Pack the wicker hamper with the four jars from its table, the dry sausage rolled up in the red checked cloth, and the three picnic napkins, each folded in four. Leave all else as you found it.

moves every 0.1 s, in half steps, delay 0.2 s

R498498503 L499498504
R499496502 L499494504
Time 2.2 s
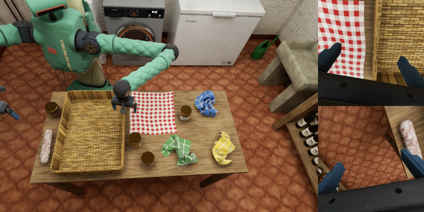C560 R321737359500600500599500485110e213701423 L469754384500600500401500515110e536730486

R499490502e508498491 L501488506e497474501
R498480503e507488493 L501480506e498468499
R498472503e507478493 L499472504e498458499
R498464503e507472493 L499464504e497448501
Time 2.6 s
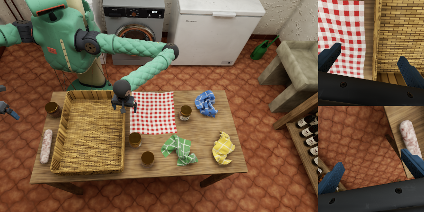C560 R321736359500600500599500485110e213700423 L469753384500600500401500515110e536729487

R499456502e510466492 L499456504e497440501
R499450502e510462492 L499450504e496430502
R498446503e510460492 L499446504e496424502
R498448503e509462494 L501448506e496430502
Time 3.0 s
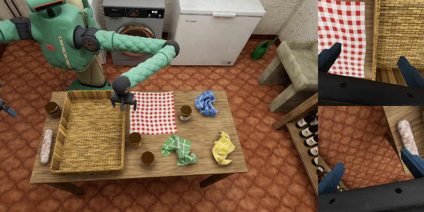C560 R321728359500600500599500485110e213693423 L469745384500600500401500515110e536722486

R498456503e510466492 L501456506e497440501
R499462502e508468491 L499462504e497444501
R499458502e508464491 L499458504e498440499
R498454503e508462491 L499454504e498438499
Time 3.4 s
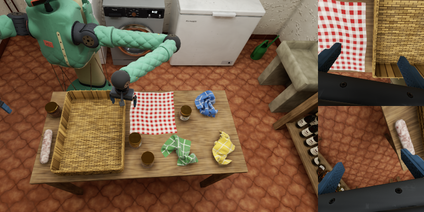C560 R321718360500600500599500485110e214684423 L469735384500600500401500515110e536712487

R498452503e507460493 L499452504e498438499
R498454503e510460492 L498454506e497436501
R498452503e510462492 L499452504e497432501
R499454502e510464492 L501454506e497434501
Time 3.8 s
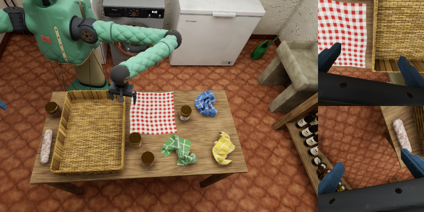C560 R321709359500600500599500485110e213675423 L469726384500600500401500515110e536703487

R499458502e510466492 L501458506e497440501
R498464503e508470491 L499462504e498446499
R498458503e508466491 L499456504e498438499
R498452503e508462491 L498454506e497434501
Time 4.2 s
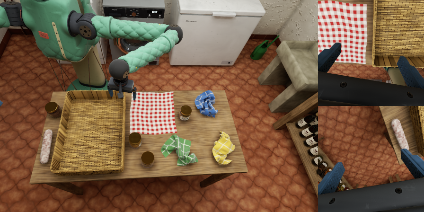C560 R321700359500600500599500485110e214666423 L469717384500600500401500515110e536694487

R498450503e510460492 L498452506e497432501
R498454503e510462492 L501454506e497436501
R498460503e510466492 L501458506e497440501
R498462503e510470492 L499462504e497440501
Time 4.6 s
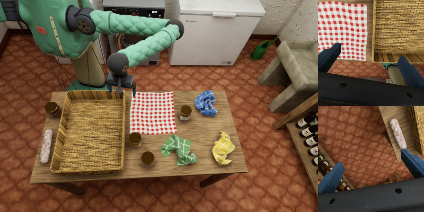C560 R321691359500600500599500485110e213657423 L469708384500600500401500515110e536685487

R499464502e508472491 L499464504e498442499
R499458502e509466489 L499458504e498440499
R498452503e510460492 L498452506e497434501
R497456505e510464492 L500456507e497436501
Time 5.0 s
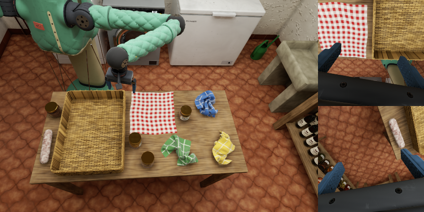C560 R321683359500600500599500485110e213649423 L469700384500600500401500515110e536677487

R498458503e508468491 L500458507e497436501
R498456503e511464491 L501456506e497434501
R498458503e511464491 L499458504e497436501
R498458503e511466491 L499458504e497436501
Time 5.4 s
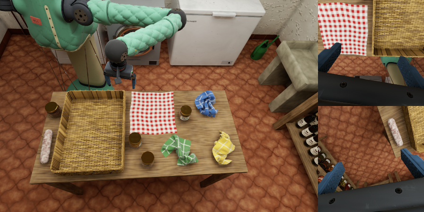C560 R321674359500600500599500485110e213640423 L469691384500600500401500515110e536669487

R498458503e511466491 L498458506e497436501
R498462503e509468489 L500460507e497440501
R498468503e509470489 L500468507e498450499
R498478503e509480489 L501478506e498460499
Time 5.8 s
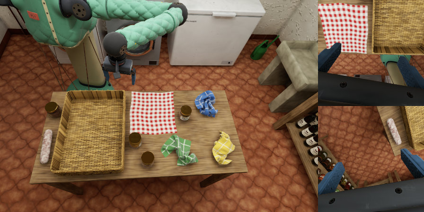C560 R321666359500600500599500485110e213631423 L469683384500600500401500515110e536660487

R499486502 L501486506
hold
hold
L498496506
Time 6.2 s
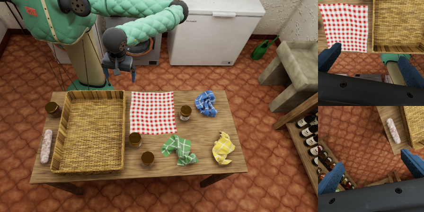C560 R322662359500600500599500485110e213626423 L469679384500600500401500515110e536657486

R497496505
hold
hold
B500503500
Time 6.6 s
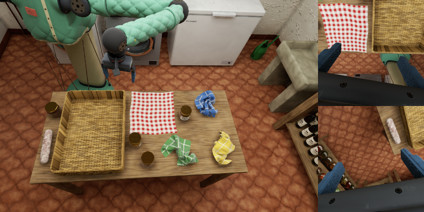C560 R321662359500600500599500485110e213626423 L469679384500600500401500515110e536656486

B499506501
B499510502
L504498508 B499513502
B498517502
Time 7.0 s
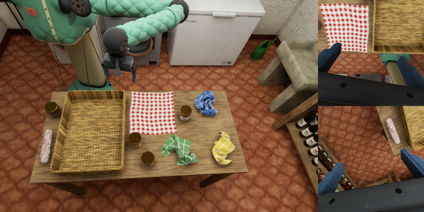C560 R323662359500600500599500486110e215626423 L470679384500600500401500514110e537656487

B498520503
B498523504
B497527504
B497530505
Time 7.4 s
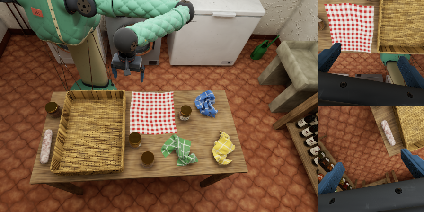C560 R333662359500600500599500486110e223626421 L480679385500600500401500514110e545657487

B497532505
B497536506
B496538506
B496541506
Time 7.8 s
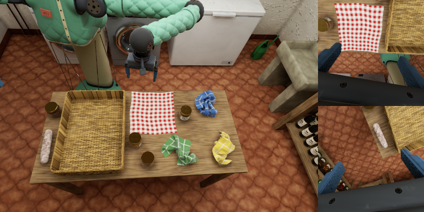C560 R348662358500600500599500488110e237626419 L495679386500600500401500512110e558657490

B496542507
B496544507
B495547507
B495549508
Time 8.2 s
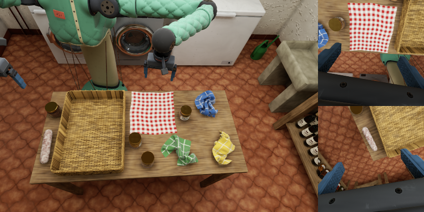C560 R370662357500600500599500490110e256626416 L516679388500600500401500510110e576657493

B495551508
B495552508
B495551508
B495553509
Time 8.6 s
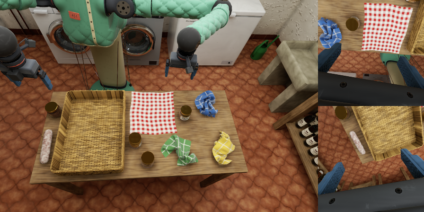C560 R395662357500600500600500492110e280626414 L540679391500600500400500508110e598657497

B495553508
B494553508
B494552508
B495553509
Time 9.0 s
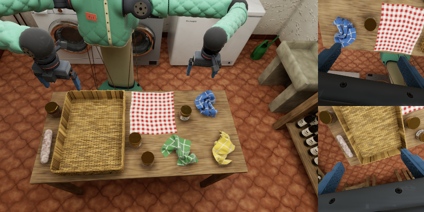C560 R422662357500600500600500494110e305626411 L566679395500600500400500506110e621656502

B495554509
B495552508
B495550508
B495549508
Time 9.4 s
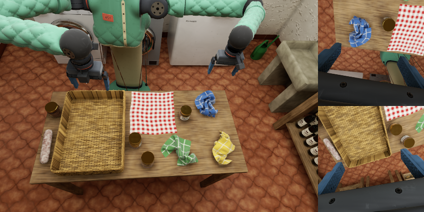C560 R449662358500600500600500497110e331626409 L593679400500600500400500503110e645656508

B495549507
B495547507
B495545507
B496542507
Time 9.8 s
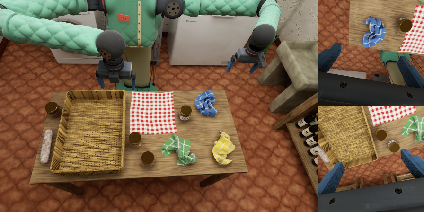C560 R474662360500600500600500499110e355626408 L617679404500600500400500501110e667656514

B496541507
B496538506
B497535505
B497533505
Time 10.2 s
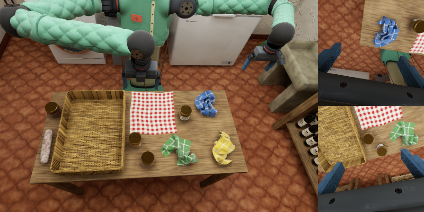C560 R496662361500600500600500501110e376626407 L638679409500600500400500499110e686656520

B497530505
B497527504
B498524504
B498520503
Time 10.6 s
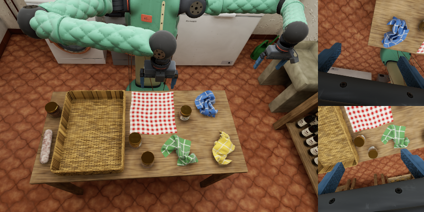C560 R512662363500600500600500503110e392626407 L653679413500600500400500497110e700655525

B498516503
B499513502
B499510501
B499506501
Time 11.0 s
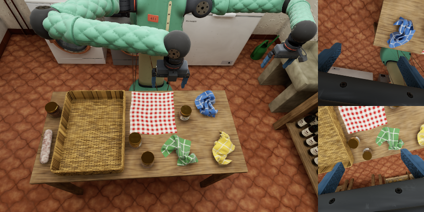C560 R522662364500600500600500504110e402626407 L663679415500600500400500496110e709655528

hold
hold
hold
E493503
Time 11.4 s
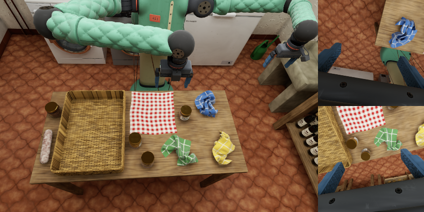C560 R524662364500600500600500504110e406626407 L665679416500600500400500496110e712655529

E471512
E439525
E406539
E384548
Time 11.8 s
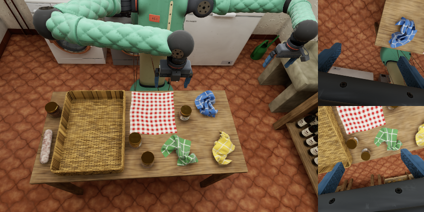C560 R524662364500600500600500504110e406626407 L665679416500600500400500496110e712656529

E379550
E394544
E424531
hold
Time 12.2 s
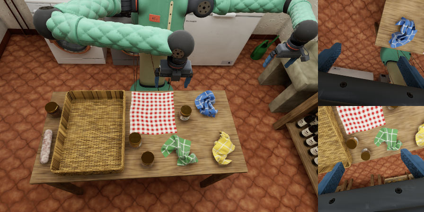C560 R524662364500600500600500504110e406626407 L665679416500600500400500496110e712656529

hold
hold
hold
hold
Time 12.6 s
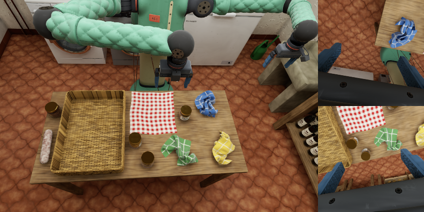C560 R524662364500600500600500504110e406626407 L665679416500600500400500496110e712656529

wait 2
R492512500500506500500
R484528497500514500500
R476546493500524500500
R470558491500532500500
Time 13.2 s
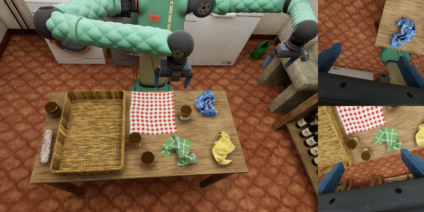C560 R524663364500600500600500502110e406626407 L665679416500600500400500496110e712656529

R468566489500534500500
R466568489500534500500e484532497
R466568489500536500500e484528499
R468566489498536500500
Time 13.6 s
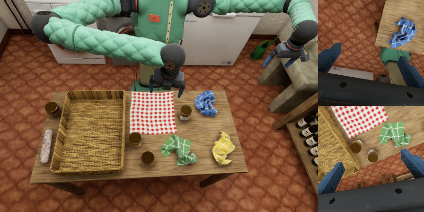C560 R519675362500600501598501481110e401632408 L665679416500600500400500496110e712656529

R468568489498534500500
R468568491500534498500
R466568489500536498500
R464568489500534500500e492528498
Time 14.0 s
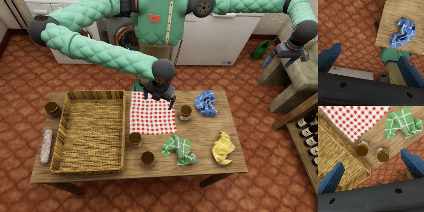C560 R512691359499600500590501456110e395638409 L665679416500600500400500496110e712656529

R468566487500534500500e492528498
R468566489498536500500
R468568489498536500500
R466568489500534500500
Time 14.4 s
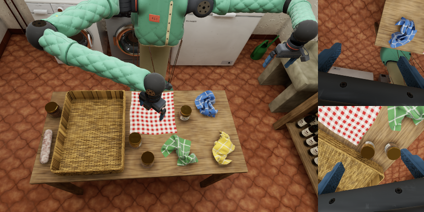C560 R505706356500600501575500434110e390644410 L664679416500600500400500496110e712656529

R466568489500534500500
R466568489500534500500
R468568487498534500500e500532496
R468568489500536500500e498530498
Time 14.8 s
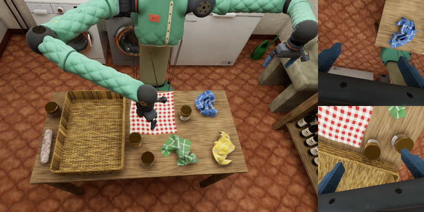C560 R499722353500600500555500417110e386651411 L665679416500600500400500496110e712657529

R468566489500536500500
R468568489500534500500
R468568489498534500500
R468564489498532500500
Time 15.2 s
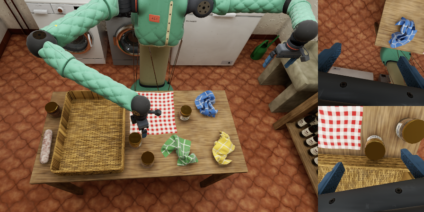C560 R492737350500600501531501405110e384658412 L665679416500600500400500496110e712657529

R474550491498526498500
R482534495500518498500
R490516500500510500500
hold
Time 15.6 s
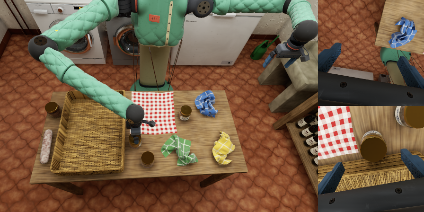C560 R486751347500600500509500400110e381665413 L665679416500600500400500496110e712657529

hold
R498498502
hold
R496496502
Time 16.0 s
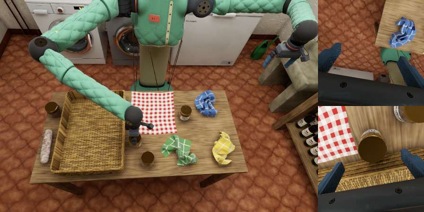C560 R485753347500600500504500400110e381666413 L665679416500600500400500496110e712657529

hold
hold
hold
R498512500500500500490e514506490
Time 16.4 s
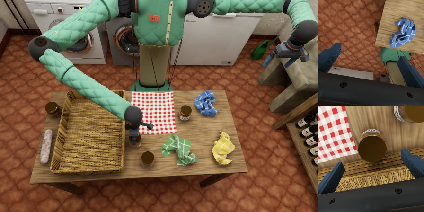C560 R485753347500600500504500400110e381666413 L664679416500600500400500496110e712657529

R498532498
R500554496
R500570498
R498574500
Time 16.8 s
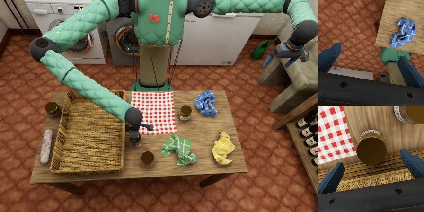C560 R485758346500600500504500400101e382667412 L665679416500600500400500496110e712657529

R496572502
R498558502e518530491
R500540502
R500518502
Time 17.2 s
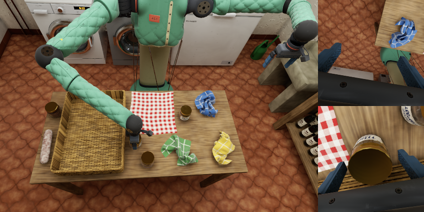C560 R485774346500600501504501400100e384675411 L665679416500600500400500496110e712657529

hold
hold
hold
hold
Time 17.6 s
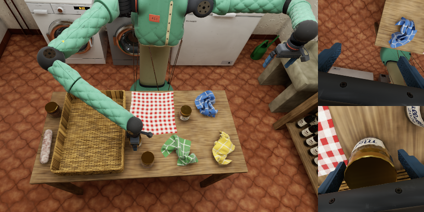C560 R486778346500600500504500400100e386677410 L665679416500600500400500496110e712657529

R498498502500500500460
R498498502500500500460
R498498502500500500460
R498496502500500500460
R498496502498500500460
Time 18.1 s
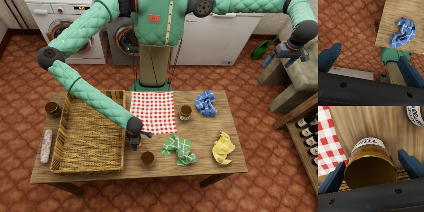C560 R485778346500600500504500400095e386677410 L665679416500600500400500496110e712657529

R498496502500500500490
R498496502500500500490
R498496502500500500490
hold
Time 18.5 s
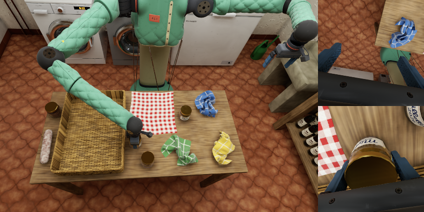C560 R485778346500600500504500400076e385677410 L665679416500600500400500496110e712657529

L500498508
hold
hold
hold
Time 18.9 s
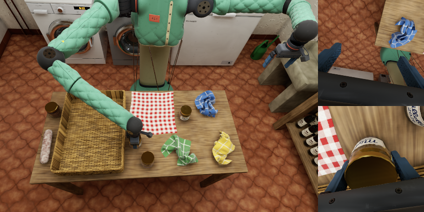C560 R485778346500600500504500400076e385677410 L665679416500600500400500496110e712657529

hold
hold
R500494502
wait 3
R498474502
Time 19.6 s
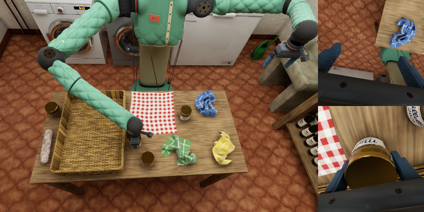C560 R486778346500600500504500400076e386677410 L665679416500600500400500496110e712657529

R498450502
R498420502
R498398502
R498388502e498452502 Le496460502
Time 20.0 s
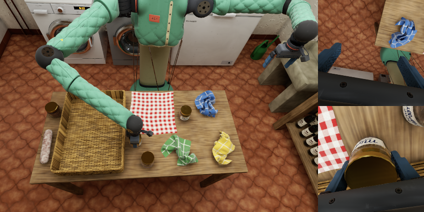C560 R485772346500600500504500400076e385675411 L665679416500600500400500496110e712658528

R496386500e498448502
R482402495e496460504
R462416489e488470510
R433448476e473486519
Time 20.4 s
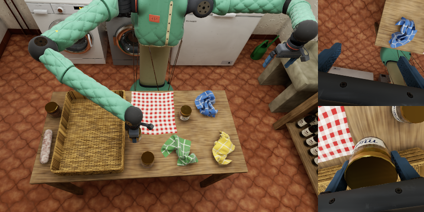C560 R485750346500600500504500400076e382665412 L665679416500600500400500496110e712657529

R411482469e471502521
R399496466e469508523
R397494464e471504523
R399494464e473508521
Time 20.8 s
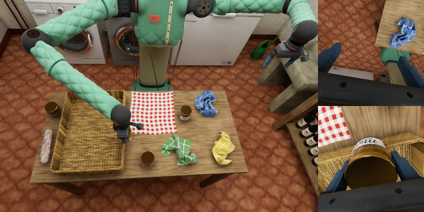C560 R470741340500600500504500400076e374660418 L665679416500600500400500496110e712657529

R403494467e479508517
R401494467e481506515
R399496466e481508517
R397492464e483506515
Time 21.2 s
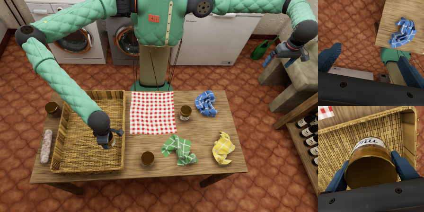C560 R449741332500600500504500400076e366661424 L664679416500600500400500496110e712658529

R399500466e490512510
R401508466e494514506
R407528469e500520500
R429552475e508530490
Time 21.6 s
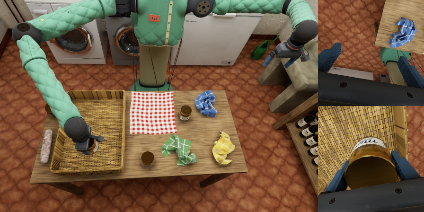C560 R427742324500600500504500400076e361662429 L664679416500600500400500496110e712658528

R453574484498500500500e513538484
R474592493e519548481
R492590498e525546475
R500580504e525538477
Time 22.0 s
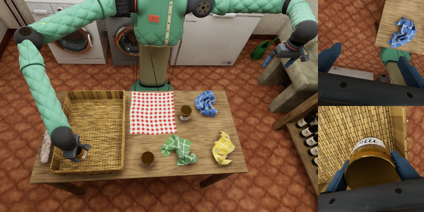C560 R414755319500600500504500400076e360668430 L664679416500600500400500496110e712658529

R502552504e521532481
R502524504e517522485
Re514512486
hold
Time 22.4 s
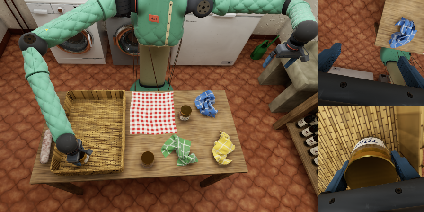C560 R413771319500600500504500400076e362674428 L664679415500600500400500496110e712658528

hold
hold
hold
hold
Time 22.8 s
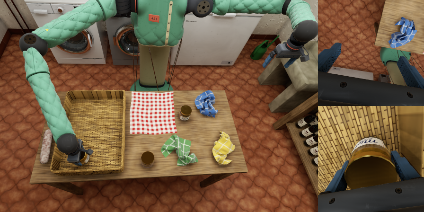C560 R413771319500600500504500400076e362675428 L664679416500600500400500496110e712659528

R500496500
hold
hold
hold
R498498504
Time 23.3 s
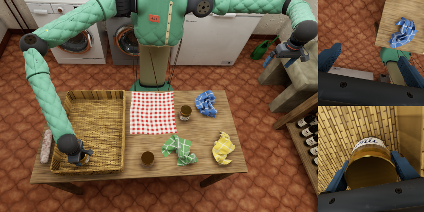C560 R414772318500600500504500400076e362675428 L664679416500600500400500496110e712658528

R498504504
R498512502
R498516502
R498514502
R498508502
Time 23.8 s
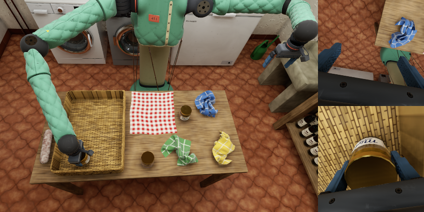C560 R414774318500600500504500400076e362676428 L664679416500600500400500496110e712658528

hold
R498496504
hold
hold
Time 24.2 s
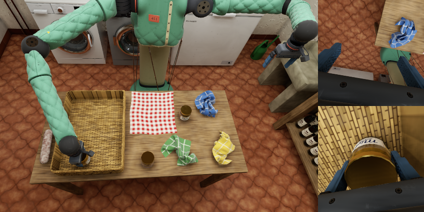C560 R414776318500600500504500400076e363677427 L664679416500600500400500496110e712658528

hold
hold
hold
R496496502
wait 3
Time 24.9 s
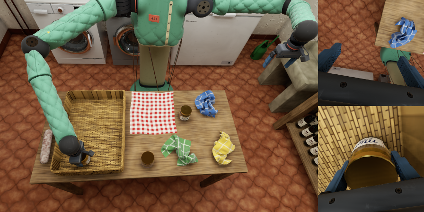C560 R414776319500600500504500400076e363678427 L665679416500600500400500496110e712658528

R498500502500500500514
hold
hold
hold
hold
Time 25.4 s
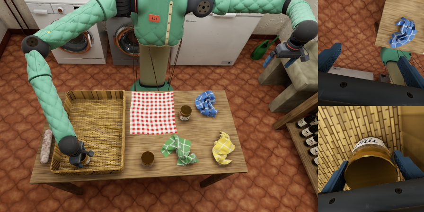C560 R414777319500600500504500400090e363678427 L665679416500600500400500496110e712658528

hold
R500478504
R500454502
R498430502
R498418504
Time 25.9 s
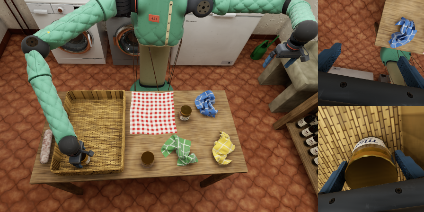C560 R414775319500600500504500400090e363677428 L664679416500600500400500496110e712658528

R498424502e504470494
R498444502
R498470502
hold
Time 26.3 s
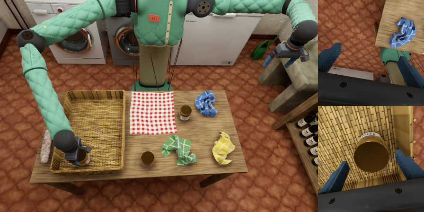C560 R414760319500600500504500400090e360671430 L664679416500600500400500496110e712658528

hold
hold
R504480502500500500514
R514464502
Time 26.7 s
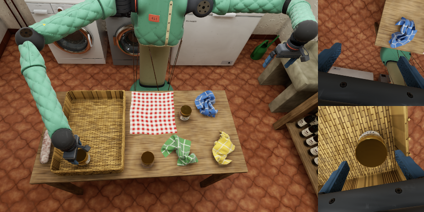C560 R413757319500600500504500400090e360669430 L665679416500600500400500496110e712658528

R546468502
R578486503
R596496501 L502498508
R598498501e554502452
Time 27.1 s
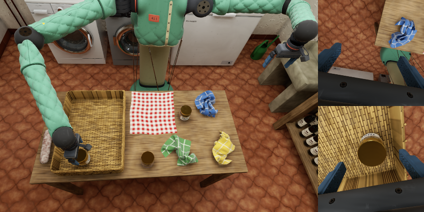C560 R418752319500600500504500400104e361667429 L664679416500600500400500496110e712658528

R596498501e554498456
R596496503
R594496503
R598496501
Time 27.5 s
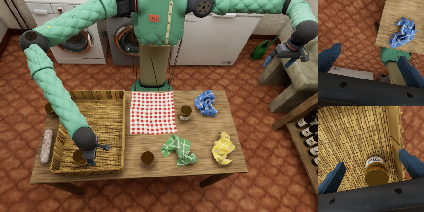C560 R439752318500600500504500400104e370666421 L665679416500600500400500496110e712658528

R596498501
R596498501
R596498503e570506456
R596498503e574504457
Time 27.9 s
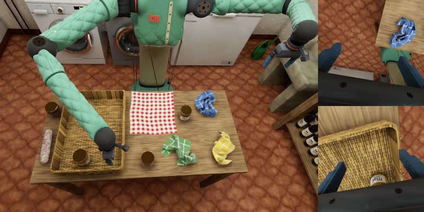C560 R461752319500600500504500400104e380667413 L665679416500600500400500496110e712658528

R594496501e576506459
R598498503e579508461
R596496503
R590496501
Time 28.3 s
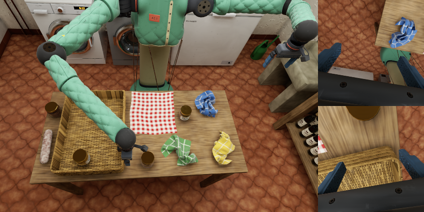C560 R482752319500600500504500400104e393667406 L665679416500600500400500496110e712658528

R572496503
R550498504
R524496501
R506496502
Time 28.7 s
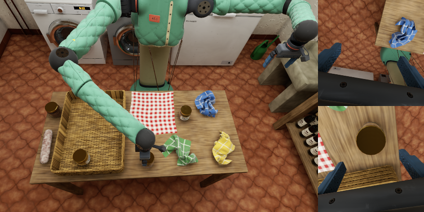C560 R501752319500600500504500400104e406667400 L665679416500600500400500496110e712658528

hold
hold
hold
hold
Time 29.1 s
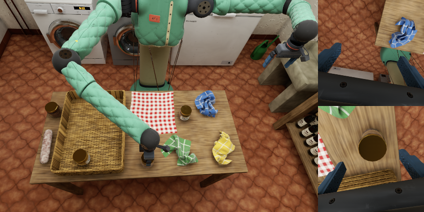C560 R504752319500600500504500400104e409667399 L665679416500600500400500496110e712657529

R500514500
R500532498
R498554498
R498570498
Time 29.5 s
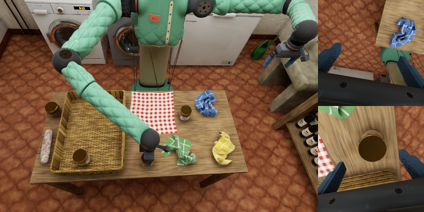C560 R505753318500600500504500400104e409668398 L665679416500600500400500496110e712658529

R498582502
R498576502
R498562502e530538493
R498542502
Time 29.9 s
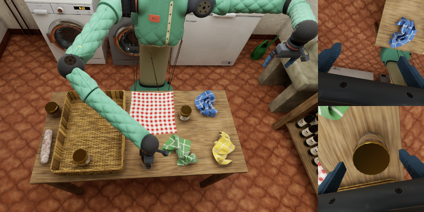C560 R505767318500600500504500400104e412676398 L665679416500600500400500496110e712657529

R498518504
hold
R498496502
hold
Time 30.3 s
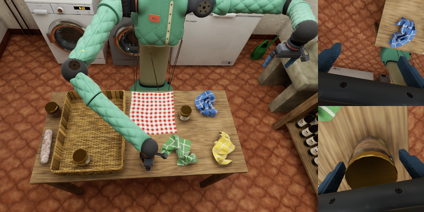C560 R505778318500600500504500400104e414681398 L665679416500600500400500496110e712658528

R498498502500500500460
R498496502500500500460
R498496502500500500460
R498496502500500500460
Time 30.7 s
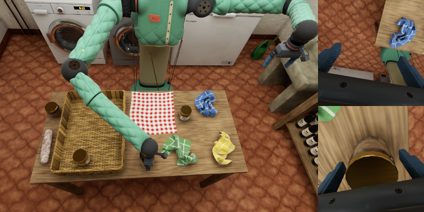C560 R505778318500600500504500400104e414681398 L665679416500600500400500496110e712658528

R498498502500500500490
R498498502498500500490
R498498502498500500490
hold
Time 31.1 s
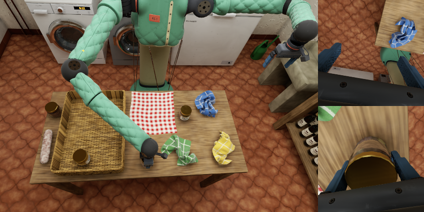C560 R505778318500600500504500400076e414681398 L665679416500600500400500496110e712658528

hold
hold
hold
R498478502
R498454502
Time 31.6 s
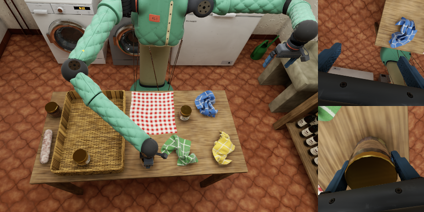C560 R505778318500600500504500400076e414681398 L665679416500600500400500496110e712658528

R498420500
R498400504
R500390504
R498390502
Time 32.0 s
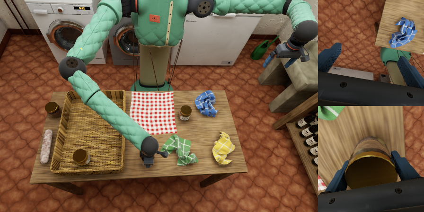C560 R504770318500600500504500400076e412677398 L665679416500600500400500496110e712658528

R492392500e502454500
R480404501e498456502
R446436504
R414474505
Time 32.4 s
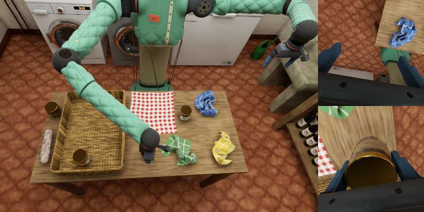C560 R504748318500600499504499400076e408666399 L665679416500600500400500496110e712658528

R394490504
R392494504
R396494504
R396494504e451506526
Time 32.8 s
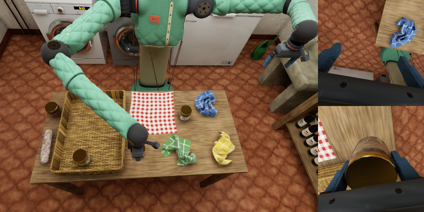C560 R489740318500600499504499400076e396661404 L665679416500600500400500496110e712657529

R396494504e453500528
R396496504e455504528
R396498506e459510527
R394494504e461506527
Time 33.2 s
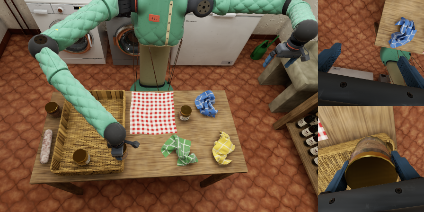C560 R467740319500600499504499400076e382661412 L665679416500600500400500496110e712659528

R396502504e463508529
R406516505
R432546506
R462574503
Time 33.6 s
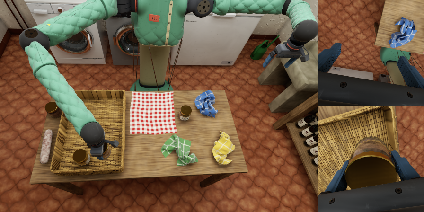C560 R445741319500600500504500400076e370662421 L664679416500600500400500496110e712658528

R484592501
R494596502
R500584502e525540481
R500566502e525532481
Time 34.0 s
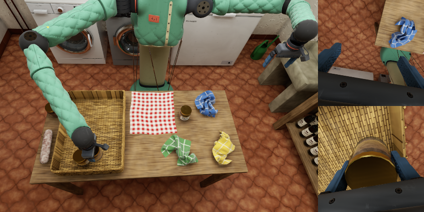C560 R434756319500600500504500400076e367669423 L665679416500600500400500496110e712658529

R498548504e521528485
R498534506e516528489
R498518502e516518489
R498514502e516514489
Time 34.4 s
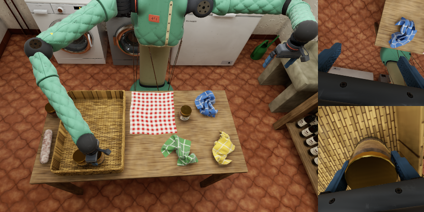C560 R434773320500600500504500400076e369676422 L665679416500600500400500496110e712659528

Re516514487
R500498502
hold
hold
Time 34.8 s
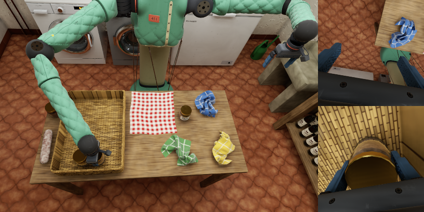C560 R434776319500600500504500400076e370678421 L665679416500600500400500496110e712659528

R498500502500500498514
hold
R500500502500500500500
hold
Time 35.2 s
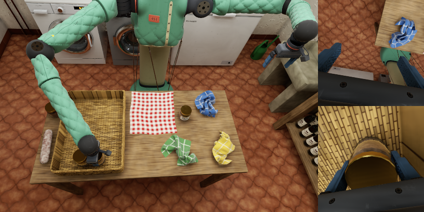C560 R434776319500600500504500400076e370678421 L665679416500600500400500496110e712658529

hold
hold
hold
hold
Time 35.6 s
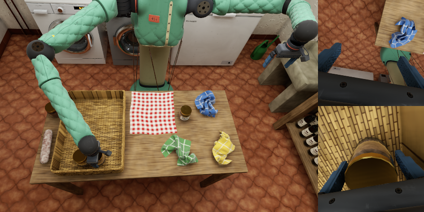C560 R435777319500600500504500400090e371678421 L665679416500600500400500496110e712658529

R498478502
R498456502
R498430502
R498416504e502466496
R498422502e502466498
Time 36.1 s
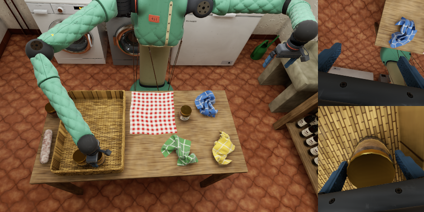C560 R435772319500600500504500400090e370676421 L665679416500600500400500496110e712658529

R498444502
R498474502
R498486500
hold
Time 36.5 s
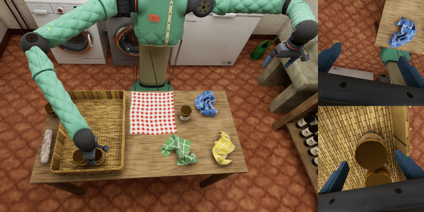C560 R435758320500600500504500400090e368669423 L665679416500600500400500496110e712659528

hold
R494480508500500500514
R485464515
R461468539
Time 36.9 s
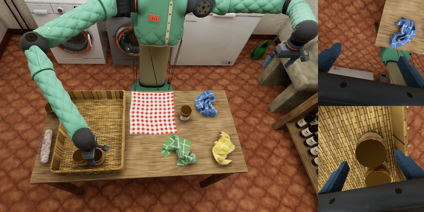C560 R435757319500600500504500400090e367669423 L665679416500600500400500496110e712658528

R436488560
R422496571
R423498573
R423498573e446498566
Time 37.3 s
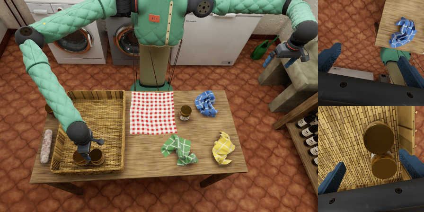C560 R427752327500600500504500400104e359667431 L665679416500600500400500496110e712659528

R423498573e450496566
R425498571
R423500575
R421496575
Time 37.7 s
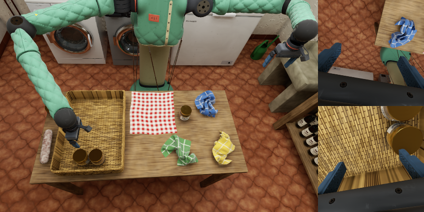C560 R411751342500600500504500400104e345666447 L664679416500600500400500496110e712658528

R423498573
R423500573
R423500573
R421498573
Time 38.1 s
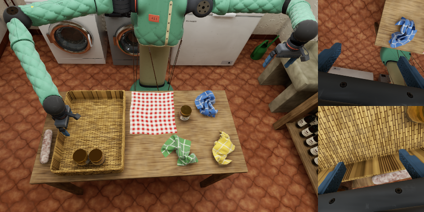C560 R394752358500600500504500400104e334667466 L664679416500600500400500496110e712658529

R425498573e471502579
R425498573e473502579
R425498573e479506579
R425498573e481508581
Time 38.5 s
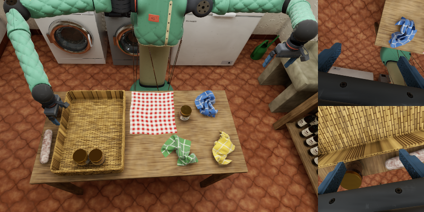C560 R378752373500600500504500400104e326668486 L664679416500600500400500496110e712657528

R428498569
R444498556
R461498541
R479498521
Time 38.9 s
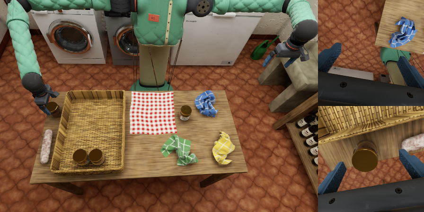C560 R362752388500600500504500400104e322670506 L664679416500600500400500496110e712657529

hold
hold
hold
L502498506
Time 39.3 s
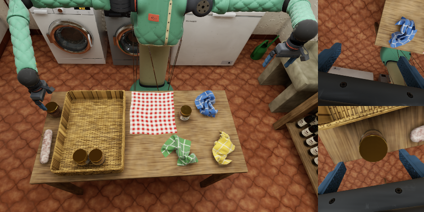C560 R356752394500600500504500400104e321670512 L664679416500600500400500496110e712656529

hold
R502494502
R504494502
hold
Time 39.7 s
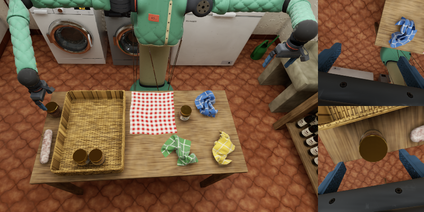C560 R356752394500600500504500400104e321670512 L664679416500600500400500496110e712656529

hold
hold
hold
L502500504
L502504504
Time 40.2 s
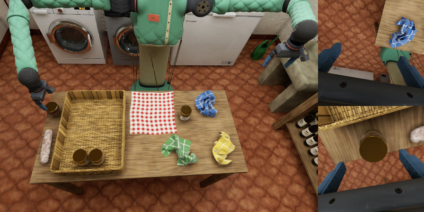C560 R357752394500600500504500400104e321670512 L664679416500600500400500496110e712656529

L502510506500498502500
L502514506500496502500
L502520504500496502500e498492498
L500522502500496502500e500492502
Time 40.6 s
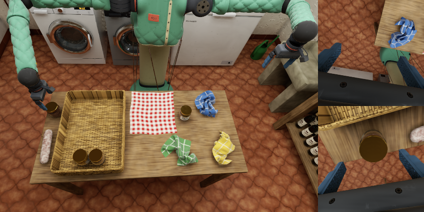C560 R357752394500600500504500400104e321670512 L664680416499600500400499495110e712658528

L496526502500496504500e500496500
L496530502500496506500e498474506
L496536502500494506500e500482508
L494538504500494504500e500514496
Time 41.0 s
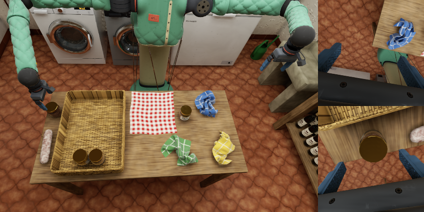C560 R357752394500600500504500400104e321671512 L663686415497600500400497492110e712662527

L488542502500494504500e502544486
L484548497500494506500e503562480
L482546495500494506500e503570476
Re500498490 L476550493502494506500e499574472
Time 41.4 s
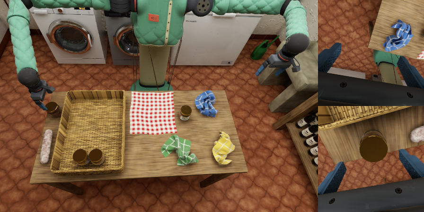C560 R357752394500600500504500400104e321671512 L661695413494600501401494488110e712661528

L470550491500496506500e497570466
L462552487500496508500e495578462
L457552484502496508500e494576456
L453552484502496506500e492568454
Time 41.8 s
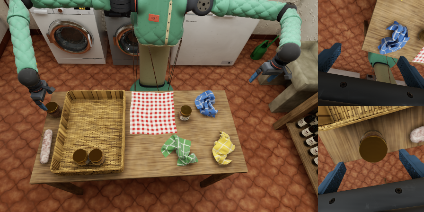C560 R357752394500600500504500400104e321670512 L655706411489599501402489484110e712671525

L449548482500496506500e490562454
L441550482502498506500e488558448
L437548480502500504500e488548444
L433544480500500504500e484546439
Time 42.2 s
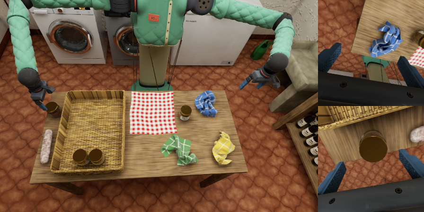C560 R357752394500600500504500400104e321670512 L644717406484599502403485481110e711682517

L429542479500500504500e482544437
L425540481e480540435
L423536483500502502500e480532435
L423534483500502502500e476528431
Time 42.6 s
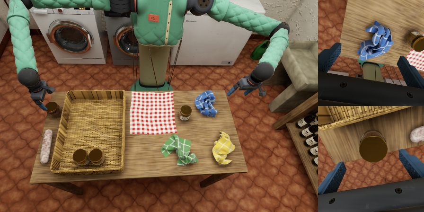C560 R357752394500600500504500400104e321671512 L629727401482598503403482481110e708691506

L420532485500502502500e474524429
L422528487500504500500e474518429
L420526489500504500500e473512427
L424524491500504498500e472508429
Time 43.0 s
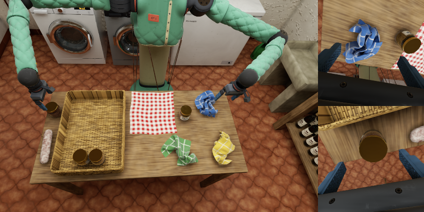C560 R357752394500600500504500400104e321670513 L612735397481598504403482482110e704696493

L426522495500504498500e470502429
L430520498498506496500e470498431
L434518498498506496500e468494431
L440516500498504496500e470492437
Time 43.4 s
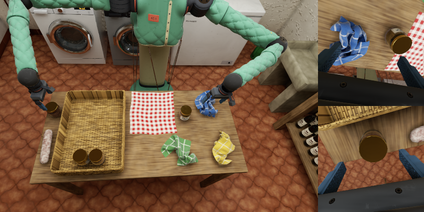C560 R357752394500600500504500400104e321670513 L595741395483598505402484485110e699697479

L442514502498504496500e468488437
L448512502498504494500e470482439
L452512502498504494500e472480443
L458512505498504494500e472478447
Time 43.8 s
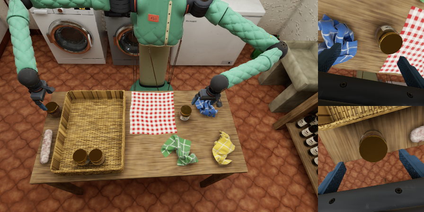C560 R357752394500600500504500400104e321671513 L582745395487599504401488489110e693694466

L462510507496504494500e472478451
L468508507496504494500e475480457
L472508507498504494500e475482459
L476506505498504494500e475482461
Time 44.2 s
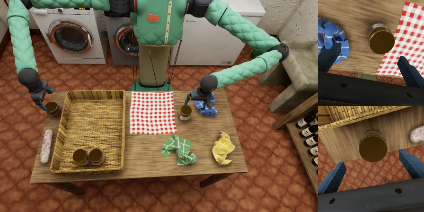C560 R357752394500600500504500400104e321671513 L572748395492600502401493492110e688689456

L482506503498502496500e475480465
L484506503498502496500e479482469
L488504504498502496500e481488473
L490502506498502496500e481490475
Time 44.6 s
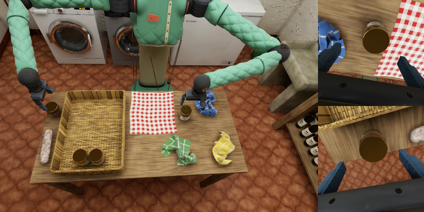C560 R357752394500600500504500400104e321670513 L567750396497600501400497494110e684684449

L494502504e483490479
L494500504498500498500e489492484
L498500504e486498486
Le490500490
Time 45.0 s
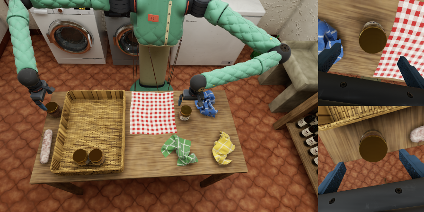C560 R357752394500600500504500400104e321670513 L565751396499600501400499496110e681681445

hold
hold
hold
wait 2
L504496504
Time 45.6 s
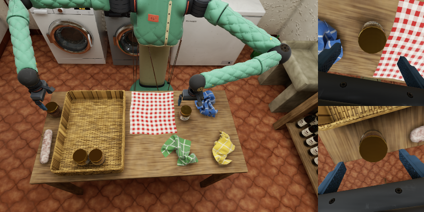C560 R357752394500600500504500400104e321670513 L564751396500600500400500495110e681680444

hold
hold
R502498502 L502500502500500500490
R500512500 L500514500
R500530496 L498534498
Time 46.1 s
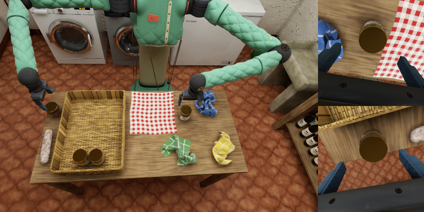C560 R357752394500600500504500400104e321670513 L565751397500600500400500495110e681680444

R500554496 L496558496
R502572496 L496576496e483532485
R502578498 L498584500
R502574502 L500580500
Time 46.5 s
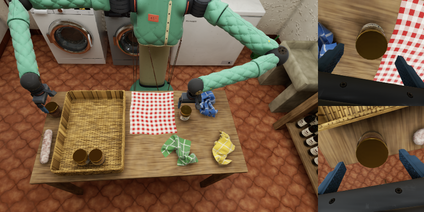C560 R356761393500600500504500400104e321671510 L564760396500600500400500495100e680684443

R504560504 L502566504
R502538502 L502542502
R500518502 L504520502
L502506504
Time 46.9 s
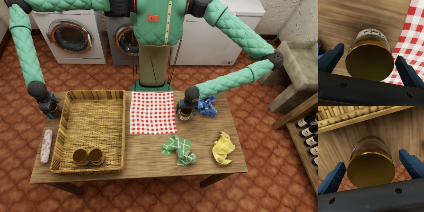C560 R357776392500600501504501400104e322672505 L563776395500600500400500495100e678692442

hold
L502498502
hold
hold
R504496502
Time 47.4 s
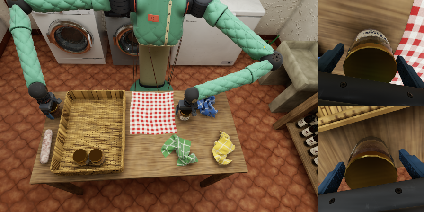C560 R356778392500600500504500400104e322673504 L564778396500600500400500495100e677693443

hold
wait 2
R502496502500500500460 L502498502500500500460
R502496502500500500460 L502498502500500500460
R502496500498500500460 L502498502500500500460
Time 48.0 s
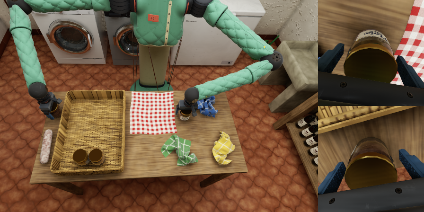C560 R357778392500600500504500400104e322673504 L564778396500600500400500495100e677693443

R502496502498500500460 L500498502500500500460
R502496502500500500490 L500498502500502500490
R502496502500500500490 L500498502500502500490
R502496502500500500490 L502498502500500500490
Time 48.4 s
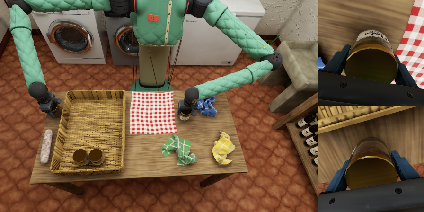C560 R357778392500600500504500400076e322673504 L564778396500600500400500495076e677693443

hold
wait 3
R502492502 L502478502
R502486502 L502452502
R502478502 L500420500e502462492
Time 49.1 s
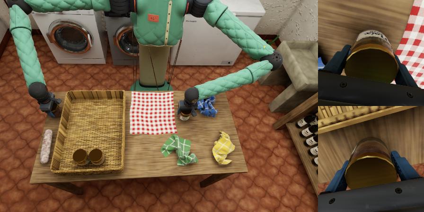C560 R357778392500600500504500400076e322673504 L564778395500600500400500496076e677693443

R502470502 L500398502e504450492
R500468502 L500386500e502452492
R500466502 L496390498500502500500e496456488
R502468502 L479400485500510500500e477460469
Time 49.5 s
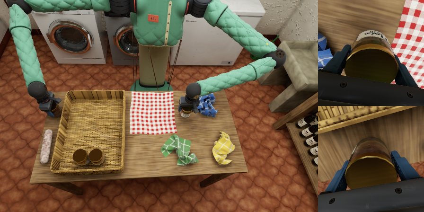C560 R357775392500600500504500400076e322672505 L563764395500600500400500496076e679686443

R502470502 L457416470500520500500e456464448
R502472502 L434444454500528500500
R502472500 L420470445500532500500
R502472500 L416488443498534500500
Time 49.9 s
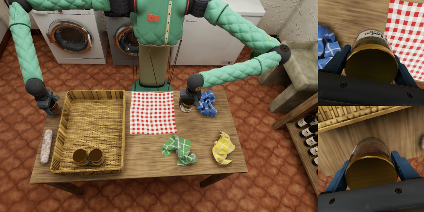C560 R356770393500600500504500400076e322672507 L559744392500600500400500503076e676677438

R502468502 L414490443498536502500e409502427
R504468504 L418492445498536502500e408498433
R504466504 L416492443498538502500e402502434
R502470504 L416494443500536500500e406504441
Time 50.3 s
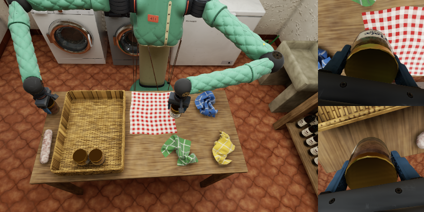C560 R356765392500600500504500400076e322671508 L541741379501600501404500528076e660676423

R502470502 L414496441500536500500e398506442
R502470502 L416496441498536500500e400506448
R502470502 L418494443498536502500e402502455
R502470504 L418494443498536502500e399504458
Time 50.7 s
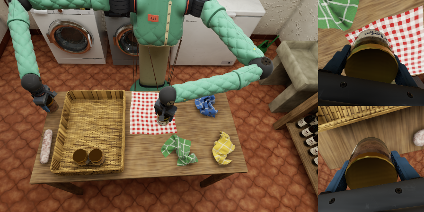C560 R356760392500600500504500400076e321671510 L522741366501600501415500553076e640676411

R504468502 L416494443498536502500e391506460
R504470502 L416494445498536500500e389506464
R502470502 L416494443498536500500e385506468
R500470502 L416494441498536502500e387508474
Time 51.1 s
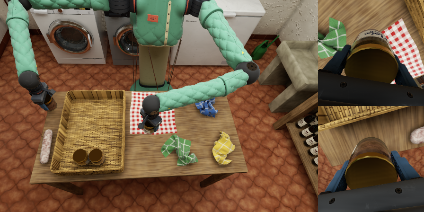C560 R356755392501600500504500400076e321670512 L504741353500600501433500574076e621676402

R502468502 L418494441498536502500e383506478
R504470504 L418496443498534500500e375504482
R504470504 L418494443498534500500e372504488
R502468502 L416492443498536502500e364510491
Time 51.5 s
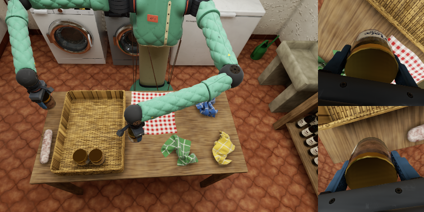C560 R356750392500600500504500400076e321670513 L485741340500600501455500589076e599676397

R502468502 L416494441498538502500e360510499
R504470502 L420498445498536500500e354512507
R504472504 L426504449498532500500e355514515
R502474504 L455520468498520500500e391522514
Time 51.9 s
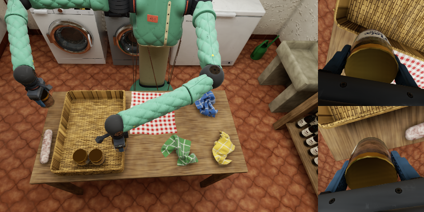C560 R356745392500600500504500400076e321670513 L466741328500600501480499598076e575676395

R502480502 L488532490e438532510
L506522500e466522507
hold
hold
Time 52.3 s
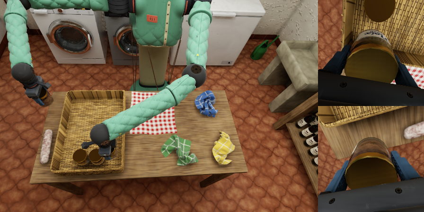C560 R356741392501600500504500400076e321670514 L455746320501600500496500600076e558679397

R500494504
L500494502
hold
hold
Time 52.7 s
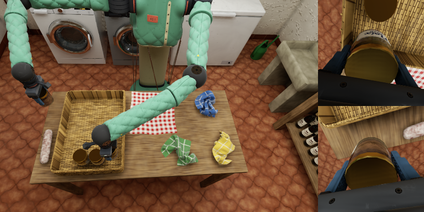C560 R357740392500600500504500400076e321670514 L456747320500600500496500600076e558679397

hold
R502492504
hold
R502494504
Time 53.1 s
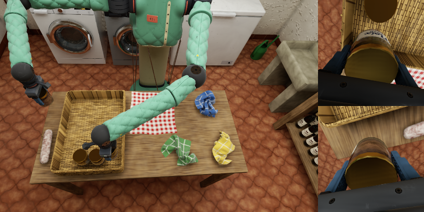C560 R356741392500600500504500400076e321670514 L455747320501600500496500600076e558679397

hold
L502500504
L502510504
L504524504
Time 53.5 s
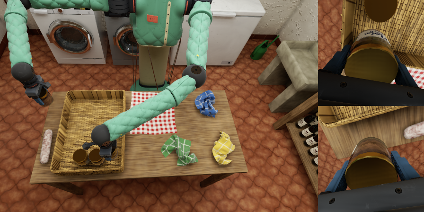C560 R356741392500600500504500400076e321670514 L456747320500600500496500600076e558679397

L504538502
L504548504
L504550506
L504552504e460538513
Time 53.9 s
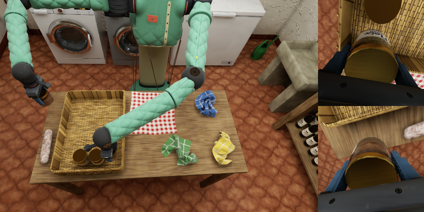C560 R356741392500600500504500400076e321670514 L456755320500600500495500600076e557683397

L504552504e458536513
L502542504e459534515
L502536504e459534515
L502528504e460526513
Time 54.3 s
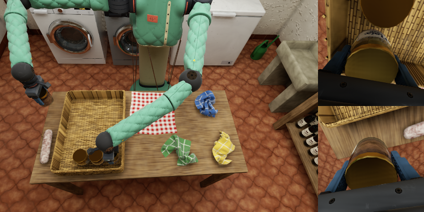C560 R356741392500600500504500400076e321670514 L456767320501600500495500600076e556689398

L504522502e462520513
L504516502
L504512504
L502506504
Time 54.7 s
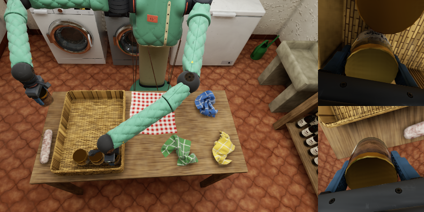C560 R356741392500600500504500400076e321670514 L456774320501600500495500600076e554693399

hold
hold
hold
L502496504500500502514
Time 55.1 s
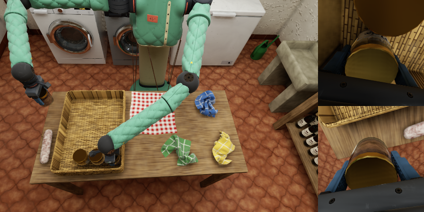C560 R356741392500600500504500400076e321670514 L456777320500600500496500600076e553695400

hold
hold
hold
hold
hold
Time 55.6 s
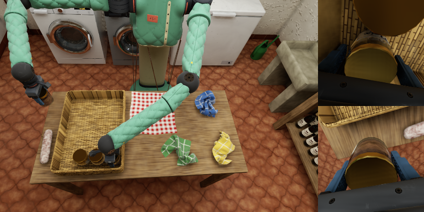C560 R356741392500600500504500400076e321670514 L456777320500600500496500600090e554695400

L504484502
L504468502
L504448502
L502438504
L502430504e474470497
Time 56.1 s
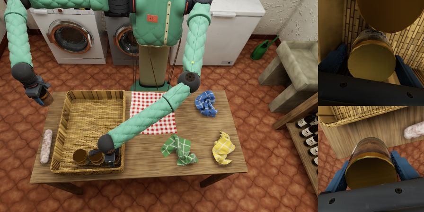C560 R356741392500600500504500400076e321670514 L456773320500600500496500600090e555694399

L500432504
L502446502
L502460502
L502478502
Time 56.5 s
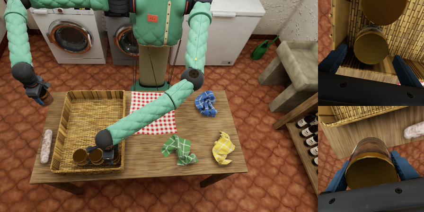C560 R356741392500600500504500400076e321670514 L456759320500600500495500600090e557686398

hold
L504496504
hold
R504492500 L504492504500500500460
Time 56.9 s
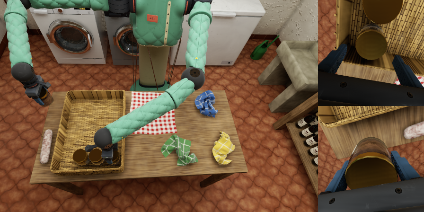C560 R356741392500600500504500400076e321670514 L456756320500600500495500600090e558684397

R506492492 L502478502500500500460
R513492480 L502456502500500500460
R519494467 L506430504500500500460e478470499
R526494455 L516414509500500500479e496458498
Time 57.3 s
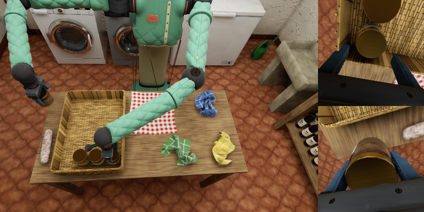C560 R357741391500600500504500400076e321670513 L456753320500600500496500600071e558683397

R528492451 L543424520
R530492449 L569442530
R530492451 L587472537
R530492451e519486427 L593486541e586502499
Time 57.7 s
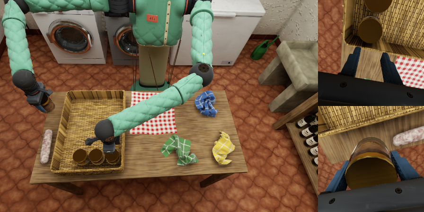C560 R362741381500600501504500400076e322669502 L462738323500600500496500600039e565675396

R526492451e519484427 L595496543e586504503
R524490451e520488431 L593498543e582506507
R526494449 L594500545e586506511
R528492447 L595498543
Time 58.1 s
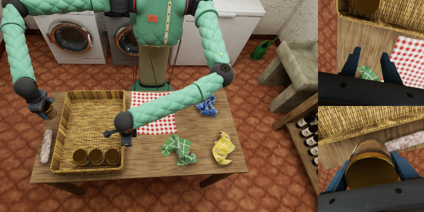C560 R367741370500600500504500400076e325666490 L481735331500600500496500600039e589673395

R528492449 L595498543
R528492451 L593500541
R528492451 L595500543e577504523
R528494451e533490427 L595498543
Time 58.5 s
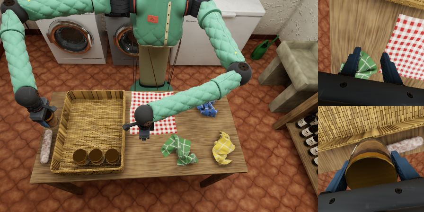C560 R373741358501600501504501400076e329666478 L501735340500600500496500600039e611672399

R528494449 L595496543
R528492449 L595498543
R526494451 L595500543
R526492451 L595498541
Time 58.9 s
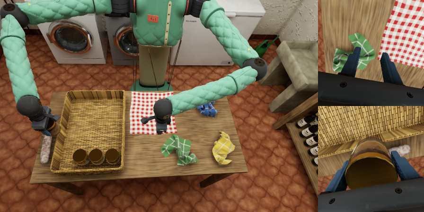C560 R379740346501600500504500400076e334664466 L520735348500600500496500600039e631671406

R528492449 L593498541e569504540
R528492449 L595498541e570498545
R528492451 L593496541
R526496451 L593498543
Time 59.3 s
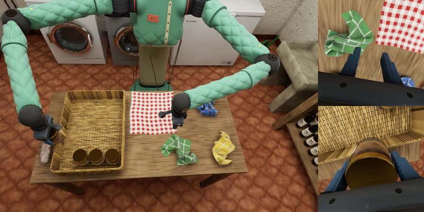C560 R384740335501600501504501400076e340663455 L540735357500600500496500600039e650672416

R528490447 L593494541
R526496453 L593498541e564502556
R521506461 L591498541e562498558
R517516471e542510449 L587496539
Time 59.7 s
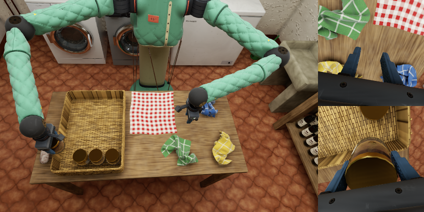C560 R390741324501600501504501400076e348664444 L560736365500600500496500600039e667672429

R511522484 L571498532
R504516496 L549496524
R500510502 L526498515
L508498506
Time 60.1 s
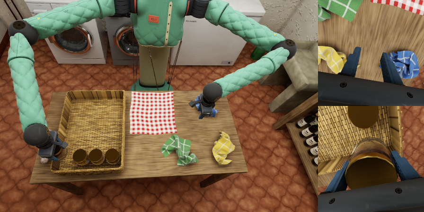C560 R393745318500600500504500400076e353665438 L577736373500600500496500600039e681671443

hold
hold
hold
hold
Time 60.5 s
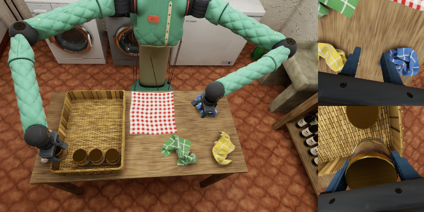C560 R392747318500600500504500400076e353665437 L578736373500600500496500600039e683671446

R502490504
R502490504
hold
hold
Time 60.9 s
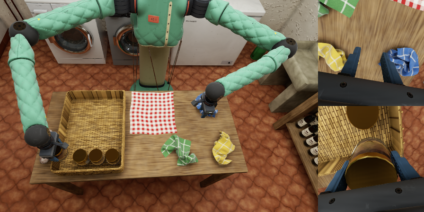C560 R393747318500600500504500400076e353665437 L579736374500600500496500600039e683671446

R504504502
R504516502
R502532502
R502544502
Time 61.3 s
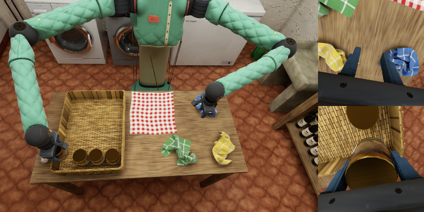C560 R393748318500600500504500400076e353666437 L578736374500600500496500600039e683671446

R502552502
R502552502
R502550502
R504548502
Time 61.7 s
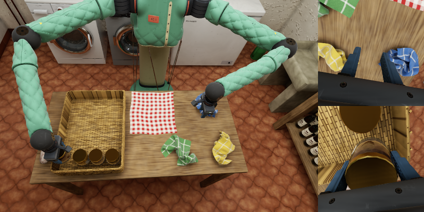C560 R393759318501600500504500400076e354670436 L578736373500600500496500600039e683671446

R504540504
R504530504e523518477
R502522502
R502518502
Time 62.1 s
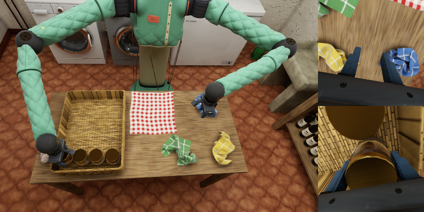C560 R393770318500600500504500400076e356675434 L578736373500600500496500600039e683671446

R500516504
R500510502
hold
hold
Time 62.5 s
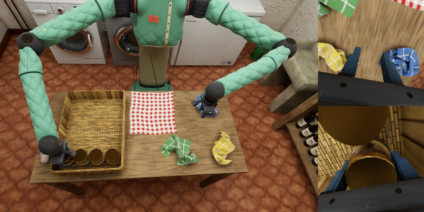C560 R393776318500600500504500400076e357677433 L578736373500600500496500600039e683671446

hold
R502492504
R502496504500500500515
hold
R502494502
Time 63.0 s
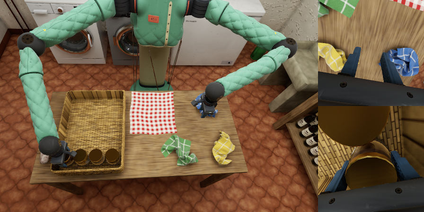C560 R393776318500600500504500400076e357677433 L578736374500600500496500600039e683671446

hold
hold
hold
hold
hold
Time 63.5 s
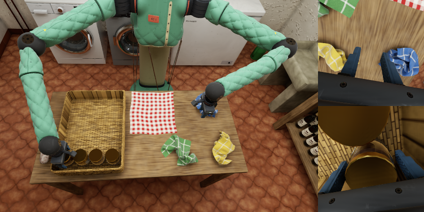C560 R393776318501600500504500400091e357678433 L578736373500600500496500600039e683671446

R502496502
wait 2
R502478502
R502456502
R500428502
R500414504
R502420502
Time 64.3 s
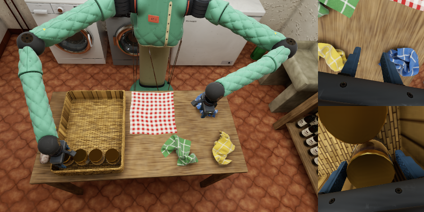C560 R393772317501600500504500400091e357676434 L578736373500600500496500600039e683671446

R504444502e512480486
R502470502e515488485
Re515504485
hold
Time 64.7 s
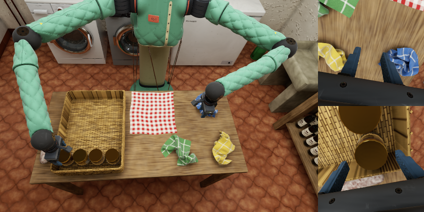C560 R393758318501600500504500400091e355670436 L579735374500600500496500600039e683671446

hold
hold
hold
R500476504498498500480
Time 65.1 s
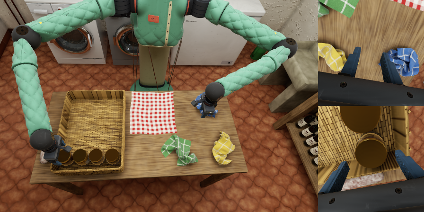C560 R393757318501600500504500400091e354669436 L578736373500600500496500600039e683671445

R496460504498494500500
R488462510498482500500
R477478515498472500500
R471490517498466498500
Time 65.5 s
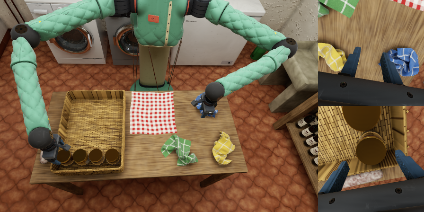C560 R392753318501600499506499400090e353668437 L578736373500600500496500600039e683671446

R471494517498464498500
R471496517498464498500
R473496517498464498500
R473496517498464498500
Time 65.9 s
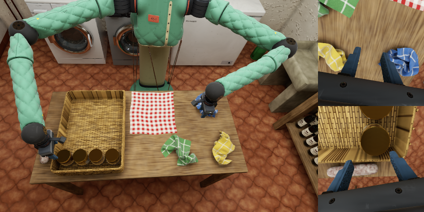C560 R386750321502600498530498405071e349668442 L578736374500600500496500600039e683671446

R473496517498464498500e498502502
R473496517496464498500
R471494519496462498500
R471496519498464498500
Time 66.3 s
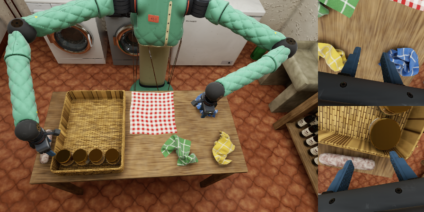C560 R380751324504600498554496416071e346668446 L578736374500600500496500600039e683671446

R471496517498464498500
R471496517498464498500
R473496517498464498500
R473496519498464498500
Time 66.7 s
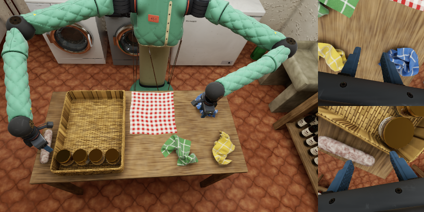C560 R374750327507600497575493434071e343669451 L578736374500600500496500600039e683671446

R471496519498464498500
R471494519498464498500
R473496519498464498500
R473496519496464498500
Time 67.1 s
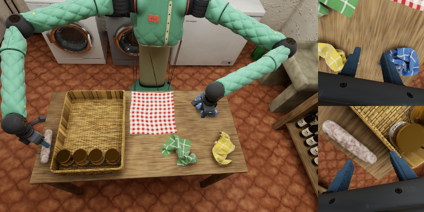C560 R367750331509600498590490457071e340670456 L578736373500600500496500600039e683671446

R471496517496464498500e502502494
R471496517498464498500
R475496517498466498500
R484502513498476498500e504536494
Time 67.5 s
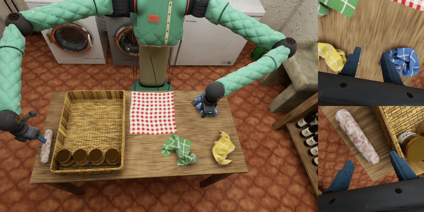C560 R361751334512599498598488483071e338670459 L578736374500600500496500600039e683671446

R492502508500488498500e506548494
Re511536484
hold
hold
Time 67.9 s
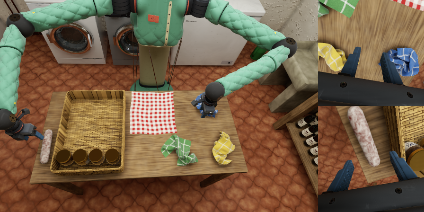C560 R357751336514599500599486501071e336675462 L579736374500600500496500600039e683671446

hold
R502494502
hold
R500506502
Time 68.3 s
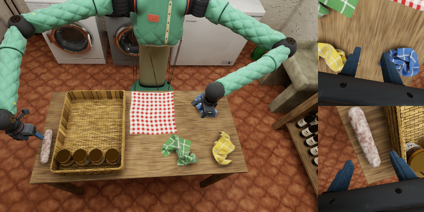C560 R357752336514599500599486501071e337676462 L578736374500600500496500600039e683671446

R498522504500504498500
R496544504500506498500
R496562504500508496500
R496560504500508496500
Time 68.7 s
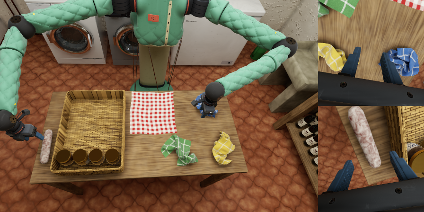C560 R356754336515599500599485500071e337677462 L578736374500600500496500600039e683671446

R496544504502506498500
R500524502
hold
R502496504498500500500
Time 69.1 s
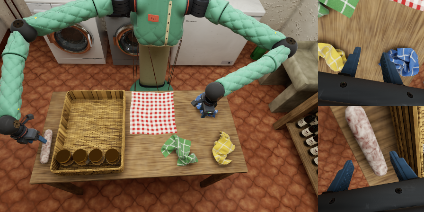C560 R355766337517599500598483495071e338681461 L578736373500600500496500600039e683671446

hold
hold
R504504500
R506514502
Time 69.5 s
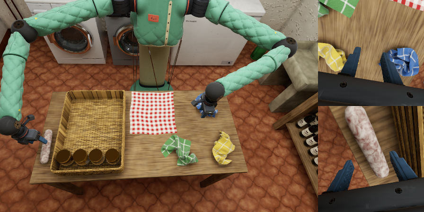C560 R355768337517599500598483495071e338682461 L579736374500600500496500600039e683671446

R508528502
R510540502
R512548502
R512550504
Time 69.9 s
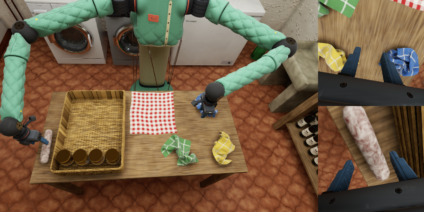C560 R356772337517599500598483495071e338683460 L578736373500600500496500600039e683671446

R508540504
R506530504e517534479
R506514500
hold
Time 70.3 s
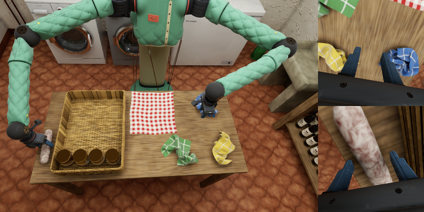C560 R358783337517599500598483495071e340688458 L578736373500600500496500600039e683671446

hold
hold
R502496504500500500460
R502496502500500500460
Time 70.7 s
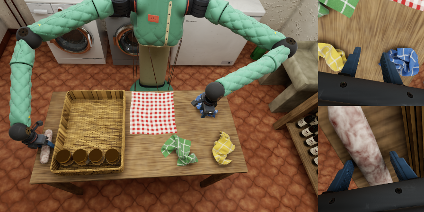C560 R358785337517599500598483495071e340690458 L578736374500600500496500600039e683671446

R502496502500500500460
R502494502500500500460
R502494502500500500490
R502494502500500500490
R502494502500500500490
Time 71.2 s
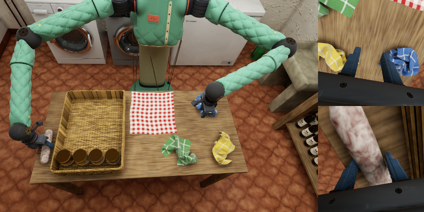C560 R358785337517598500598483495053e340690458 L578736373500600500496500600039e683671446

hold
hold
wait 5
R502492500
hold
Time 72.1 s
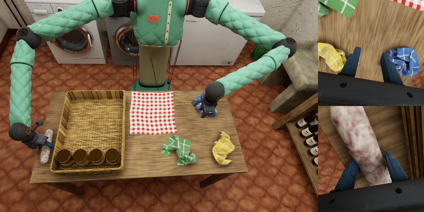C560 R358785337518598500598482495052e340690458 L578736373500600500496500600039e683671446

hold
hold
R500474504
R498452504500502502500
R496424502
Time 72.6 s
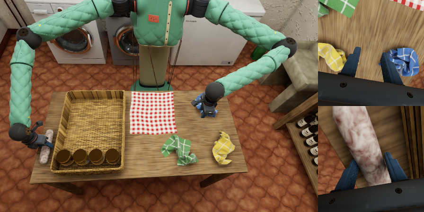C560 R358785337518598500598483495052e341690458 L578736373500600500496500600039e683671446

R496404502500504502500
R496394504500504502500
R498394504502504504500
R510396506502506504500
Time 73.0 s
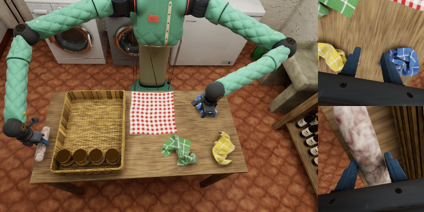C560 R357771337516599500598484493051e338685461 L578736374500600500496500600039e683671446

R524406513502512504500
R553440524502520502500
R581470535502526502500
R595490541502530502500
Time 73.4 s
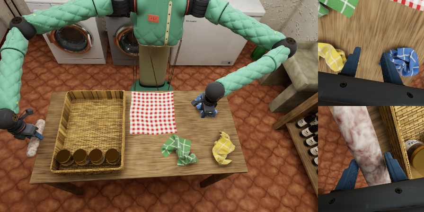C560 R359751338513599500598487487051e336679464 L578736373500600500496500600039e683671446

R597494541504530502500e504498490
R599496539504530502500
R599496540504530502500
R595496541502528502500
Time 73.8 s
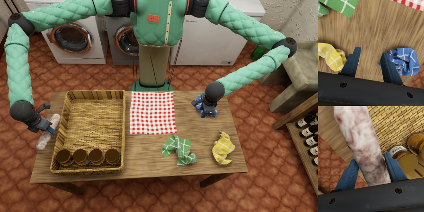C560 R377748346511599499594489467051e334678468 L578736374500600500496500600039e683671446

R597496541502530502490
R597496541504530502500
R595496541504530502500e517504467
R595496539502528502500e517504467
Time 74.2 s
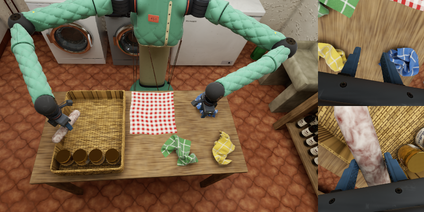C560 R397748354509600498584492447051e334678467 L578736373500600500496500600039e683671446

R597494541502530502500e521506461
R597494541504530502500e524506457
R597494539502528502500
R595496537502526502500
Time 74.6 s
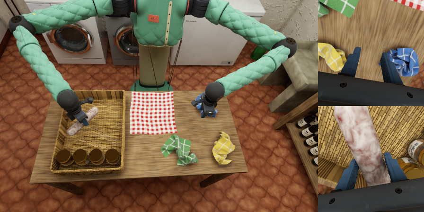C560 R417748362506600499571495429051e336678463 L578736374500600500496500600039e683671445

R595496537502524502500
R595496535502524502500
R599496535500522500500
R599496537500522500500e544512440
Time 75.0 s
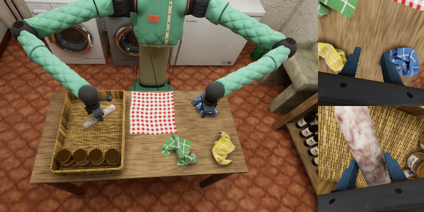C560 R437748370504600499555497416051e341680455 L579736373500600500496500600039e683671445

R595494537500522502500e548512438
R595494535500522502500e552514436
R599496535500522500500e560516432
R595496535502522500500e558516436
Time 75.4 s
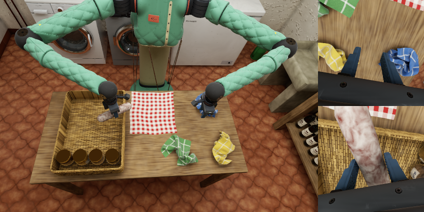C560 R458748377503600499540498408051e349682444 L579736373500600500496500600039e683671445

R597496535502522502500e564514432
R595498535500522502500
R597500537500522502500
R593512533500520500500
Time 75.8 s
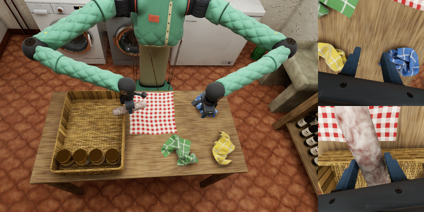C560 R479748384501600499524499403051e360684431 L579736373500600500496500600039e683671445

R587528529500518500500
R575550523500514500500
R561566516500508500500
R546580512500504500500e551548478
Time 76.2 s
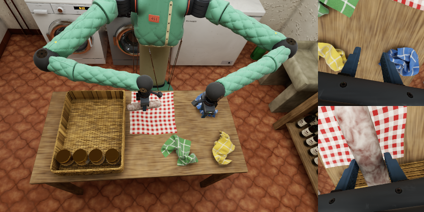C560 R499752391500600499508499400051e376690419 L579736374500600500496500600039e683671445

R532582505e543544485
R522568503
R514546502
R508524504
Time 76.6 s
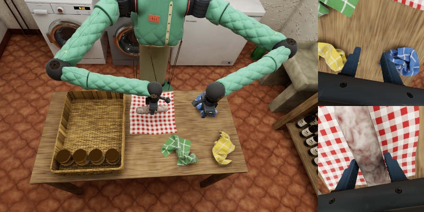C560 R510769393499600500504500400051e387700413 L579736373500600500496500600039e683671445

hold
hold
hold
hold
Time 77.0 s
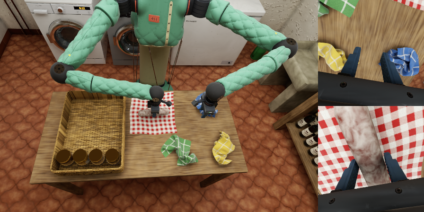C560 R513776394500600499504499400051e389704413 L579736374500600500496500600039e683671445

hold
R494498502
hold
R496498502
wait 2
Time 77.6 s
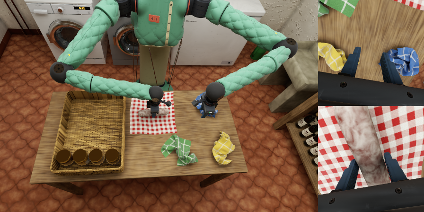C560 R512776393500600500504500400051e389704413 L579736374500600500496500600039e683671445

R498496502
R498502502500504500500
R498512504500508500500
R498522504500512500500
R498524504500512500500
R498522504 L498496502
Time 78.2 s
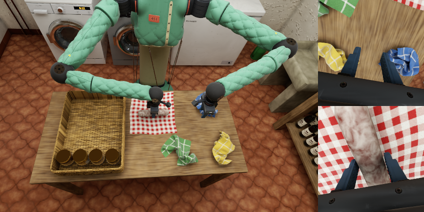C560 R512778394500600500500500400051e389705414 L579736374500600500496500600039e683671445

R498516504
R500510502
R500506502498502498500
hold
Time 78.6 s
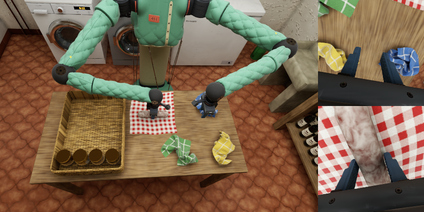C560 R512783394499600500496500400051e389708415 L579736373500600500496500600039e683671445

R496496502500500500500
hold
hold
R500498502500500500514
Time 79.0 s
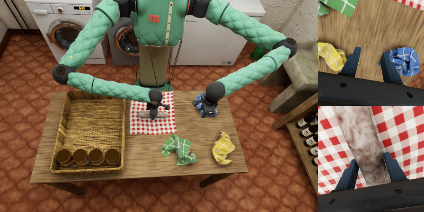C560 R512784394500600500495500400050e389709415 L579736374500600500496500600039e683671445

hold
hold
hold
hold
hold
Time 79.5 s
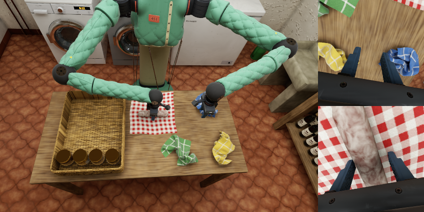C560 R512784394500600500496500400064e389709415 L579736373500600500496500600039e683671445

hold
R498496502
R498486502
R498474502
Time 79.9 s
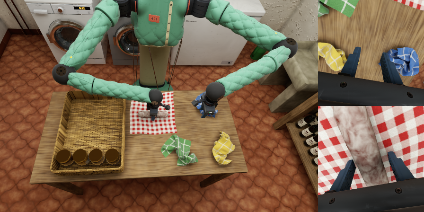C560 R512784394500600500496500400064e389709415 L579736373500600500496500600039e683671445

R498460502
R498452502
R498456502
R500468502
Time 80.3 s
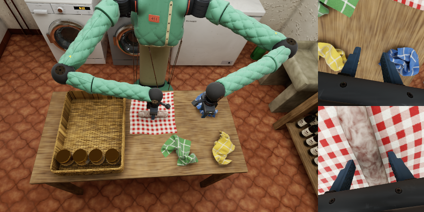C560 R512780394500600500495500400064e389707415 L579736373500600500496500600039e683671445

R500482502
hold
hold
R490492496500500500470 L488512502500500500494
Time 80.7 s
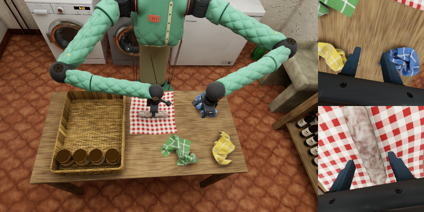C560 R512773394500600500495500400064e388704414 L579736374500600500496500600039e683671445

R482486489 L476530501
R471484477 L460550501
R463484467500498500500e478480507 L446560500
R461490459500496500500 L434562498
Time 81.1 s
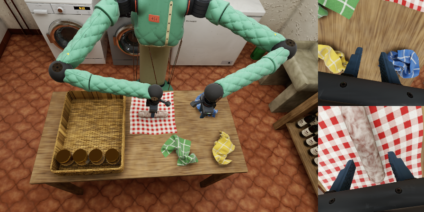C560 R510772393500600500496500400059e387703414 L577739373500600500496500600033e681672444

R464498455500496500500 L424554495
R464504455500496500500 L418542493e434528440
R464502455498494500500 L414532493498500500500e430522440
R464500457498494500500 L410530493e428524441
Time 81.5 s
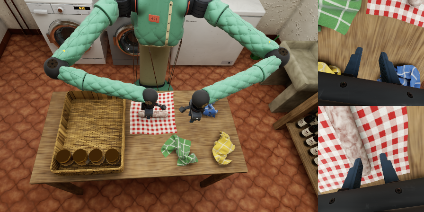C560 R503770384500600500498500400034e382699416 L564752372500600501496499600033e672680434

R466502457500494500500 L414534495e426530445
R467508459 L426546493
R469518461500496500500 L440562496
R481534473 L464574499
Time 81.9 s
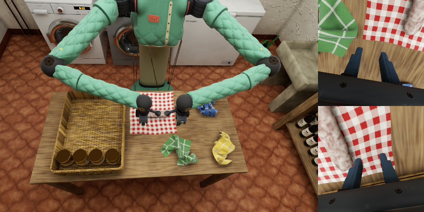C560 R495771374500600500502500400034e379697418 L545760370500600500496500600033e658684423

R492544490498498500500 L486580502
R500540498 L498570502e480538495
R502526500 L500546502
R502512502 L502522502
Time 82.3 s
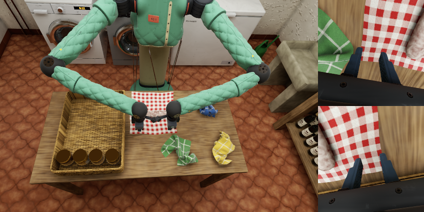C560 R491779368500600500504500400034e378700420 L536776369500600500495500600033e650693419

hold
hold
hold
hold
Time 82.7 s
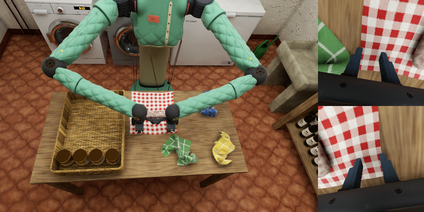C560 R491783367500600499504499400034e378702420 L536783369500600500496500600033e649696419

hold
R504498502
hold
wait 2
R502500502 L500500502
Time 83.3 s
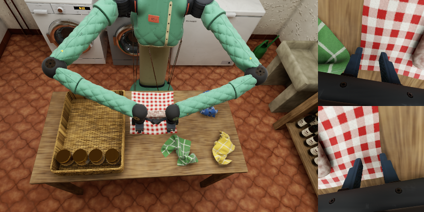C560 R491783367500600499504499400034e378702420 L536783369500600500496500600033e649696419

R502504502 L500504502
R502508502 L500510504
R500510504 L502512504
R500510504 L502512504
R500510504 L500512504
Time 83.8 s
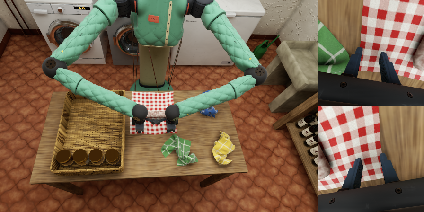C560 R491784367500600499504499400034e379703420 L536784369500600500496500600033e648697419

R502508502502500500500 L500510506
R502506502 L500506504
hold
hold
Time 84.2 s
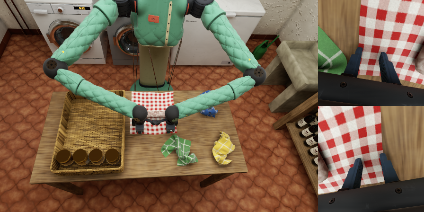C560 R491787368500600500504500400034e379704420 L536787370500600500496500600033e648698419

hold
hold
R500500502 L502500502
R500502502 L502504502
R500502502
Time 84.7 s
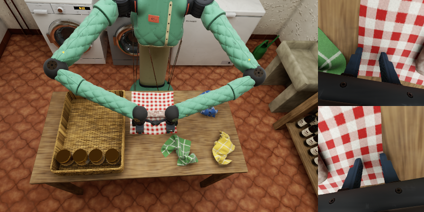C560 R491788368500600500504500400034e379704420 L536788370500600500496500600033e648699419

hold
hold
R500502504500500500497 L502502504500500500497
R500502508 L502502508
R500500510500500502497 L500502510500500500497
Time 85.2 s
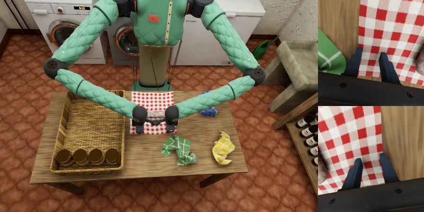C560 R491788368500600500504500400034e379704420 L536788370500600500496500600033e648699419

R500500510 L500502510502500500497
R502500510500500500497 L502502510502500500497
R502500510 L502502510500500500497
R500500508500500500497 L502502510500500500497
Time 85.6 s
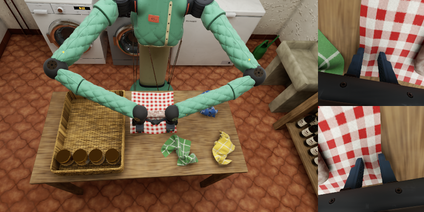C560 R491788369500600500504500400029e379704420 L536788371500600500496500600028e648699419

R500500508 L500502510500500500497
R500500506502500500497 L500502506500500500497
L502502504502500500497
R500500504500500500497 L502502504502500500497
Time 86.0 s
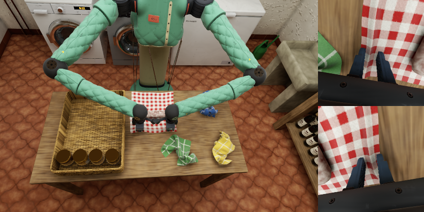C560 R491788370500600499504499400023e378705420 L536788372500600499496501600022e649699420

L500502504500500500497
R500500504500500500497 L500502504500500500497
L502502502500500500497
R502500502500500500497 L502502502500500500497
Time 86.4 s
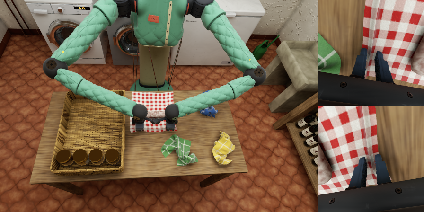C560 R491788370500600500504500400018e378705421 L536788372500600500496500600017e649699420

R502500502500500502493 L502502502500500498493
R500500502502500502494 L502502504502500498494
hold
R500500502500500500500 L500502504500500500495
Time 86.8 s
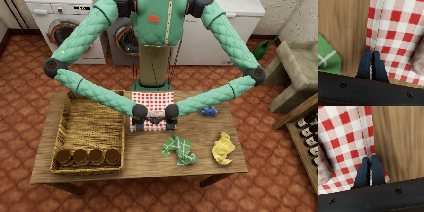C560 R491788370500600499504499400006e378705421 L536788372500600499496501600005e649699419

hold
hold
R502490506 L502492504
R502478508 L502480508
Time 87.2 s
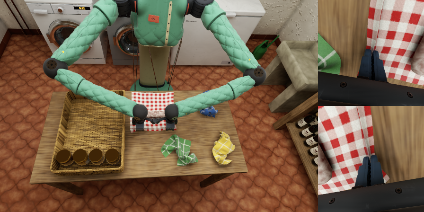C560 R491788370500600500504500400003e378705420 L536788372500600500496500600002e649699419

R500464512498500500495e500484496 L502464512
R499454516e496476496 L499454516498500500500
R501450522494500500500e492482500 L499450522492500500500
R501454528488500500500 L499454526488500500500
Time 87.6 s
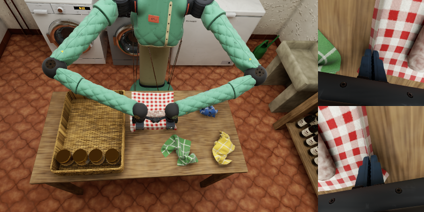C560 R491784371500600500504500400003e377703421 L536784373500600500496500600002e650697420

R499458530482500499500 L499458532484500499500e510480502
R499464534478500499500 L501466536478500499500
R499474540474500499500 L501472540474500499500
R499480542470500499500 L499480542470500499500
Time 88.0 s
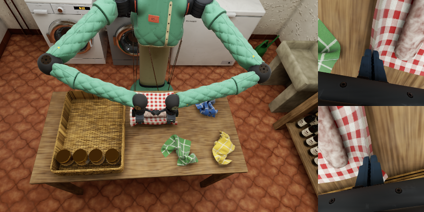C560 R491775376500600491504491400003e373698423 L536775379500600492496508600002e653692421

R500486544468500499500 L499484542468500499500
R500490544466500499500 L501490542466500499500
R499496540466500501500 L501498542466500499500
R499504538466500501500 L499504540466500497500e492522500
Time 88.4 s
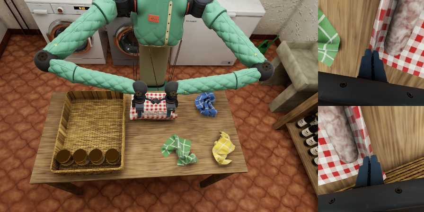C560 R490770385501595470504470405003e368698427 L536770387501596471496530595002e656691423

R501512538466500499500 L499510538464500497500e490530500
R499512536466500499500 L499514536466500499500e490534502
R499510528476500499500 L499512528478500499500
R501506516488500500500 L499504516488500500500
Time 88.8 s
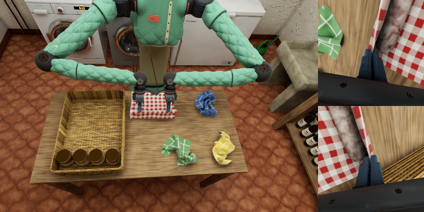C560 R490771393502585447504447415003e366704431 L535771395502585447497553585002e656696424

R502504510494500500500 L502504510492500500500
R502504510494500500500e502504498 L502504510494500500500
R512504512494498500500e517474473 L502504510494500500500
R519504515492498498500e536430441 L502504510494500500500
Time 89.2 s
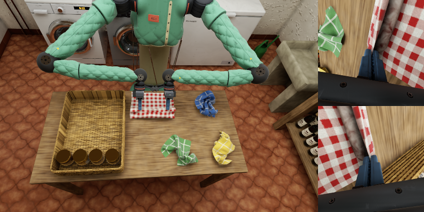C560 R490773397502578437503437422003e365708433 L535773399503578437497563578002e655701424

R514502512494500498500e549396426 L502504510494500500500
R496502510494502502500e551382428 L502504510494500500500
R496504512496500502500e569370424 L500504512492500500500
R513506518498498498500e605362414 L500502512
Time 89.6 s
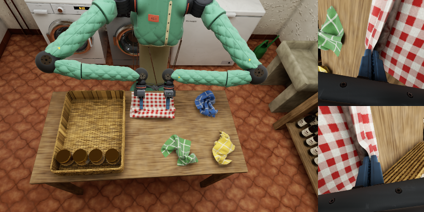C560 R492775399504574433503433426003e371696423 L535774401503575434497566575002e654703424

R517508521e637352411 L500504510494500500500
R496504510498502502500e661336422 L502504510494500502500
R476498497496504506500e630364451 L502502510
R482496497e567432480 L502500506498500500500
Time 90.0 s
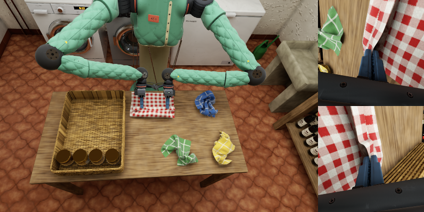C560 R493777402506572431503431428003e392667406 L535776403503572431497569572002e653705424

Re518482495 L498498504
hold
R498498502
hold
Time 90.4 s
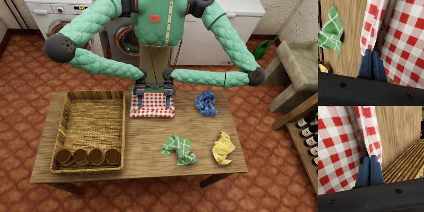C560 R490776402503571430503430429003e408650400 L535776404502571429497571571002e653706425

hold
R500498502 L500498500
hold
hold
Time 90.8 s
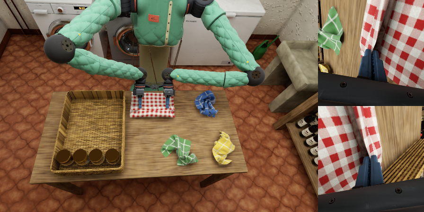C560 R490777402503571430503430429003e409650400 L535777404503571429497571571002e653706425

hold
hold
L500498502
hold
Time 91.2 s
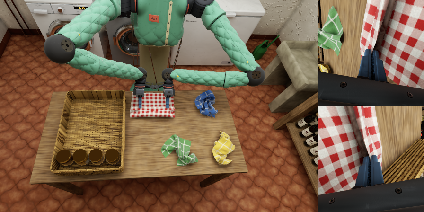C560 R490777402503571430503430429003e408650400 L535777404503571429497571571002e653706425

R500498502500500500520 L500498502500500500520
hold
hold
hold
hold
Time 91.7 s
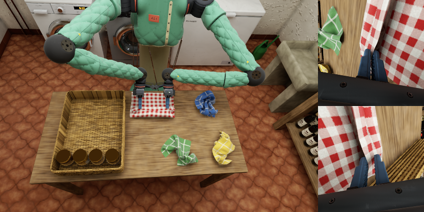C560 R490777402503571430503430429023e408650400 L535777404503571430497571571014e653706425

hold
hold
hold
hold
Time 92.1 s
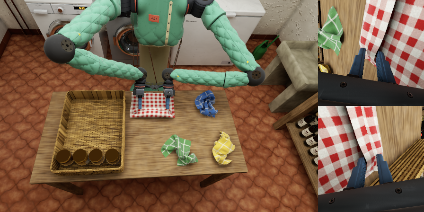C560 R490777402503571430503430429023e408650400 L535777404503571429497571571022e653706425

hold
L498498502
R498496504
hold
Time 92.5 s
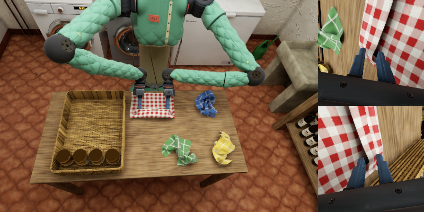C560 R490777402503571430503430429023e408650400 L535777404503571429497571571022e653706425

R500498502
L500496504
hold
R500500506 L500502506
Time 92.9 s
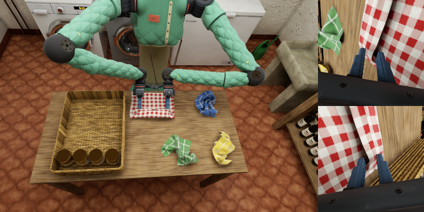C560 R490777402503571430503430429023e408650400 L535777404503571429497571571022e653706425

R500504512 L500506512
R499510520500502502500 L497510520
R499514526502502502500 L497512526502500500500
R499514534506500500500 L499512534506500500500
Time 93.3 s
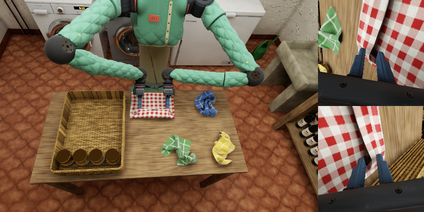C560 R490777403502571430503430429023e408651400 L535778405503571430497571571022e653707425

R497508540512498498500e464526511 L499508540512500500500e500504500
R495502542522498499500e437526526 L497502542524500501500
R495500542532500501500e433512528 L497496540532500501500
R497496536534500501500e437502528 L497494534534500501500
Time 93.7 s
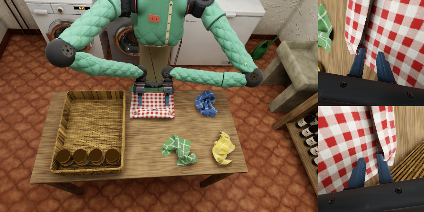C560 R489780410502576435503435424023e407656400 L534780412502576435497565576022e652710425

R499494534536500501500e439504530 L499494534536500501500
R499494532536500501500e443508530 L499494532536500501500
R501494534536500501500e449510526 L499494534536500501500
R501496538536500501500e457514523 L499498538536500501500
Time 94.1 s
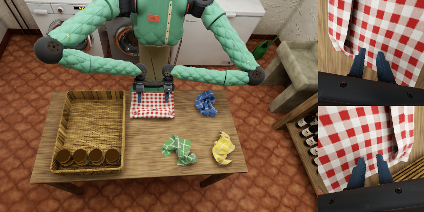C560 R489780418501590456504456410023e393659406 L534780420502590456496544590022e654707426

R501498540536500499500e461520523 L499498540538500501500
R498504544536500501500e463532521 L498502546538500501500
R498506546534500501500e467542521 L498506546534500501500e504504504
R499506540528500501500e475538517 L499506540526500501500e506512506
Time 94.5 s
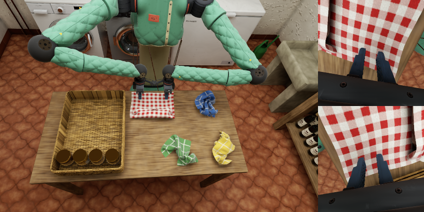C560 R489780426501598481504481402023e384662411 L534780428501598482496518598022e656705426

R499504528518500501500e484530511 L499502528518500501500
R501500516510500500500 L499500516510500500500
R502498506
hold
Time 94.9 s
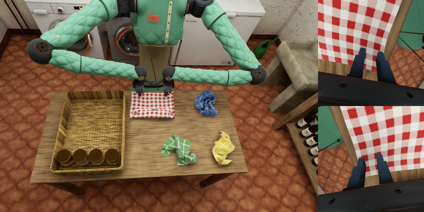C560 R488781433500600499504499400023e378670415 L533781435500600499496501600022e656706427

hold
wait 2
L502498502
L504500502
hold
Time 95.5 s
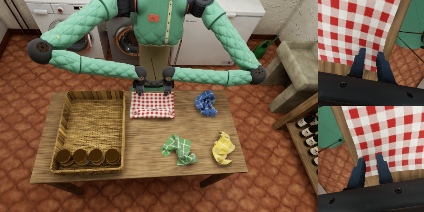C560 R488781433500600500504500400023e378670415 L533781435500600500496500600022e656706427

hold
hold
R500508504500500500512 L500506502500500500512
R500518506 L500518504
R500526506 L500526504
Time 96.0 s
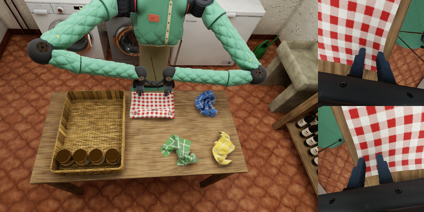C560 R488781433500600500504500400023e378670415 L534781435500600500496500600022e657706428

R500526504 L500528504
R500522504 L500520504
R502512502e496524504 L500510502
R502502502e494520506 L500504502
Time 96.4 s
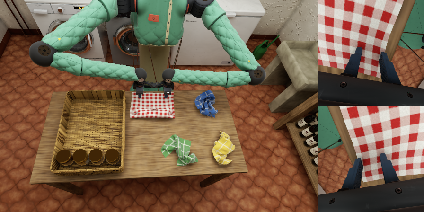C560 R488786434500600500504500400035e378674415 L533786435500600500496500600034e656709429

hold
hold
R500502502
R500502502500500500497 L502502500500500500497
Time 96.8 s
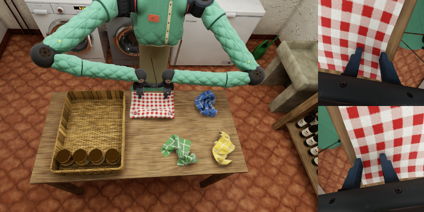C560 R488788434500600500504500400034e377677416 L533788435500600500496500600034e656710429

R500502500
R500502498 L500502496500500500497
R500502496498500500497 L500502496500500500497
R500502494 L502502494
R500502494500500500497 L502502494498500500497
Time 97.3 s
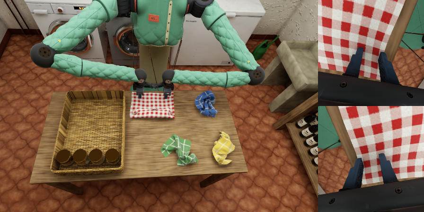C560 R488788434500600501504501400032e377677416 L533788435500600501496499600031e656710429

R500502494 L502502494
R500502494498500500497 L500502496500500500497
R500502496 L500502496
R500502498500500500497 L502502496498500500497
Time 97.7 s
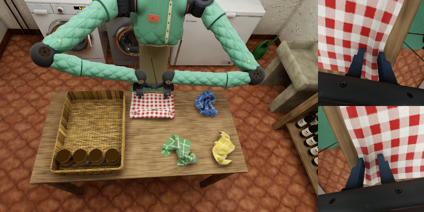C560 R488788432500600501504501400026e377677416 L533788434500600500496500600026e656710429

L502502498
R500502500498500500497 L502502502500500500497
hold
R500502502500500502497 L500502502500500500497
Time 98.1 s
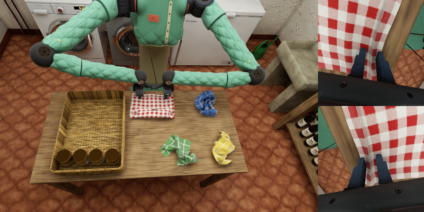C560 R488788431500600501504501400021e377677416 L533788433500600500496500600021e657710429

hold
R502502502500500500497 L502502500498500500497
hold
R500502502498500500497 L502502502500500500497
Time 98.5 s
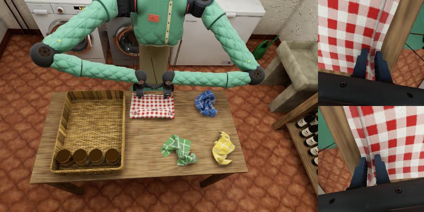C560 R488788431500600500504500400016e377677416 L533788433500600501496499600015e656710429

hold
R500502502500500500497 L500502502500500500497
hold
R500502502500500500497 L502502502500500500497
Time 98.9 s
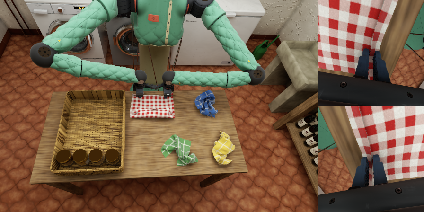C560 R488788431500600500504500400010e377677416 L533788433500600500496500600010e657710429

hold
hold
hold
hold
hold
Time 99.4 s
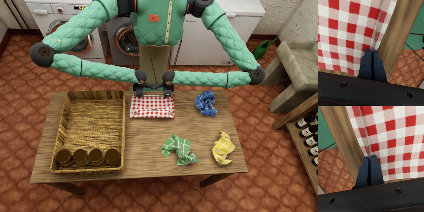C560 R488788431500600500504500400003e377677416 L534788433500600501496499600002e657710429

R500488500 L500488500
R500472496 L500472496
R502452490e500466500 L500452490
R503436484e498450500 L502436486
R501432480 L503432482e504456488
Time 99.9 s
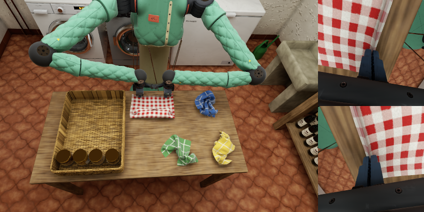C560 R488784430500600500504500400003e376676416 L534784432500600500496499600002e657708428

R501432472502500500500 L501432474502500500500
R503438464506500500500 L501438462506500500500
R504446456510500500500 L504446456510500500500
R504450452510500500500 L504450452510500500500
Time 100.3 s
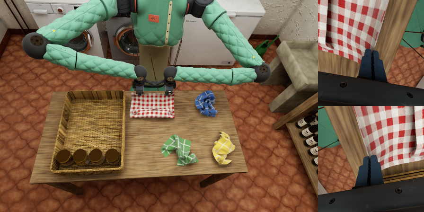C560 R489770425500600501504501400003e374665417 L534770427500600501496499600002e658700426

R502450448510500502500 L502452448510500500500
R502462444512500502500e510478494 L502462444510498500500
R504472440512500500500e516488491 L504472440512498500500
R504480436512500500500e514496488 L504480436512500500500
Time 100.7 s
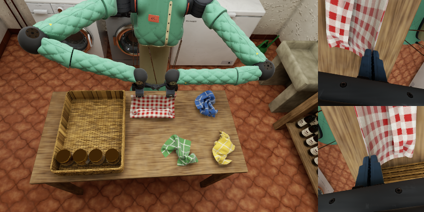C560 R489760414499600509504509400003e373657419 L534760415499600509496491600002e659692425

R502486436512500500500e521500485 L502486436514500500500
R502498434516500501500 L502498436516500501500
R504510438518500501500 L502510438516500501500
R504520440518500501500 L504520438518500501500
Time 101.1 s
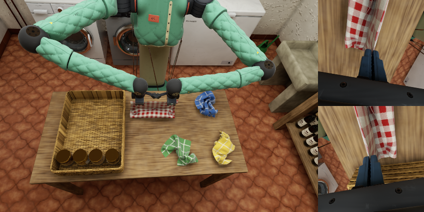C560 R490756399499598519504519402003e376654417 L535756401499598520496480598002e657689423

R502526444518500501500 L504526442520500501500e467518481
R502534450520500501500 L502536450520500501500
R502544456522500501500 L501542458520500501500
R501552468522500501500 L503552468520500501500
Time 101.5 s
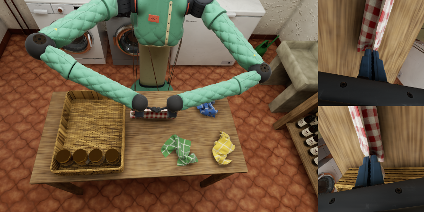C560 R490762386499594533504533406003e382660413 L535762388498594534496466594002e652692420

R503558478522500501500 L503560478522500501500
R502562492522500503500e549556474 L502564494522500501500
R500560506522500503500e545554480 L500560506522500501500e462544491
R499548516514500500500 L500548514516500501500
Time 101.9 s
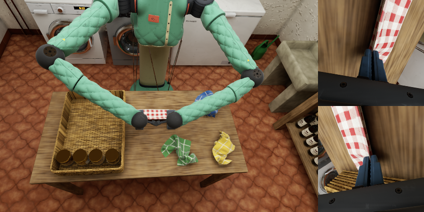C560 R491774379498587549504549413003e389670408 L536774381498587549496451587002e645700417

R499532518506500500500 L499530516
R500514512502500500500 L500514512
L502502506500500500500
hold
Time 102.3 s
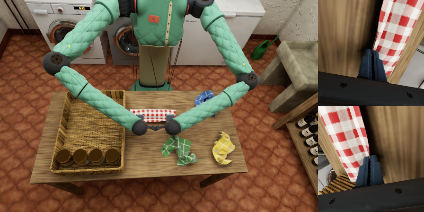C560 R490784382497582557503557418003e394678406 L536783383498582557496443582002e641706417

hold
hold
L500498502
hold
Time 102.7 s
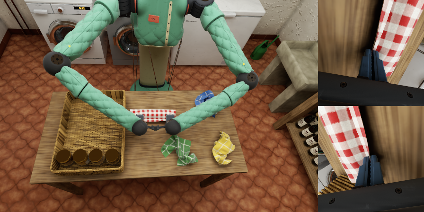C560 R490784382498582557503557418003e394678406 L536784384498582557496443582002e641707417

R502496502
hold
hold
hold
R500496502500500500514 L500498502500500500514
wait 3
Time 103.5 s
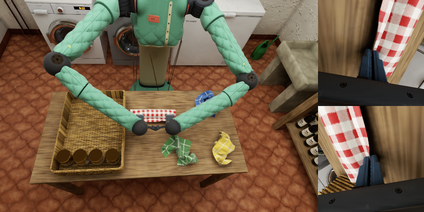C560 R491784382498582557503557418003e394678406 L536784384498582557496443582002e641707417

hold
hold
hold
hold
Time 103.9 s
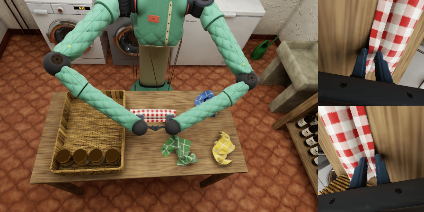C560 R490783382498582557503557418017e394678406 L535784384498582557496443582016e641707417

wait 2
R500492496 L502492496
R500486488 L502488490
R503478478 L501482482
R503468472496500500500 L501476478
R505448478484500499500 L505462476494500500500
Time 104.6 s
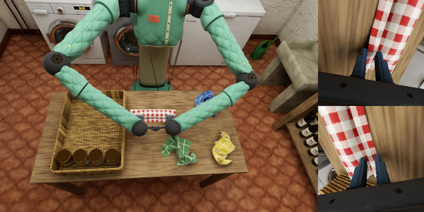C560 R490782380498582557503557418017e394678405 L536782382498582557496443582016e641706417

R506430490472500499500e486448506 L509448480486500500500e494494494
R510428502466500499500e482440509 L514436486480498499500e518458499
R512436512464500499500 L522432491476496499500
R515452523466500499500 L532436491476492497500
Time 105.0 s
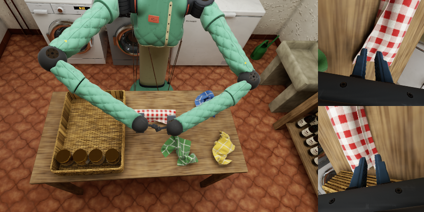C560 R492771375498589545504545411017e392670406 L537774377498585552496448585016e642703416

R519464529466500499500 L542448493478488495500
R523474535466500499500 L550452494480482495500
R525480541466500499500 L556458498482480495500
R524484545464500499500 L560462500482478493500e547472530
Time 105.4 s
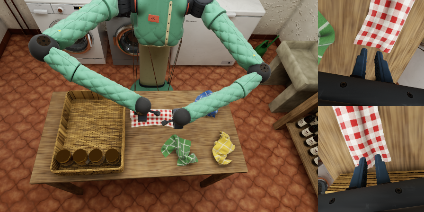C560 R495761380499598521504521402017e387659410 L544762375497593536489464592016e651692420

R524484545464500499500 L560462500482478493500e547470532
R524488547466500499500 L560460500482478495500
R527492543466500499500e524490487 L558462500482478495500
R529500539466500499500e533500481 L560462498482478493500
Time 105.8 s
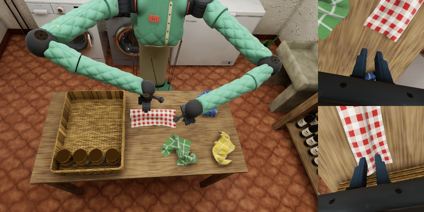C560 R500758389500600495504495400017e386653411 L557754374496597523472477593016e664685428

R531506537466500499500e541510475 L560462498482478493500
R531512535466500499500 L558462500482478493500
R531516533468500499500 L552464500484480495500
R523514527472500499500 L542468499488484496500
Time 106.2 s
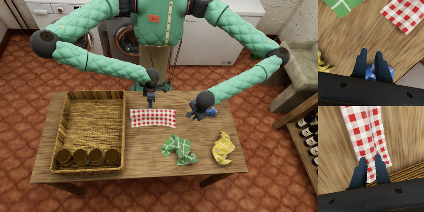C560 R507759397501595470504470405017e392651407 L570746374498600509456491589016e675680437

R515508519480500499500 L530476501490488496500
R508504510 L514486500
R500500504496500500500
R498498502
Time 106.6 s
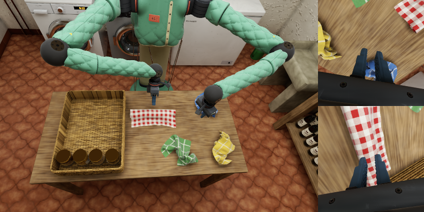C560 R512762402501589454504454411017e400657403 L579741373500600500446500584016e682676445

R498498502
hold
hold
L498496504
R496498502 L496496504
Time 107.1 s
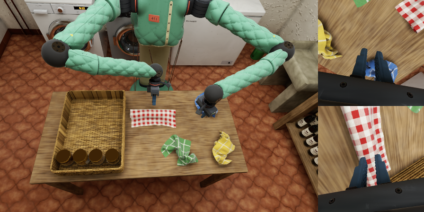C560 R512762402501588453504453412017e401658402 L579741373500600500446500584016e682676445

hold
hold
hold
hold
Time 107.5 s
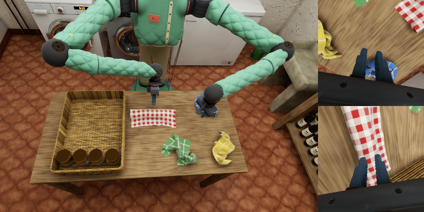C560 R511762402501588453504453412017e401658402 L579741374500600500446500584016e682676445

R500504500506500498540
R500514496512500498540
R498524490520500501540e496504502
R498530486524500501540e500504500 Le494500492
R500534486524500501528e502512498
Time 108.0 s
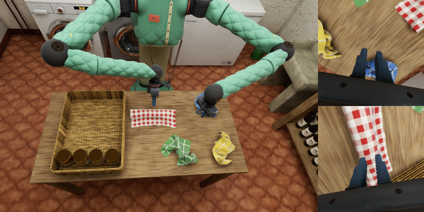C560 R512764401502590457503457410028e400659402 L579741374500600500446500584016e682676445

R500536488518500501500e504522496
R498540490510500500500e508526494
R498540490
R498538492
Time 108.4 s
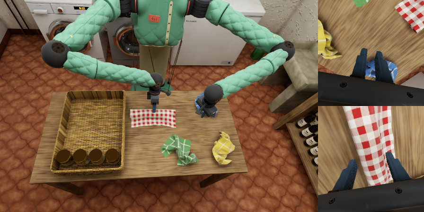C560 R512772398501596472504472404057e400661402 L579741373500600500446500584016e682675445

R498538492
R498530494
R498520496
R498508498
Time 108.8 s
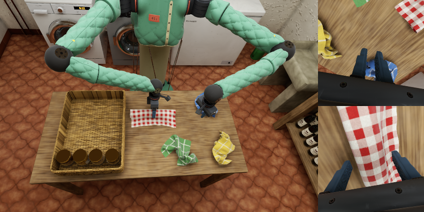C560 R512780396501596474504474404078e402666401 L579741374500600500446500584016e682675445

hold
hold
hold
R498498502502500500460
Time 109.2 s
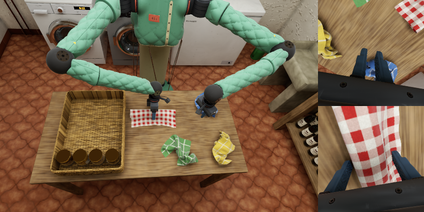C560 R512784395501596474504474404078e402668401 L579741374500600500446500584016e682675445

R498498502502500500460
R498498502500500500460
R498498504500500500460
R500498504500500500460
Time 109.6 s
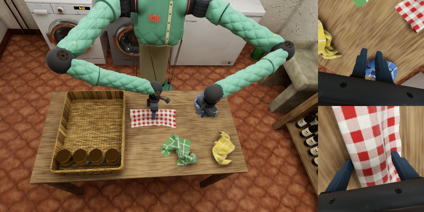C560 R512784395500597474504474403064e402668401 L579741374500600500446500584016e682675445

R500498504500500500490
R498498502500500500490
R498498502500500498490
hold
hold
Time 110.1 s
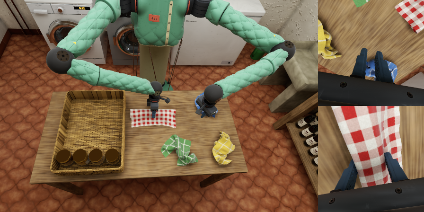C560 R512784395500597474504474403052e402668401 L579741374500600500446500584016e682675445

hold
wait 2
R498480502e504486498 Le494506492
R498460502502500500500
R500436502506500500500
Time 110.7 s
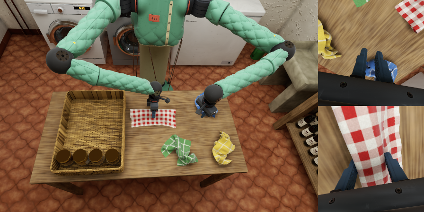C560 R512784395501597474504474403052e402669401 L579741374500600500446500584016e682675445

R500416502506500500500
R498408502506500500500e488442510
R496408502508500500500e488442512
R496408500508500500500e486446514
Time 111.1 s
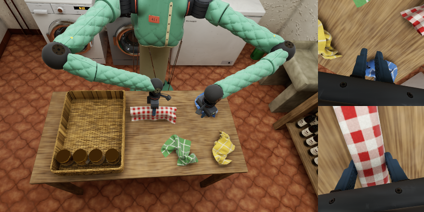C560 R512772395501597478504478403052e400660403 L579740373500600500446500584016e682675445

R490412498506500500500e485454515
R472420491506500500500e469458523 Le494512490
R455428482506500500500
R435454478506500500500
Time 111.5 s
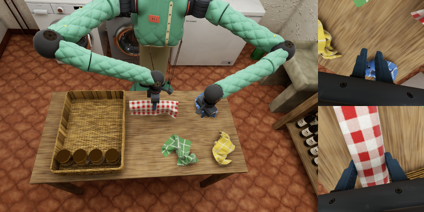C560 R511754395501599483504483402052e396648406 L579741374500600500446500584016e682675445

R423472473
R419488471502500500500e441502540
R417492469e440504542
R419496469e447508540
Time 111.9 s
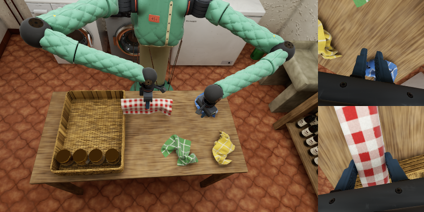C560 R499743390501599487504487401052e382643415 L579741374500600500446500584016e682676445

R419496469502500502500
R419496471
R417496469502500500500
R417496469e459512539
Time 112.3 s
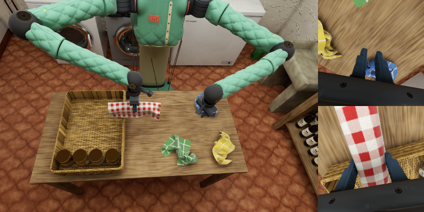C560 R482743383500599488504488401052e369643425 L579741374500600500446500584016e682676445

R417494469e461508539
R421494471502500500500e465510535
R419496471e471514531
R421496471e471512531
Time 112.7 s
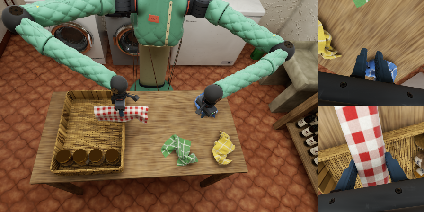C560 R464743375501599489504489401052e357645436 L578740374500600500446500584016e682676445

R419496471500500502500e477510527
R419496471502500502500
R421494469
R421494469
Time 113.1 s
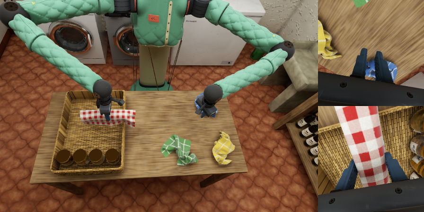C560 R446743369500600491505491401052e349647445 L578740374500600500446500584016e682676445

R423498471502500500500
R435516474e498512500
R451536476e504512490
R475542485e511514480
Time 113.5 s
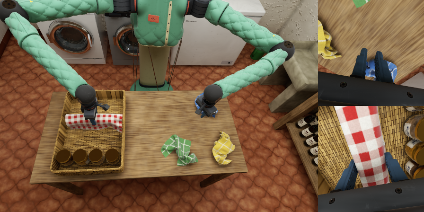C560 R429743362500600493504493400052e343650452 L578740374500600500446500584016e682676445

R494536494
R502516498
hold
hold
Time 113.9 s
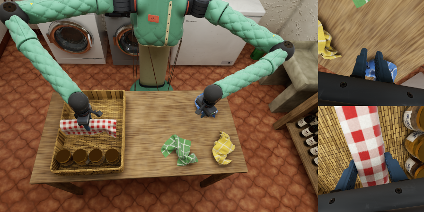C560 R422752358500600493504493400052e343653452 L578740373500600500446500584016e682676445

hold
hold
hold
R504496502
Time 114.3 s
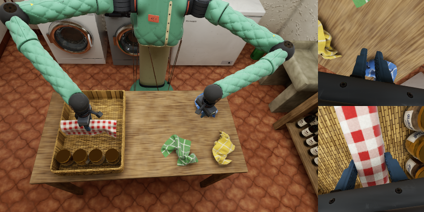C560 R422753358500600493504493400052e343653452 L578740374500600500446500584016e682676445

R506494502
hold
hold
hold
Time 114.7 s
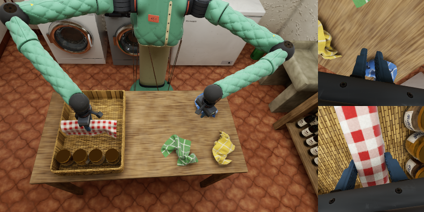C560 R422753358500600493504493400052e344653451 L578741373500600500446500584016e682676445

hold
hold
R502508502
R502524502
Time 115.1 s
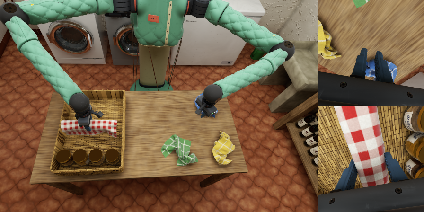C560 R423753358500600493504493400052e344653451 L578740374500600500446500584016e682676445

R502540502
R502550502
R502556500e521522467
R502552494e525516463
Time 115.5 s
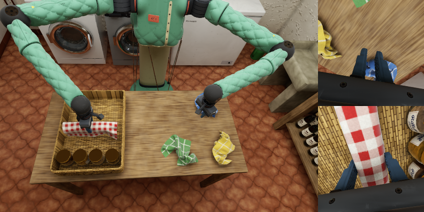C560 R423760357500600493504493400052e344655450 L578740374500600500446500584016e682676445

R503540484
R503528476
R503520470
R503520470
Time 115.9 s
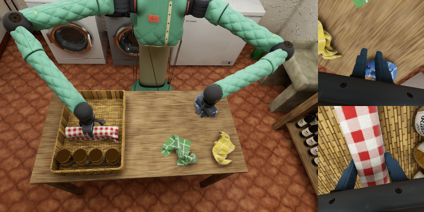C560 R423771355500600493504493400052e347659445 L578741373500600500446500584016e682676445

R503516468
R501514468498500500500
R503512468
R503510470498500500500
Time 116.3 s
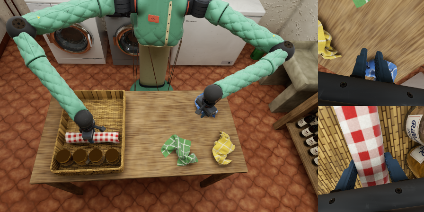C560 R423777347500600493504493400052e351661440 L578741373500600500446500584016e682676445

R503510474
R503510480498500500500
R502506486
R500504494
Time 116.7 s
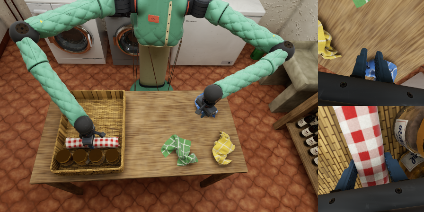C560 R424780341500600492504492400052e355664435 L578741373500600500446500584016e682676445

hold
R500496502
hold
hold
hold
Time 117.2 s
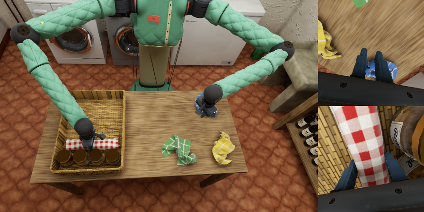C560 R424782339501600492504492400052e356665434 L578740374500600500446500584016e682676445

hold
R500496504
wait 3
R500498502500500500516
Re515502485
hold
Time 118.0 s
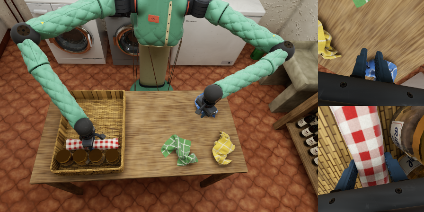C560 R424782339501600491504491400052e356665434 L578740374500600500446500584016e682676445

hold
R502496502
hold
hold
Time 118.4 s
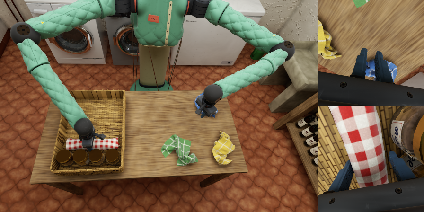C560 R423782339501600492504492400068e357664434 L578741374500600500446500584016e682676445

hold
R502484504
R500472504
R500456504
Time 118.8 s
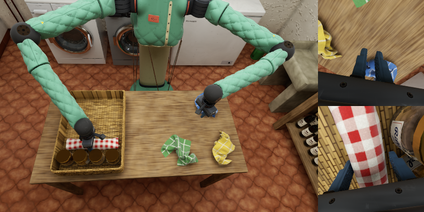C560 R423782339501600492504492400068e357664434 L578741374500600500446500584016e682676445

R500444506
R504436508
R506436510e502476500
R512428512504500502500
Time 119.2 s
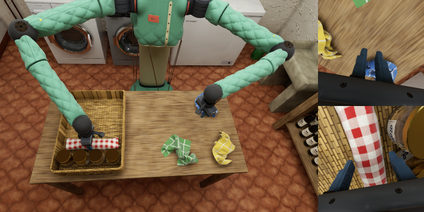C560 R423774340501600491504491400068e354661436 L578740374500600500446500584016e682676445

R517422515508500502500
R521420517510500500500
R521422517510500500500
R519438515508500500500e517478485
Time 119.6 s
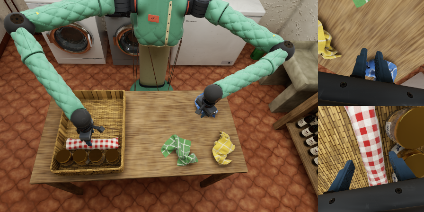C560 R426759342500600494504494400068e353655438 L578740374500600500446500584016e682676445

R514454510506500500500e517482485
R506476506
hold
R502496502
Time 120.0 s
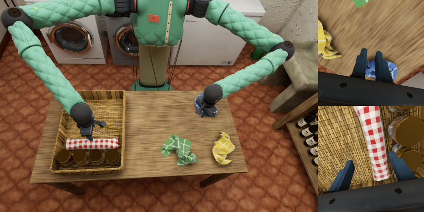C560 R429746345500600499504499400068e354649439 L578740374500600500446500584016e682676445

hold
R504496502500502500460 L500498502500500500516
R520496501500506500460 L498500498500504502500
R544496500500510500460 L496502490500510502500
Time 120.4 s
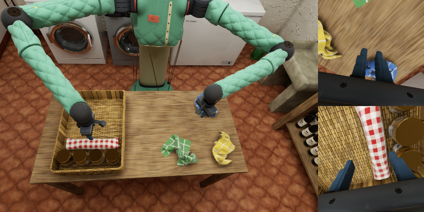C560 R430745345500600500504500400068e354649439 L578741373500600500446500584016e682676445

R574498497500514500481 L495506482500518502500
R592498495500520500500e562496436 L491508476498522502500
R604496494500522500500e570492432 L491510474498524502500
R608494494498524500500e574494433 L491510474500524502500
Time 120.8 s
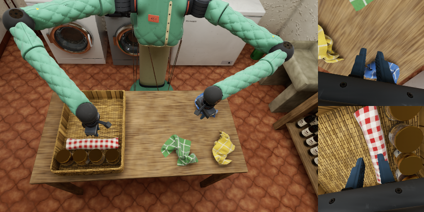C560 R438745344500600500497500400026e358649434 L577741371499600500453499588030e681676444

R606496496500524500500e576500435 L489508476500524504500
R604496496500522500500e578504437 L487506476498524504500
R604500494500524500500e584504437 L489508474498526502500
R604502492498524500500e590506437 L487508474498526502500
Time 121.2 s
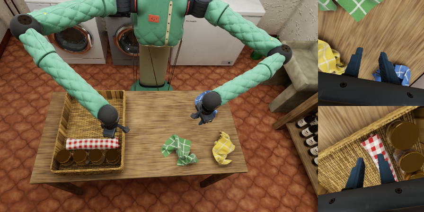C560 R461746342500600500480500402026e371646422 L575744365497600501470499595032e678678440

R600504488498524500500e588510443 L487510474500524504500
R603504486500526500500e592512445 L489508474500524504500
R603504486500526498500 L489508474498524502500
R603504486498526498500 L487508474498524502500
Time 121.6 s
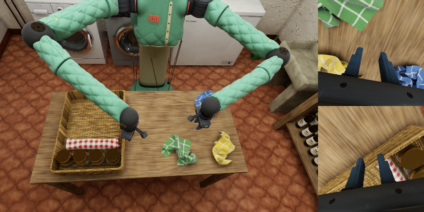C560 R483746340499600500463500407026e388645411 L572747359495600501488499599032e674679436

R603506486498526500500 L485512475498526502500
R601506486500526500500e606520456 L485516473498524502500
R601508484500526500500 L485526473500524502500
R601512484498526500500 L487536476500524502500
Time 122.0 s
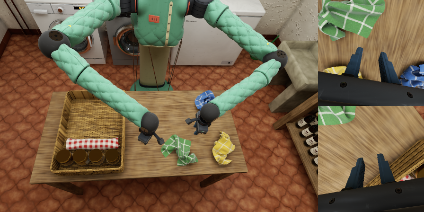C560 R506748336500600500445500416026e406646401 L570749352493600501507499600032e670681433

R585536487498522500500 L491550482498518502500e471528479
R570558490498518498500 L490562490498512502500e475530483
R538580495 L494568498
R514590498500504498500 L496564502
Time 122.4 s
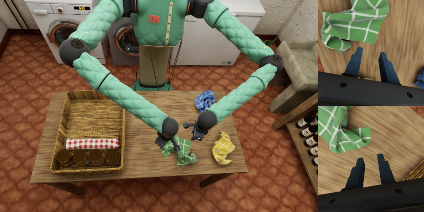C560 R527753332499600500431500428026e426650395 L568758347492600502523500597032e666685429

R500576502 L498548502
R496556504498500500500 L498536502
R496524502 L498514502
hold
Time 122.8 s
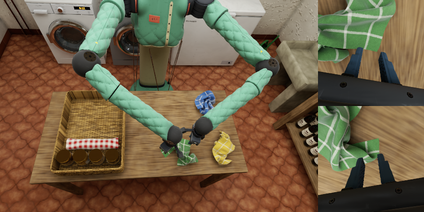C560 R533771332500600501427501432026e434661392 L567772346492600502525500597032e664691429

R500496502
hold
L498498502
hold
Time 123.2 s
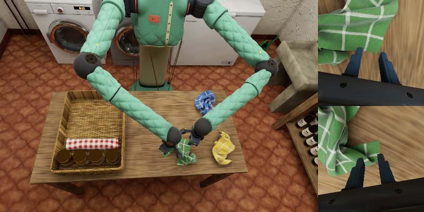C560 R533774332500600500427500431026e435663392 L567774346492600502525500597032e664692429

R496498502 L498498502
R494496502 L496498502
hold
L498496502
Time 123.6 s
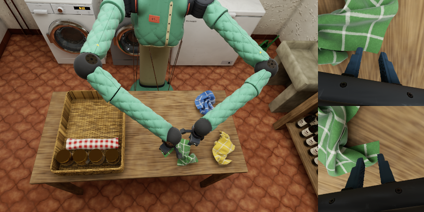C560 R533774331500600500427500431026e434663392 L567774346491600502525500597032e664692429

hold
hold
R500508500500500500504e520522497 L498508502500502500500
R500522498e526532495 L498522500500504500500
R500538496e530542495 L500538500500508500500e478520487
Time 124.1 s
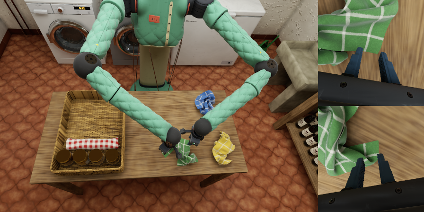C560 R532774331500600500427500431026e434663392 L567774346491600502525500597032e664692429

R500548494 L500544500500510500500
R500544496 L500542500500508500500
R500534498 L498534502
R500520500 L498520502
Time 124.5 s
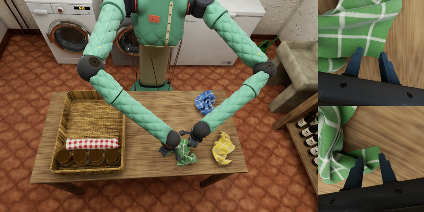C560 R533782330500600500427500431030e437668391 L567782346491600503530500595032e662695428

R498510502 L498508502
hold
L498502504
hold
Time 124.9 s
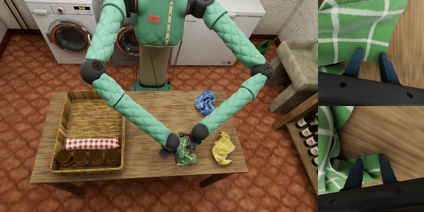C560 R533788329500600500427500431030e439671391 L567788346491600503532500595032e661698428

hold
hold
R498500502500500500497 L498502502500500500497
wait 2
R498500502500500500497 L498502504500500500497
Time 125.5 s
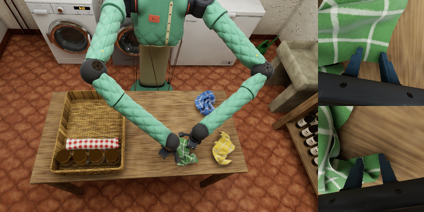C560 R533788329500600500427500431030e439672391 L567788346491600503532500595032e661698428

hold
R498500504500500500497 L498502504500500500497
hold
R498500502500500500497 L498502502500500500497
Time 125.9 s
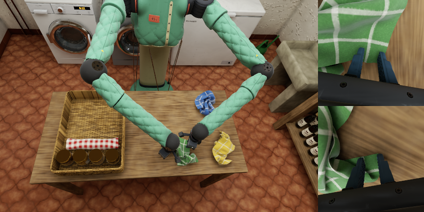C560 R533788329500600500427500431025e439672391 L567788346491600503532500595027e661698428

hold
R498500502500500500497 L498502502500500500497
hold
R498500502500500500497 L498502504500500500497
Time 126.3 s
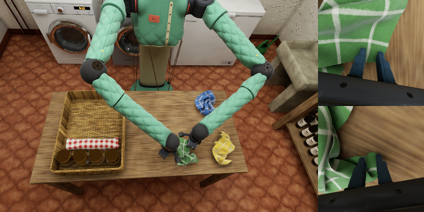C560 R533788329500600500427500431020e439672391 L567788346492600503532500595022e661698428

hold
R498500504500500500497 L498502504500500500497
hold
R498500502498500500497 L498502502500500500497
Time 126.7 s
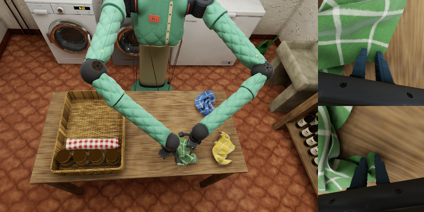C560 R533788329500600500427500431015e439672391 L567788346492600502532500595017e661698428

hold
R498500502500500500497 L498502504500500500497
hold
R498500504500500500497 L498502502500500500497
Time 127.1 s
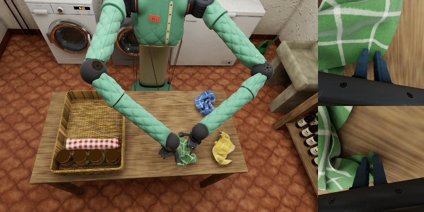C560 R533788329500600500427500431009e439672391 L567788346492600502532500595012e661698428

hold
L498502504502500500497
hold
hold
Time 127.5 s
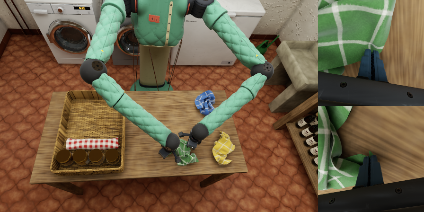C560 R533788329500600500427500431002e439672391 L567788345492600502532500595003e661698428

R498500502500500500506
hold
L498502504500500500506
hold
hold
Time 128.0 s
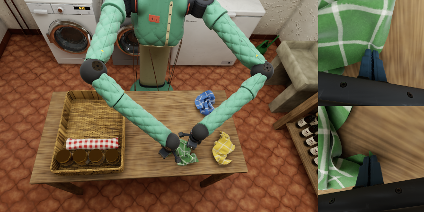C560 R533788329500600500428500431002e439672391 L567788346492600503532500595002e661698428

hold
hold
hold
R498500504500500500490 L498502504500500500490
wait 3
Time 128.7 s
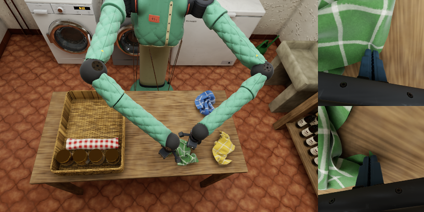C560 R533788329500600500428500431002e439672391 L567788346492600502532500595002e661698428

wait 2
R496490504500504500500 L498492504
R494478504500508500500 L498480504
R494460504500510500500 L500462502500498500500
R492448506500512500500 L500448504500496500500
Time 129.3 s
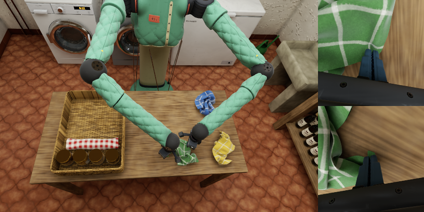C560 R533787330500600500427500432002e438672391 L567787346492600503532500595002e661698428

R490442506500514500500 L500442504500494500500e496480492
R490442508500516500500 L498442504e496480492
R486438510500520500500 L498444504500496498500e496478492
R482438513500524500500 L498444508500496498500
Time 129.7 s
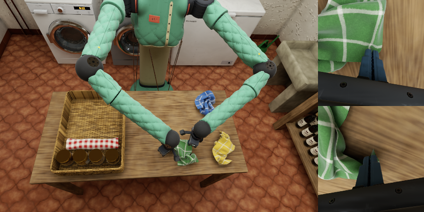C560 R531778330500600500421500439002e435665392 L568778346491600502529500596002e663694429

R477436517500532500500 L498440512500494498500
R475444525502534500500e486470506 L497442516500494498500
R471444527500536500500 L497440520500494498500
R473448527500536500500 L497440522500492498500
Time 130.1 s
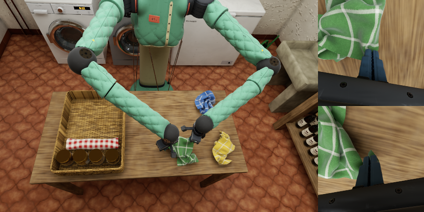C560 R528766333500600500411500454002e429656393 L568766347492600502526500597002e665688429

R473450527500536500500 L495438522500492498500
R471450527502538500500 L495440522500494498500
R471450527502538500500 L493440524500494496500e496478494
R471450527500536500500 L495442526500492496500e496474494
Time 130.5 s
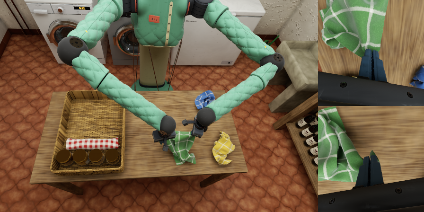C560 R523755338500600499402500479002e422646396 L567754351493600501521500598002e668683431

R473448529500536500500 L495440526500492498500e498474496
R473452531502536500500 L495442528500494498500
R475450531500536500500 L493442530500494498500
R475450531500536500500 L493442532500494498500
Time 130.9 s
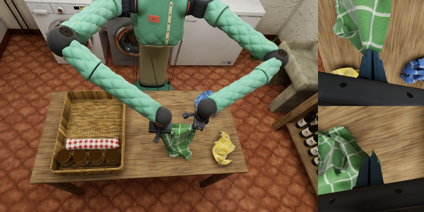C560 R517745343500600500400500506002e415638400 L567742356495600501516500599002e670676432

R475452533500536500500 L493444532500494498500
R477452535502536500500e488470514 L493446534500494498500
R477452537502538500500 L493446536500494496500
R479452539500536500500 L491448538500494498500
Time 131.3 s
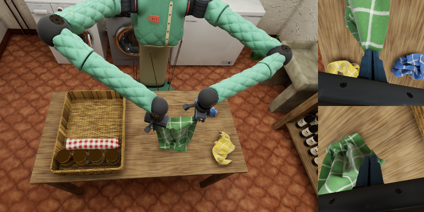C560 R512734350500600499406500533002e408629405 L565730362497600500511500599002e672672434

R479454541500536500500 L491448538500494498500
R481454541500536500500 L491450540502494498500
R481454541502536500500 L490454544502496498500e500480500
R481454541502536500500 L490456546500496498500
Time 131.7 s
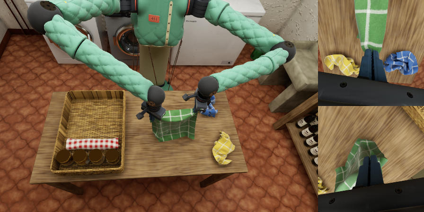C560 R508725358500600499418500558002e402620411 L564719370498600499507501600002e673667435

R480454545500536500500 L492460550500496498500
R480456549500536500500e487468524 L492466554500494498500
R480458557500536500500 L492470558
R482462563502536500500 L490476558502496500500
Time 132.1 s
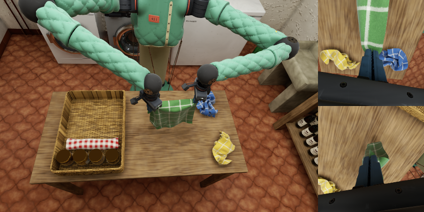C560 R504716366500600500437500577002e397613417 L563711379500600500504500600002e675662437

R481466571502536500500 L490480560502496500500
R481470579502536500500 L490484562500496500500e504490506
R481476585500534500500 L492486560500496500500
R483480589500532500500e485472529 L492486562500496500500
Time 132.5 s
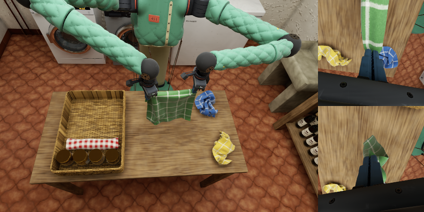C560 R500708380500600500460500592002e392604425 L561706391500600500500500600002e677660439

R485482590502530500500e487472528 L492486562502496500500
R485484586502528500500 L492486558
R488488568500522500500 L492490548500498500500
R490490548500516500500 L495492534500498500500
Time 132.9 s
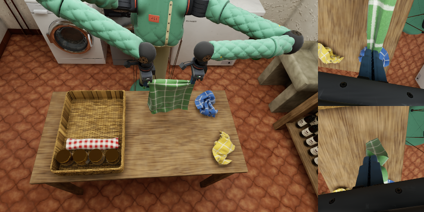C560 R497703398500600500483501599002e387596434 L560703404500600500497500600002e679657442

R493494526 L497494518
R498496510502502500500 L498496506
hold
hold
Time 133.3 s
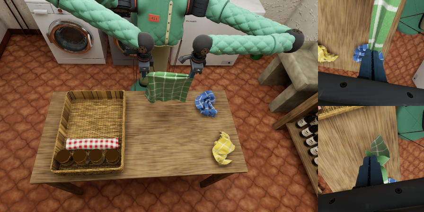C560 R495702409500600499495501600002e384593439 L559702411500600500496500600002e680657443

hold
hold
L498496506
R498496506 L498496506
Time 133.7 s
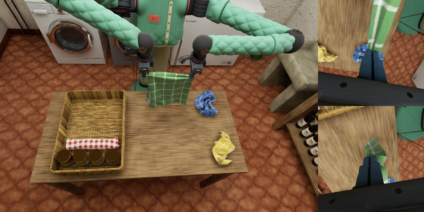C560 R495702409500600500496500600002e384593439 L559702411500600500496500600002e680657443

L500496504
R498498502
hold
hold
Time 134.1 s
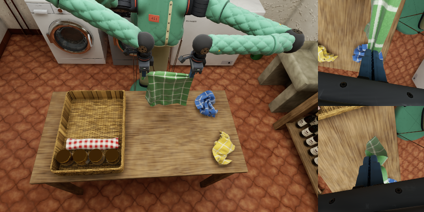C560 R495701409500600500495500600002e384593439 L559702412500600500496500600002e680657443

hold
hold
hold
hold
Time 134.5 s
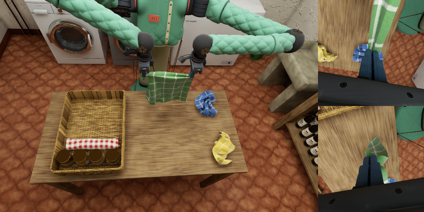C560 R495702409500600500495500600002e384593439 L559702412500600500496500600002e680657443

hold
hold
hold
hold
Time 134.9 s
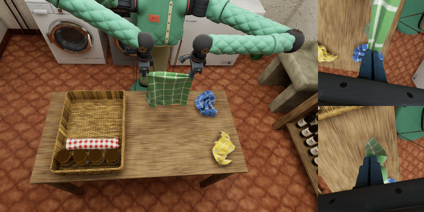C560 R495702409500600500495500600002e384593439 L559702412500600500496500600002e680657443

hold
hold
hold
hold
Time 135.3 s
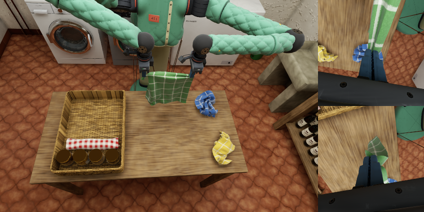C560 R495702409500600500495500600002e384593439 L559702412500600500496500600002e680657443

hold
hold
hold
hold
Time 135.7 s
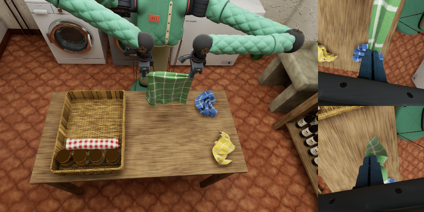C560 R495702409500600500495500600002e384593439 L559702412500600500496500600002e680657443

hold
R496500504 L500500502
R492502504 L504502502
R488506502 L510506502
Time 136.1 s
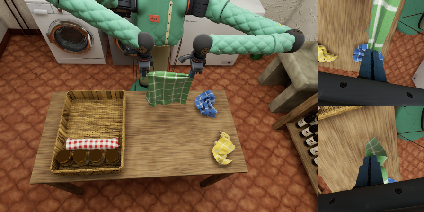C560 R495702409500600500495500600002e384593439 L559702412500600500496500600002e680657443

R484508501 L512506504
R486506502 L510506504
R490504502 L506504502
hold
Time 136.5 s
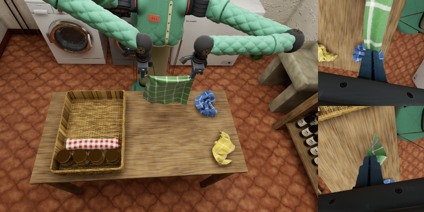C560 R493703409500600500496500600002e382595439 L561703412500600500496500600002e682658445

L502498502
hold
hold
hold
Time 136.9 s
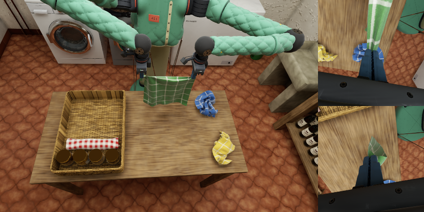C560 R492704409501600500495500600002e381595439 L562704412499600500496500600002e683658446

hold
hold
hold
hold
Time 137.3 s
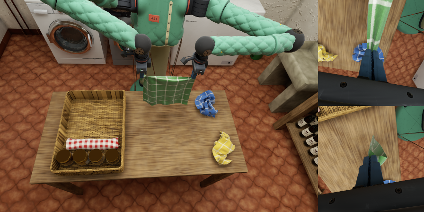C560 R492704409501600500495500600002e381595439 L562704412499600500496500600002e683658446

hold
hold
hold
hold
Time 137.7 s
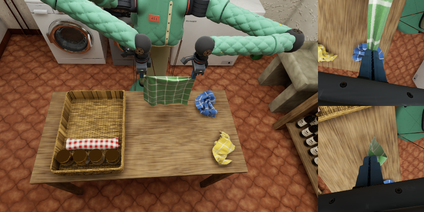C560 R492704409501600500495500600002e381595439 L562704412499600500496500600002e683658446

hold
hold
hold
hold
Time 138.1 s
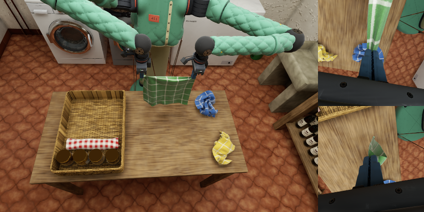C560 R492704409501600500495500600002e381595439 L562704412499600500496500600002e683658446

hold
hold
hold
hold
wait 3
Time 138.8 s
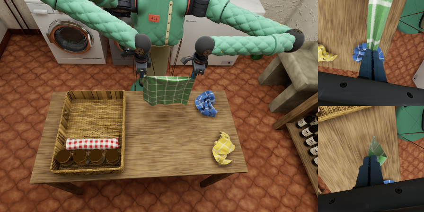C560 R492704409501600500495500600002e381595439 L562704412499600500496500600002e683658446

R496508502 L500508500
R496522500 L500522500
R496538498 L500536498
R498548496 L500546494
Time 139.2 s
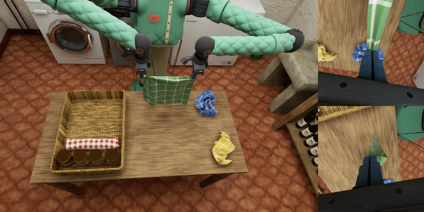C560 R492705409501600500496500600002e381596439 L562705412499600500496500600002e683659446

R498550488e525520465 L500550486
R499548480e525522465 L501550480
R497542470 L501542470
R497538462 L501536462e488518486
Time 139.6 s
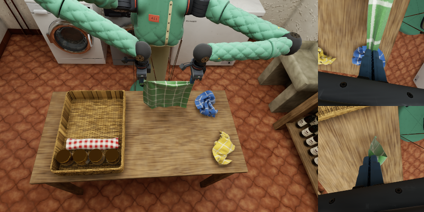C560 R492714407500600500495500600002e384599434 L562714410499600500496500600002e683664445

R497534458 L502532456e487514484
R498534456 L502532456e485514481
R498534456 L502534456
R497532458 L502532456
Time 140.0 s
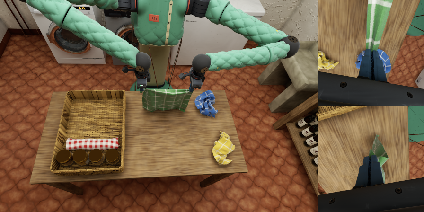C560 R493723399500600501495499600002e387603428 L562723402499600500496500600002e681667444

R499534458 L502534456
R499534458 L501532458
R497534458 L501532458
R498534456 L502534456
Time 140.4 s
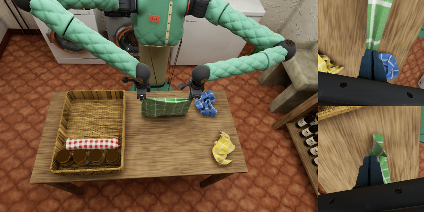C560 R493731389501600501496499600002e390609423 L562731392499600500496500600002e679671441

R499534458e513548466 L501534458
R499534458e503566466 L501534458
R497534458e507562468 L502534456
R496536456e517550471 L502534456
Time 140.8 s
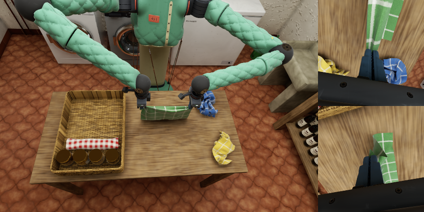C560 R494738380500600501495499600002e393616418 L563738383499600500496500600002e676675438

R497534458 L501532458
R499534460 L503534458
R499534458498500502500 L504534456
R500534456 L504534456e471518475
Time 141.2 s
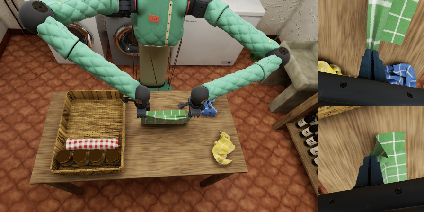C560 R494746370501600501496499600002e394625413 L563746373499600500496500600002e673678435

R498534456 L501534458e471516475
R497532460 L501530460e473516477
R497524470 L501524468
R499516480 L503516478
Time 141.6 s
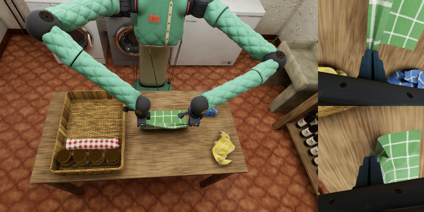C560 R494754361500600500496500600002e398631409 L564754364499600500496500600002e669681432

R498508490 L500506490
hold
R496496502
hold
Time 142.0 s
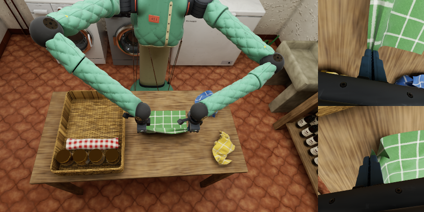C560 R494759355500600500496500600002e400635407 L564758358499600500496500600002e667683430

hold
hold
hold
L502498504
R498498510e500520494 L502498512
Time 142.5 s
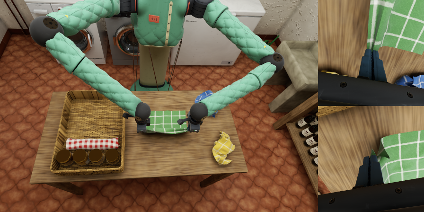C560 R494758355500600500496500600002e400635407 L564758358499600500496500600002e667683430

R497500522e492530496 L499500520
R495506536e484538497 L499502532
R496508544e488532498 L500506544
R496512548 L500510548
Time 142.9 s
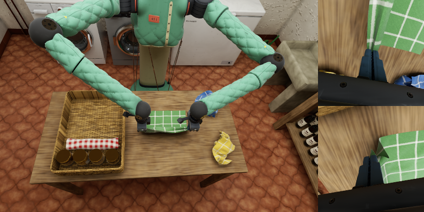C560 R494759358500600500496500600002e398636407 L564759361499600500496500600002e668683431

R496514548 L500514548
R498516550e490534498 L500516548
R498518548e480548499 L502520548
R496522546e486546498 L500520546
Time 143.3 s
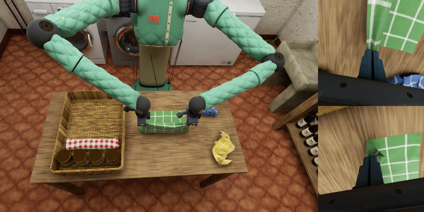C560 R494762367500600499496501600002e395639409 L564762371499600500496500600002e671684434

R494522546e490536498 L498520544
R496524546e490542498 L498522544
R496526544e484554499 L500524544
R497528540e486552500 L503528540
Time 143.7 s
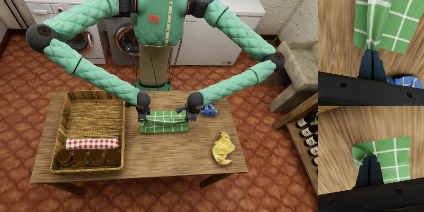C560 R494767377500600500495500600002e390646409 L564767380499600500496500600002e674687437

R497530540e488558500 L501530538
R499534540e490564500 L501534538
R499532536e492554500 L501532536
R497536534e498546498 L503536534
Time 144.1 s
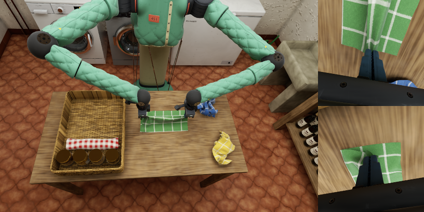C560 R494773385500600500496500600002e386656410 L564773388499600500496500600002e676690440

R499536530e492564502 L503534530
R499532526e484580509 L501530524
R497522518e484572511 L501520516
R496510510 L500508510
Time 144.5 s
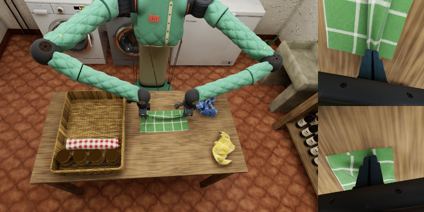C560 R495781391500600500496500600002e384666411 L564781394499600500496500600002e677694442

hold
hold
L502498500
hold
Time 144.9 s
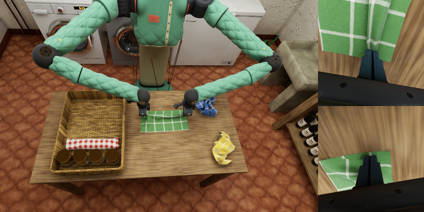C560 R494783393500600500496500600002e381675413 L564783396499600500496500600002e677695443

hold
R498496504508500500500 L502496502
R498494504516500501500 L502496504
R498492506524500503500 L500496504
R496490506532500503500 L500496506
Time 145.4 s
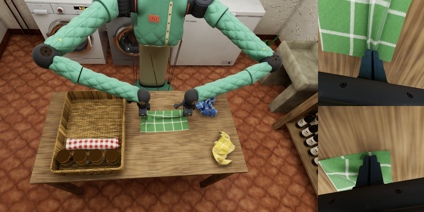C560 R494783393500600502496498600002e381675413 L564783396499600500496500600002e677695443

R496488508536500503500
R498488508536502501500 L502500504
R498488508538500501500 L502502504
R498490508538500503500 L502504504
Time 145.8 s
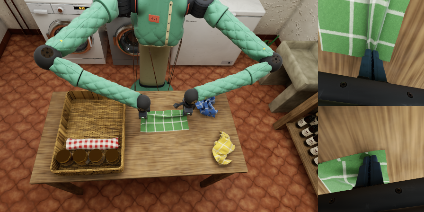C560 R494781394499597523496477597002e383676412 L564783396499600500496500600002e677695443

R498498508532500503500 L502504502
R498506508526500501500 L502504502
R496512502516500501500e522518489 L500502502
R496514496e522512489 L500502504
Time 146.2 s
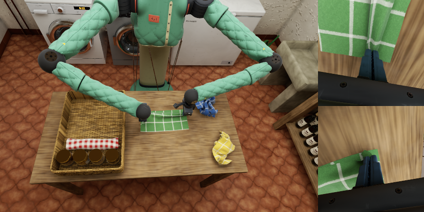C560 R494780395498588547497453588002e387680410 L564784397499600500496500600002e677696443

R496512496 L500502504
R498508496
R498504498 L502502502
hold
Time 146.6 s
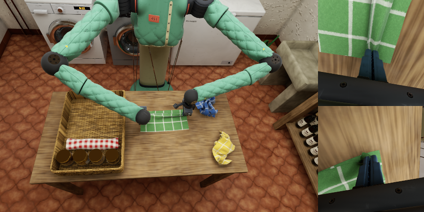C560 R494783394498585553497447585002e389682409 L564785397499600500496500600002e677696443

hold
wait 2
R496496504500498500524 L500500504500500498532
R496496506 L500500506
R496494506 L500500508
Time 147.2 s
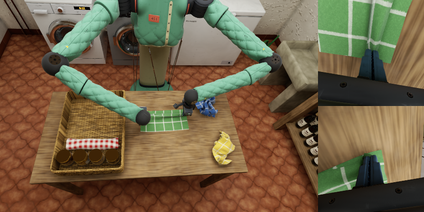C560 R495784394498585553497447585002e389683408 L564785397499600500496500600002e677696443

R498494506 L500500508
R500492506 L498498508
hold
L500496504
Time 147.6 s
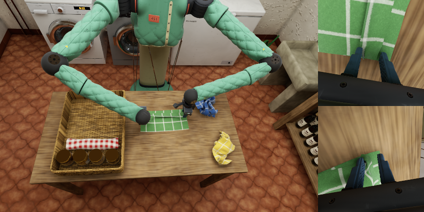C560 R494783394498585553496447585026e389682409 L564785398500600500496500600034e677696443

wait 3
R498496502
hold
R498496500 L498498500
hold
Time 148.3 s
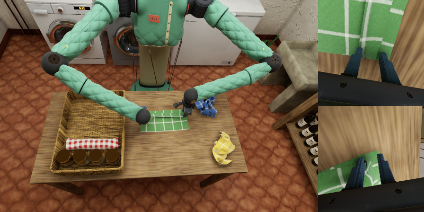C560 R494783395498585553496447585026e389682409 L564785398500600500496500600034e677696443

hold
L500498502
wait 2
R498488500 L498490502
R498478496 L500482502
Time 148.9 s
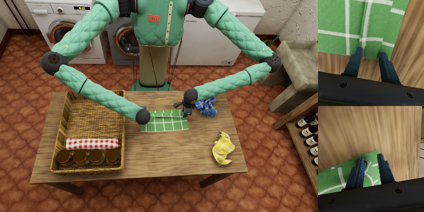C560 R494782394498585553496447585026e389682409 L564785398500600500496500600034e677696443

R498462490498500500500 L500472502
R496450488496500500500 L502466502
R496442490486496498500 L502460502e502482496
R496444494474492497500 L504456500e500476494
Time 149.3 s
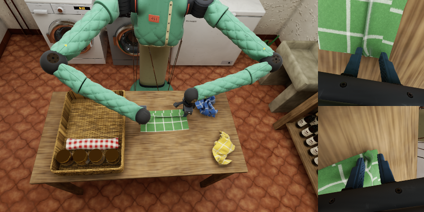C560 R494779393498585552496447585026e388680409 L564782398500600500496500600034e678695444

R494446496468490497500 L506448498
R494454498468490497500 L510444498
R498458500468490495500 L510444496
R498456498466490495500 L512442494
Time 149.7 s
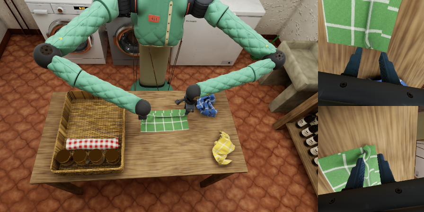C560 R493767391497593538491462592026e384671411 L566773398500600500496500600034e680690444

R496456498466490495500 L512442494
R496456498468490497500 L510446496
R498464500476492497500e492478508 L508454496
R498474500482494497500e498482504 L506466496
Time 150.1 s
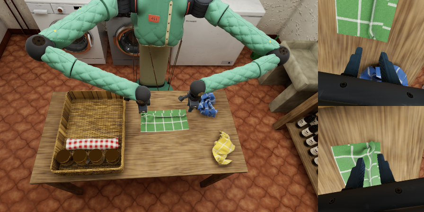C560 R493758390499599514483486598026e378663415 L569761396500600500496500600034e682685447

R498486500 L504484500
hold
hold
hold
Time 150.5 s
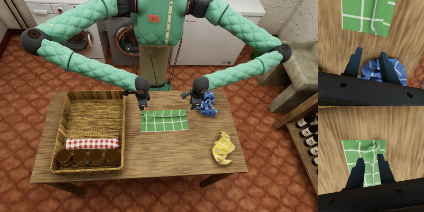C560 R493753390500600500479500598026e376658417 L570754396500600500496500600034e684681448

R498498504 L498496502
hold
R498498504
R498500504 L498496502
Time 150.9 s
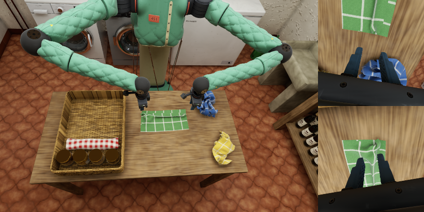C560 R493753390500600500479500598026e376658417 L570754396500600500496500600034e684681448

hold
hold
hold
R502512492500500500483 L494510494500498500475
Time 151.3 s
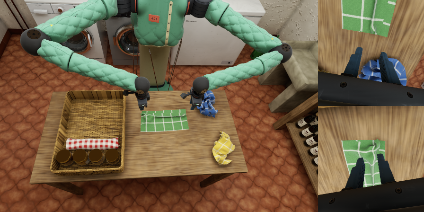C560 R493753390500600500479500598026e375659417 L570754396500600500496500600034e684681448

R509528480500502500500 L487526484
R515546467500504500500 L479544469500500500500e469518465
R518558455498506500500 L473556461
R518566451498506500500 L473562457
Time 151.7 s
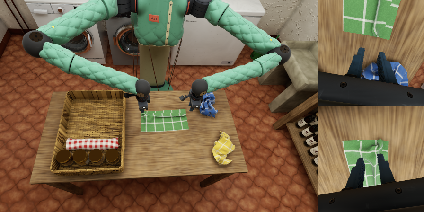C560 R494757387500600501480499598016e377661416 L568758393500600500495500600015e682683446

R520566451498506500500 L471564459
R519564459e543540473 L475560463
R515562469498504500500e539536477 L477558471
R509554482e529538485 L485552485
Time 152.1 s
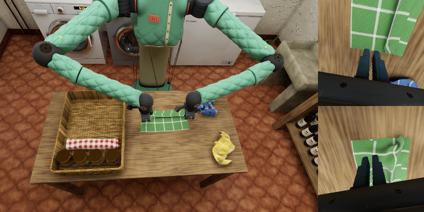C560 R498772376499600500484499599007e385669410 L563772383500600501496499600007e674689438

R504548500e520538491 L492544500
R499534516e510530496 L496534514
R497522528e506520498 L499526524
R497510536e502514500 L499512532
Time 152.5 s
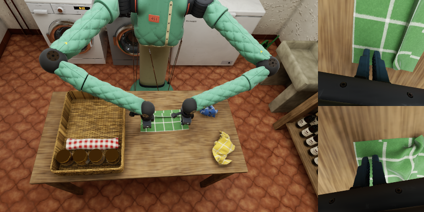C560 R500784373499600500485500599007e390675407 L560784380500600500496500600007e669695435

R499502540e496506502 L497500538
R499498542 L497496542
R497496542 L497496542
R496498544 L497498540
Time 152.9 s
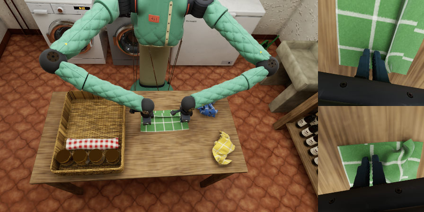C560 R500786381500600500485500599007e389677408 L560786387500600500496500600007e671697437

R497498542 L499498540
R499498542 L499498540
R498498544e496506502 L497498540
R497498542e498502500 L497498540e502502502
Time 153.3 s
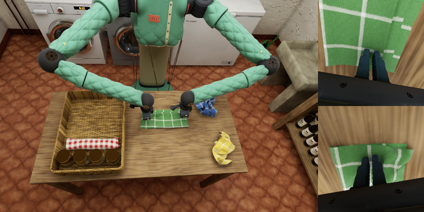C560 R499786389499600499485500599007e387678409 L560786396500600500496500600007e673698439

R497498542e498504502 L497498542e502500502
R499496542e498508502 L499496540
R498498544 L499496542
R496498544e486532512 L501492542
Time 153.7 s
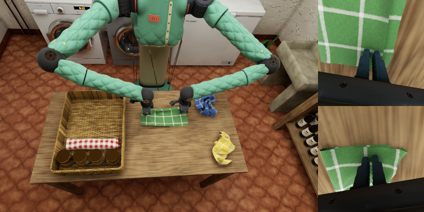C560 R499786398500600499485500599007e386678410 L559786404500600500496500600007e675698441

R497490542e473556523 L501482540
R491460530500496500500e471532523 L509456528
R486432514500492500500e473484515 L518430515
R486416492500486500500e480452507 L526418499
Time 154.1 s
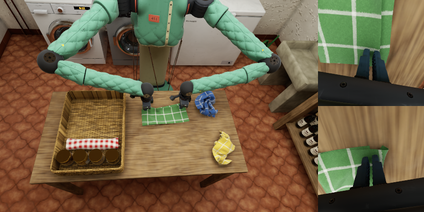C560 R499785407500600500485500599007e382684413 L560784412500600500496500600007e677698444

R489414474502480500500e488446504 L528418489
R491416464502478500500e488448504 L529420483
R491422466500478500500e490452504 L527424483
R493436472500482500500 L520438487
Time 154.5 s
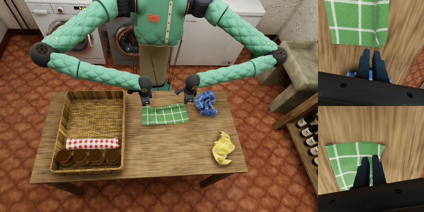C560 R496768404500600500473500596007e377677416 L565767411500600500496500600007e683689448

R495454482500488500500 L512454492
R496474492500494500500 L506474496
hold
hold
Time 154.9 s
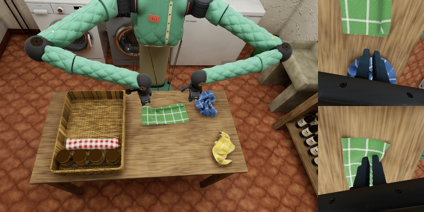C560 R495756398500600500462500593007e375668417 L569756408500600500496500600007e686683451

hold
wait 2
L500500502
R500498502
L498498502
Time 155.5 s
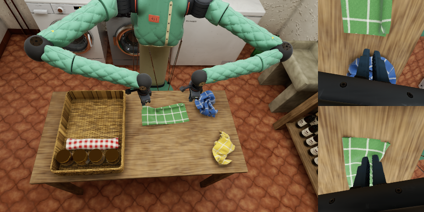C560 R495756398500600500462500593007e375668417 L569755408500600500496500600007e686682451

hold
hold
R500512510500502500533 L494512506500496500536
R501528518500506500500 L486530510500494500500
R503550528500512500500 L478550511500490500500
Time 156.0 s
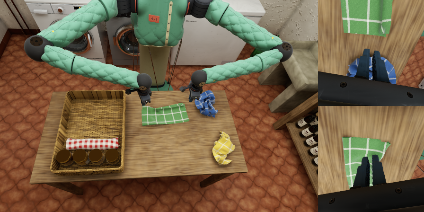C560 R495756398500600500462500593007e375668417 L569756408500600500495500600007e686682451

R505564536500516500500e514542492 L474562513500486500500e475534475
R505574542500516500500e518546491 L469572515500484500500
R507570540498516500500e514548492 L470570513500486500500
R505570538498514500500e514550494 L473570515500488500500
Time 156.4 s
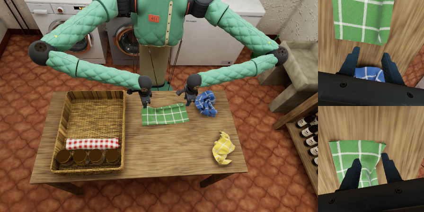C560 R496768404500600500471499596040e376674416 L565768410500600500487500599043e683688448

R503558528500510500500 L482558511498490500500
R501546518500506500500 L488546508
R500534508 L496532506500498500500
R500522502 L500520502
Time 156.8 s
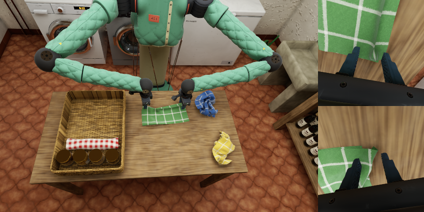C560 R497782411499600500480500598040e379684415 L560782413500600500478500598043e678697445

R500512500 L500512502
R500506502
hold
L498498500
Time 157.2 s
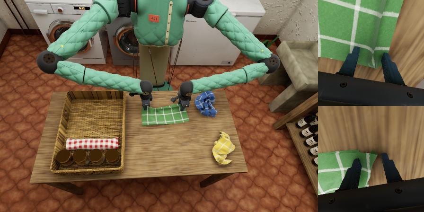C560 R497787411500600500480500598040e380688415 L560787413500600500478500598043e677700445

R498496502
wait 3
R500498502500500500497 L500496502500500500497
hold
R500498502500500500497 L500498502500500500497
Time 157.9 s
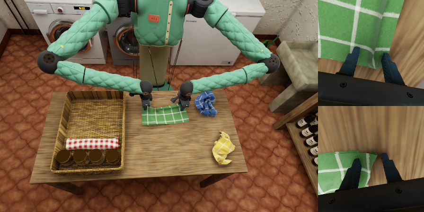C560 R497787411500600500480500598040e380688415 L560787413500600500478500598043e677700445

hold
R498498502500500500497 L498498502500500500497
hold
R498498502500500500497 L498496502500500500497
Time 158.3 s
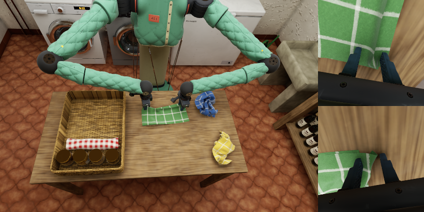C560 R497787411500600500480500598034e380688415 L560787413500600500478500598038e677700445

hold
R500498502500500500497 L500498502498500500497
hold
R500496502500500500497 L500498502500500500497
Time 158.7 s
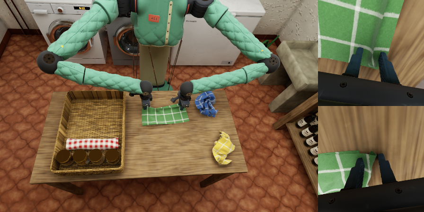C560 R497787411499600500480500598028e380688415 L560787413500600501478499598032e677700445

hold
R498498502500500500497 L498496502500500500497
hold
R500498502500500500497 L500498502500500498497
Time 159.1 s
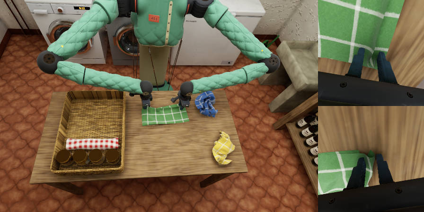C560 R497787411499600500480500598022e380688415 L560787413500600500478500598026e677700445

R500498502 L500498502
R500498502498500498497 L498498502500500500497
hold
R498498502500500500497 L500498502500500500497
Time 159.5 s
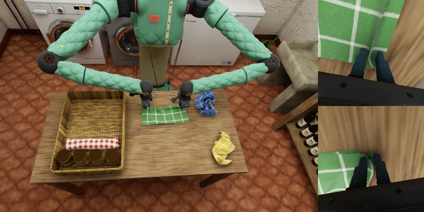C560 R497787411499600500480499598016e380688415 L560787413500600500478500598020e677700445

hold
R498498502500500500497 L500498502500500500497
hold
R500498502500500500497 L498496502500500500497
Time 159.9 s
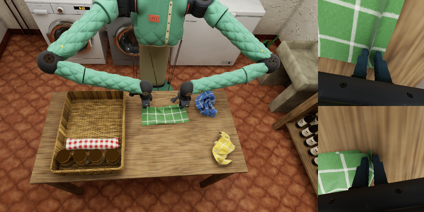C560 R497787411500600500480500598011e379688416 L560787413500600500478500598014e677700445

hold
hold
hold
L500500502498500500497
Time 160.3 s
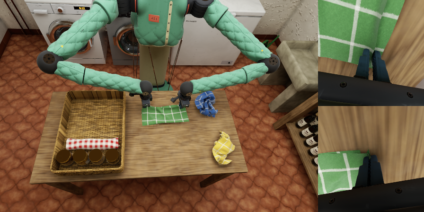C560 R497787411500600500480500598002e379688416 L560787413500600501478499598008e677700445

R498498502500500500506 L500500502498500500506
L500500502
hold
hold
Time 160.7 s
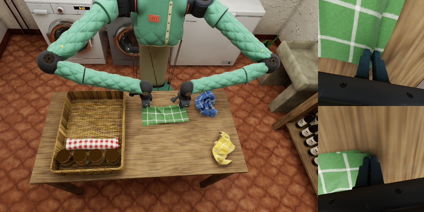C560 R497787411500600500480500598003e379688416 L560787413500600500478500598008e677700445

hold
hold
R500496502500500500490 L500500502500500500490
hold
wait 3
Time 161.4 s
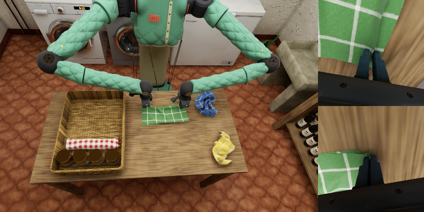C560 R497787411500600500480500598002e379688416 L560787413500600500478500598008e677700445

hold
hold
hold
R500486498 L500490500
R500472494502500500500e502478494 L500476496
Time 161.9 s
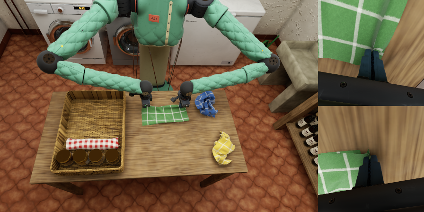C560 R497787411500600500480500598002e379688416 L560786412500600500478500598002e677700445

R500456488504500500500 L500458490500502500500
R501442484504500500500 L500446486500504500500
R499438482504500500500 L499442484502504498500
R499438478506500500500 L499442480504504500500e495468484
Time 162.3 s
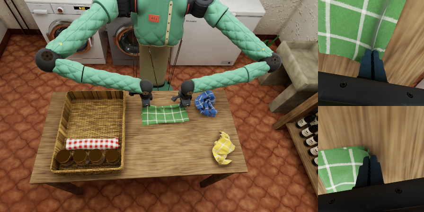C560 R498780409500600502480498598002e379684415 L560780411500600500479500598002e678698445

R499444470508502500500 L499448470506506500500
R501448460508502500500e508474492 L501452462508506500500
R500456454510504500500e512474490 L502458456510504500500
R500462452510504502500 L502464456510504500500
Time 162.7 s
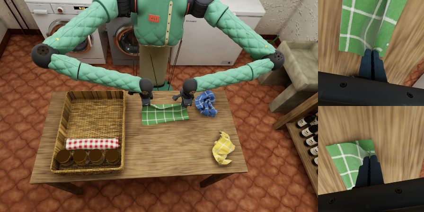C560 R498768402500600507481493598002e378678415 L560769405500600503483497598002e678691443

R500462450510504502500 L504466454512504500500
R502462448510504500500 L502464454512506500500
R500464450510506500500 L502470452512506500500
R500466448510506500500 L502476450514504500500
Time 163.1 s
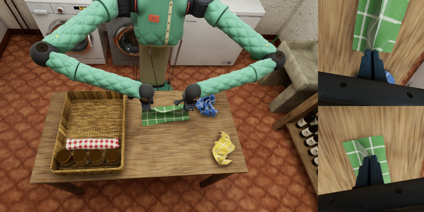C560 R498760391499599515484485598002e380672414 L561762394499599512486488598002e675687439

R500476444512506502500 L502486446516504503500
R500490442514506502500 L502496446516506503500
R500502442516506503500 L504504446518506503500e461506465
R500510442516506503500e545514474 L504508448518504503500
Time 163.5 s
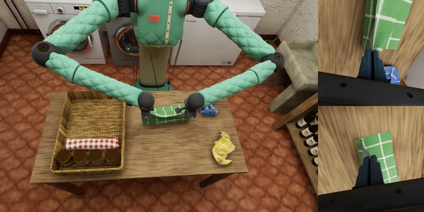C560 R498754379499597523488477597002e383671411 L561758383499597523490477597002e671685434

R500512442516506503500 L504508446518504501500
R500510442514506502500 L502510448516504501500
R500514444514506502500 L502512450516504501500
R500518446516504503500 L504518452516504503500
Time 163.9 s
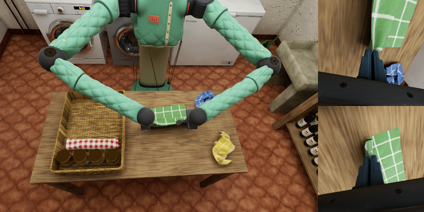C560 R498757366498594535493465593002e390673407 L563760371498593536494464593002e664687428

R500526450516502503500 L502522454516502503500e441522462
R500532454516502501500 L504528456516500501500e439520462
R500536454516500501500 L502530454514500498500
R498538454516500501500 L502530456514500498500
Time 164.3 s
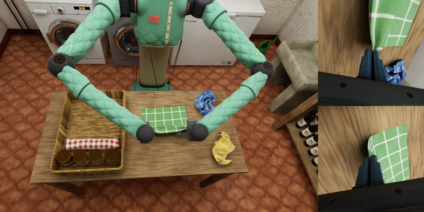C560 R499762354498588547496453588002e400677403 L563765360497588548496452588002e655690422

R500532454514500500500 L502526454514500500500
R500532454512500502500 L504526454512500500500
R502530454512500502500 L502522454512500500500
R502528454512500500500 L502520454510500500500
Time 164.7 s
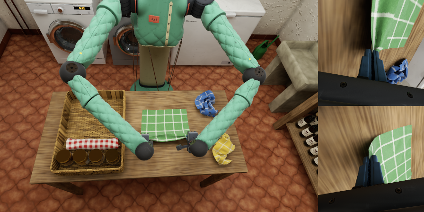C560 R499770344498582557497443582002e411684399 L564772350497582558496442582002e644694416

R499522462510500500500 L501514462508500500500
R499512474 L501508476506500498500
R500506490502498500500 L498502490e451510482
Le463502485
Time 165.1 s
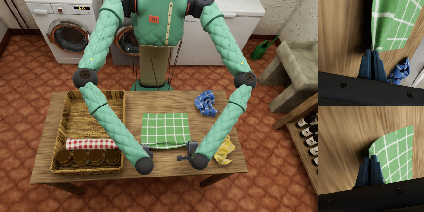C560 R499776334498577564497436577002e425691396 L565776340496577564496436577002e633699411

hold
R498496502
hold
hold
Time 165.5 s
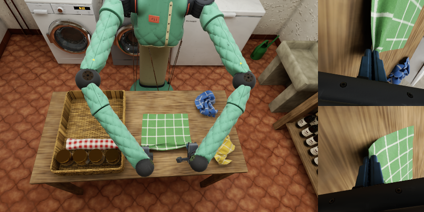C560 R499777333497577564497436577002e428692395 L564777340497577564496436576002e630698409

L500498500
R500496500
hold
R498496502
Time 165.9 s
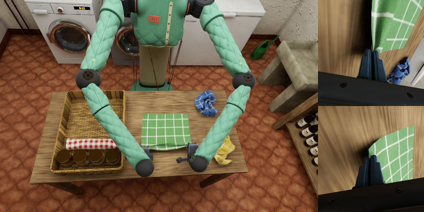C560 R499777333497577564497436576002e428692395 L564777339497576564496436576002e630698409

hold
hold
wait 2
R500498504500500500534 L500496502500502500533
hold
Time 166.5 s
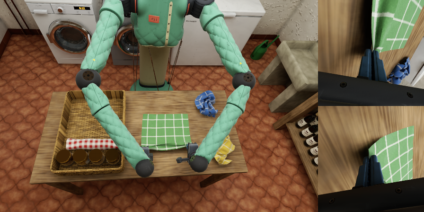C560 R499777333497577564497436576002e428692395 L564777339497577564496436576002e630698409

L500496504500500500500
R498496502 L500498504
hold
hold
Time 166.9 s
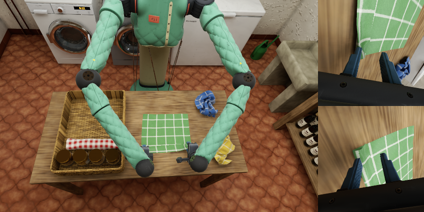C560 R499777333497577564497436576036e428692395 L565777339497576564497436576035e630698409

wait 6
R498496504
L498494504
hold
L500496502
hold
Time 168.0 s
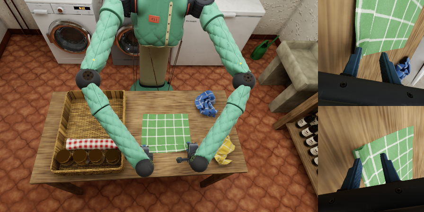C560 R499777333497577564497436576036e428692395 L565777339497576564497436576035e630698409

hold
R500490496498500500500 L498490496498500500500
R501478484496500500500 L499478484496500500500
R501462482490500500500 L499462478490500500500
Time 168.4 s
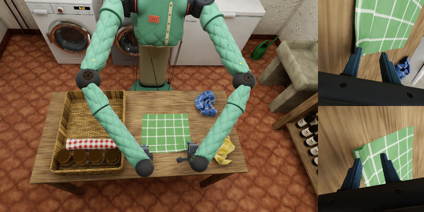C560 R499777333497577564497436576036e428692395 L565777339497576564497436576035e630698409

R500450490480500499500 L501452482480500499500
R500446504470500499500 L500448498472500499500
R499450520466500499500 L498448514468500499500
R501456528466500499500 L495454524466500499500e545470518
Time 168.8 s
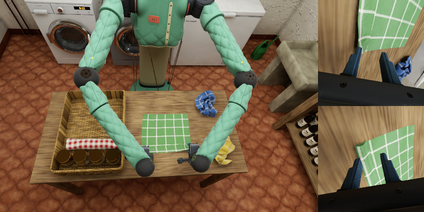C560 R499770329497581558496442581036e425686395 L565770335498581558496442581035e632694409

R501460530466500499500 L495460526464500499500
R501468530466500499500 L497468526464500499500
R501476532466500497500 L497478526466500499500
R503488536466500497500 L497488530468500499500
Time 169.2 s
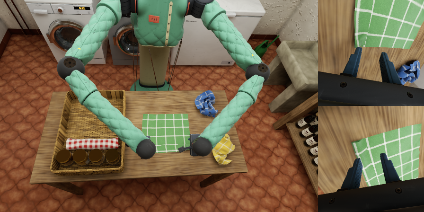C560 R500761334498593535496464593036e410675398 L564761339499593536496464593035e646685415

R501498538466500499500 L495498534468500499500
R501504536472500499500 L495502530470500499500e529498521
R501504530480500497500 L497502524478500499500
R501500518488500498500 L498500514488500500500
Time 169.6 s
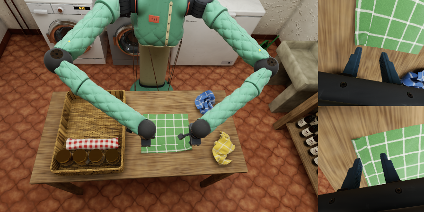C560 R500758341499599510496490599036e398669403 L564759345500599512496488599035e657682422

L498500506
hold
L500498502500500502500
hold
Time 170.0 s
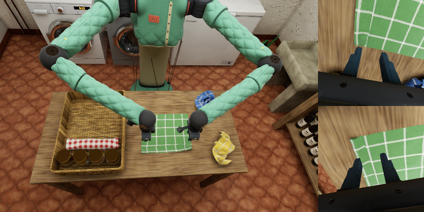C560 R501759345500600500495500600036e394669405 L563759348500600500496500600035e661681425

hold
hold
R500508508 L498506508
R502520512e514512492 L496520514
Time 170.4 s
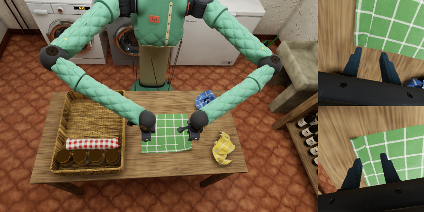C560 R501759345500600500496500600036e394669405 L563759348500600500496500600035e662682425

R503534518 L495534520
R505540524 L495542524e488526496
R507546528 L493544526e488522496
R507548528 L493546528
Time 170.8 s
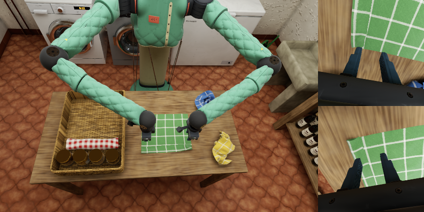C560 R501764347500600500496500600036e394670405 L563764350500600500496500600035e662684426

R505552530 L493550530
R507546526 L493546526
R507548528 L493548528
R507548528 L495548528
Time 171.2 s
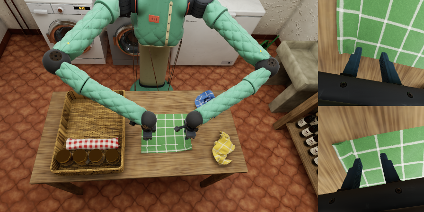C560 R503774353500600500496500600036e395675405 L562774355500600500496500600035e662689427

R503538520 L495538520
R502530512 L498530512
R500520504 L498520506e486510492
R500512502 L498512504e484508489
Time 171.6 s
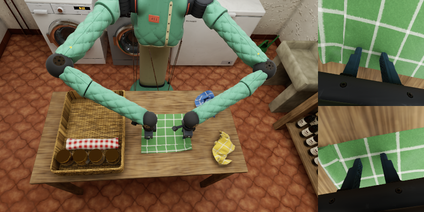C560 R504785358500600501495499600036e396681404 L561785360500600500496499600035e662694428

R498504502
R498500504
hold
hold
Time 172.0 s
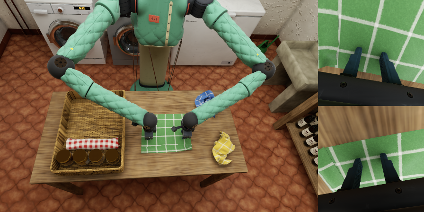C560 R504788358500600500495500600036e397682404 L560788361500600500496500600035e662695428

R498500502500500500497 L500502502500500500497
hold
hold
R498500502500500500497 L498500502500500500497
R500500502500500500497
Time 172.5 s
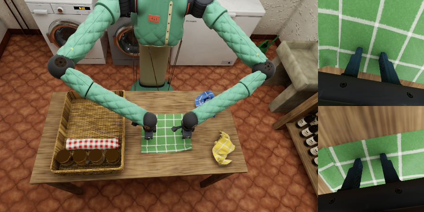C560 R504788358500600500495500600034e397682404 L561788361500600500496500600033e662695428

L498500502500500500497
R498500504500502500497
L498500502500500500497
R498500502500500500497
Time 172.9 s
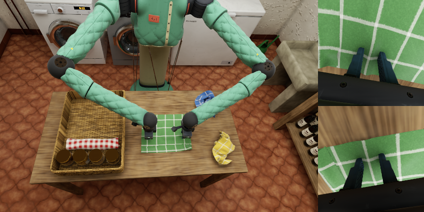C560 R504788358500600500496500600028e397683404 L560788361500600500496500600028e662695428

L500500502500500500497
R500500502500500500497
L498502502500500500497
R498500504500500500497
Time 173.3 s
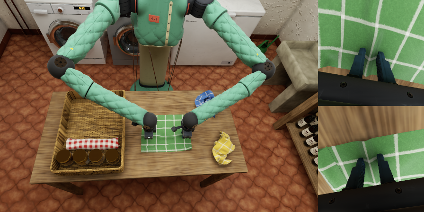C560 R504788358500600500496500600023e397683404 L561788361500600500496500600022e661695428

L500500504500500500497
R498500502500500500497
L498502502500500500497
R500500502500500500497
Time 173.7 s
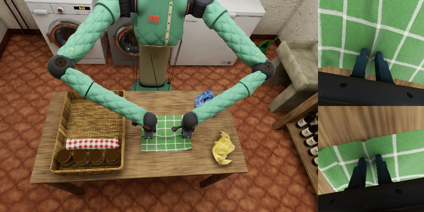C560 R504788358500600500496500600017e397683404 L561788361500600500496500600017e662695428

L498500502500500500497
R498500502500500500497
L500500504500500500497
R498500504500500500497
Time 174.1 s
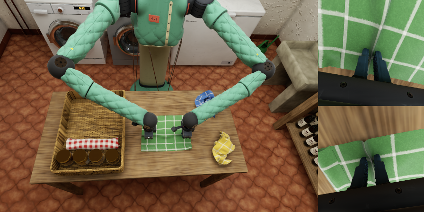C560 R504788358500600500496500600011e397683404 L560788361500600500496500600011e661695428

L498502502500500500497
R498500502500500500497
hold
hold
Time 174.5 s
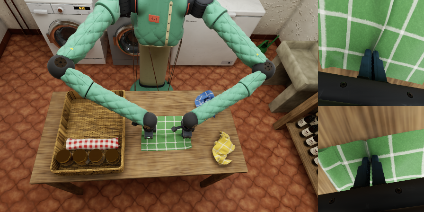C560 R504788358500600500496500600002e397683404 L560788361500600500496500600002e662695428

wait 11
R498488504500498500500 L498488504
R498474504 L498474504
R500454504 L500456504
R500440506 L500442506
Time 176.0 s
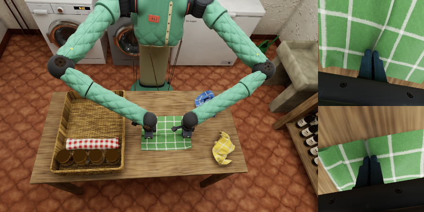C560 R504787358500600500495500600002e397682404 L560787361500600500496500600002e662695428

R500434506500498500500e500472498 L500434506
R500436508e500470498 L498434506
R500436506 L498434506
R498436510 L498436510e496474492
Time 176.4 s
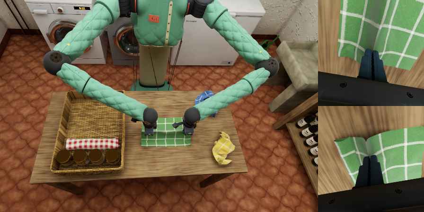C560 R504775359500600500495500600002e395676405 L561775362500600500496500600002e664690429

R498438514 L500438514
R497438518 L497438518
R499438524 L497440524
R499442528e498474502 L497442530
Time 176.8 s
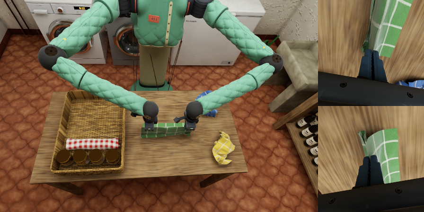C560 R504762361500600500495500600002e392669406 L560762364500600500496500600002e666683429

R499450538 L497448536
R496454544 L499454542
R496460548 L498460548e508482506
R498464548 L496464550
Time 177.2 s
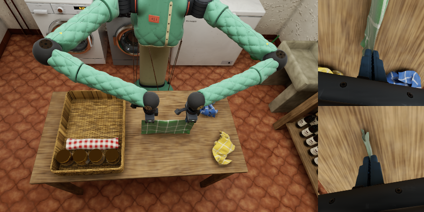C560 R504750368500600500495500600002e389663408 L560750370500600500496500600002e669679431

R499472542 L497470542
R497480532500498500500 L497480530
R497490516 L497490516
hold
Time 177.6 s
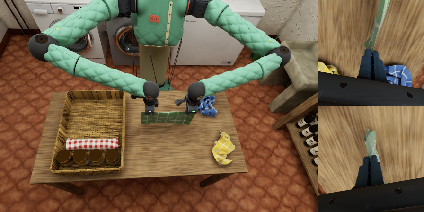C560 R504744377500600500494500600002e386659410 L560744379500600500496500600002e672675434

hold
hold
hold
hold
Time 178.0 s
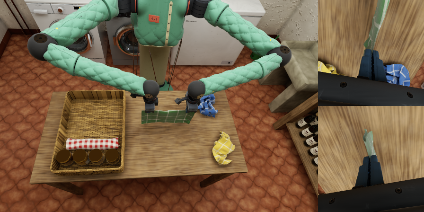C560 R504743378500600500494500600002e385659411 L560743380500600500496500600002e673675435

hold
R498496502
hold
hold
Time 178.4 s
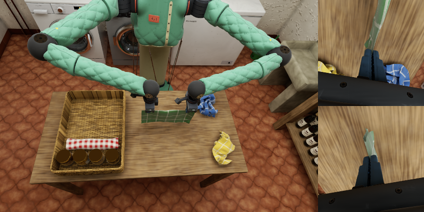C560 R504743378500600500494500600002e385659411 L560743380500600500496500600002e673675435

hold
hold
hold
hold
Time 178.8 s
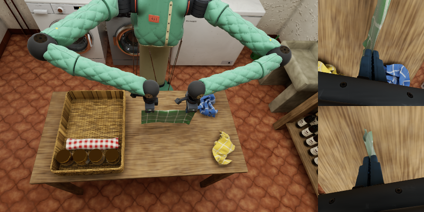C560 R503743378500600500494500600002e385659411 L560743380500600500496500600002e673675435

hold
hold
hold
R500508500500502500500 L500506500
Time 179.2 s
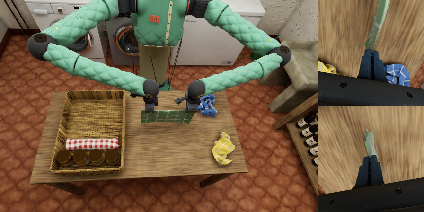C560 R503743378500600500494500600002e385659411 L560743380500600500496500600002e673675435

R500518498 L500518498
R500530490504502500500 L498530490504500500500
R499538482508502500500 L499536480508500500500
R499540474512502500500 L499538472512500500500
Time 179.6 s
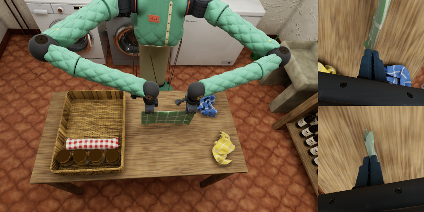C560 R504746377500600500495500600002e385660410 L560746380500600500496500600002e673676435

R499534470514500500500 L501534470514500500500
R501532468516500501500e533530481 L501532470516500501500
R501530468516500501500e535528481 L501530470516500501500e467518473
R499530468516500501500e535530481 L499530468516500501500
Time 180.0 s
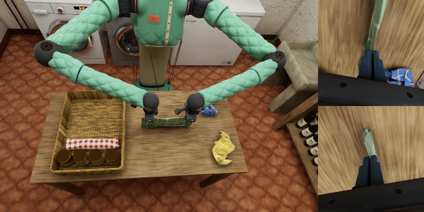C560 R504755371499599510496490599002e389666408 L560755373499599510496490599002e669680431

R499532468516500501500 L499530468518500501500
R499532468518500501500 L501532468518500501500
R501528466518500501500 L499528466516500501500
R501530466516500501500 L501530466516500501500
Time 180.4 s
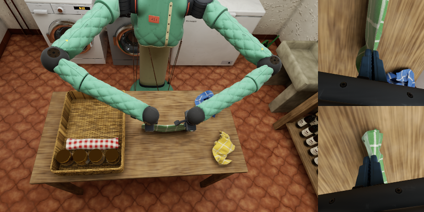C560 R504762363498597523496477597002e395671405 L560762366499597524496476597002e663684427

R499528468516500501500 L501530468518500501500e447520466
R501530468518500501500 L501528468518500499500e443522466
R499530466518500501500 L499528466516500499500e439530466
R501530468516500501500 L499530466516500501500e439534468
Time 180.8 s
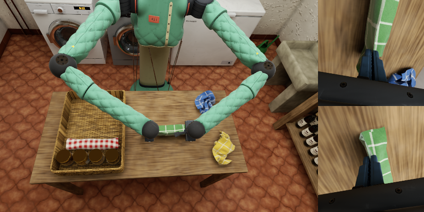C560 R504769356498593536496464593002e402677402 L561769358498593537496463593002e655688422

R501528466516500501500 L501528466518500501500e435534468
R501528466518500501500 L501528468518500501500e431534468
R499528466520500501500 L499528468518500501500e423536465
R499526466520500501500 L501528466520500501500e415532463
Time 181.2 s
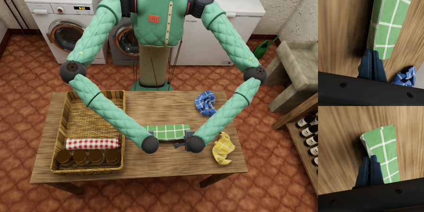C560 R505776348498587548496452587002e412683398 L561776350498587549496451587002e646693416

R501526468520500501500 L499526468520500501500e411536465
R501520476516500501500 L499518474516500501500
R498512486510500500500 L501512484510500500500
R498504494 L500504494
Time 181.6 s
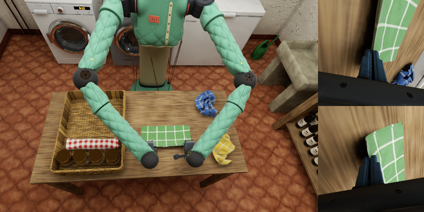C560 R505782340498579561497439579002e425691396 L561782343497579562497438579002e633699411

R500498500502500502500
L498496504500500498500
R498498502500500500500
hold
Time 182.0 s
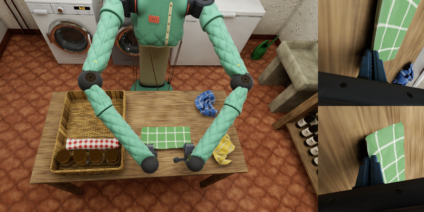C560 R505783338497576564497436576002e430694395 L561784341497577564497436577002e628701409

hold
hold
L500496502
R500496504500500500512 L500496502500500500512
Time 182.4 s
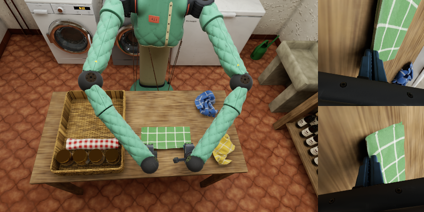C560 R505784338497577564497436576002e430694395 L561784341497577564496436576002e628701409

hold
hold
R498498502
hold
hold
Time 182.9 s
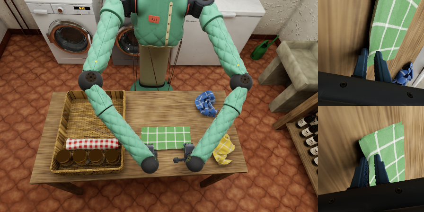C560 R505783338497576564497436576014e430694395 L561784341497576564496436576014e627701409

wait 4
R498490496 L500490498
R498482490 L500482490
R501472482 L499472482
R501464478498500500500 L499464478
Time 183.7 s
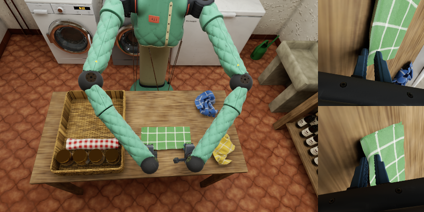C560 R505783337497576564497436576014e430694395 L561783340497576564496436576014e627701409

R503452478494500500500 L503450476494500500500
R505442480492500500500 L507442478490500500500e482474487
R504448488490500500500 L508448486490500500500e486474490
R504458492492500500500 L504460492492500500500
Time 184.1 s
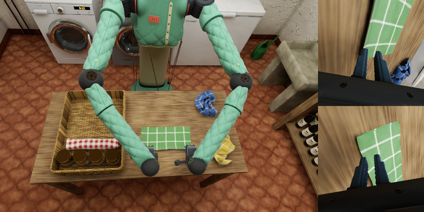C560 R506775332497578562497438578014e432690394 L562775335497578562496438578014e626697407

R500480498496500500500 L502478498
L500492500
R498498500
hold
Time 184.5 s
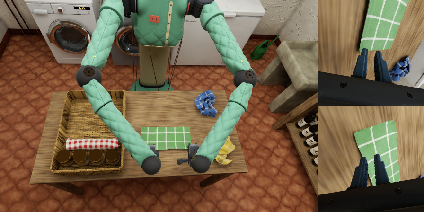C560 R506768331497581559497441581014e431685394 L563768333497581559496441581014e629692407

R500496504500498500522 L500494506498500500540
R502494508496494498500 L505482516494496498540
R508494512494488494500 L513468528490492496540
R513492516490482490500 L524450545482486493540
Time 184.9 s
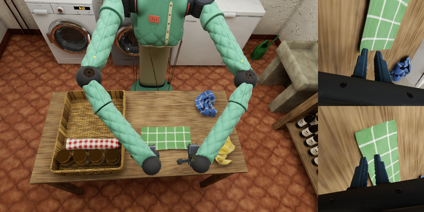C560 R507768330497581559496441581016e431685394 L563768333497581558496442581014e629692407

R517492519488476488500 L532436557476482491521
R519490521487472486500 L536428561474480489500e586456545
R521492521487470486500 L536428561474478489500e580454547
R519494519486470486500 L536428563474478489500e576458551
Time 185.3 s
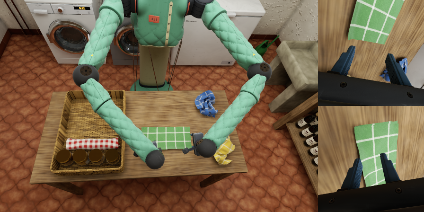C560 R510767333495585552479448583036e428683394 L569757343496589546484455588060e646685415

R519494519486472486500 L536434565476476491500e572466555
R519492519486472486500 L534442565480472491500
R519494521486472486500 L536454567484470491500
R519490521486472486500 L534464567488468492500
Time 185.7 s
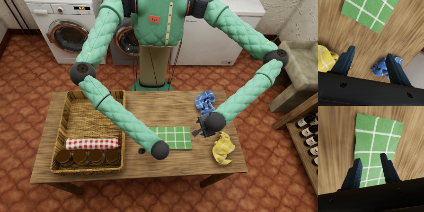C560 R515766337494591542456460581036e424681395 L577743357497596527465474590060e666674429

R519494521488470486500 L534472569490466494500
R519496519488470488500 L530480565492464496500
R519498521488470490500 L528486563494464496500e538496547
R517498521488470490500 L528490563496464496500e534492545
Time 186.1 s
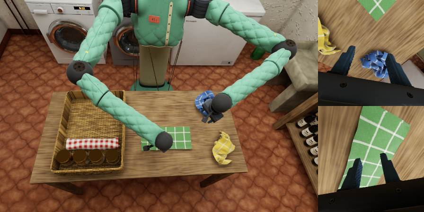C560 R519765341496595532436473572036e421680395 L585737371497599517443484581060e680670443

R515500521488468490500 L528488565496464496500
R515502521488468492500 L528490565496464496500
R515502519488468492500 L530488565496464496500
R515504519490468494500 L530490563496464496500
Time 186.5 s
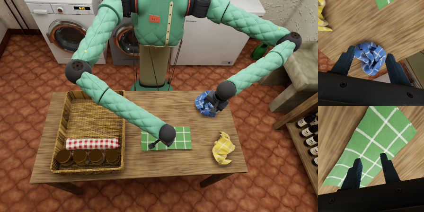C560 R523766345496597522419484557036e419679396 L591735384496599512423489563060e690668455

R513506518490468494500 L528490563496464496500
R513506518490468496500 L528490561496464496500
R511506518490466496500 L530490563496464496500
R513506518490468494500 L528488563496466496500e526498557
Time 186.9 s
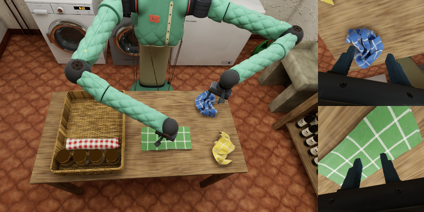C560 R527767349497599514407492536036e418679396 L598733398496600507408494540060e698668469

R513508518488468494500 L530488565494464496500e522496561
R513506518488468496500 L528488561494464496500e520496559
R513506516490468496500 L528490559496466496500
R512502514492474496500 L522492549498474496500
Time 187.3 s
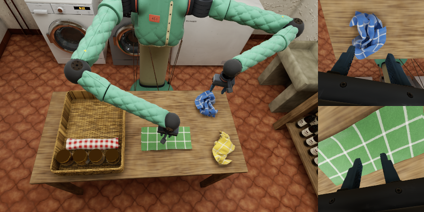C560 R530769353498600505401497513036e418679396 L605732411498600502401498514060e705668485

R508502510494482498500 L515494537498480498500
R502500506 L505496518
L502496506
hold
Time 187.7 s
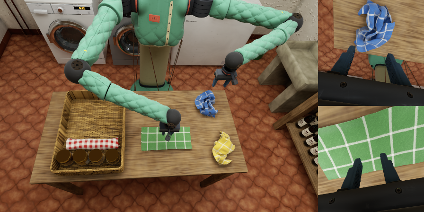C560 R533770355499600500400499496036e418680396 L609731420500600500400500496060e708668496

hold
hold
hold
L496496504
hold
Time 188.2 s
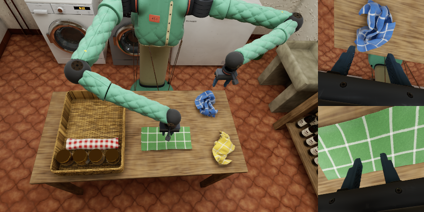C560 R533771355499600500400499496036e418680396 L609731420500600500400500496060e709668498

hold
hold
R498508500500500498510
R500518500500502498500
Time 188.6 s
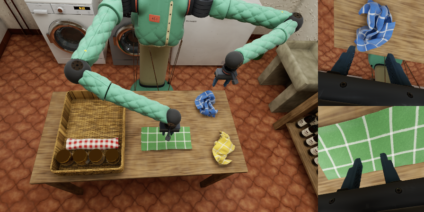C560 R533771355499600500400499496036e418680396 L609730420500600500400500496060e708668497

R500532500500504500500
R500542500500504500500e522526497
R500548500500504500500 L498498502
R500548498500506500500
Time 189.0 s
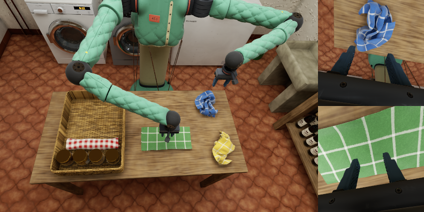C560 R533776355500600500400500498046e419682396 L609730420500600500400500496060e708668497

R500538500
R498526502
R498516502
R498510502
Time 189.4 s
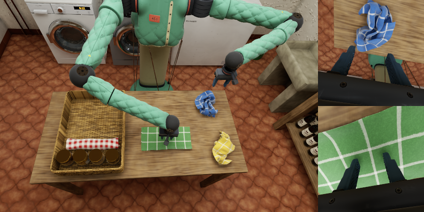C560 R533786354500600501400500501046e421687396 L609731420500600500400500496060e708668497

hold
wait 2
R498500502500500500497
hold
hold
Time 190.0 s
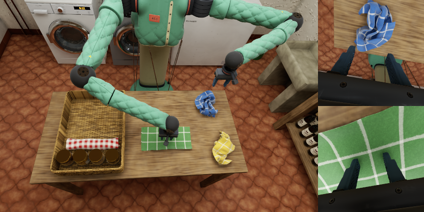C560 R533788354500600500400500501046e422689396 L609731420500600500400500496060e708668497

R498500502498500500497
hold
R496500502500500500497
hold
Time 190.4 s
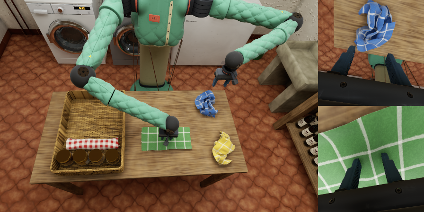C560 R533788354500600500400500501041e422689396 L609731420500600500400500496060e708668497

R498500502500500500497
hold
R498500502500500500497
hold
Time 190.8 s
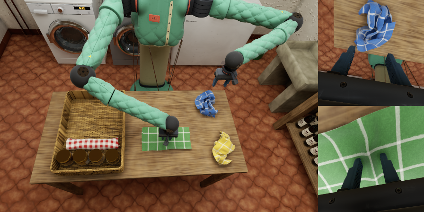C560 R533788354500600500400500501036e421689396 L609731420500600500400500496060e708668497

R498500502500500500497
hold
R498500502500500500497
hold
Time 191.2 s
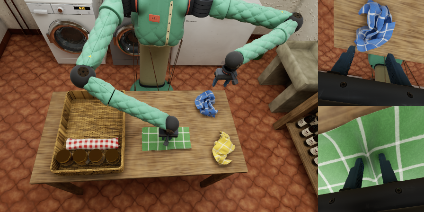C560 R533788354500600500400500501031e422689396 L609731420500600500400500496060e708668497

R498500504500500500497
hold
R496500502500500500497
hold
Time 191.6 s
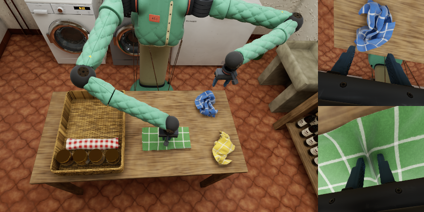C560 R533788354500600500400500501026e422689396 L609731420500600500400500496060e708668497

R498500502500500500497
hold
R498500504500500500497
hold
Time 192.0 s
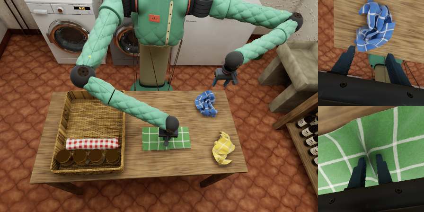C560 R533788354500600500400500501021e422689396 L609731420500600500400500496060e708668497

R498500502500500500497
hold
R498500502500500500497
hold
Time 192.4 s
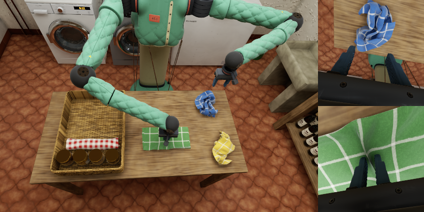C560 R533788354500600500400500501016e422689396 L609731420500600500400500496060e708668497

R498500504500500500497
hold
R498500502500500500497
hold
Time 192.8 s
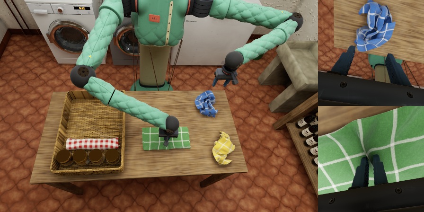C560 R533788354500600500400500501011e422689396 L609731420500600500400500496060e708668497

R496500502500500500497
hold
hold
hold
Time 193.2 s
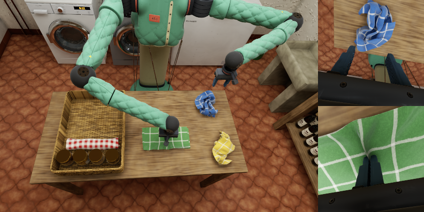C560 R533788354500600500400500501002e422689396 L609731420500600500400500496060e708668497

hold
R498500504500500500506
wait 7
R498500502500500500490
hold
hold
hold
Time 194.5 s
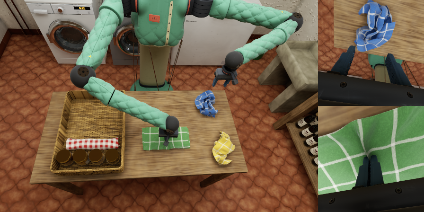C560 R533788354500600500400500501002e422689396 L609731420500600500400500496060e708668497

hold
R498496502
R498492502
R498486502
R498482504
R498484504
R498488502
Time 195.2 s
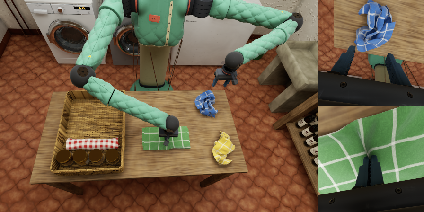C560 R533786354500600500400500501002e421689396 L609731420500600500400500496060e708668497

R498492500
hold
R498496502
hold
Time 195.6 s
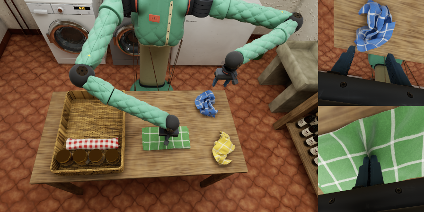C560 R533785354500600500400500501002e421688396 L609731420500600500400500496060e708668497

hold
R498500502
R498504502
R498510502
R498512502
R498510502
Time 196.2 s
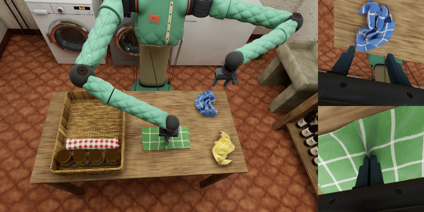C560 R533785354500600500400500501002e421688396 L609731420500600500400500496060e708668497

R498506502
hold
hold
hold
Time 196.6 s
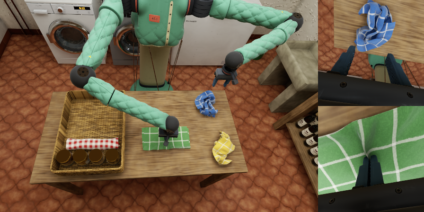C560 R533788354500600500400500501002e421689396 L609731420500600500400500496060e708668497

R498500502500500500538
hold
hold
hold
hold
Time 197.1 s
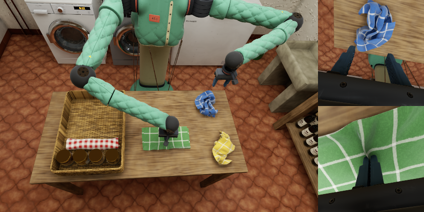C560 R533788354500600500400500501011e421689396 L609731420500600500400500496060e708668497

hold
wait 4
R500484502500500500525
R500468498
R499456482
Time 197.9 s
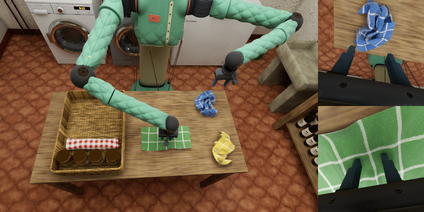C560 R533788354500600500400500501039e421689396 L609731420500600500400500496060e708668497

R497456466e518482493
R496470448e528490491
R496488436
R498496442
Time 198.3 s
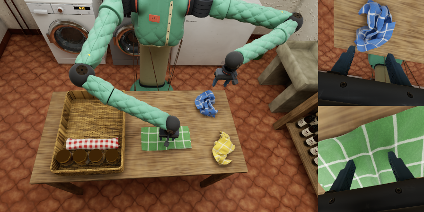C560 R533780350500600500400500501064e422685396 L609731420500600500400500496060e708668497

R497498460
R497498480
hold
R498496502
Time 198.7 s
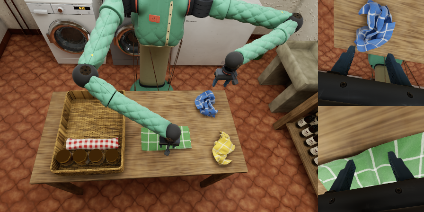C560 R533779338500600501400500501064e426685395 L609731420500600500400500496060e708668497

hold
hold
hold
R498506502
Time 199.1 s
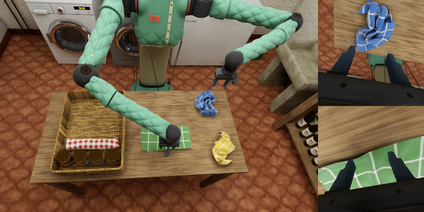C560 R533779337500600500400500501064e426685395 L609730420500600500400500496060e708668497

R498514500
R500524500
R500530500
R500526502
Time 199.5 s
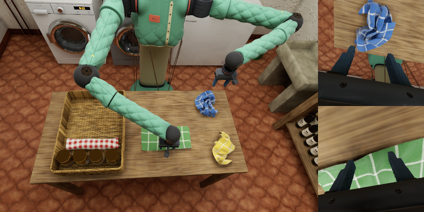C560 R533782337500600500400500501064e427686395 L609731420500600500400500496060e708668497

R498518502
R498510502
R498506502
hold
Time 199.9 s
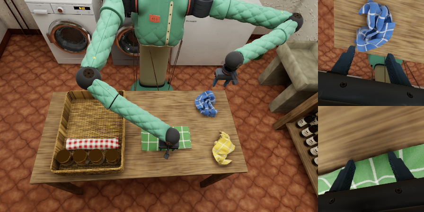C560 R533787337500600500400500501064e428690395 L609731420500600500400500496060e708668497

hold
hold
R498500502500500500497
hold
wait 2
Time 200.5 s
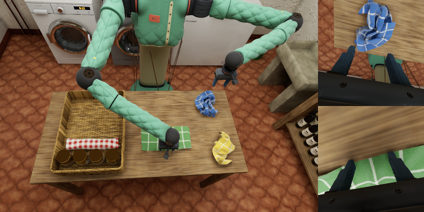C560 R533788336500600500400500501064e428690395 L609731420500600500400500496060e708668497

R498500504498500500497
hold
R498500502500500500497
hold
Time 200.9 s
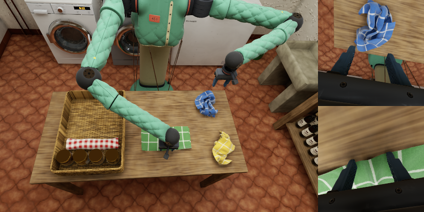C560 R533788336500600500400500501059e428690395 L609731420500600500400500496060e708668497

R500500502500500500497
hold
R498500504500500500497
hold
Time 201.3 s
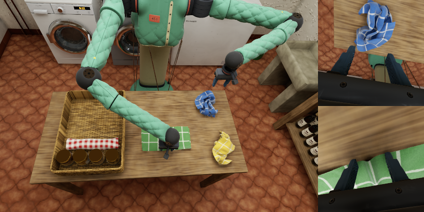C560 R533788336500600500400500501053e428690395 L609731420500600500400500496060e708668497

R498500504500500500497
hold
R498500502500500500497
hold
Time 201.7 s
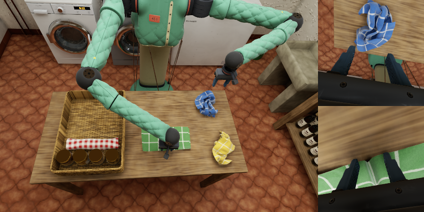C560 R533788337500600500400500501048e428690395 L609731420500600500400500496060e708668497

R498500502500500500497
hold
R498500504500500500497
hold
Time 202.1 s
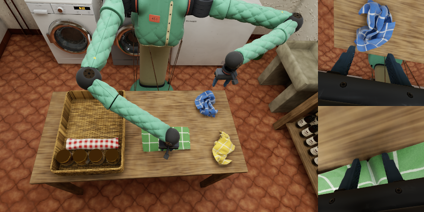C560 R533788336500600500400500501042e428690395 L609731420500600500400500496060e708668497

R498500504498500500497
hold
R498500502500500500497
hold
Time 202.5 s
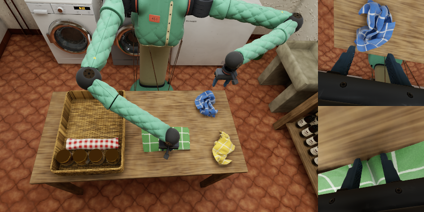C560 R533788337500600500400500501037e428690395 L609731420500600500400500496060e708668497

R498500502500500500497
hold
R498500502500500500497
hold
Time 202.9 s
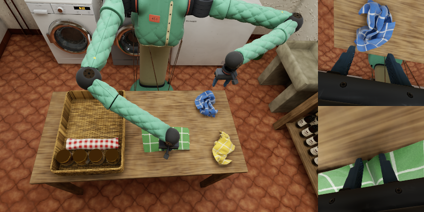C560 R533788336500600500400500501032e428690395 L609731420500600500400500496060e708668497

R498500504500500500497
hold
R498500502500500500497
hold
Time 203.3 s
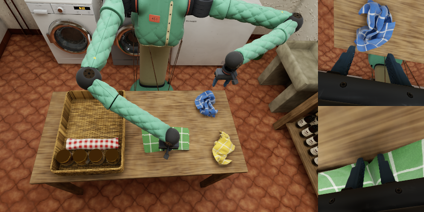C560 R533788336500600500400500501027e428690395 L609731420500600500400500496060e708668497

R498500504500500500497
hold
R498500502500500500497
hold
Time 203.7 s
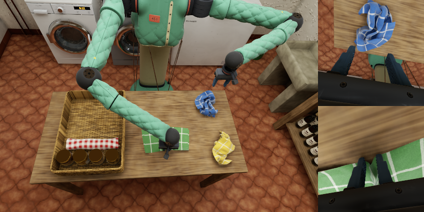C560 R533788336500600500400500501021e428690395 L609731420500600500400500496060e708668497

R498500504498500500497
hold
R498500502500500500497
hold
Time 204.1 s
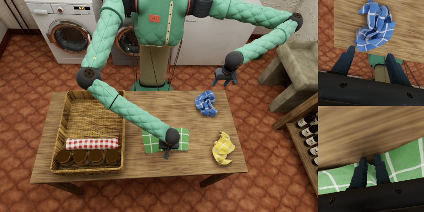C560 R533788336500600500400500501016e428690395 L609731420500600500400500496060e708668497

R498500502500500500497
hold
R498500504500500500497
hold
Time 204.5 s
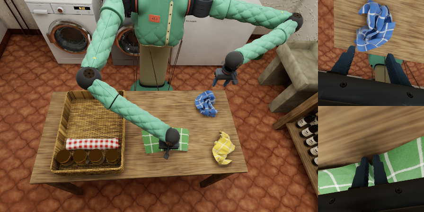C560 R533788336500600500400500501011e428690395 L609731420500600500400500496060e708668497

R498500504500500500497
hold
hold
hold
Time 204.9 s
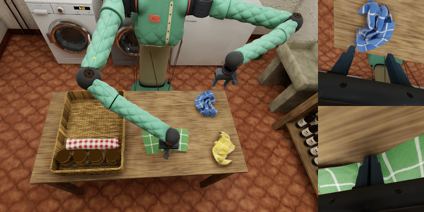C560 R533788337500600500400500501003e428690395 L609731420500600500400500496060e708668497

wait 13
R498498502
R498494502
R498492502
R498490502
hold
R498494504
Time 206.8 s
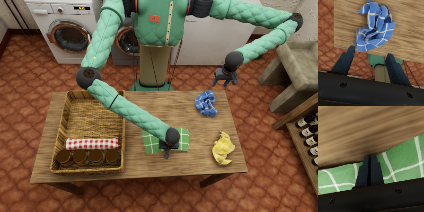C560 R533787336500600500400500501003e428690395 L609731420500600500400500496060e708668497

hold
R498496502
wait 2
R500490502500500500540
R498482504500500500540
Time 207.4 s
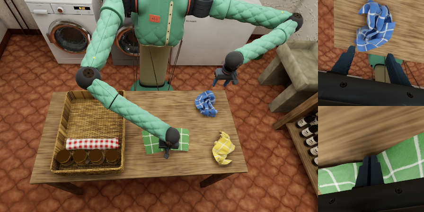C560 R533787337500600500400500501003e428690395 L609731420500600500400500496060e708668497

R498472506500500500540
R498468512500500500527
R499474530
R496486550
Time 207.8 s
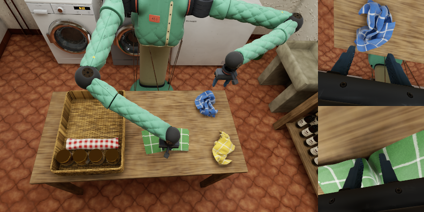C560 R533784337499600500400499501042e427688395 L609731420500600500400500496060e708668497

R496494562e486496504
R496498562
R498506552
R497514542
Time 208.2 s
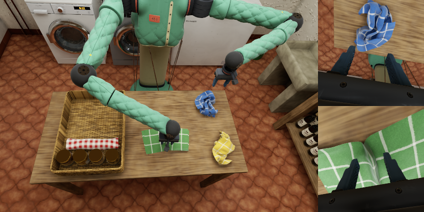C560 R533781346499600500400499501048e423685395 L609731420500600500400500496060e708668497

R497518526
R498516508
R500510504
hold
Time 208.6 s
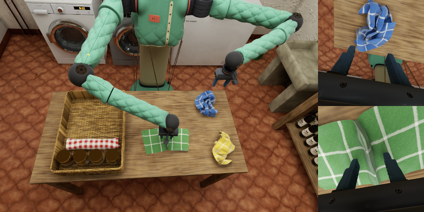C560 R533783354499600500400499501048e420686396 L609731420500600500400500496060e708668497

R498498502
hold
hold
hold
R498500500
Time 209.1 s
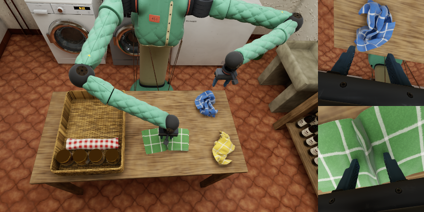C560 R533785355499600500400499501048e421687396 L609731420500600500400500496060e708668497

R498502498
R500504496
R500506494
R498506494
R498502496
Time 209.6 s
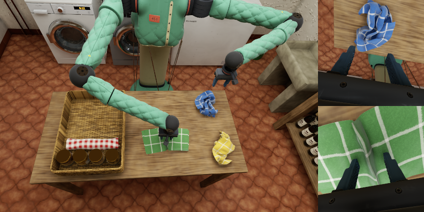C560 R533786354499600500400499501048e421688396 L609731420500600500400500496060e708668497

hold
hold
R498498502
hold
hold
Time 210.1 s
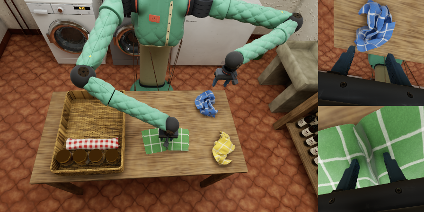C560 R533787353499600500400499501048e422689396 L609731420500600500400500496060e708668497

hold
R498496502498500500497
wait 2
R498498502500500498497
hold
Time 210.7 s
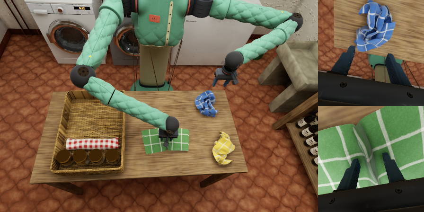C560 R533787353499600500400499501045e422689396 L609731420500600500400500496060e708668497

R498496502500500500497
hold
R500496502500500500497
hold
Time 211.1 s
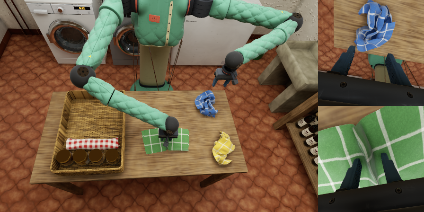C560 R533787353500600500400500501039e422689396 L609731420500600500400500496060e708668497

R498498502500500500497
hold
R498498502500500500497
hold
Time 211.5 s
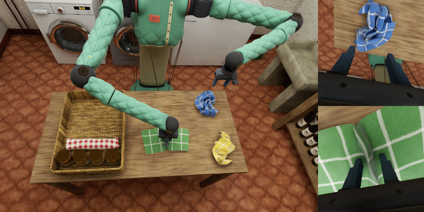C560 R533787353500600500400500501033e422689396 L609731420500600500400500496060e708668497

R498496502500500500497
hold
R498496502500500500497
hold
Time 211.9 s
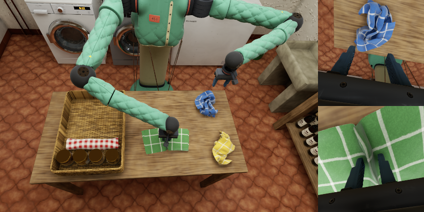C560 R533787353500600500400500501027e422689396 L609731420500600500400500496060e708668497

R498498502500500500497
hold
R498496502500500500497
hold
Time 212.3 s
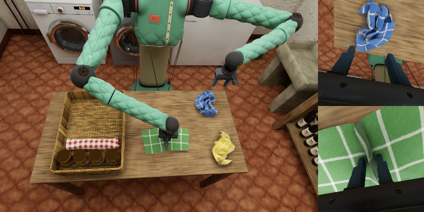C560 R533787353499600500400499501021e422689396 L609731420500600500400500496060e708668497

R498496502498500498497
R498498502
R498498502500500500497
hold
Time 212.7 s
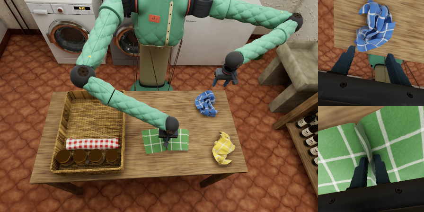C560 R533787353500600500400500501015e422689396 L609731420500600500400500496060e708668497

R500496502500500500497
hold
R498498502500500500497
hold
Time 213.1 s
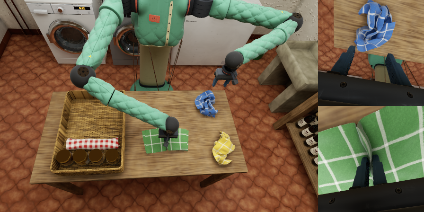C560 R533787353500600500400500501009e422689396 L609731420500600500400500496060e708668497

R498498502500500500497
hold
hold
R498498502500500500506
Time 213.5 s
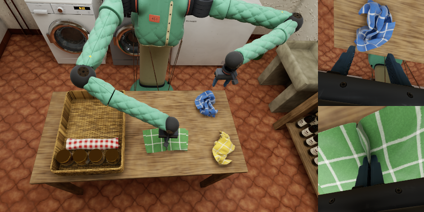C560 R533787353500600500400500501003e422689396 L609731420500600500400500496060e708668497

hold
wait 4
R498498502500500500490
hold
hold
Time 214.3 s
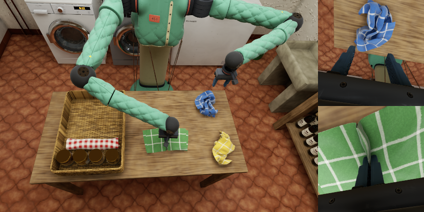C560 R533787353500600500400500501003e422689396 L609731420500600500400500496060e708668497

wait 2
R498490502
R498482502
R498474502
R498468502
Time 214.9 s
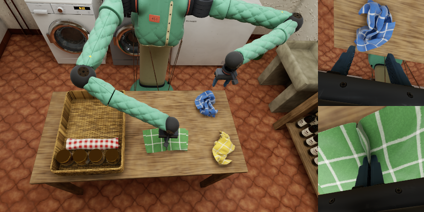C560 R533787353499600500400499501003e422689396 L609731420500600500400500496060e708668497

R498462502
R498462502
R500462502
R500466502
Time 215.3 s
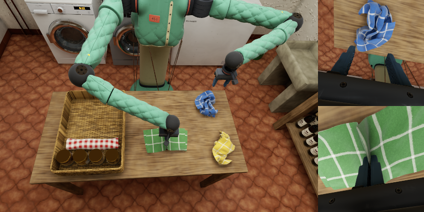C560 R533781353499600500400499501003e421685396 L609731420500600500400500496060e708668497

R498472502
R498480504
hold
R498494502
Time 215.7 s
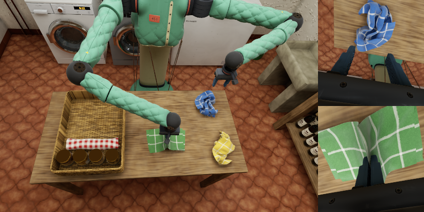C560 R533774352500600500400499501003e419682396 L609731420500600500400500496060e708668497

hold
hold
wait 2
R498486502
R498472502e510490496
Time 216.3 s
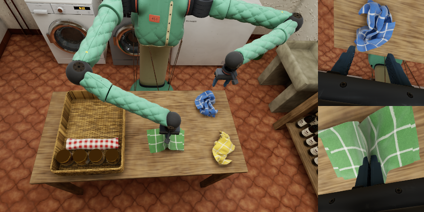C560 R533773353499600500400499501003e419682396 L609731420500600500400500496060e708668497

R500456502e508480496
R500446502e508478496
R498442502e502476498
R496438502
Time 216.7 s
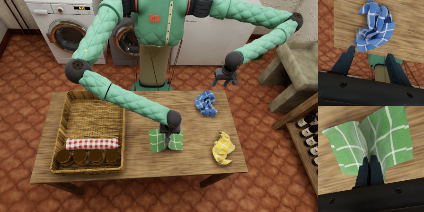C560 R533768353500600500400500501003e419678396 L609731420500600500400500496060e708668497

R498440502500498500500
R498438502
R498440502
R496440504
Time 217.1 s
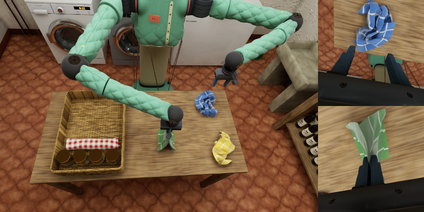C560 R533756353500600500400500500003e417671396 L609731420500600500400500496060e708668497

R492440506
R486438510500498500500
R477442515
R469444519
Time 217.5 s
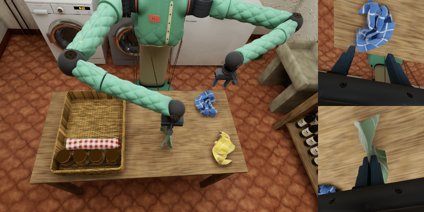C560 R533743353500600500400500500003e415665396 L609731420500600500400500496060e708668497

R461450525500498500500
R455458528
R451462530e461482517
R449464532502498500500e459484519
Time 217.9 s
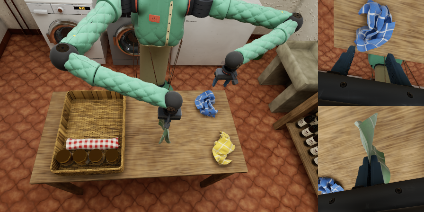C560 R527732357500600500400500499003e408660399 L609731420500600500400500496060e708668497

R447464534e457488521
R447466534e455492522
R447468534500498500500e455488524
R447472534
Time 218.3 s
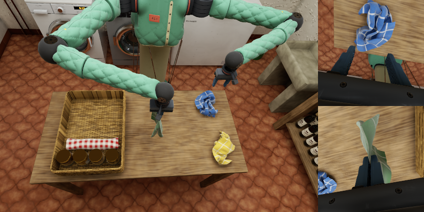C560 R516725363500600500400500497003e397655404 L609731420500600500400500496060e708668497

R445474534
R443478536
R441484538
R443488536
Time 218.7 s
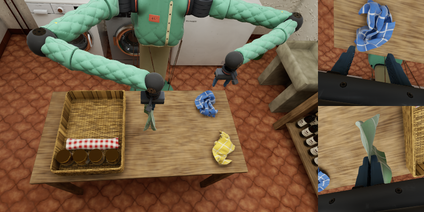C560 R505719370500600500400500496003e386652411 L609731420500600500400500496060e709668498

R441492536
R441496538500498500500
R443498538e455502536
R441498538
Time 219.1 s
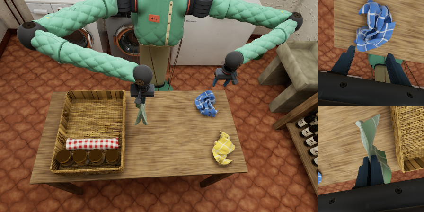C560 R493717377500600500400500497003e373652419 L609731420500600500400500496060e709668498

R441496538
R439496538
R439496538
R441498538
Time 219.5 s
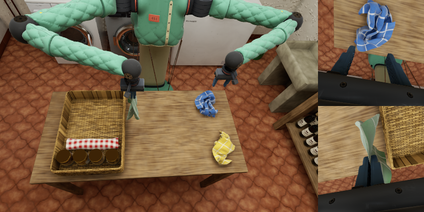C560 R481717385500600500400500496003e362653429 L609731420500600500400500496060e709668498

R443498538
R443498538e458504551
R441498538
R445498536
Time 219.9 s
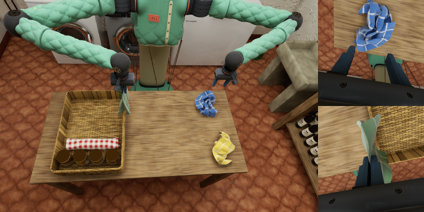C560 R468717393500600500400500496003e351655441 L609730420500600500400500496060e709668498

R455498530
R467498521
R484498511
hold
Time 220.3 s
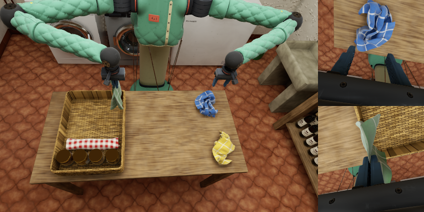C560 R457717400500600500400500496003e342656453 L609730420500600500400500496060e709668498

hold
hold
hold
hold
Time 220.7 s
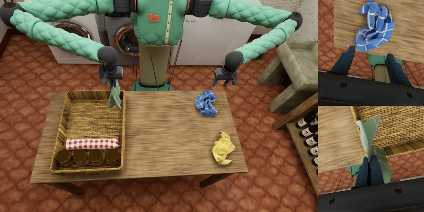C560 R455717401500600500400500496003e341657455 L609731420500600500400500496060e708668497

hold
hold
R498498502
hold
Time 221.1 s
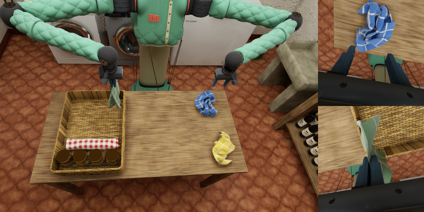C560 R455717401500600500400500496003e341656455 L609730420500600500400500496060e709668498

hold
hold
hold
hold
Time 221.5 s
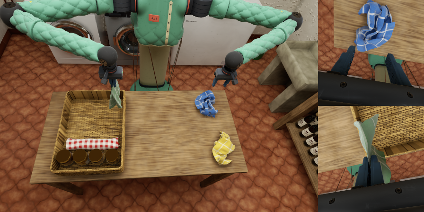C560 R455717401500600500400500496003e341657455 L609731420500600500400500496060e709668498

hold
hold
hold
hold
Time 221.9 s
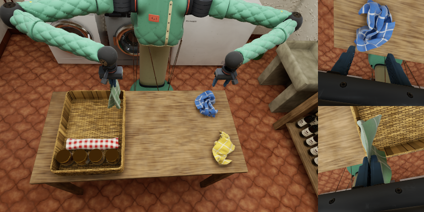C560 R455717401500600500400500496003e341657455 L609731420500600500400500496060e709668498

hold
hold
hold
hold
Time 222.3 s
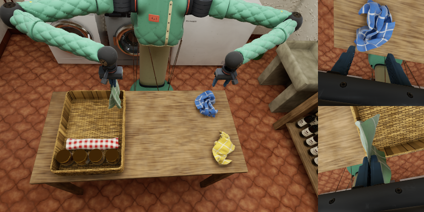C560 R455717401500600500400500496003e341657455 L609731420500600500400500496060e709668498

hold
hold
hold
R500512502
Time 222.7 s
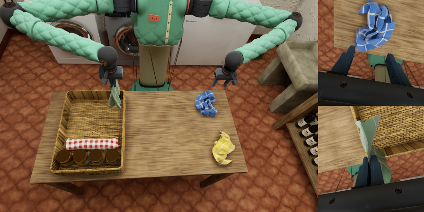C560 R455717401500600500400500496003e341657455 L609731420500600500400500496060e709668498

R500528500
R500548500
R500562498e509522484
R500570498e509520484
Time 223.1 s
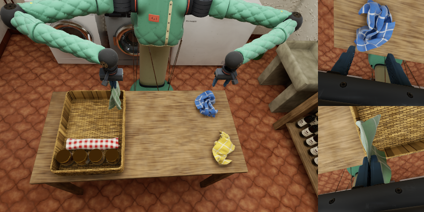C560 R455721401500600500400500496003e341658455 L609730420500600500400500496060e709668498

R502570498
R500570500
R498566500500500498500
R490558500500500494500
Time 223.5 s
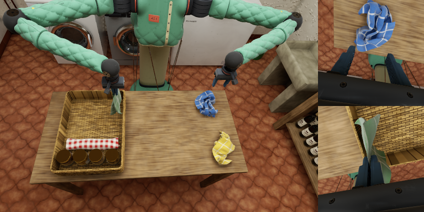C560 R456737400500600500400500496003e342663453 L609731420500600500400500496060e709668498

R482550499498500490500
R476544501498500488500
R474538503500500486500e481514531
R472534501501500484500
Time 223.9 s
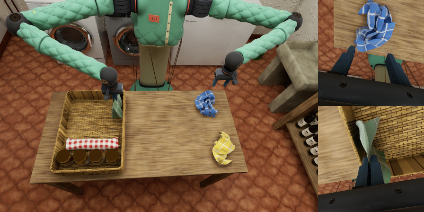C560 R453749399505600500400505496003e341669455 L609731420500600500400500496060e709668498

R470532501501500484500
R468532501501500484500
R466530499499500484500
R466530501499500484500
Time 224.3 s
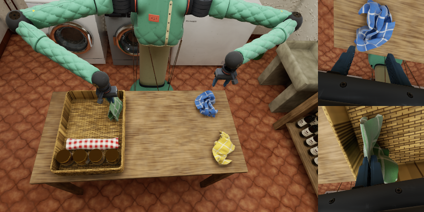C560 R447757399516599501401516496003e336672463 L609730420500600500400500496060e709668498

R468528501501500484500
R468528501501500482500
R468528501501502482500
R466530501501500484500
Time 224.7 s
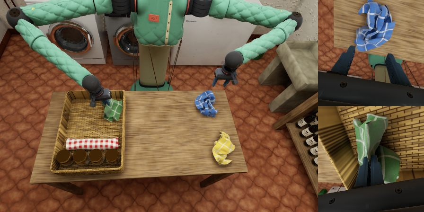C560 R440764399527596501404528496003e331675473 L609730420500600500400500496060e709668498

R466528501501500484500
R468530501501500482500
R468528501499500482500
R468528501501500482500
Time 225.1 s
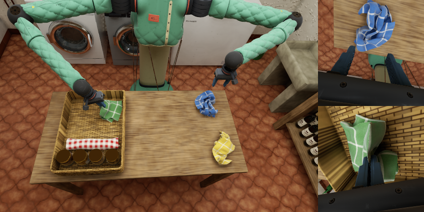C560 R433771399540592502408540496003e328677482 L609730420500600500400500496060e708668497

R468526499501500482500
R470526501501500480500
R470526501501500480500
R478520499501500484500
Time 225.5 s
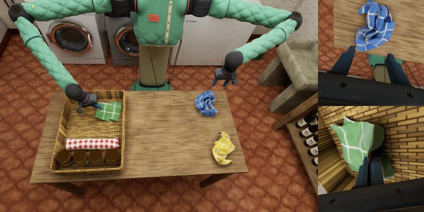C560 R426777398552585502415552496003e326678487 L609730420500600500400500496060e708668497

R484514501500500488500
R492506502
R498500502498502498500
hold
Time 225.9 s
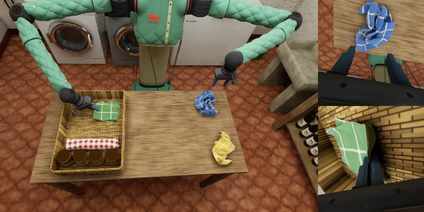C560 R421782398561579503421561497003e326680490 L609730420500600500400500496060e708668497

R502496502500500500500
hold
hold
R500496502500500500513
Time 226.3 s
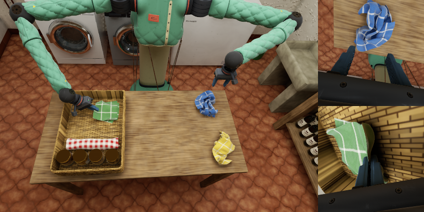C560 R421782398561579502421561497003e325680491 L609730420500600500400500496060e708668497

hold
hold
hold
hold
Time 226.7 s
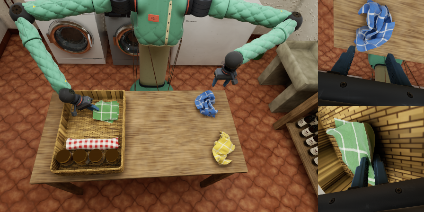C560 R421782398561579502421561497016e325680491 L609730420500600500400500496060e708668497

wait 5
R504498502
hold
hold
hold
R494490502
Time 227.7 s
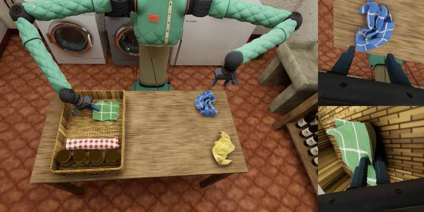C560 R422782398561579502421561497016e326680490 L609730420500600500400500496060e708668497

R488482502
R480472501
R476464501500500502500
R478450501500500510500
R484436501499500520500
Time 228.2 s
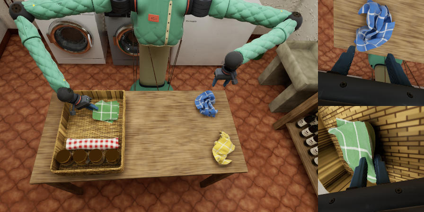C560 R419779398561579502421561497016e325679493 L609730420500600500400500496060e708668497

R494426500499498526500
R506424500497494530500e503480482
R516428499495488530500
R526430495495482528500
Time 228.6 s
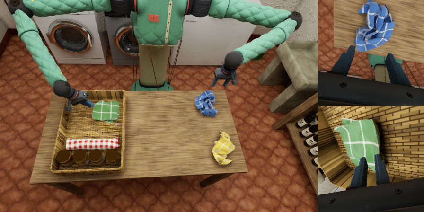C560 R415767398551586502414551496016e324675497 L609730420500600500400500496060e708668497

R532438495495478524500
R534440493493476522500
R534442493493474522500
R536442493495474522500
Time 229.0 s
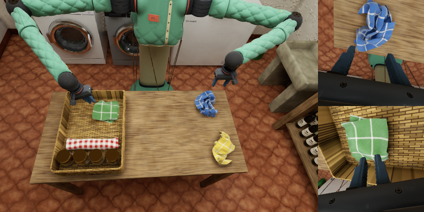C560 R420753397533594503407533484016e325672491 L609730420500600500400500496060e708668497

R536444493495474520500
R536442493493474520500
R536442493493476520500
R534442493493476520500e528474435
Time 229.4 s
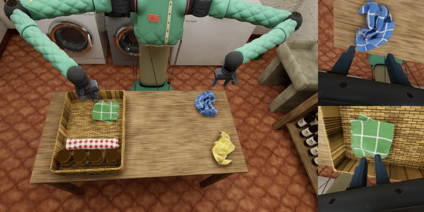C560 R427741395517599504408517465016e328670480 L609730420500600500400500496060e708668497

R526454495495480518500
R518468497498486512500
R508484500
R502492502500498502500
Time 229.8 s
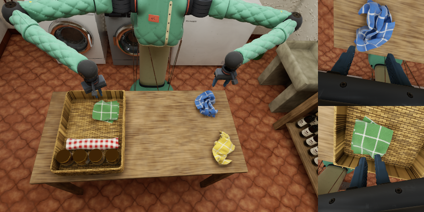C560 R434730393502600500414502449016e333665469 L609731420500600500400500496060e708668497

hold
hold
hold
hold
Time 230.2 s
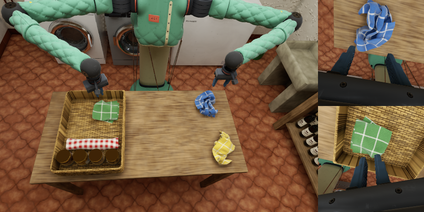C560 R435728393500600500416500446016e334664467 L609730420500600500400500496060e709668498

hold
R498498502
hold
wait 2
R520498503500494500518 L502500504500506500500
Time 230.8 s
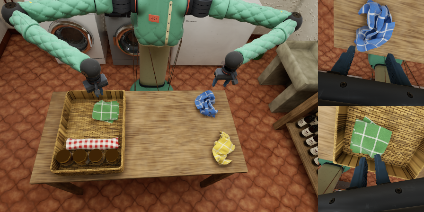C560 R435728392500600500416500446016e334664467 L609730420500600500400500496060e709668498

R544498504500488500500 L504504506500514500500
R570498504500482500500 L508508508500522500500
R590498505498478500500 L510512510500528500500
R600498508498474500500e557494410 L512514512500532500500
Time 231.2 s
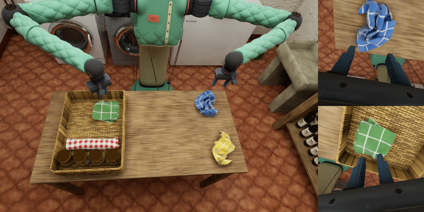C560 R441728393500600500419500442033e336664463 L609731421500600500400500503060e709669498

R602498508500474500500e559490410 L511514514500534500500
R600496508500474500500e565496410 L510512514498532500500
R602498508500472498500e573502410 L508512514498532500500
R602498508500472498500e575500415 L508510512500534500500
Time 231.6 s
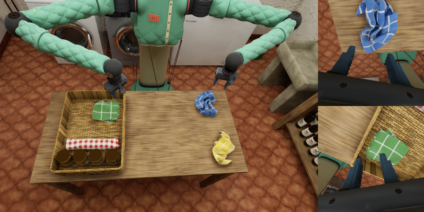C560 R463728394499600500431499428034e346662447 L612735423500600501404500526060e709669501

R600502507500474498500e581500417 L510514512500534500500
R598504509498476496500e575506427 L510512510500532500500
R602508514498476492500e572510432 L508512512500534500500
R597518517498476490500e570520440 L508512514500534500500
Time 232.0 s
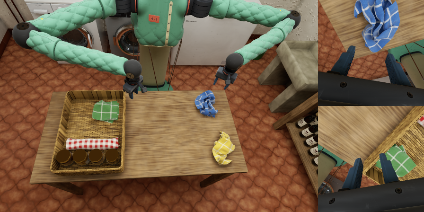C560 R485728395500600500447500415034e361662429 L614738425500600500413500549060e710670505

R597524521496476486500e570526446 L508512514500534500500
R595528523495478484500 L508510512500532500500
R595528525495480482500 L508510512498532498500
R597534527497480482500 L508514512498534498500
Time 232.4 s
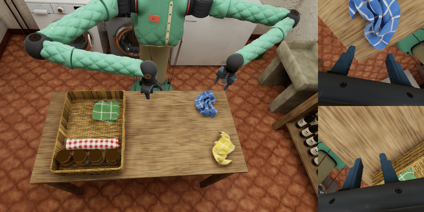C560 R506733398508600499463502407034e376665416 L616741427499600501428499570060e711671509

R595530525497480482500e565544462 L508512512500534500500
R595532525497480480500e565544466 L508512512500532500500
R593532527495480480500e563546470 L508512512500532500500
R595532527495478480500e565550472 L508512512500534500500
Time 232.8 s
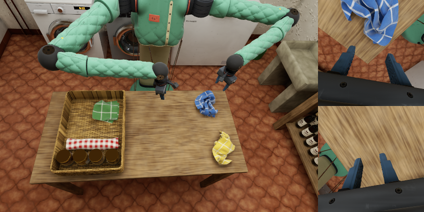C560 R528740403520598498478503403034e389673408 L618745429500600500448500585060e711671512

R593530527497478482500e567552474 L508512512500532500500
R595530527497480482500e569554476 L508514512500532500500
R587528525497482482500e567546480 L508512512500530500500
R571522521496484486500e553540486 L506506510500526500500
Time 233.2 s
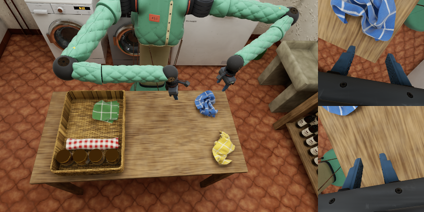C560 R548748409533594500494502400034e403682402 L621748432500600500470500595060e712671516

R547516516496490490500e538532491 L504504508500518500500
R524506509 L500500504498510500500
R506500504498498496500
hold
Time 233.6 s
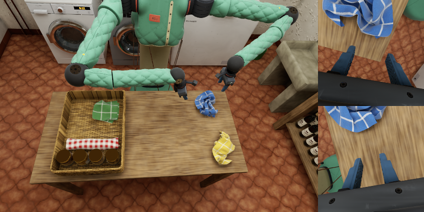C560 R562753413541591502504500400034e414690398 L622751433500600500486500599060e712671518

hold
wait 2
R498498502
R496498502 L498498500
hold
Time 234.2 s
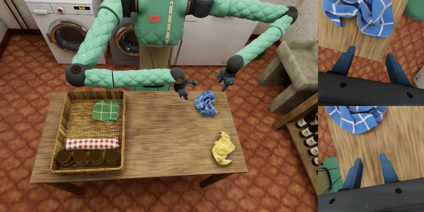C560 R563752413542591502504500400034e415690398 L622750433500600500487500599060e712672519

hold
hold
R500498500496496500497
R502500498490490498500
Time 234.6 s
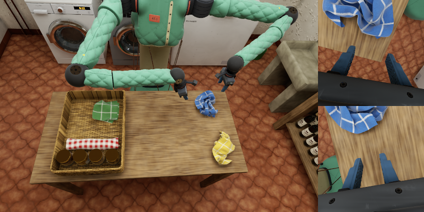C560 R563753413542591502504500400034e415691398 L622751433500600500487500599060e712672518

R504504498482482497500
R504506496478478495500
R506506496476476495500
R506506496474476495500
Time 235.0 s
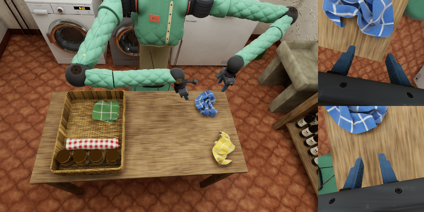C560 R564754412544590497514490401031e415690398 L622751433500600500487500599060e712672518

R506504496474474495500
R506504496476474495500
R506506496474474495500e506496498
R506504496474476495500
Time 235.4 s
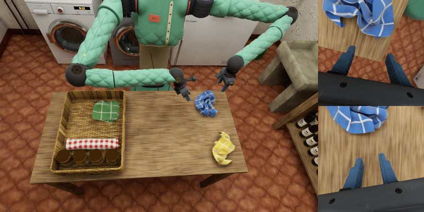C560 R565755410548587490531472409031e415690398 L622751433500600500487500599060e712672518

R506504496474476495500
R506506496476474495500
R508506496474474493500e502494498
R508506496476474493500e504494498
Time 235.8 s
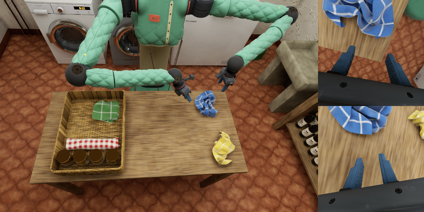C560 R567757409554583483546455424031e415689398 L622751433500600500487500599060e712671518

R508504498476474495500
R508506498476474495500
R508508498476474493500
R508510498478474493500
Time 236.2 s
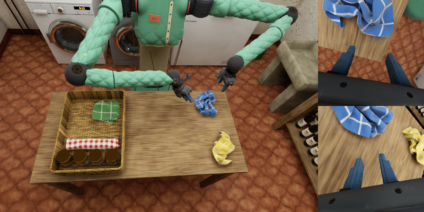C560 R569759408561577480557440443031e415688398 L622751433500600500487500599060e712672518

R508510498478472493500
R510512498478472491500
R512514498480472491500e508494496
R512518500484470491500
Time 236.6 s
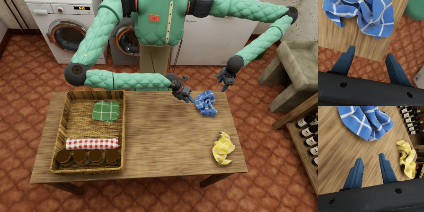C560 R572761407568570481563430467031e414689398 L622751433500600500487500599060e712672518

R516524501488466492500
R516532503492466492500
R516536501496466490500e543464483
R516538503498466490500e555454480
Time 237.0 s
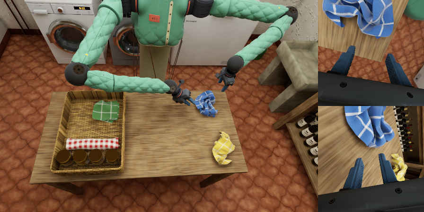C560 R575767407576564490563423490031e416687398 L622751433500600500487500599060e712672518

R518538503500466490500e579434475
R516536503500466492500
R512526500500472494500
R506518502498480496500
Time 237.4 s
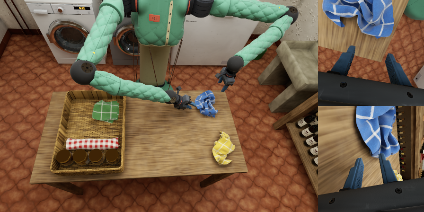C560 R579775407581558510558419506031e425679394 L622751433500600500487500599060e712671518

R500508504 L498496504
R498502502500498500500
hold
hold
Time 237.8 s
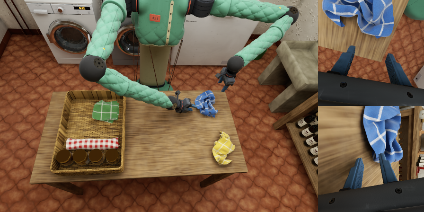C560 R581779407581556519555417513031e438669391 L622751433499600500487500599060e712671518

hold
hold
R500496504
hold
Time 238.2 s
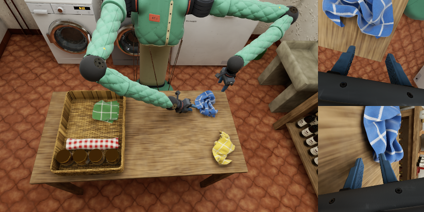C560 R581779407580556519555417513031e439668391 L622751433500600500487500599060e712671518

hold
R498498504
hold
hold
R502500504
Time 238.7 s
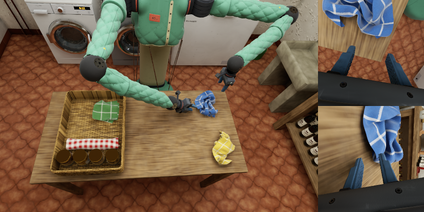C560 R581779407580556519555417513031e439668391 L622751433500600500487500599060e712671518

R506504506
R512508508
R516508511
R520506511
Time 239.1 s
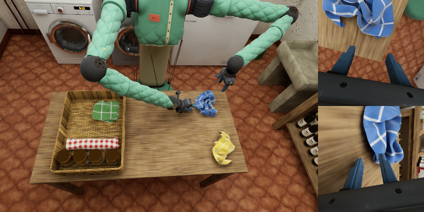C560 R582780407580556519555417513031e439669391 L622751433500600500487500599060e712671519

R522500509
R524498507
R524496507
R520498507
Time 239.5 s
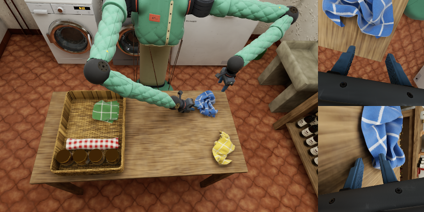C560 R586782409580556519555417513031e442673391 L622751433500600500487500599060e712671519

R512498506
hold
hold
R498496502
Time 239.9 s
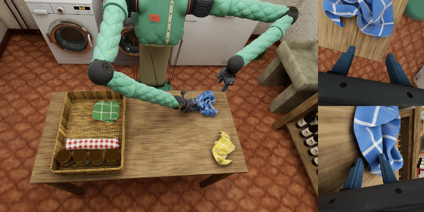C560 R591782410580556519555417513031e446674391 L622751433500600500487500599060e712671518

hold
R500496502500500500469
hold
R498498502
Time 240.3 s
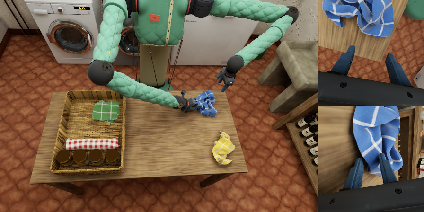C560 R591782410580556519555417513031e446674391 L622751433500600500487500599060e712671518

hold
hold
hold
hold
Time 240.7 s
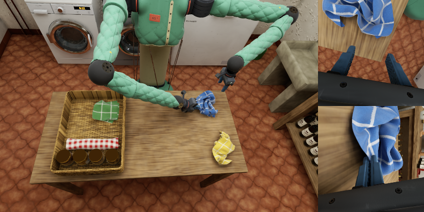C560 R591782410580556519555417513002e446674391 L622751433500600500487500599060e712671518

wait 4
R496496502
hold
hold
R498498504
hold
R492492504500504504500
R484484505498510510500
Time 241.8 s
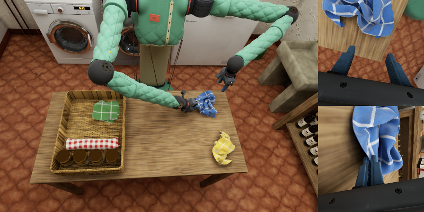C560 R591782410580556519555417513002e446674391 L622751433500600500487500599060e712671518

R476474507497518516500
R470470511497524520500
R466472513499526522500
R465478515499528518500
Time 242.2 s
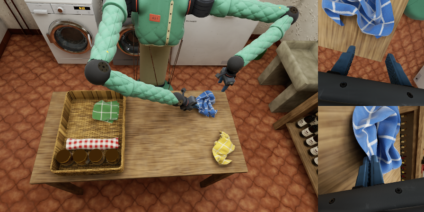C560 R588779411577562513561421509002e441674391 L622751433499600500487500599060e712671518

R467484515501532516500e466544509
R469488515502534512500e470548509
R471490517504534510500e480552511
R471492517504534510500e484546509
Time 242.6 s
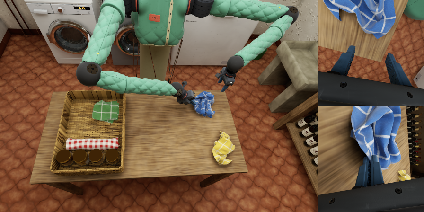C560 R581775413569572497572431495002e431681393 L622751433500600500487500599060e712671519

R469494517502534510500
R469494517502534510500
R469492515504534508500
R469494517504534508500
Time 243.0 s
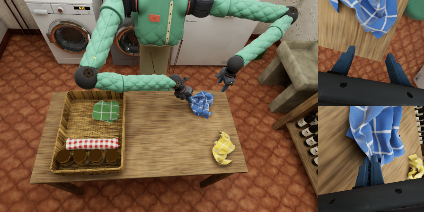C560 R575773416560578482574437475002e426691396 L622751433500600500487500599060e712672519

R467496517504536510500
R469498517504534510500e516520501
R469498517504534508500e516518501
R469498517504534506500
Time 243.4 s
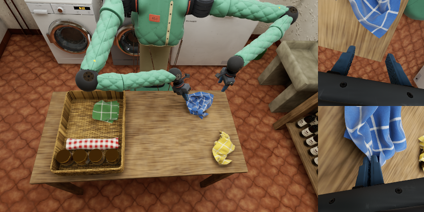C560 R568773419549582471569443455002e425698397 L622751433500600500487500599060e712671519

R469500517506536506500
R469502515506536506500
R469502515506534506500
R469504515508534504500
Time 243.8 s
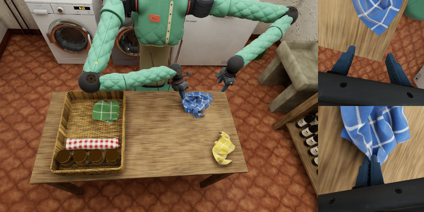C560 R562773422536586463557448436002e427703398 L622751433500600500487500599060e712672519

R471504515508534504500
R471504517508536504500
R471504515506536504500e512524506
R469506515506534504500
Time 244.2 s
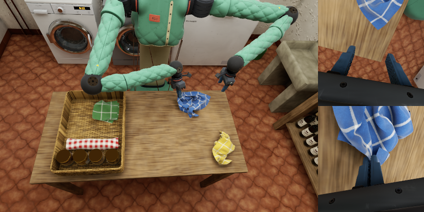C560 R556774425523589460541454421002e428709400 L622751433500600500487500599060e712672518

R469504515506534504500
R471504515508532504500
R478502513506526502500
R484502509504520502500
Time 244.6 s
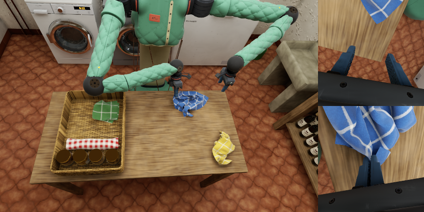C560 R550775428510591460520459411002e429715402 L622751433500600500487500599060e712671518

R490500506
hold
hold
hold
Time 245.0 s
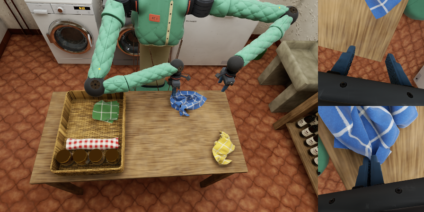C560 R547776430503593463507463408002e429719403 L622751433500600500487500599060e712671518

L496498502500502498472
L494500502500506498500
L492504502500514500500
L488510502500524500500
L484514501500532500500
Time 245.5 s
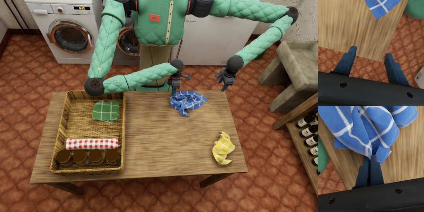C560 R546776430503593463508463408002e429719403 L622751433500600500489500599044e712671517

L482516501500534500500
L482518501500536500500
L482516501500536500500
L484516501500536500500
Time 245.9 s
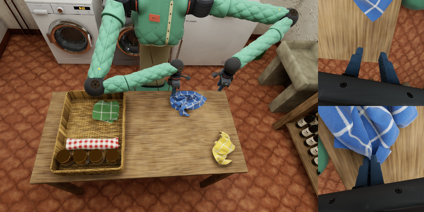C560 R546776430503593463508463408002e429719403 L619754433500600500510500599032e712672514

L484516501500536500500
L482516501500536500500
L482516499500536500500
L482516501498536500500e495500472
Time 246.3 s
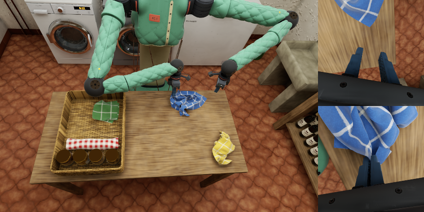C560 R546776430503593463508463408002e429719403 L616759433500600501537500593032e711674510

L482518501498536500500
L482516501500536500500
L482518501500536500500
L482516501500536500500
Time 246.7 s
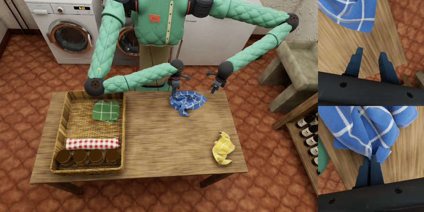C560 R546776430503593463508463408002e429719403 L613763432500600500560500580032e710674505

L482516501500534500500
L482516501500534500500
L484516501500536500500
L484516501500536500500
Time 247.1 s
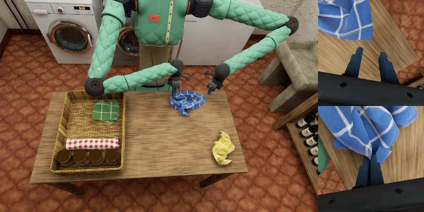C560 R546776430503593463508463408002e429719403 L609767432500600500579500561032e709676500

L482516501500536500500
L482518501500536500500
L482522499498534500500
L484528501498534500500e491504470
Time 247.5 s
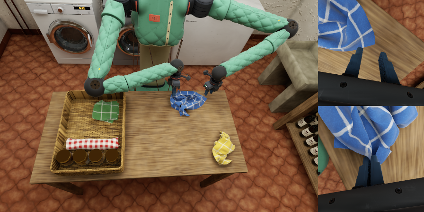C560 R546776430503593463508463408002e429719403 L606771432500600501593500538032e707678495

L488540502500526500500e489508468
L492550502500514500500
L494548502500506500500
L498538502
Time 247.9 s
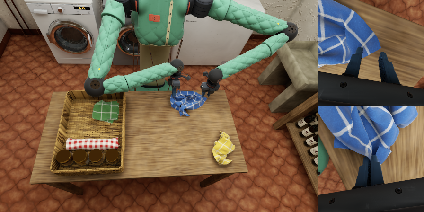C560 R546776430503593463508463408002e429719403 L603778432500600500599500515032e706679489

L498524502
L498512504
hold
L498502502
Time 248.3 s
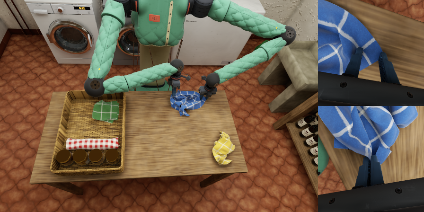C560 R547776430503593463508463408002e429719403 L603787432500600500599500512032e704683486

hold
hold
L498502502500500500496
hold
L498502502500500500496
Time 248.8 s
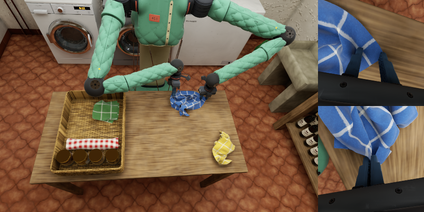C560 R546776430503593463508463408002e429719403 L602788432500600500599500512032e704683486

L500502502500500500496
hold
L500502502500498500496
hold
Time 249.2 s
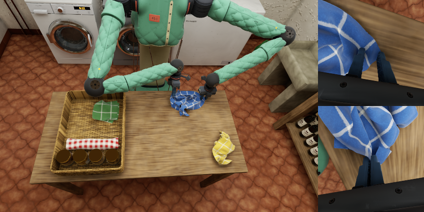C560 R546776430503593463508463408002e429719403 L602788432500600500599500512024e704683486

L498502502500500500496
hold
L498502502500500500496
hold
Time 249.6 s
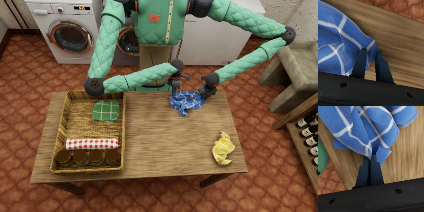C560 R546776430503593463508463408002e429719403 L602788432500600500599500512017e704683486

L498502502500500500496
hold
L500502502500500500497
hold
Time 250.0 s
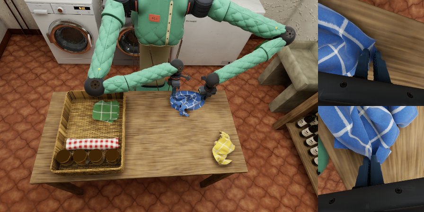C560 R546776430503593463508463408002e429719403 L602788432500600500599500512011e704683486

L498502502500500500497
hold
hold
hold
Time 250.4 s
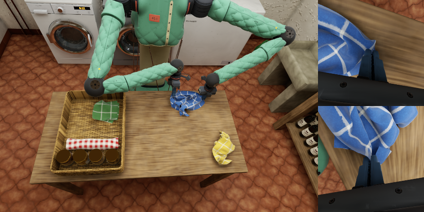C560 R546776430503593463508463408002e429719403 L602788432500600500599500512002e704683486

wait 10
R494488502502502500500 L498490500500496500500
R490478500506502500500 L498478500500492500500
R484466497512502500500 L496460498500490500500
R478458495516504501500 L492446498500488500500
R476452495516504501500 L490440498500486500500
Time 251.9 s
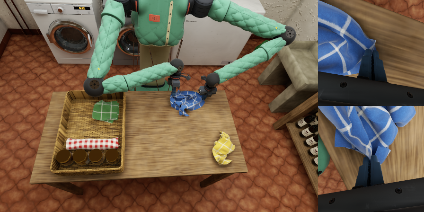C560 R546774429502593464507464407002e428718403 L602786432500600500599500515002e704683487

R474448493516502501500 L492438498500484500500
R474442493514502500500 L490436496500484500500
R472440493514502502500 L486432496500482500500e496480490
R470436495512502502500 L482428493500480500500e496478486
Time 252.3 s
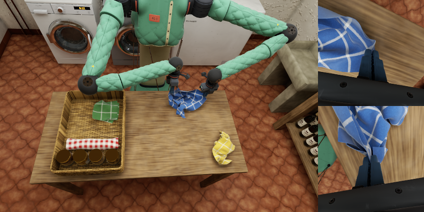C560 R541765428501597476505476403002e421714403 L601774431500600500597500525002e705680489

R466432493510502500500 L476424493500480500500e495478480
R466432493510500500500 L472422495500480498500
R464430495512500500500 L470418493500478500500
R466430495510500500500 L470422493500478500500
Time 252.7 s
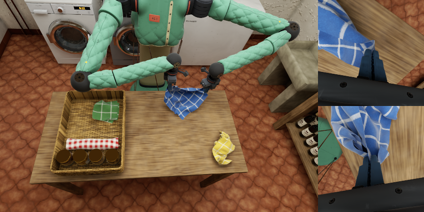C560 R535751426500599484504484401002e414707403 L598760429500600500593500538002e705675487

R466432495510500500500 L472422495500478500500
R464432493510500500500e464444503 L472420495502480500500
R462432493510500500500e460418503 L470422493502480500500
R458434495508500500500e456420506 L464424493500480500500
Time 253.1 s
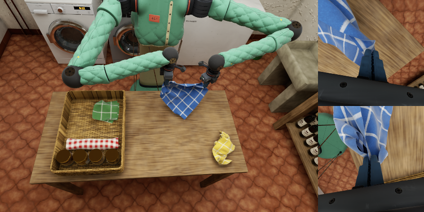C560 R528737424500600492504492400002e406699403 L592743427500600500585500553002e704671482

R454438494506500500500 L458426493500480500500e478466451
R450442496506500500500 L452430494500480500500e474468445
R444440494 L448430494500482498500e470466439
R442450496 L444440496500484498500
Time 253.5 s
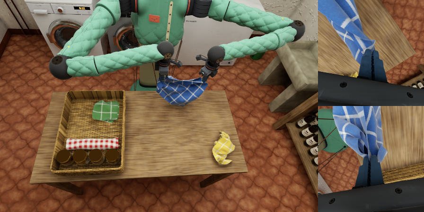C560 R520723423500600498504498400002e396684405 L585727426500600500576500565002e700664474

R440454498502500502500 L440444496500486500500
R438452498 L436442496500486500500
R440454498 L438448496500486500500
R454464498 L450458498500490500500
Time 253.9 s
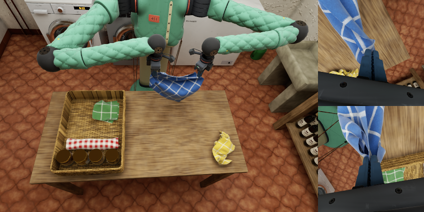C560 R508712421500600500504500400002e384677411 L573714424500600500568500574002e693657461

R466474499 L464470499500492502500
R482486501 L482484501
hold
hold
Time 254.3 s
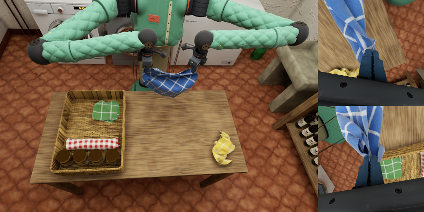C560 R497705420500600500504500400002e375673417 L563705423500600500561500579002e685652451

hold
hold
hold
hold
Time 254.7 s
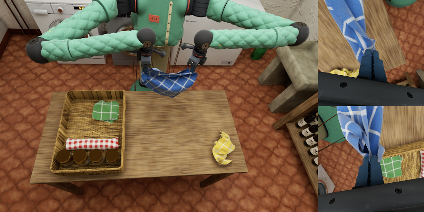C560 R497704420499600500504500400002e374672418 L562704423500600500561500579002e685651450

hold
hold
hold
hold
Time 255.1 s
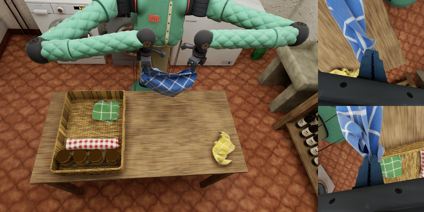C560 R497704420499600500504500400002e374672418 L562704423500600500561500579002e685651450

R500516504 L498514502
R500534502 L498534500e494516492
R498550486 L498552486e492526488
R499556464 L499558466e491532484
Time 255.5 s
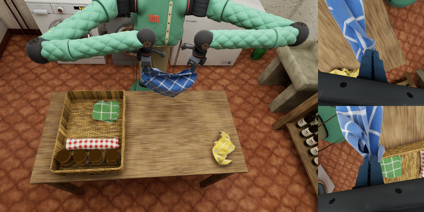C560 R497706420499600500504500400002e374673418 L562706423500600500561500579002e685652450

R500548440 L502548442e487526482
R501532420 L503532422
R501524416 L503522416
R503524418 L503524418
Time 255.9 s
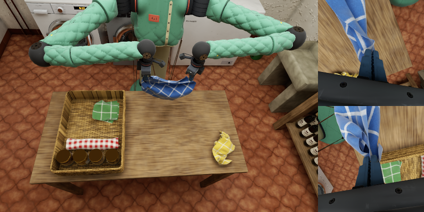C560 R497717413499600501504501400002e373680419 L562717415500600500561500579002e684657448

R503528420 L503528420
R503534420e514514490 L503534420e473518469
R501540422 L503540424
R501542424 L501544424
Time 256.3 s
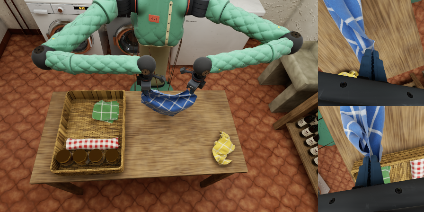C560 R498723394499600501504501400002e376683418 L563723397500600500561500579002e680661443

R501544424 L501544424
R503544424 L503544424
R503546426 L503544426e465524465
R503544428 L503546428e463520463
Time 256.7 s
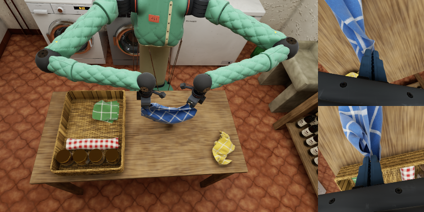C560 R498733377499600501504501400002e379687416 L564733380500600501561500579002e676665438

R503544426 L501546428
R501548426 L503546426
R502550430 L502550430
R502552432 L502552432
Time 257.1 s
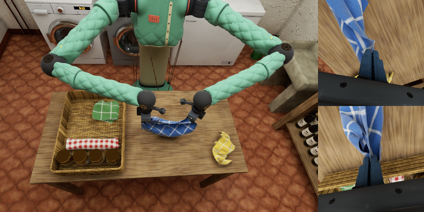C560 R499744361499600501504501400002e384691413 L565744363500600501561500579002e670669432

R502554434 L500556434e455532464
R502556434 L502556436e453530464
R500558434 L500556436
R502558434 L500558434
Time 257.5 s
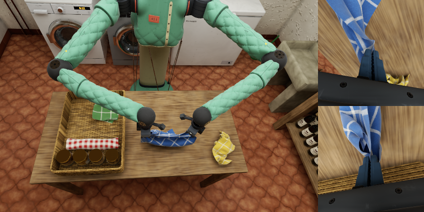C560 R500756346499600501504501400002e391696410 L566756348500600501561500579002e663675426

R502554436 L500556436
R502552440 L502552440
R502542452 L502540452e449528470
R503528466 L499528466e455522474
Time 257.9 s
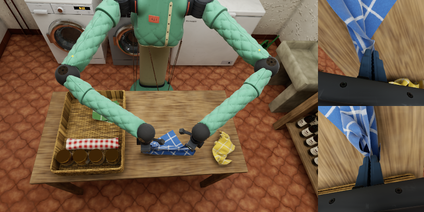C560 R500769331499600501504501400002e399701407 L566769333499600501561500579002e654682420

R501510484 L499510484
R500500498 L500502498
hold
hold
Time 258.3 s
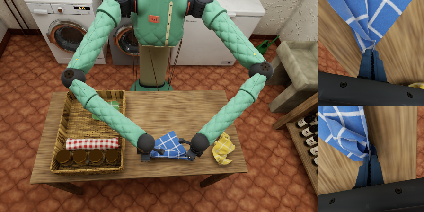C560 R501776323499600500504501400002e405703405 L566776325499600500561500579002e649685417

hold
L498498502
R500498500
hold
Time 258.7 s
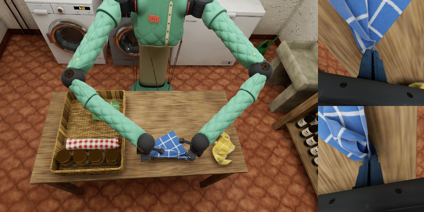C560 R501776323499600500504500400002e405703405 L567776325499600500561500579002e649685417

hold
hold
R500496502500500500534
hold
hold
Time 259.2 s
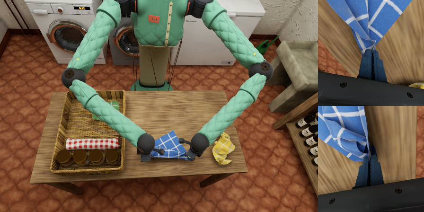C560 R501776323499600500504500400002e405703405 L566776325499600500561500579002e649685417

hold
hold
hold
hold
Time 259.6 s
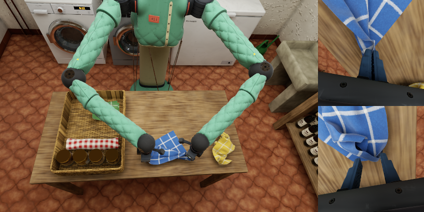C560 R501776323499600500504500400036e405703405 L566776325499600500561500579002e649685417

hold
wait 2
R498496504
hold
hold
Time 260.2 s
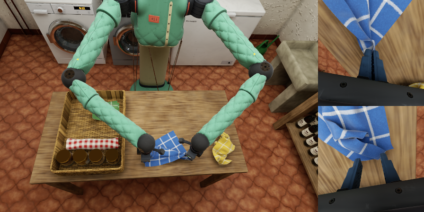C560 R501776323499600500504500400036e405703405 L566776325499600500561500579002e649685417

hold
R500476502500506500500 L500494502
R500454502500512500500
R500428504498520500500 L500492500
R502418508500526500500 L502490500
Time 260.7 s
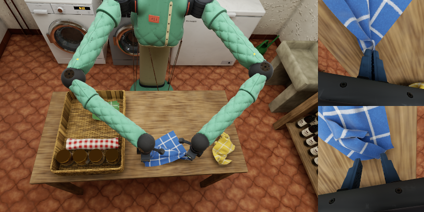C560 R501775323499600500503500400036e405703405 L566776325500600500561500579002e649685417

R510430514500530500500 L504490498
R515456521500534498500 L504494498
R519480527500536500500 L504496496
R519492527500536500500 L504494496
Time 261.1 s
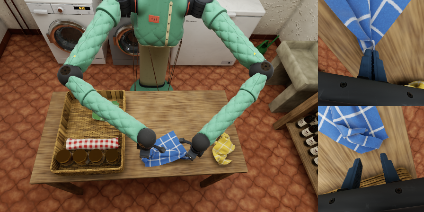C560 R502760324500600500485500401036e403697404 L567775325499600500561500579002e649685417

R523498529500536500500 L506494498
R521498529500536500500 L506494498
R523498531500536500500 L504494498
R521500531500536500500 L504494498
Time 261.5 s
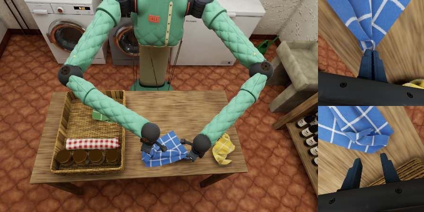C560 R506758329500600500458500409036e403698404 L568775324499600500561500579002e649685417

R523500531500536500500 L504494496
R523500531500536500500 L506494496
R521502531500536500500 L504494496
R521502529500536500500 L504494498
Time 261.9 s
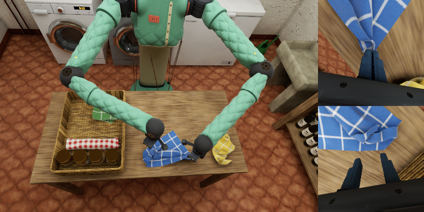C560 R511758335499600500435500424036e404700405 L570774323499600500561500579002e649684417

R523504529500536500500e522514495 L504494498
R525504531500536500500 L506494496
R527506531500536498500 L504494496
R529510531500536498500 L504494498
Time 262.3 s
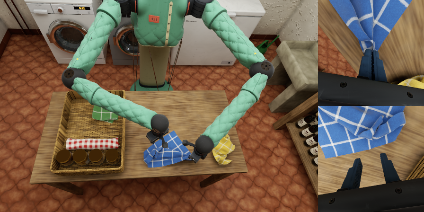C560 R516759341499600500417499444036e406703404 L571774322499600500561500579002e650684417

R531516533500536500500 L504494498
R535520533500536500500 L504494498
R539524533500536500500 L504494498
R543528534500536500500 L504494496
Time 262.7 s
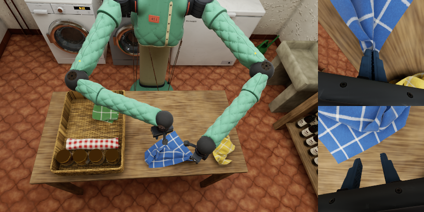C560 R523762348500600500405500468036e409707404 L572773321499600500561500579002e650684417

R545530534500536500500 L504494496
R541530531500536500500 L504496498
R543530534500534500500 L504494498
R539528533498532500500 L504494496
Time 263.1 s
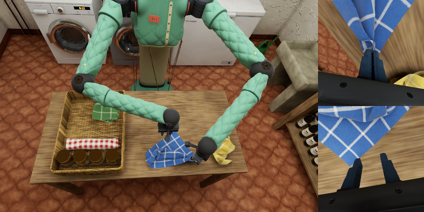C560 R532768354500600500400500495036e415713404 L573773319499600500561500579002e650684417

R533522527498528500500
R523516521500520498500 L500496500
R510506510500510498500
hold
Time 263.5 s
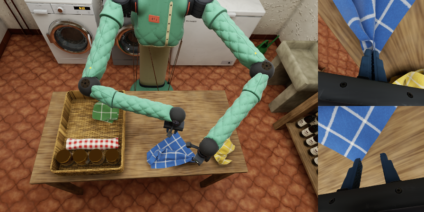C560 R540775361499600500402499519036e422720405 L575772318499600500561500579002e650684417

R498496502500500500500 L498496502
hold
R500498502
R506506500500498500500
R514516498
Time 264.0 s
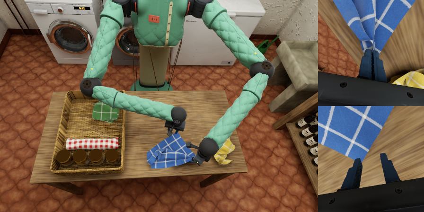C560 R542776362500600500403500524036e423721405 L575772318499600500561500579002e650684417

R524530495500496500500
R530538491500496500500
R524538493500496500500
R516532499
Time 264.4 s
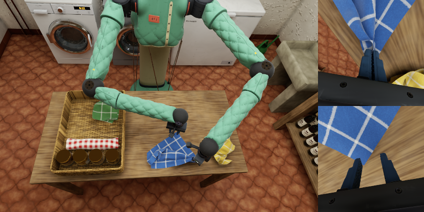C560 R545780361500600500402500522036e427723405 L575772318499600500561500579002e650684417

R504520500
R500510502
hold
hold
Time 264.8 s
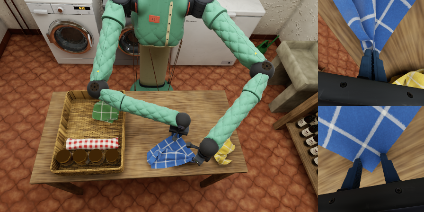C560 R549787360500600500402499520036e431726405 L575772318499600500561500579002e649684417

hold
R498500502500500500497
hold
hold
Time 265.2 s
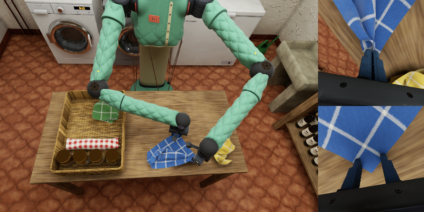C560 R549788360500600500402500520036e431726405 L575772318499600500561500579002e649684417

R498500502500500500497
hold
R498500502500500500497
hold
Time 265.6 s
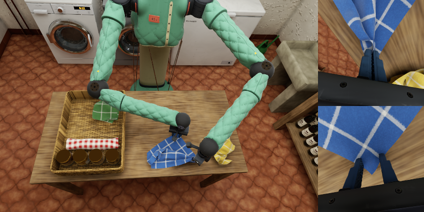C560 R549788360500600500402500520032e431726405 L575772318499600500561500579002e649684417

R498500502500500500497
hold
R498500502500500500497
hold
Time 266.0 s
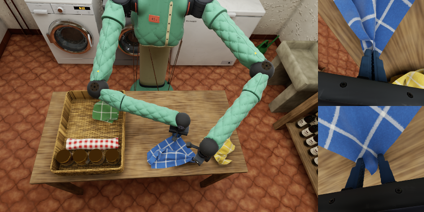C560 R549788360500600500402500520026e431726405 L575772318499600500561500579002e649684417

R498500502500500500497
hold
R498500502500500500497
hold
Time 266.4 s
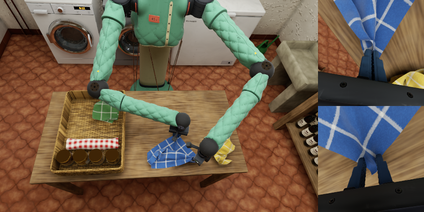C560 R549788360500600500402500520021e431726405 L575772318499600500561500579002e649684417

R498500502500500500497
hold
R498500502500500500497
hold
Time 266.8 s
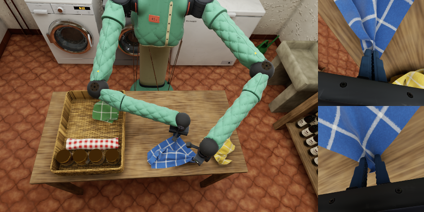C560 R549788360500600500402500520016e431726405 L575772318499600500561500579002e649684417

R498500504500500500497
hold
R498500502500500500497
hold
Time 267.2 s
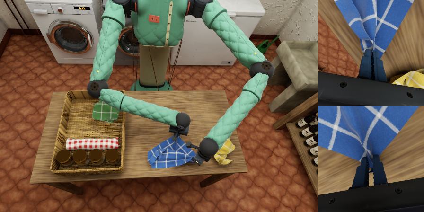C560 R549788360500600500402500520010e431726405 L575772318499600500561500579002e649684417

R498500502500500500497
hold
hold
hold
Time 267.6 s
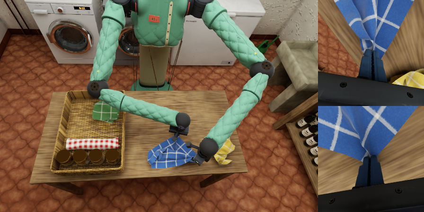C560 R549788360500600500402500520002e431726405 L575772318499600500561500579002e649684417

hold
R498500502500500500506
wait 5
R498500502500500500490
hold
hold
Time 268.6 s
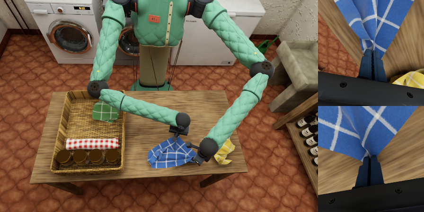C560 R549788360500600500402500520003e431726405 L575772318499600500561500579002e649684417

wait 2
R494484502500498500500 L496478508500496498500
R490464502500496500500 L491458516500490498500
R486436500500492500500 L487434526500484500500e502476498
R480420501500488500500 L487422536500476500500e508468502
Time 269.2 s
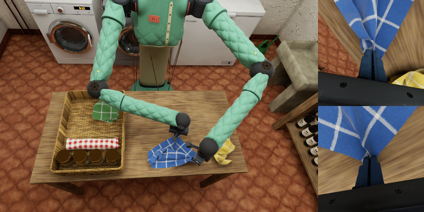C560 R549787360500600500402500519002e431725405 L575771319500600500560500580002e650684417

R472414503500484500500 L489416542500468500500e514468506
R464416509500480500500 L488422546500464500500e510474504
R456422510500478500500 L488430548502464500500e510482506
R452418506500478500500 L490428546502464500500e510476506
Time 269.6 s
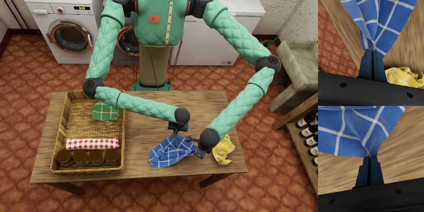C560 R545772359500600500401500511002e426718403 L572756325500600499545501589002e655675420

R450426510502476500500 L490436548502464500500e510480506
R452424510502476500500e482484497 L490434548500464500500e510480508
R452422510502476500500e462464501 L490430546500464500500e508478504
R452424512500476500500e482470497 L490432548502464500500e506478506
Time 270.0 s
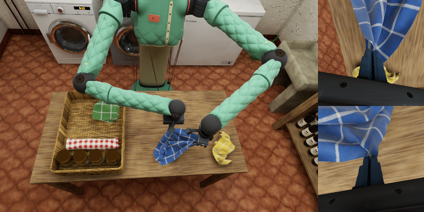C560 R535756361500600500400500494002e416709403 L570742335500600500520500598002e660669423

R450420510500478500500e462454503 L490432548502464500500e504478508
R452426512500478500500 L488434550500464500500e506478506
R450422510500476500500 L488436556500464500500
R451426516500476500500 L490444564502464500500
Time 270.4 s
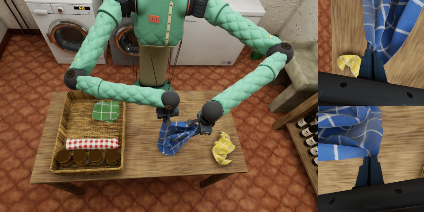C560 R525740363500600500403500477002e407701404 L569728345500600500493500600002e665662427

R451426524500474500500e460444509 L487448574502464500500
R453432534502474500500e456432510 L487456580502466500500
R454436548502474500500e457446515 L487462586500468500500
R458444561500472500500 L487470594500468500500
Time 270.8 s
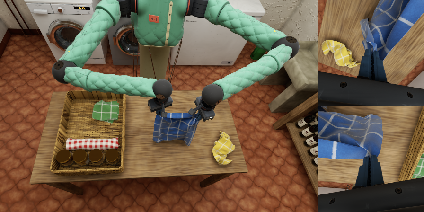C560 R515724366500600499409500459002e397690406 L567716358500600500466500594002e670657432

R464452569500472500500 L489474596502468500500
R465458573502474502500e463466519 L489474594502470500500e511486516
R467462577502474502500e459446521 L489474592502470500500
R469464573502476500500e465458521 L489476588502472500500
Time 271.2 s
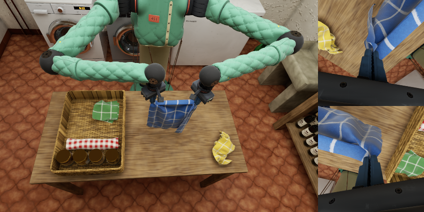C560 R507712378500600499419500442002e387680410 L564710377500600500445500583002e675654438

R474472559502482500500 L491480572502476498500
R481480541500488502500 L494486552502484498500
R485490521500494502500 L499494526502492498500
L502498508
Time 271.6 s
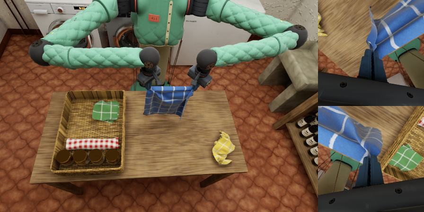C560 R501705393501600500430500429002e379671414 L562705395499600500429500570002e679650443

L504500500500500498490
R496498500500500502500
L504498502
hold
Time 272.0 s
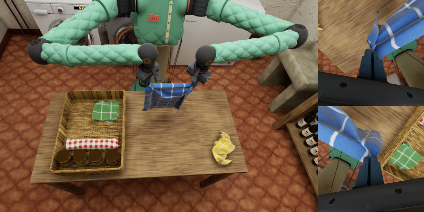C560 R500704395501600500432501426002e377671415 L561704398499600500426499567002e679650443

hold
hold
hold
hold
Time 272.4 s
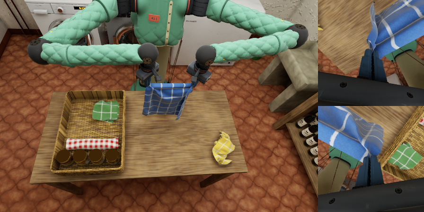C560 R500704396501600500433501426002e377671415 L561704398499600500426499567002e679649443

hold
hold
hold
hold
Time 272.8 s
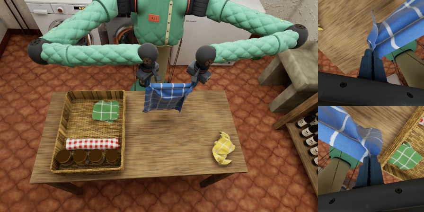C560 R500704396501600500433501426002e377671415 L561704398499600500426499567002e679650443

hold
hold
hold
hold
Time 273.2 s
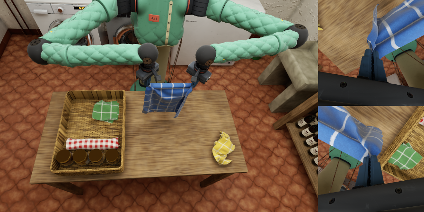C560 R500704396501600500433501426002e377671415 L561704398499600500426499567002e679649443

hold
hold
hold
hold
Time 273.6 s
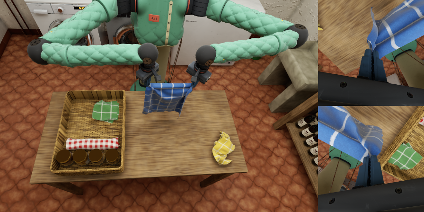C560 R500704396501600500433501426002e377671415 L561704398499600500426499567002e679649443

hold
hold
hold
hold
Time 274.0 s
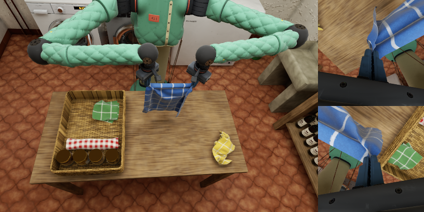C560 R500704396501600500433501426002e377671415 L561704398499600500426499567002e679649443

hold
hold
hold
hold
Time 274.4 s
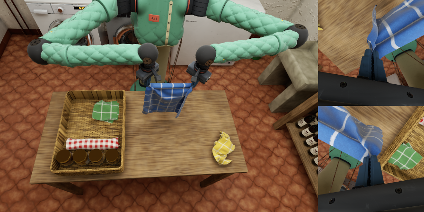C560 R500704396501600500433501426002e377671415 L561704398499600500426499567002e679649443

hold
hold
hold
hold
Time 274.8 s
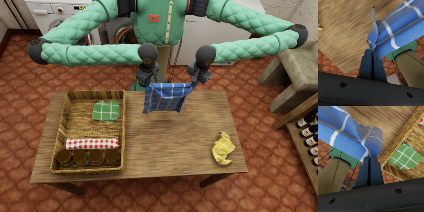C560 R500704396501600500433501426002e377671415 L561704398499600500426499567002e679649443

hold
hold
hold
hold
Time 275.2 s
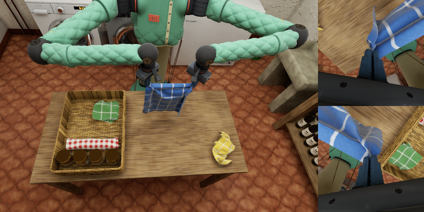C560 R500704396501600500433501426002e377671415 L561704398499600500426499567002e679649443

hold
hold
hold
hold
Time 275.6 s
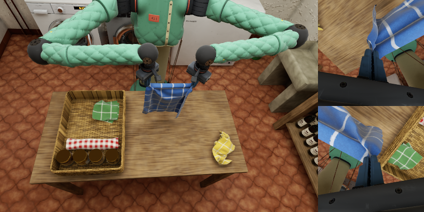C560 R500704396501600500433501426002e377671415 L561704398499600500426499567002e679649443

hold
hold
hold
hold
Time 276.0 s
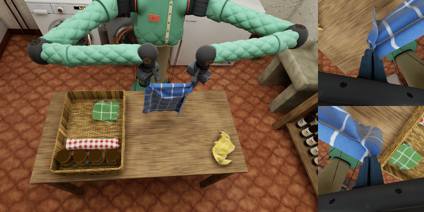C560 R500704396501600500433501426002e377671415 L561704398499600500426499567002e679649443

hold
hold
hold
hold
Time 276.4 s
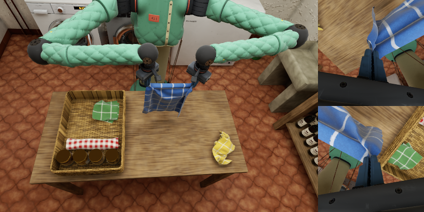C560 R500704396501600500433501426002e377671415 L561704398499600500426499567002e679649443

hold
hold
hold
hold
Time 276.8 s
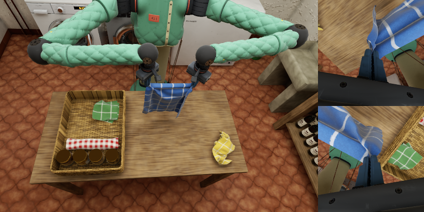C560 R500704396501600500433501426002e377671415 L561704398499600500426499567002e679649443

R496498500500504502500 L504498500500494498500
R496498500500508502500 L504498500500486498500
R496498500500512502500 L502498502500478496500
R496498500500514502500 L502498502500470496500
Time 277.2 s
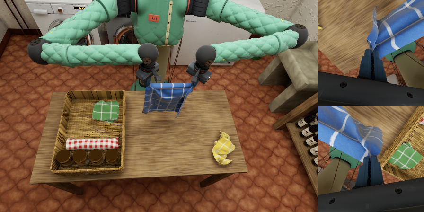C560 R500704396501600500432501427002e377671415 L561704398498600500423499564002e679650443

R496498498500516502500 L502498500500466498500
R498498500498516502500 L502498500500466498500
R498498500498516502500 L502498500500466498500
R498498500500516502500 L500498500502466498500
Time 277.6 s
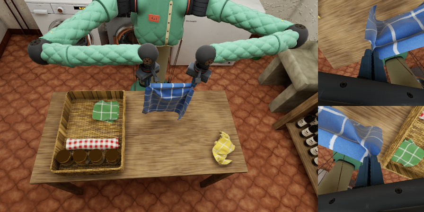C560 R500704395501600501425501434002e377671415 L561704398499600500411499545002e679649443

R498498500500516502500 L500498500502464498500e490494492
R498498500500516502500 L500498500500464498500
R500498500500516502500 L500498502500466498500
R500498500500516500500 L500498502500464498500
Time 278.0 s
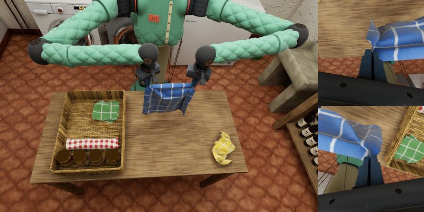C560 R500704396500600500418500442002e378671415 L561704398499600500402499521002e679648443

R500498500498518500500 L500498500500464498500
R500498500498518500500 L498498500500464498500
R500498500500516502500 L498498500500464500500
R500498500500516502500 L498498500500466500500e494496494
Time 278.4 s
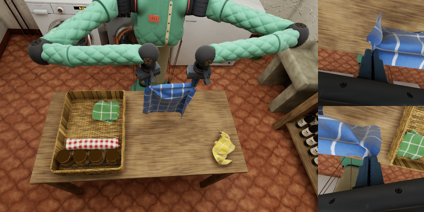C560 R500704396500600500412500452002e378671415 L561704398500600500400500494002e679647443

R500498500500512500500 L500498500500474500500
R498498502500508500500 L498498500500482498500
R498498502500506500500 L498498502500490498500
hold
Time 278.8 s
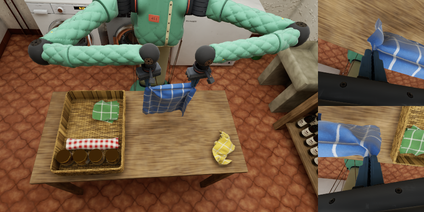C560 R501704395500600500408500460002e378670415 L561704398499600501404500473002e678646443

hold
hold
hold
hold
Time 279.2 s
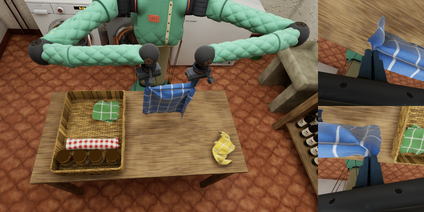C560 R501704395500600500408500462002e378671415 L561704398500600501405500470002e678646443

hold
hold
hold
hold
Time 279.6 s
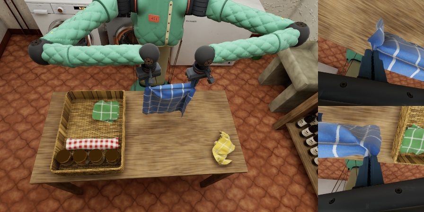C560 R501704395500600500408500462002e378671415 L561704398500600501405500470002e678646443

hold
hold
hold
hold
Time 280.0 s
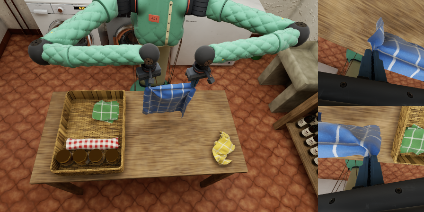C560 R501704395500600500408500462002e378671415 L561704398500600501405500470002e678646443

hold
hold
hold
hold
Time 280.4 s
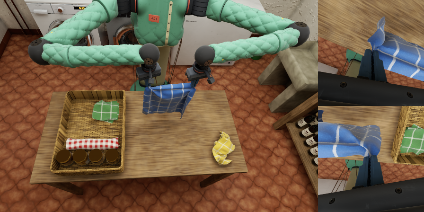C560 R501704395500600500408500462002e378671415 L561704398500600501405500470002e678646443

hold
hold
hold
hold
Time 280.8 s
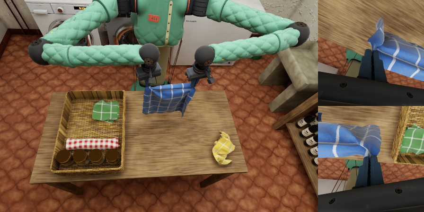C560 R501704395500600500408500462002e378671415 L561704398500600501405500470002e678646443

L500498502498494496500
L500498502496488494500
L498498502496482488500
L498496502497476484500
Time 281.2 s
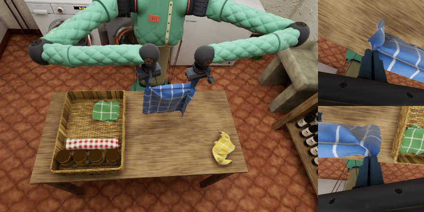C560 R501704395500600500408500462002e378671415 L561705398501600500406501467002e678646443

L498496500495474482500
L498498500495474484500
L498498502495474484500
L498498504495474482500
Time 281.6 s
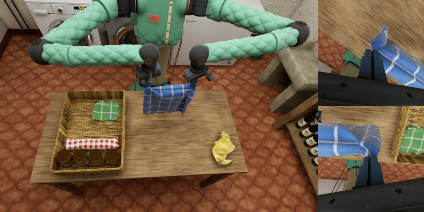C560 R501704395500600500408500462002e378671415 L561705397512599498413510451002e674643439

L500496504495474482500e463478473
L498496504495474482500
L498496504495474484500
L498498504495474484500
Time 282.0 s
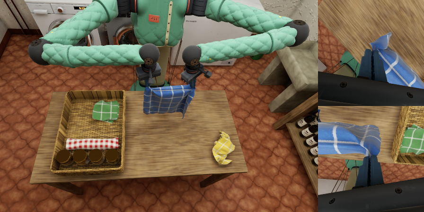C560 R501704395500600500408500462002e378671415 L560704397525597498426517435002e667638434

L500496504495474482500
L500496504495474482500e459468477
L500496502496480486500e463458485
L500496502496486490500e470466489
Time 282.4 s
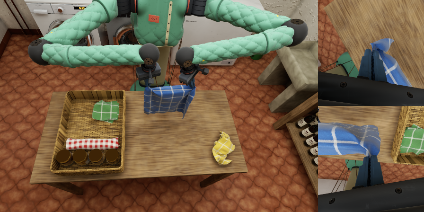C560 R501704395500600500408500462002e378671415 L560704398537593500443523421002e661634430

L500498504498492496500
hold
hold
hold
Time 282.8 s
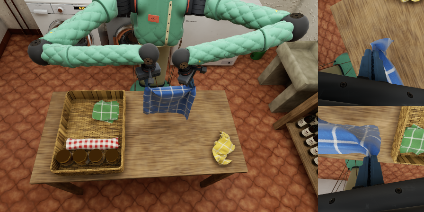C560 R500704395500600500408500462002e378671415 L560704397542591502452524416002e655626428

hold
hold
hold
hold
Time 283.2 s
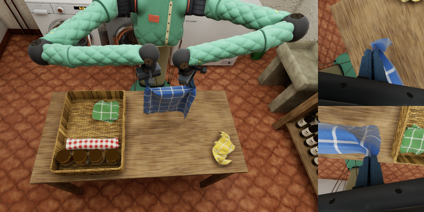C560 R501704395500600500408500462002e378671415 L560704397542591502451524416002e656627428

hold
hold
hold
hold
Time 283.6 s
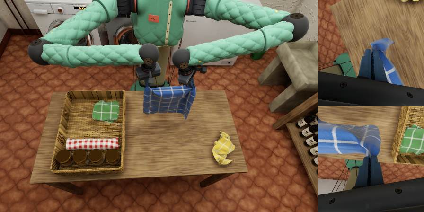C560 R500704395500600500408500462002e378671415 L560704397542591502451524416002e656627428

hold
hold
hold
hold
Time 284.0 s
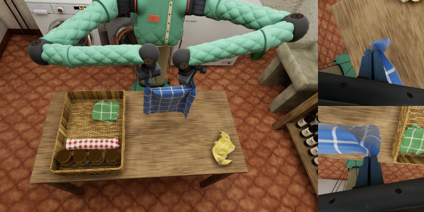C560 R500704395500600500408500462002e378671415 L560704397542591502451524416002e656627428

hold
hold
hold
hold
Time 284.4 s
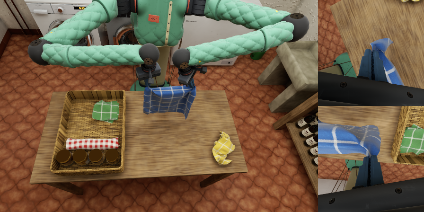C560 R500704395500600500408500462002e378671415 L560704397542591502451524416002e656627428

hold
hold
R504498486 L504498488500504502500
R509500468500498500500 L509500468502510504500
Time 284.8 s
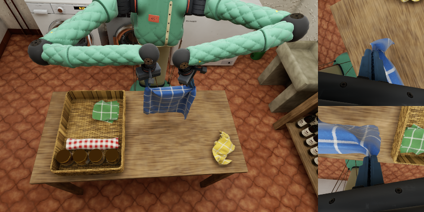C560 R500704395500600500408500462002e378671415 L560704397542591502451524416002e656627428

R514502448500496500500 L518502447504518508500e514520502
R516502431498494500500 L522504431506524512500e518524505
R521502425498494500500 L523506425504526514500e518528505
R521504423498494500500e539500475 L523506421504526514500e514532500
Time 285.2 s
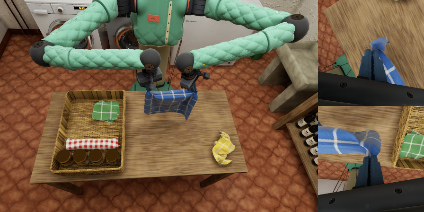C560 R502705387500600501408500460002e381671413 L562705389538593500443524422002e658629429

R521504423498494502500 L523504421504526514500e512532498
R519500421498494500500 L521500421506528514500e510532496
R519502423498494500500 L521502423504528514500e506532494
R519504425498494500500 L521504423504526514500e502530492
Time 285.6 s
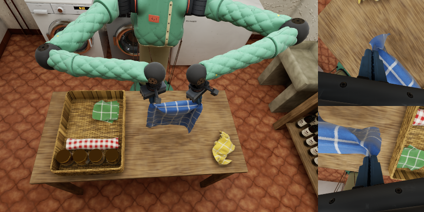C560 R507706369499600501410500456002e388671409 L567707371527596498426519435002e662633431

R519502421498494500500 L521502421503526516500e496530488
R519502423498496500500 L521502423504526514500e493534484
R519504423498494500500 L521502421504528514500e489532482
R519504423498494500500 L519504421504528514500e483530477
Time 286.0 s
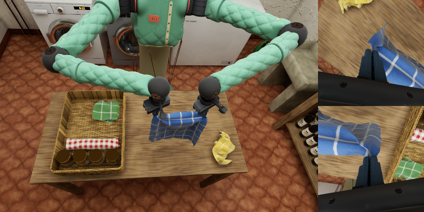C560 R511707352500600500412500452002e396670404 L572708354516599497414513451002e664638431

R519502425498494500500 L517502425504526514500e477530473
R517500427498494500500 L517500429504526514500e473528471
R512502440 L514500442504520510500e475530473
R507500460500498498500 L509498460502514506500e477522477
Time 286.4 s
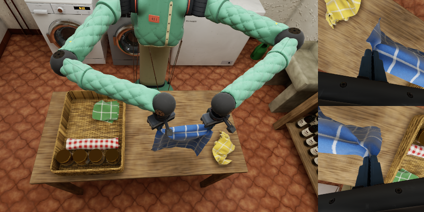C560 R516709335499600500415500448002e406670400 L576709337505600499405504470002e663643429

R503496482 L503496482500508504500
R498496498498500500500
hold
L498496502
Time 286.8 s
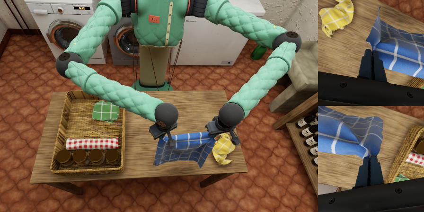C560 R518709327500600501415500447002e413670397 L579710329500600500402500478002e661646427

hold
hold
L498498502
hold
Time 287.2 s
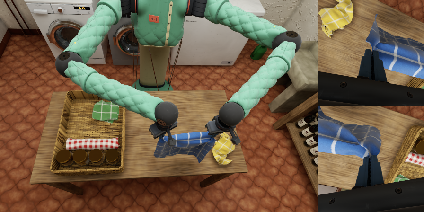C560 R518709327500600500415500447002e412669397 L578709330500600500402500478002e661646427

hold
hold
hold
hold
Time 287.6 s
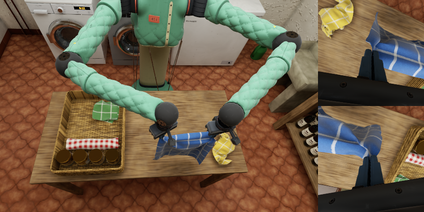C560 R518709327500600500415500447002e412669397 L578710330500600500402500478002e661646427

hold
hold
hold
hold
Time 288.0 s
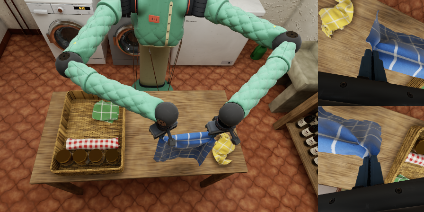C560 R518709327500600500415500447002e412669397 L578710330500600500402500478002e661646427

R498498502 L498498504
R498506504 L498506504
R496516504 L498516504
R496530504 L496528504
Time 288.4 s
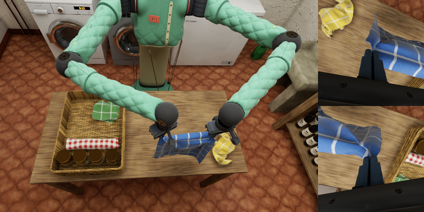C560 R518710327500600500415500447002e413670397 L578710330500600500402500478002e661646427

R496540506 L496538506
R492546512 L494546512
R487546522 L489546522
R481546533 L481544535e494524492
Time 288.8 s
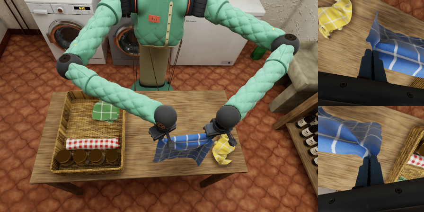C560 R517717328500600500415500447002e412673398 L578717330500600500402500478002e661650426

R474542545 L476542545e494522492
R472538549 L472540549e496524494
R472540549 L474540549e496524494
R474542549 L474540547e496524494
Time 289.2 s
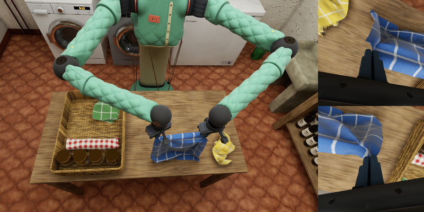C560 R513727335500600499415499447002e405678400 L574728338500600500402500478002e663653427

R474540547 L474540547e490524490
R476544549 L476544551e496526494
R478542549 L478542551e496528494
R482540551 L482540551e498524496
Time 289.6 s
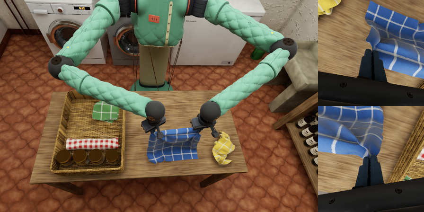C560 R508737345500600500415500447002e397683404 L569737348500600500402500478002e665657428

R484544555 L486542554
R488540554 L490540552
R490542554 L492542554
R492544554 L492542556
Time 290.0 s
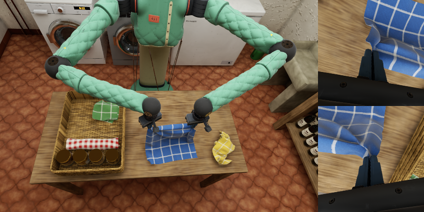C560 R505746356500600500415500447002e390689409 L565746358500600500402500478002e666660429

R494540552 L492540554e498522498
R492540554 L494542554e498520498
R492540554 L494540554
R492542554 L492540556
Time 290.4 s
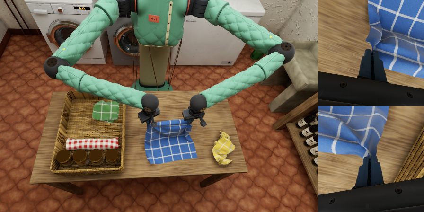C560 R503756367500600500415500447002e386694412 L564756370500600500402500478002e669665431

R492542554 L492542554
R492540554 L492540554
R492542554 L494542554
R492542554 L494542554e496526498
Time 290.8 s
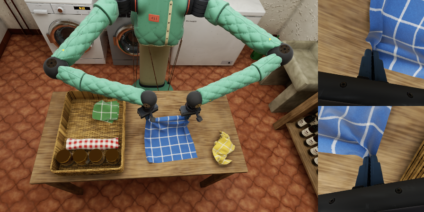C560 R502765378500600500415500447002e382699416 L562766381500600500402500478002e671669432

R494540554 L494540554e496524498
R494538552 L494536552e496524498
R494532550 L494532550e500522500
R494528546 L496528546e498522500
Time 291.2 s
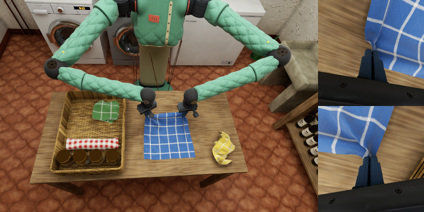C560 R501775389500600500415500447002e379705420 L561775392500600500402500478002e672674433

R497520540 L497522540e498520500
R499520538 L499520540e498516500
R499518536 L499516536
R499514528 L499512528
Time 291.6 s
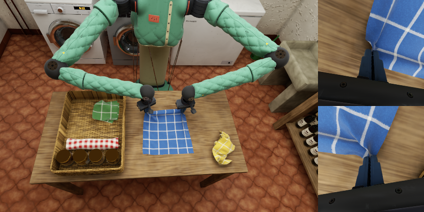C560 R500781399500600500415500447002e378709423 L560781401500600500402500478002e672678434

R497508520 L499508520
R498504512 L500504512
L498500506
hold
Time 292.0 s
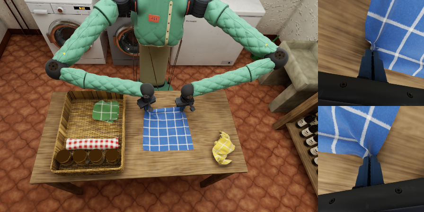C560 R500784404500600500415500447002e377711424 L560784406500600500402500478002e673680435

hold
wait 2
R500496502500500500534 L500498502500500500534
hold
hold
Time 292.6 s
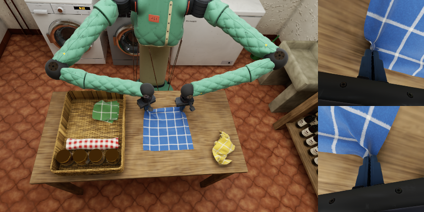C560 R500784404500600500415500447002e377711424 L560784407500600500402500478002e673681435

L500496502
hold
hold
hold
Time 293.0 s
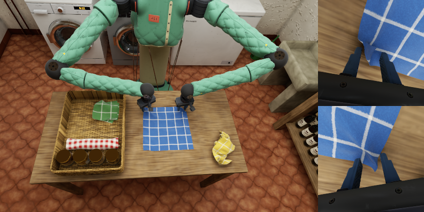C560 R500784404500600500415500447036e377711424 L560784407500600500402500478036e673681435

hold
R500486502500496500500e502490494 L500478502500504500500
R500472502500494500500e502482490 L500456502500510500500
R500452502500490500500 L498438496500518500500
R500444500500488500500 L498438490500528500500
R500446492500482500500 L501450484500534500500
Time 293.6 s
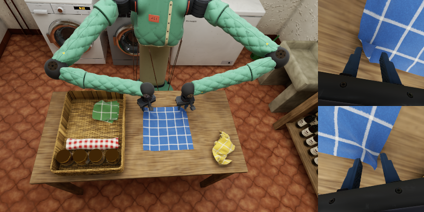C560 R500781404500600500417500445036e377709423 L560780406500600500402500482036e674678436

R503460484500478500500 L501470482500536500500e494474492
R503472480500478500500 L501482478500536500500
R505480476500478500500 L501486478500538500500
R505486478500478500500 L501490478500538500500
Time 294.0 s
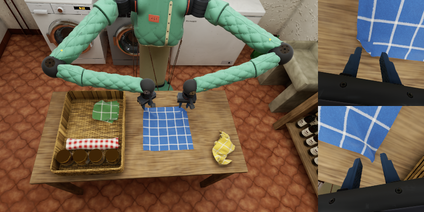C560 R500771402500600500424500435036e377703421 L561770403500600500400500504036e674672436

R505488478500478500500 L501488476498536500500
R505488476500476500500 L501488478498538500500
R505488476500476500500e510496490 L501490480500538498500e486488488
R505488476500478500500e512488486 L503490478500536498500e487488486
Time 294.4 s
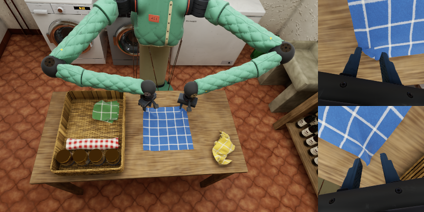C560 R501768397500600500436500423036e378700419 L561768398499600500405499532036e673669435

R503490476500478500500 L501490476500536500500e486492488
R505490476498478500500 L501488478500536500500e490492490
R505488476498476500500 L501488478500538500500
R505488476500476500500 L501488478500538500500
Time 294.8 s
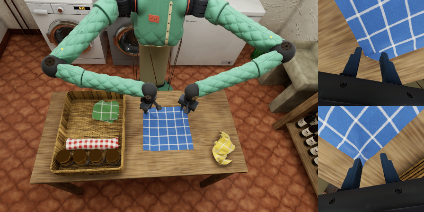C560 R502766391500600500450500413036e380697417 L561766393500600500418500557036e672666434

R505490478500478500500 L501492478500538500500
R505490478500478500500 L501490478498536500500
R505488476500478500500 L501488478498536500500
R505488476500478500500 L501488478500536500500e486492488
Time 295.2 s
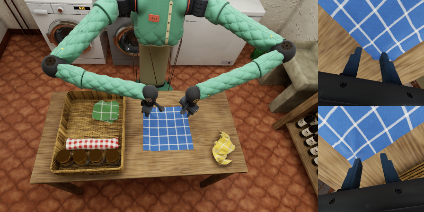C560 R504765386499600500465500406036e382695415 L562765387500600501437499577036e671664433

R503488476500478500500 L501490478500538500500e483494485
R503490478500476498500 L501490478500538500500e486496488
R505490478498478498500 L501488478500536500500
R505488476498478500500 L501488478500536500500
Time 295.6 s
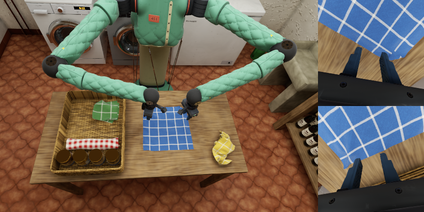C560 R505763380499600500482500402036e384693413 L562763382500600500461500592036e669662431

R505490478500478500500 L503492480500534500500
R503490482500484500500 L501492484498528500500
R502492488500488500500 L500492488498520500500
R500494496
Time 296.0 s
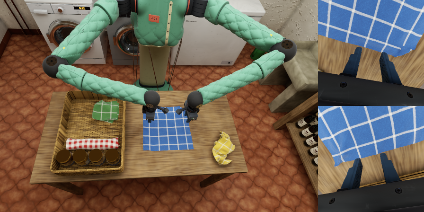C560 R506761375500600500499500400036e386691412 L563761377500600501486499599036e668661431

L498496500500502500500
hold
hold
R498510502 L498510504
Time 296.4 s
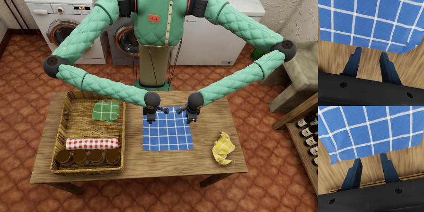C560 R506760373500600500504500400036e387690411 L563761375500600500495500600036e668661430

R500524502 L498524504e485512485
R500540502 L496540504
R500550502 L494548504
R498558504 L494556504
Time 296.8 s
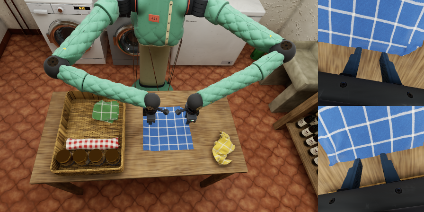C560 R507764373500600500504500400036e387692411 L563764375500600500495500600036e668662430

R500556504 L494556504
R500558504 L494558504
R500556504 L494556506e477532481
R500548504e514524496 L494548504
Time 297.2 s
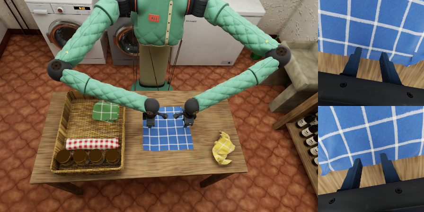C560 R506777373500600500504500400036e388698412 L562777376500600500495500600036e665668427

R500536504e514516496 L496534502
R500520502 L498520502
R498514504 L498514504
R498504500 L498504502
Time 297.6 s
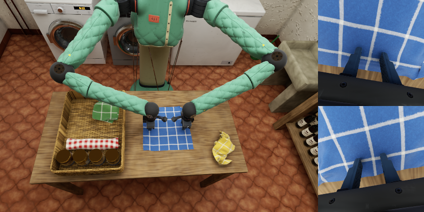C560 R507787374500600500504500400036e390702412 L561787376500600500495500600036e662673425

hold
hold
R498500500500500500497 L500502502500500500497
hold
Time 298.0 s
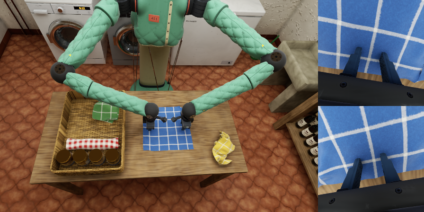C560 R507788374500600500504500400036e390703413 L561788376500600500495500600036e662674425

R498500502500500500497
R500500502500500500497 L498502502500500500497
hold
R498500502500500500497 L500502502500500500497
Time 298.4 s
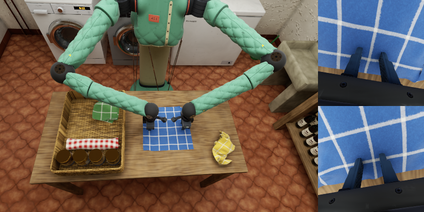C560 R507788373500600500504500400031e390703413 L561788376500600500495500600031e662674425

hold
R498500502500500500497 L500502502500500500497
hold
R500500502500500500497 L500502502500500500497
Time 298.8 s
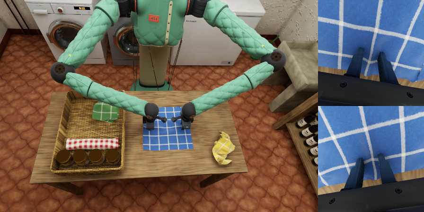C560 R506788373500600500504500400026e390703413 L561788376500600500495500600026e662674425

hold
R500500504500500500497 L500502502500500500497
hold
R498500502500500500497 L500502502500500500497
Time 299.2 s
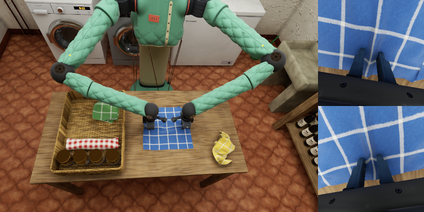C560 R507788373500600500504500400020e390703413 L561788376500600500495500600021e662674425

hold
R500500502500500500497 L500502502500500500497
hold
R500500502500500500497 L500502502500500500497
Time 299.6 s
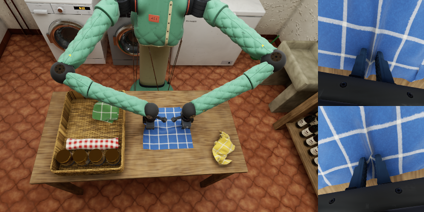C560 R507788373500600500504500400015e390703413 L561788376500600500495500600016e662674425

hold
R498500502500500500497 L500502504500500500497
hold
R498500502500500500497 L500502502500500500497
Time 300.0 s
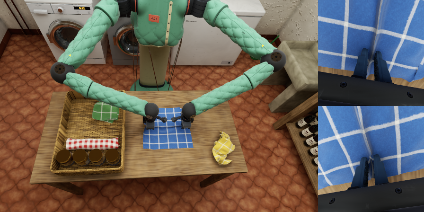C560 R507788373500600500504500400009e390703413 L561788376500600500495500600011e662674425

hold
R500500504500500500497 L500502502500500500497
hold
hold
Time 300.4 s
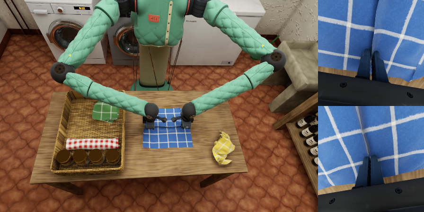C560 R507788373500600500504500400002e390703413 L561788376500600500495500600002e662674425

R498500502500498500506
hold
L498502502500500500506
hold
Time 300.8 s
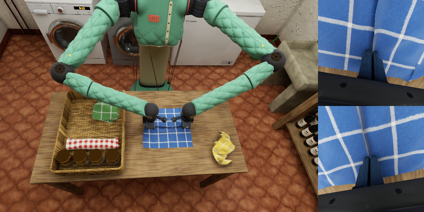C560 R507788373500600500504500400002e390703413 L561788376500600500495500600002e662674425

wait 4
R500500502500500500490 L500502502500500500490
hold
hold
hold
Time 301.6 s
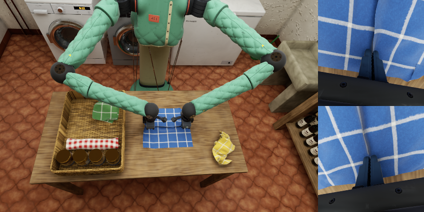C560 R507788373500600500504500400002e390703413 L561788376500600500495500600002e662674425

hold
R498490502 L500492502
R498478502 L500480502
R500462502 L498462502
R500452504 L498450504
R500448506 L500446504
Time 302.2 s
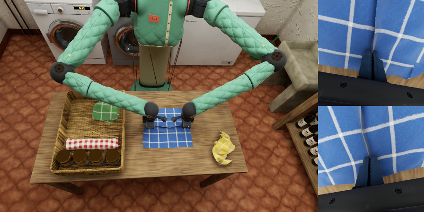C560 R506785373500600500504500400002e389702413 L561785376500600500495500600002e662673425

R500446504 L500446502
R500444502 L498446500
R500444504 L498444502e496474498
R500440506 L500440506
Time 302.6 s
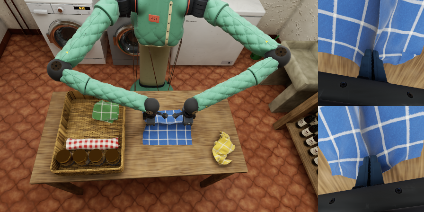C560 R506774374500600500504500400002e388698412 L561774376500600500495500600002e665669427

R498432510 L500432508
R498428512 L498428514
R498426514e500466494 L498426514e502468504
R500428514e504464492 L498426514
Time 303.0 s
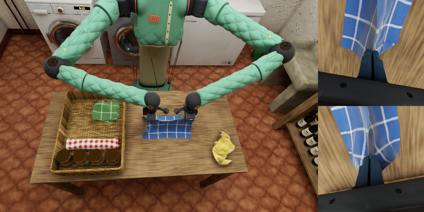C560 R507761375500600500504500400002e387692412 L561762377500600500495500600002e667662429

R500432514 L500432514
R500442512 L500442510
R500458508 L498460508
R498478504 L498478504
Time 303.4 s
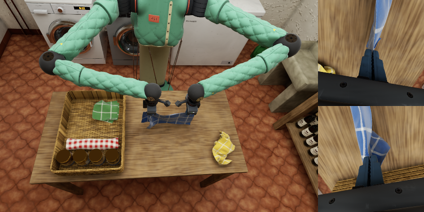C560 R506747377500600500504500400002e385684411 L561747380500600500495500600002e669654432

hold
hold
R500498504
hold
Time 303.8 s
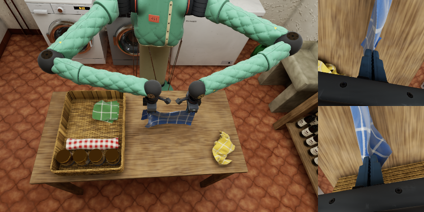C560 R506743378500600500504500400002e385682411 L560743380500600500495500600002e670652433

L500496504
hold
L500496504
hold
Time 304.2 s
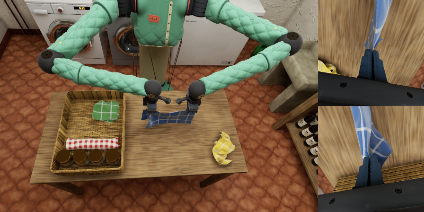C560 R506743378500600500504500400002e385682411 L561743380500600500495500600002e670652433

hold
R500498504
hold
hold
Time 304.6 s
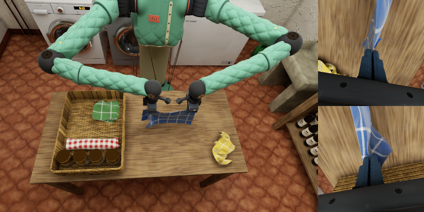C560 R506743378500600500504500400002e385682411 L561743380500600500495500600002e670652433

hold
hold
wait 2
R498508500 L498508500
R498522496 L498520496
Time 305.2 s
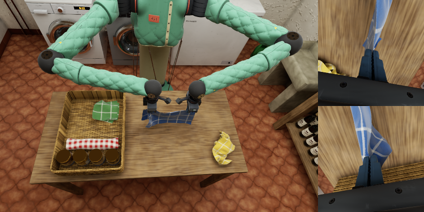C560 R507743378500600500504500400002e385682411 L561743380500600500495500600002e670652433

R498534486504500500500 L500532488504500500500
R499540476508500500500 L501540478510500500500e477524475
R499540468514502500500 L501540470514500500500
R499538466516500501500 L499536466516500501500
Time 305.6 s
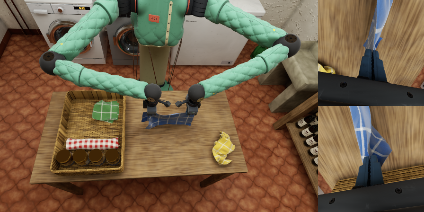C560 R507749376500600502504502400002e386684411 L561749378499600503495497600002e669655432

R499534464516500501500 L499534464516500501500
R499532464518500501500 L501534464518500501500
R501532464518500501500 L501532464518500501500
R501534464518500501500 L501532464518500501500
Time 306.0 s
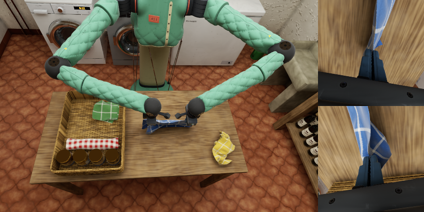C560 R507757368499599515504515401002e390689409 L561757370499599515495485599002e664660427

R501534462518500501500 L499534462518500501500e447534460
R499532462516500501500 L501534464518500501500
R499532462518500501500 L499532462516500501500
R499532462518500501500 L501532462518500501500
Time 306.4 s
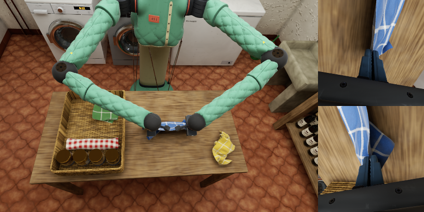C560 R507765359499596529504529404002e397694406 L561765362498596529496471596002e657666421

R501530462518500501500 L501530462518500501500
R501530460516500501500 L499532462518500501500
R501528460516500501500 L499528460516500501500
R501524458516500501500 L500524456514500498500e425542463
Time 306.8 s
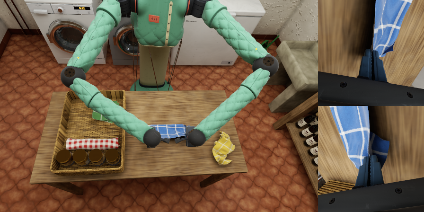C560 R507773351498591542504542409002e406698403 L562773353498591542496458591002e648673415

R502520454514500500500 L502518454514500498500e421536465
R500516452512500502500 L502516452514500500500
R500514452512500502500 L502514452512500500500
R502514452514500500500 L502514452512502500500
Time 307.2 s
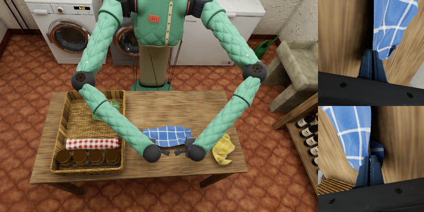C560 R508778340498585552504553415002e419702400 L562778343497585553496447585002e636680409

R502514452512500500500 L502514452512502500500
R502512454510498500500 L502512454512500498500
R499510464510498500500 L499510464510500498500
R499506476 L499504476506500500500
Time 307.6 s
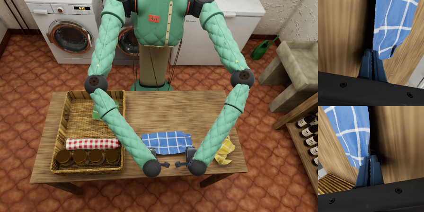C560 R508782329498579561503561421002e435704397 L563782332497579561497439579002e622688404

R498500492502500502500 L500502492
hold
hold
hold
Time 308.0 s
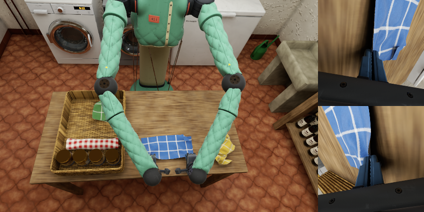C560 R509783324497577564503564423002e447705396 L563784327497577564497436577002e612693402

hold
L498498502502500498500
hold
hold
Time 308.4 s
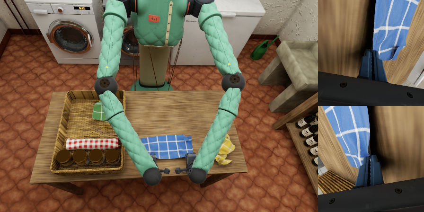C560 R508783324497577564503564423002e447705396 L563784327497577564497436577002e612693402

hold
hold
hold
R498498504500500500512 L500496502500500500512
hold
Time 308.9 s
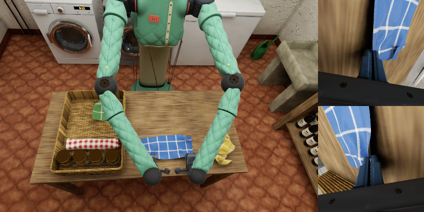C560 R508783324497577564503564423002e447705396 L563784327497576565496435576002e611693402

hold
hold
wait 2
R500488496 L500488496
R500476488 L500476488e444508490
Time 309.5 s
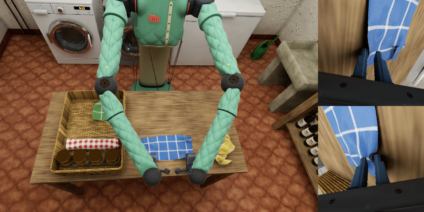C560 R508784324497577564503564423014e447705396 L563784327497576565496435576014e611693401

R501464480 L501464478
R499458476 L501456472
R499460478 L499462478
R498470486 L501472484
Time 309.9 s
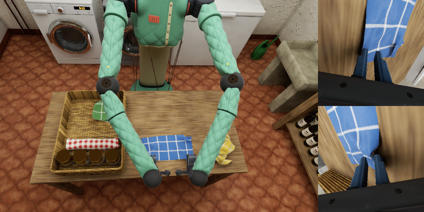C560 R509780321497577564503564423014e450703395 L563780323497576565496435576014e608691400

R498484498 L502484494
R498492504500500500500
hold
hold
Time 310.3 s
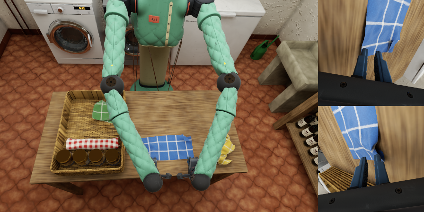C560 R509774317497577564503564423014e456700394 L563774319497576565496435576014e603689399

R502496508496506502540 L506490506496496498522
R508492508492512506540 L514480506490490494500
R514488508488518510540 L524468507484482489500
R522484509484524511523 L530462511482476489500e546472508
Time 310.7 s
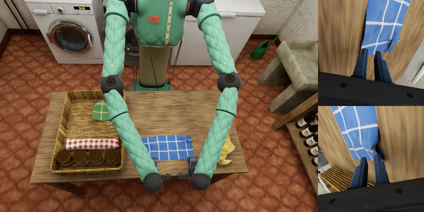C560 R509774317498577564501564423019e455700394 L564774319497577564495436577017e605689399

R520484509482528511500 L536456511480474487500e554466514
R520484511482530511500 L536456509478472487500e550464512
R520486511482530511500 L534456509478472487500
R520484509482530511500 L534454509480472487500
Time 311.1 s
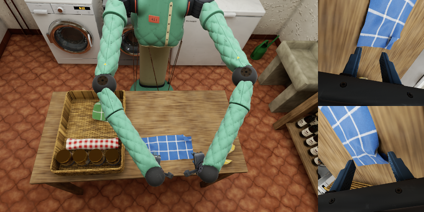C560 R513771318501584555483554418064e445698394 L570766320494585553478447582036e623678403

R520484509482530511500 L534454511480474487500
R518482509482528511500 L536456511480474487500
R520482509482528511500 L538454511480472487500
R520482509482530511500 L538458513480472487500e533472519
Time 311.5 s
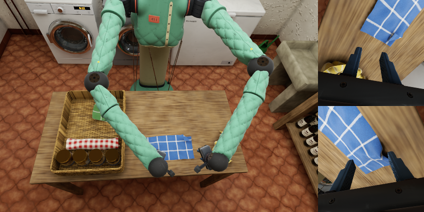C560 R518769319504591542460540417064e436695394 L578758322494592538457463582036e638667409

R518486509484530511500 L539462517482470487500e531468521
R518488509484530509500 L539464519484470489500
R516490509486532510500e512490496 L545470522486468492500
R514492508486532510500 L545474526490466492500
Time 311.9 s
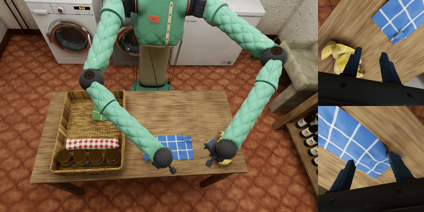C560 R522766320503596529440525424064e432691394 L586750325496597523437480575036e651657417

R516494509488532508500 L547480532492466494500
R516498509488532506500 L545484534492466496500
R514498508488534506500 L549488536492464496500e535498529
R514500508490534506500 L547488536494466496500e529494527
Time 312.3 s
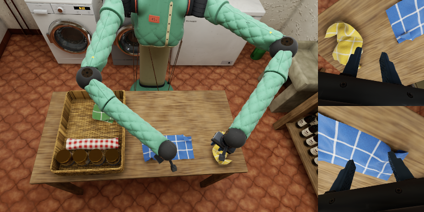C560 R526765322502598518422513438064e430687394 L596745330498599514420490559036e662652426

R514504508492534504500 L547488536494466496500e529494529
R514508508492534504500 L547490536494464496500
R512508510492534504500 L547490536494466496500
R514508510492536502500 L549490536494466498500
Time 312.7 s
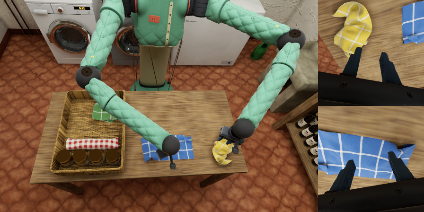C560 R530766323501599510409505460064e429686394 L607743337498600508407495536036e672648436

R512506508492534502500 L547488536494466498500
R512506508492534502500 L547488534494466496500e525498531
R508504506492526502500 L537492529496472496500
R504502506496518502500 L523492521498482498500
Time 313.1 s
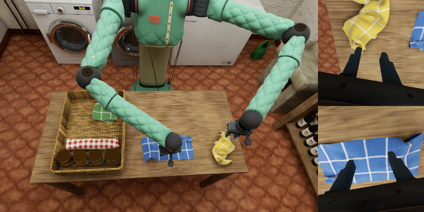C560 R533768325501600504401501484064e429687394 L618741344498600503401498511036e682647447

R500500504498510500500 L510494510498490500500
L502496504
R498498502
hold
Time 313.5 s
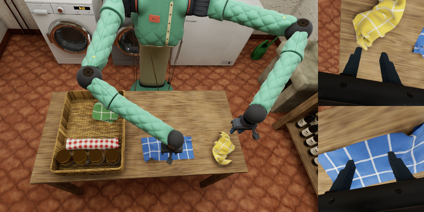C560 R534769326500600500400500499064e430687394 L624740348499600500400499496036e686647453

R500498502
R498506500
R498518496500498500500
R500534492500494500500
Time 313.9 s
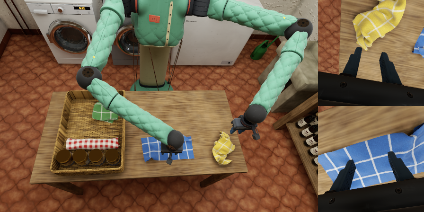C560 R535770325500600500400500499064e430687394 L624741348499600500400499495036e686647453

R502544490500494500500
R502552490500494500500
R500550490498494500500
R500540492498494500500
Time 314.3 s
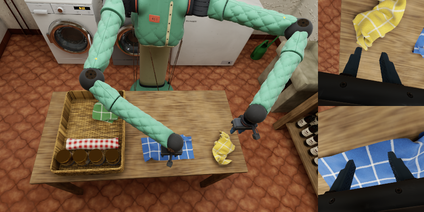C560 R535777324500600500400500496064e433691394 L624741348499600500400499495036e686647453

R498530496
R500518502
R498510502
hold
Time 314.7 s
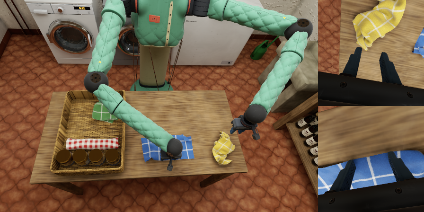C560 R535786322500600500400500493064e436696395 L624741348499600500400499495036e686647453

R498500502
hold
hold
hold
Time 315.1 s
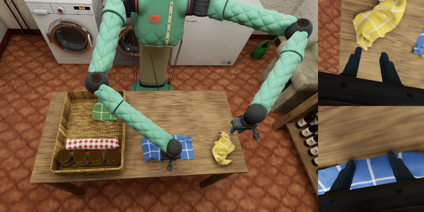C560 R536788321500600500400500493064e437697395 L624741348499600500400499495036e686647453

R498500502500500500497
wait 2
R498500504500500500497
hold
R498500504500500500497
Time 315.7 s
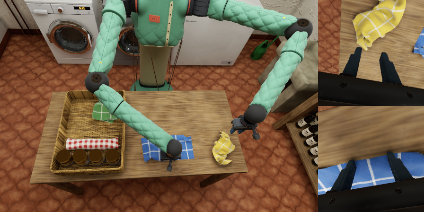C560 R535788321500600500400500493062e437697395 L624741348499600500400499495036e686647453

hold
R500500502498500500497
hold
R498500504500500500497
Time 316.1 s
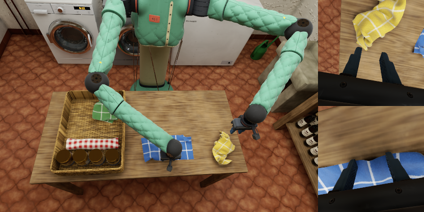C560 R535788321500600500400500493056e437697395 L624741348499600500400499495036e686647453

hold
R498500502500500500497
hold
R498500502500500500497
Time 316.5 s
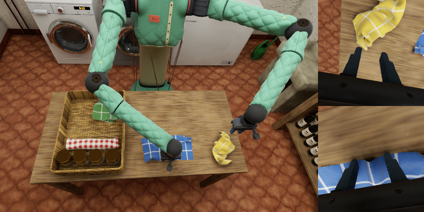C560 R536788322500600500400500493050e437697395 L624741348499600500400499495036e686647453

hold
R498500504500500500497
hold
R498500504500500500497
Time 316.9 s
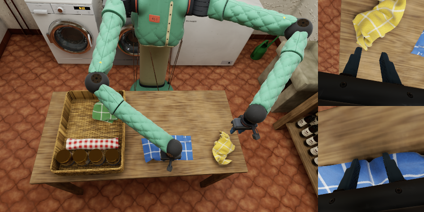C560 R536788321500600500400500493045e437697395 L624741348499600500400499495036e686647453

hold
R498500502500500500497
hold
R498500504498500500497
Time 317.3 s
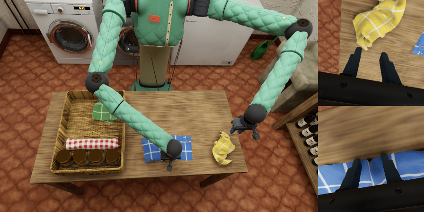C560 R536788321500600500400500493040e437697395 L624741348499600500400499495036e686647453

hold
R498500502500500500497
hold
R500500502500500500497
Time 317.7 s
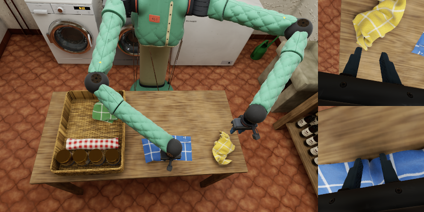C560 R535788322500600500400500493034e436697395 L624741348499600500400499495036e686647453

hold
R498500504500500500497
hold
R498500504500500500497
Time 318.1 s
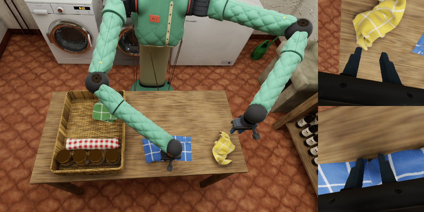C560 R536788321500600500400500493028e437697395 L624741348499600500400499495036e686647453

hold
R498500502500500500497
hold
R498500504498500500497
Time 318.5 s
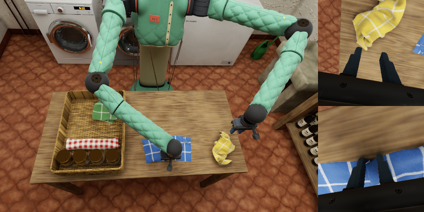C560 R536788321500600500400500493023e437697395 L624741348499600500400499495036e686647453

hold
R498500502500500500497
R498500502
R498500504500500500497
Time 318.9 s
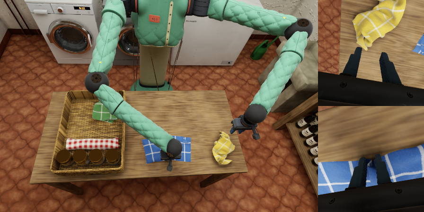C560 R536788322500600500400500493018e436697395 L624741348499600500400499495036e686647453

hold
R498500502500498500497
hold
R498500502500500500497
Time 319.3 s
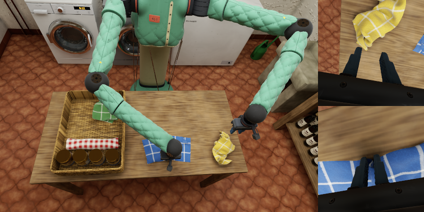C560 R536788322500600500400500493013e437697395 L624741348499600500400499495036e686647453

hold
R500500504500500500497
hold
hold
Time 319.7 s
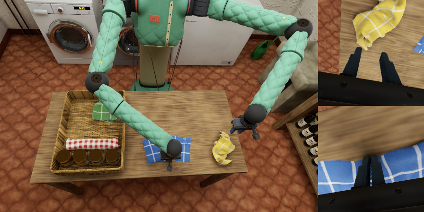C560 R535788321500600500400500492005e437697395 L624741348499600500400499495036e686647453

hold
hold
R498500502498500500506
hold
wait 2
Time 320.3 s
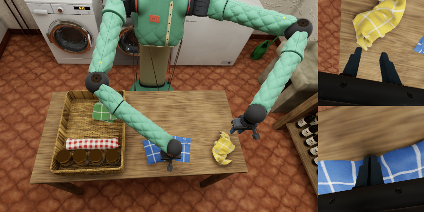C560 R535788321500600500400500492003e437697395 L624741348499600500400499495036e686647453

hold
hold
hold
hold
R498500504500500500490
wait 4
R498496502
R500492502
R500490502
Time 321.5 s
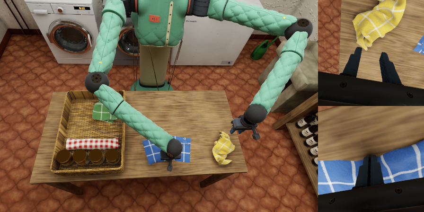C560 R535788321500600500400499492002e437697395 L624741348499600500400499495036e686647453

hold
hold
hold
hold
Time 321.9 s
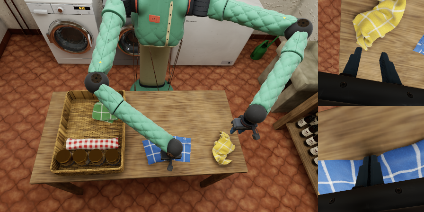C560 R536787321499600500400499492002e437696395 L624741348499600500400499495036e686647453

hold
hold
R496496502
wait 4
R498488502500500500540
R498478504500500500540
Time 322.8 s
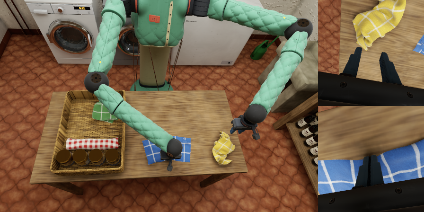C560 R535787321499600500400499492002e436696395 L624741348499600500400499495036e686647453

R498468512500500500540
R497466524500500500527
R496476544
R494490558
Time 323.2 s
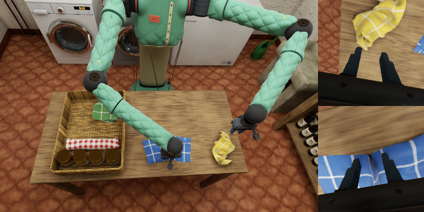C560 R535782323499600500400499492048e435694394 L624741348499600500400499495036e686647453

R494500562
R494508554
R497520536
R499528518
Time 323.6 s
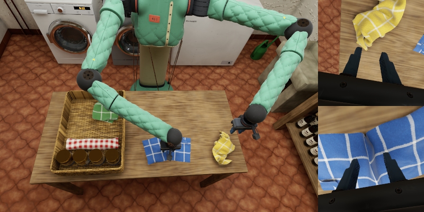C560 R534781334499600500400499492048e428693395 L624741348499600500400499495036e686647453

R500524506
R498518504
hold
hold
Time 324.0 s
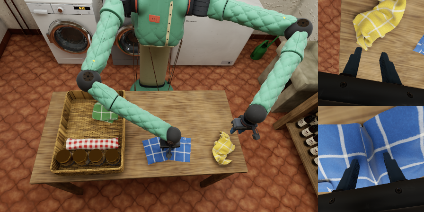C560 R535787337499600500400499492048e427696396 L624741348499600500400499495036e686647453

R498496502
hold
R498498502500500498497
hold
R498498502500500500500
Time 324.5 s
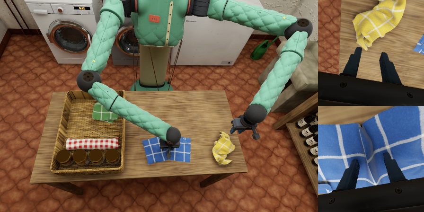C560 R534787338499600500400499492048e427696396 L624741348499600500400499495036e686647453

R498496502500500500497
R498496502500500500497
R498496502500500500497
R498498502500500500497
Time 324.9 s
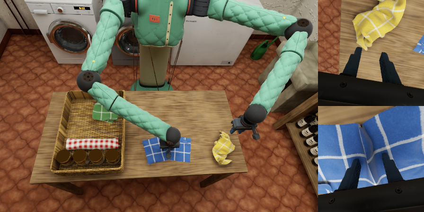C560 R534787337500600500400500492043e427697396 L624741348499600500400499495036e686647453

R498496502500500500497
R498496502500500500497
R500496502498500500497
R498498502498500500497
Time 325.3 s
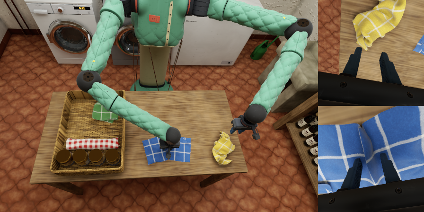C560 R534787337500600500400500492037e427697396 L624741348499600500400499495036e686647453

R498498504500500500497
R498496502500500500497
R498496502500500500497
R498496502500500500497
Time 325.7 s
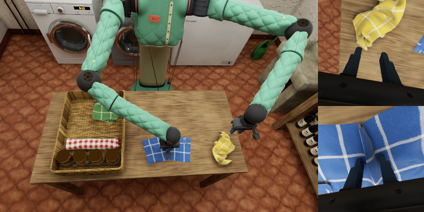C560 R534787338500600500400500492031e427697396 L624741348499600500400499495036e686647453

R498498502500500500497
R498498502500500500497
R498496502500500500497
R498496502500500500497
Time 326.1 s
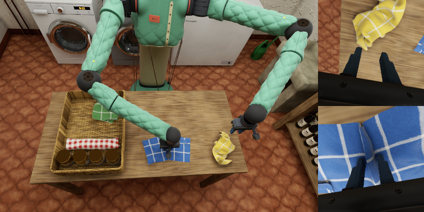C560 R534787337500600500400500492025e427697396 L624741348499600500400499495036e686647453

R498496502500500500497
R498498502500500500497
R500498502500500500497
hold
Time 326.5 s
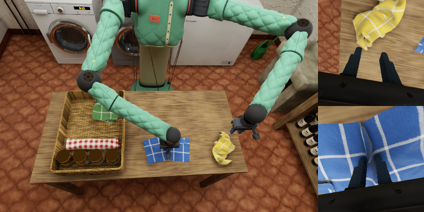C560 R534787337499600500400499492019e427697396 L624741348499600500400499495036e686647453

R498498502500500500497
hold
R498496502498500498497
hold
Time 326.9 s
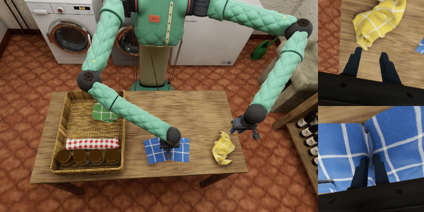C560 R535787337499600500400499492014e427697396 L624741348499600500400499495036e686647453

R498498502500500500497
hold
R498498502500500500497
hold
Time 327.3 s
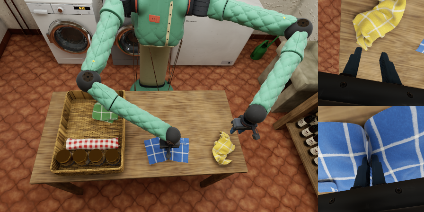C560 R534787337500600500400500492006e427697396 L624741348499600500400499495036e686647453

hold
hold
hold
R498496502500500500506
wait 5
R498498502500500500490
hold
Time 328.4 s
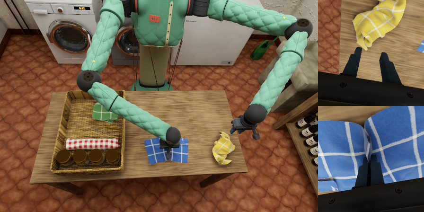C560 R534787337500600500400500492003e427697396 L624741348499600500400499495036e686647453

hold
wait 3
R498488504
R498478504
R498464502e512486494
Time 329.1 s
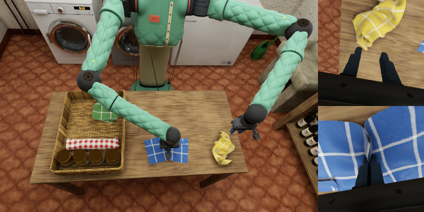C560 R534787337500600500400500492003e427697396 L624741348499600500400499495036e686647453

R498456502
R500452502
R498456502
R498460500
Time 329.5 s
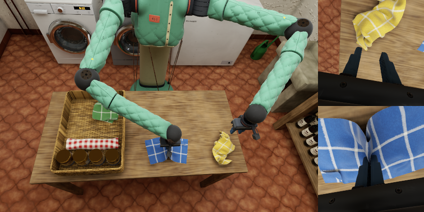C560 R534780338500600500400500492003e426692396 L624741348499600500400499495036e686647453

R498472502
R500484504
hold
hold
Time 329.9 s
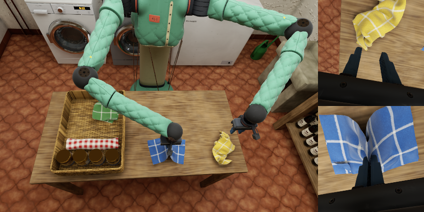C560 R534773337500600500400500492003e425689395 L624741348499600500400499495036e686647453

hold
R498484502
R498466502
R498446502
R498434502
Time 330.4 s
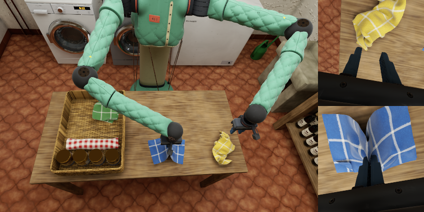C560 R535771338500600500400500492003e424688395 L624741348499600500400499495036e686647453

R498428502
R498428502
R498422502
R496426504
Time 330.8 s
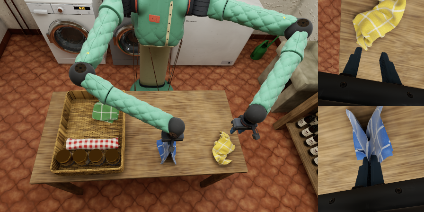C560 R535758338500600500400500492003e423682395 L624741348499600500400499495036e686647453

R490424504500498500500
R484426505500496500500
R470426509500492500500e486466504 Le489506484
R457430515500488500500
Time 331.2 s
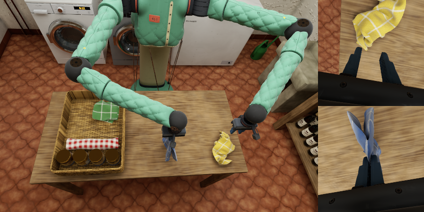C560 R533742338500600500400500491003e421674395 L624741348499600500400499495036e686647453

R441436518500484500500
R433444520502480500500
R425448519502478500500
R425452521500478500500
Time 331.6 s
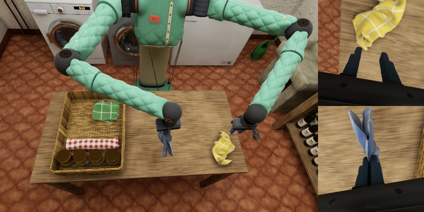C560 R524728340500600500402500482003e412666398 L624741348499600500400499495036e686646453

R423456523500476500500
R421464525500474500500
R417472525502472500500
R413480527502472500500e441494534
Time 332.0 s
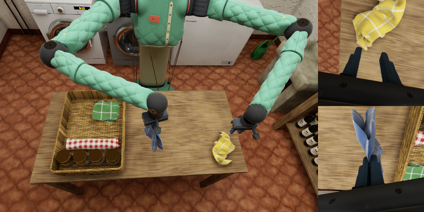C560 R508719345500600500406500465003e397662404 L624741348499600500400499495036e686647453

R413488529500470500500e439498538
R413492531500470500500
R415498529500470502500
R413498529500468502500
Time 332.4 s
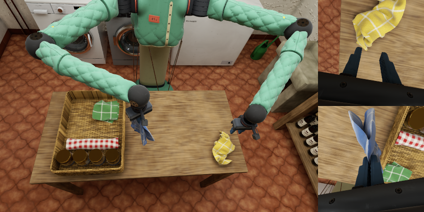C560 R490716350500600500416500445003e381660413 L624741348499600500400499495036e686647453

R413500529502468500500
R415498529502470500500
R413498529500470500500
R415498531500470500500e450502550
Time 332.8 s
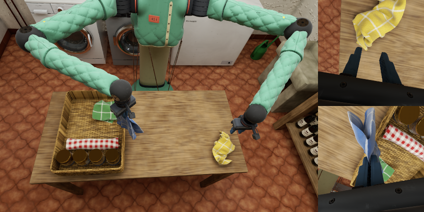C560 R471716356500600500431500427003e367662424 L624741348499600500400499495036e686647453

R415500531500470500500
R415498529500468500500
R415500529500468500500
R419498527500472500500
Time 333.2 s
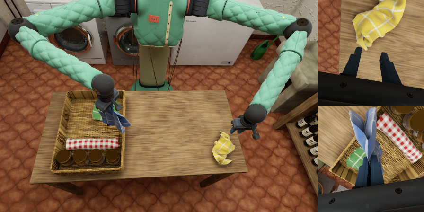C560 R453716362500600500450500414003e353662437 L624741348499600500400499495036e686647453

R435498522500478500500
R453498516502484500500
R476498509502490502500
hold
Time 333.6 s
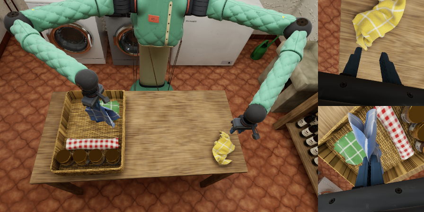C560 R438716367500600500467500406003e343664451 L623740348500600500400500495036e686647453

R502498502
hold
hold
hold
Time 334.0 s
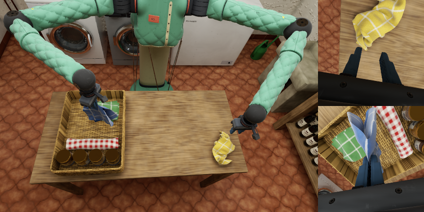C560 R436717367499600500470500405003e342664453 L623741348500600500400500495036e686647453

R500496504
R502496504
hold
hold
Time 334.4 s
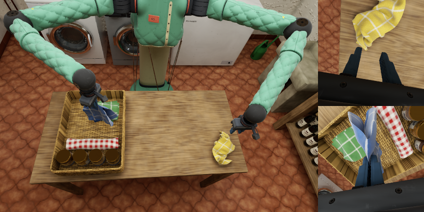C560 R436717368500600500470500405003e342664453 L623740348500600500400500495036e686647453

hold
hold
hold
hold
hold
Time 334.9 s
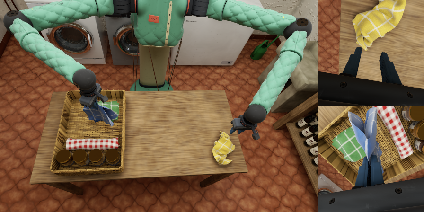C560 R436717368499600500470500405003e342664453 L623741348500600500400500495036e686647453

hold
hold
hold
R494498504498506500500
R486500506498514500500e500498500
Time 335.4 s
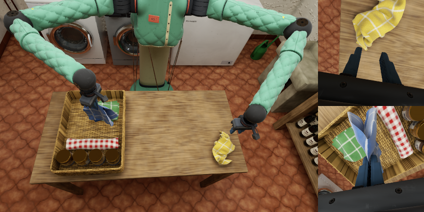C560 R436717368500600500470500405003e342664453 L623741348500600500400500495036e686647453

R474500507500524500500e496500506
R468500507500532500500e494502510
R466502507500534500500e494506510
R466502507500534500500e496506508
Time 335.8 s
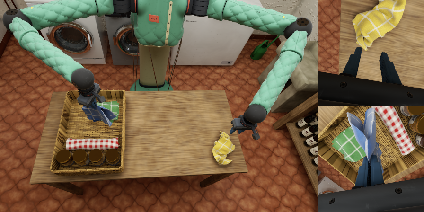C560 R433717368499600500461500408003e340664455 L623740348499600500400499495036e686646453

R466502507500534500500e494500512
R466504507500534500500e494502512
R466500505500534500500e492508514
R466498507500536500500
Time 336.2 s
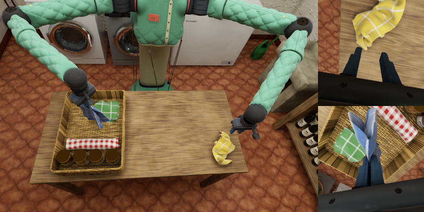C560 R426718369500600500438500421003e337664460 L623741348500600500400500495036e686646453

R468502507500536500500
R468502507498534500500
R466502507500534500500
R466502507500534500500
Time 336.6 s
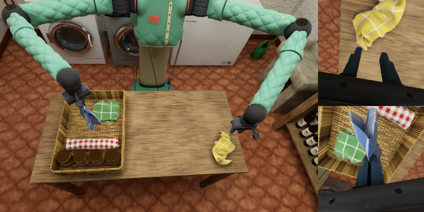C560 R418719370500600500420500440003e335665466 L623740348500600500400500495036e686647453

R466502507500534500500
R466502509500536500500
R468502507500536502500
R468504507500534502500
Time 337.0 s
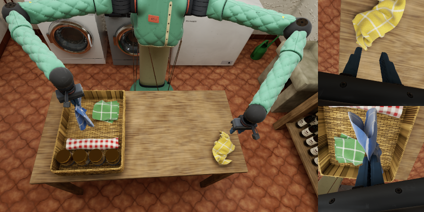C560 R411720371500600500407500462003e332666471 L623740348500600500400500495036e686647453

R468508507500534500500e496496510
R468512507498534500500e496498510
R466522509498536500500
R468536509500536500500
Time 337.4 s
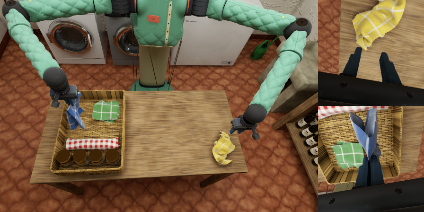C560 R404722372500600500401500487003e330666476 L623740348500600500400500495036e686647453

R472550509500532500500
R474562509500530500500
R472562509500524500500
R470552511500516500500
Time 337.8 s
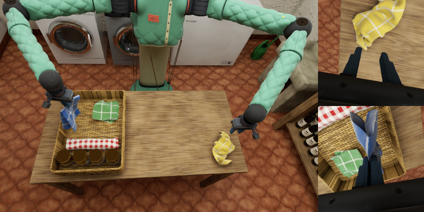C560 R396730373500600500401500513003e328668481 L623740348500600500400500495036e686647453

R468544511498510502500
R468536511
R474526509
R482516505500500500500
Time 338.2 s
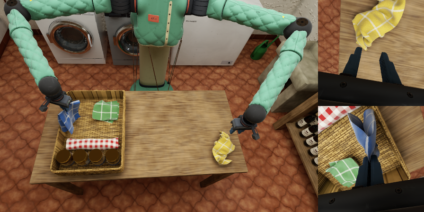C560 R390743375500600500404500527003e327671485 L623740348500600500400500495036e686647453

R492506502
hold
hold
hold
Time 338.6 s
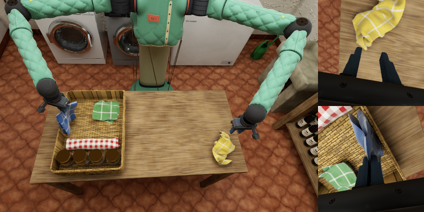C560 R385747376500600500404500527003e326672487 L623740348500600500400500495036e686647453

hold
hold
hold
R504496502
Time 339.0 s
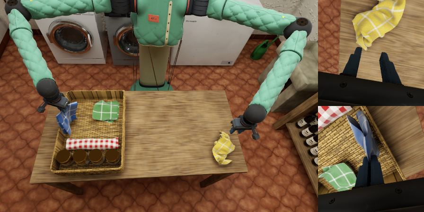C560 R385747376500600500404500527003e326672487 L623740348500600500400500495036e686647453

hold
hold
hold
hold
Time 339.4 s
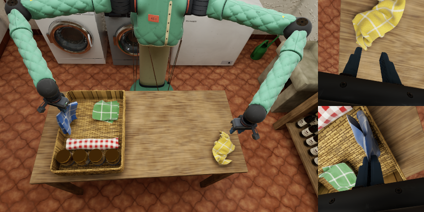C560 R385747376500600500404500527003e326672487 L623740348500600500400500495036e686647453

R506502500502500502500
R512510498502500504500
R520520497502500508500
R524528497504500512500
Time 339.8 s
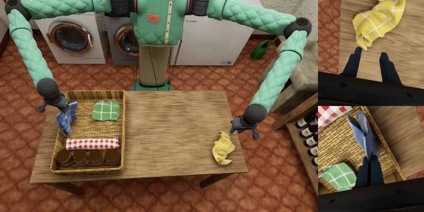C560 R385748376499600500404499527003e326672486 L623740348500600500400500495036e686647453

R528530495504500514500e522504439
R530530495504500514500
R530524493503500516500
R532524495503500516500
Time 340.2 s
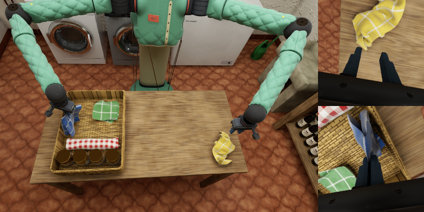C560 R390754374492600503404491527003e329673479 L623740348500600500400500495036e686647453

R534522493504500514500
R532522493504500514500
R534524493503500516500
R534524493503500516500
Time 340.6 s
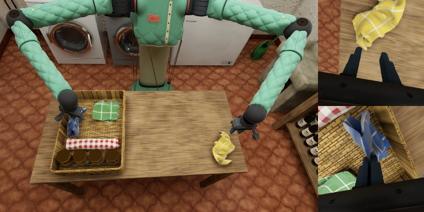C560 R397760373481598505406480526003e333675469 L623741348500600500400500495036e686647453

R534522493503500516500
R532520493503500516500
R532520493504500514500
R534522493506500514500e546510432
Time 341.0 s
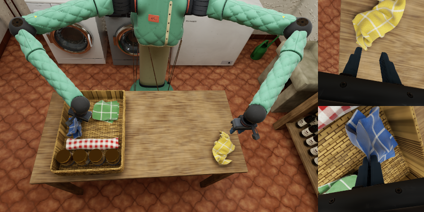C560 R404766371469595508409468525003e339677457 L623741348500600500400500495036e686647453

R532524493505500516500
R530524493505500518500
R528526495503500518500
R526526495503500518500
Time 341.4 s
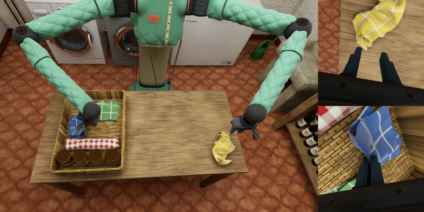C560 R411771369459590511413457524003e347679446 L623741348500600500400500495036e686647453

R526528495505500518500
R526526497505500518500
R520520497504500514500
R514514498502500510500
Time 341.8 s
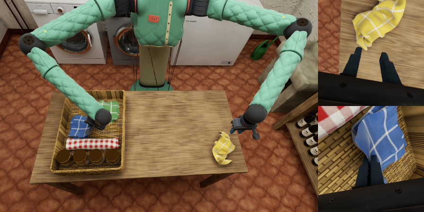C560 R417777367447584515419445522003e356683435 L624741348500600500400500495036e686647453

R504506500
R502500502500500502500
hold
hold
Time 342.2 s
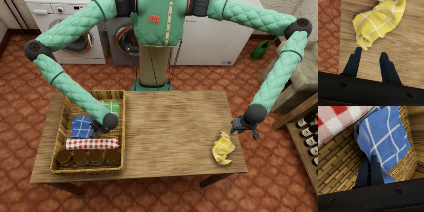C560 R420781366441579516424438521003e362685430 L624741348499600500400499495036e686647453

hold
hold
R496498502
R496500502
hold
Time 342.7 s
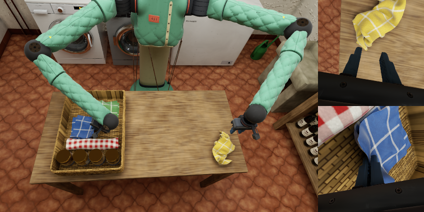C560 R420781366440579516424438521003e362685429 L624741348499600500400499495036e686647453

R498498502
hold
hold
hold
R498490502500500498500
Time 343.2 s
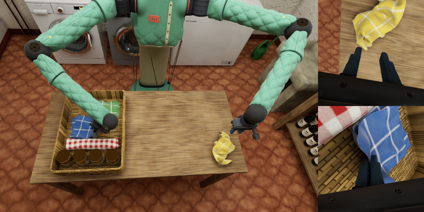C560 R419781366440579516424438521003e362685430 L624741348499600500400499495036e686647453

R496482502
R494472502498500496500
R494466502498500494500
R494460502498500494500
R496464504
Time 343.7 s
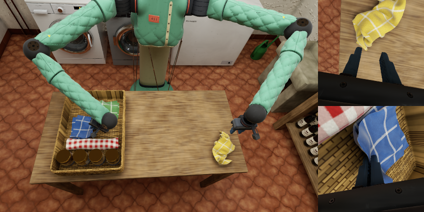C560 R419779366442580516423440521003e360684431 L624741348499600500400499495036e686647453

R508478500502500506500e521490477
R520494499504500514500e546490454
R522510497503500514500e552486448
R514526499504502510500e546500458
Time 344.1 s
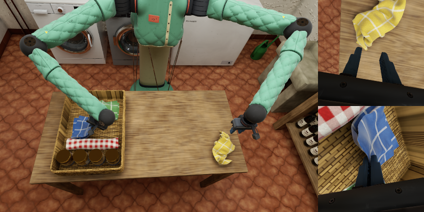C560 R419772366443580516422441522003e359681432 L624740349500600500400500495036e686647453

R508532500e533514471
R504530502500500504500e527520479
R502526504
R502518504
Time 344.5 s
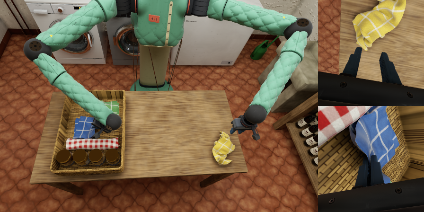C560 R422777365437575518428434520003e366679425 L624741348499600500400499495036e686646453

hold
R500502500
hold
hold
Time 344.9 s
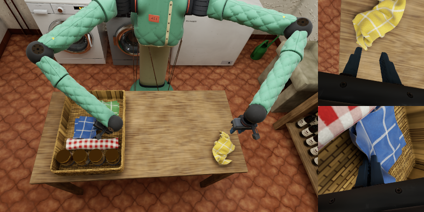C560 R423781366436574518428433520003e368682424 L624741348499600500400499495036e686646453

hold
hold
R492486504498500494500
R484474505496500486500
R474458505495500478500
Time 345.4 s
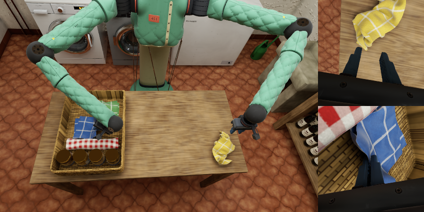C560 R423782365436574518428433520003e368682424 L624741348499600500400499495036e686646453

R468448507493500470500
R466442509491500468500
R468440507491498470500
R472436507493494470500
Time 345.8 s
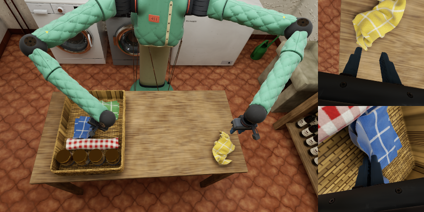C560 R419774366448584515419446522003e357678434 L624741348499600500400499495036e686646453

R476434507495492472500e458474555
R480432507495492476500
R482430507495492478500
R480430507495490476500
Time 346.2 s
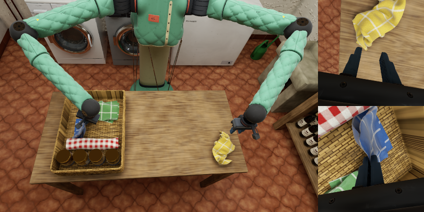C560 R412761367467594508408466522003e344672449 L623740348500600500400500495036e686647453

R480430509497490476500
R482430509497488476500
R482432507497486478500
R486448504501478484500
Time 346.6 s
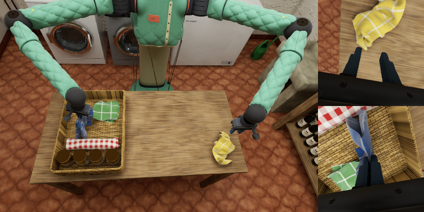C560 R408746369484599503403483516003e336669462 L623740348500600500400500495036e686647453

R492466498502468490500
R496478494502464494500
R498484494502464498500e509494482
R498488494504462500500e511494476
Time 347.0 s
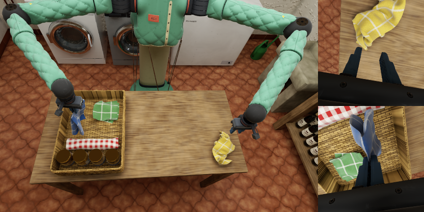C560 R405736369496600502400496499003e332667470 L623740348500600500400500495036e686647453

R500490494504462500500e511496476
R500494494504464500500e511498476
R500494494504464502500
R498494494504464502500
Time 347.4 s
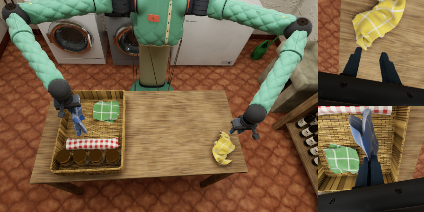C560 R404734367496600503404497471003e333666469 L623741348500600500400500495036e686646453

R498496494502464502500
R500496494502462502500
R502496492504464502500
R502498492504464502500
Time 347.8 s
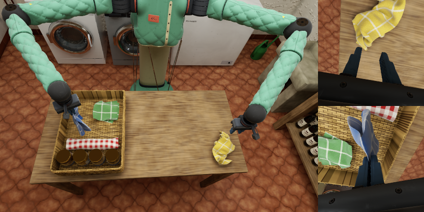C560 R404733365494600504415497447003e334666467 L623740348500600500400500495036e686647453

R500498492504464502500
R498500492502462504500
R498500492502462504500e515496473
R498502492504464502500e515496473
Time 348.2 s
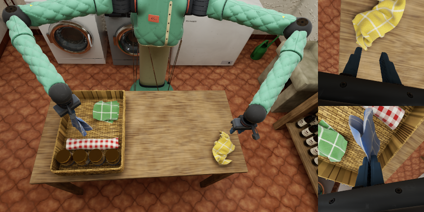C560 R404733363491599505433498426003e335666464 L623741348500600500400500495036e686647453

R498504490504464502500e515496473
R498508490502464504500e515504473
R498512488502462504500e515508473
R495528484502464504500e515510473
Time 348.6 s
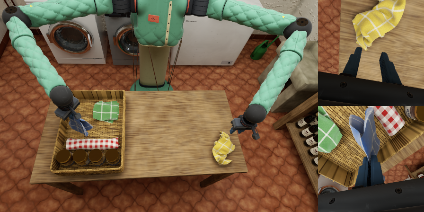C560 R403735361488599505456499410003e337665461 L623741348500600500400500495036e686647453

R493538480502466504500e519510467
R493536484502474504500
R494528488500482504500
R496514496500490502500
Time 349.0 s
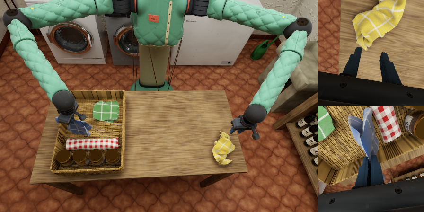C560 R402741357484599503481500402003e338666458 L623741348500600500400500495036e686647453

hold
R500496502
hold
hold
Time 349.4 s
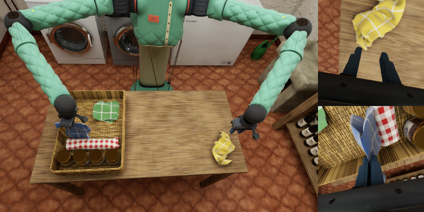C560 R401745355482598502490500400003e339667457 L623741348500600500400500495036e686647453

R502498502
R504498502
hold
hold
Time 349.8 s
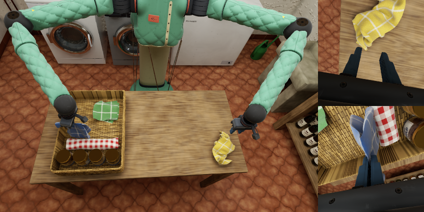C560 R401745355482598502490500400003e339667457 L623741348500600500400500495036e686647453

R502496504
hold
hold
hold
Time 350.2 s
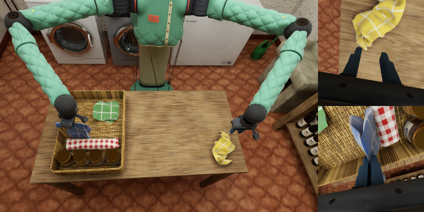C560 R402745355482598502490500400003e339667457 L623740348500600500400500495036e686647453

hold
hold
hold
hold
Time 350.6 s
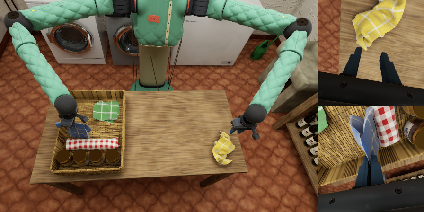C560 R402745355482598502490500400003e339667457 L623740348500600500400500495036e686647453

hold
hold
hold
hold
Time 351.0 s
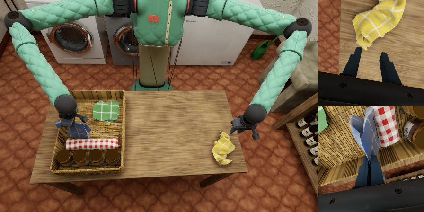C560 R402745355482598502490500400003e339667457 L623741348500600500400500495036e686647453

R500486512500498500500
R499476526500494500500
R498468546500492500500
R500466560500490500500
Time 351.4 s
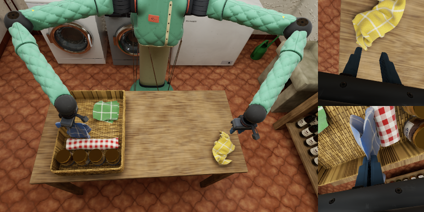C560 R402744356482598502491500400003e339667457 L623741348500600500400500495036e686647453

R498474570500490500500
R499488574500490500500
R499496576502490500500
R497498576502488500500e480500545
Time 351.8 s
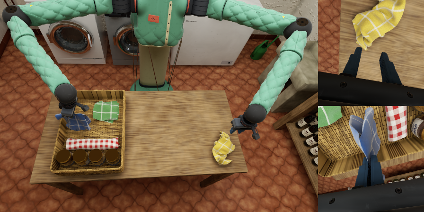C560 R401739367482598500497500400003e334666467 L623740348500600500400500495036e686647453

R497498574500490500500e482500543
R497496578500490500500e482500549
R499496576502490500500
R499498576502490500500
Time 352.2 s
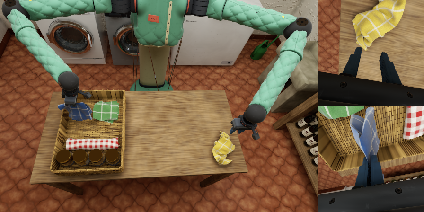C560 R401739383482598498505499400003e328667480 L623741348500600500400500495036e686647453

R499498576500490500500
R497500574500490500500
R498508568502492500500
R498516558502494500500
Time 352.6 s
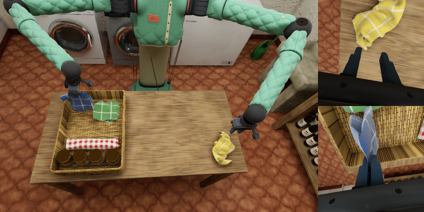C560 R400738399482598497513500401003e324668493 L623740348500600500400500495036e686647453

R500524544500496500500
R501530532
R501526522
R501516516
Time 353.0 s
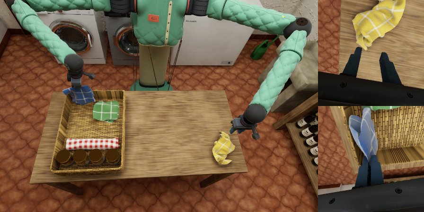C560 R399742411482598497518500402003e322670503 L623740348500600500400500495036e686647453

R502506510
hold
hold
hold
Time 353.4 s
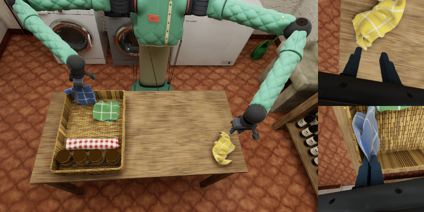C560 R399747414482598497518500402003e322670505 L623741348500600500400500495036e686647452

hold
hold
R500496500
hold
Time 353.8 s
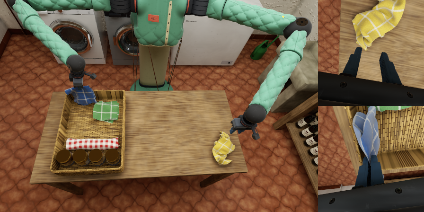C560 R399747414482598497518500402003e322670505 L623740348500600500400500495036e686647452

hold
hold
hold
hold
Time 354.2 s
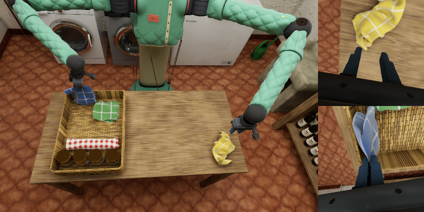C560 R399747414482598497518500402003e322670505 L623740348500600500400500495036e686647453

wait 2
R502504498502500500500
R504512492506500500500
R505524484510500502500
R505532478514500502500
R507534476516500503500
R507534474514500502500e519498423
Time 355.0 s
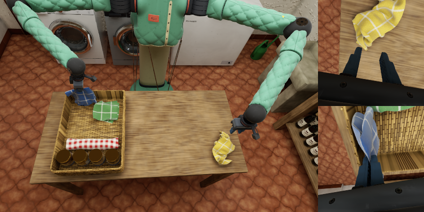C560 R400750412482598501518504402003e323671500 L623740348500600500400500495036e686647452

R507530472514500502500e523502423
R507526470514500502500e525506423
R509528470516500503500e527508421
R507526468516498505500e529506421
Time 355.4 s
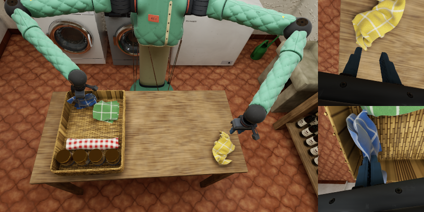C560 R401758406480597512517516403003e326671487 L623741348500600500400500495036e686647452

R507528468516498505500e531510423
R507528468514500502500e531510429
R507528468516500503500
R507526470516500503500
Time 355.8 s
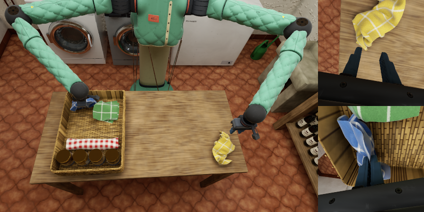C560 R402764399478595524517528406003e331673473 L623741348500600500400500495036e686647453

R507526468516500503500
R507528468516500505500
R507528468516500505500
R507528470518500505500
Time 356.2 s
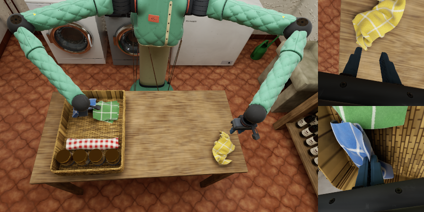C560 R403771391476591535517539410003e337675460 L623740348500600500400500495036e686647453

R505526470518500503500
R505526472518500503500
R505522478516500503500
R502514486510500502500
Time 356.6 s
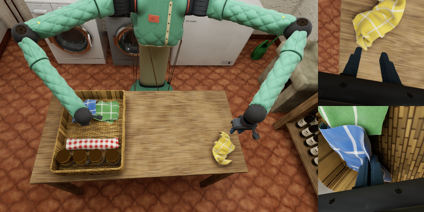C560 R405778384474584547515551416003e345678448 L623741348500600500400500495036e686647453

R500504494504500502500
hold
hold
hold
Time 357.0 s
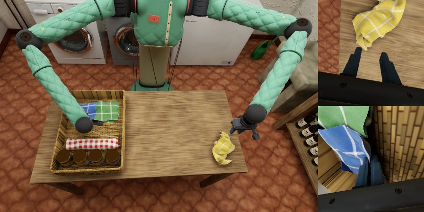C560 R405782380473580554514559420003e350681442 L623741348500600500400500495036e686647453

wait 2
R500498502
hold
R498498502
hold
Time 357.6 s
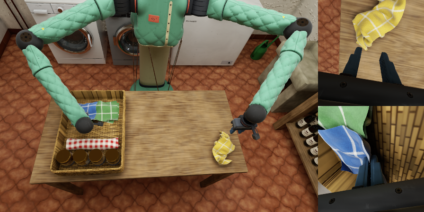C560 R405782380472580554514559420003e350681441 L623741348500600500400500495036e686647453

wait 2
R502498502500500500513
hold
R500496502
hold
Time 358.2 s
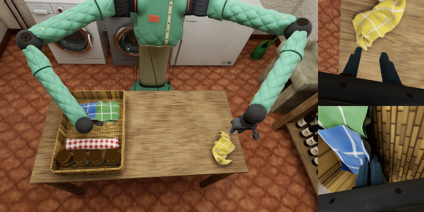C560 R405782380472580554514559420003e350681441 L623741348500600500400500495036e686647453

hold
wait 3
R502490498
R506480492
R508466488496504498500e513488482
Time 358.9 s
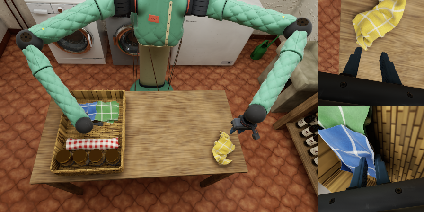C560 R405782380472580554514559420016e350681442 L623741348500600500400500495036e686647453

R510456486492510498500
R508454490486518496500
R506460496480526493500
R502464500476530493500
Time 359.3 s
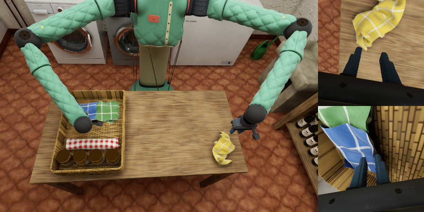C560 R407776378475581553512556418016e350678442 L623741348500600500400500495036e686647453

R502466500478530493500
R504470500480530495500
R506472502482532499500
R506474504482534501500
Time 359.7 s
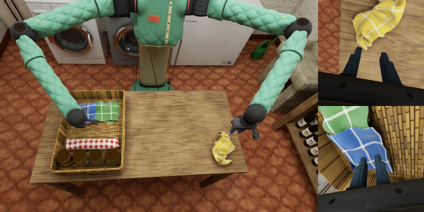C560 R408768377489590543496543410016e343675450 L623740348500600500400500495036e686647453

R504474504484534501500
R506478506486534502500
R506480508488534504500
R506480508488534506500e496494508
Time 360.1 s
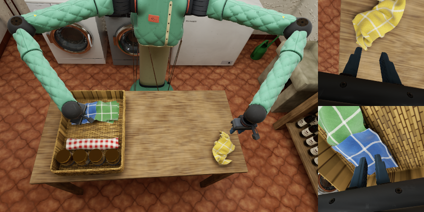C560 R409763377497595532474531408016e338674458 L623741348500600500400500495036e686647453

R504482506488536506500e496492508
R506482506490536504500e496496508
R506484508490534504500e496498508
R504482508490534506500
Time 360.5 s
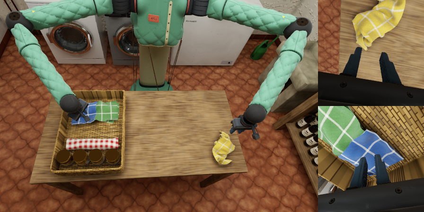C560 R410759378501597524450521416016e335672464 L623740348500600500400500495036e686646453

R504482508490534506500
R506482508490536506500
R504482506490536504500
R504482506488534506500
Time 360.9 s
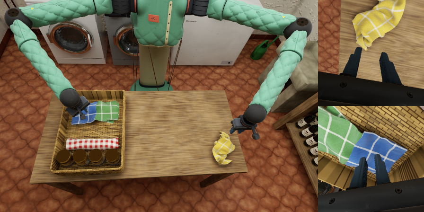C560 R410756379503599516429513430016e333671469 L623740348500600500400500495036e686647453

R504482508490534506500
R504482508490534506500
R504482506490534504500
R504484506490528504500
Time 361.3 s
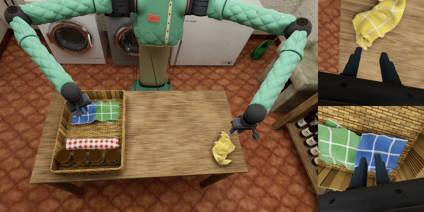C560 R411753380502600507413505451016e331671473 L623740348500600500400500495036e686647453

R502488506494518504500
R502494504498508502500
hold
hold
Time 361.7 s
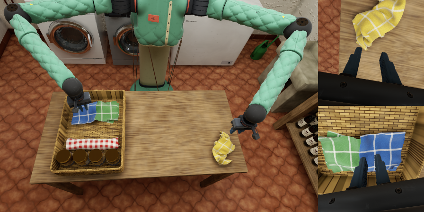C560 R412751381500600500405500469016e330671476 L623740348500600500400500495036e686647453

hold
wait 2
R502496504
hold
R502496504
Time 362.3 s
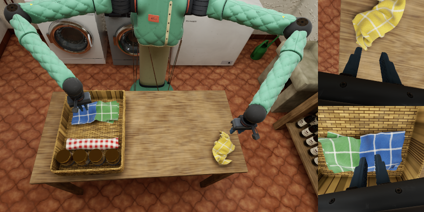C560 R412751381500600500405500470016e330671476 L623740348500600500400500495036e686647453

hold
hold
hold
R502500504500494500540
R504504506500486500540
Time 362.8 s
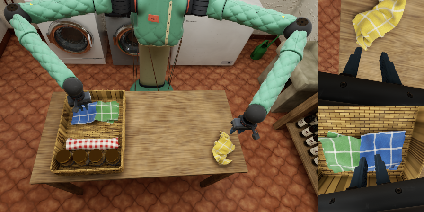C560 R412750382500600500405500470016e330671476 L623740348500600500400500495036e686647453

R504508508500478500540e504498486
R506512510500470500540e507500484
R506514510500466500526e507504484
R508518512500466500500e507506484
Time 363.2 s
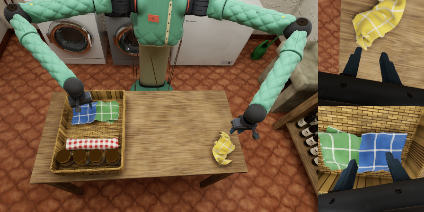C560 R412752383500600500409500458056e330670476 L623740348500600500400500495036e686647453

R508516512498466500500e504504488
R508514512498466500500
R506514510500466500500
R508514510500466500500
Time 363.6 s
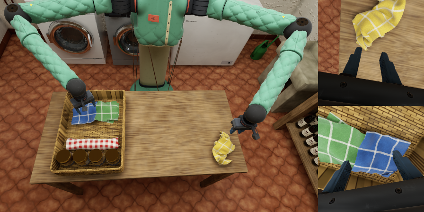C560 R414756385500600500423500437082e330671476 L623741348500600500400500495036e686647453

R508516512500466500500
R508516512500464500500
R506516512500466500500
R506514512500466500500
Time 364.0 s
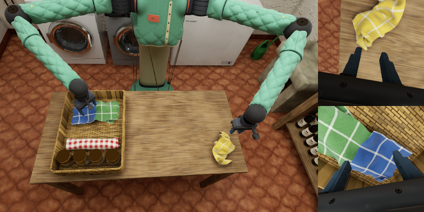C560 R415760387500600500441500419082e330672476 L623740348500600500400500495036e686647453

R506514512500466500500
R508516510500466500500
R508516510500466500500e509498478
R508516512500466500500e509500480
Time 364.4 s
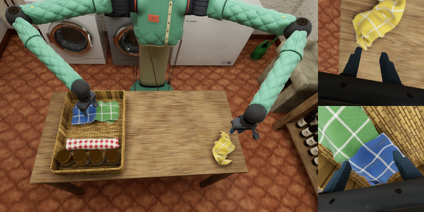C560 R416764389500600500464500407082e330673476 L623740348500600500400500495036e686647453

R506514510500466500500
R506520512500466500500
R506530510500470500500
R506540510500474500500
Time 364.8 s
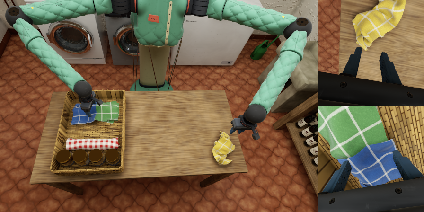C560 R417768391500600500489500401082e330673475 L623740348500600500400500495036e686647453

R504548506500486500500
R502550502
R500542502
R500526502498500500500
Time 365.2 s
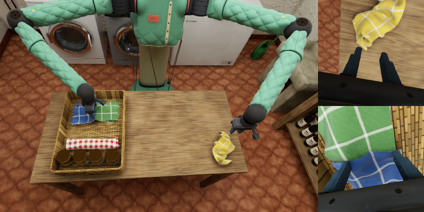C560 R418778392500600500504500400082e331676473 L623740348500600500400500495036e686647453

R502514502
R502508504
R500504502
hold
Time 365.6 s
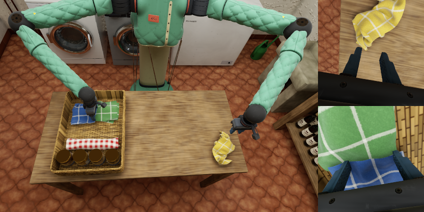C560 R418784392500600500504500400082e332678471 L623740348500600500400500495036e686647453

hold
hold
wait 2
R502480502e504492488
R502462502e504486490
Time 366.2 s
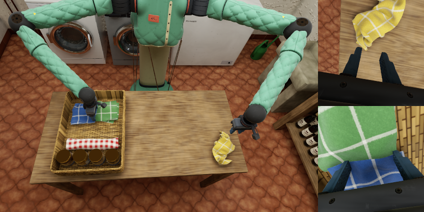C560 R418784392500600500504500400082e332679471 L623741348500600500400500495036e686647453

R502438502
R504422502
R514414500
R528406497
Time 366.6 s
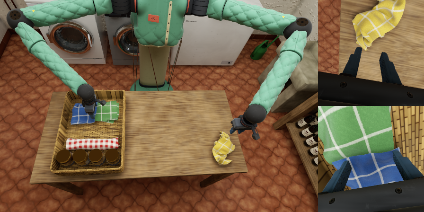C560 R418775392500600499504499400082e331676473 L623740348500600500400500495036e686647453

R542408495
R550406492e520474455
R556410492
R562414492502504500500
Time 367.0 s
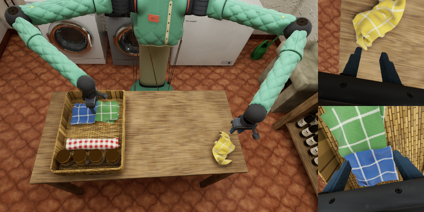C560 R425756391500600499504499400082e331672473 L623740348500600500400500495036e686647453

R576426493502510500500
R586442491500514500500
R594462491500520500500e553484410
R598476489500524500500e559484406
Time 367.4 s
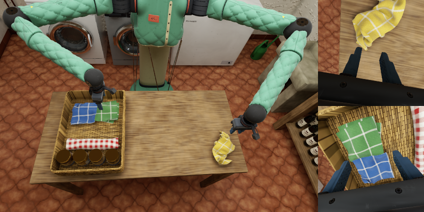C560 R440739389500600500499500400082e336667463 L623740348500600500400500495036e686647453

R604482490500526500500e567488402
R602486492500526500500e569494408
R602484492500526500500e577494409
R604482492498528500500e579492413
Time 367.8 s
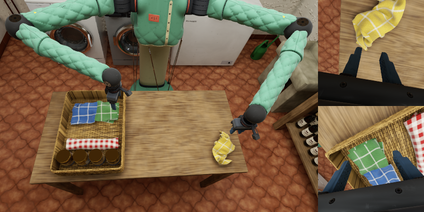C560 R461735386499600500481500402082e347663445 L624741348500600500400500495036e686646453

R600484492498526498500
R594486491500524498500
R578486493500520498500
R554492498500516500500
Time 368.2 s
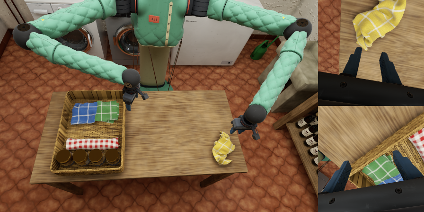C560 R483732384500600500462500407082e363661428 L624741348499600500400499495036e686647453

R524494501
R506496502
hold
hold
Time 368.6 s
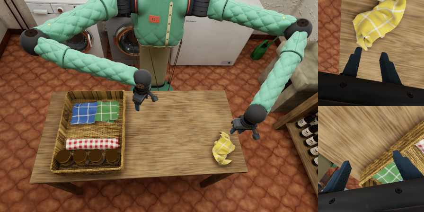C560 R494730383499600500453500411082e373660419 L624741348499600500400499495036e686647453

hold
hold
R498498500
R496498500
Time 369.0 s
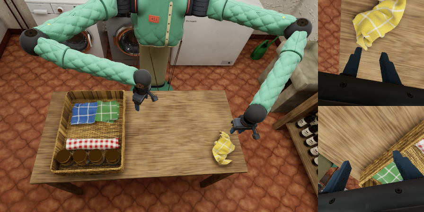C560 R493730383499600500454500411082e373660419 L624741348499600500400499495036e686647453

hold
hold
hold
hold
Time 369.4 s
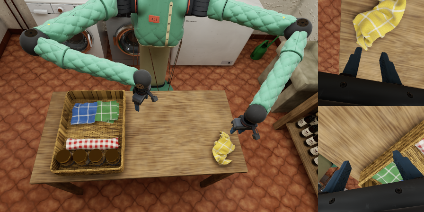C560 R493731382500600500454500411082e373660419 L624741348499600500400499495036e686647453

R518498503500502500460 L502496498500506498500
R540500503500506500460e539500469 L506496492500514498500
R566502502500508500460e560498456 L510498486500522500500
R584504501498510500477 L515498483500528500500
R596506501500510500500 L515498481500532500500
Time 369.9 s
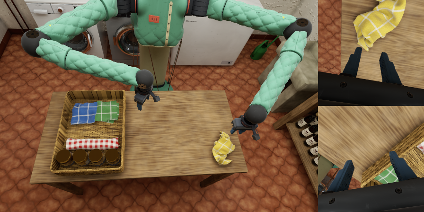C560 R497731382500600500452500412059e377660416 L624740347500600500400500500036e686647453

R596502501500512498500 L515494481500532500500
R596502503498512498500 L513494482500532500500
R594502503498512500500e598506455 L513494482498532500500e483506475
R594502503500512500500e597504459 L513494480498532500500
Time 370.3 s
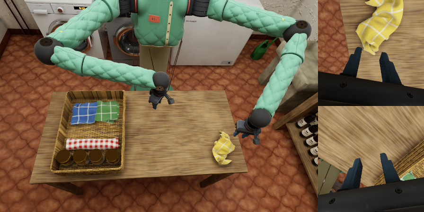C560 R517732382499600501445500416036e394661406 L628741343500600501403500523036e685648451

R598502501500512498500 L515496480500534500500
R598502501500512498500 L517500481500534498500
R596502501498510500500 L515500480500532498500
R594504501498510500500 L511500482500532500500e481510473
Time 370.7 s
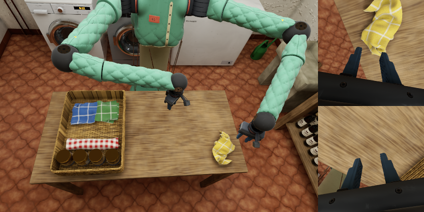C560 R538733382500600500438500422036e414661397 L631741338499600500411499545036e684649449

R594504503500512498500 L511502482498532500500e479510469
R596506501500512498500 L511502482498532500500
R594512499498512500500 L509506482500532500500
R594518495498512500500 L509508482500532500500
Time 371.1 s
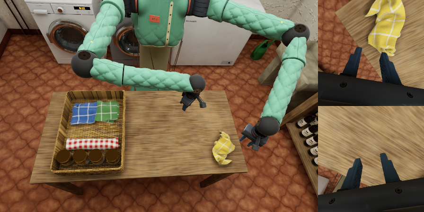C560 R559735382499600500432500427036e434662392 L635742334500600500425500566036e682650447

R592524491500514498500 L507510482500532500500
R589530487500514498500 L507514484498532498500
R587536485498514500500 L505516484498534498500e477520471
R583540485498514500500 L505516484500534500500e473518467
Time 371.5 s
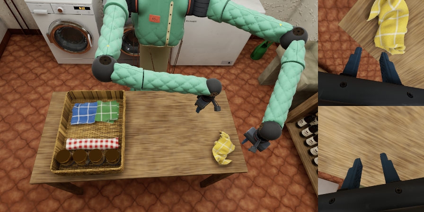C560 R580739381499600501425500434036e455666390 L637744329499600501442499582036e680653444

R581544483498514498500 L503516484500532500500
R579544481498514498500 L503518484500532500500
R577544481498514498500 L500520486500532500500
R577546481498514498500 L503520484498530500500
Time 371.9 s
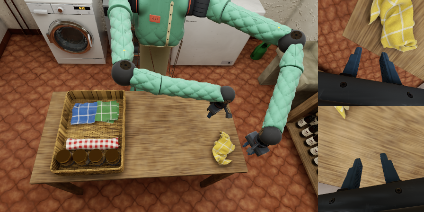C560 R599748377499600501418500442036e474672391 L639749325500600501465499593036e678655441

R575544481498514500500 L502520486498530500500
R561534484498510500500 L502512488498526500500
R542524489498508498500 L498508492500518498500
R518510495 L498502498500508498500
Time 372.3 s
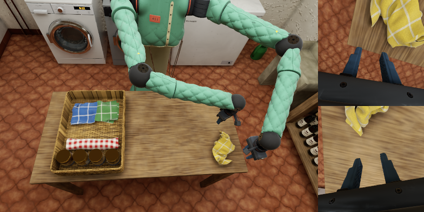C560 R616759372499600500413499451036e493679396 L640754322499600500487500599036e676659438

hold
hold
R498496504500500500500
R500498502500498500492 L500498502500500500492
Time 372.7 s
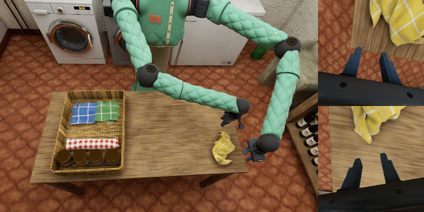C560 R622762370500600500411500454036e499682398 L640756320500600500495500600036e675660437

R498498502496494500500 L500500502500500502500
R494496502494488500500 L498502502500500504500
R490494502490480500500 L496502504500500508500
R488494502486474500500 L494504504500500510500e488520488
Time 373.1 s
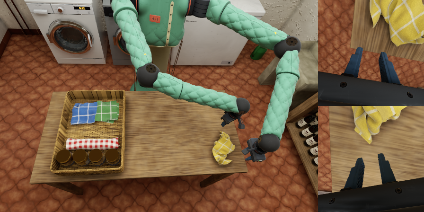C560 R622762371500600499412499452028e499682398 L640756320499600500495500600028e675661437

R488494504484470499500 L496506504500500510500
R488494502484470499500 L496508502498500510500
R488494502484470499500 L496510502498500510500
R490494502484470501500 L496508504500500512500
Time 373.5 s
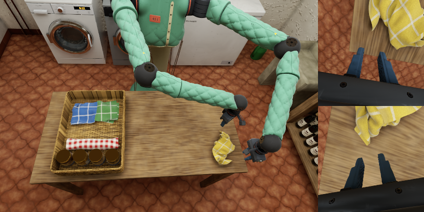C560 R620762371501599490422494438028e496679397 L640758320493600500495499600028e676662438

R490494502482470501500 L494508502500500512500
R490492502484470499500 L496508502500500510500
R488494502484470499500 L494508504500500510500
R488494502484470499500 L496506504500500510500
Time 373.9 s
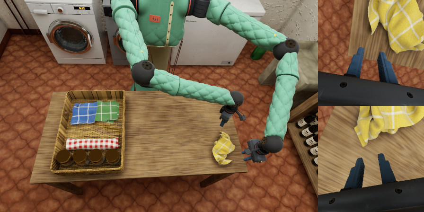C560 R618761370504597478438485423028e493675396 L639761320485599499495500600028e677666439

R492494504482470499500 L496508504500500512500
R492496502480470499500 L498508502498500512500
R492498500480472497500 L498508502498500510500
R492498498480472497500 L496508504500500510500
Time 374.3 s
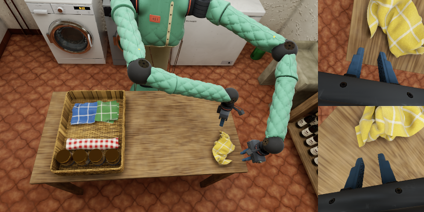C560 R616761370511594468456475414028e489671394 L638763320477597499496499600028e678669440

R490500498478474497500e492494498 L494508504500500512500
R492500496476476495500 L496506502500500512500
R494502494474480493500 L496506502500500510500
R494506492472482491500 L494508502500500510500
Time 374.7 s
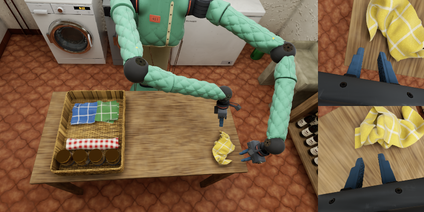C560 R615761370520588457474462411028e485667393 L638766320469595499496500600028e679673441

R494510488472486489500 L496508502500500510500
R497512484470490487500 L496508504500500510500
R499516484471494485500 L496506504498500512500e485526483
R501516482471498481500 L496506502498500512500
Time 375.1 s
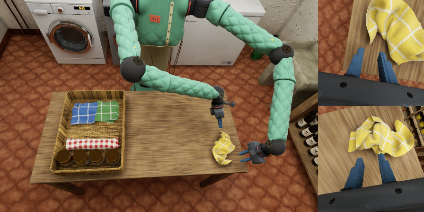C560 R614763367531577444483446417028e481667393 L638768320462592499496499600028e679677441

R501516480471502481500e504560504 L496506502500500510500
R501516484473502483500e518548507 L496506504500500510500
R508512496479500485500e562470510 L498504504500500508500
R502508498484500489500e609390524 L498502504500500506500
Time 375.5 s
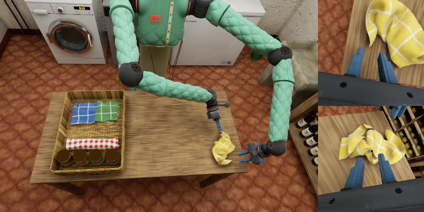C560 R614767363541558430477432430028e479677393 L637771320454589498496500600028e679679442

R496496492490500496500e597394526 L498498504
Re549452516
R490500500500502500500
hold
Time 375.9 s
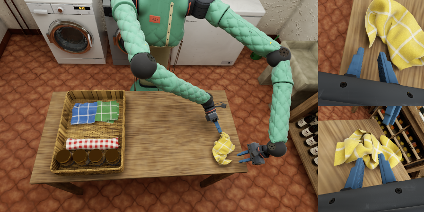C560 R615769361545545423471426439028e494660396 L637772320450586498496500600028e679682442

hold
hold
hold
R502496504 L500496504
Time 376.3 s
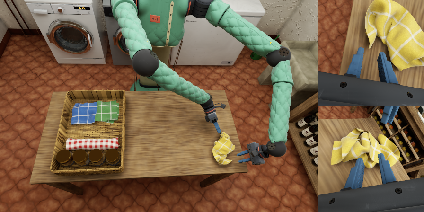C560 R614769360545545423471426439028e495659396 L637772320450587498496500600028e679682442

hold
hold
R498496502
hold
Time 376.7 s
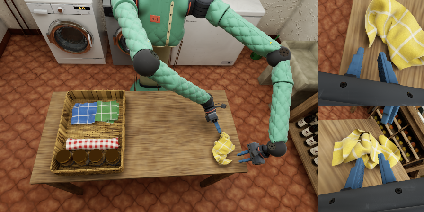C560 R615769360545546423471426439028e496659397 L637772321450586498496500600028e679682442

R498498500 L498496502
R498502494e510514502 L496502502
R498506486e516510505 L492508502
R499512476e522510507 L486514502
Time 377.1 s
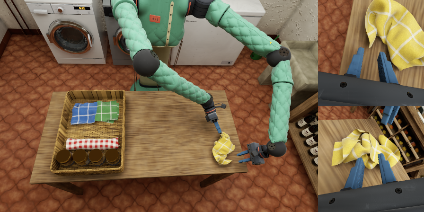C560 R615769360545546423471426439028e496659397 L637772320450587498496500600028e679682442

R499518468e530512509 L484516501
R501518468e534510511 L484518501
R501514470e530516509 L484518501
R505512476e522524507 L484522503
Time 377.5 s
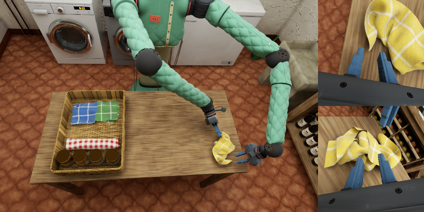C560 R615773355545546423471426439028e499659398 L635776320450586498496500600028e678684441

R507508480 L484520501
R507504480 L482520501
R505500480 L484516501
R503498484 L488512502
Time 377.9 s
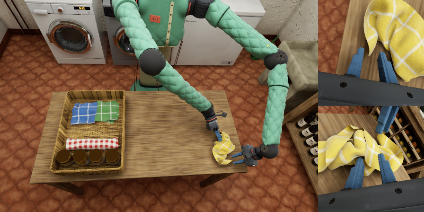C560 R617776349545546423471426439028e503660399 L632781320450586498496500600028e676686440

R502498490e504530500 L492508502
R500496496
hold
hold
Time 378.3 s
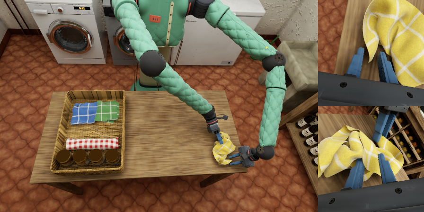C560 R618777345545546423471426439028e502662399 L629785320450586498496500600028e675688439

hold
L498496502
R496496502 L496496502
hold
R496496502
L498494502
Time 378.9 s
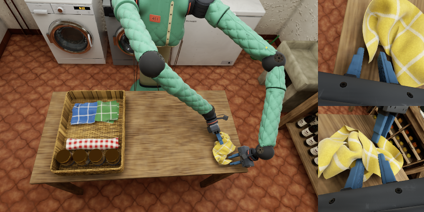C560 R618777345545546423471426439028e502662398 L629785320450586498496500600028e675688439

hold
R498498502500500500497 L498496502500500500497
hold
L498496502500500500497
R498496502500500500497 L498496502500500500497
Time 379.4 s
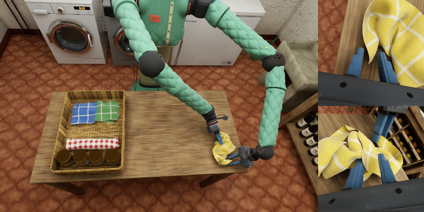C560 R618777345545546423471426439028e502663398 L629785320450586498496500600026e675688438

L498496502500500498497
R498496502500500500497 L498496502500500498497
L498494502500500500497
R498496502500500500497 L498496504500500500497
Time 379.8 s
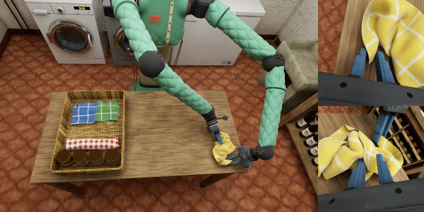C560 R618777345545546423471426439022e502663398 L629785320450587498496500600020e674688438

L498496504500500500497
R498496502498500500497 L498496502500500500497
Re514516504 L498496502498500500497
R498498502500500498497 L498496502498500500497
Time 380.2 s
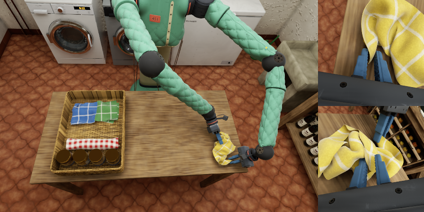C560 R618777345545546423471426439016e502662398 L629785320450587498496499600014e674688438

L500494502500500500497
R498496502500500500497
L498496502500500500497
R498496502500500500497
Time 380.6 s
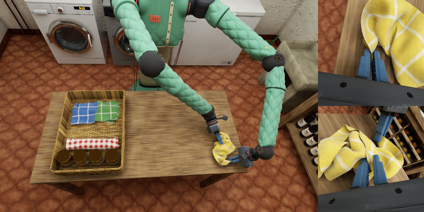C560 R618777345545545423471426439010e502663398 L629785320450586498496500600006e675688439

hold
hold
hold
L498496504500500498506
R498496502500500500506
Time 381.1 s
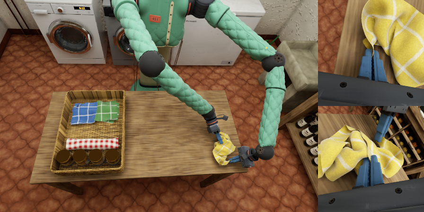C560 R618777345545545423471426439002e502662398 L629785320449586498496500600002e675689439

L496496502
hold
hold
R498498500
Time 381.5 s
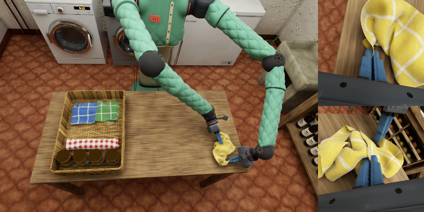C560 R618777345545546423471426439002e502662398 L629785320450587498496500600002e675688438

hold
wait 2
R498496504500500500490 L498496502500500500490
hold
R498496502
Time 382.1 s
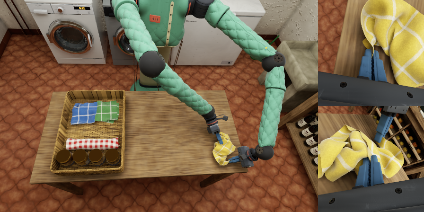C560 R618777344545546423471426439002e502663398 L629785320450587498496500600002e675688438

hold
hold
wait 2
R492488506 L500484504
R488476510e490508496 L500472504
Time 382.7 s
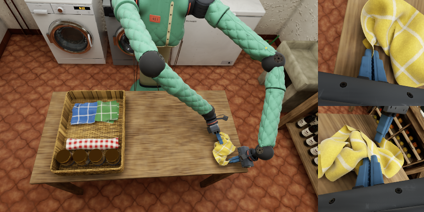C560 R618777344545546423471426439002e502662398 L629785320450587498496500600002e674689438

R481462515e474502491 L500456502e488492486
R475454521e462500489 L500446502e490486488
R473448519e454502486 L502438502e492486490
R475452519e450508486 L502442502
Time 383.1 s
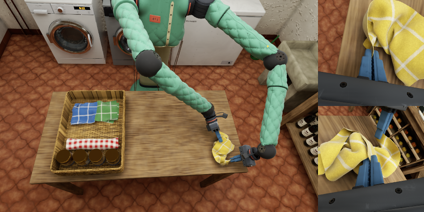C560 R615772347545546423471426439002e498660397 L629779320450587498496500600002e676686439

R479460515e460516489 L502452502
R486472512e476516493 L500468502
R492482506e494514498 L500480502
Re504514500
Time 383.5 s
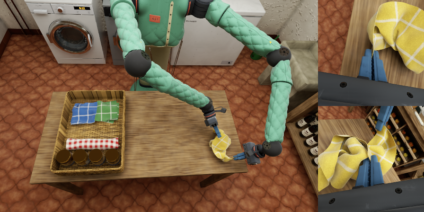C560 R611763350545546423471426439002e487658394 L630769320450587498496500600002e678680441

hold
hold
R498498504
hold
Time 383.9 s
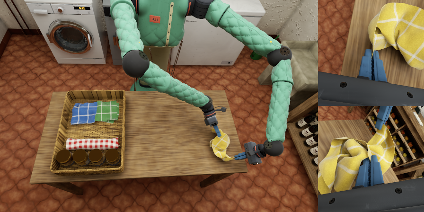C560 R610762350545546423471426439002e485658394 L630768320450587498496500600002e679680441

hold
hold
hold
hold
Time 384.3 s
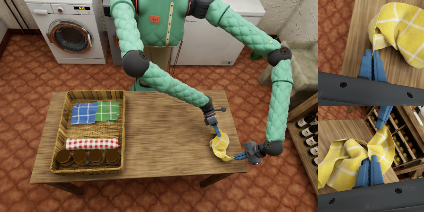C560 R610762350545546423471426439002e485658394 L630768320450587498496500600002e679680441

hold
hold
hold
hold
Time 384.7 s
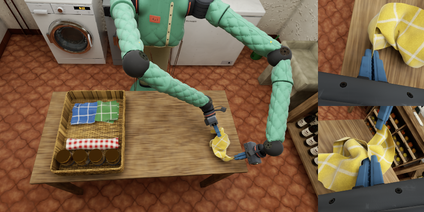C560 R610762350545546423471426439002e485658394 L630768320450587498496500600002e679680441

hold
hold
R494492506500494504500 L498490502
R490486510502488510500 L498484504500500498500
R486478512501482516500e488478500 L496476508500500496500
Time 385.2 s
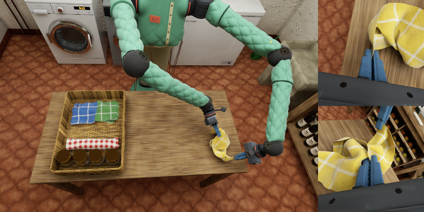C560 R610762351545546423471426439002e485658394 L630768320450587498496500600002e679680441

R483474515503478520500e472486495 L494470510500502496500
R479474517505474522500e466484495 L494468510500502496500
R479474517505472524500e474474499 L494468508500502494500
R479476517503472524500e484466503 L496470508500502494500
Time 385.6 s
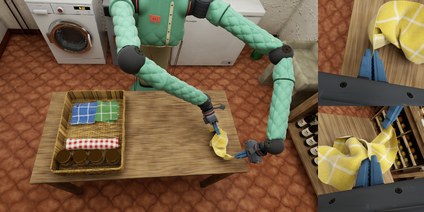C560 R608758353549553431490425435002e480652393 L629763321452588499497500600002e679677442

R483472517503472524500e490460506 L496468508500502494500
R481472517505472524500e496456508 L498468510
R479474519505472524500e502454510 L496468510500502496500
R479472519503472524500e511446514 L494468510500502496500
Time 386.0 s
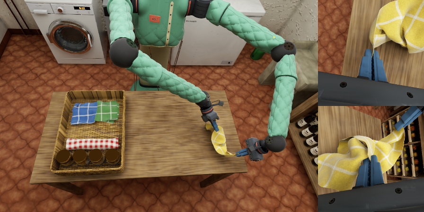C560 R604753356552564443517427434002e473643394 L629757322456590499498500600002e681673443

R477474519503474524500e519440519 L492466510500502494500
R477474519505474524500e531432525 L494468510500502494500
R477474519505472524500e541428529 L494468508500502494500
R477472517505472524500e547428534 L496468508
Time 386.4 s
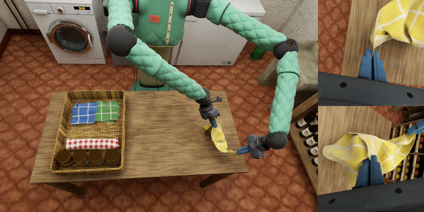C560 R599748360550574455543434438002e472630397 L628751324459591500499500600002e682669444

R477472517503474524500e543438532 L496468510500502496500
R475474519503474524500e527460523 L494470510500502494500
R475474519503474524500e500492504 L494468508498502494500
R473474519503474524500e480518489 L494470508500502496500
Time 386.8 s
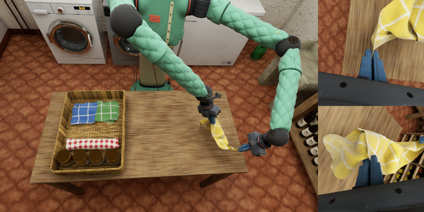C560 R595742363544584467565445448002e476614403 L627745325462592500500500600002e682666445

R473472519505472524500e471530481 L494468508500502496500
R475474519505472524500 L492468510500502494500
R473472517505472524500 L494466512500500494500
R473472519503472524500 L494464512500500494500
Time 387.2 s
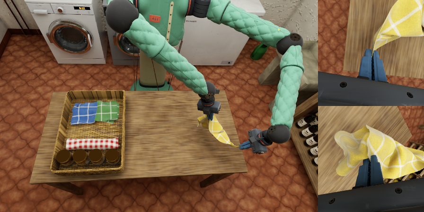C560 R590737366534591477583460461002e473610405 L626739327465594500501500600002e683662446

R473470519503472524500 L494462512500502494500
R471470519503472524500 L491462516500502494500e490488490
R465472519503472522500 L487464520500502494500e492484494
R461470519501472522500 L483462521500502494500e492484494
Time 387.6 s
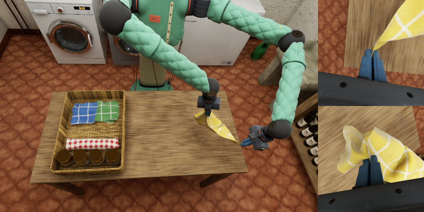C560 R585732370521597485595476479002e468611404 L625733329469595501502500600002e684659447

R455470518499470520500 L479464523500502494500
R449468520499468518500 L475462529500502492500
R441468522499468516500e476494501 L467464539500500492500
R429470524498468512500e458488505 L454466550500498492500
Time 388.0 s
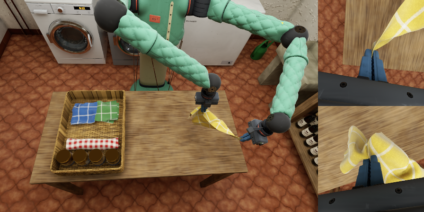C560 R576726373509599489600491500002e464609404 L622726333473596501503500600002e685654449

R421472525496468506500e438490506 L446470562500498492500
R415474523494470500500e422494507 L440472568500498492500
R415476523494472498500e418498507 L438476570500498492500
R417476523494474498500e416500509 L438478568500498492500
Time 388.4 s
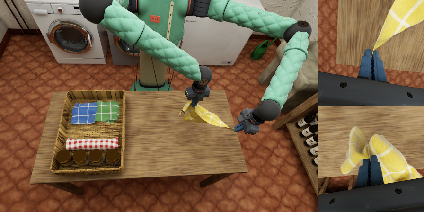C560 R561720378505599487597498524002e452603407 L612719344479598500502500600002e686649453

R417478523494474498500e413502513 L438480570502498494500
R417480523496472498500e411506517 L440478570502498494500
R417478523496472498500 L437478572500498492500
R417478525494474498500 L438478570500498492500
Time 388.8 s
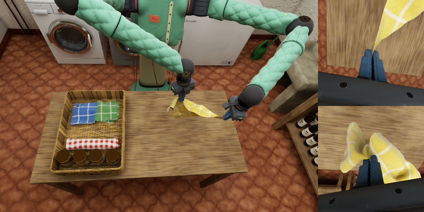C560 R544716382510598484590497543002e432599412 L599715359485599500500500600002e688645456

R415478525494472498500e403512527 L435478572500498492500e485478483
R417478523494474498500e407514531 L438478570502498492500e481476481
R419476523494474498500e405520535 L438478570502498492500e481478477
R419478525496472498500e403526539 L440478570502498494500e479480477
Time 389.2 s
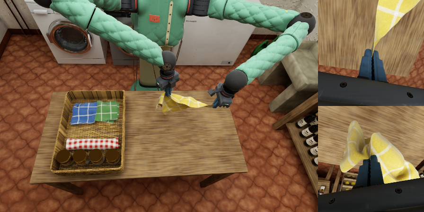C560 R526712387516597483579498561002e410599419 L586711373491600500498500600002e687641456

R419478523496474498500e404528543 L440476568500498494500e475476475
R421478523494474498500e404532547 L440478568500498492500e473476469
R423480523494474498500e408536547 L442480564500498492500e467476469
R435484520496480498500e419552535 L452482554500498494500e471478471
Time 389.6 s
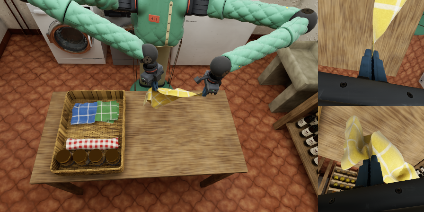C560 R509707392522596483565499576002e387603429 L573707388496600500497500600002e683635453

R453488514498486498500e435560520 L467488539502498496500
R478492507498492500500e468542505 L483494519
hold
hold
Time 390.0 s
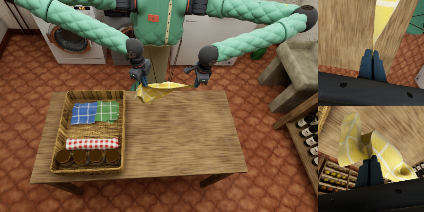C560 R497704395526595483554500584002e369612439 L564704398500600500495500600002e679630449

L506496500
hold
hold
hold
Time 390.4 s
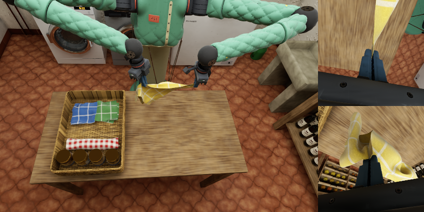C560 R497704395526595483554500584002e367613439 L564704398499600501495499600002e678630449

hold
L500498502
hold
hold
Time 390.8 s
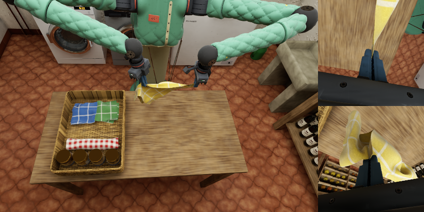C560 R497704395526595483554500584002e367613439 L564704398499600501495499600002e678630449

hold
hold
hold
R498498502
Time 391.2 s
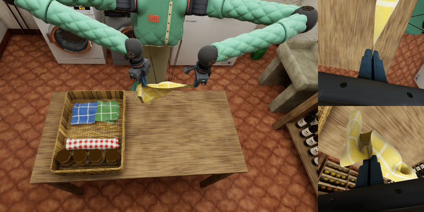C560 R497704395526595483554500584002e367613439 L564704398499600501495499600002e678630449

hold
hold
hold
hold
hold
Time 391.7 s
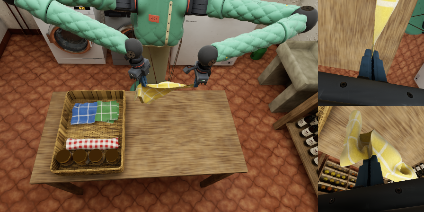C560 R497704395526595483554500584002e367613439 L564704398499600501495499600002e678630449

R502508502498498496500 L498490502500500496500
R508520502494494490500 L496480502500500494500
R514536502491492482500 L492468502500500490500
R518544503487488474500 L490462502500500488500
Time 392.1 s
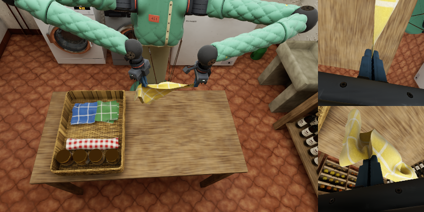C560 R498706395528594483553500585002e367614439 L564703398501600501495499600002e678630448

R520548505485486471500e472568493 L488458504500500486500
R522550505485488469500e476570491 L488456504500500486500
R526548503485488469500e480574489 L490456504500500486500
R530546505487486470500 L490460502500500488500
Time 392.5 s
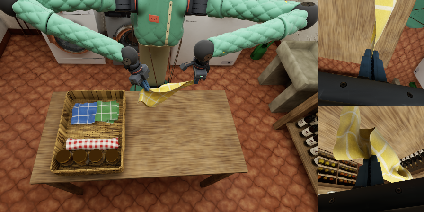C560 R502716395546586478545499589002e362626438 L562695398510600501495499600002e673624446

R536542505487486472500 L488462502500500488500e463468481
R540538505487488470500 L488460502500500486500e461462481
R546534506487488470500 L486462502500500486500
R548532508489486468500 L486464502500500486500
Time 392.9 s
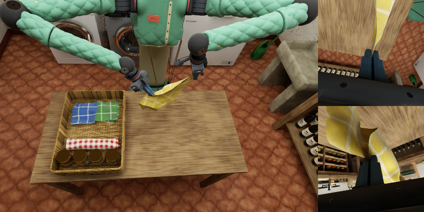C560 R509725395566571475536499593002e357641437 L559687398519598501495499600002e666616443

R554526508491486468500 L484466501500500486500
R558522506491488468500 L484468503500500486500
R564518506491488468500 L482468501500500486500
R564516506491488470500 L484470501500500486500
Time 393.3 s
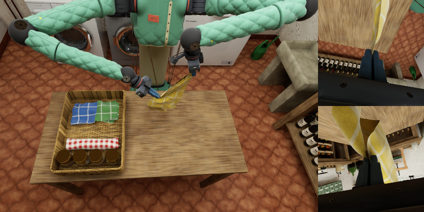C560 R519732396582553478527498596002e357660434 L555680397529596502495500600002e658609440

R566516508491486468500 L484470503500500488500
R562516506491488470500 L484472503500500488500e457476484
R552512506493490476500 L488476502500500490500
R538508507497494482500 L492482502500500492500
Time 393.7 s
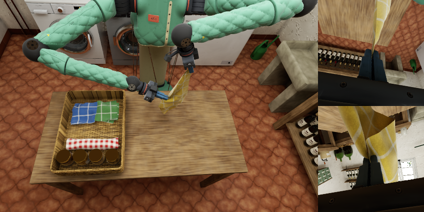C560 R532736396593532484517499598002e361684431 L551674397538592502495499600002e650603437

R520504505498498490500 L498488504
hold
hold
hold
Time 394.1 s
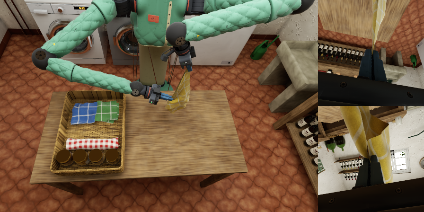C560 R538737397597520487514500599002e365698430 L550672397543590503495499600002e644599436

hold
L500494502
hold
hold
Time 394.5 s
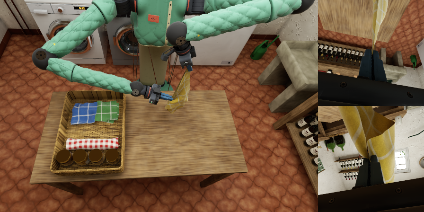C560 R538737397597520487514500599002e365699430 L550672397543590503495499600002e644599436

hold
hold
hold
hold
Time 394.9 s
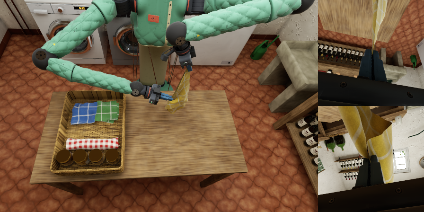C560 R538737397597520487514500599002e365699430 L550672397543590503495499600002e644599436

hold
hold
hold
hold
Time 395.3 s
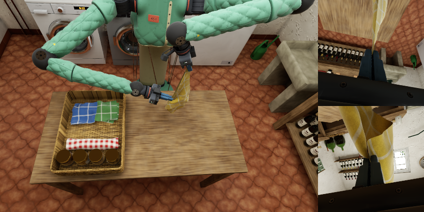C560 R538737397597520487514500599002e365699430 L550672397543590503495499600002e644599436

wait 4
R504502504500500502538
hold
hold
hold
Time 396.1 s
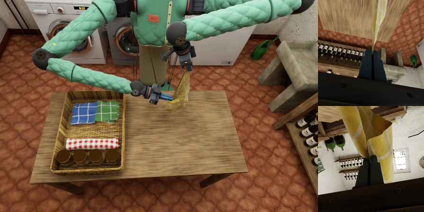C560 R538737397597520487514500599002e365699430 L550672397543590503495499600002e644599436

hold
hold
hold
hold
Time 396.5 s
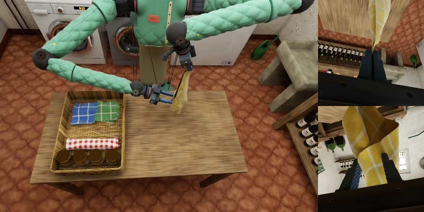C560 R538738397597521487514500599040e365699430 L550672397542590503495499600002e644598436

hold
hold
R504498502
R506498502
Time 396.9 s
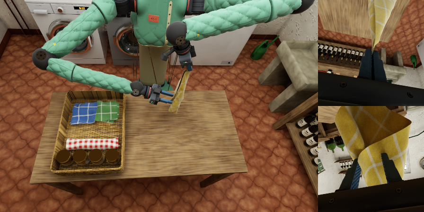C560 R538738397597521487514500599040e365699430 L550672397543590503495499600002e644598436

R506498502
hold
hold
hold
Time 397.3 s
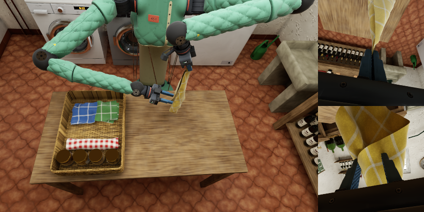C560 R539738397597521487514500599040e365699430 L550672397543590503495499600002e644598436

hold
hold
hold
hold
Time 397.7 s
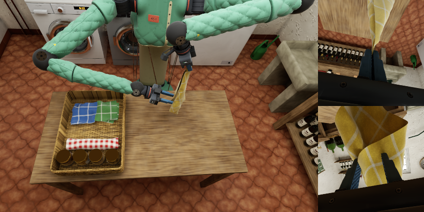C560 R539738397597521487514500599040e365699430 L550672397543590503495499600002e644598436

hold
hold
hold
hold
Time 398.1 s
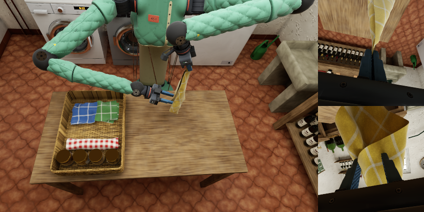C560 R539738397597521487514500599040e365699430 L550672397543590503495499600002e644598436

hold
R504498504500500500497
R502500506
R502500506500500500497
R502500504500500500497
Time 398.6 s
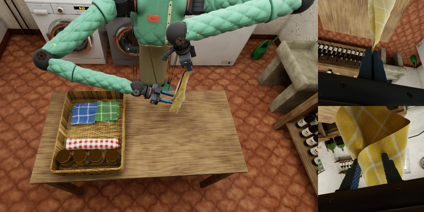C560 R539738397597521487514500599038e365700430 L550672397543590503495499600002e644598436

R502500504500498500497
R502502506500500500497
R502502504500500502497
R502502506500500502497
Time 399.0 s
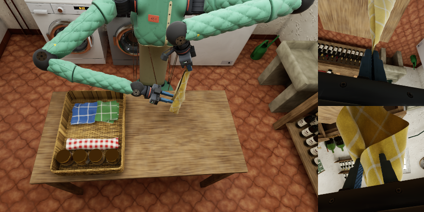C560 R539738397597521487513500599032e365699430 L550672397543590503495499600002e644598436

R504498504498500500497
R502500506500500500497
R502498504500500500497
R502498502500500500497
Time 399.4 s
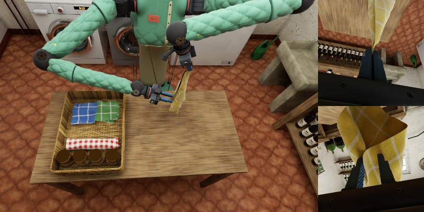C560 R539739398597521487513500599026e365700430 L550672397542590503495499600002e644598436

R504498502500500500497
R504498502500500500497
R502498504500500500497
R502498504500500500497
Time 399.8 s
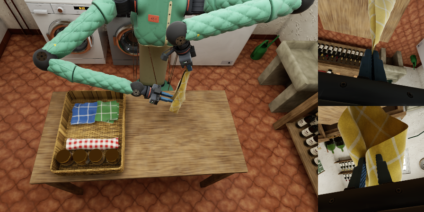C560 R539739398597521487513500599020e365700430 L550672397543590503495499600002e644598436

R502498504498500500497
R502498502498500500484
R502498502500500500500
hold
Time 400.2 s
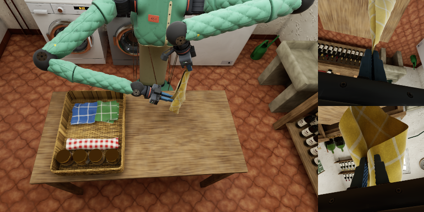C560 R539739398597521487513500599014e365701430 L550672397542590503495499600002e644598436

hold
hold
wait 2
R492492502500502504500 L506500502498500504500
R482488501502504510500 L508504502498500506500
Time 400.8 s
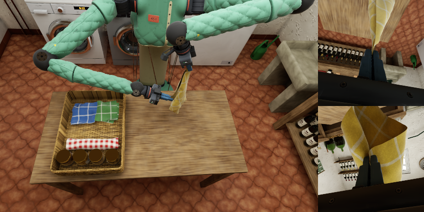C560 R539739398597521487513500599002e365701430 L550672397542590503495499600002e644598436

R468484503503506516500 L514510504500500508500
R460480501505508522500 L516514505500500510500
R454478498505510524500 L518516505500500512500
R454478500505510524500 L518516505500500512500
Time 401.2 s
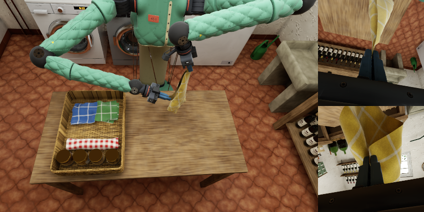C560 R534737398595527485516500599002e362694431 L551673397539592502495500600002e647600437

R454478500505508524500 L516516503500500512500
R454478498505508524500 L516514503500500512500
R464482501503508520500 L514510502500500510500
R476488501502506514500e506434496 L510508502500500508500
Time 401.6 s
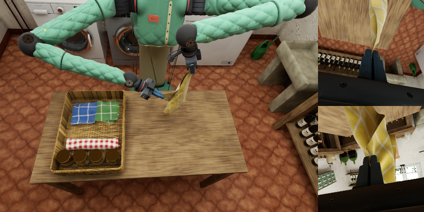C560 R524733397588543479523499597002e357675433 L554677397531595502495500600002e655606439

R488492504502502508500e508452492
hold
hold
hold
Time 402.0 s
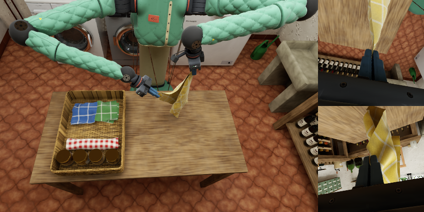C560 R518730397582553477527500596002e356662435 L556679397526597502495500600002e659609440

R502498502 L502496504
hold
L504498504
L506498504
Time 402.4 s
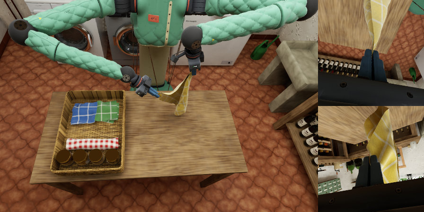C560 R517731396582553477527500596002e356661435 L556679397526597502495500600002e659609440

L506498504
hold
hold
hold
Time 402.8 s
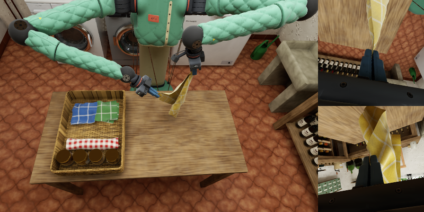C560 R517731396582553477527500596002e356661435 L556679398526597502495500600002e660609441

hold
hold
hold
hold
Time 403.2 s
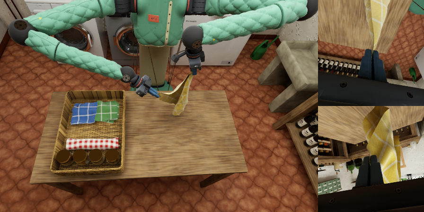C560 R517731396582553477527500596002e356661435 L556679398526597502495500600002e660609441

hold
hold
hold
hold
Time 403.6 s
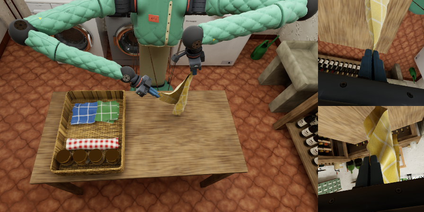C560 R517731396582553477527500596002e356661435 L556679398526597502495500600002e660609441

hold
hold
hold
hold
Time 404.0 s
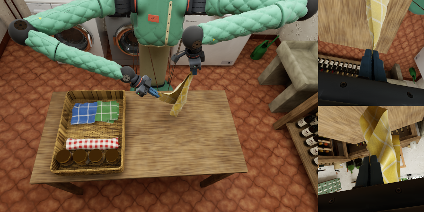C560 R517731396582553477527500596002e356661435 L556679398526597502495500600002e660609441

hold
hold
hold
hold
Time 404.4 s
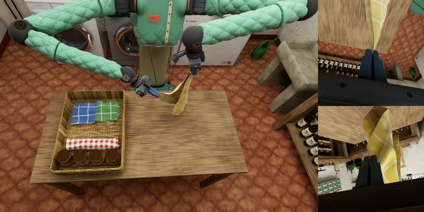C560 R517731396582553477527500596002e356661435 L556679398526597502495500600002e660609441

hold
hold
hold
R502496504
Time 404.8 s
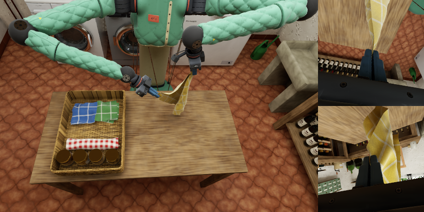C560 R517731396582553477527500596002e356661435 L556679398526597502495500600002e660609441

R494490502502502506500 L504504504500500502500
R484484501504504512500 L508510504500500506500e510514500
R474474501505506518500 L514518502500500510500
R466466501507508524500 L518522505500500512500
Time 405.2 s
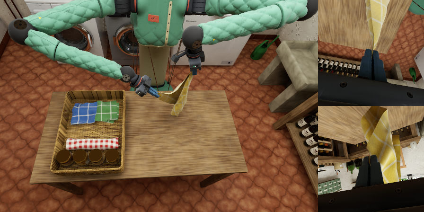C560 R517730396581554477527500596002e356659435 L557680398526597502495500600002e660609441

R462462499509508528500 L520526505500500514500
R462460501511508530500 L520528503498500514500
R462458501511510530500 L518532503500500512500
R464456499513510532500e522424507 L516534503500500512500
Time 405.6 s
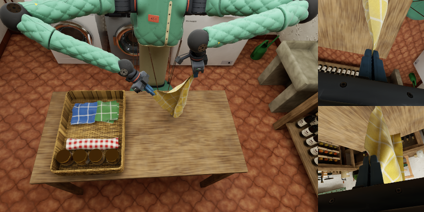C560 R509724396570567476532500595002e357640437 L559685398517598501495499600002e667615444

R466452499513510532500e520446503 L514538502500500512500
R472448501513510532500e524456497 L514538502500500512500
R476448503515510533500e526464491 L514542504500500510500e524534507
R478448503515510531500e527474485 L514542504498500510500e520532507
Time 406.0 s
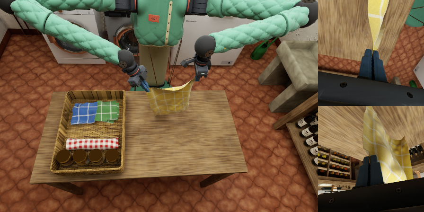C560 R501715395551583478539500592002e360624441 L563693398508600501495500600002e674622447

R484458503511508524500e525480485 L510532502498500508500
R488470504507506518500 L508522502500500506500
R494482502506502510500
hold
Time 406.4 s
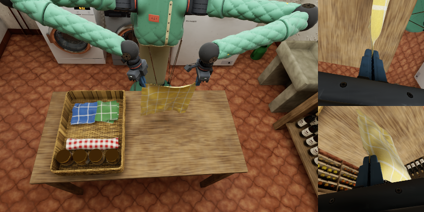C560 R496705395532594484545500589002e364617441 L566701398501600500495500600002e679629450

R498498502500500500500
hold
L498498504
hold
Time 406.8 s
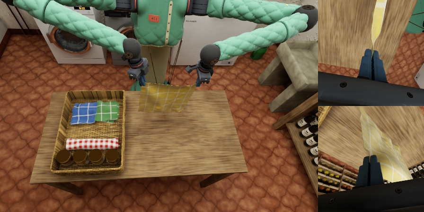C560 R496703395527595486546500589002e365615440 L566703398500600500495500600002e680630451

R498498504 L498498502
L496500500
R498498502
hold
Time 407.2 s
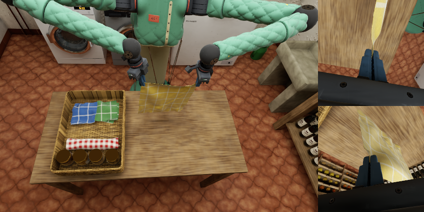C560 R496703395527595486546500589002e365615441 L566703398500600500495500600002e680630450

hold
L500496504
hold
hold
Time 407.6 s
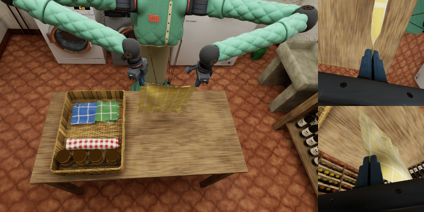C560 R495703395527595486546500589002e365615441 L566703398500600500495500600002e679630450

hold
hold
hold
hold
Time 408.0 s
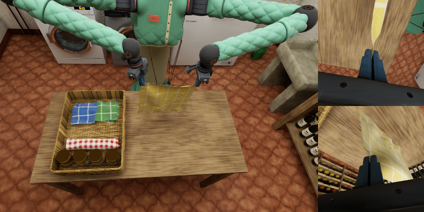C560 R495703395527595486546500589002e365615441 L566703398500600500495500600002e679630450

hold
hold
hold
hold
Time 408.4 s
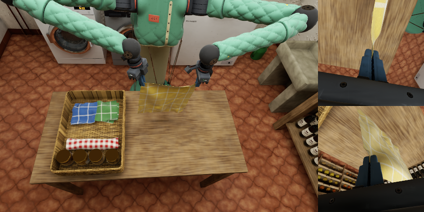C560 R495703395527595486546500589002e365615441 L566703398500600500495500600002e679630450

hold
hold
R498508502500506502500 L500506502
R498520500502512502500 L502516500
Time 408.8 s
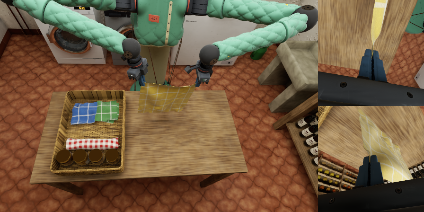C560 R495703395527595486546500589002e365615441 L566703398500600500495500600002e679630450

R500536498504516504500 L504530498
R500546494504520506500e533502465 L504540494
R501548484504518506500e533504463 L505544484502500500500
R501544474506514504500e529514463 L505540474504500500500
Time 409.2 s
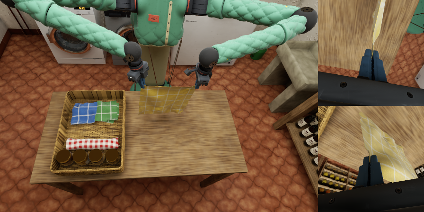C560 R495709394524596485554499584002e367616438 L566708398500600500495500600002e679632449

R499536466508508502500e525524465 L503536466508500500500
R499530460508502500500e521526467 L501530460508500500500
R499528458508500500500e519532467 L499528460506500500500
R499528458506500500500e511548466 L499528460506500500500
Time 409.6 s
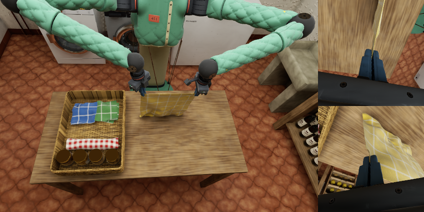C560 R496718388520597488561497579002e373617432 L567717391500600505495495600002e678636446

R499530460e505564466 L501530460
R499532460 L501532458
R499534460500500500500 L501534460500500500500
R501532460 L501534462e477518471
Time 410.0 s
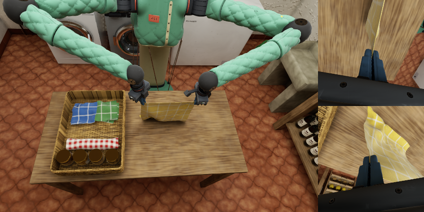C560 R496725378520598492561494579002e374625426 L568724381499600509495491599002e674640440

R501532460 L503532460
R501534460 L501532460
R501532460 L501534460
R499532460e525528473 L501532460
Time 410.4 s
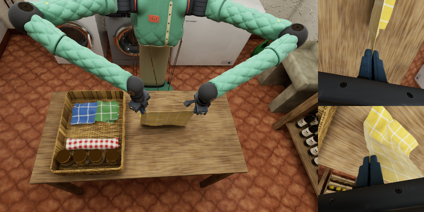C560 R496733369520598493561494579002e377632422 L568732372499600509495491599002e671643436

R499534460e525530473 L501534460
R501532462e527530473 L501534462
R501534460e527532473 L501534460
R499532460e525532475 L501532460
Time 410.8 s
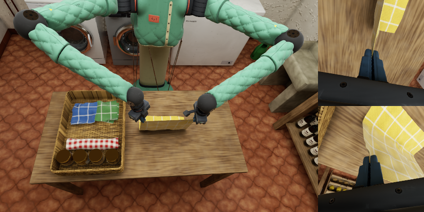C560 R496741360520598493561494579002e381636418 L568740363499600509495491599002e667647431

R499534460e527538473 L501532460
R501532460e529536473 L501532460
R501534460e531536473 L503534460
R501532460e531534475 L501534460
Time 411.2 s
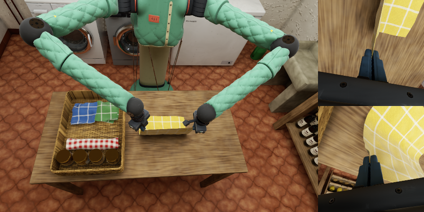C560 R497749351520598493561494579002e385641413 L569748354499600509495491599002e662652427

R501532462e531538475 L501532462
R501530464e527546477 L501530464
R503524470e511580482 L501522470
R499518480e490608494 L501516480
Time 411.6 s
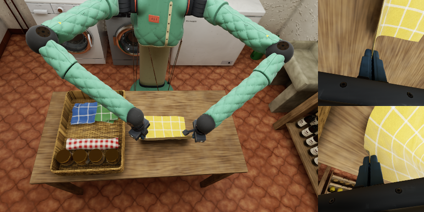C560 R497757342520598493561494579002e390647409 L569756345499600509495491599002e658656422

R494508492e492580498 L498506492
Re502542496 L498500500
R500494502
hold
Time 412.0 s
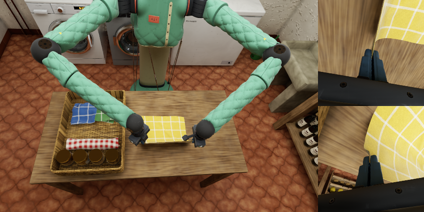C560 R497761338520598493561494579002e388662409 L569760341499600509495491599002e655659420

hold
hold
hold
hold
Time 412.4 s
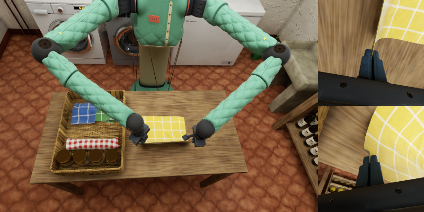C560 R497760338520598492561494579002e387662409 L569759341499600509495491599002e655659420

hold
R500488512498502498500 L500486512
R499478522 L499476522498500500500
R499466534496502498500 L501464534
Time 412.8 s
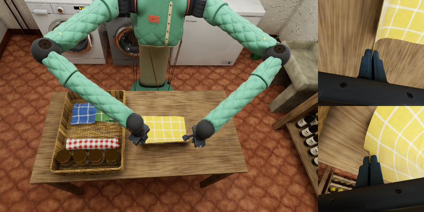C560 R497760338520598492561494579002e387662409 L569759341499600509495491599002e655659420

R499458542494502498500 L501456542498500500500e512482510
R500456546494502496500 L500452546496500500500e510476510
R498456546496502496500 L500452544
R498456546496504498500 L500454546498500500500
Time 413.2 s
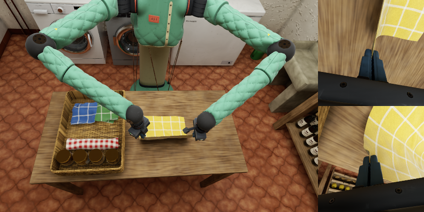C560 R497753345522597488562496578002e382659412 L569752348499600507496493600002e659655423

R498456544494504498500e484482513 L500452544498500498500
R500454544494502496500e486478513 L500450546498500498500
R500456546494502496500e486486514 L498450546498500500500
R498454548494504496500 L500452548498500500500
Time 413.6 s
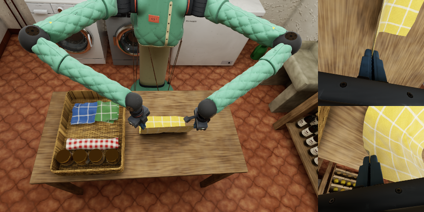C560 R497744354524596484564497577002e376654417 L569742357500600504495496600002e665649429

R498456548494502498500 L500450548498500500500
R498454544494502498500 L500452546498500500500
R500454544494504496500 L500452546498500500500e511480516
R502456546 L502454546498500500500
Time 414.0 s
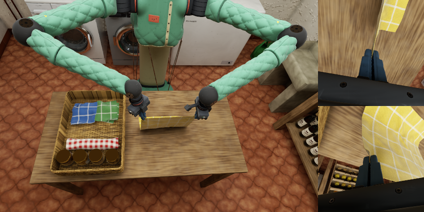C560 R497735364526594479565499576002e371650422 L569732367500600502495498600002e670644435

R504454548496502498500 L506452546
R510454548e502480504 L512454546
R516456547e504476500 L516452545500500498500
R520454547500500500500 L520454547
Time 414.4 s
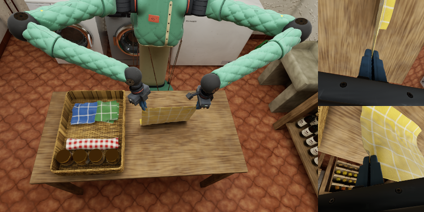C560 R498726374528593475566500575002e366646426 L570722377499600501495499600002e675639441

R520454547 L520454547
R520454545 L522454545500500500500
R524456545 L524456545e521490533
R535466537 L535466537e525494537
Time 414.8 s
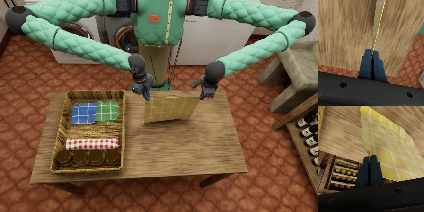C560 R502716383528593475566500575002e367641427 L574713386500600500495500600002e680636449

R545478528 L545478528e531506539
R546504512 L546504514e523518527
R536526497 L538526497e510518508
R519538477504500500500 L521538477504500498500
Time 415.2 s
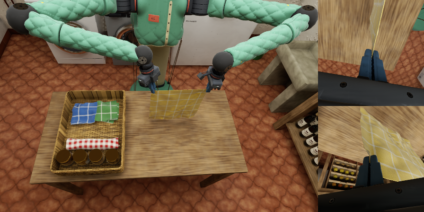C560 R510711390528593475566500575002e372636424 L582707393500600500495500600002e687636459

R505538462506500498500 L505536462506500500500
R496536454508500498500e519528481 L498534454508500500500
R496532450508502500500e517522481 L498532452508500500500
R500530452506502500500e521526479 L500530454506500500500
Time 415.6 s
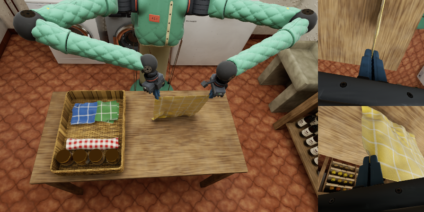C560 R515719384528594479566498575002e378639419 L586715387499600504495496600002e688639458

R502534454504500500500e521530479 L504534454504500500500
R500536454500500500500e519530481 L502536452
R500538452498500500500e523532479 L502538452496500498500
R498540452496500500500e519534481 L500540454
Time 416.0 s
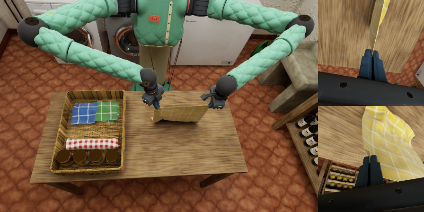C560 R515727373527595483566494575002e381643415 L587723376499600509495491600002e684642451

R498540452e521532481 L500538454496500500500
R498540452496502500500e521534481 L500538452496500500500
R500538454496502500500e527532479 L500538452
R500538454496500500500e525530481 L500538454496500500500
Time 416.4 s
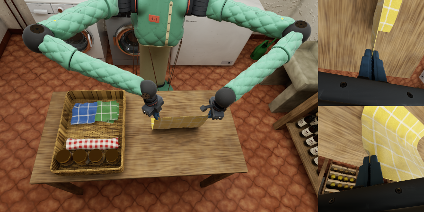C560 R515736362527594481566496575002e384649412 L587732365499600507495493600002e679645445

R498538452496500500500 L502538454494500500500
R500536454494500500500 L502538454
R500538454 L502538454496500498500e465526459
R498538454496500498500 L500536454e465524461
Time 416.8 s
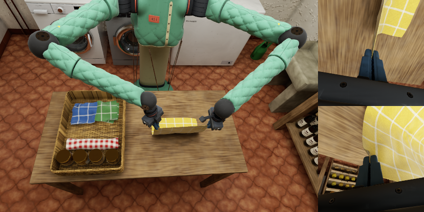C560 R516745351527594479566497575002e388654409 L588742354499600504495496600002e675649439

R498538454496502498500 L500536454496500500500e463526461
R500538454496502500500 L500538456496500500500e463526463
R500534456496500500500 L500536456494500500500
R499528466 L501526466
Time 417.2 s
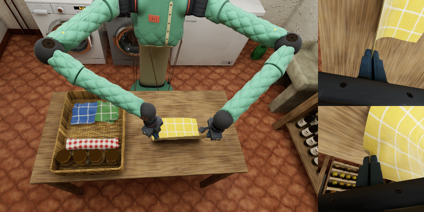C560 R516754341528593477566499575002e392660406 L588751344500600503495497600002e670653433

R499518476 L499518476
R498506490 L498506490
R496500500498500500500
hold
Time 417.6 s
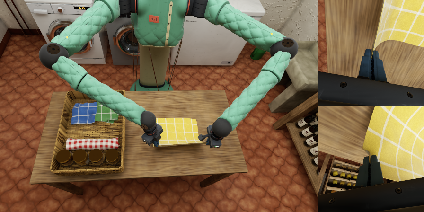C560 R517760333528593476566500575002e396664404 L588757337500600501495499600002e666657429

L500496502
hold
hold
hold
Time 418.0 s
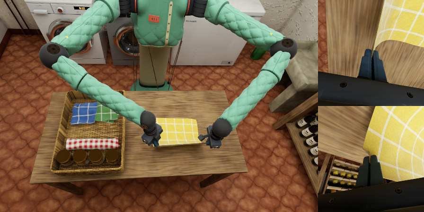C560 R516760334528593475566500575002e396664404 L588757337500600500495500600002e666657429

R498496512498500500500 L498496510498500498500
R495492522494498500500 L495494520494500498500
R493490534492494500500 L495492528492500500500
R492490544490492500500 L495492534490500500500
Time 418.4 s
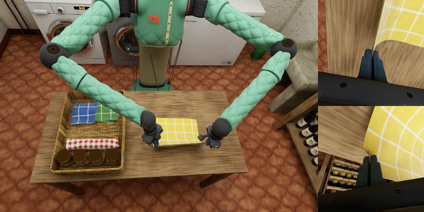C560 R516760335528593474566501575002e396664404 L588757338500600499495501600002e666657429

R492492548488492502500 L493496538490500500500
R492492548488492502500e488498508 L493498542490500500500e512500510
R492496548488492500500e490500508 L492498544488500500500e514500512
R492498550488490500500e486506510 L492500546486500500500e515504515
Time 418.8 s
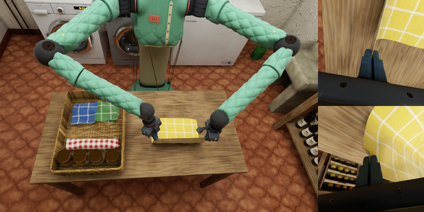C560 R515759344529590469561507579002e391663407 L587756345500600492495508600002e671656433

R494502550488490502500 L492504546484500499500e515506515
R494504548488490502500 L492508546484500499500e510508510
R492508546486488502500 L492510544484500499500
R492512546486488502500 L492512544484500499500
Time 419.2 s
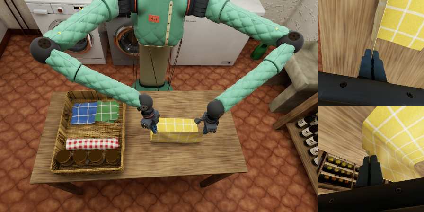C560 R514759354531587463556515582002e386662410 L586757354501598481495519598002e676655439

R494510546486488502500 L492512544484500499500
R494514548486488504500 L492514544484500499500
R494516546486490504500 L493516542484500497500
R494518544488490504500 L495520542484500497500
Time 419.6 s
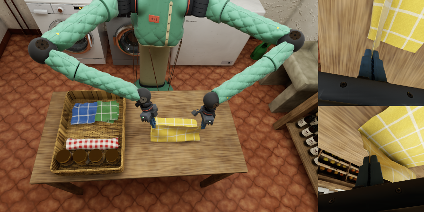C560 R513762363534584457548524584002e381666413 L585761363501595470495530595002e681657444

R495522542488490502500 L495524540484500499500
R495526540490490502500 L497526536486500500500e506524504
R495526538490490504500 L497530534486500500500e504526502
R497528536490492504500 L495530534486500500500
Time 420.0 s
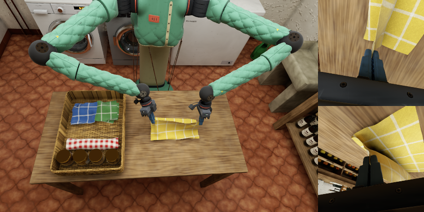C560 R512767372535580452541533585002e378672415 L584765372502591459496541591002e684662448

R497528536490492504500 L495530534486500500500
R497528536492492504500 L495530534486500500500
R497528534492492504500 L497530530486500500500
R497528532492494502500 L497528528488500500500
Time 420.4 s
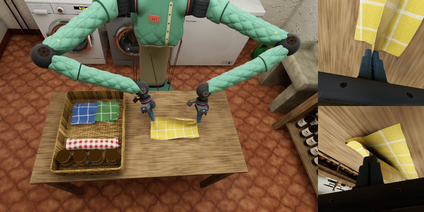C560 R512773380536577448534541585002e377679416 L583773378502586450496550586002e686668450

R497526524494494502500 L499526522490500498500
R497526518496496502500 L497524518492500498500e494520492
R498522512496496502500 L497524516492500500500
R498518512496498500500 L498522514492500500500
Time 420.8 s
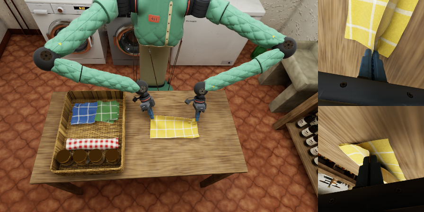C560 R511779385537576446529545584002e376685417 L583779383503582443496557582002e687675452

R498514510496498500500 L498516512494500500500
R498508508 L498510508496500500500
R498504506
hold
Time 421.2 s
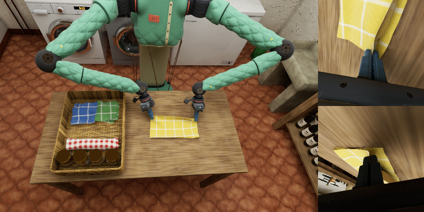C560 R511783387538574445528548583002e376689418 L583784386503579439496561579002e687680452

R498498502
hold
hold
hold
L498496502
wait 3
R498488494502502500500 L498486496504500500500
R500478488506504498500 L500476488508500500500
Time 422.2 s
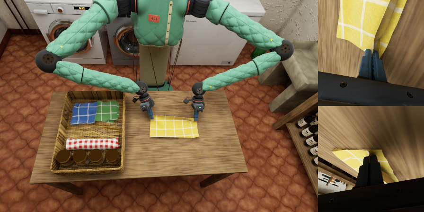C560 R511784388538574445528548583002e376690418 L583784386503579439496561579002e687680452

R501466480508508496500 L501464480514500500500
R501458472510510496500 L501454476520500501500e489452482
R501454466514512496500 L501450470522500501500e485442475
R501454462516512495500 L503452464522500501500
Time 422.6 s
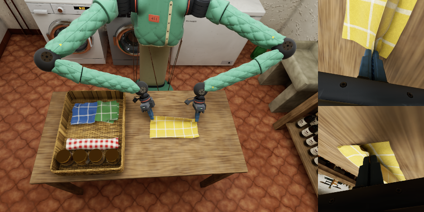C560 R511779384537576447532543584002e376686418 L583779383502583445496555583002e687676451

R501458458518514495500 L501458460524502501500
R500462452518514497500 L500462456524500501500
R502466452520514497500 L500464454526500501500
R500470452520514497500 L502466456526500501500
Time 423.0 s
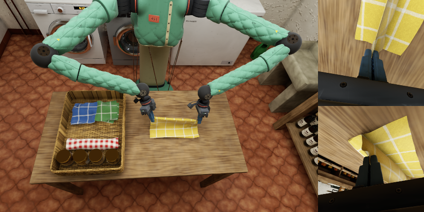C560 R512771375535581453542532585002e377677416 L584770374501592460496540592002e685665448

R500468452520514497500 L502466456524500501500
R500468454520514497500 L502466456524500501500
R502468452520514497500 L502466454524500501500e458482456
R500472450518514499500 L502472452522500499500
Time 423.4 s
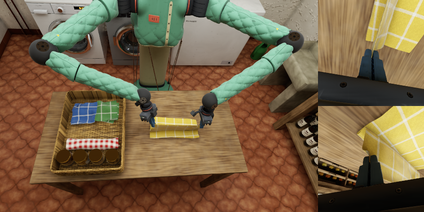C560 R512764364532587462551518584002e381669413 L584764364501597478495522597002e680658443

R500480448518514499500 L502480450522500499500
R500490446518512499500 L502488448522500501500
R500496446516510501500 L502494446520500501500
R500498446514508500500 L502500446518500501500e448518450
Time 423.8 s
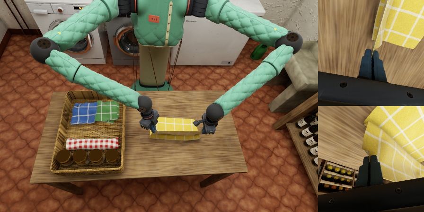C560 R513760353530591472560505580002e385664410 L585759353500600495496505600002e673654436

R502502448512508500500 L502502446516500501500e444522448
R500504448512508500500 L502504446518500501500e440526448
R500514448514508500500 L504512448518500499500e436534448
R498524450512508500500 L502522452516500499500e434544448
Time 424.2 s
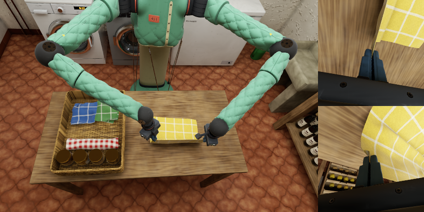C560 R514761340528594480564497576002e391664407 L586760341499600509496491599002e664656427

R500528456510506500500 L502530456514500500500e434548450
R499528462510506502500 L501530458512500500500e432546452
R499526472508504502500 L501526470510500498500
R499514482504502500500 L501516480506500498500
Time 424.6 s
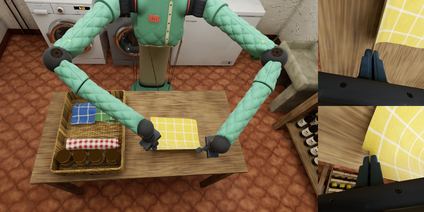C560 R514766330527596488568490573002e398668403 L586765330498598522496478598002e654662419

R496506494 L500506492
L500498500500500500500
hold
hold
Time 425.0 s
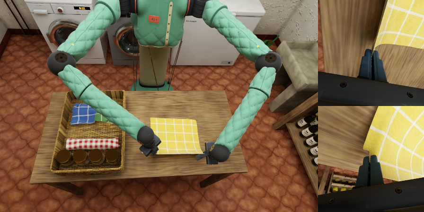C560 R514770326526596491569488571002e402672401 L586769326499597526496474597002e647667415

R498496506494500500500 L500498506494500498500
R498496514488498500500 L500498514484500497500
R495494524482494499500 L499494524474500499500
R495490532478492499500 L499488530468500499500e537484525
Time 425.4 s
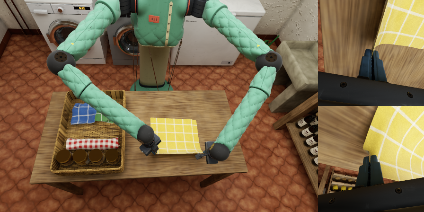C560 R514770327526596488569490572002e402672401 L586769326499597523496477597002e648667415

R495488536476492499500 L497488534464500499500e535480525
R495490538474490499500 L497490536462500499500
R495494542474490499500 L497494538464500499500
R494494546474488501500e482500509 L497494542464500499500
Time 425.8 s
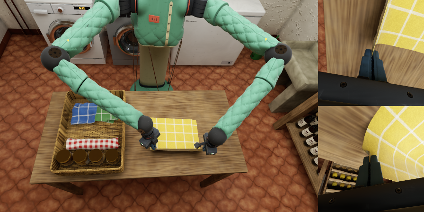C560 R513768333528593474564502577002e396668404 L586768333500600499495501600002e659661422

R494496546476488501500 L496498544468500499500
R496498548480488501500 L496498548472500499500
R496500550484488501500 L496500548476500497500
R496500550484488501500 L496500548476500497500e517508517
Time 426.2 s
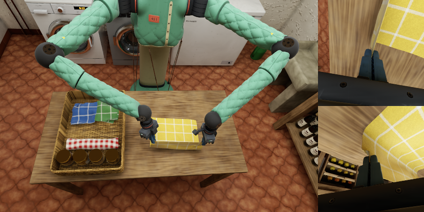C560 R513768342531587460557516580002e389667408 L585768341501597475496525597002e668657431

R494502550482488503500 L494500548476500499500e517512517
R494502548484490503500 L496500546476500499500e517520517
R496500550484488503500 L496502548478500499500
R496504550486488504500 L496504548478500499500
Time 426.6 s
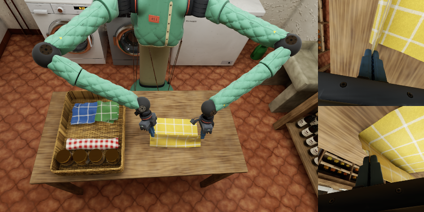C560 R512768352533582453550528582002e384671411 L585768351502591458496542591002e675658437

R496508550488488504500 L494506546480500499500
R496510548490488504500 L494510544484500499500
R494514548490488504500 L494512546486500500500
R494514546492490504500 L496514546488500500500e508528506
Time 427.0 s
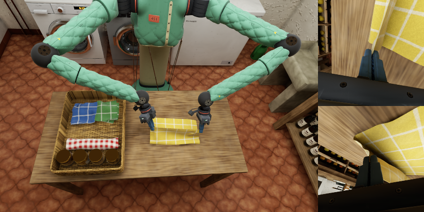C560 R512770363535578448541537583002e380675414 L584769360503583445496555583002e681663443

R496514546492490506500e500510500 L496516546488500500500e504526506
R498514546492490506500 L494516546488500500500
R498518544494490504500 L496516544490500500500
R497518542496492504500 L497518540492500500500
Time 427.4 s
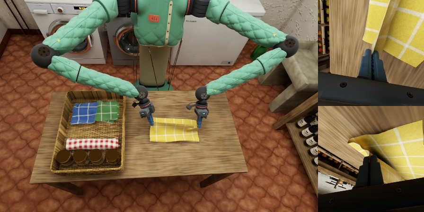C560 R511773372537576446533544583002e377678416 L583773370503578437496563578002e684669447

R497516536496494502500 L497518534
R497518532 L495520532
R497520528 L497518526498500498500
R497518526 L497518524
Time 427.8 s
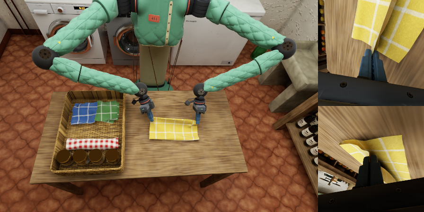C560 R511777380538575445528547584002e376682417 L583777378503575434496566575002e686675450

R497516524 L497516524e496510494
R497516524 L497516526e498510496
R497512520 L497512520e498510496
R498508514 L498508514e496508494
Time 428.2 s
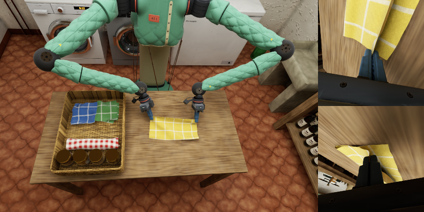C560 R510782385538575445528547584002e375687418 L582782383503574433497567574002e686678450

R498504508 L498502508500500500500
hold
L500498500
hold
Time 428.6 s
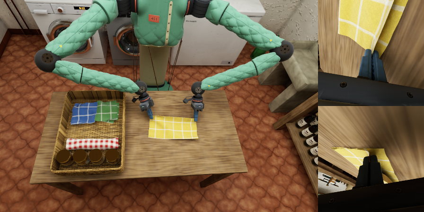C560 R510784388538574445528547584002e375689419 L582784385503575433497567574002e686680450

hold
hold
R498498502500500502512 L498496502500500500512
hold
hold
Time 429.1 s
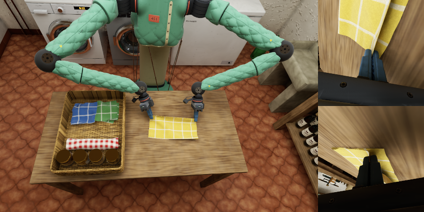C560 R510784388538575445528547584002e375689419 L582784385503575433497567574002e686680450

hold
hold
hold
hold
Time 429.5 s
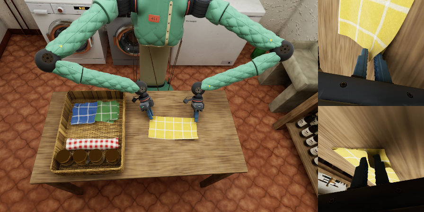C560 R510784388537575445528547584014e376689418 L582784385503575433497567575014e686680450

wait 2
R498498500
hold
R498498502
hold
R498496504 L498496504
R498488508 L498490510
R498480514504500500500 L499482516
R499470522506500500500 L499472524
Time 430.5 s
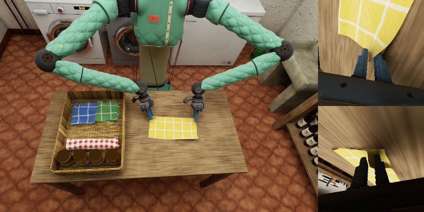C560 R510784387537575445528547584014e375689419 L582784385503575433497567575014e686680451

R499462528508498498500 L497466530
R497466526508498500500 L497472526
R497474518506500500500 L497480518
R500486510 L498488510
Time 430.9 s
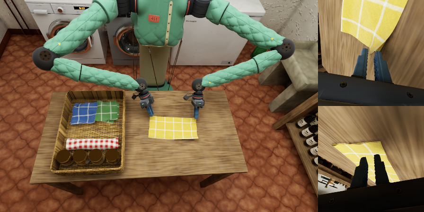C560 R510778391538577448527544585014e374685419 L582779389503575433497567574014e688678453

L498494504
hold
hold
R504490500504504500540 L502488506504500500540
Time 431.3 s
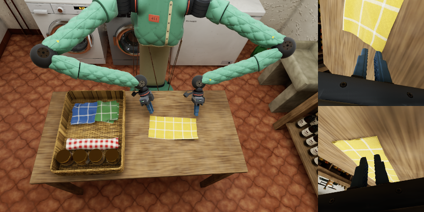C560 R510775394537578450527542587014e374682419 L582776392503575433497567575014e689678455

R510482494510510502540 L506478508508500500540e510492512
R518474491516518503540 L512468510512500500540e517492525
R522468487518524505523 L517462515516500501539e517478525
R527466485522526505500 L519456515520500501500e515466523
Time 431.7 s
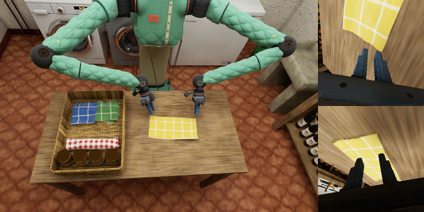C560 R511774393535580452530539587041e376680417 L583774392503577436496564576021e690677457

R527466485522526505500 L517456515520500501500e511464518
R527464485522526505500 L518454515520500501500
R524470487522526503500 L518456515520500501500
R525472481522528503500 L519450517522500501500
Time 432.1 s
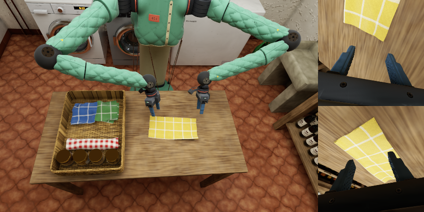C560 R517767389524588459545527585064e385674410 L587766395502584446496554584060e695670463

R525480479520528503500 L521452519522500501500
R527486475518528503500 L525452517520500501500
R527490473516530501500 L529452517518500501500
R525498471514530500500 L531452517516500501500
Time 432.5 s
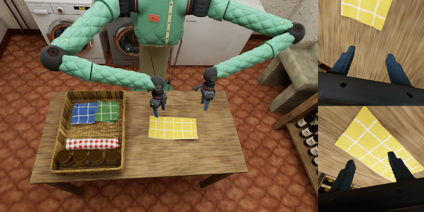C560 R522762385515594470561515578064e394670405 L591757398502592460496540592060e698664470

R523504467512532500500 L531454517516500501500e509478528
R523508465512532500500 L533458517516500501500
R523510463512532500500 L535456515514500498500
R525508463510532500500 L537456517514500498500
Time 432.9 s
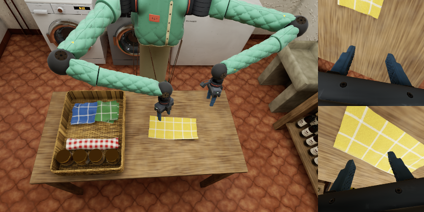C560 R528762379508597478577508563064e403672401 L599747402501596472496528596060e702659479

R525510465510532500500 L537458517514500500500
R525510465510532500500 L537458517514500500500
R525510467510532498500 L535458517514500500500
R525510465510532498500 L535456515512500500500
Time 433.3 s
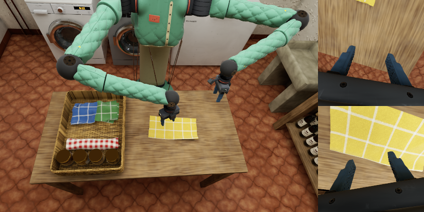C560 R534765370503599485590504543064e412676398 L607739405500598482496518598060e705658489

R525510465510532500500 L535458517514500500500
R525508465512532500500 L537458517514500498500e503492516
R523508467510530500500 L535460515512500498500
R519506473508526500500 L528466513510500500500
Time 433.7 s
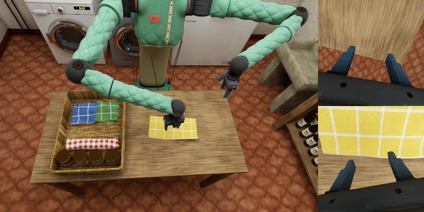C560 R540767362500600493598501520064e421680395 L615730408500600492496508600060e708658497

R513504484506518500500 L518476511508500500500
R504498492 L508484506
R500498498
hold
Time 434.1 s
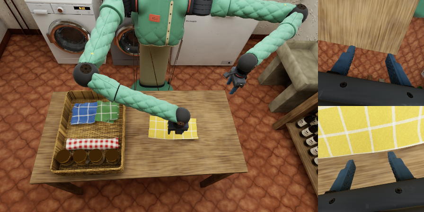C560 R545769356499600500600501501064e427683394 L622724410499600500496500600060e709657501

hold
R498506502
R498520502500502498500
R498536500
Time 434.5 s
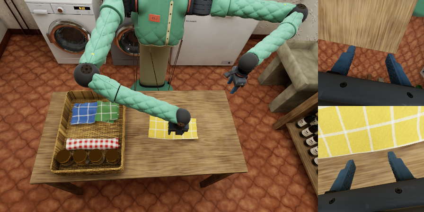C560 R545770356499600500600501501064e428683394 L622723410500600500496500600060e709657502

R496544498498504500500
R496550498
R496550500500504500500
R496542500
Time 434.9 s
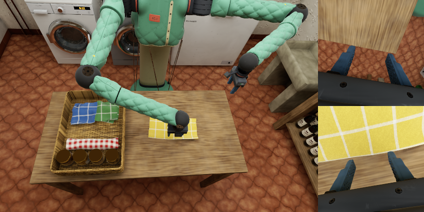C560 R545777355500600500600500499064e429687394 L622723410500600500496500600060e709657502

R496530500
R498518502
R498510502
hold
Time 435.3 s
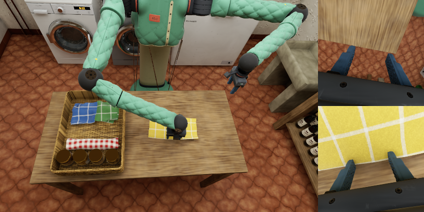C560 R544787355500600500600500497064e430692395 L622723410500600500496500600060e709657502

hold
hold
hold
R498500502500500500497
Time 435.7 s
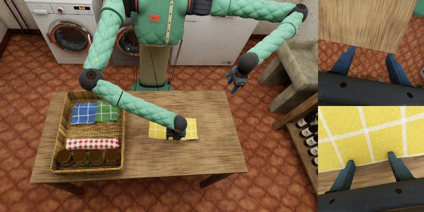C560 R544788355500600500600500497064e430693395 L622723411500600500496500600060e709657501

hold
hold
R498500502498500500497
hold
R498500502500500500497
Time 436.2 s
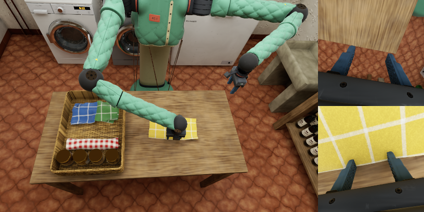C560 R544788355500600500600500497059e430693395 L622723410500600500496500600060e709657501

hold
R498500502500500500497
hold
R498500502500500500497
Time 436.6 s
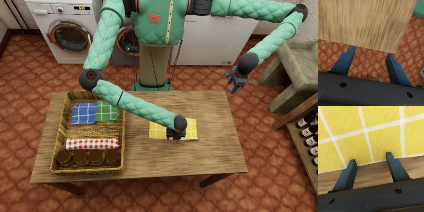C560 R544788355500600500600500497054e430693395 L622723410500600500496500600060e709657501

hold
R498500502500500500497
hold
R498500502500500500497
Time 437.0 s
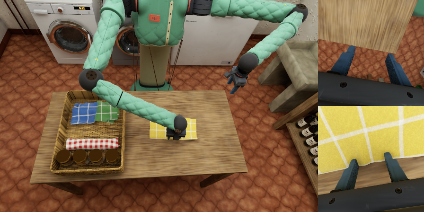C560 R545788355500600500600500497049e430693395 L622723410500600500496500600060e709657501

hold
R496500502498500500497
hold
R498500502500500500497
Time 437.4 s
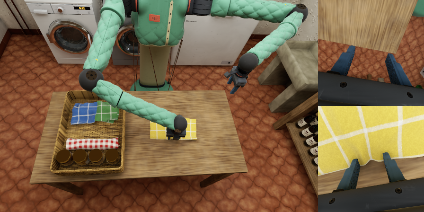C560 R545788355500600500600500497044e430693395 L622723410500600500496500600060e709657501

hold
R498500502500500500497
hold
R498502502500500500497
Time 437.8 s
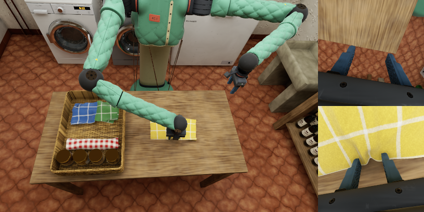C560 R544788355500600500600500497038e430693395 L622723410500600500496500600060e709657501

hold
R498500502500500500497
hold
R498502502498500500497
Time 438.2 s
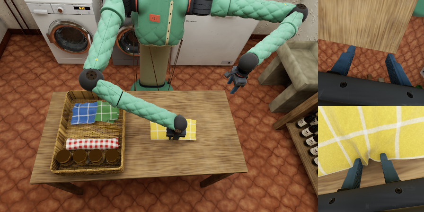C560 R544788355500600500600500497033e430693395 L622723411500600500496500600060e709657501

hold
R496500502500500500497
hold
R498500502500500500497
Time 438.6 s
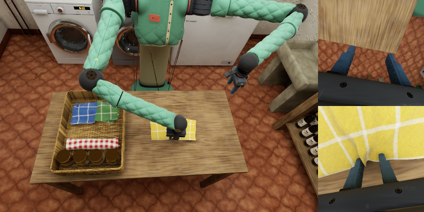C560 R545788355500600500600500497028e430693395 L622723410500600500496500600060e709657501

hold
R498500502500500500497
hold
R498500502500500500497
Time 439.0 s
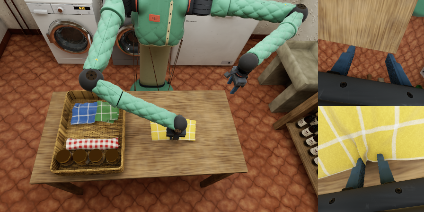C560 R545788355500600500600500497023e430693395 L622723410500600500496500600060e709657501

hold
R498500502498500500497
hold
R496500502500500500497
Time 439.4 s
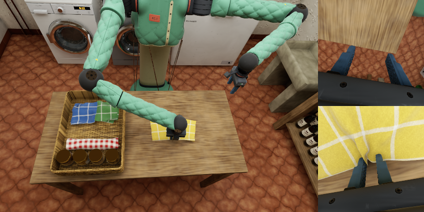C560 R545788355500600500600500497018e430693395 L622723410500600500496500600060e709657501

hold
R498500502500500500497
hold
R498502502500500500497
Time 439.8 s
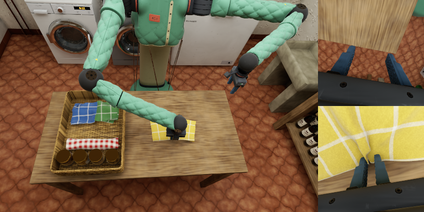C560 R544788355500600500600500498013e430693395 L622723410500600500496500600060e709657501

hold
R498500502500502500497
hold
R498500502498500500497
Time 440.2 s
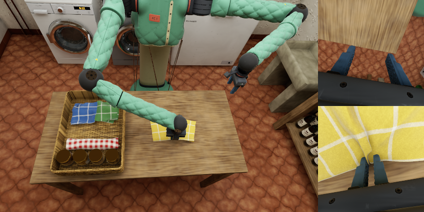C560 R544788355500600500600500497009e430693395 L622723411500600500496500600060e709657501

hold
hold
R498502502500500500500
R498502502500500500497
hold
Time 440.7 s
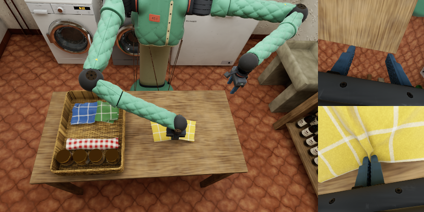C560 R544788355500600500600500497004e430693395 L622723410500600500496500600060e709657501

hold
R498502502500500500506
hold
hold
R498500502500500500506
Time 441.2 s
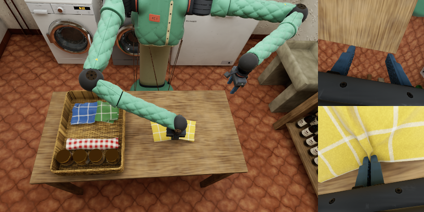C560 R544788355500600500600500497003e430693395 L622723410500600500496500600060e709657501

hold
hold
R498500502498500500490
hold
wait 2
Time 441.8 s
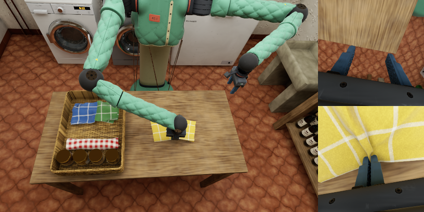C560 R544788355500600500600500497003e430693395 L622723410500600500496500600060e709657501

hold
hold
R498492500
R496482498
R496466496
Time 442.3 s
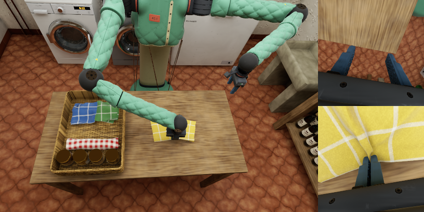C560 R544788355500600500600500497003e430693395 L622723410500600500496500600060e709657501

R496458492
R493464482500504500500
R489480472502510500500
R491492472500510500500
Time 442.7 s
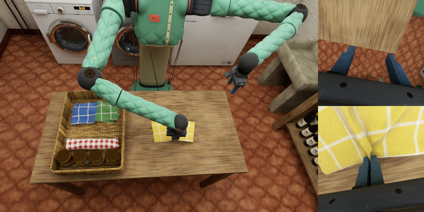C560 R544781353500600499600500497003e429690395 L622723410500600500496500600060e709657501

R493498478500508500500
hold
R496498498
R498496502
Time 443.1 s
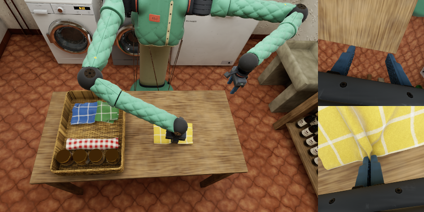C560 R542780347499600500600501490003e430689394 L622723410500600500496500600060e709657501

hold
hold
hold
hold
hold
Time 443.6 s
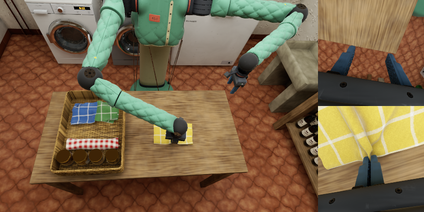C560 R542780347499600500600501490003e430689394 L622723410500600500496500600060e709657502

R500502502498498500500
R500508502498496500500
R500514502500494500500
R500518502500492500500
R500516502500492498500
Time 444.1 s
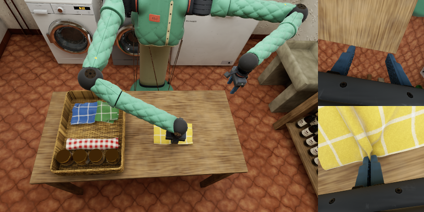C560 R543782347499600500600501492003e430690394 L622723410500600500496500600060e709657502

R500510502500494498500
hold
hold
hold
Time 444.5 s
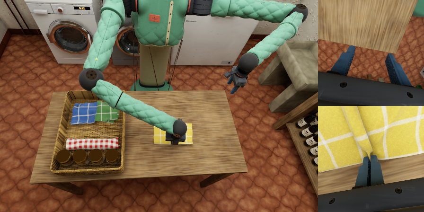C560 R543785347500600500600500497003e431692395 L622723410500600500496500600060e709657502

R498492502500500500540
R498484504500500500540
R498472510500500500540
R497466520500500500540
R497474538500500500520
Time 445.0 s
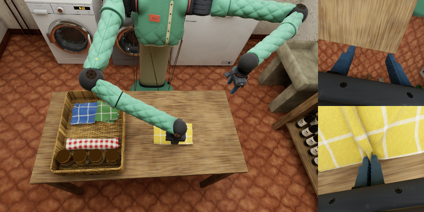C560 R543784347500600500600500497012e431691395 L622723410500600500496500600060e709657501

R496490556e494494500
R498496566e496500500
R500496564
R498498552
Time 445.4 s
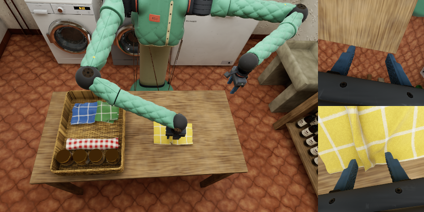C560 R543780354500600500600500497054e427688395 L622723411500600500496500600060e709657502

R497498538500500500500
R497498520
hold
hold
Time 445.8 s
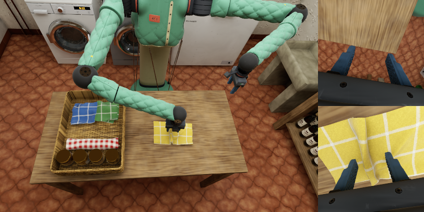C560 R543779365500600500600500497054e425688395 L622723411500600500496500600060e709658502

hold
hold
R500502500500504500500
R502510498500508500500
R504520494500512500500
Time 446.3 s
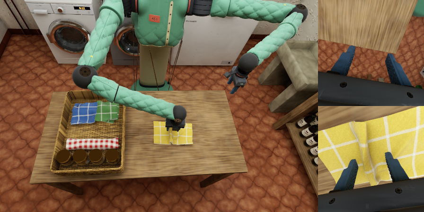C560 R543780366500600500600500497054e424688395 L622723410500600500496500600060e709658502

R504524494500514500500
R502524496500510500500
R500518500
R498512502
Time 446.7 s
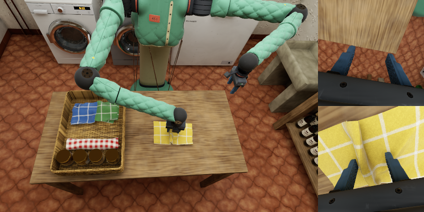C560 R544784365500600500599500489054e427691395 L622723410500600500496500600060e709658502

R498508502
hold
hold
R498498502500502500500
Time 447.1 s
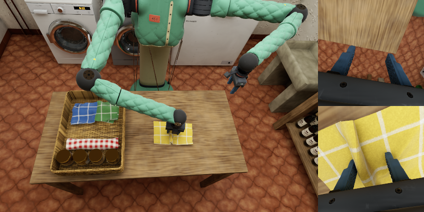C560 R544787364500600500599500487054e427693396 L622723410500600500496500600060e709658502

hold
hold
hold
R498498502498500500497
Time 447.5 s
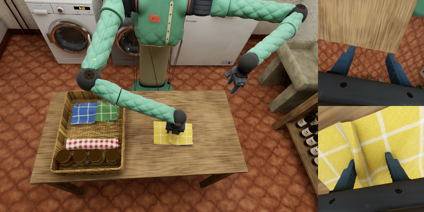C560 R544788364500600500599500486054e427693396 L622723410500600500496500600060e709658502

hold
hold
R498498502500500500497
hold
R498498502500500500497
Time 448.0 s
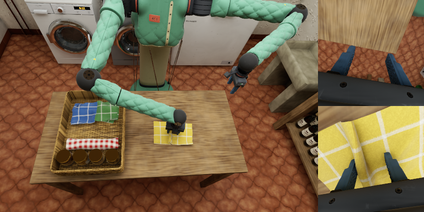C560 R544788364500600500599500486051e427693396 L622723410500600500496500600060e709658501

hold
R498498502500500500497
hold
R498498502500500500497
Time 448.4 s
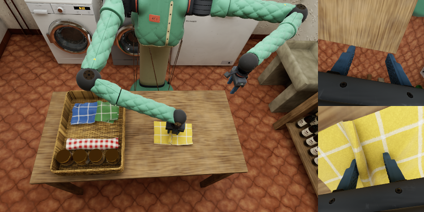C560 R544788364500600500599500486046e427693396 L622723410500600500496500600060e709658501

hold
R498498502500500500497
hold
R498498502500500500497
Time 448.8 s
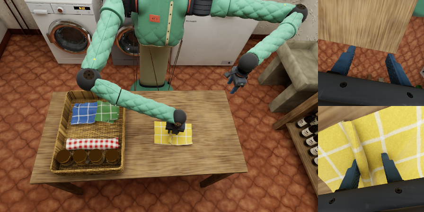C560 R544788364500600500599500486041e427693396 L622723410500600500496500600060e709658501

hold
R498498502500500500497
hold
R498498502500500500497
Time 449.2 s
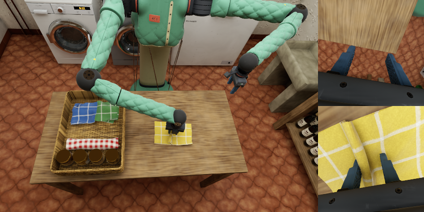C560 R544788364500600500599500486035e427693396 L622723410500600500496500600060e709658501

hold
R498498502500500500497
hold
R500498502500500500497
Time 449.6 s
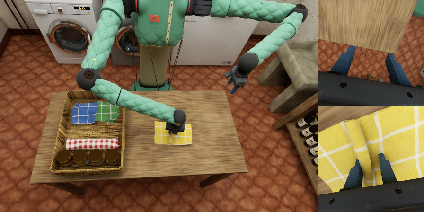C560 R544788364500600500599500486030e427693396 L622723410500600500496500600060e709658501

hold
R498498502500500500497
hold
R498498502500500500497
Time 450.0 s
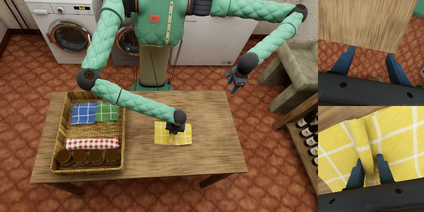C560 R544788364500600500599501486025e428693396 L622723410500600500496500600060e709658501

hold
R498498502498500500497
hold
R498498502500500500497
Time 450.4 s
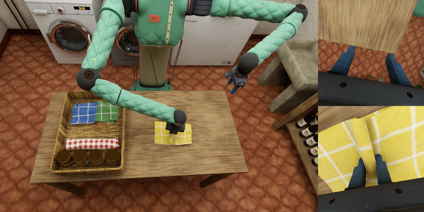C560 R544788364499600500599501487019e428693396 L622723410500600500496500600060e709658501

hold
R498498502500500500497
hold
R498498502500500500497
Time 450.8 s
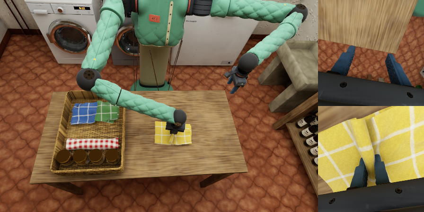C560 R544788364499600500599501486014e427693396 L622723410500600500496500600060e709658501

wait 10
R498498502500500500493
R498498502500500500493
R498498502500500500493
R498498502500500498494
R498498502500500498494
R498498502500500500494
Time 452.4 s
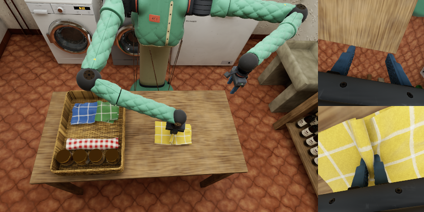C560 R544788364499600500599501486012e427693396 L622723410500600500496500600060e709658501

hold
hold
R498486502
R498472502
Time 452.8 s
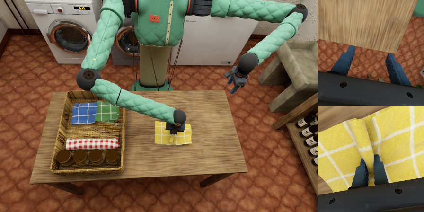C560 R544788364500600500599500487012e427693396 L622723410500600500496500600060e709658501

R498456502
R500448502
R500452502
R498466502
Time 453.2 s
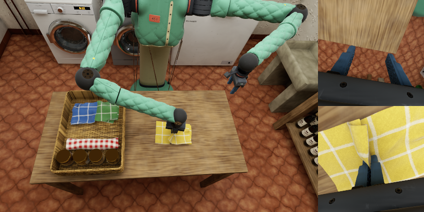C560 R544783364500600500599500487003e426691395 L622723410500600500496500600060e709658502

R496482502
R498492502
hold
hold
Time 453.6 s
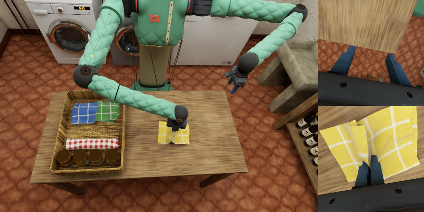C560 R544776364500600500599500487003e425687395 L622723411500600500496500600060e709658502

hold
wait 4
R498484502
R498468502
R498448502
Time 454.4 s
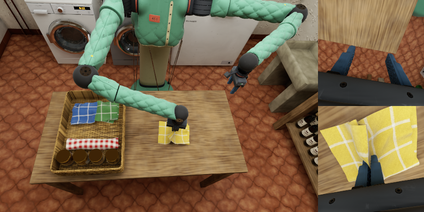C560 R544776364500600500599500487003e425687395 L622723410500600500496500600060e709658502

R498436502
R498428502
R498428502
R498426502e504460496
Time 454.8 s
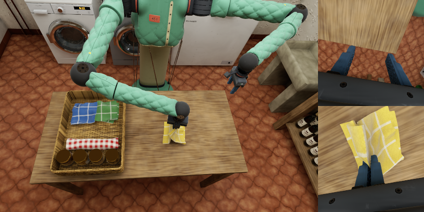C560 R544765364500600500599500486003e424682395 L622723410500600500496500600060e709658502

R496428502e506460496
R488428504e496468500
R476428505
R458428505500498500500
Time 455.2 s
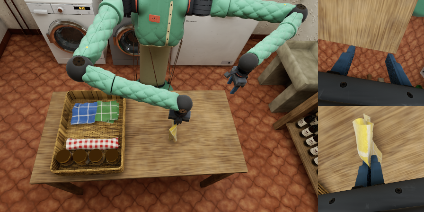C560 R544750364500600500599500487003e423673394 L622723410500600500496500600060e709658502

R444436506
R432446508500498500500
R426454507500498500500
R422456507500498500500
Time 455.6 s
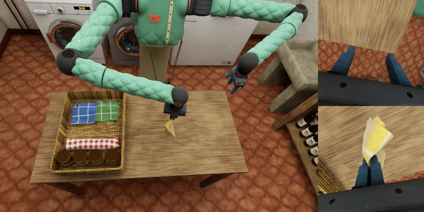C560 R534736365500600500599500488003e414666397 L622723410500600500496500600060e709658501

R424458507
R420462507500498500500
R418468507e439486532
R416474509502498502500
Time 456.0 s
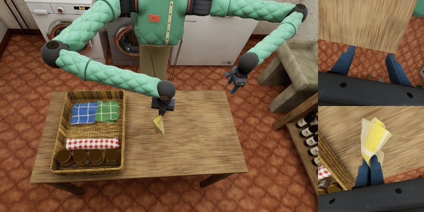C560 R518727366500600500599500489003e399662403 L622723410500600500496500600060e709658502

R414480509502498502500
R412488509500496500500
R410494509
R410498509500498500500e440502544
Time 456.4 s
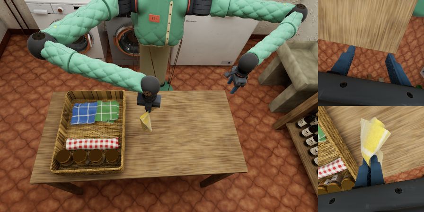C560 R500723368500600500600500491003e384659411 L622723410500600500496500600060e709658502

R412498509 Le496490488
R414498509500498502500
R410498509
R410500509500498500500
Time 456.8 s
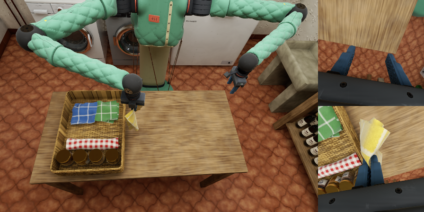C560 R482722369500600500600500492003e369659422 L622723411500600500496500600060e709658502

R414500509
R412500507500498500500e456504548
R418498507500496500500
R434498508
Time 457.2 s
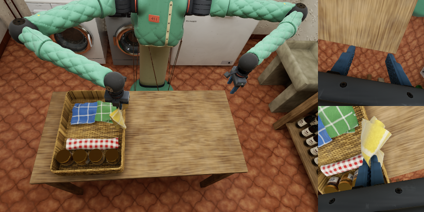C560 R463723370500600500600500494003e356661435 L622723411500600500496500600060e709657502

R450498506
R474498503
hold
R500498502
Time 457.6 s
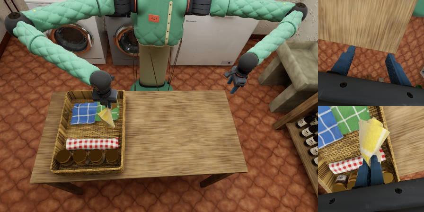C560 R450723371500600500600500495003e347662445 L622723411500600500496500600060e709657502

hold
hold
hold
hold
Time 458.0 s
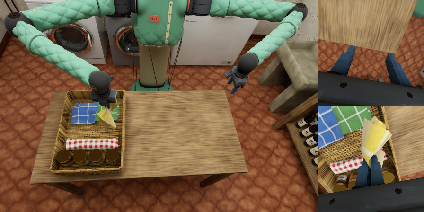C560 R450723371500600500600500495003e347662445 L622723410500600500496500600060e709657502

hold
hold
hold
hold
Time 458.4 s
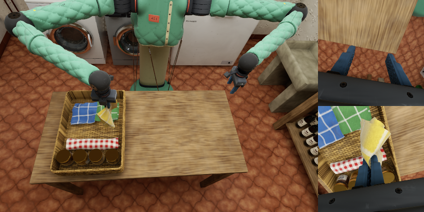C560 R450723371500600500600500495003e347662446 L622723410500600500496500600060e709657502

hold
hold
hold
hold
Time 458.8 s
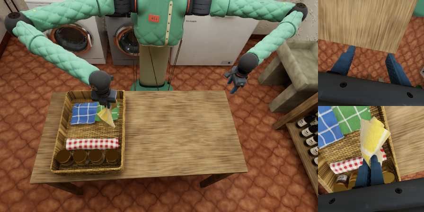C560 R450723371500600500600500495003e347662445 L622723410500600500496500600060e709657502

hold
hold
hold
hold
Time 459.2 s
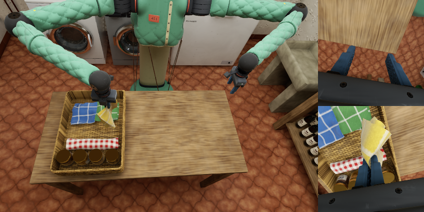C560 R450723371500600500600500495003e347662445 L622723410500600500496500600060e709657502

hold
hold
hold
hold
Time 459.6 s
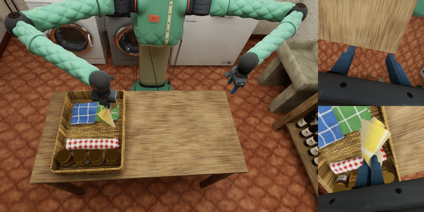C560 R450723371500600500600500495003e347662445 L622723410500600500496500600060e709657502

R498498502500506500500
R498498502500514500500
R496498502500524500500
R496496502500530500500
R496496502500532500500
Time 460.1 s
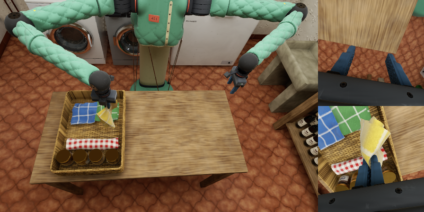C560 R450723371500600500600500490003e347662445 L622723410500600500496500600060e709657502

R496498504500534500500e506494492
R494498504500534500500
R496496502500534500500
R496498502500534500500
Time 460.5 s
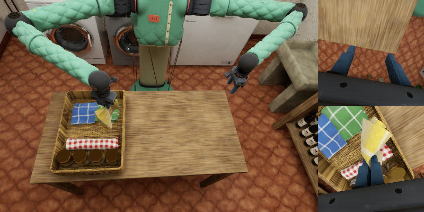C560 R449723371500600500594500467003e347661446 L622723410500600500496500600060e709657502

R496498502500534500500
R496498502500534500500
R496498502498534500500
R494498502498534500500
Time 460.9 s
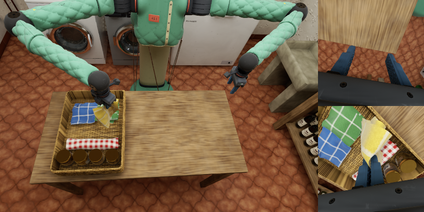C560 R449723371499600500583501444003e347661446 L622723410500600500496500600060e709657502

R494496502500534498500
R496496502500534498500
R496498502500534500500e508496490
R496498502500534500500
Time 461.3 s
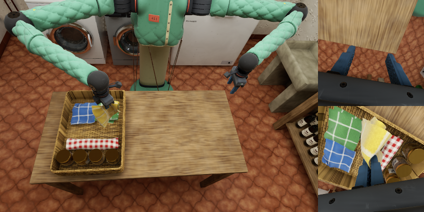C560 R448723371500600500566500425003e346662447 L622723410500600500496500600060e709657502

R496496502500534500500
R496498504500534500500
R496500504500534500500
R496498502500536500500
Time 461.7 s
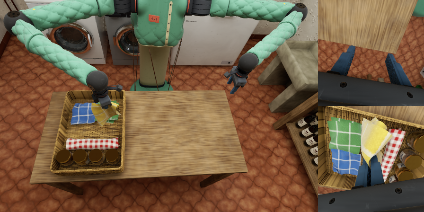C560 R447723371500600500545500410003e346661447 L622723410500600500496500600060e709657502

R496496502498534500500
R496496502498534500500
R494498502500534500500e506494492
R496498502500532500500
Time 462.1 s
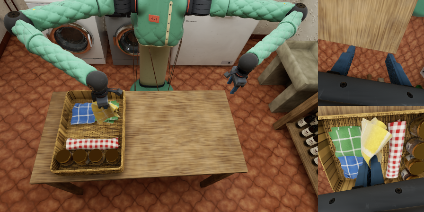C560 R447723371500600500520500402003e346661447 L622723410500600500496500600060e709657502

R496498502500532500500
R496498504500526500500
R498498502500520500500
R498498502
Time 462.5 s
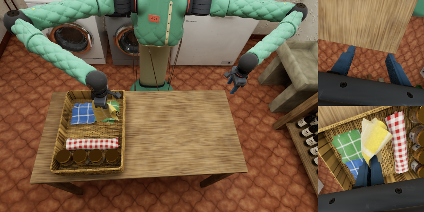C560 R446723371499600500496500400003e345661448 L622723410500600500496500600060e709657502

hold
hold
hold
hold
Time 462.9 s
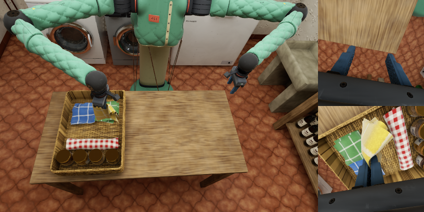C560 R446723371499600500487500401003e345661448 L622723410500600500496500600060e709657502

hold
hold
hold
hold
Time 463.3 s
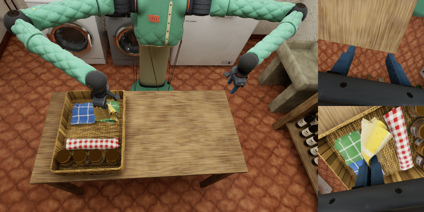C560 R446723371499600500487500401003e345661448 L622723410500600500496500600060e709657502

hold
R500498502500508500500
R502500502500516500500
R502502502500526498500
R502502502500532498500
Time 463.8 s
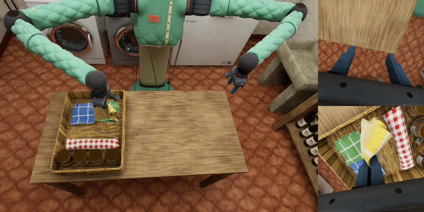C560 R446723371499600500483500401003e345661448 L622723410500600500496500600060e709657502

R502504502500536500500
R504504502498536500500
R504504502498536500500
R502502502500536500500e510496486
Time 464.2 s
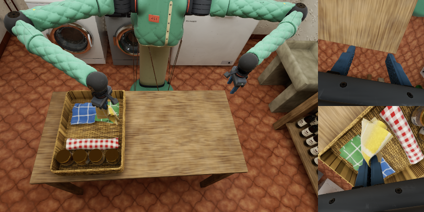C560 R447724371500600500460500408003e346662447 L622723410500600500496500600060e709657502

R502502502500536500500
R504504502500536500500
R504506502500534500500
R504506500500536500500
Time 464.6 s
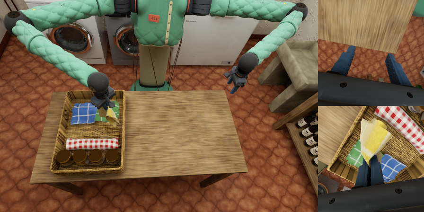C560 R448726371500600500437500422003e346661446 L622723410500600500496500600060e709657502

R504508502500536500500
R504512502500536500500
R504516502498536500500
R506522502498536500500
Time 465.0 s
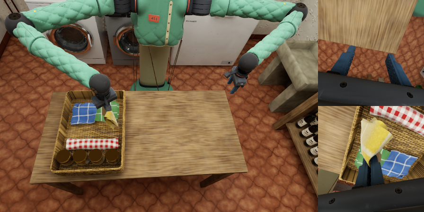C560 R449728371500600500419500442003e347662445 L622723410500600500496500600060e709657502

R510536502500534500500e517510479
R514552502500530500500
R516560503500524500500
R520558503500516498500
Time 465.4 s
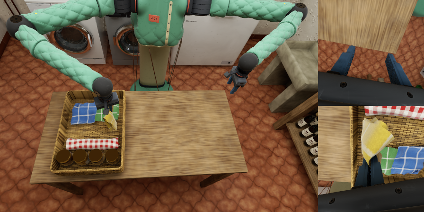C560 R451735371499600500406499465003e348664444 L622723411500600500496500600060e709657502

R524554503500508500500
R526546503498504500500
R520534505
R514522504
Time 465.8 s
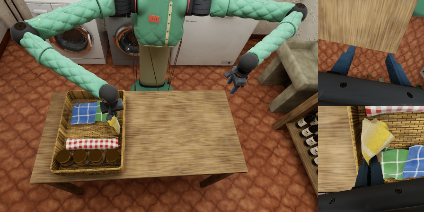C560 R456747371499600500403500475003e351669439 L622723410500600500496500600060e709657502

R508510504
hold
hold
hold
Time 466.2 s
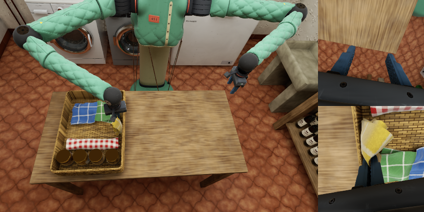C560 R459752371500600500403500475003e354672437 L622723410500600500496500600060e709657502

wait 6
R494504502500500496500e502502498
R488512502500500494500e500506502
R480522501500500490500e490514512 Le497500484
R478530501500500486500
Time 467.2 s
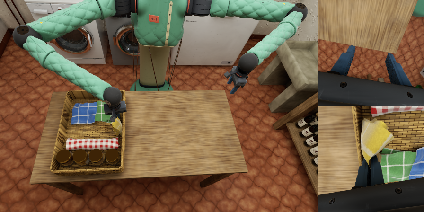C560 R459752371501600500403501475003e353672437 L622723410500600500496500600060e709657502

R474532501501500484500
R472528501501500482500
R468528501501500482500
R466528501501500480500
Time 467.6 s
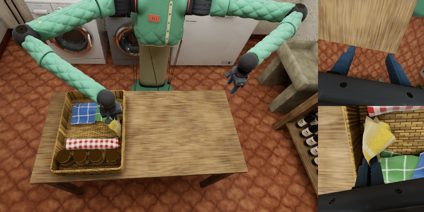C560 R455758371510600500404509475003e349675443 L622723410500600500496500600060e709658502

R468524501501500480500
R470524501499500480500
R470524501499500480500
R468524501501500478500
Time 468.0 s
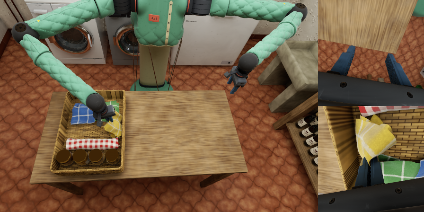C560 R448765371524597501406523475003e343679451 L622723411500600500496500600060e709658502

R466524501501502478500
R468524501501500480500
R468524501501500480500
R470524501501500478500
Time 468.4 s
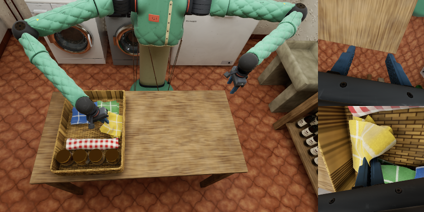C560 R442770370538592501411537476003e339682459 L622723410500600500496500600060e709658502

R470522499501500476500
R472520501501500474500
R470522501501500474500
R472520501499500476500e500516506
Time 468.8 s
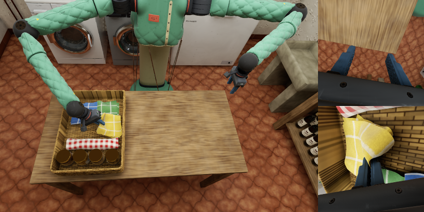C560 R435776370552585502418551476003e336686465 L622723410500600500496500600060e709658502

R478518501499502480500e500516506
R486510502501502484500
R492504502
hold
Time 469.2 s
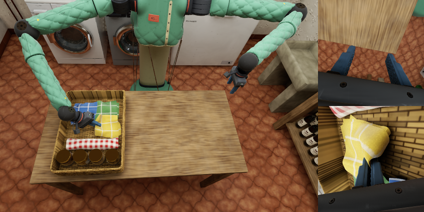C560 R429781370567575502428565476003e334689470 L622723410500600500496500600060e709658502

hold
hold
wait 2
R504498502
hold
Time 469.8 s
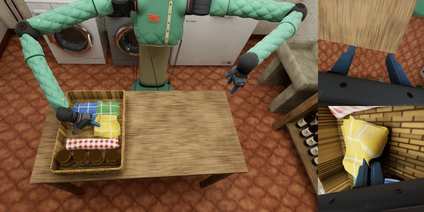C560 R428781370569572502430568477003e334690470 L622723410500600500496500600060e709658502

R502496504500498500500
hold
hold
hold
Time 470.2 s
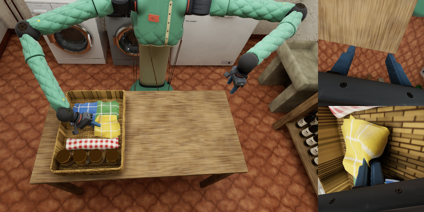C560 R429781370569572503430568476003e334691470 L622723410500600500496500600060e709658502

R500498500500500500513
hold
hold
hold
hold
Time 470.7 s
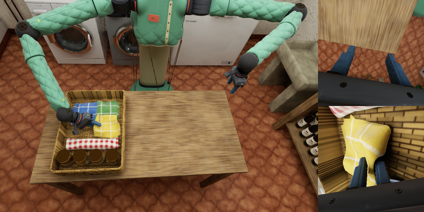C560 R429781370569572503431568476016e334691470 L622723410500600500496500600060e709658502

hold
R494490502
R488482502
R478474501
R474468501
R472462501500500504500
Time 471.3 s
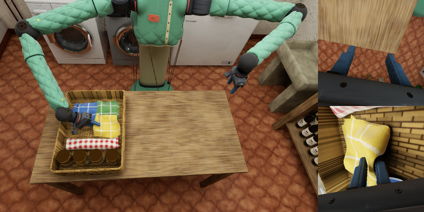C560 R427780370569572503430568476016e334690471 L622723410500600500496500600060e709658502

R476458499500500510500
R490456498499500522500
R506458496499500532500
R514458495499500536500
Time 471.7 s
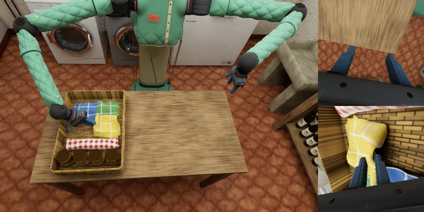C560 R422773369567574503428566476016e332686474 L622723411500600500496500600060e709658502

R516460497499500536500
R518460495499500536500e518476457
R520462495499502536500e524478447
R526466493499504536500e528480441
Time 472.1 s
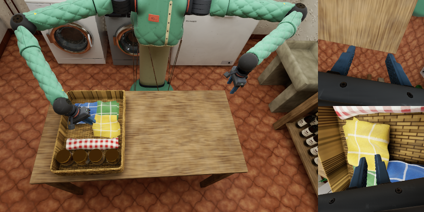C560 R423765368547588502414546476016e333681471 L622723410500600500496500600060e709658502

R536472491501504538500
R542474489501506536500
R544478492499506534500
R538480493499506528500
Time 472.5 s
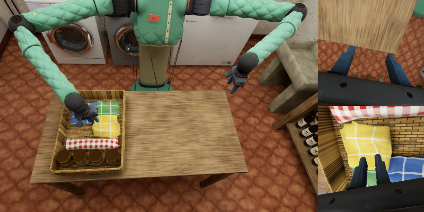C560 R429758366521598501405521478016e337676460 L622723411500600500496500600060e709658502

R528484495499504520500
R514492498500502510500
hold
hold
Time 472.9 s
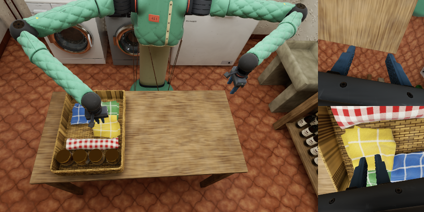C560 R437754364501600500402501482016e345674448 L622723410500600500496500600060e709658502

hold
hold
hold
R498498502
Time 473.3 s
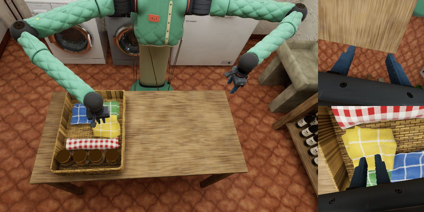C560 R438754364500600500402500482016e345674447 L622723411500600500496500600060e709658502

hold
hold
R498498502
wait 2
R496500504500492500540
R494504506500484500540
R492508508500476500540
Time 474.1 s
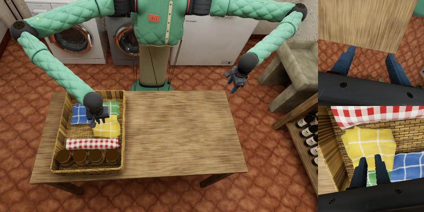C560 R438754364500600500402500482016e345674448 L622723410500600500496500600060e709658502

R490510508500468500539
R488510510500464500500e502502498
R486510510500464500500e500502500
R486510510500464500500e500504500
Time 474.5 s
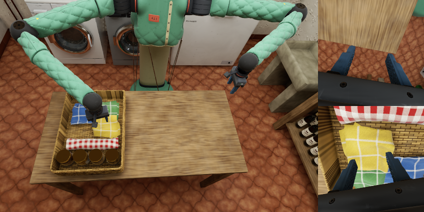C560 R436756365500600500406500465066e344674449 L622723410500600500496500600060e709658502

R488512510500464500500e500506500
R488510510500464500500e502504498
R488512510500462500500e500506500
R488512510500464500500e500506500
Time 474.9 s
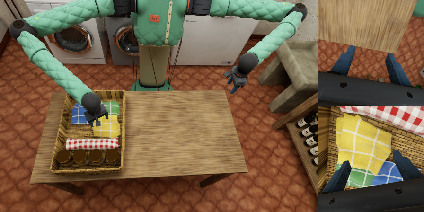C560 R433759366500600500419500441082e343674451 L622723410500600500496500600060e709657502

R488510510500464500500e500504500
R488510510500464500500e500504500
R488510510500464500500e500506500
R488510508500462500500e498504502
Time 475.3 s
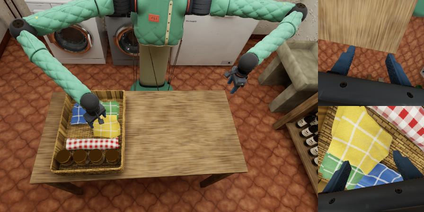C560 R431762368500600500438500421082e342675453 L622723410500600500496500600060e709657502

R488510508500464500500e500504500
R486512510500462500500e500504500
R488512510500464500500e498502502
R488512510500464500500
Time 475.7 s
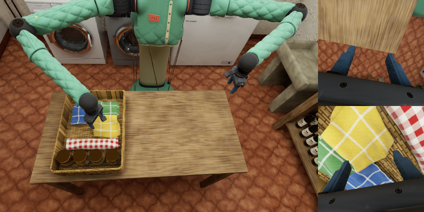C560 R428765369500600500463500407082e341675455 L622723410500600500496500600060e709657502

R490512510500464500500
R488526510500466500500
R488532508500470500500
R490538506500480500500
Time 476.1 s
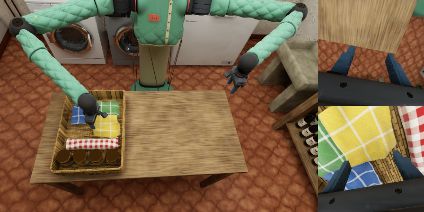C560 R426768371500600500489500401082e340676457 L622723410500600500496500600060e709657502

R494540504
R494536502
R494528502
R496522502
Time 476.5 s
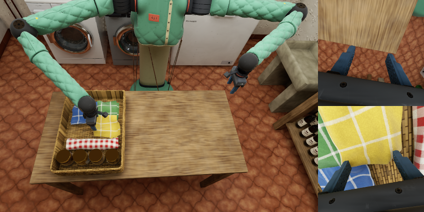C560 R424776372500600500505500400082e340679457 L622723410500600500496500600060e709657502

R496522502e506506488
R496516502e508506486
R496510502e506506490
Re506504490
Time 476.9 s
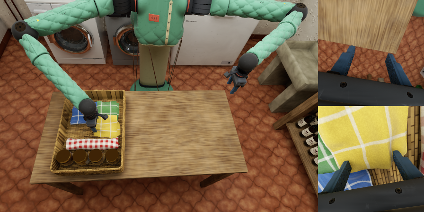C560 R423783372500600500504500400082e340680456 L622723410500600500496500600060e709657502

hold
hold
hold
hold
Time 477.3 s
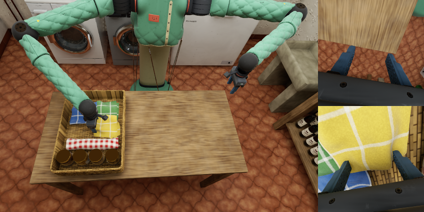C560 R422784372500600500504500400082e340681456 L622723410500600500496500600060e709658502

R500486502
R500472502
R500454500
R500440500
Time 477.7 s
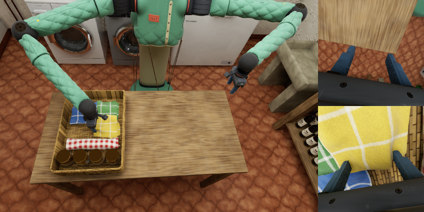C560 R422783372500600500504500400082e340680456 L622723410500600500496500600060e709658502

R502430504
R508428506e498478500
R518422507e504474490
R528416511e504476490
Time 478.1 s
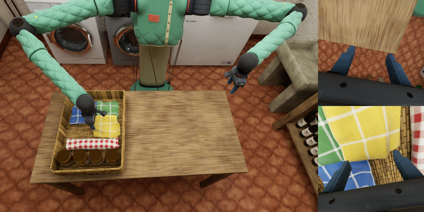C560 R423770372500600500504500400082e338677459 L622723410500600500496500600060e709658502

R532414511e506476486
R534416513 Le498494490
R534416513
R534416511
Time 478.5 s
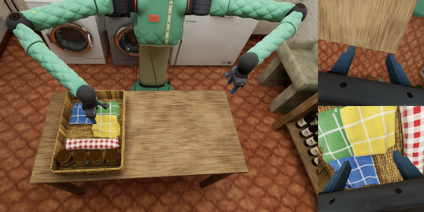C560 R429753374500600500504500400082e338671459 L622723411500600500496500600060e709658502

R526436511
R518454509
R508476506
R502490502
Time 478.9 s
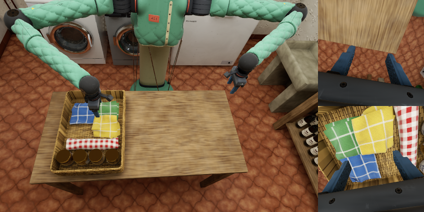C560 R435737376500600500504500400082e339666457 L622723410500600500496500600060e709657502

hold
hold
R484512509504500504460
R467528517508500510460
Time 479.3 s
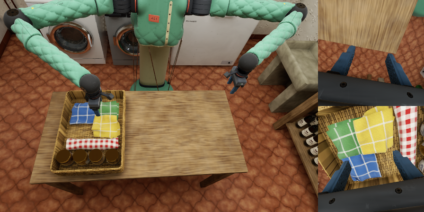C560 R436735376500600500504500400082e339665457 L622723410500600500496500600060e709657502

R449546524513500516460
R437558530517500521460
R429564534521500525460
R429562534521500525460e509508484
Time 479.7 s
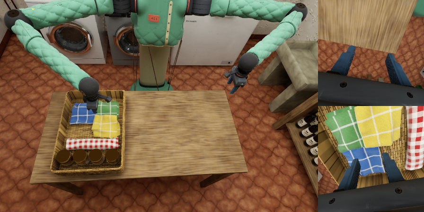C560 R428743380491599508504508400042e339667458 L622723411500600500496500600060e709657502

R431564534519500525476e508510486
R429564536519500525500
R433564534519500523500
R437560530517500521500
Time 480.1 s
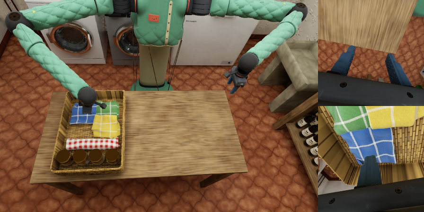C560 R413758387473594522501524403000e339669458 L622723410500600500496500600060e709657502

R451558528510500514500
R465552525504500506500
R471548523
R473542521
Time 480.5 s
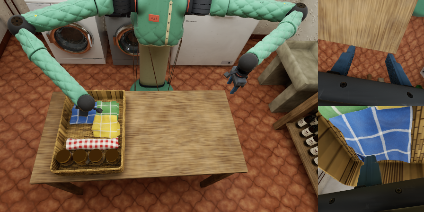C560 R401771393462587532497533406000e339674458 L622723410500600500496500600060e709657502

R475530523
R477512521
R477504521e494498512
R479500521e494496512
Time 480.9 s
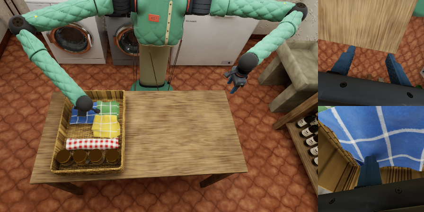C560 R395779397462587532497534406000e337677461 L622723410500600500496500600060e709657502

R479500521e494496512
R479502521
R481504521
R483504519
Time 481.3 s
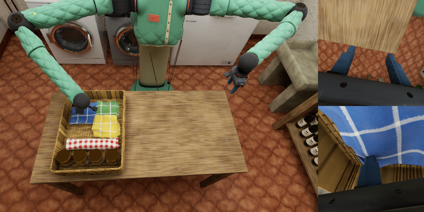C560 R391780401462587532497533406000e334676466 L622723410500600500496500600060e709657502

R483506517
R483506517
R487506518
R487506516
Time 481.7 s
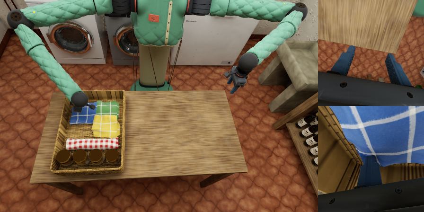C560 R387781405462587532497533406000e332676471 L622723410500600500496500600060e709657502

R490504512
R494502510
R498500506
hold
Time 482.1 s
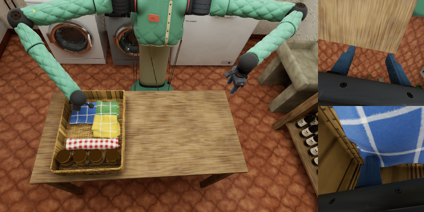C560 R384783407462587532497533406000e331676474 L622723410500600500496500600060e709657502

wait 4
R502496502
hold
hold
hold
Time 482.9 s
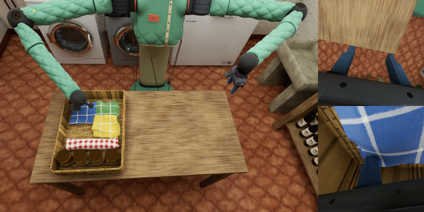C560 R384783408462587532497533406000e331676474 L622723410500600500496500600060e709657502

R504488500
R506476496
R510462492
R516450489
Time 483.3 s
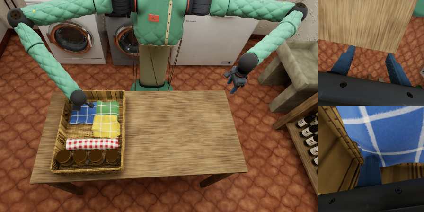C560 R385782407462587532497533406000e331676474 L622723410500600500496500600060e709657502

R523444485496502498500
R531444485494504496500
R541442483488508490500
R549442484483512483500
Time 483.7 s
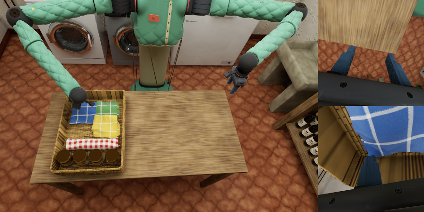C560 R389772404463588531497532405000e331674474 L622723410500600500496500600060e709657502

R553444484479514479500e496486510
R555444484479514479500e496482508
R555442482479516479500
R555444482479516479500
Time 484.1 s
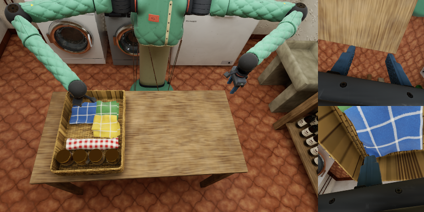C560 R399760400477595521492520402000e329672477 L622723411500600500496500600060e709657502

R553446482479514481500
R551448484479514481500
R540456487483510483500
R528468491488508488500
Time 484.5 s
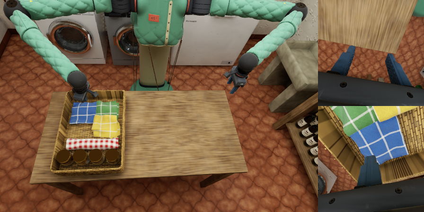C560 R411748396492599507483506402000e328669480 L622723410500600500496500600060e709657502

R516480497494504494500
hold
hold
hold
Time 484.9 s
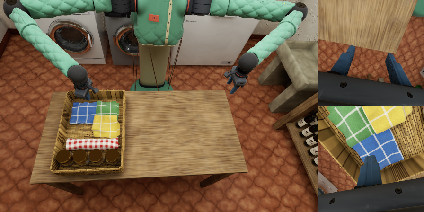C560 R416743394500600500478500402000e328668482 L622723411500600500496500600060e709657502

R500498502
R500494502498500500540
R506480508498498500540
R514460514500496500540
R521434523500494500540
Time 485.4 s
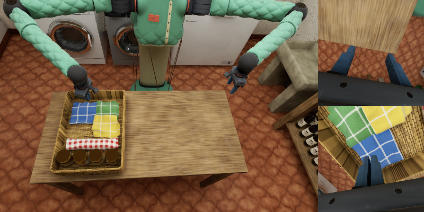C560 R416742394500600500478500402014e327668482 L622723410500600500496500600060e709657502

R529414529500492500540
R537410535500490500527e506478486
R545412542502488500500e507476480
R552424548502488500500e509476476 Le498498490
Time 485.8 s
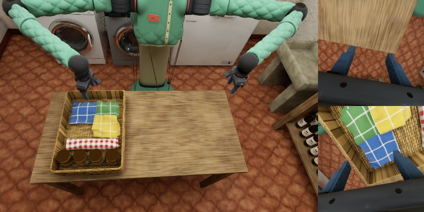C560 R422728399500600499483499401090e327666484 L622723411500600500496500600060e709657502

R560434556500488500500e511478472
R566444560500488500500e515478465
R570450562500486500500
R570454564502486500500
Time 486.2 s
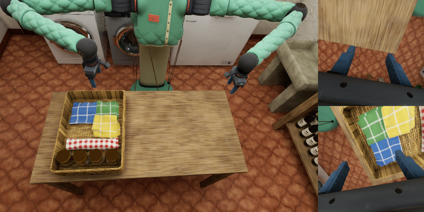C560 R433712410500600499492499400091e328661481 L622723410500600500496500600060e709657502

R566456560502488498500
R554462550502490498500
R537474535500494500500
R519486521500496500500
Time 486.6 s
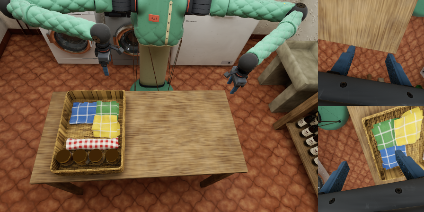C560 R448703422500600500502500400091e332656473 L622723410500600500496500600060e709657501

hold
hold
hold
R498498502
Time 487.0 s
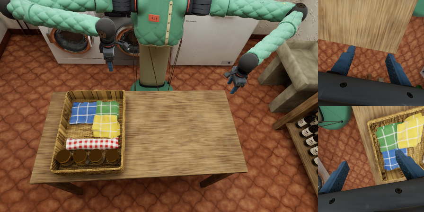C560 R452700426499600500504500400091e334654469 L622723410500600500496500600060e709657501

hold
R498498502
hold
hold
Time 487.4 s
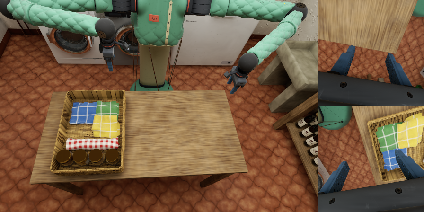C560 R451700426500600500504500400091e334654469 L622723410500600500496500600060e709657502

hold
hold
hold
hold
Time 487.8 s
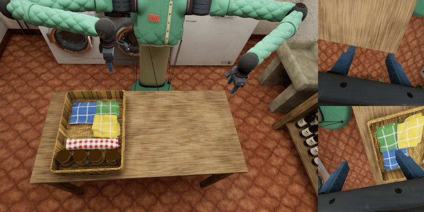C560 R451701426500600500504500400091e334654469 L622723410500600500496500600060e709657502

done
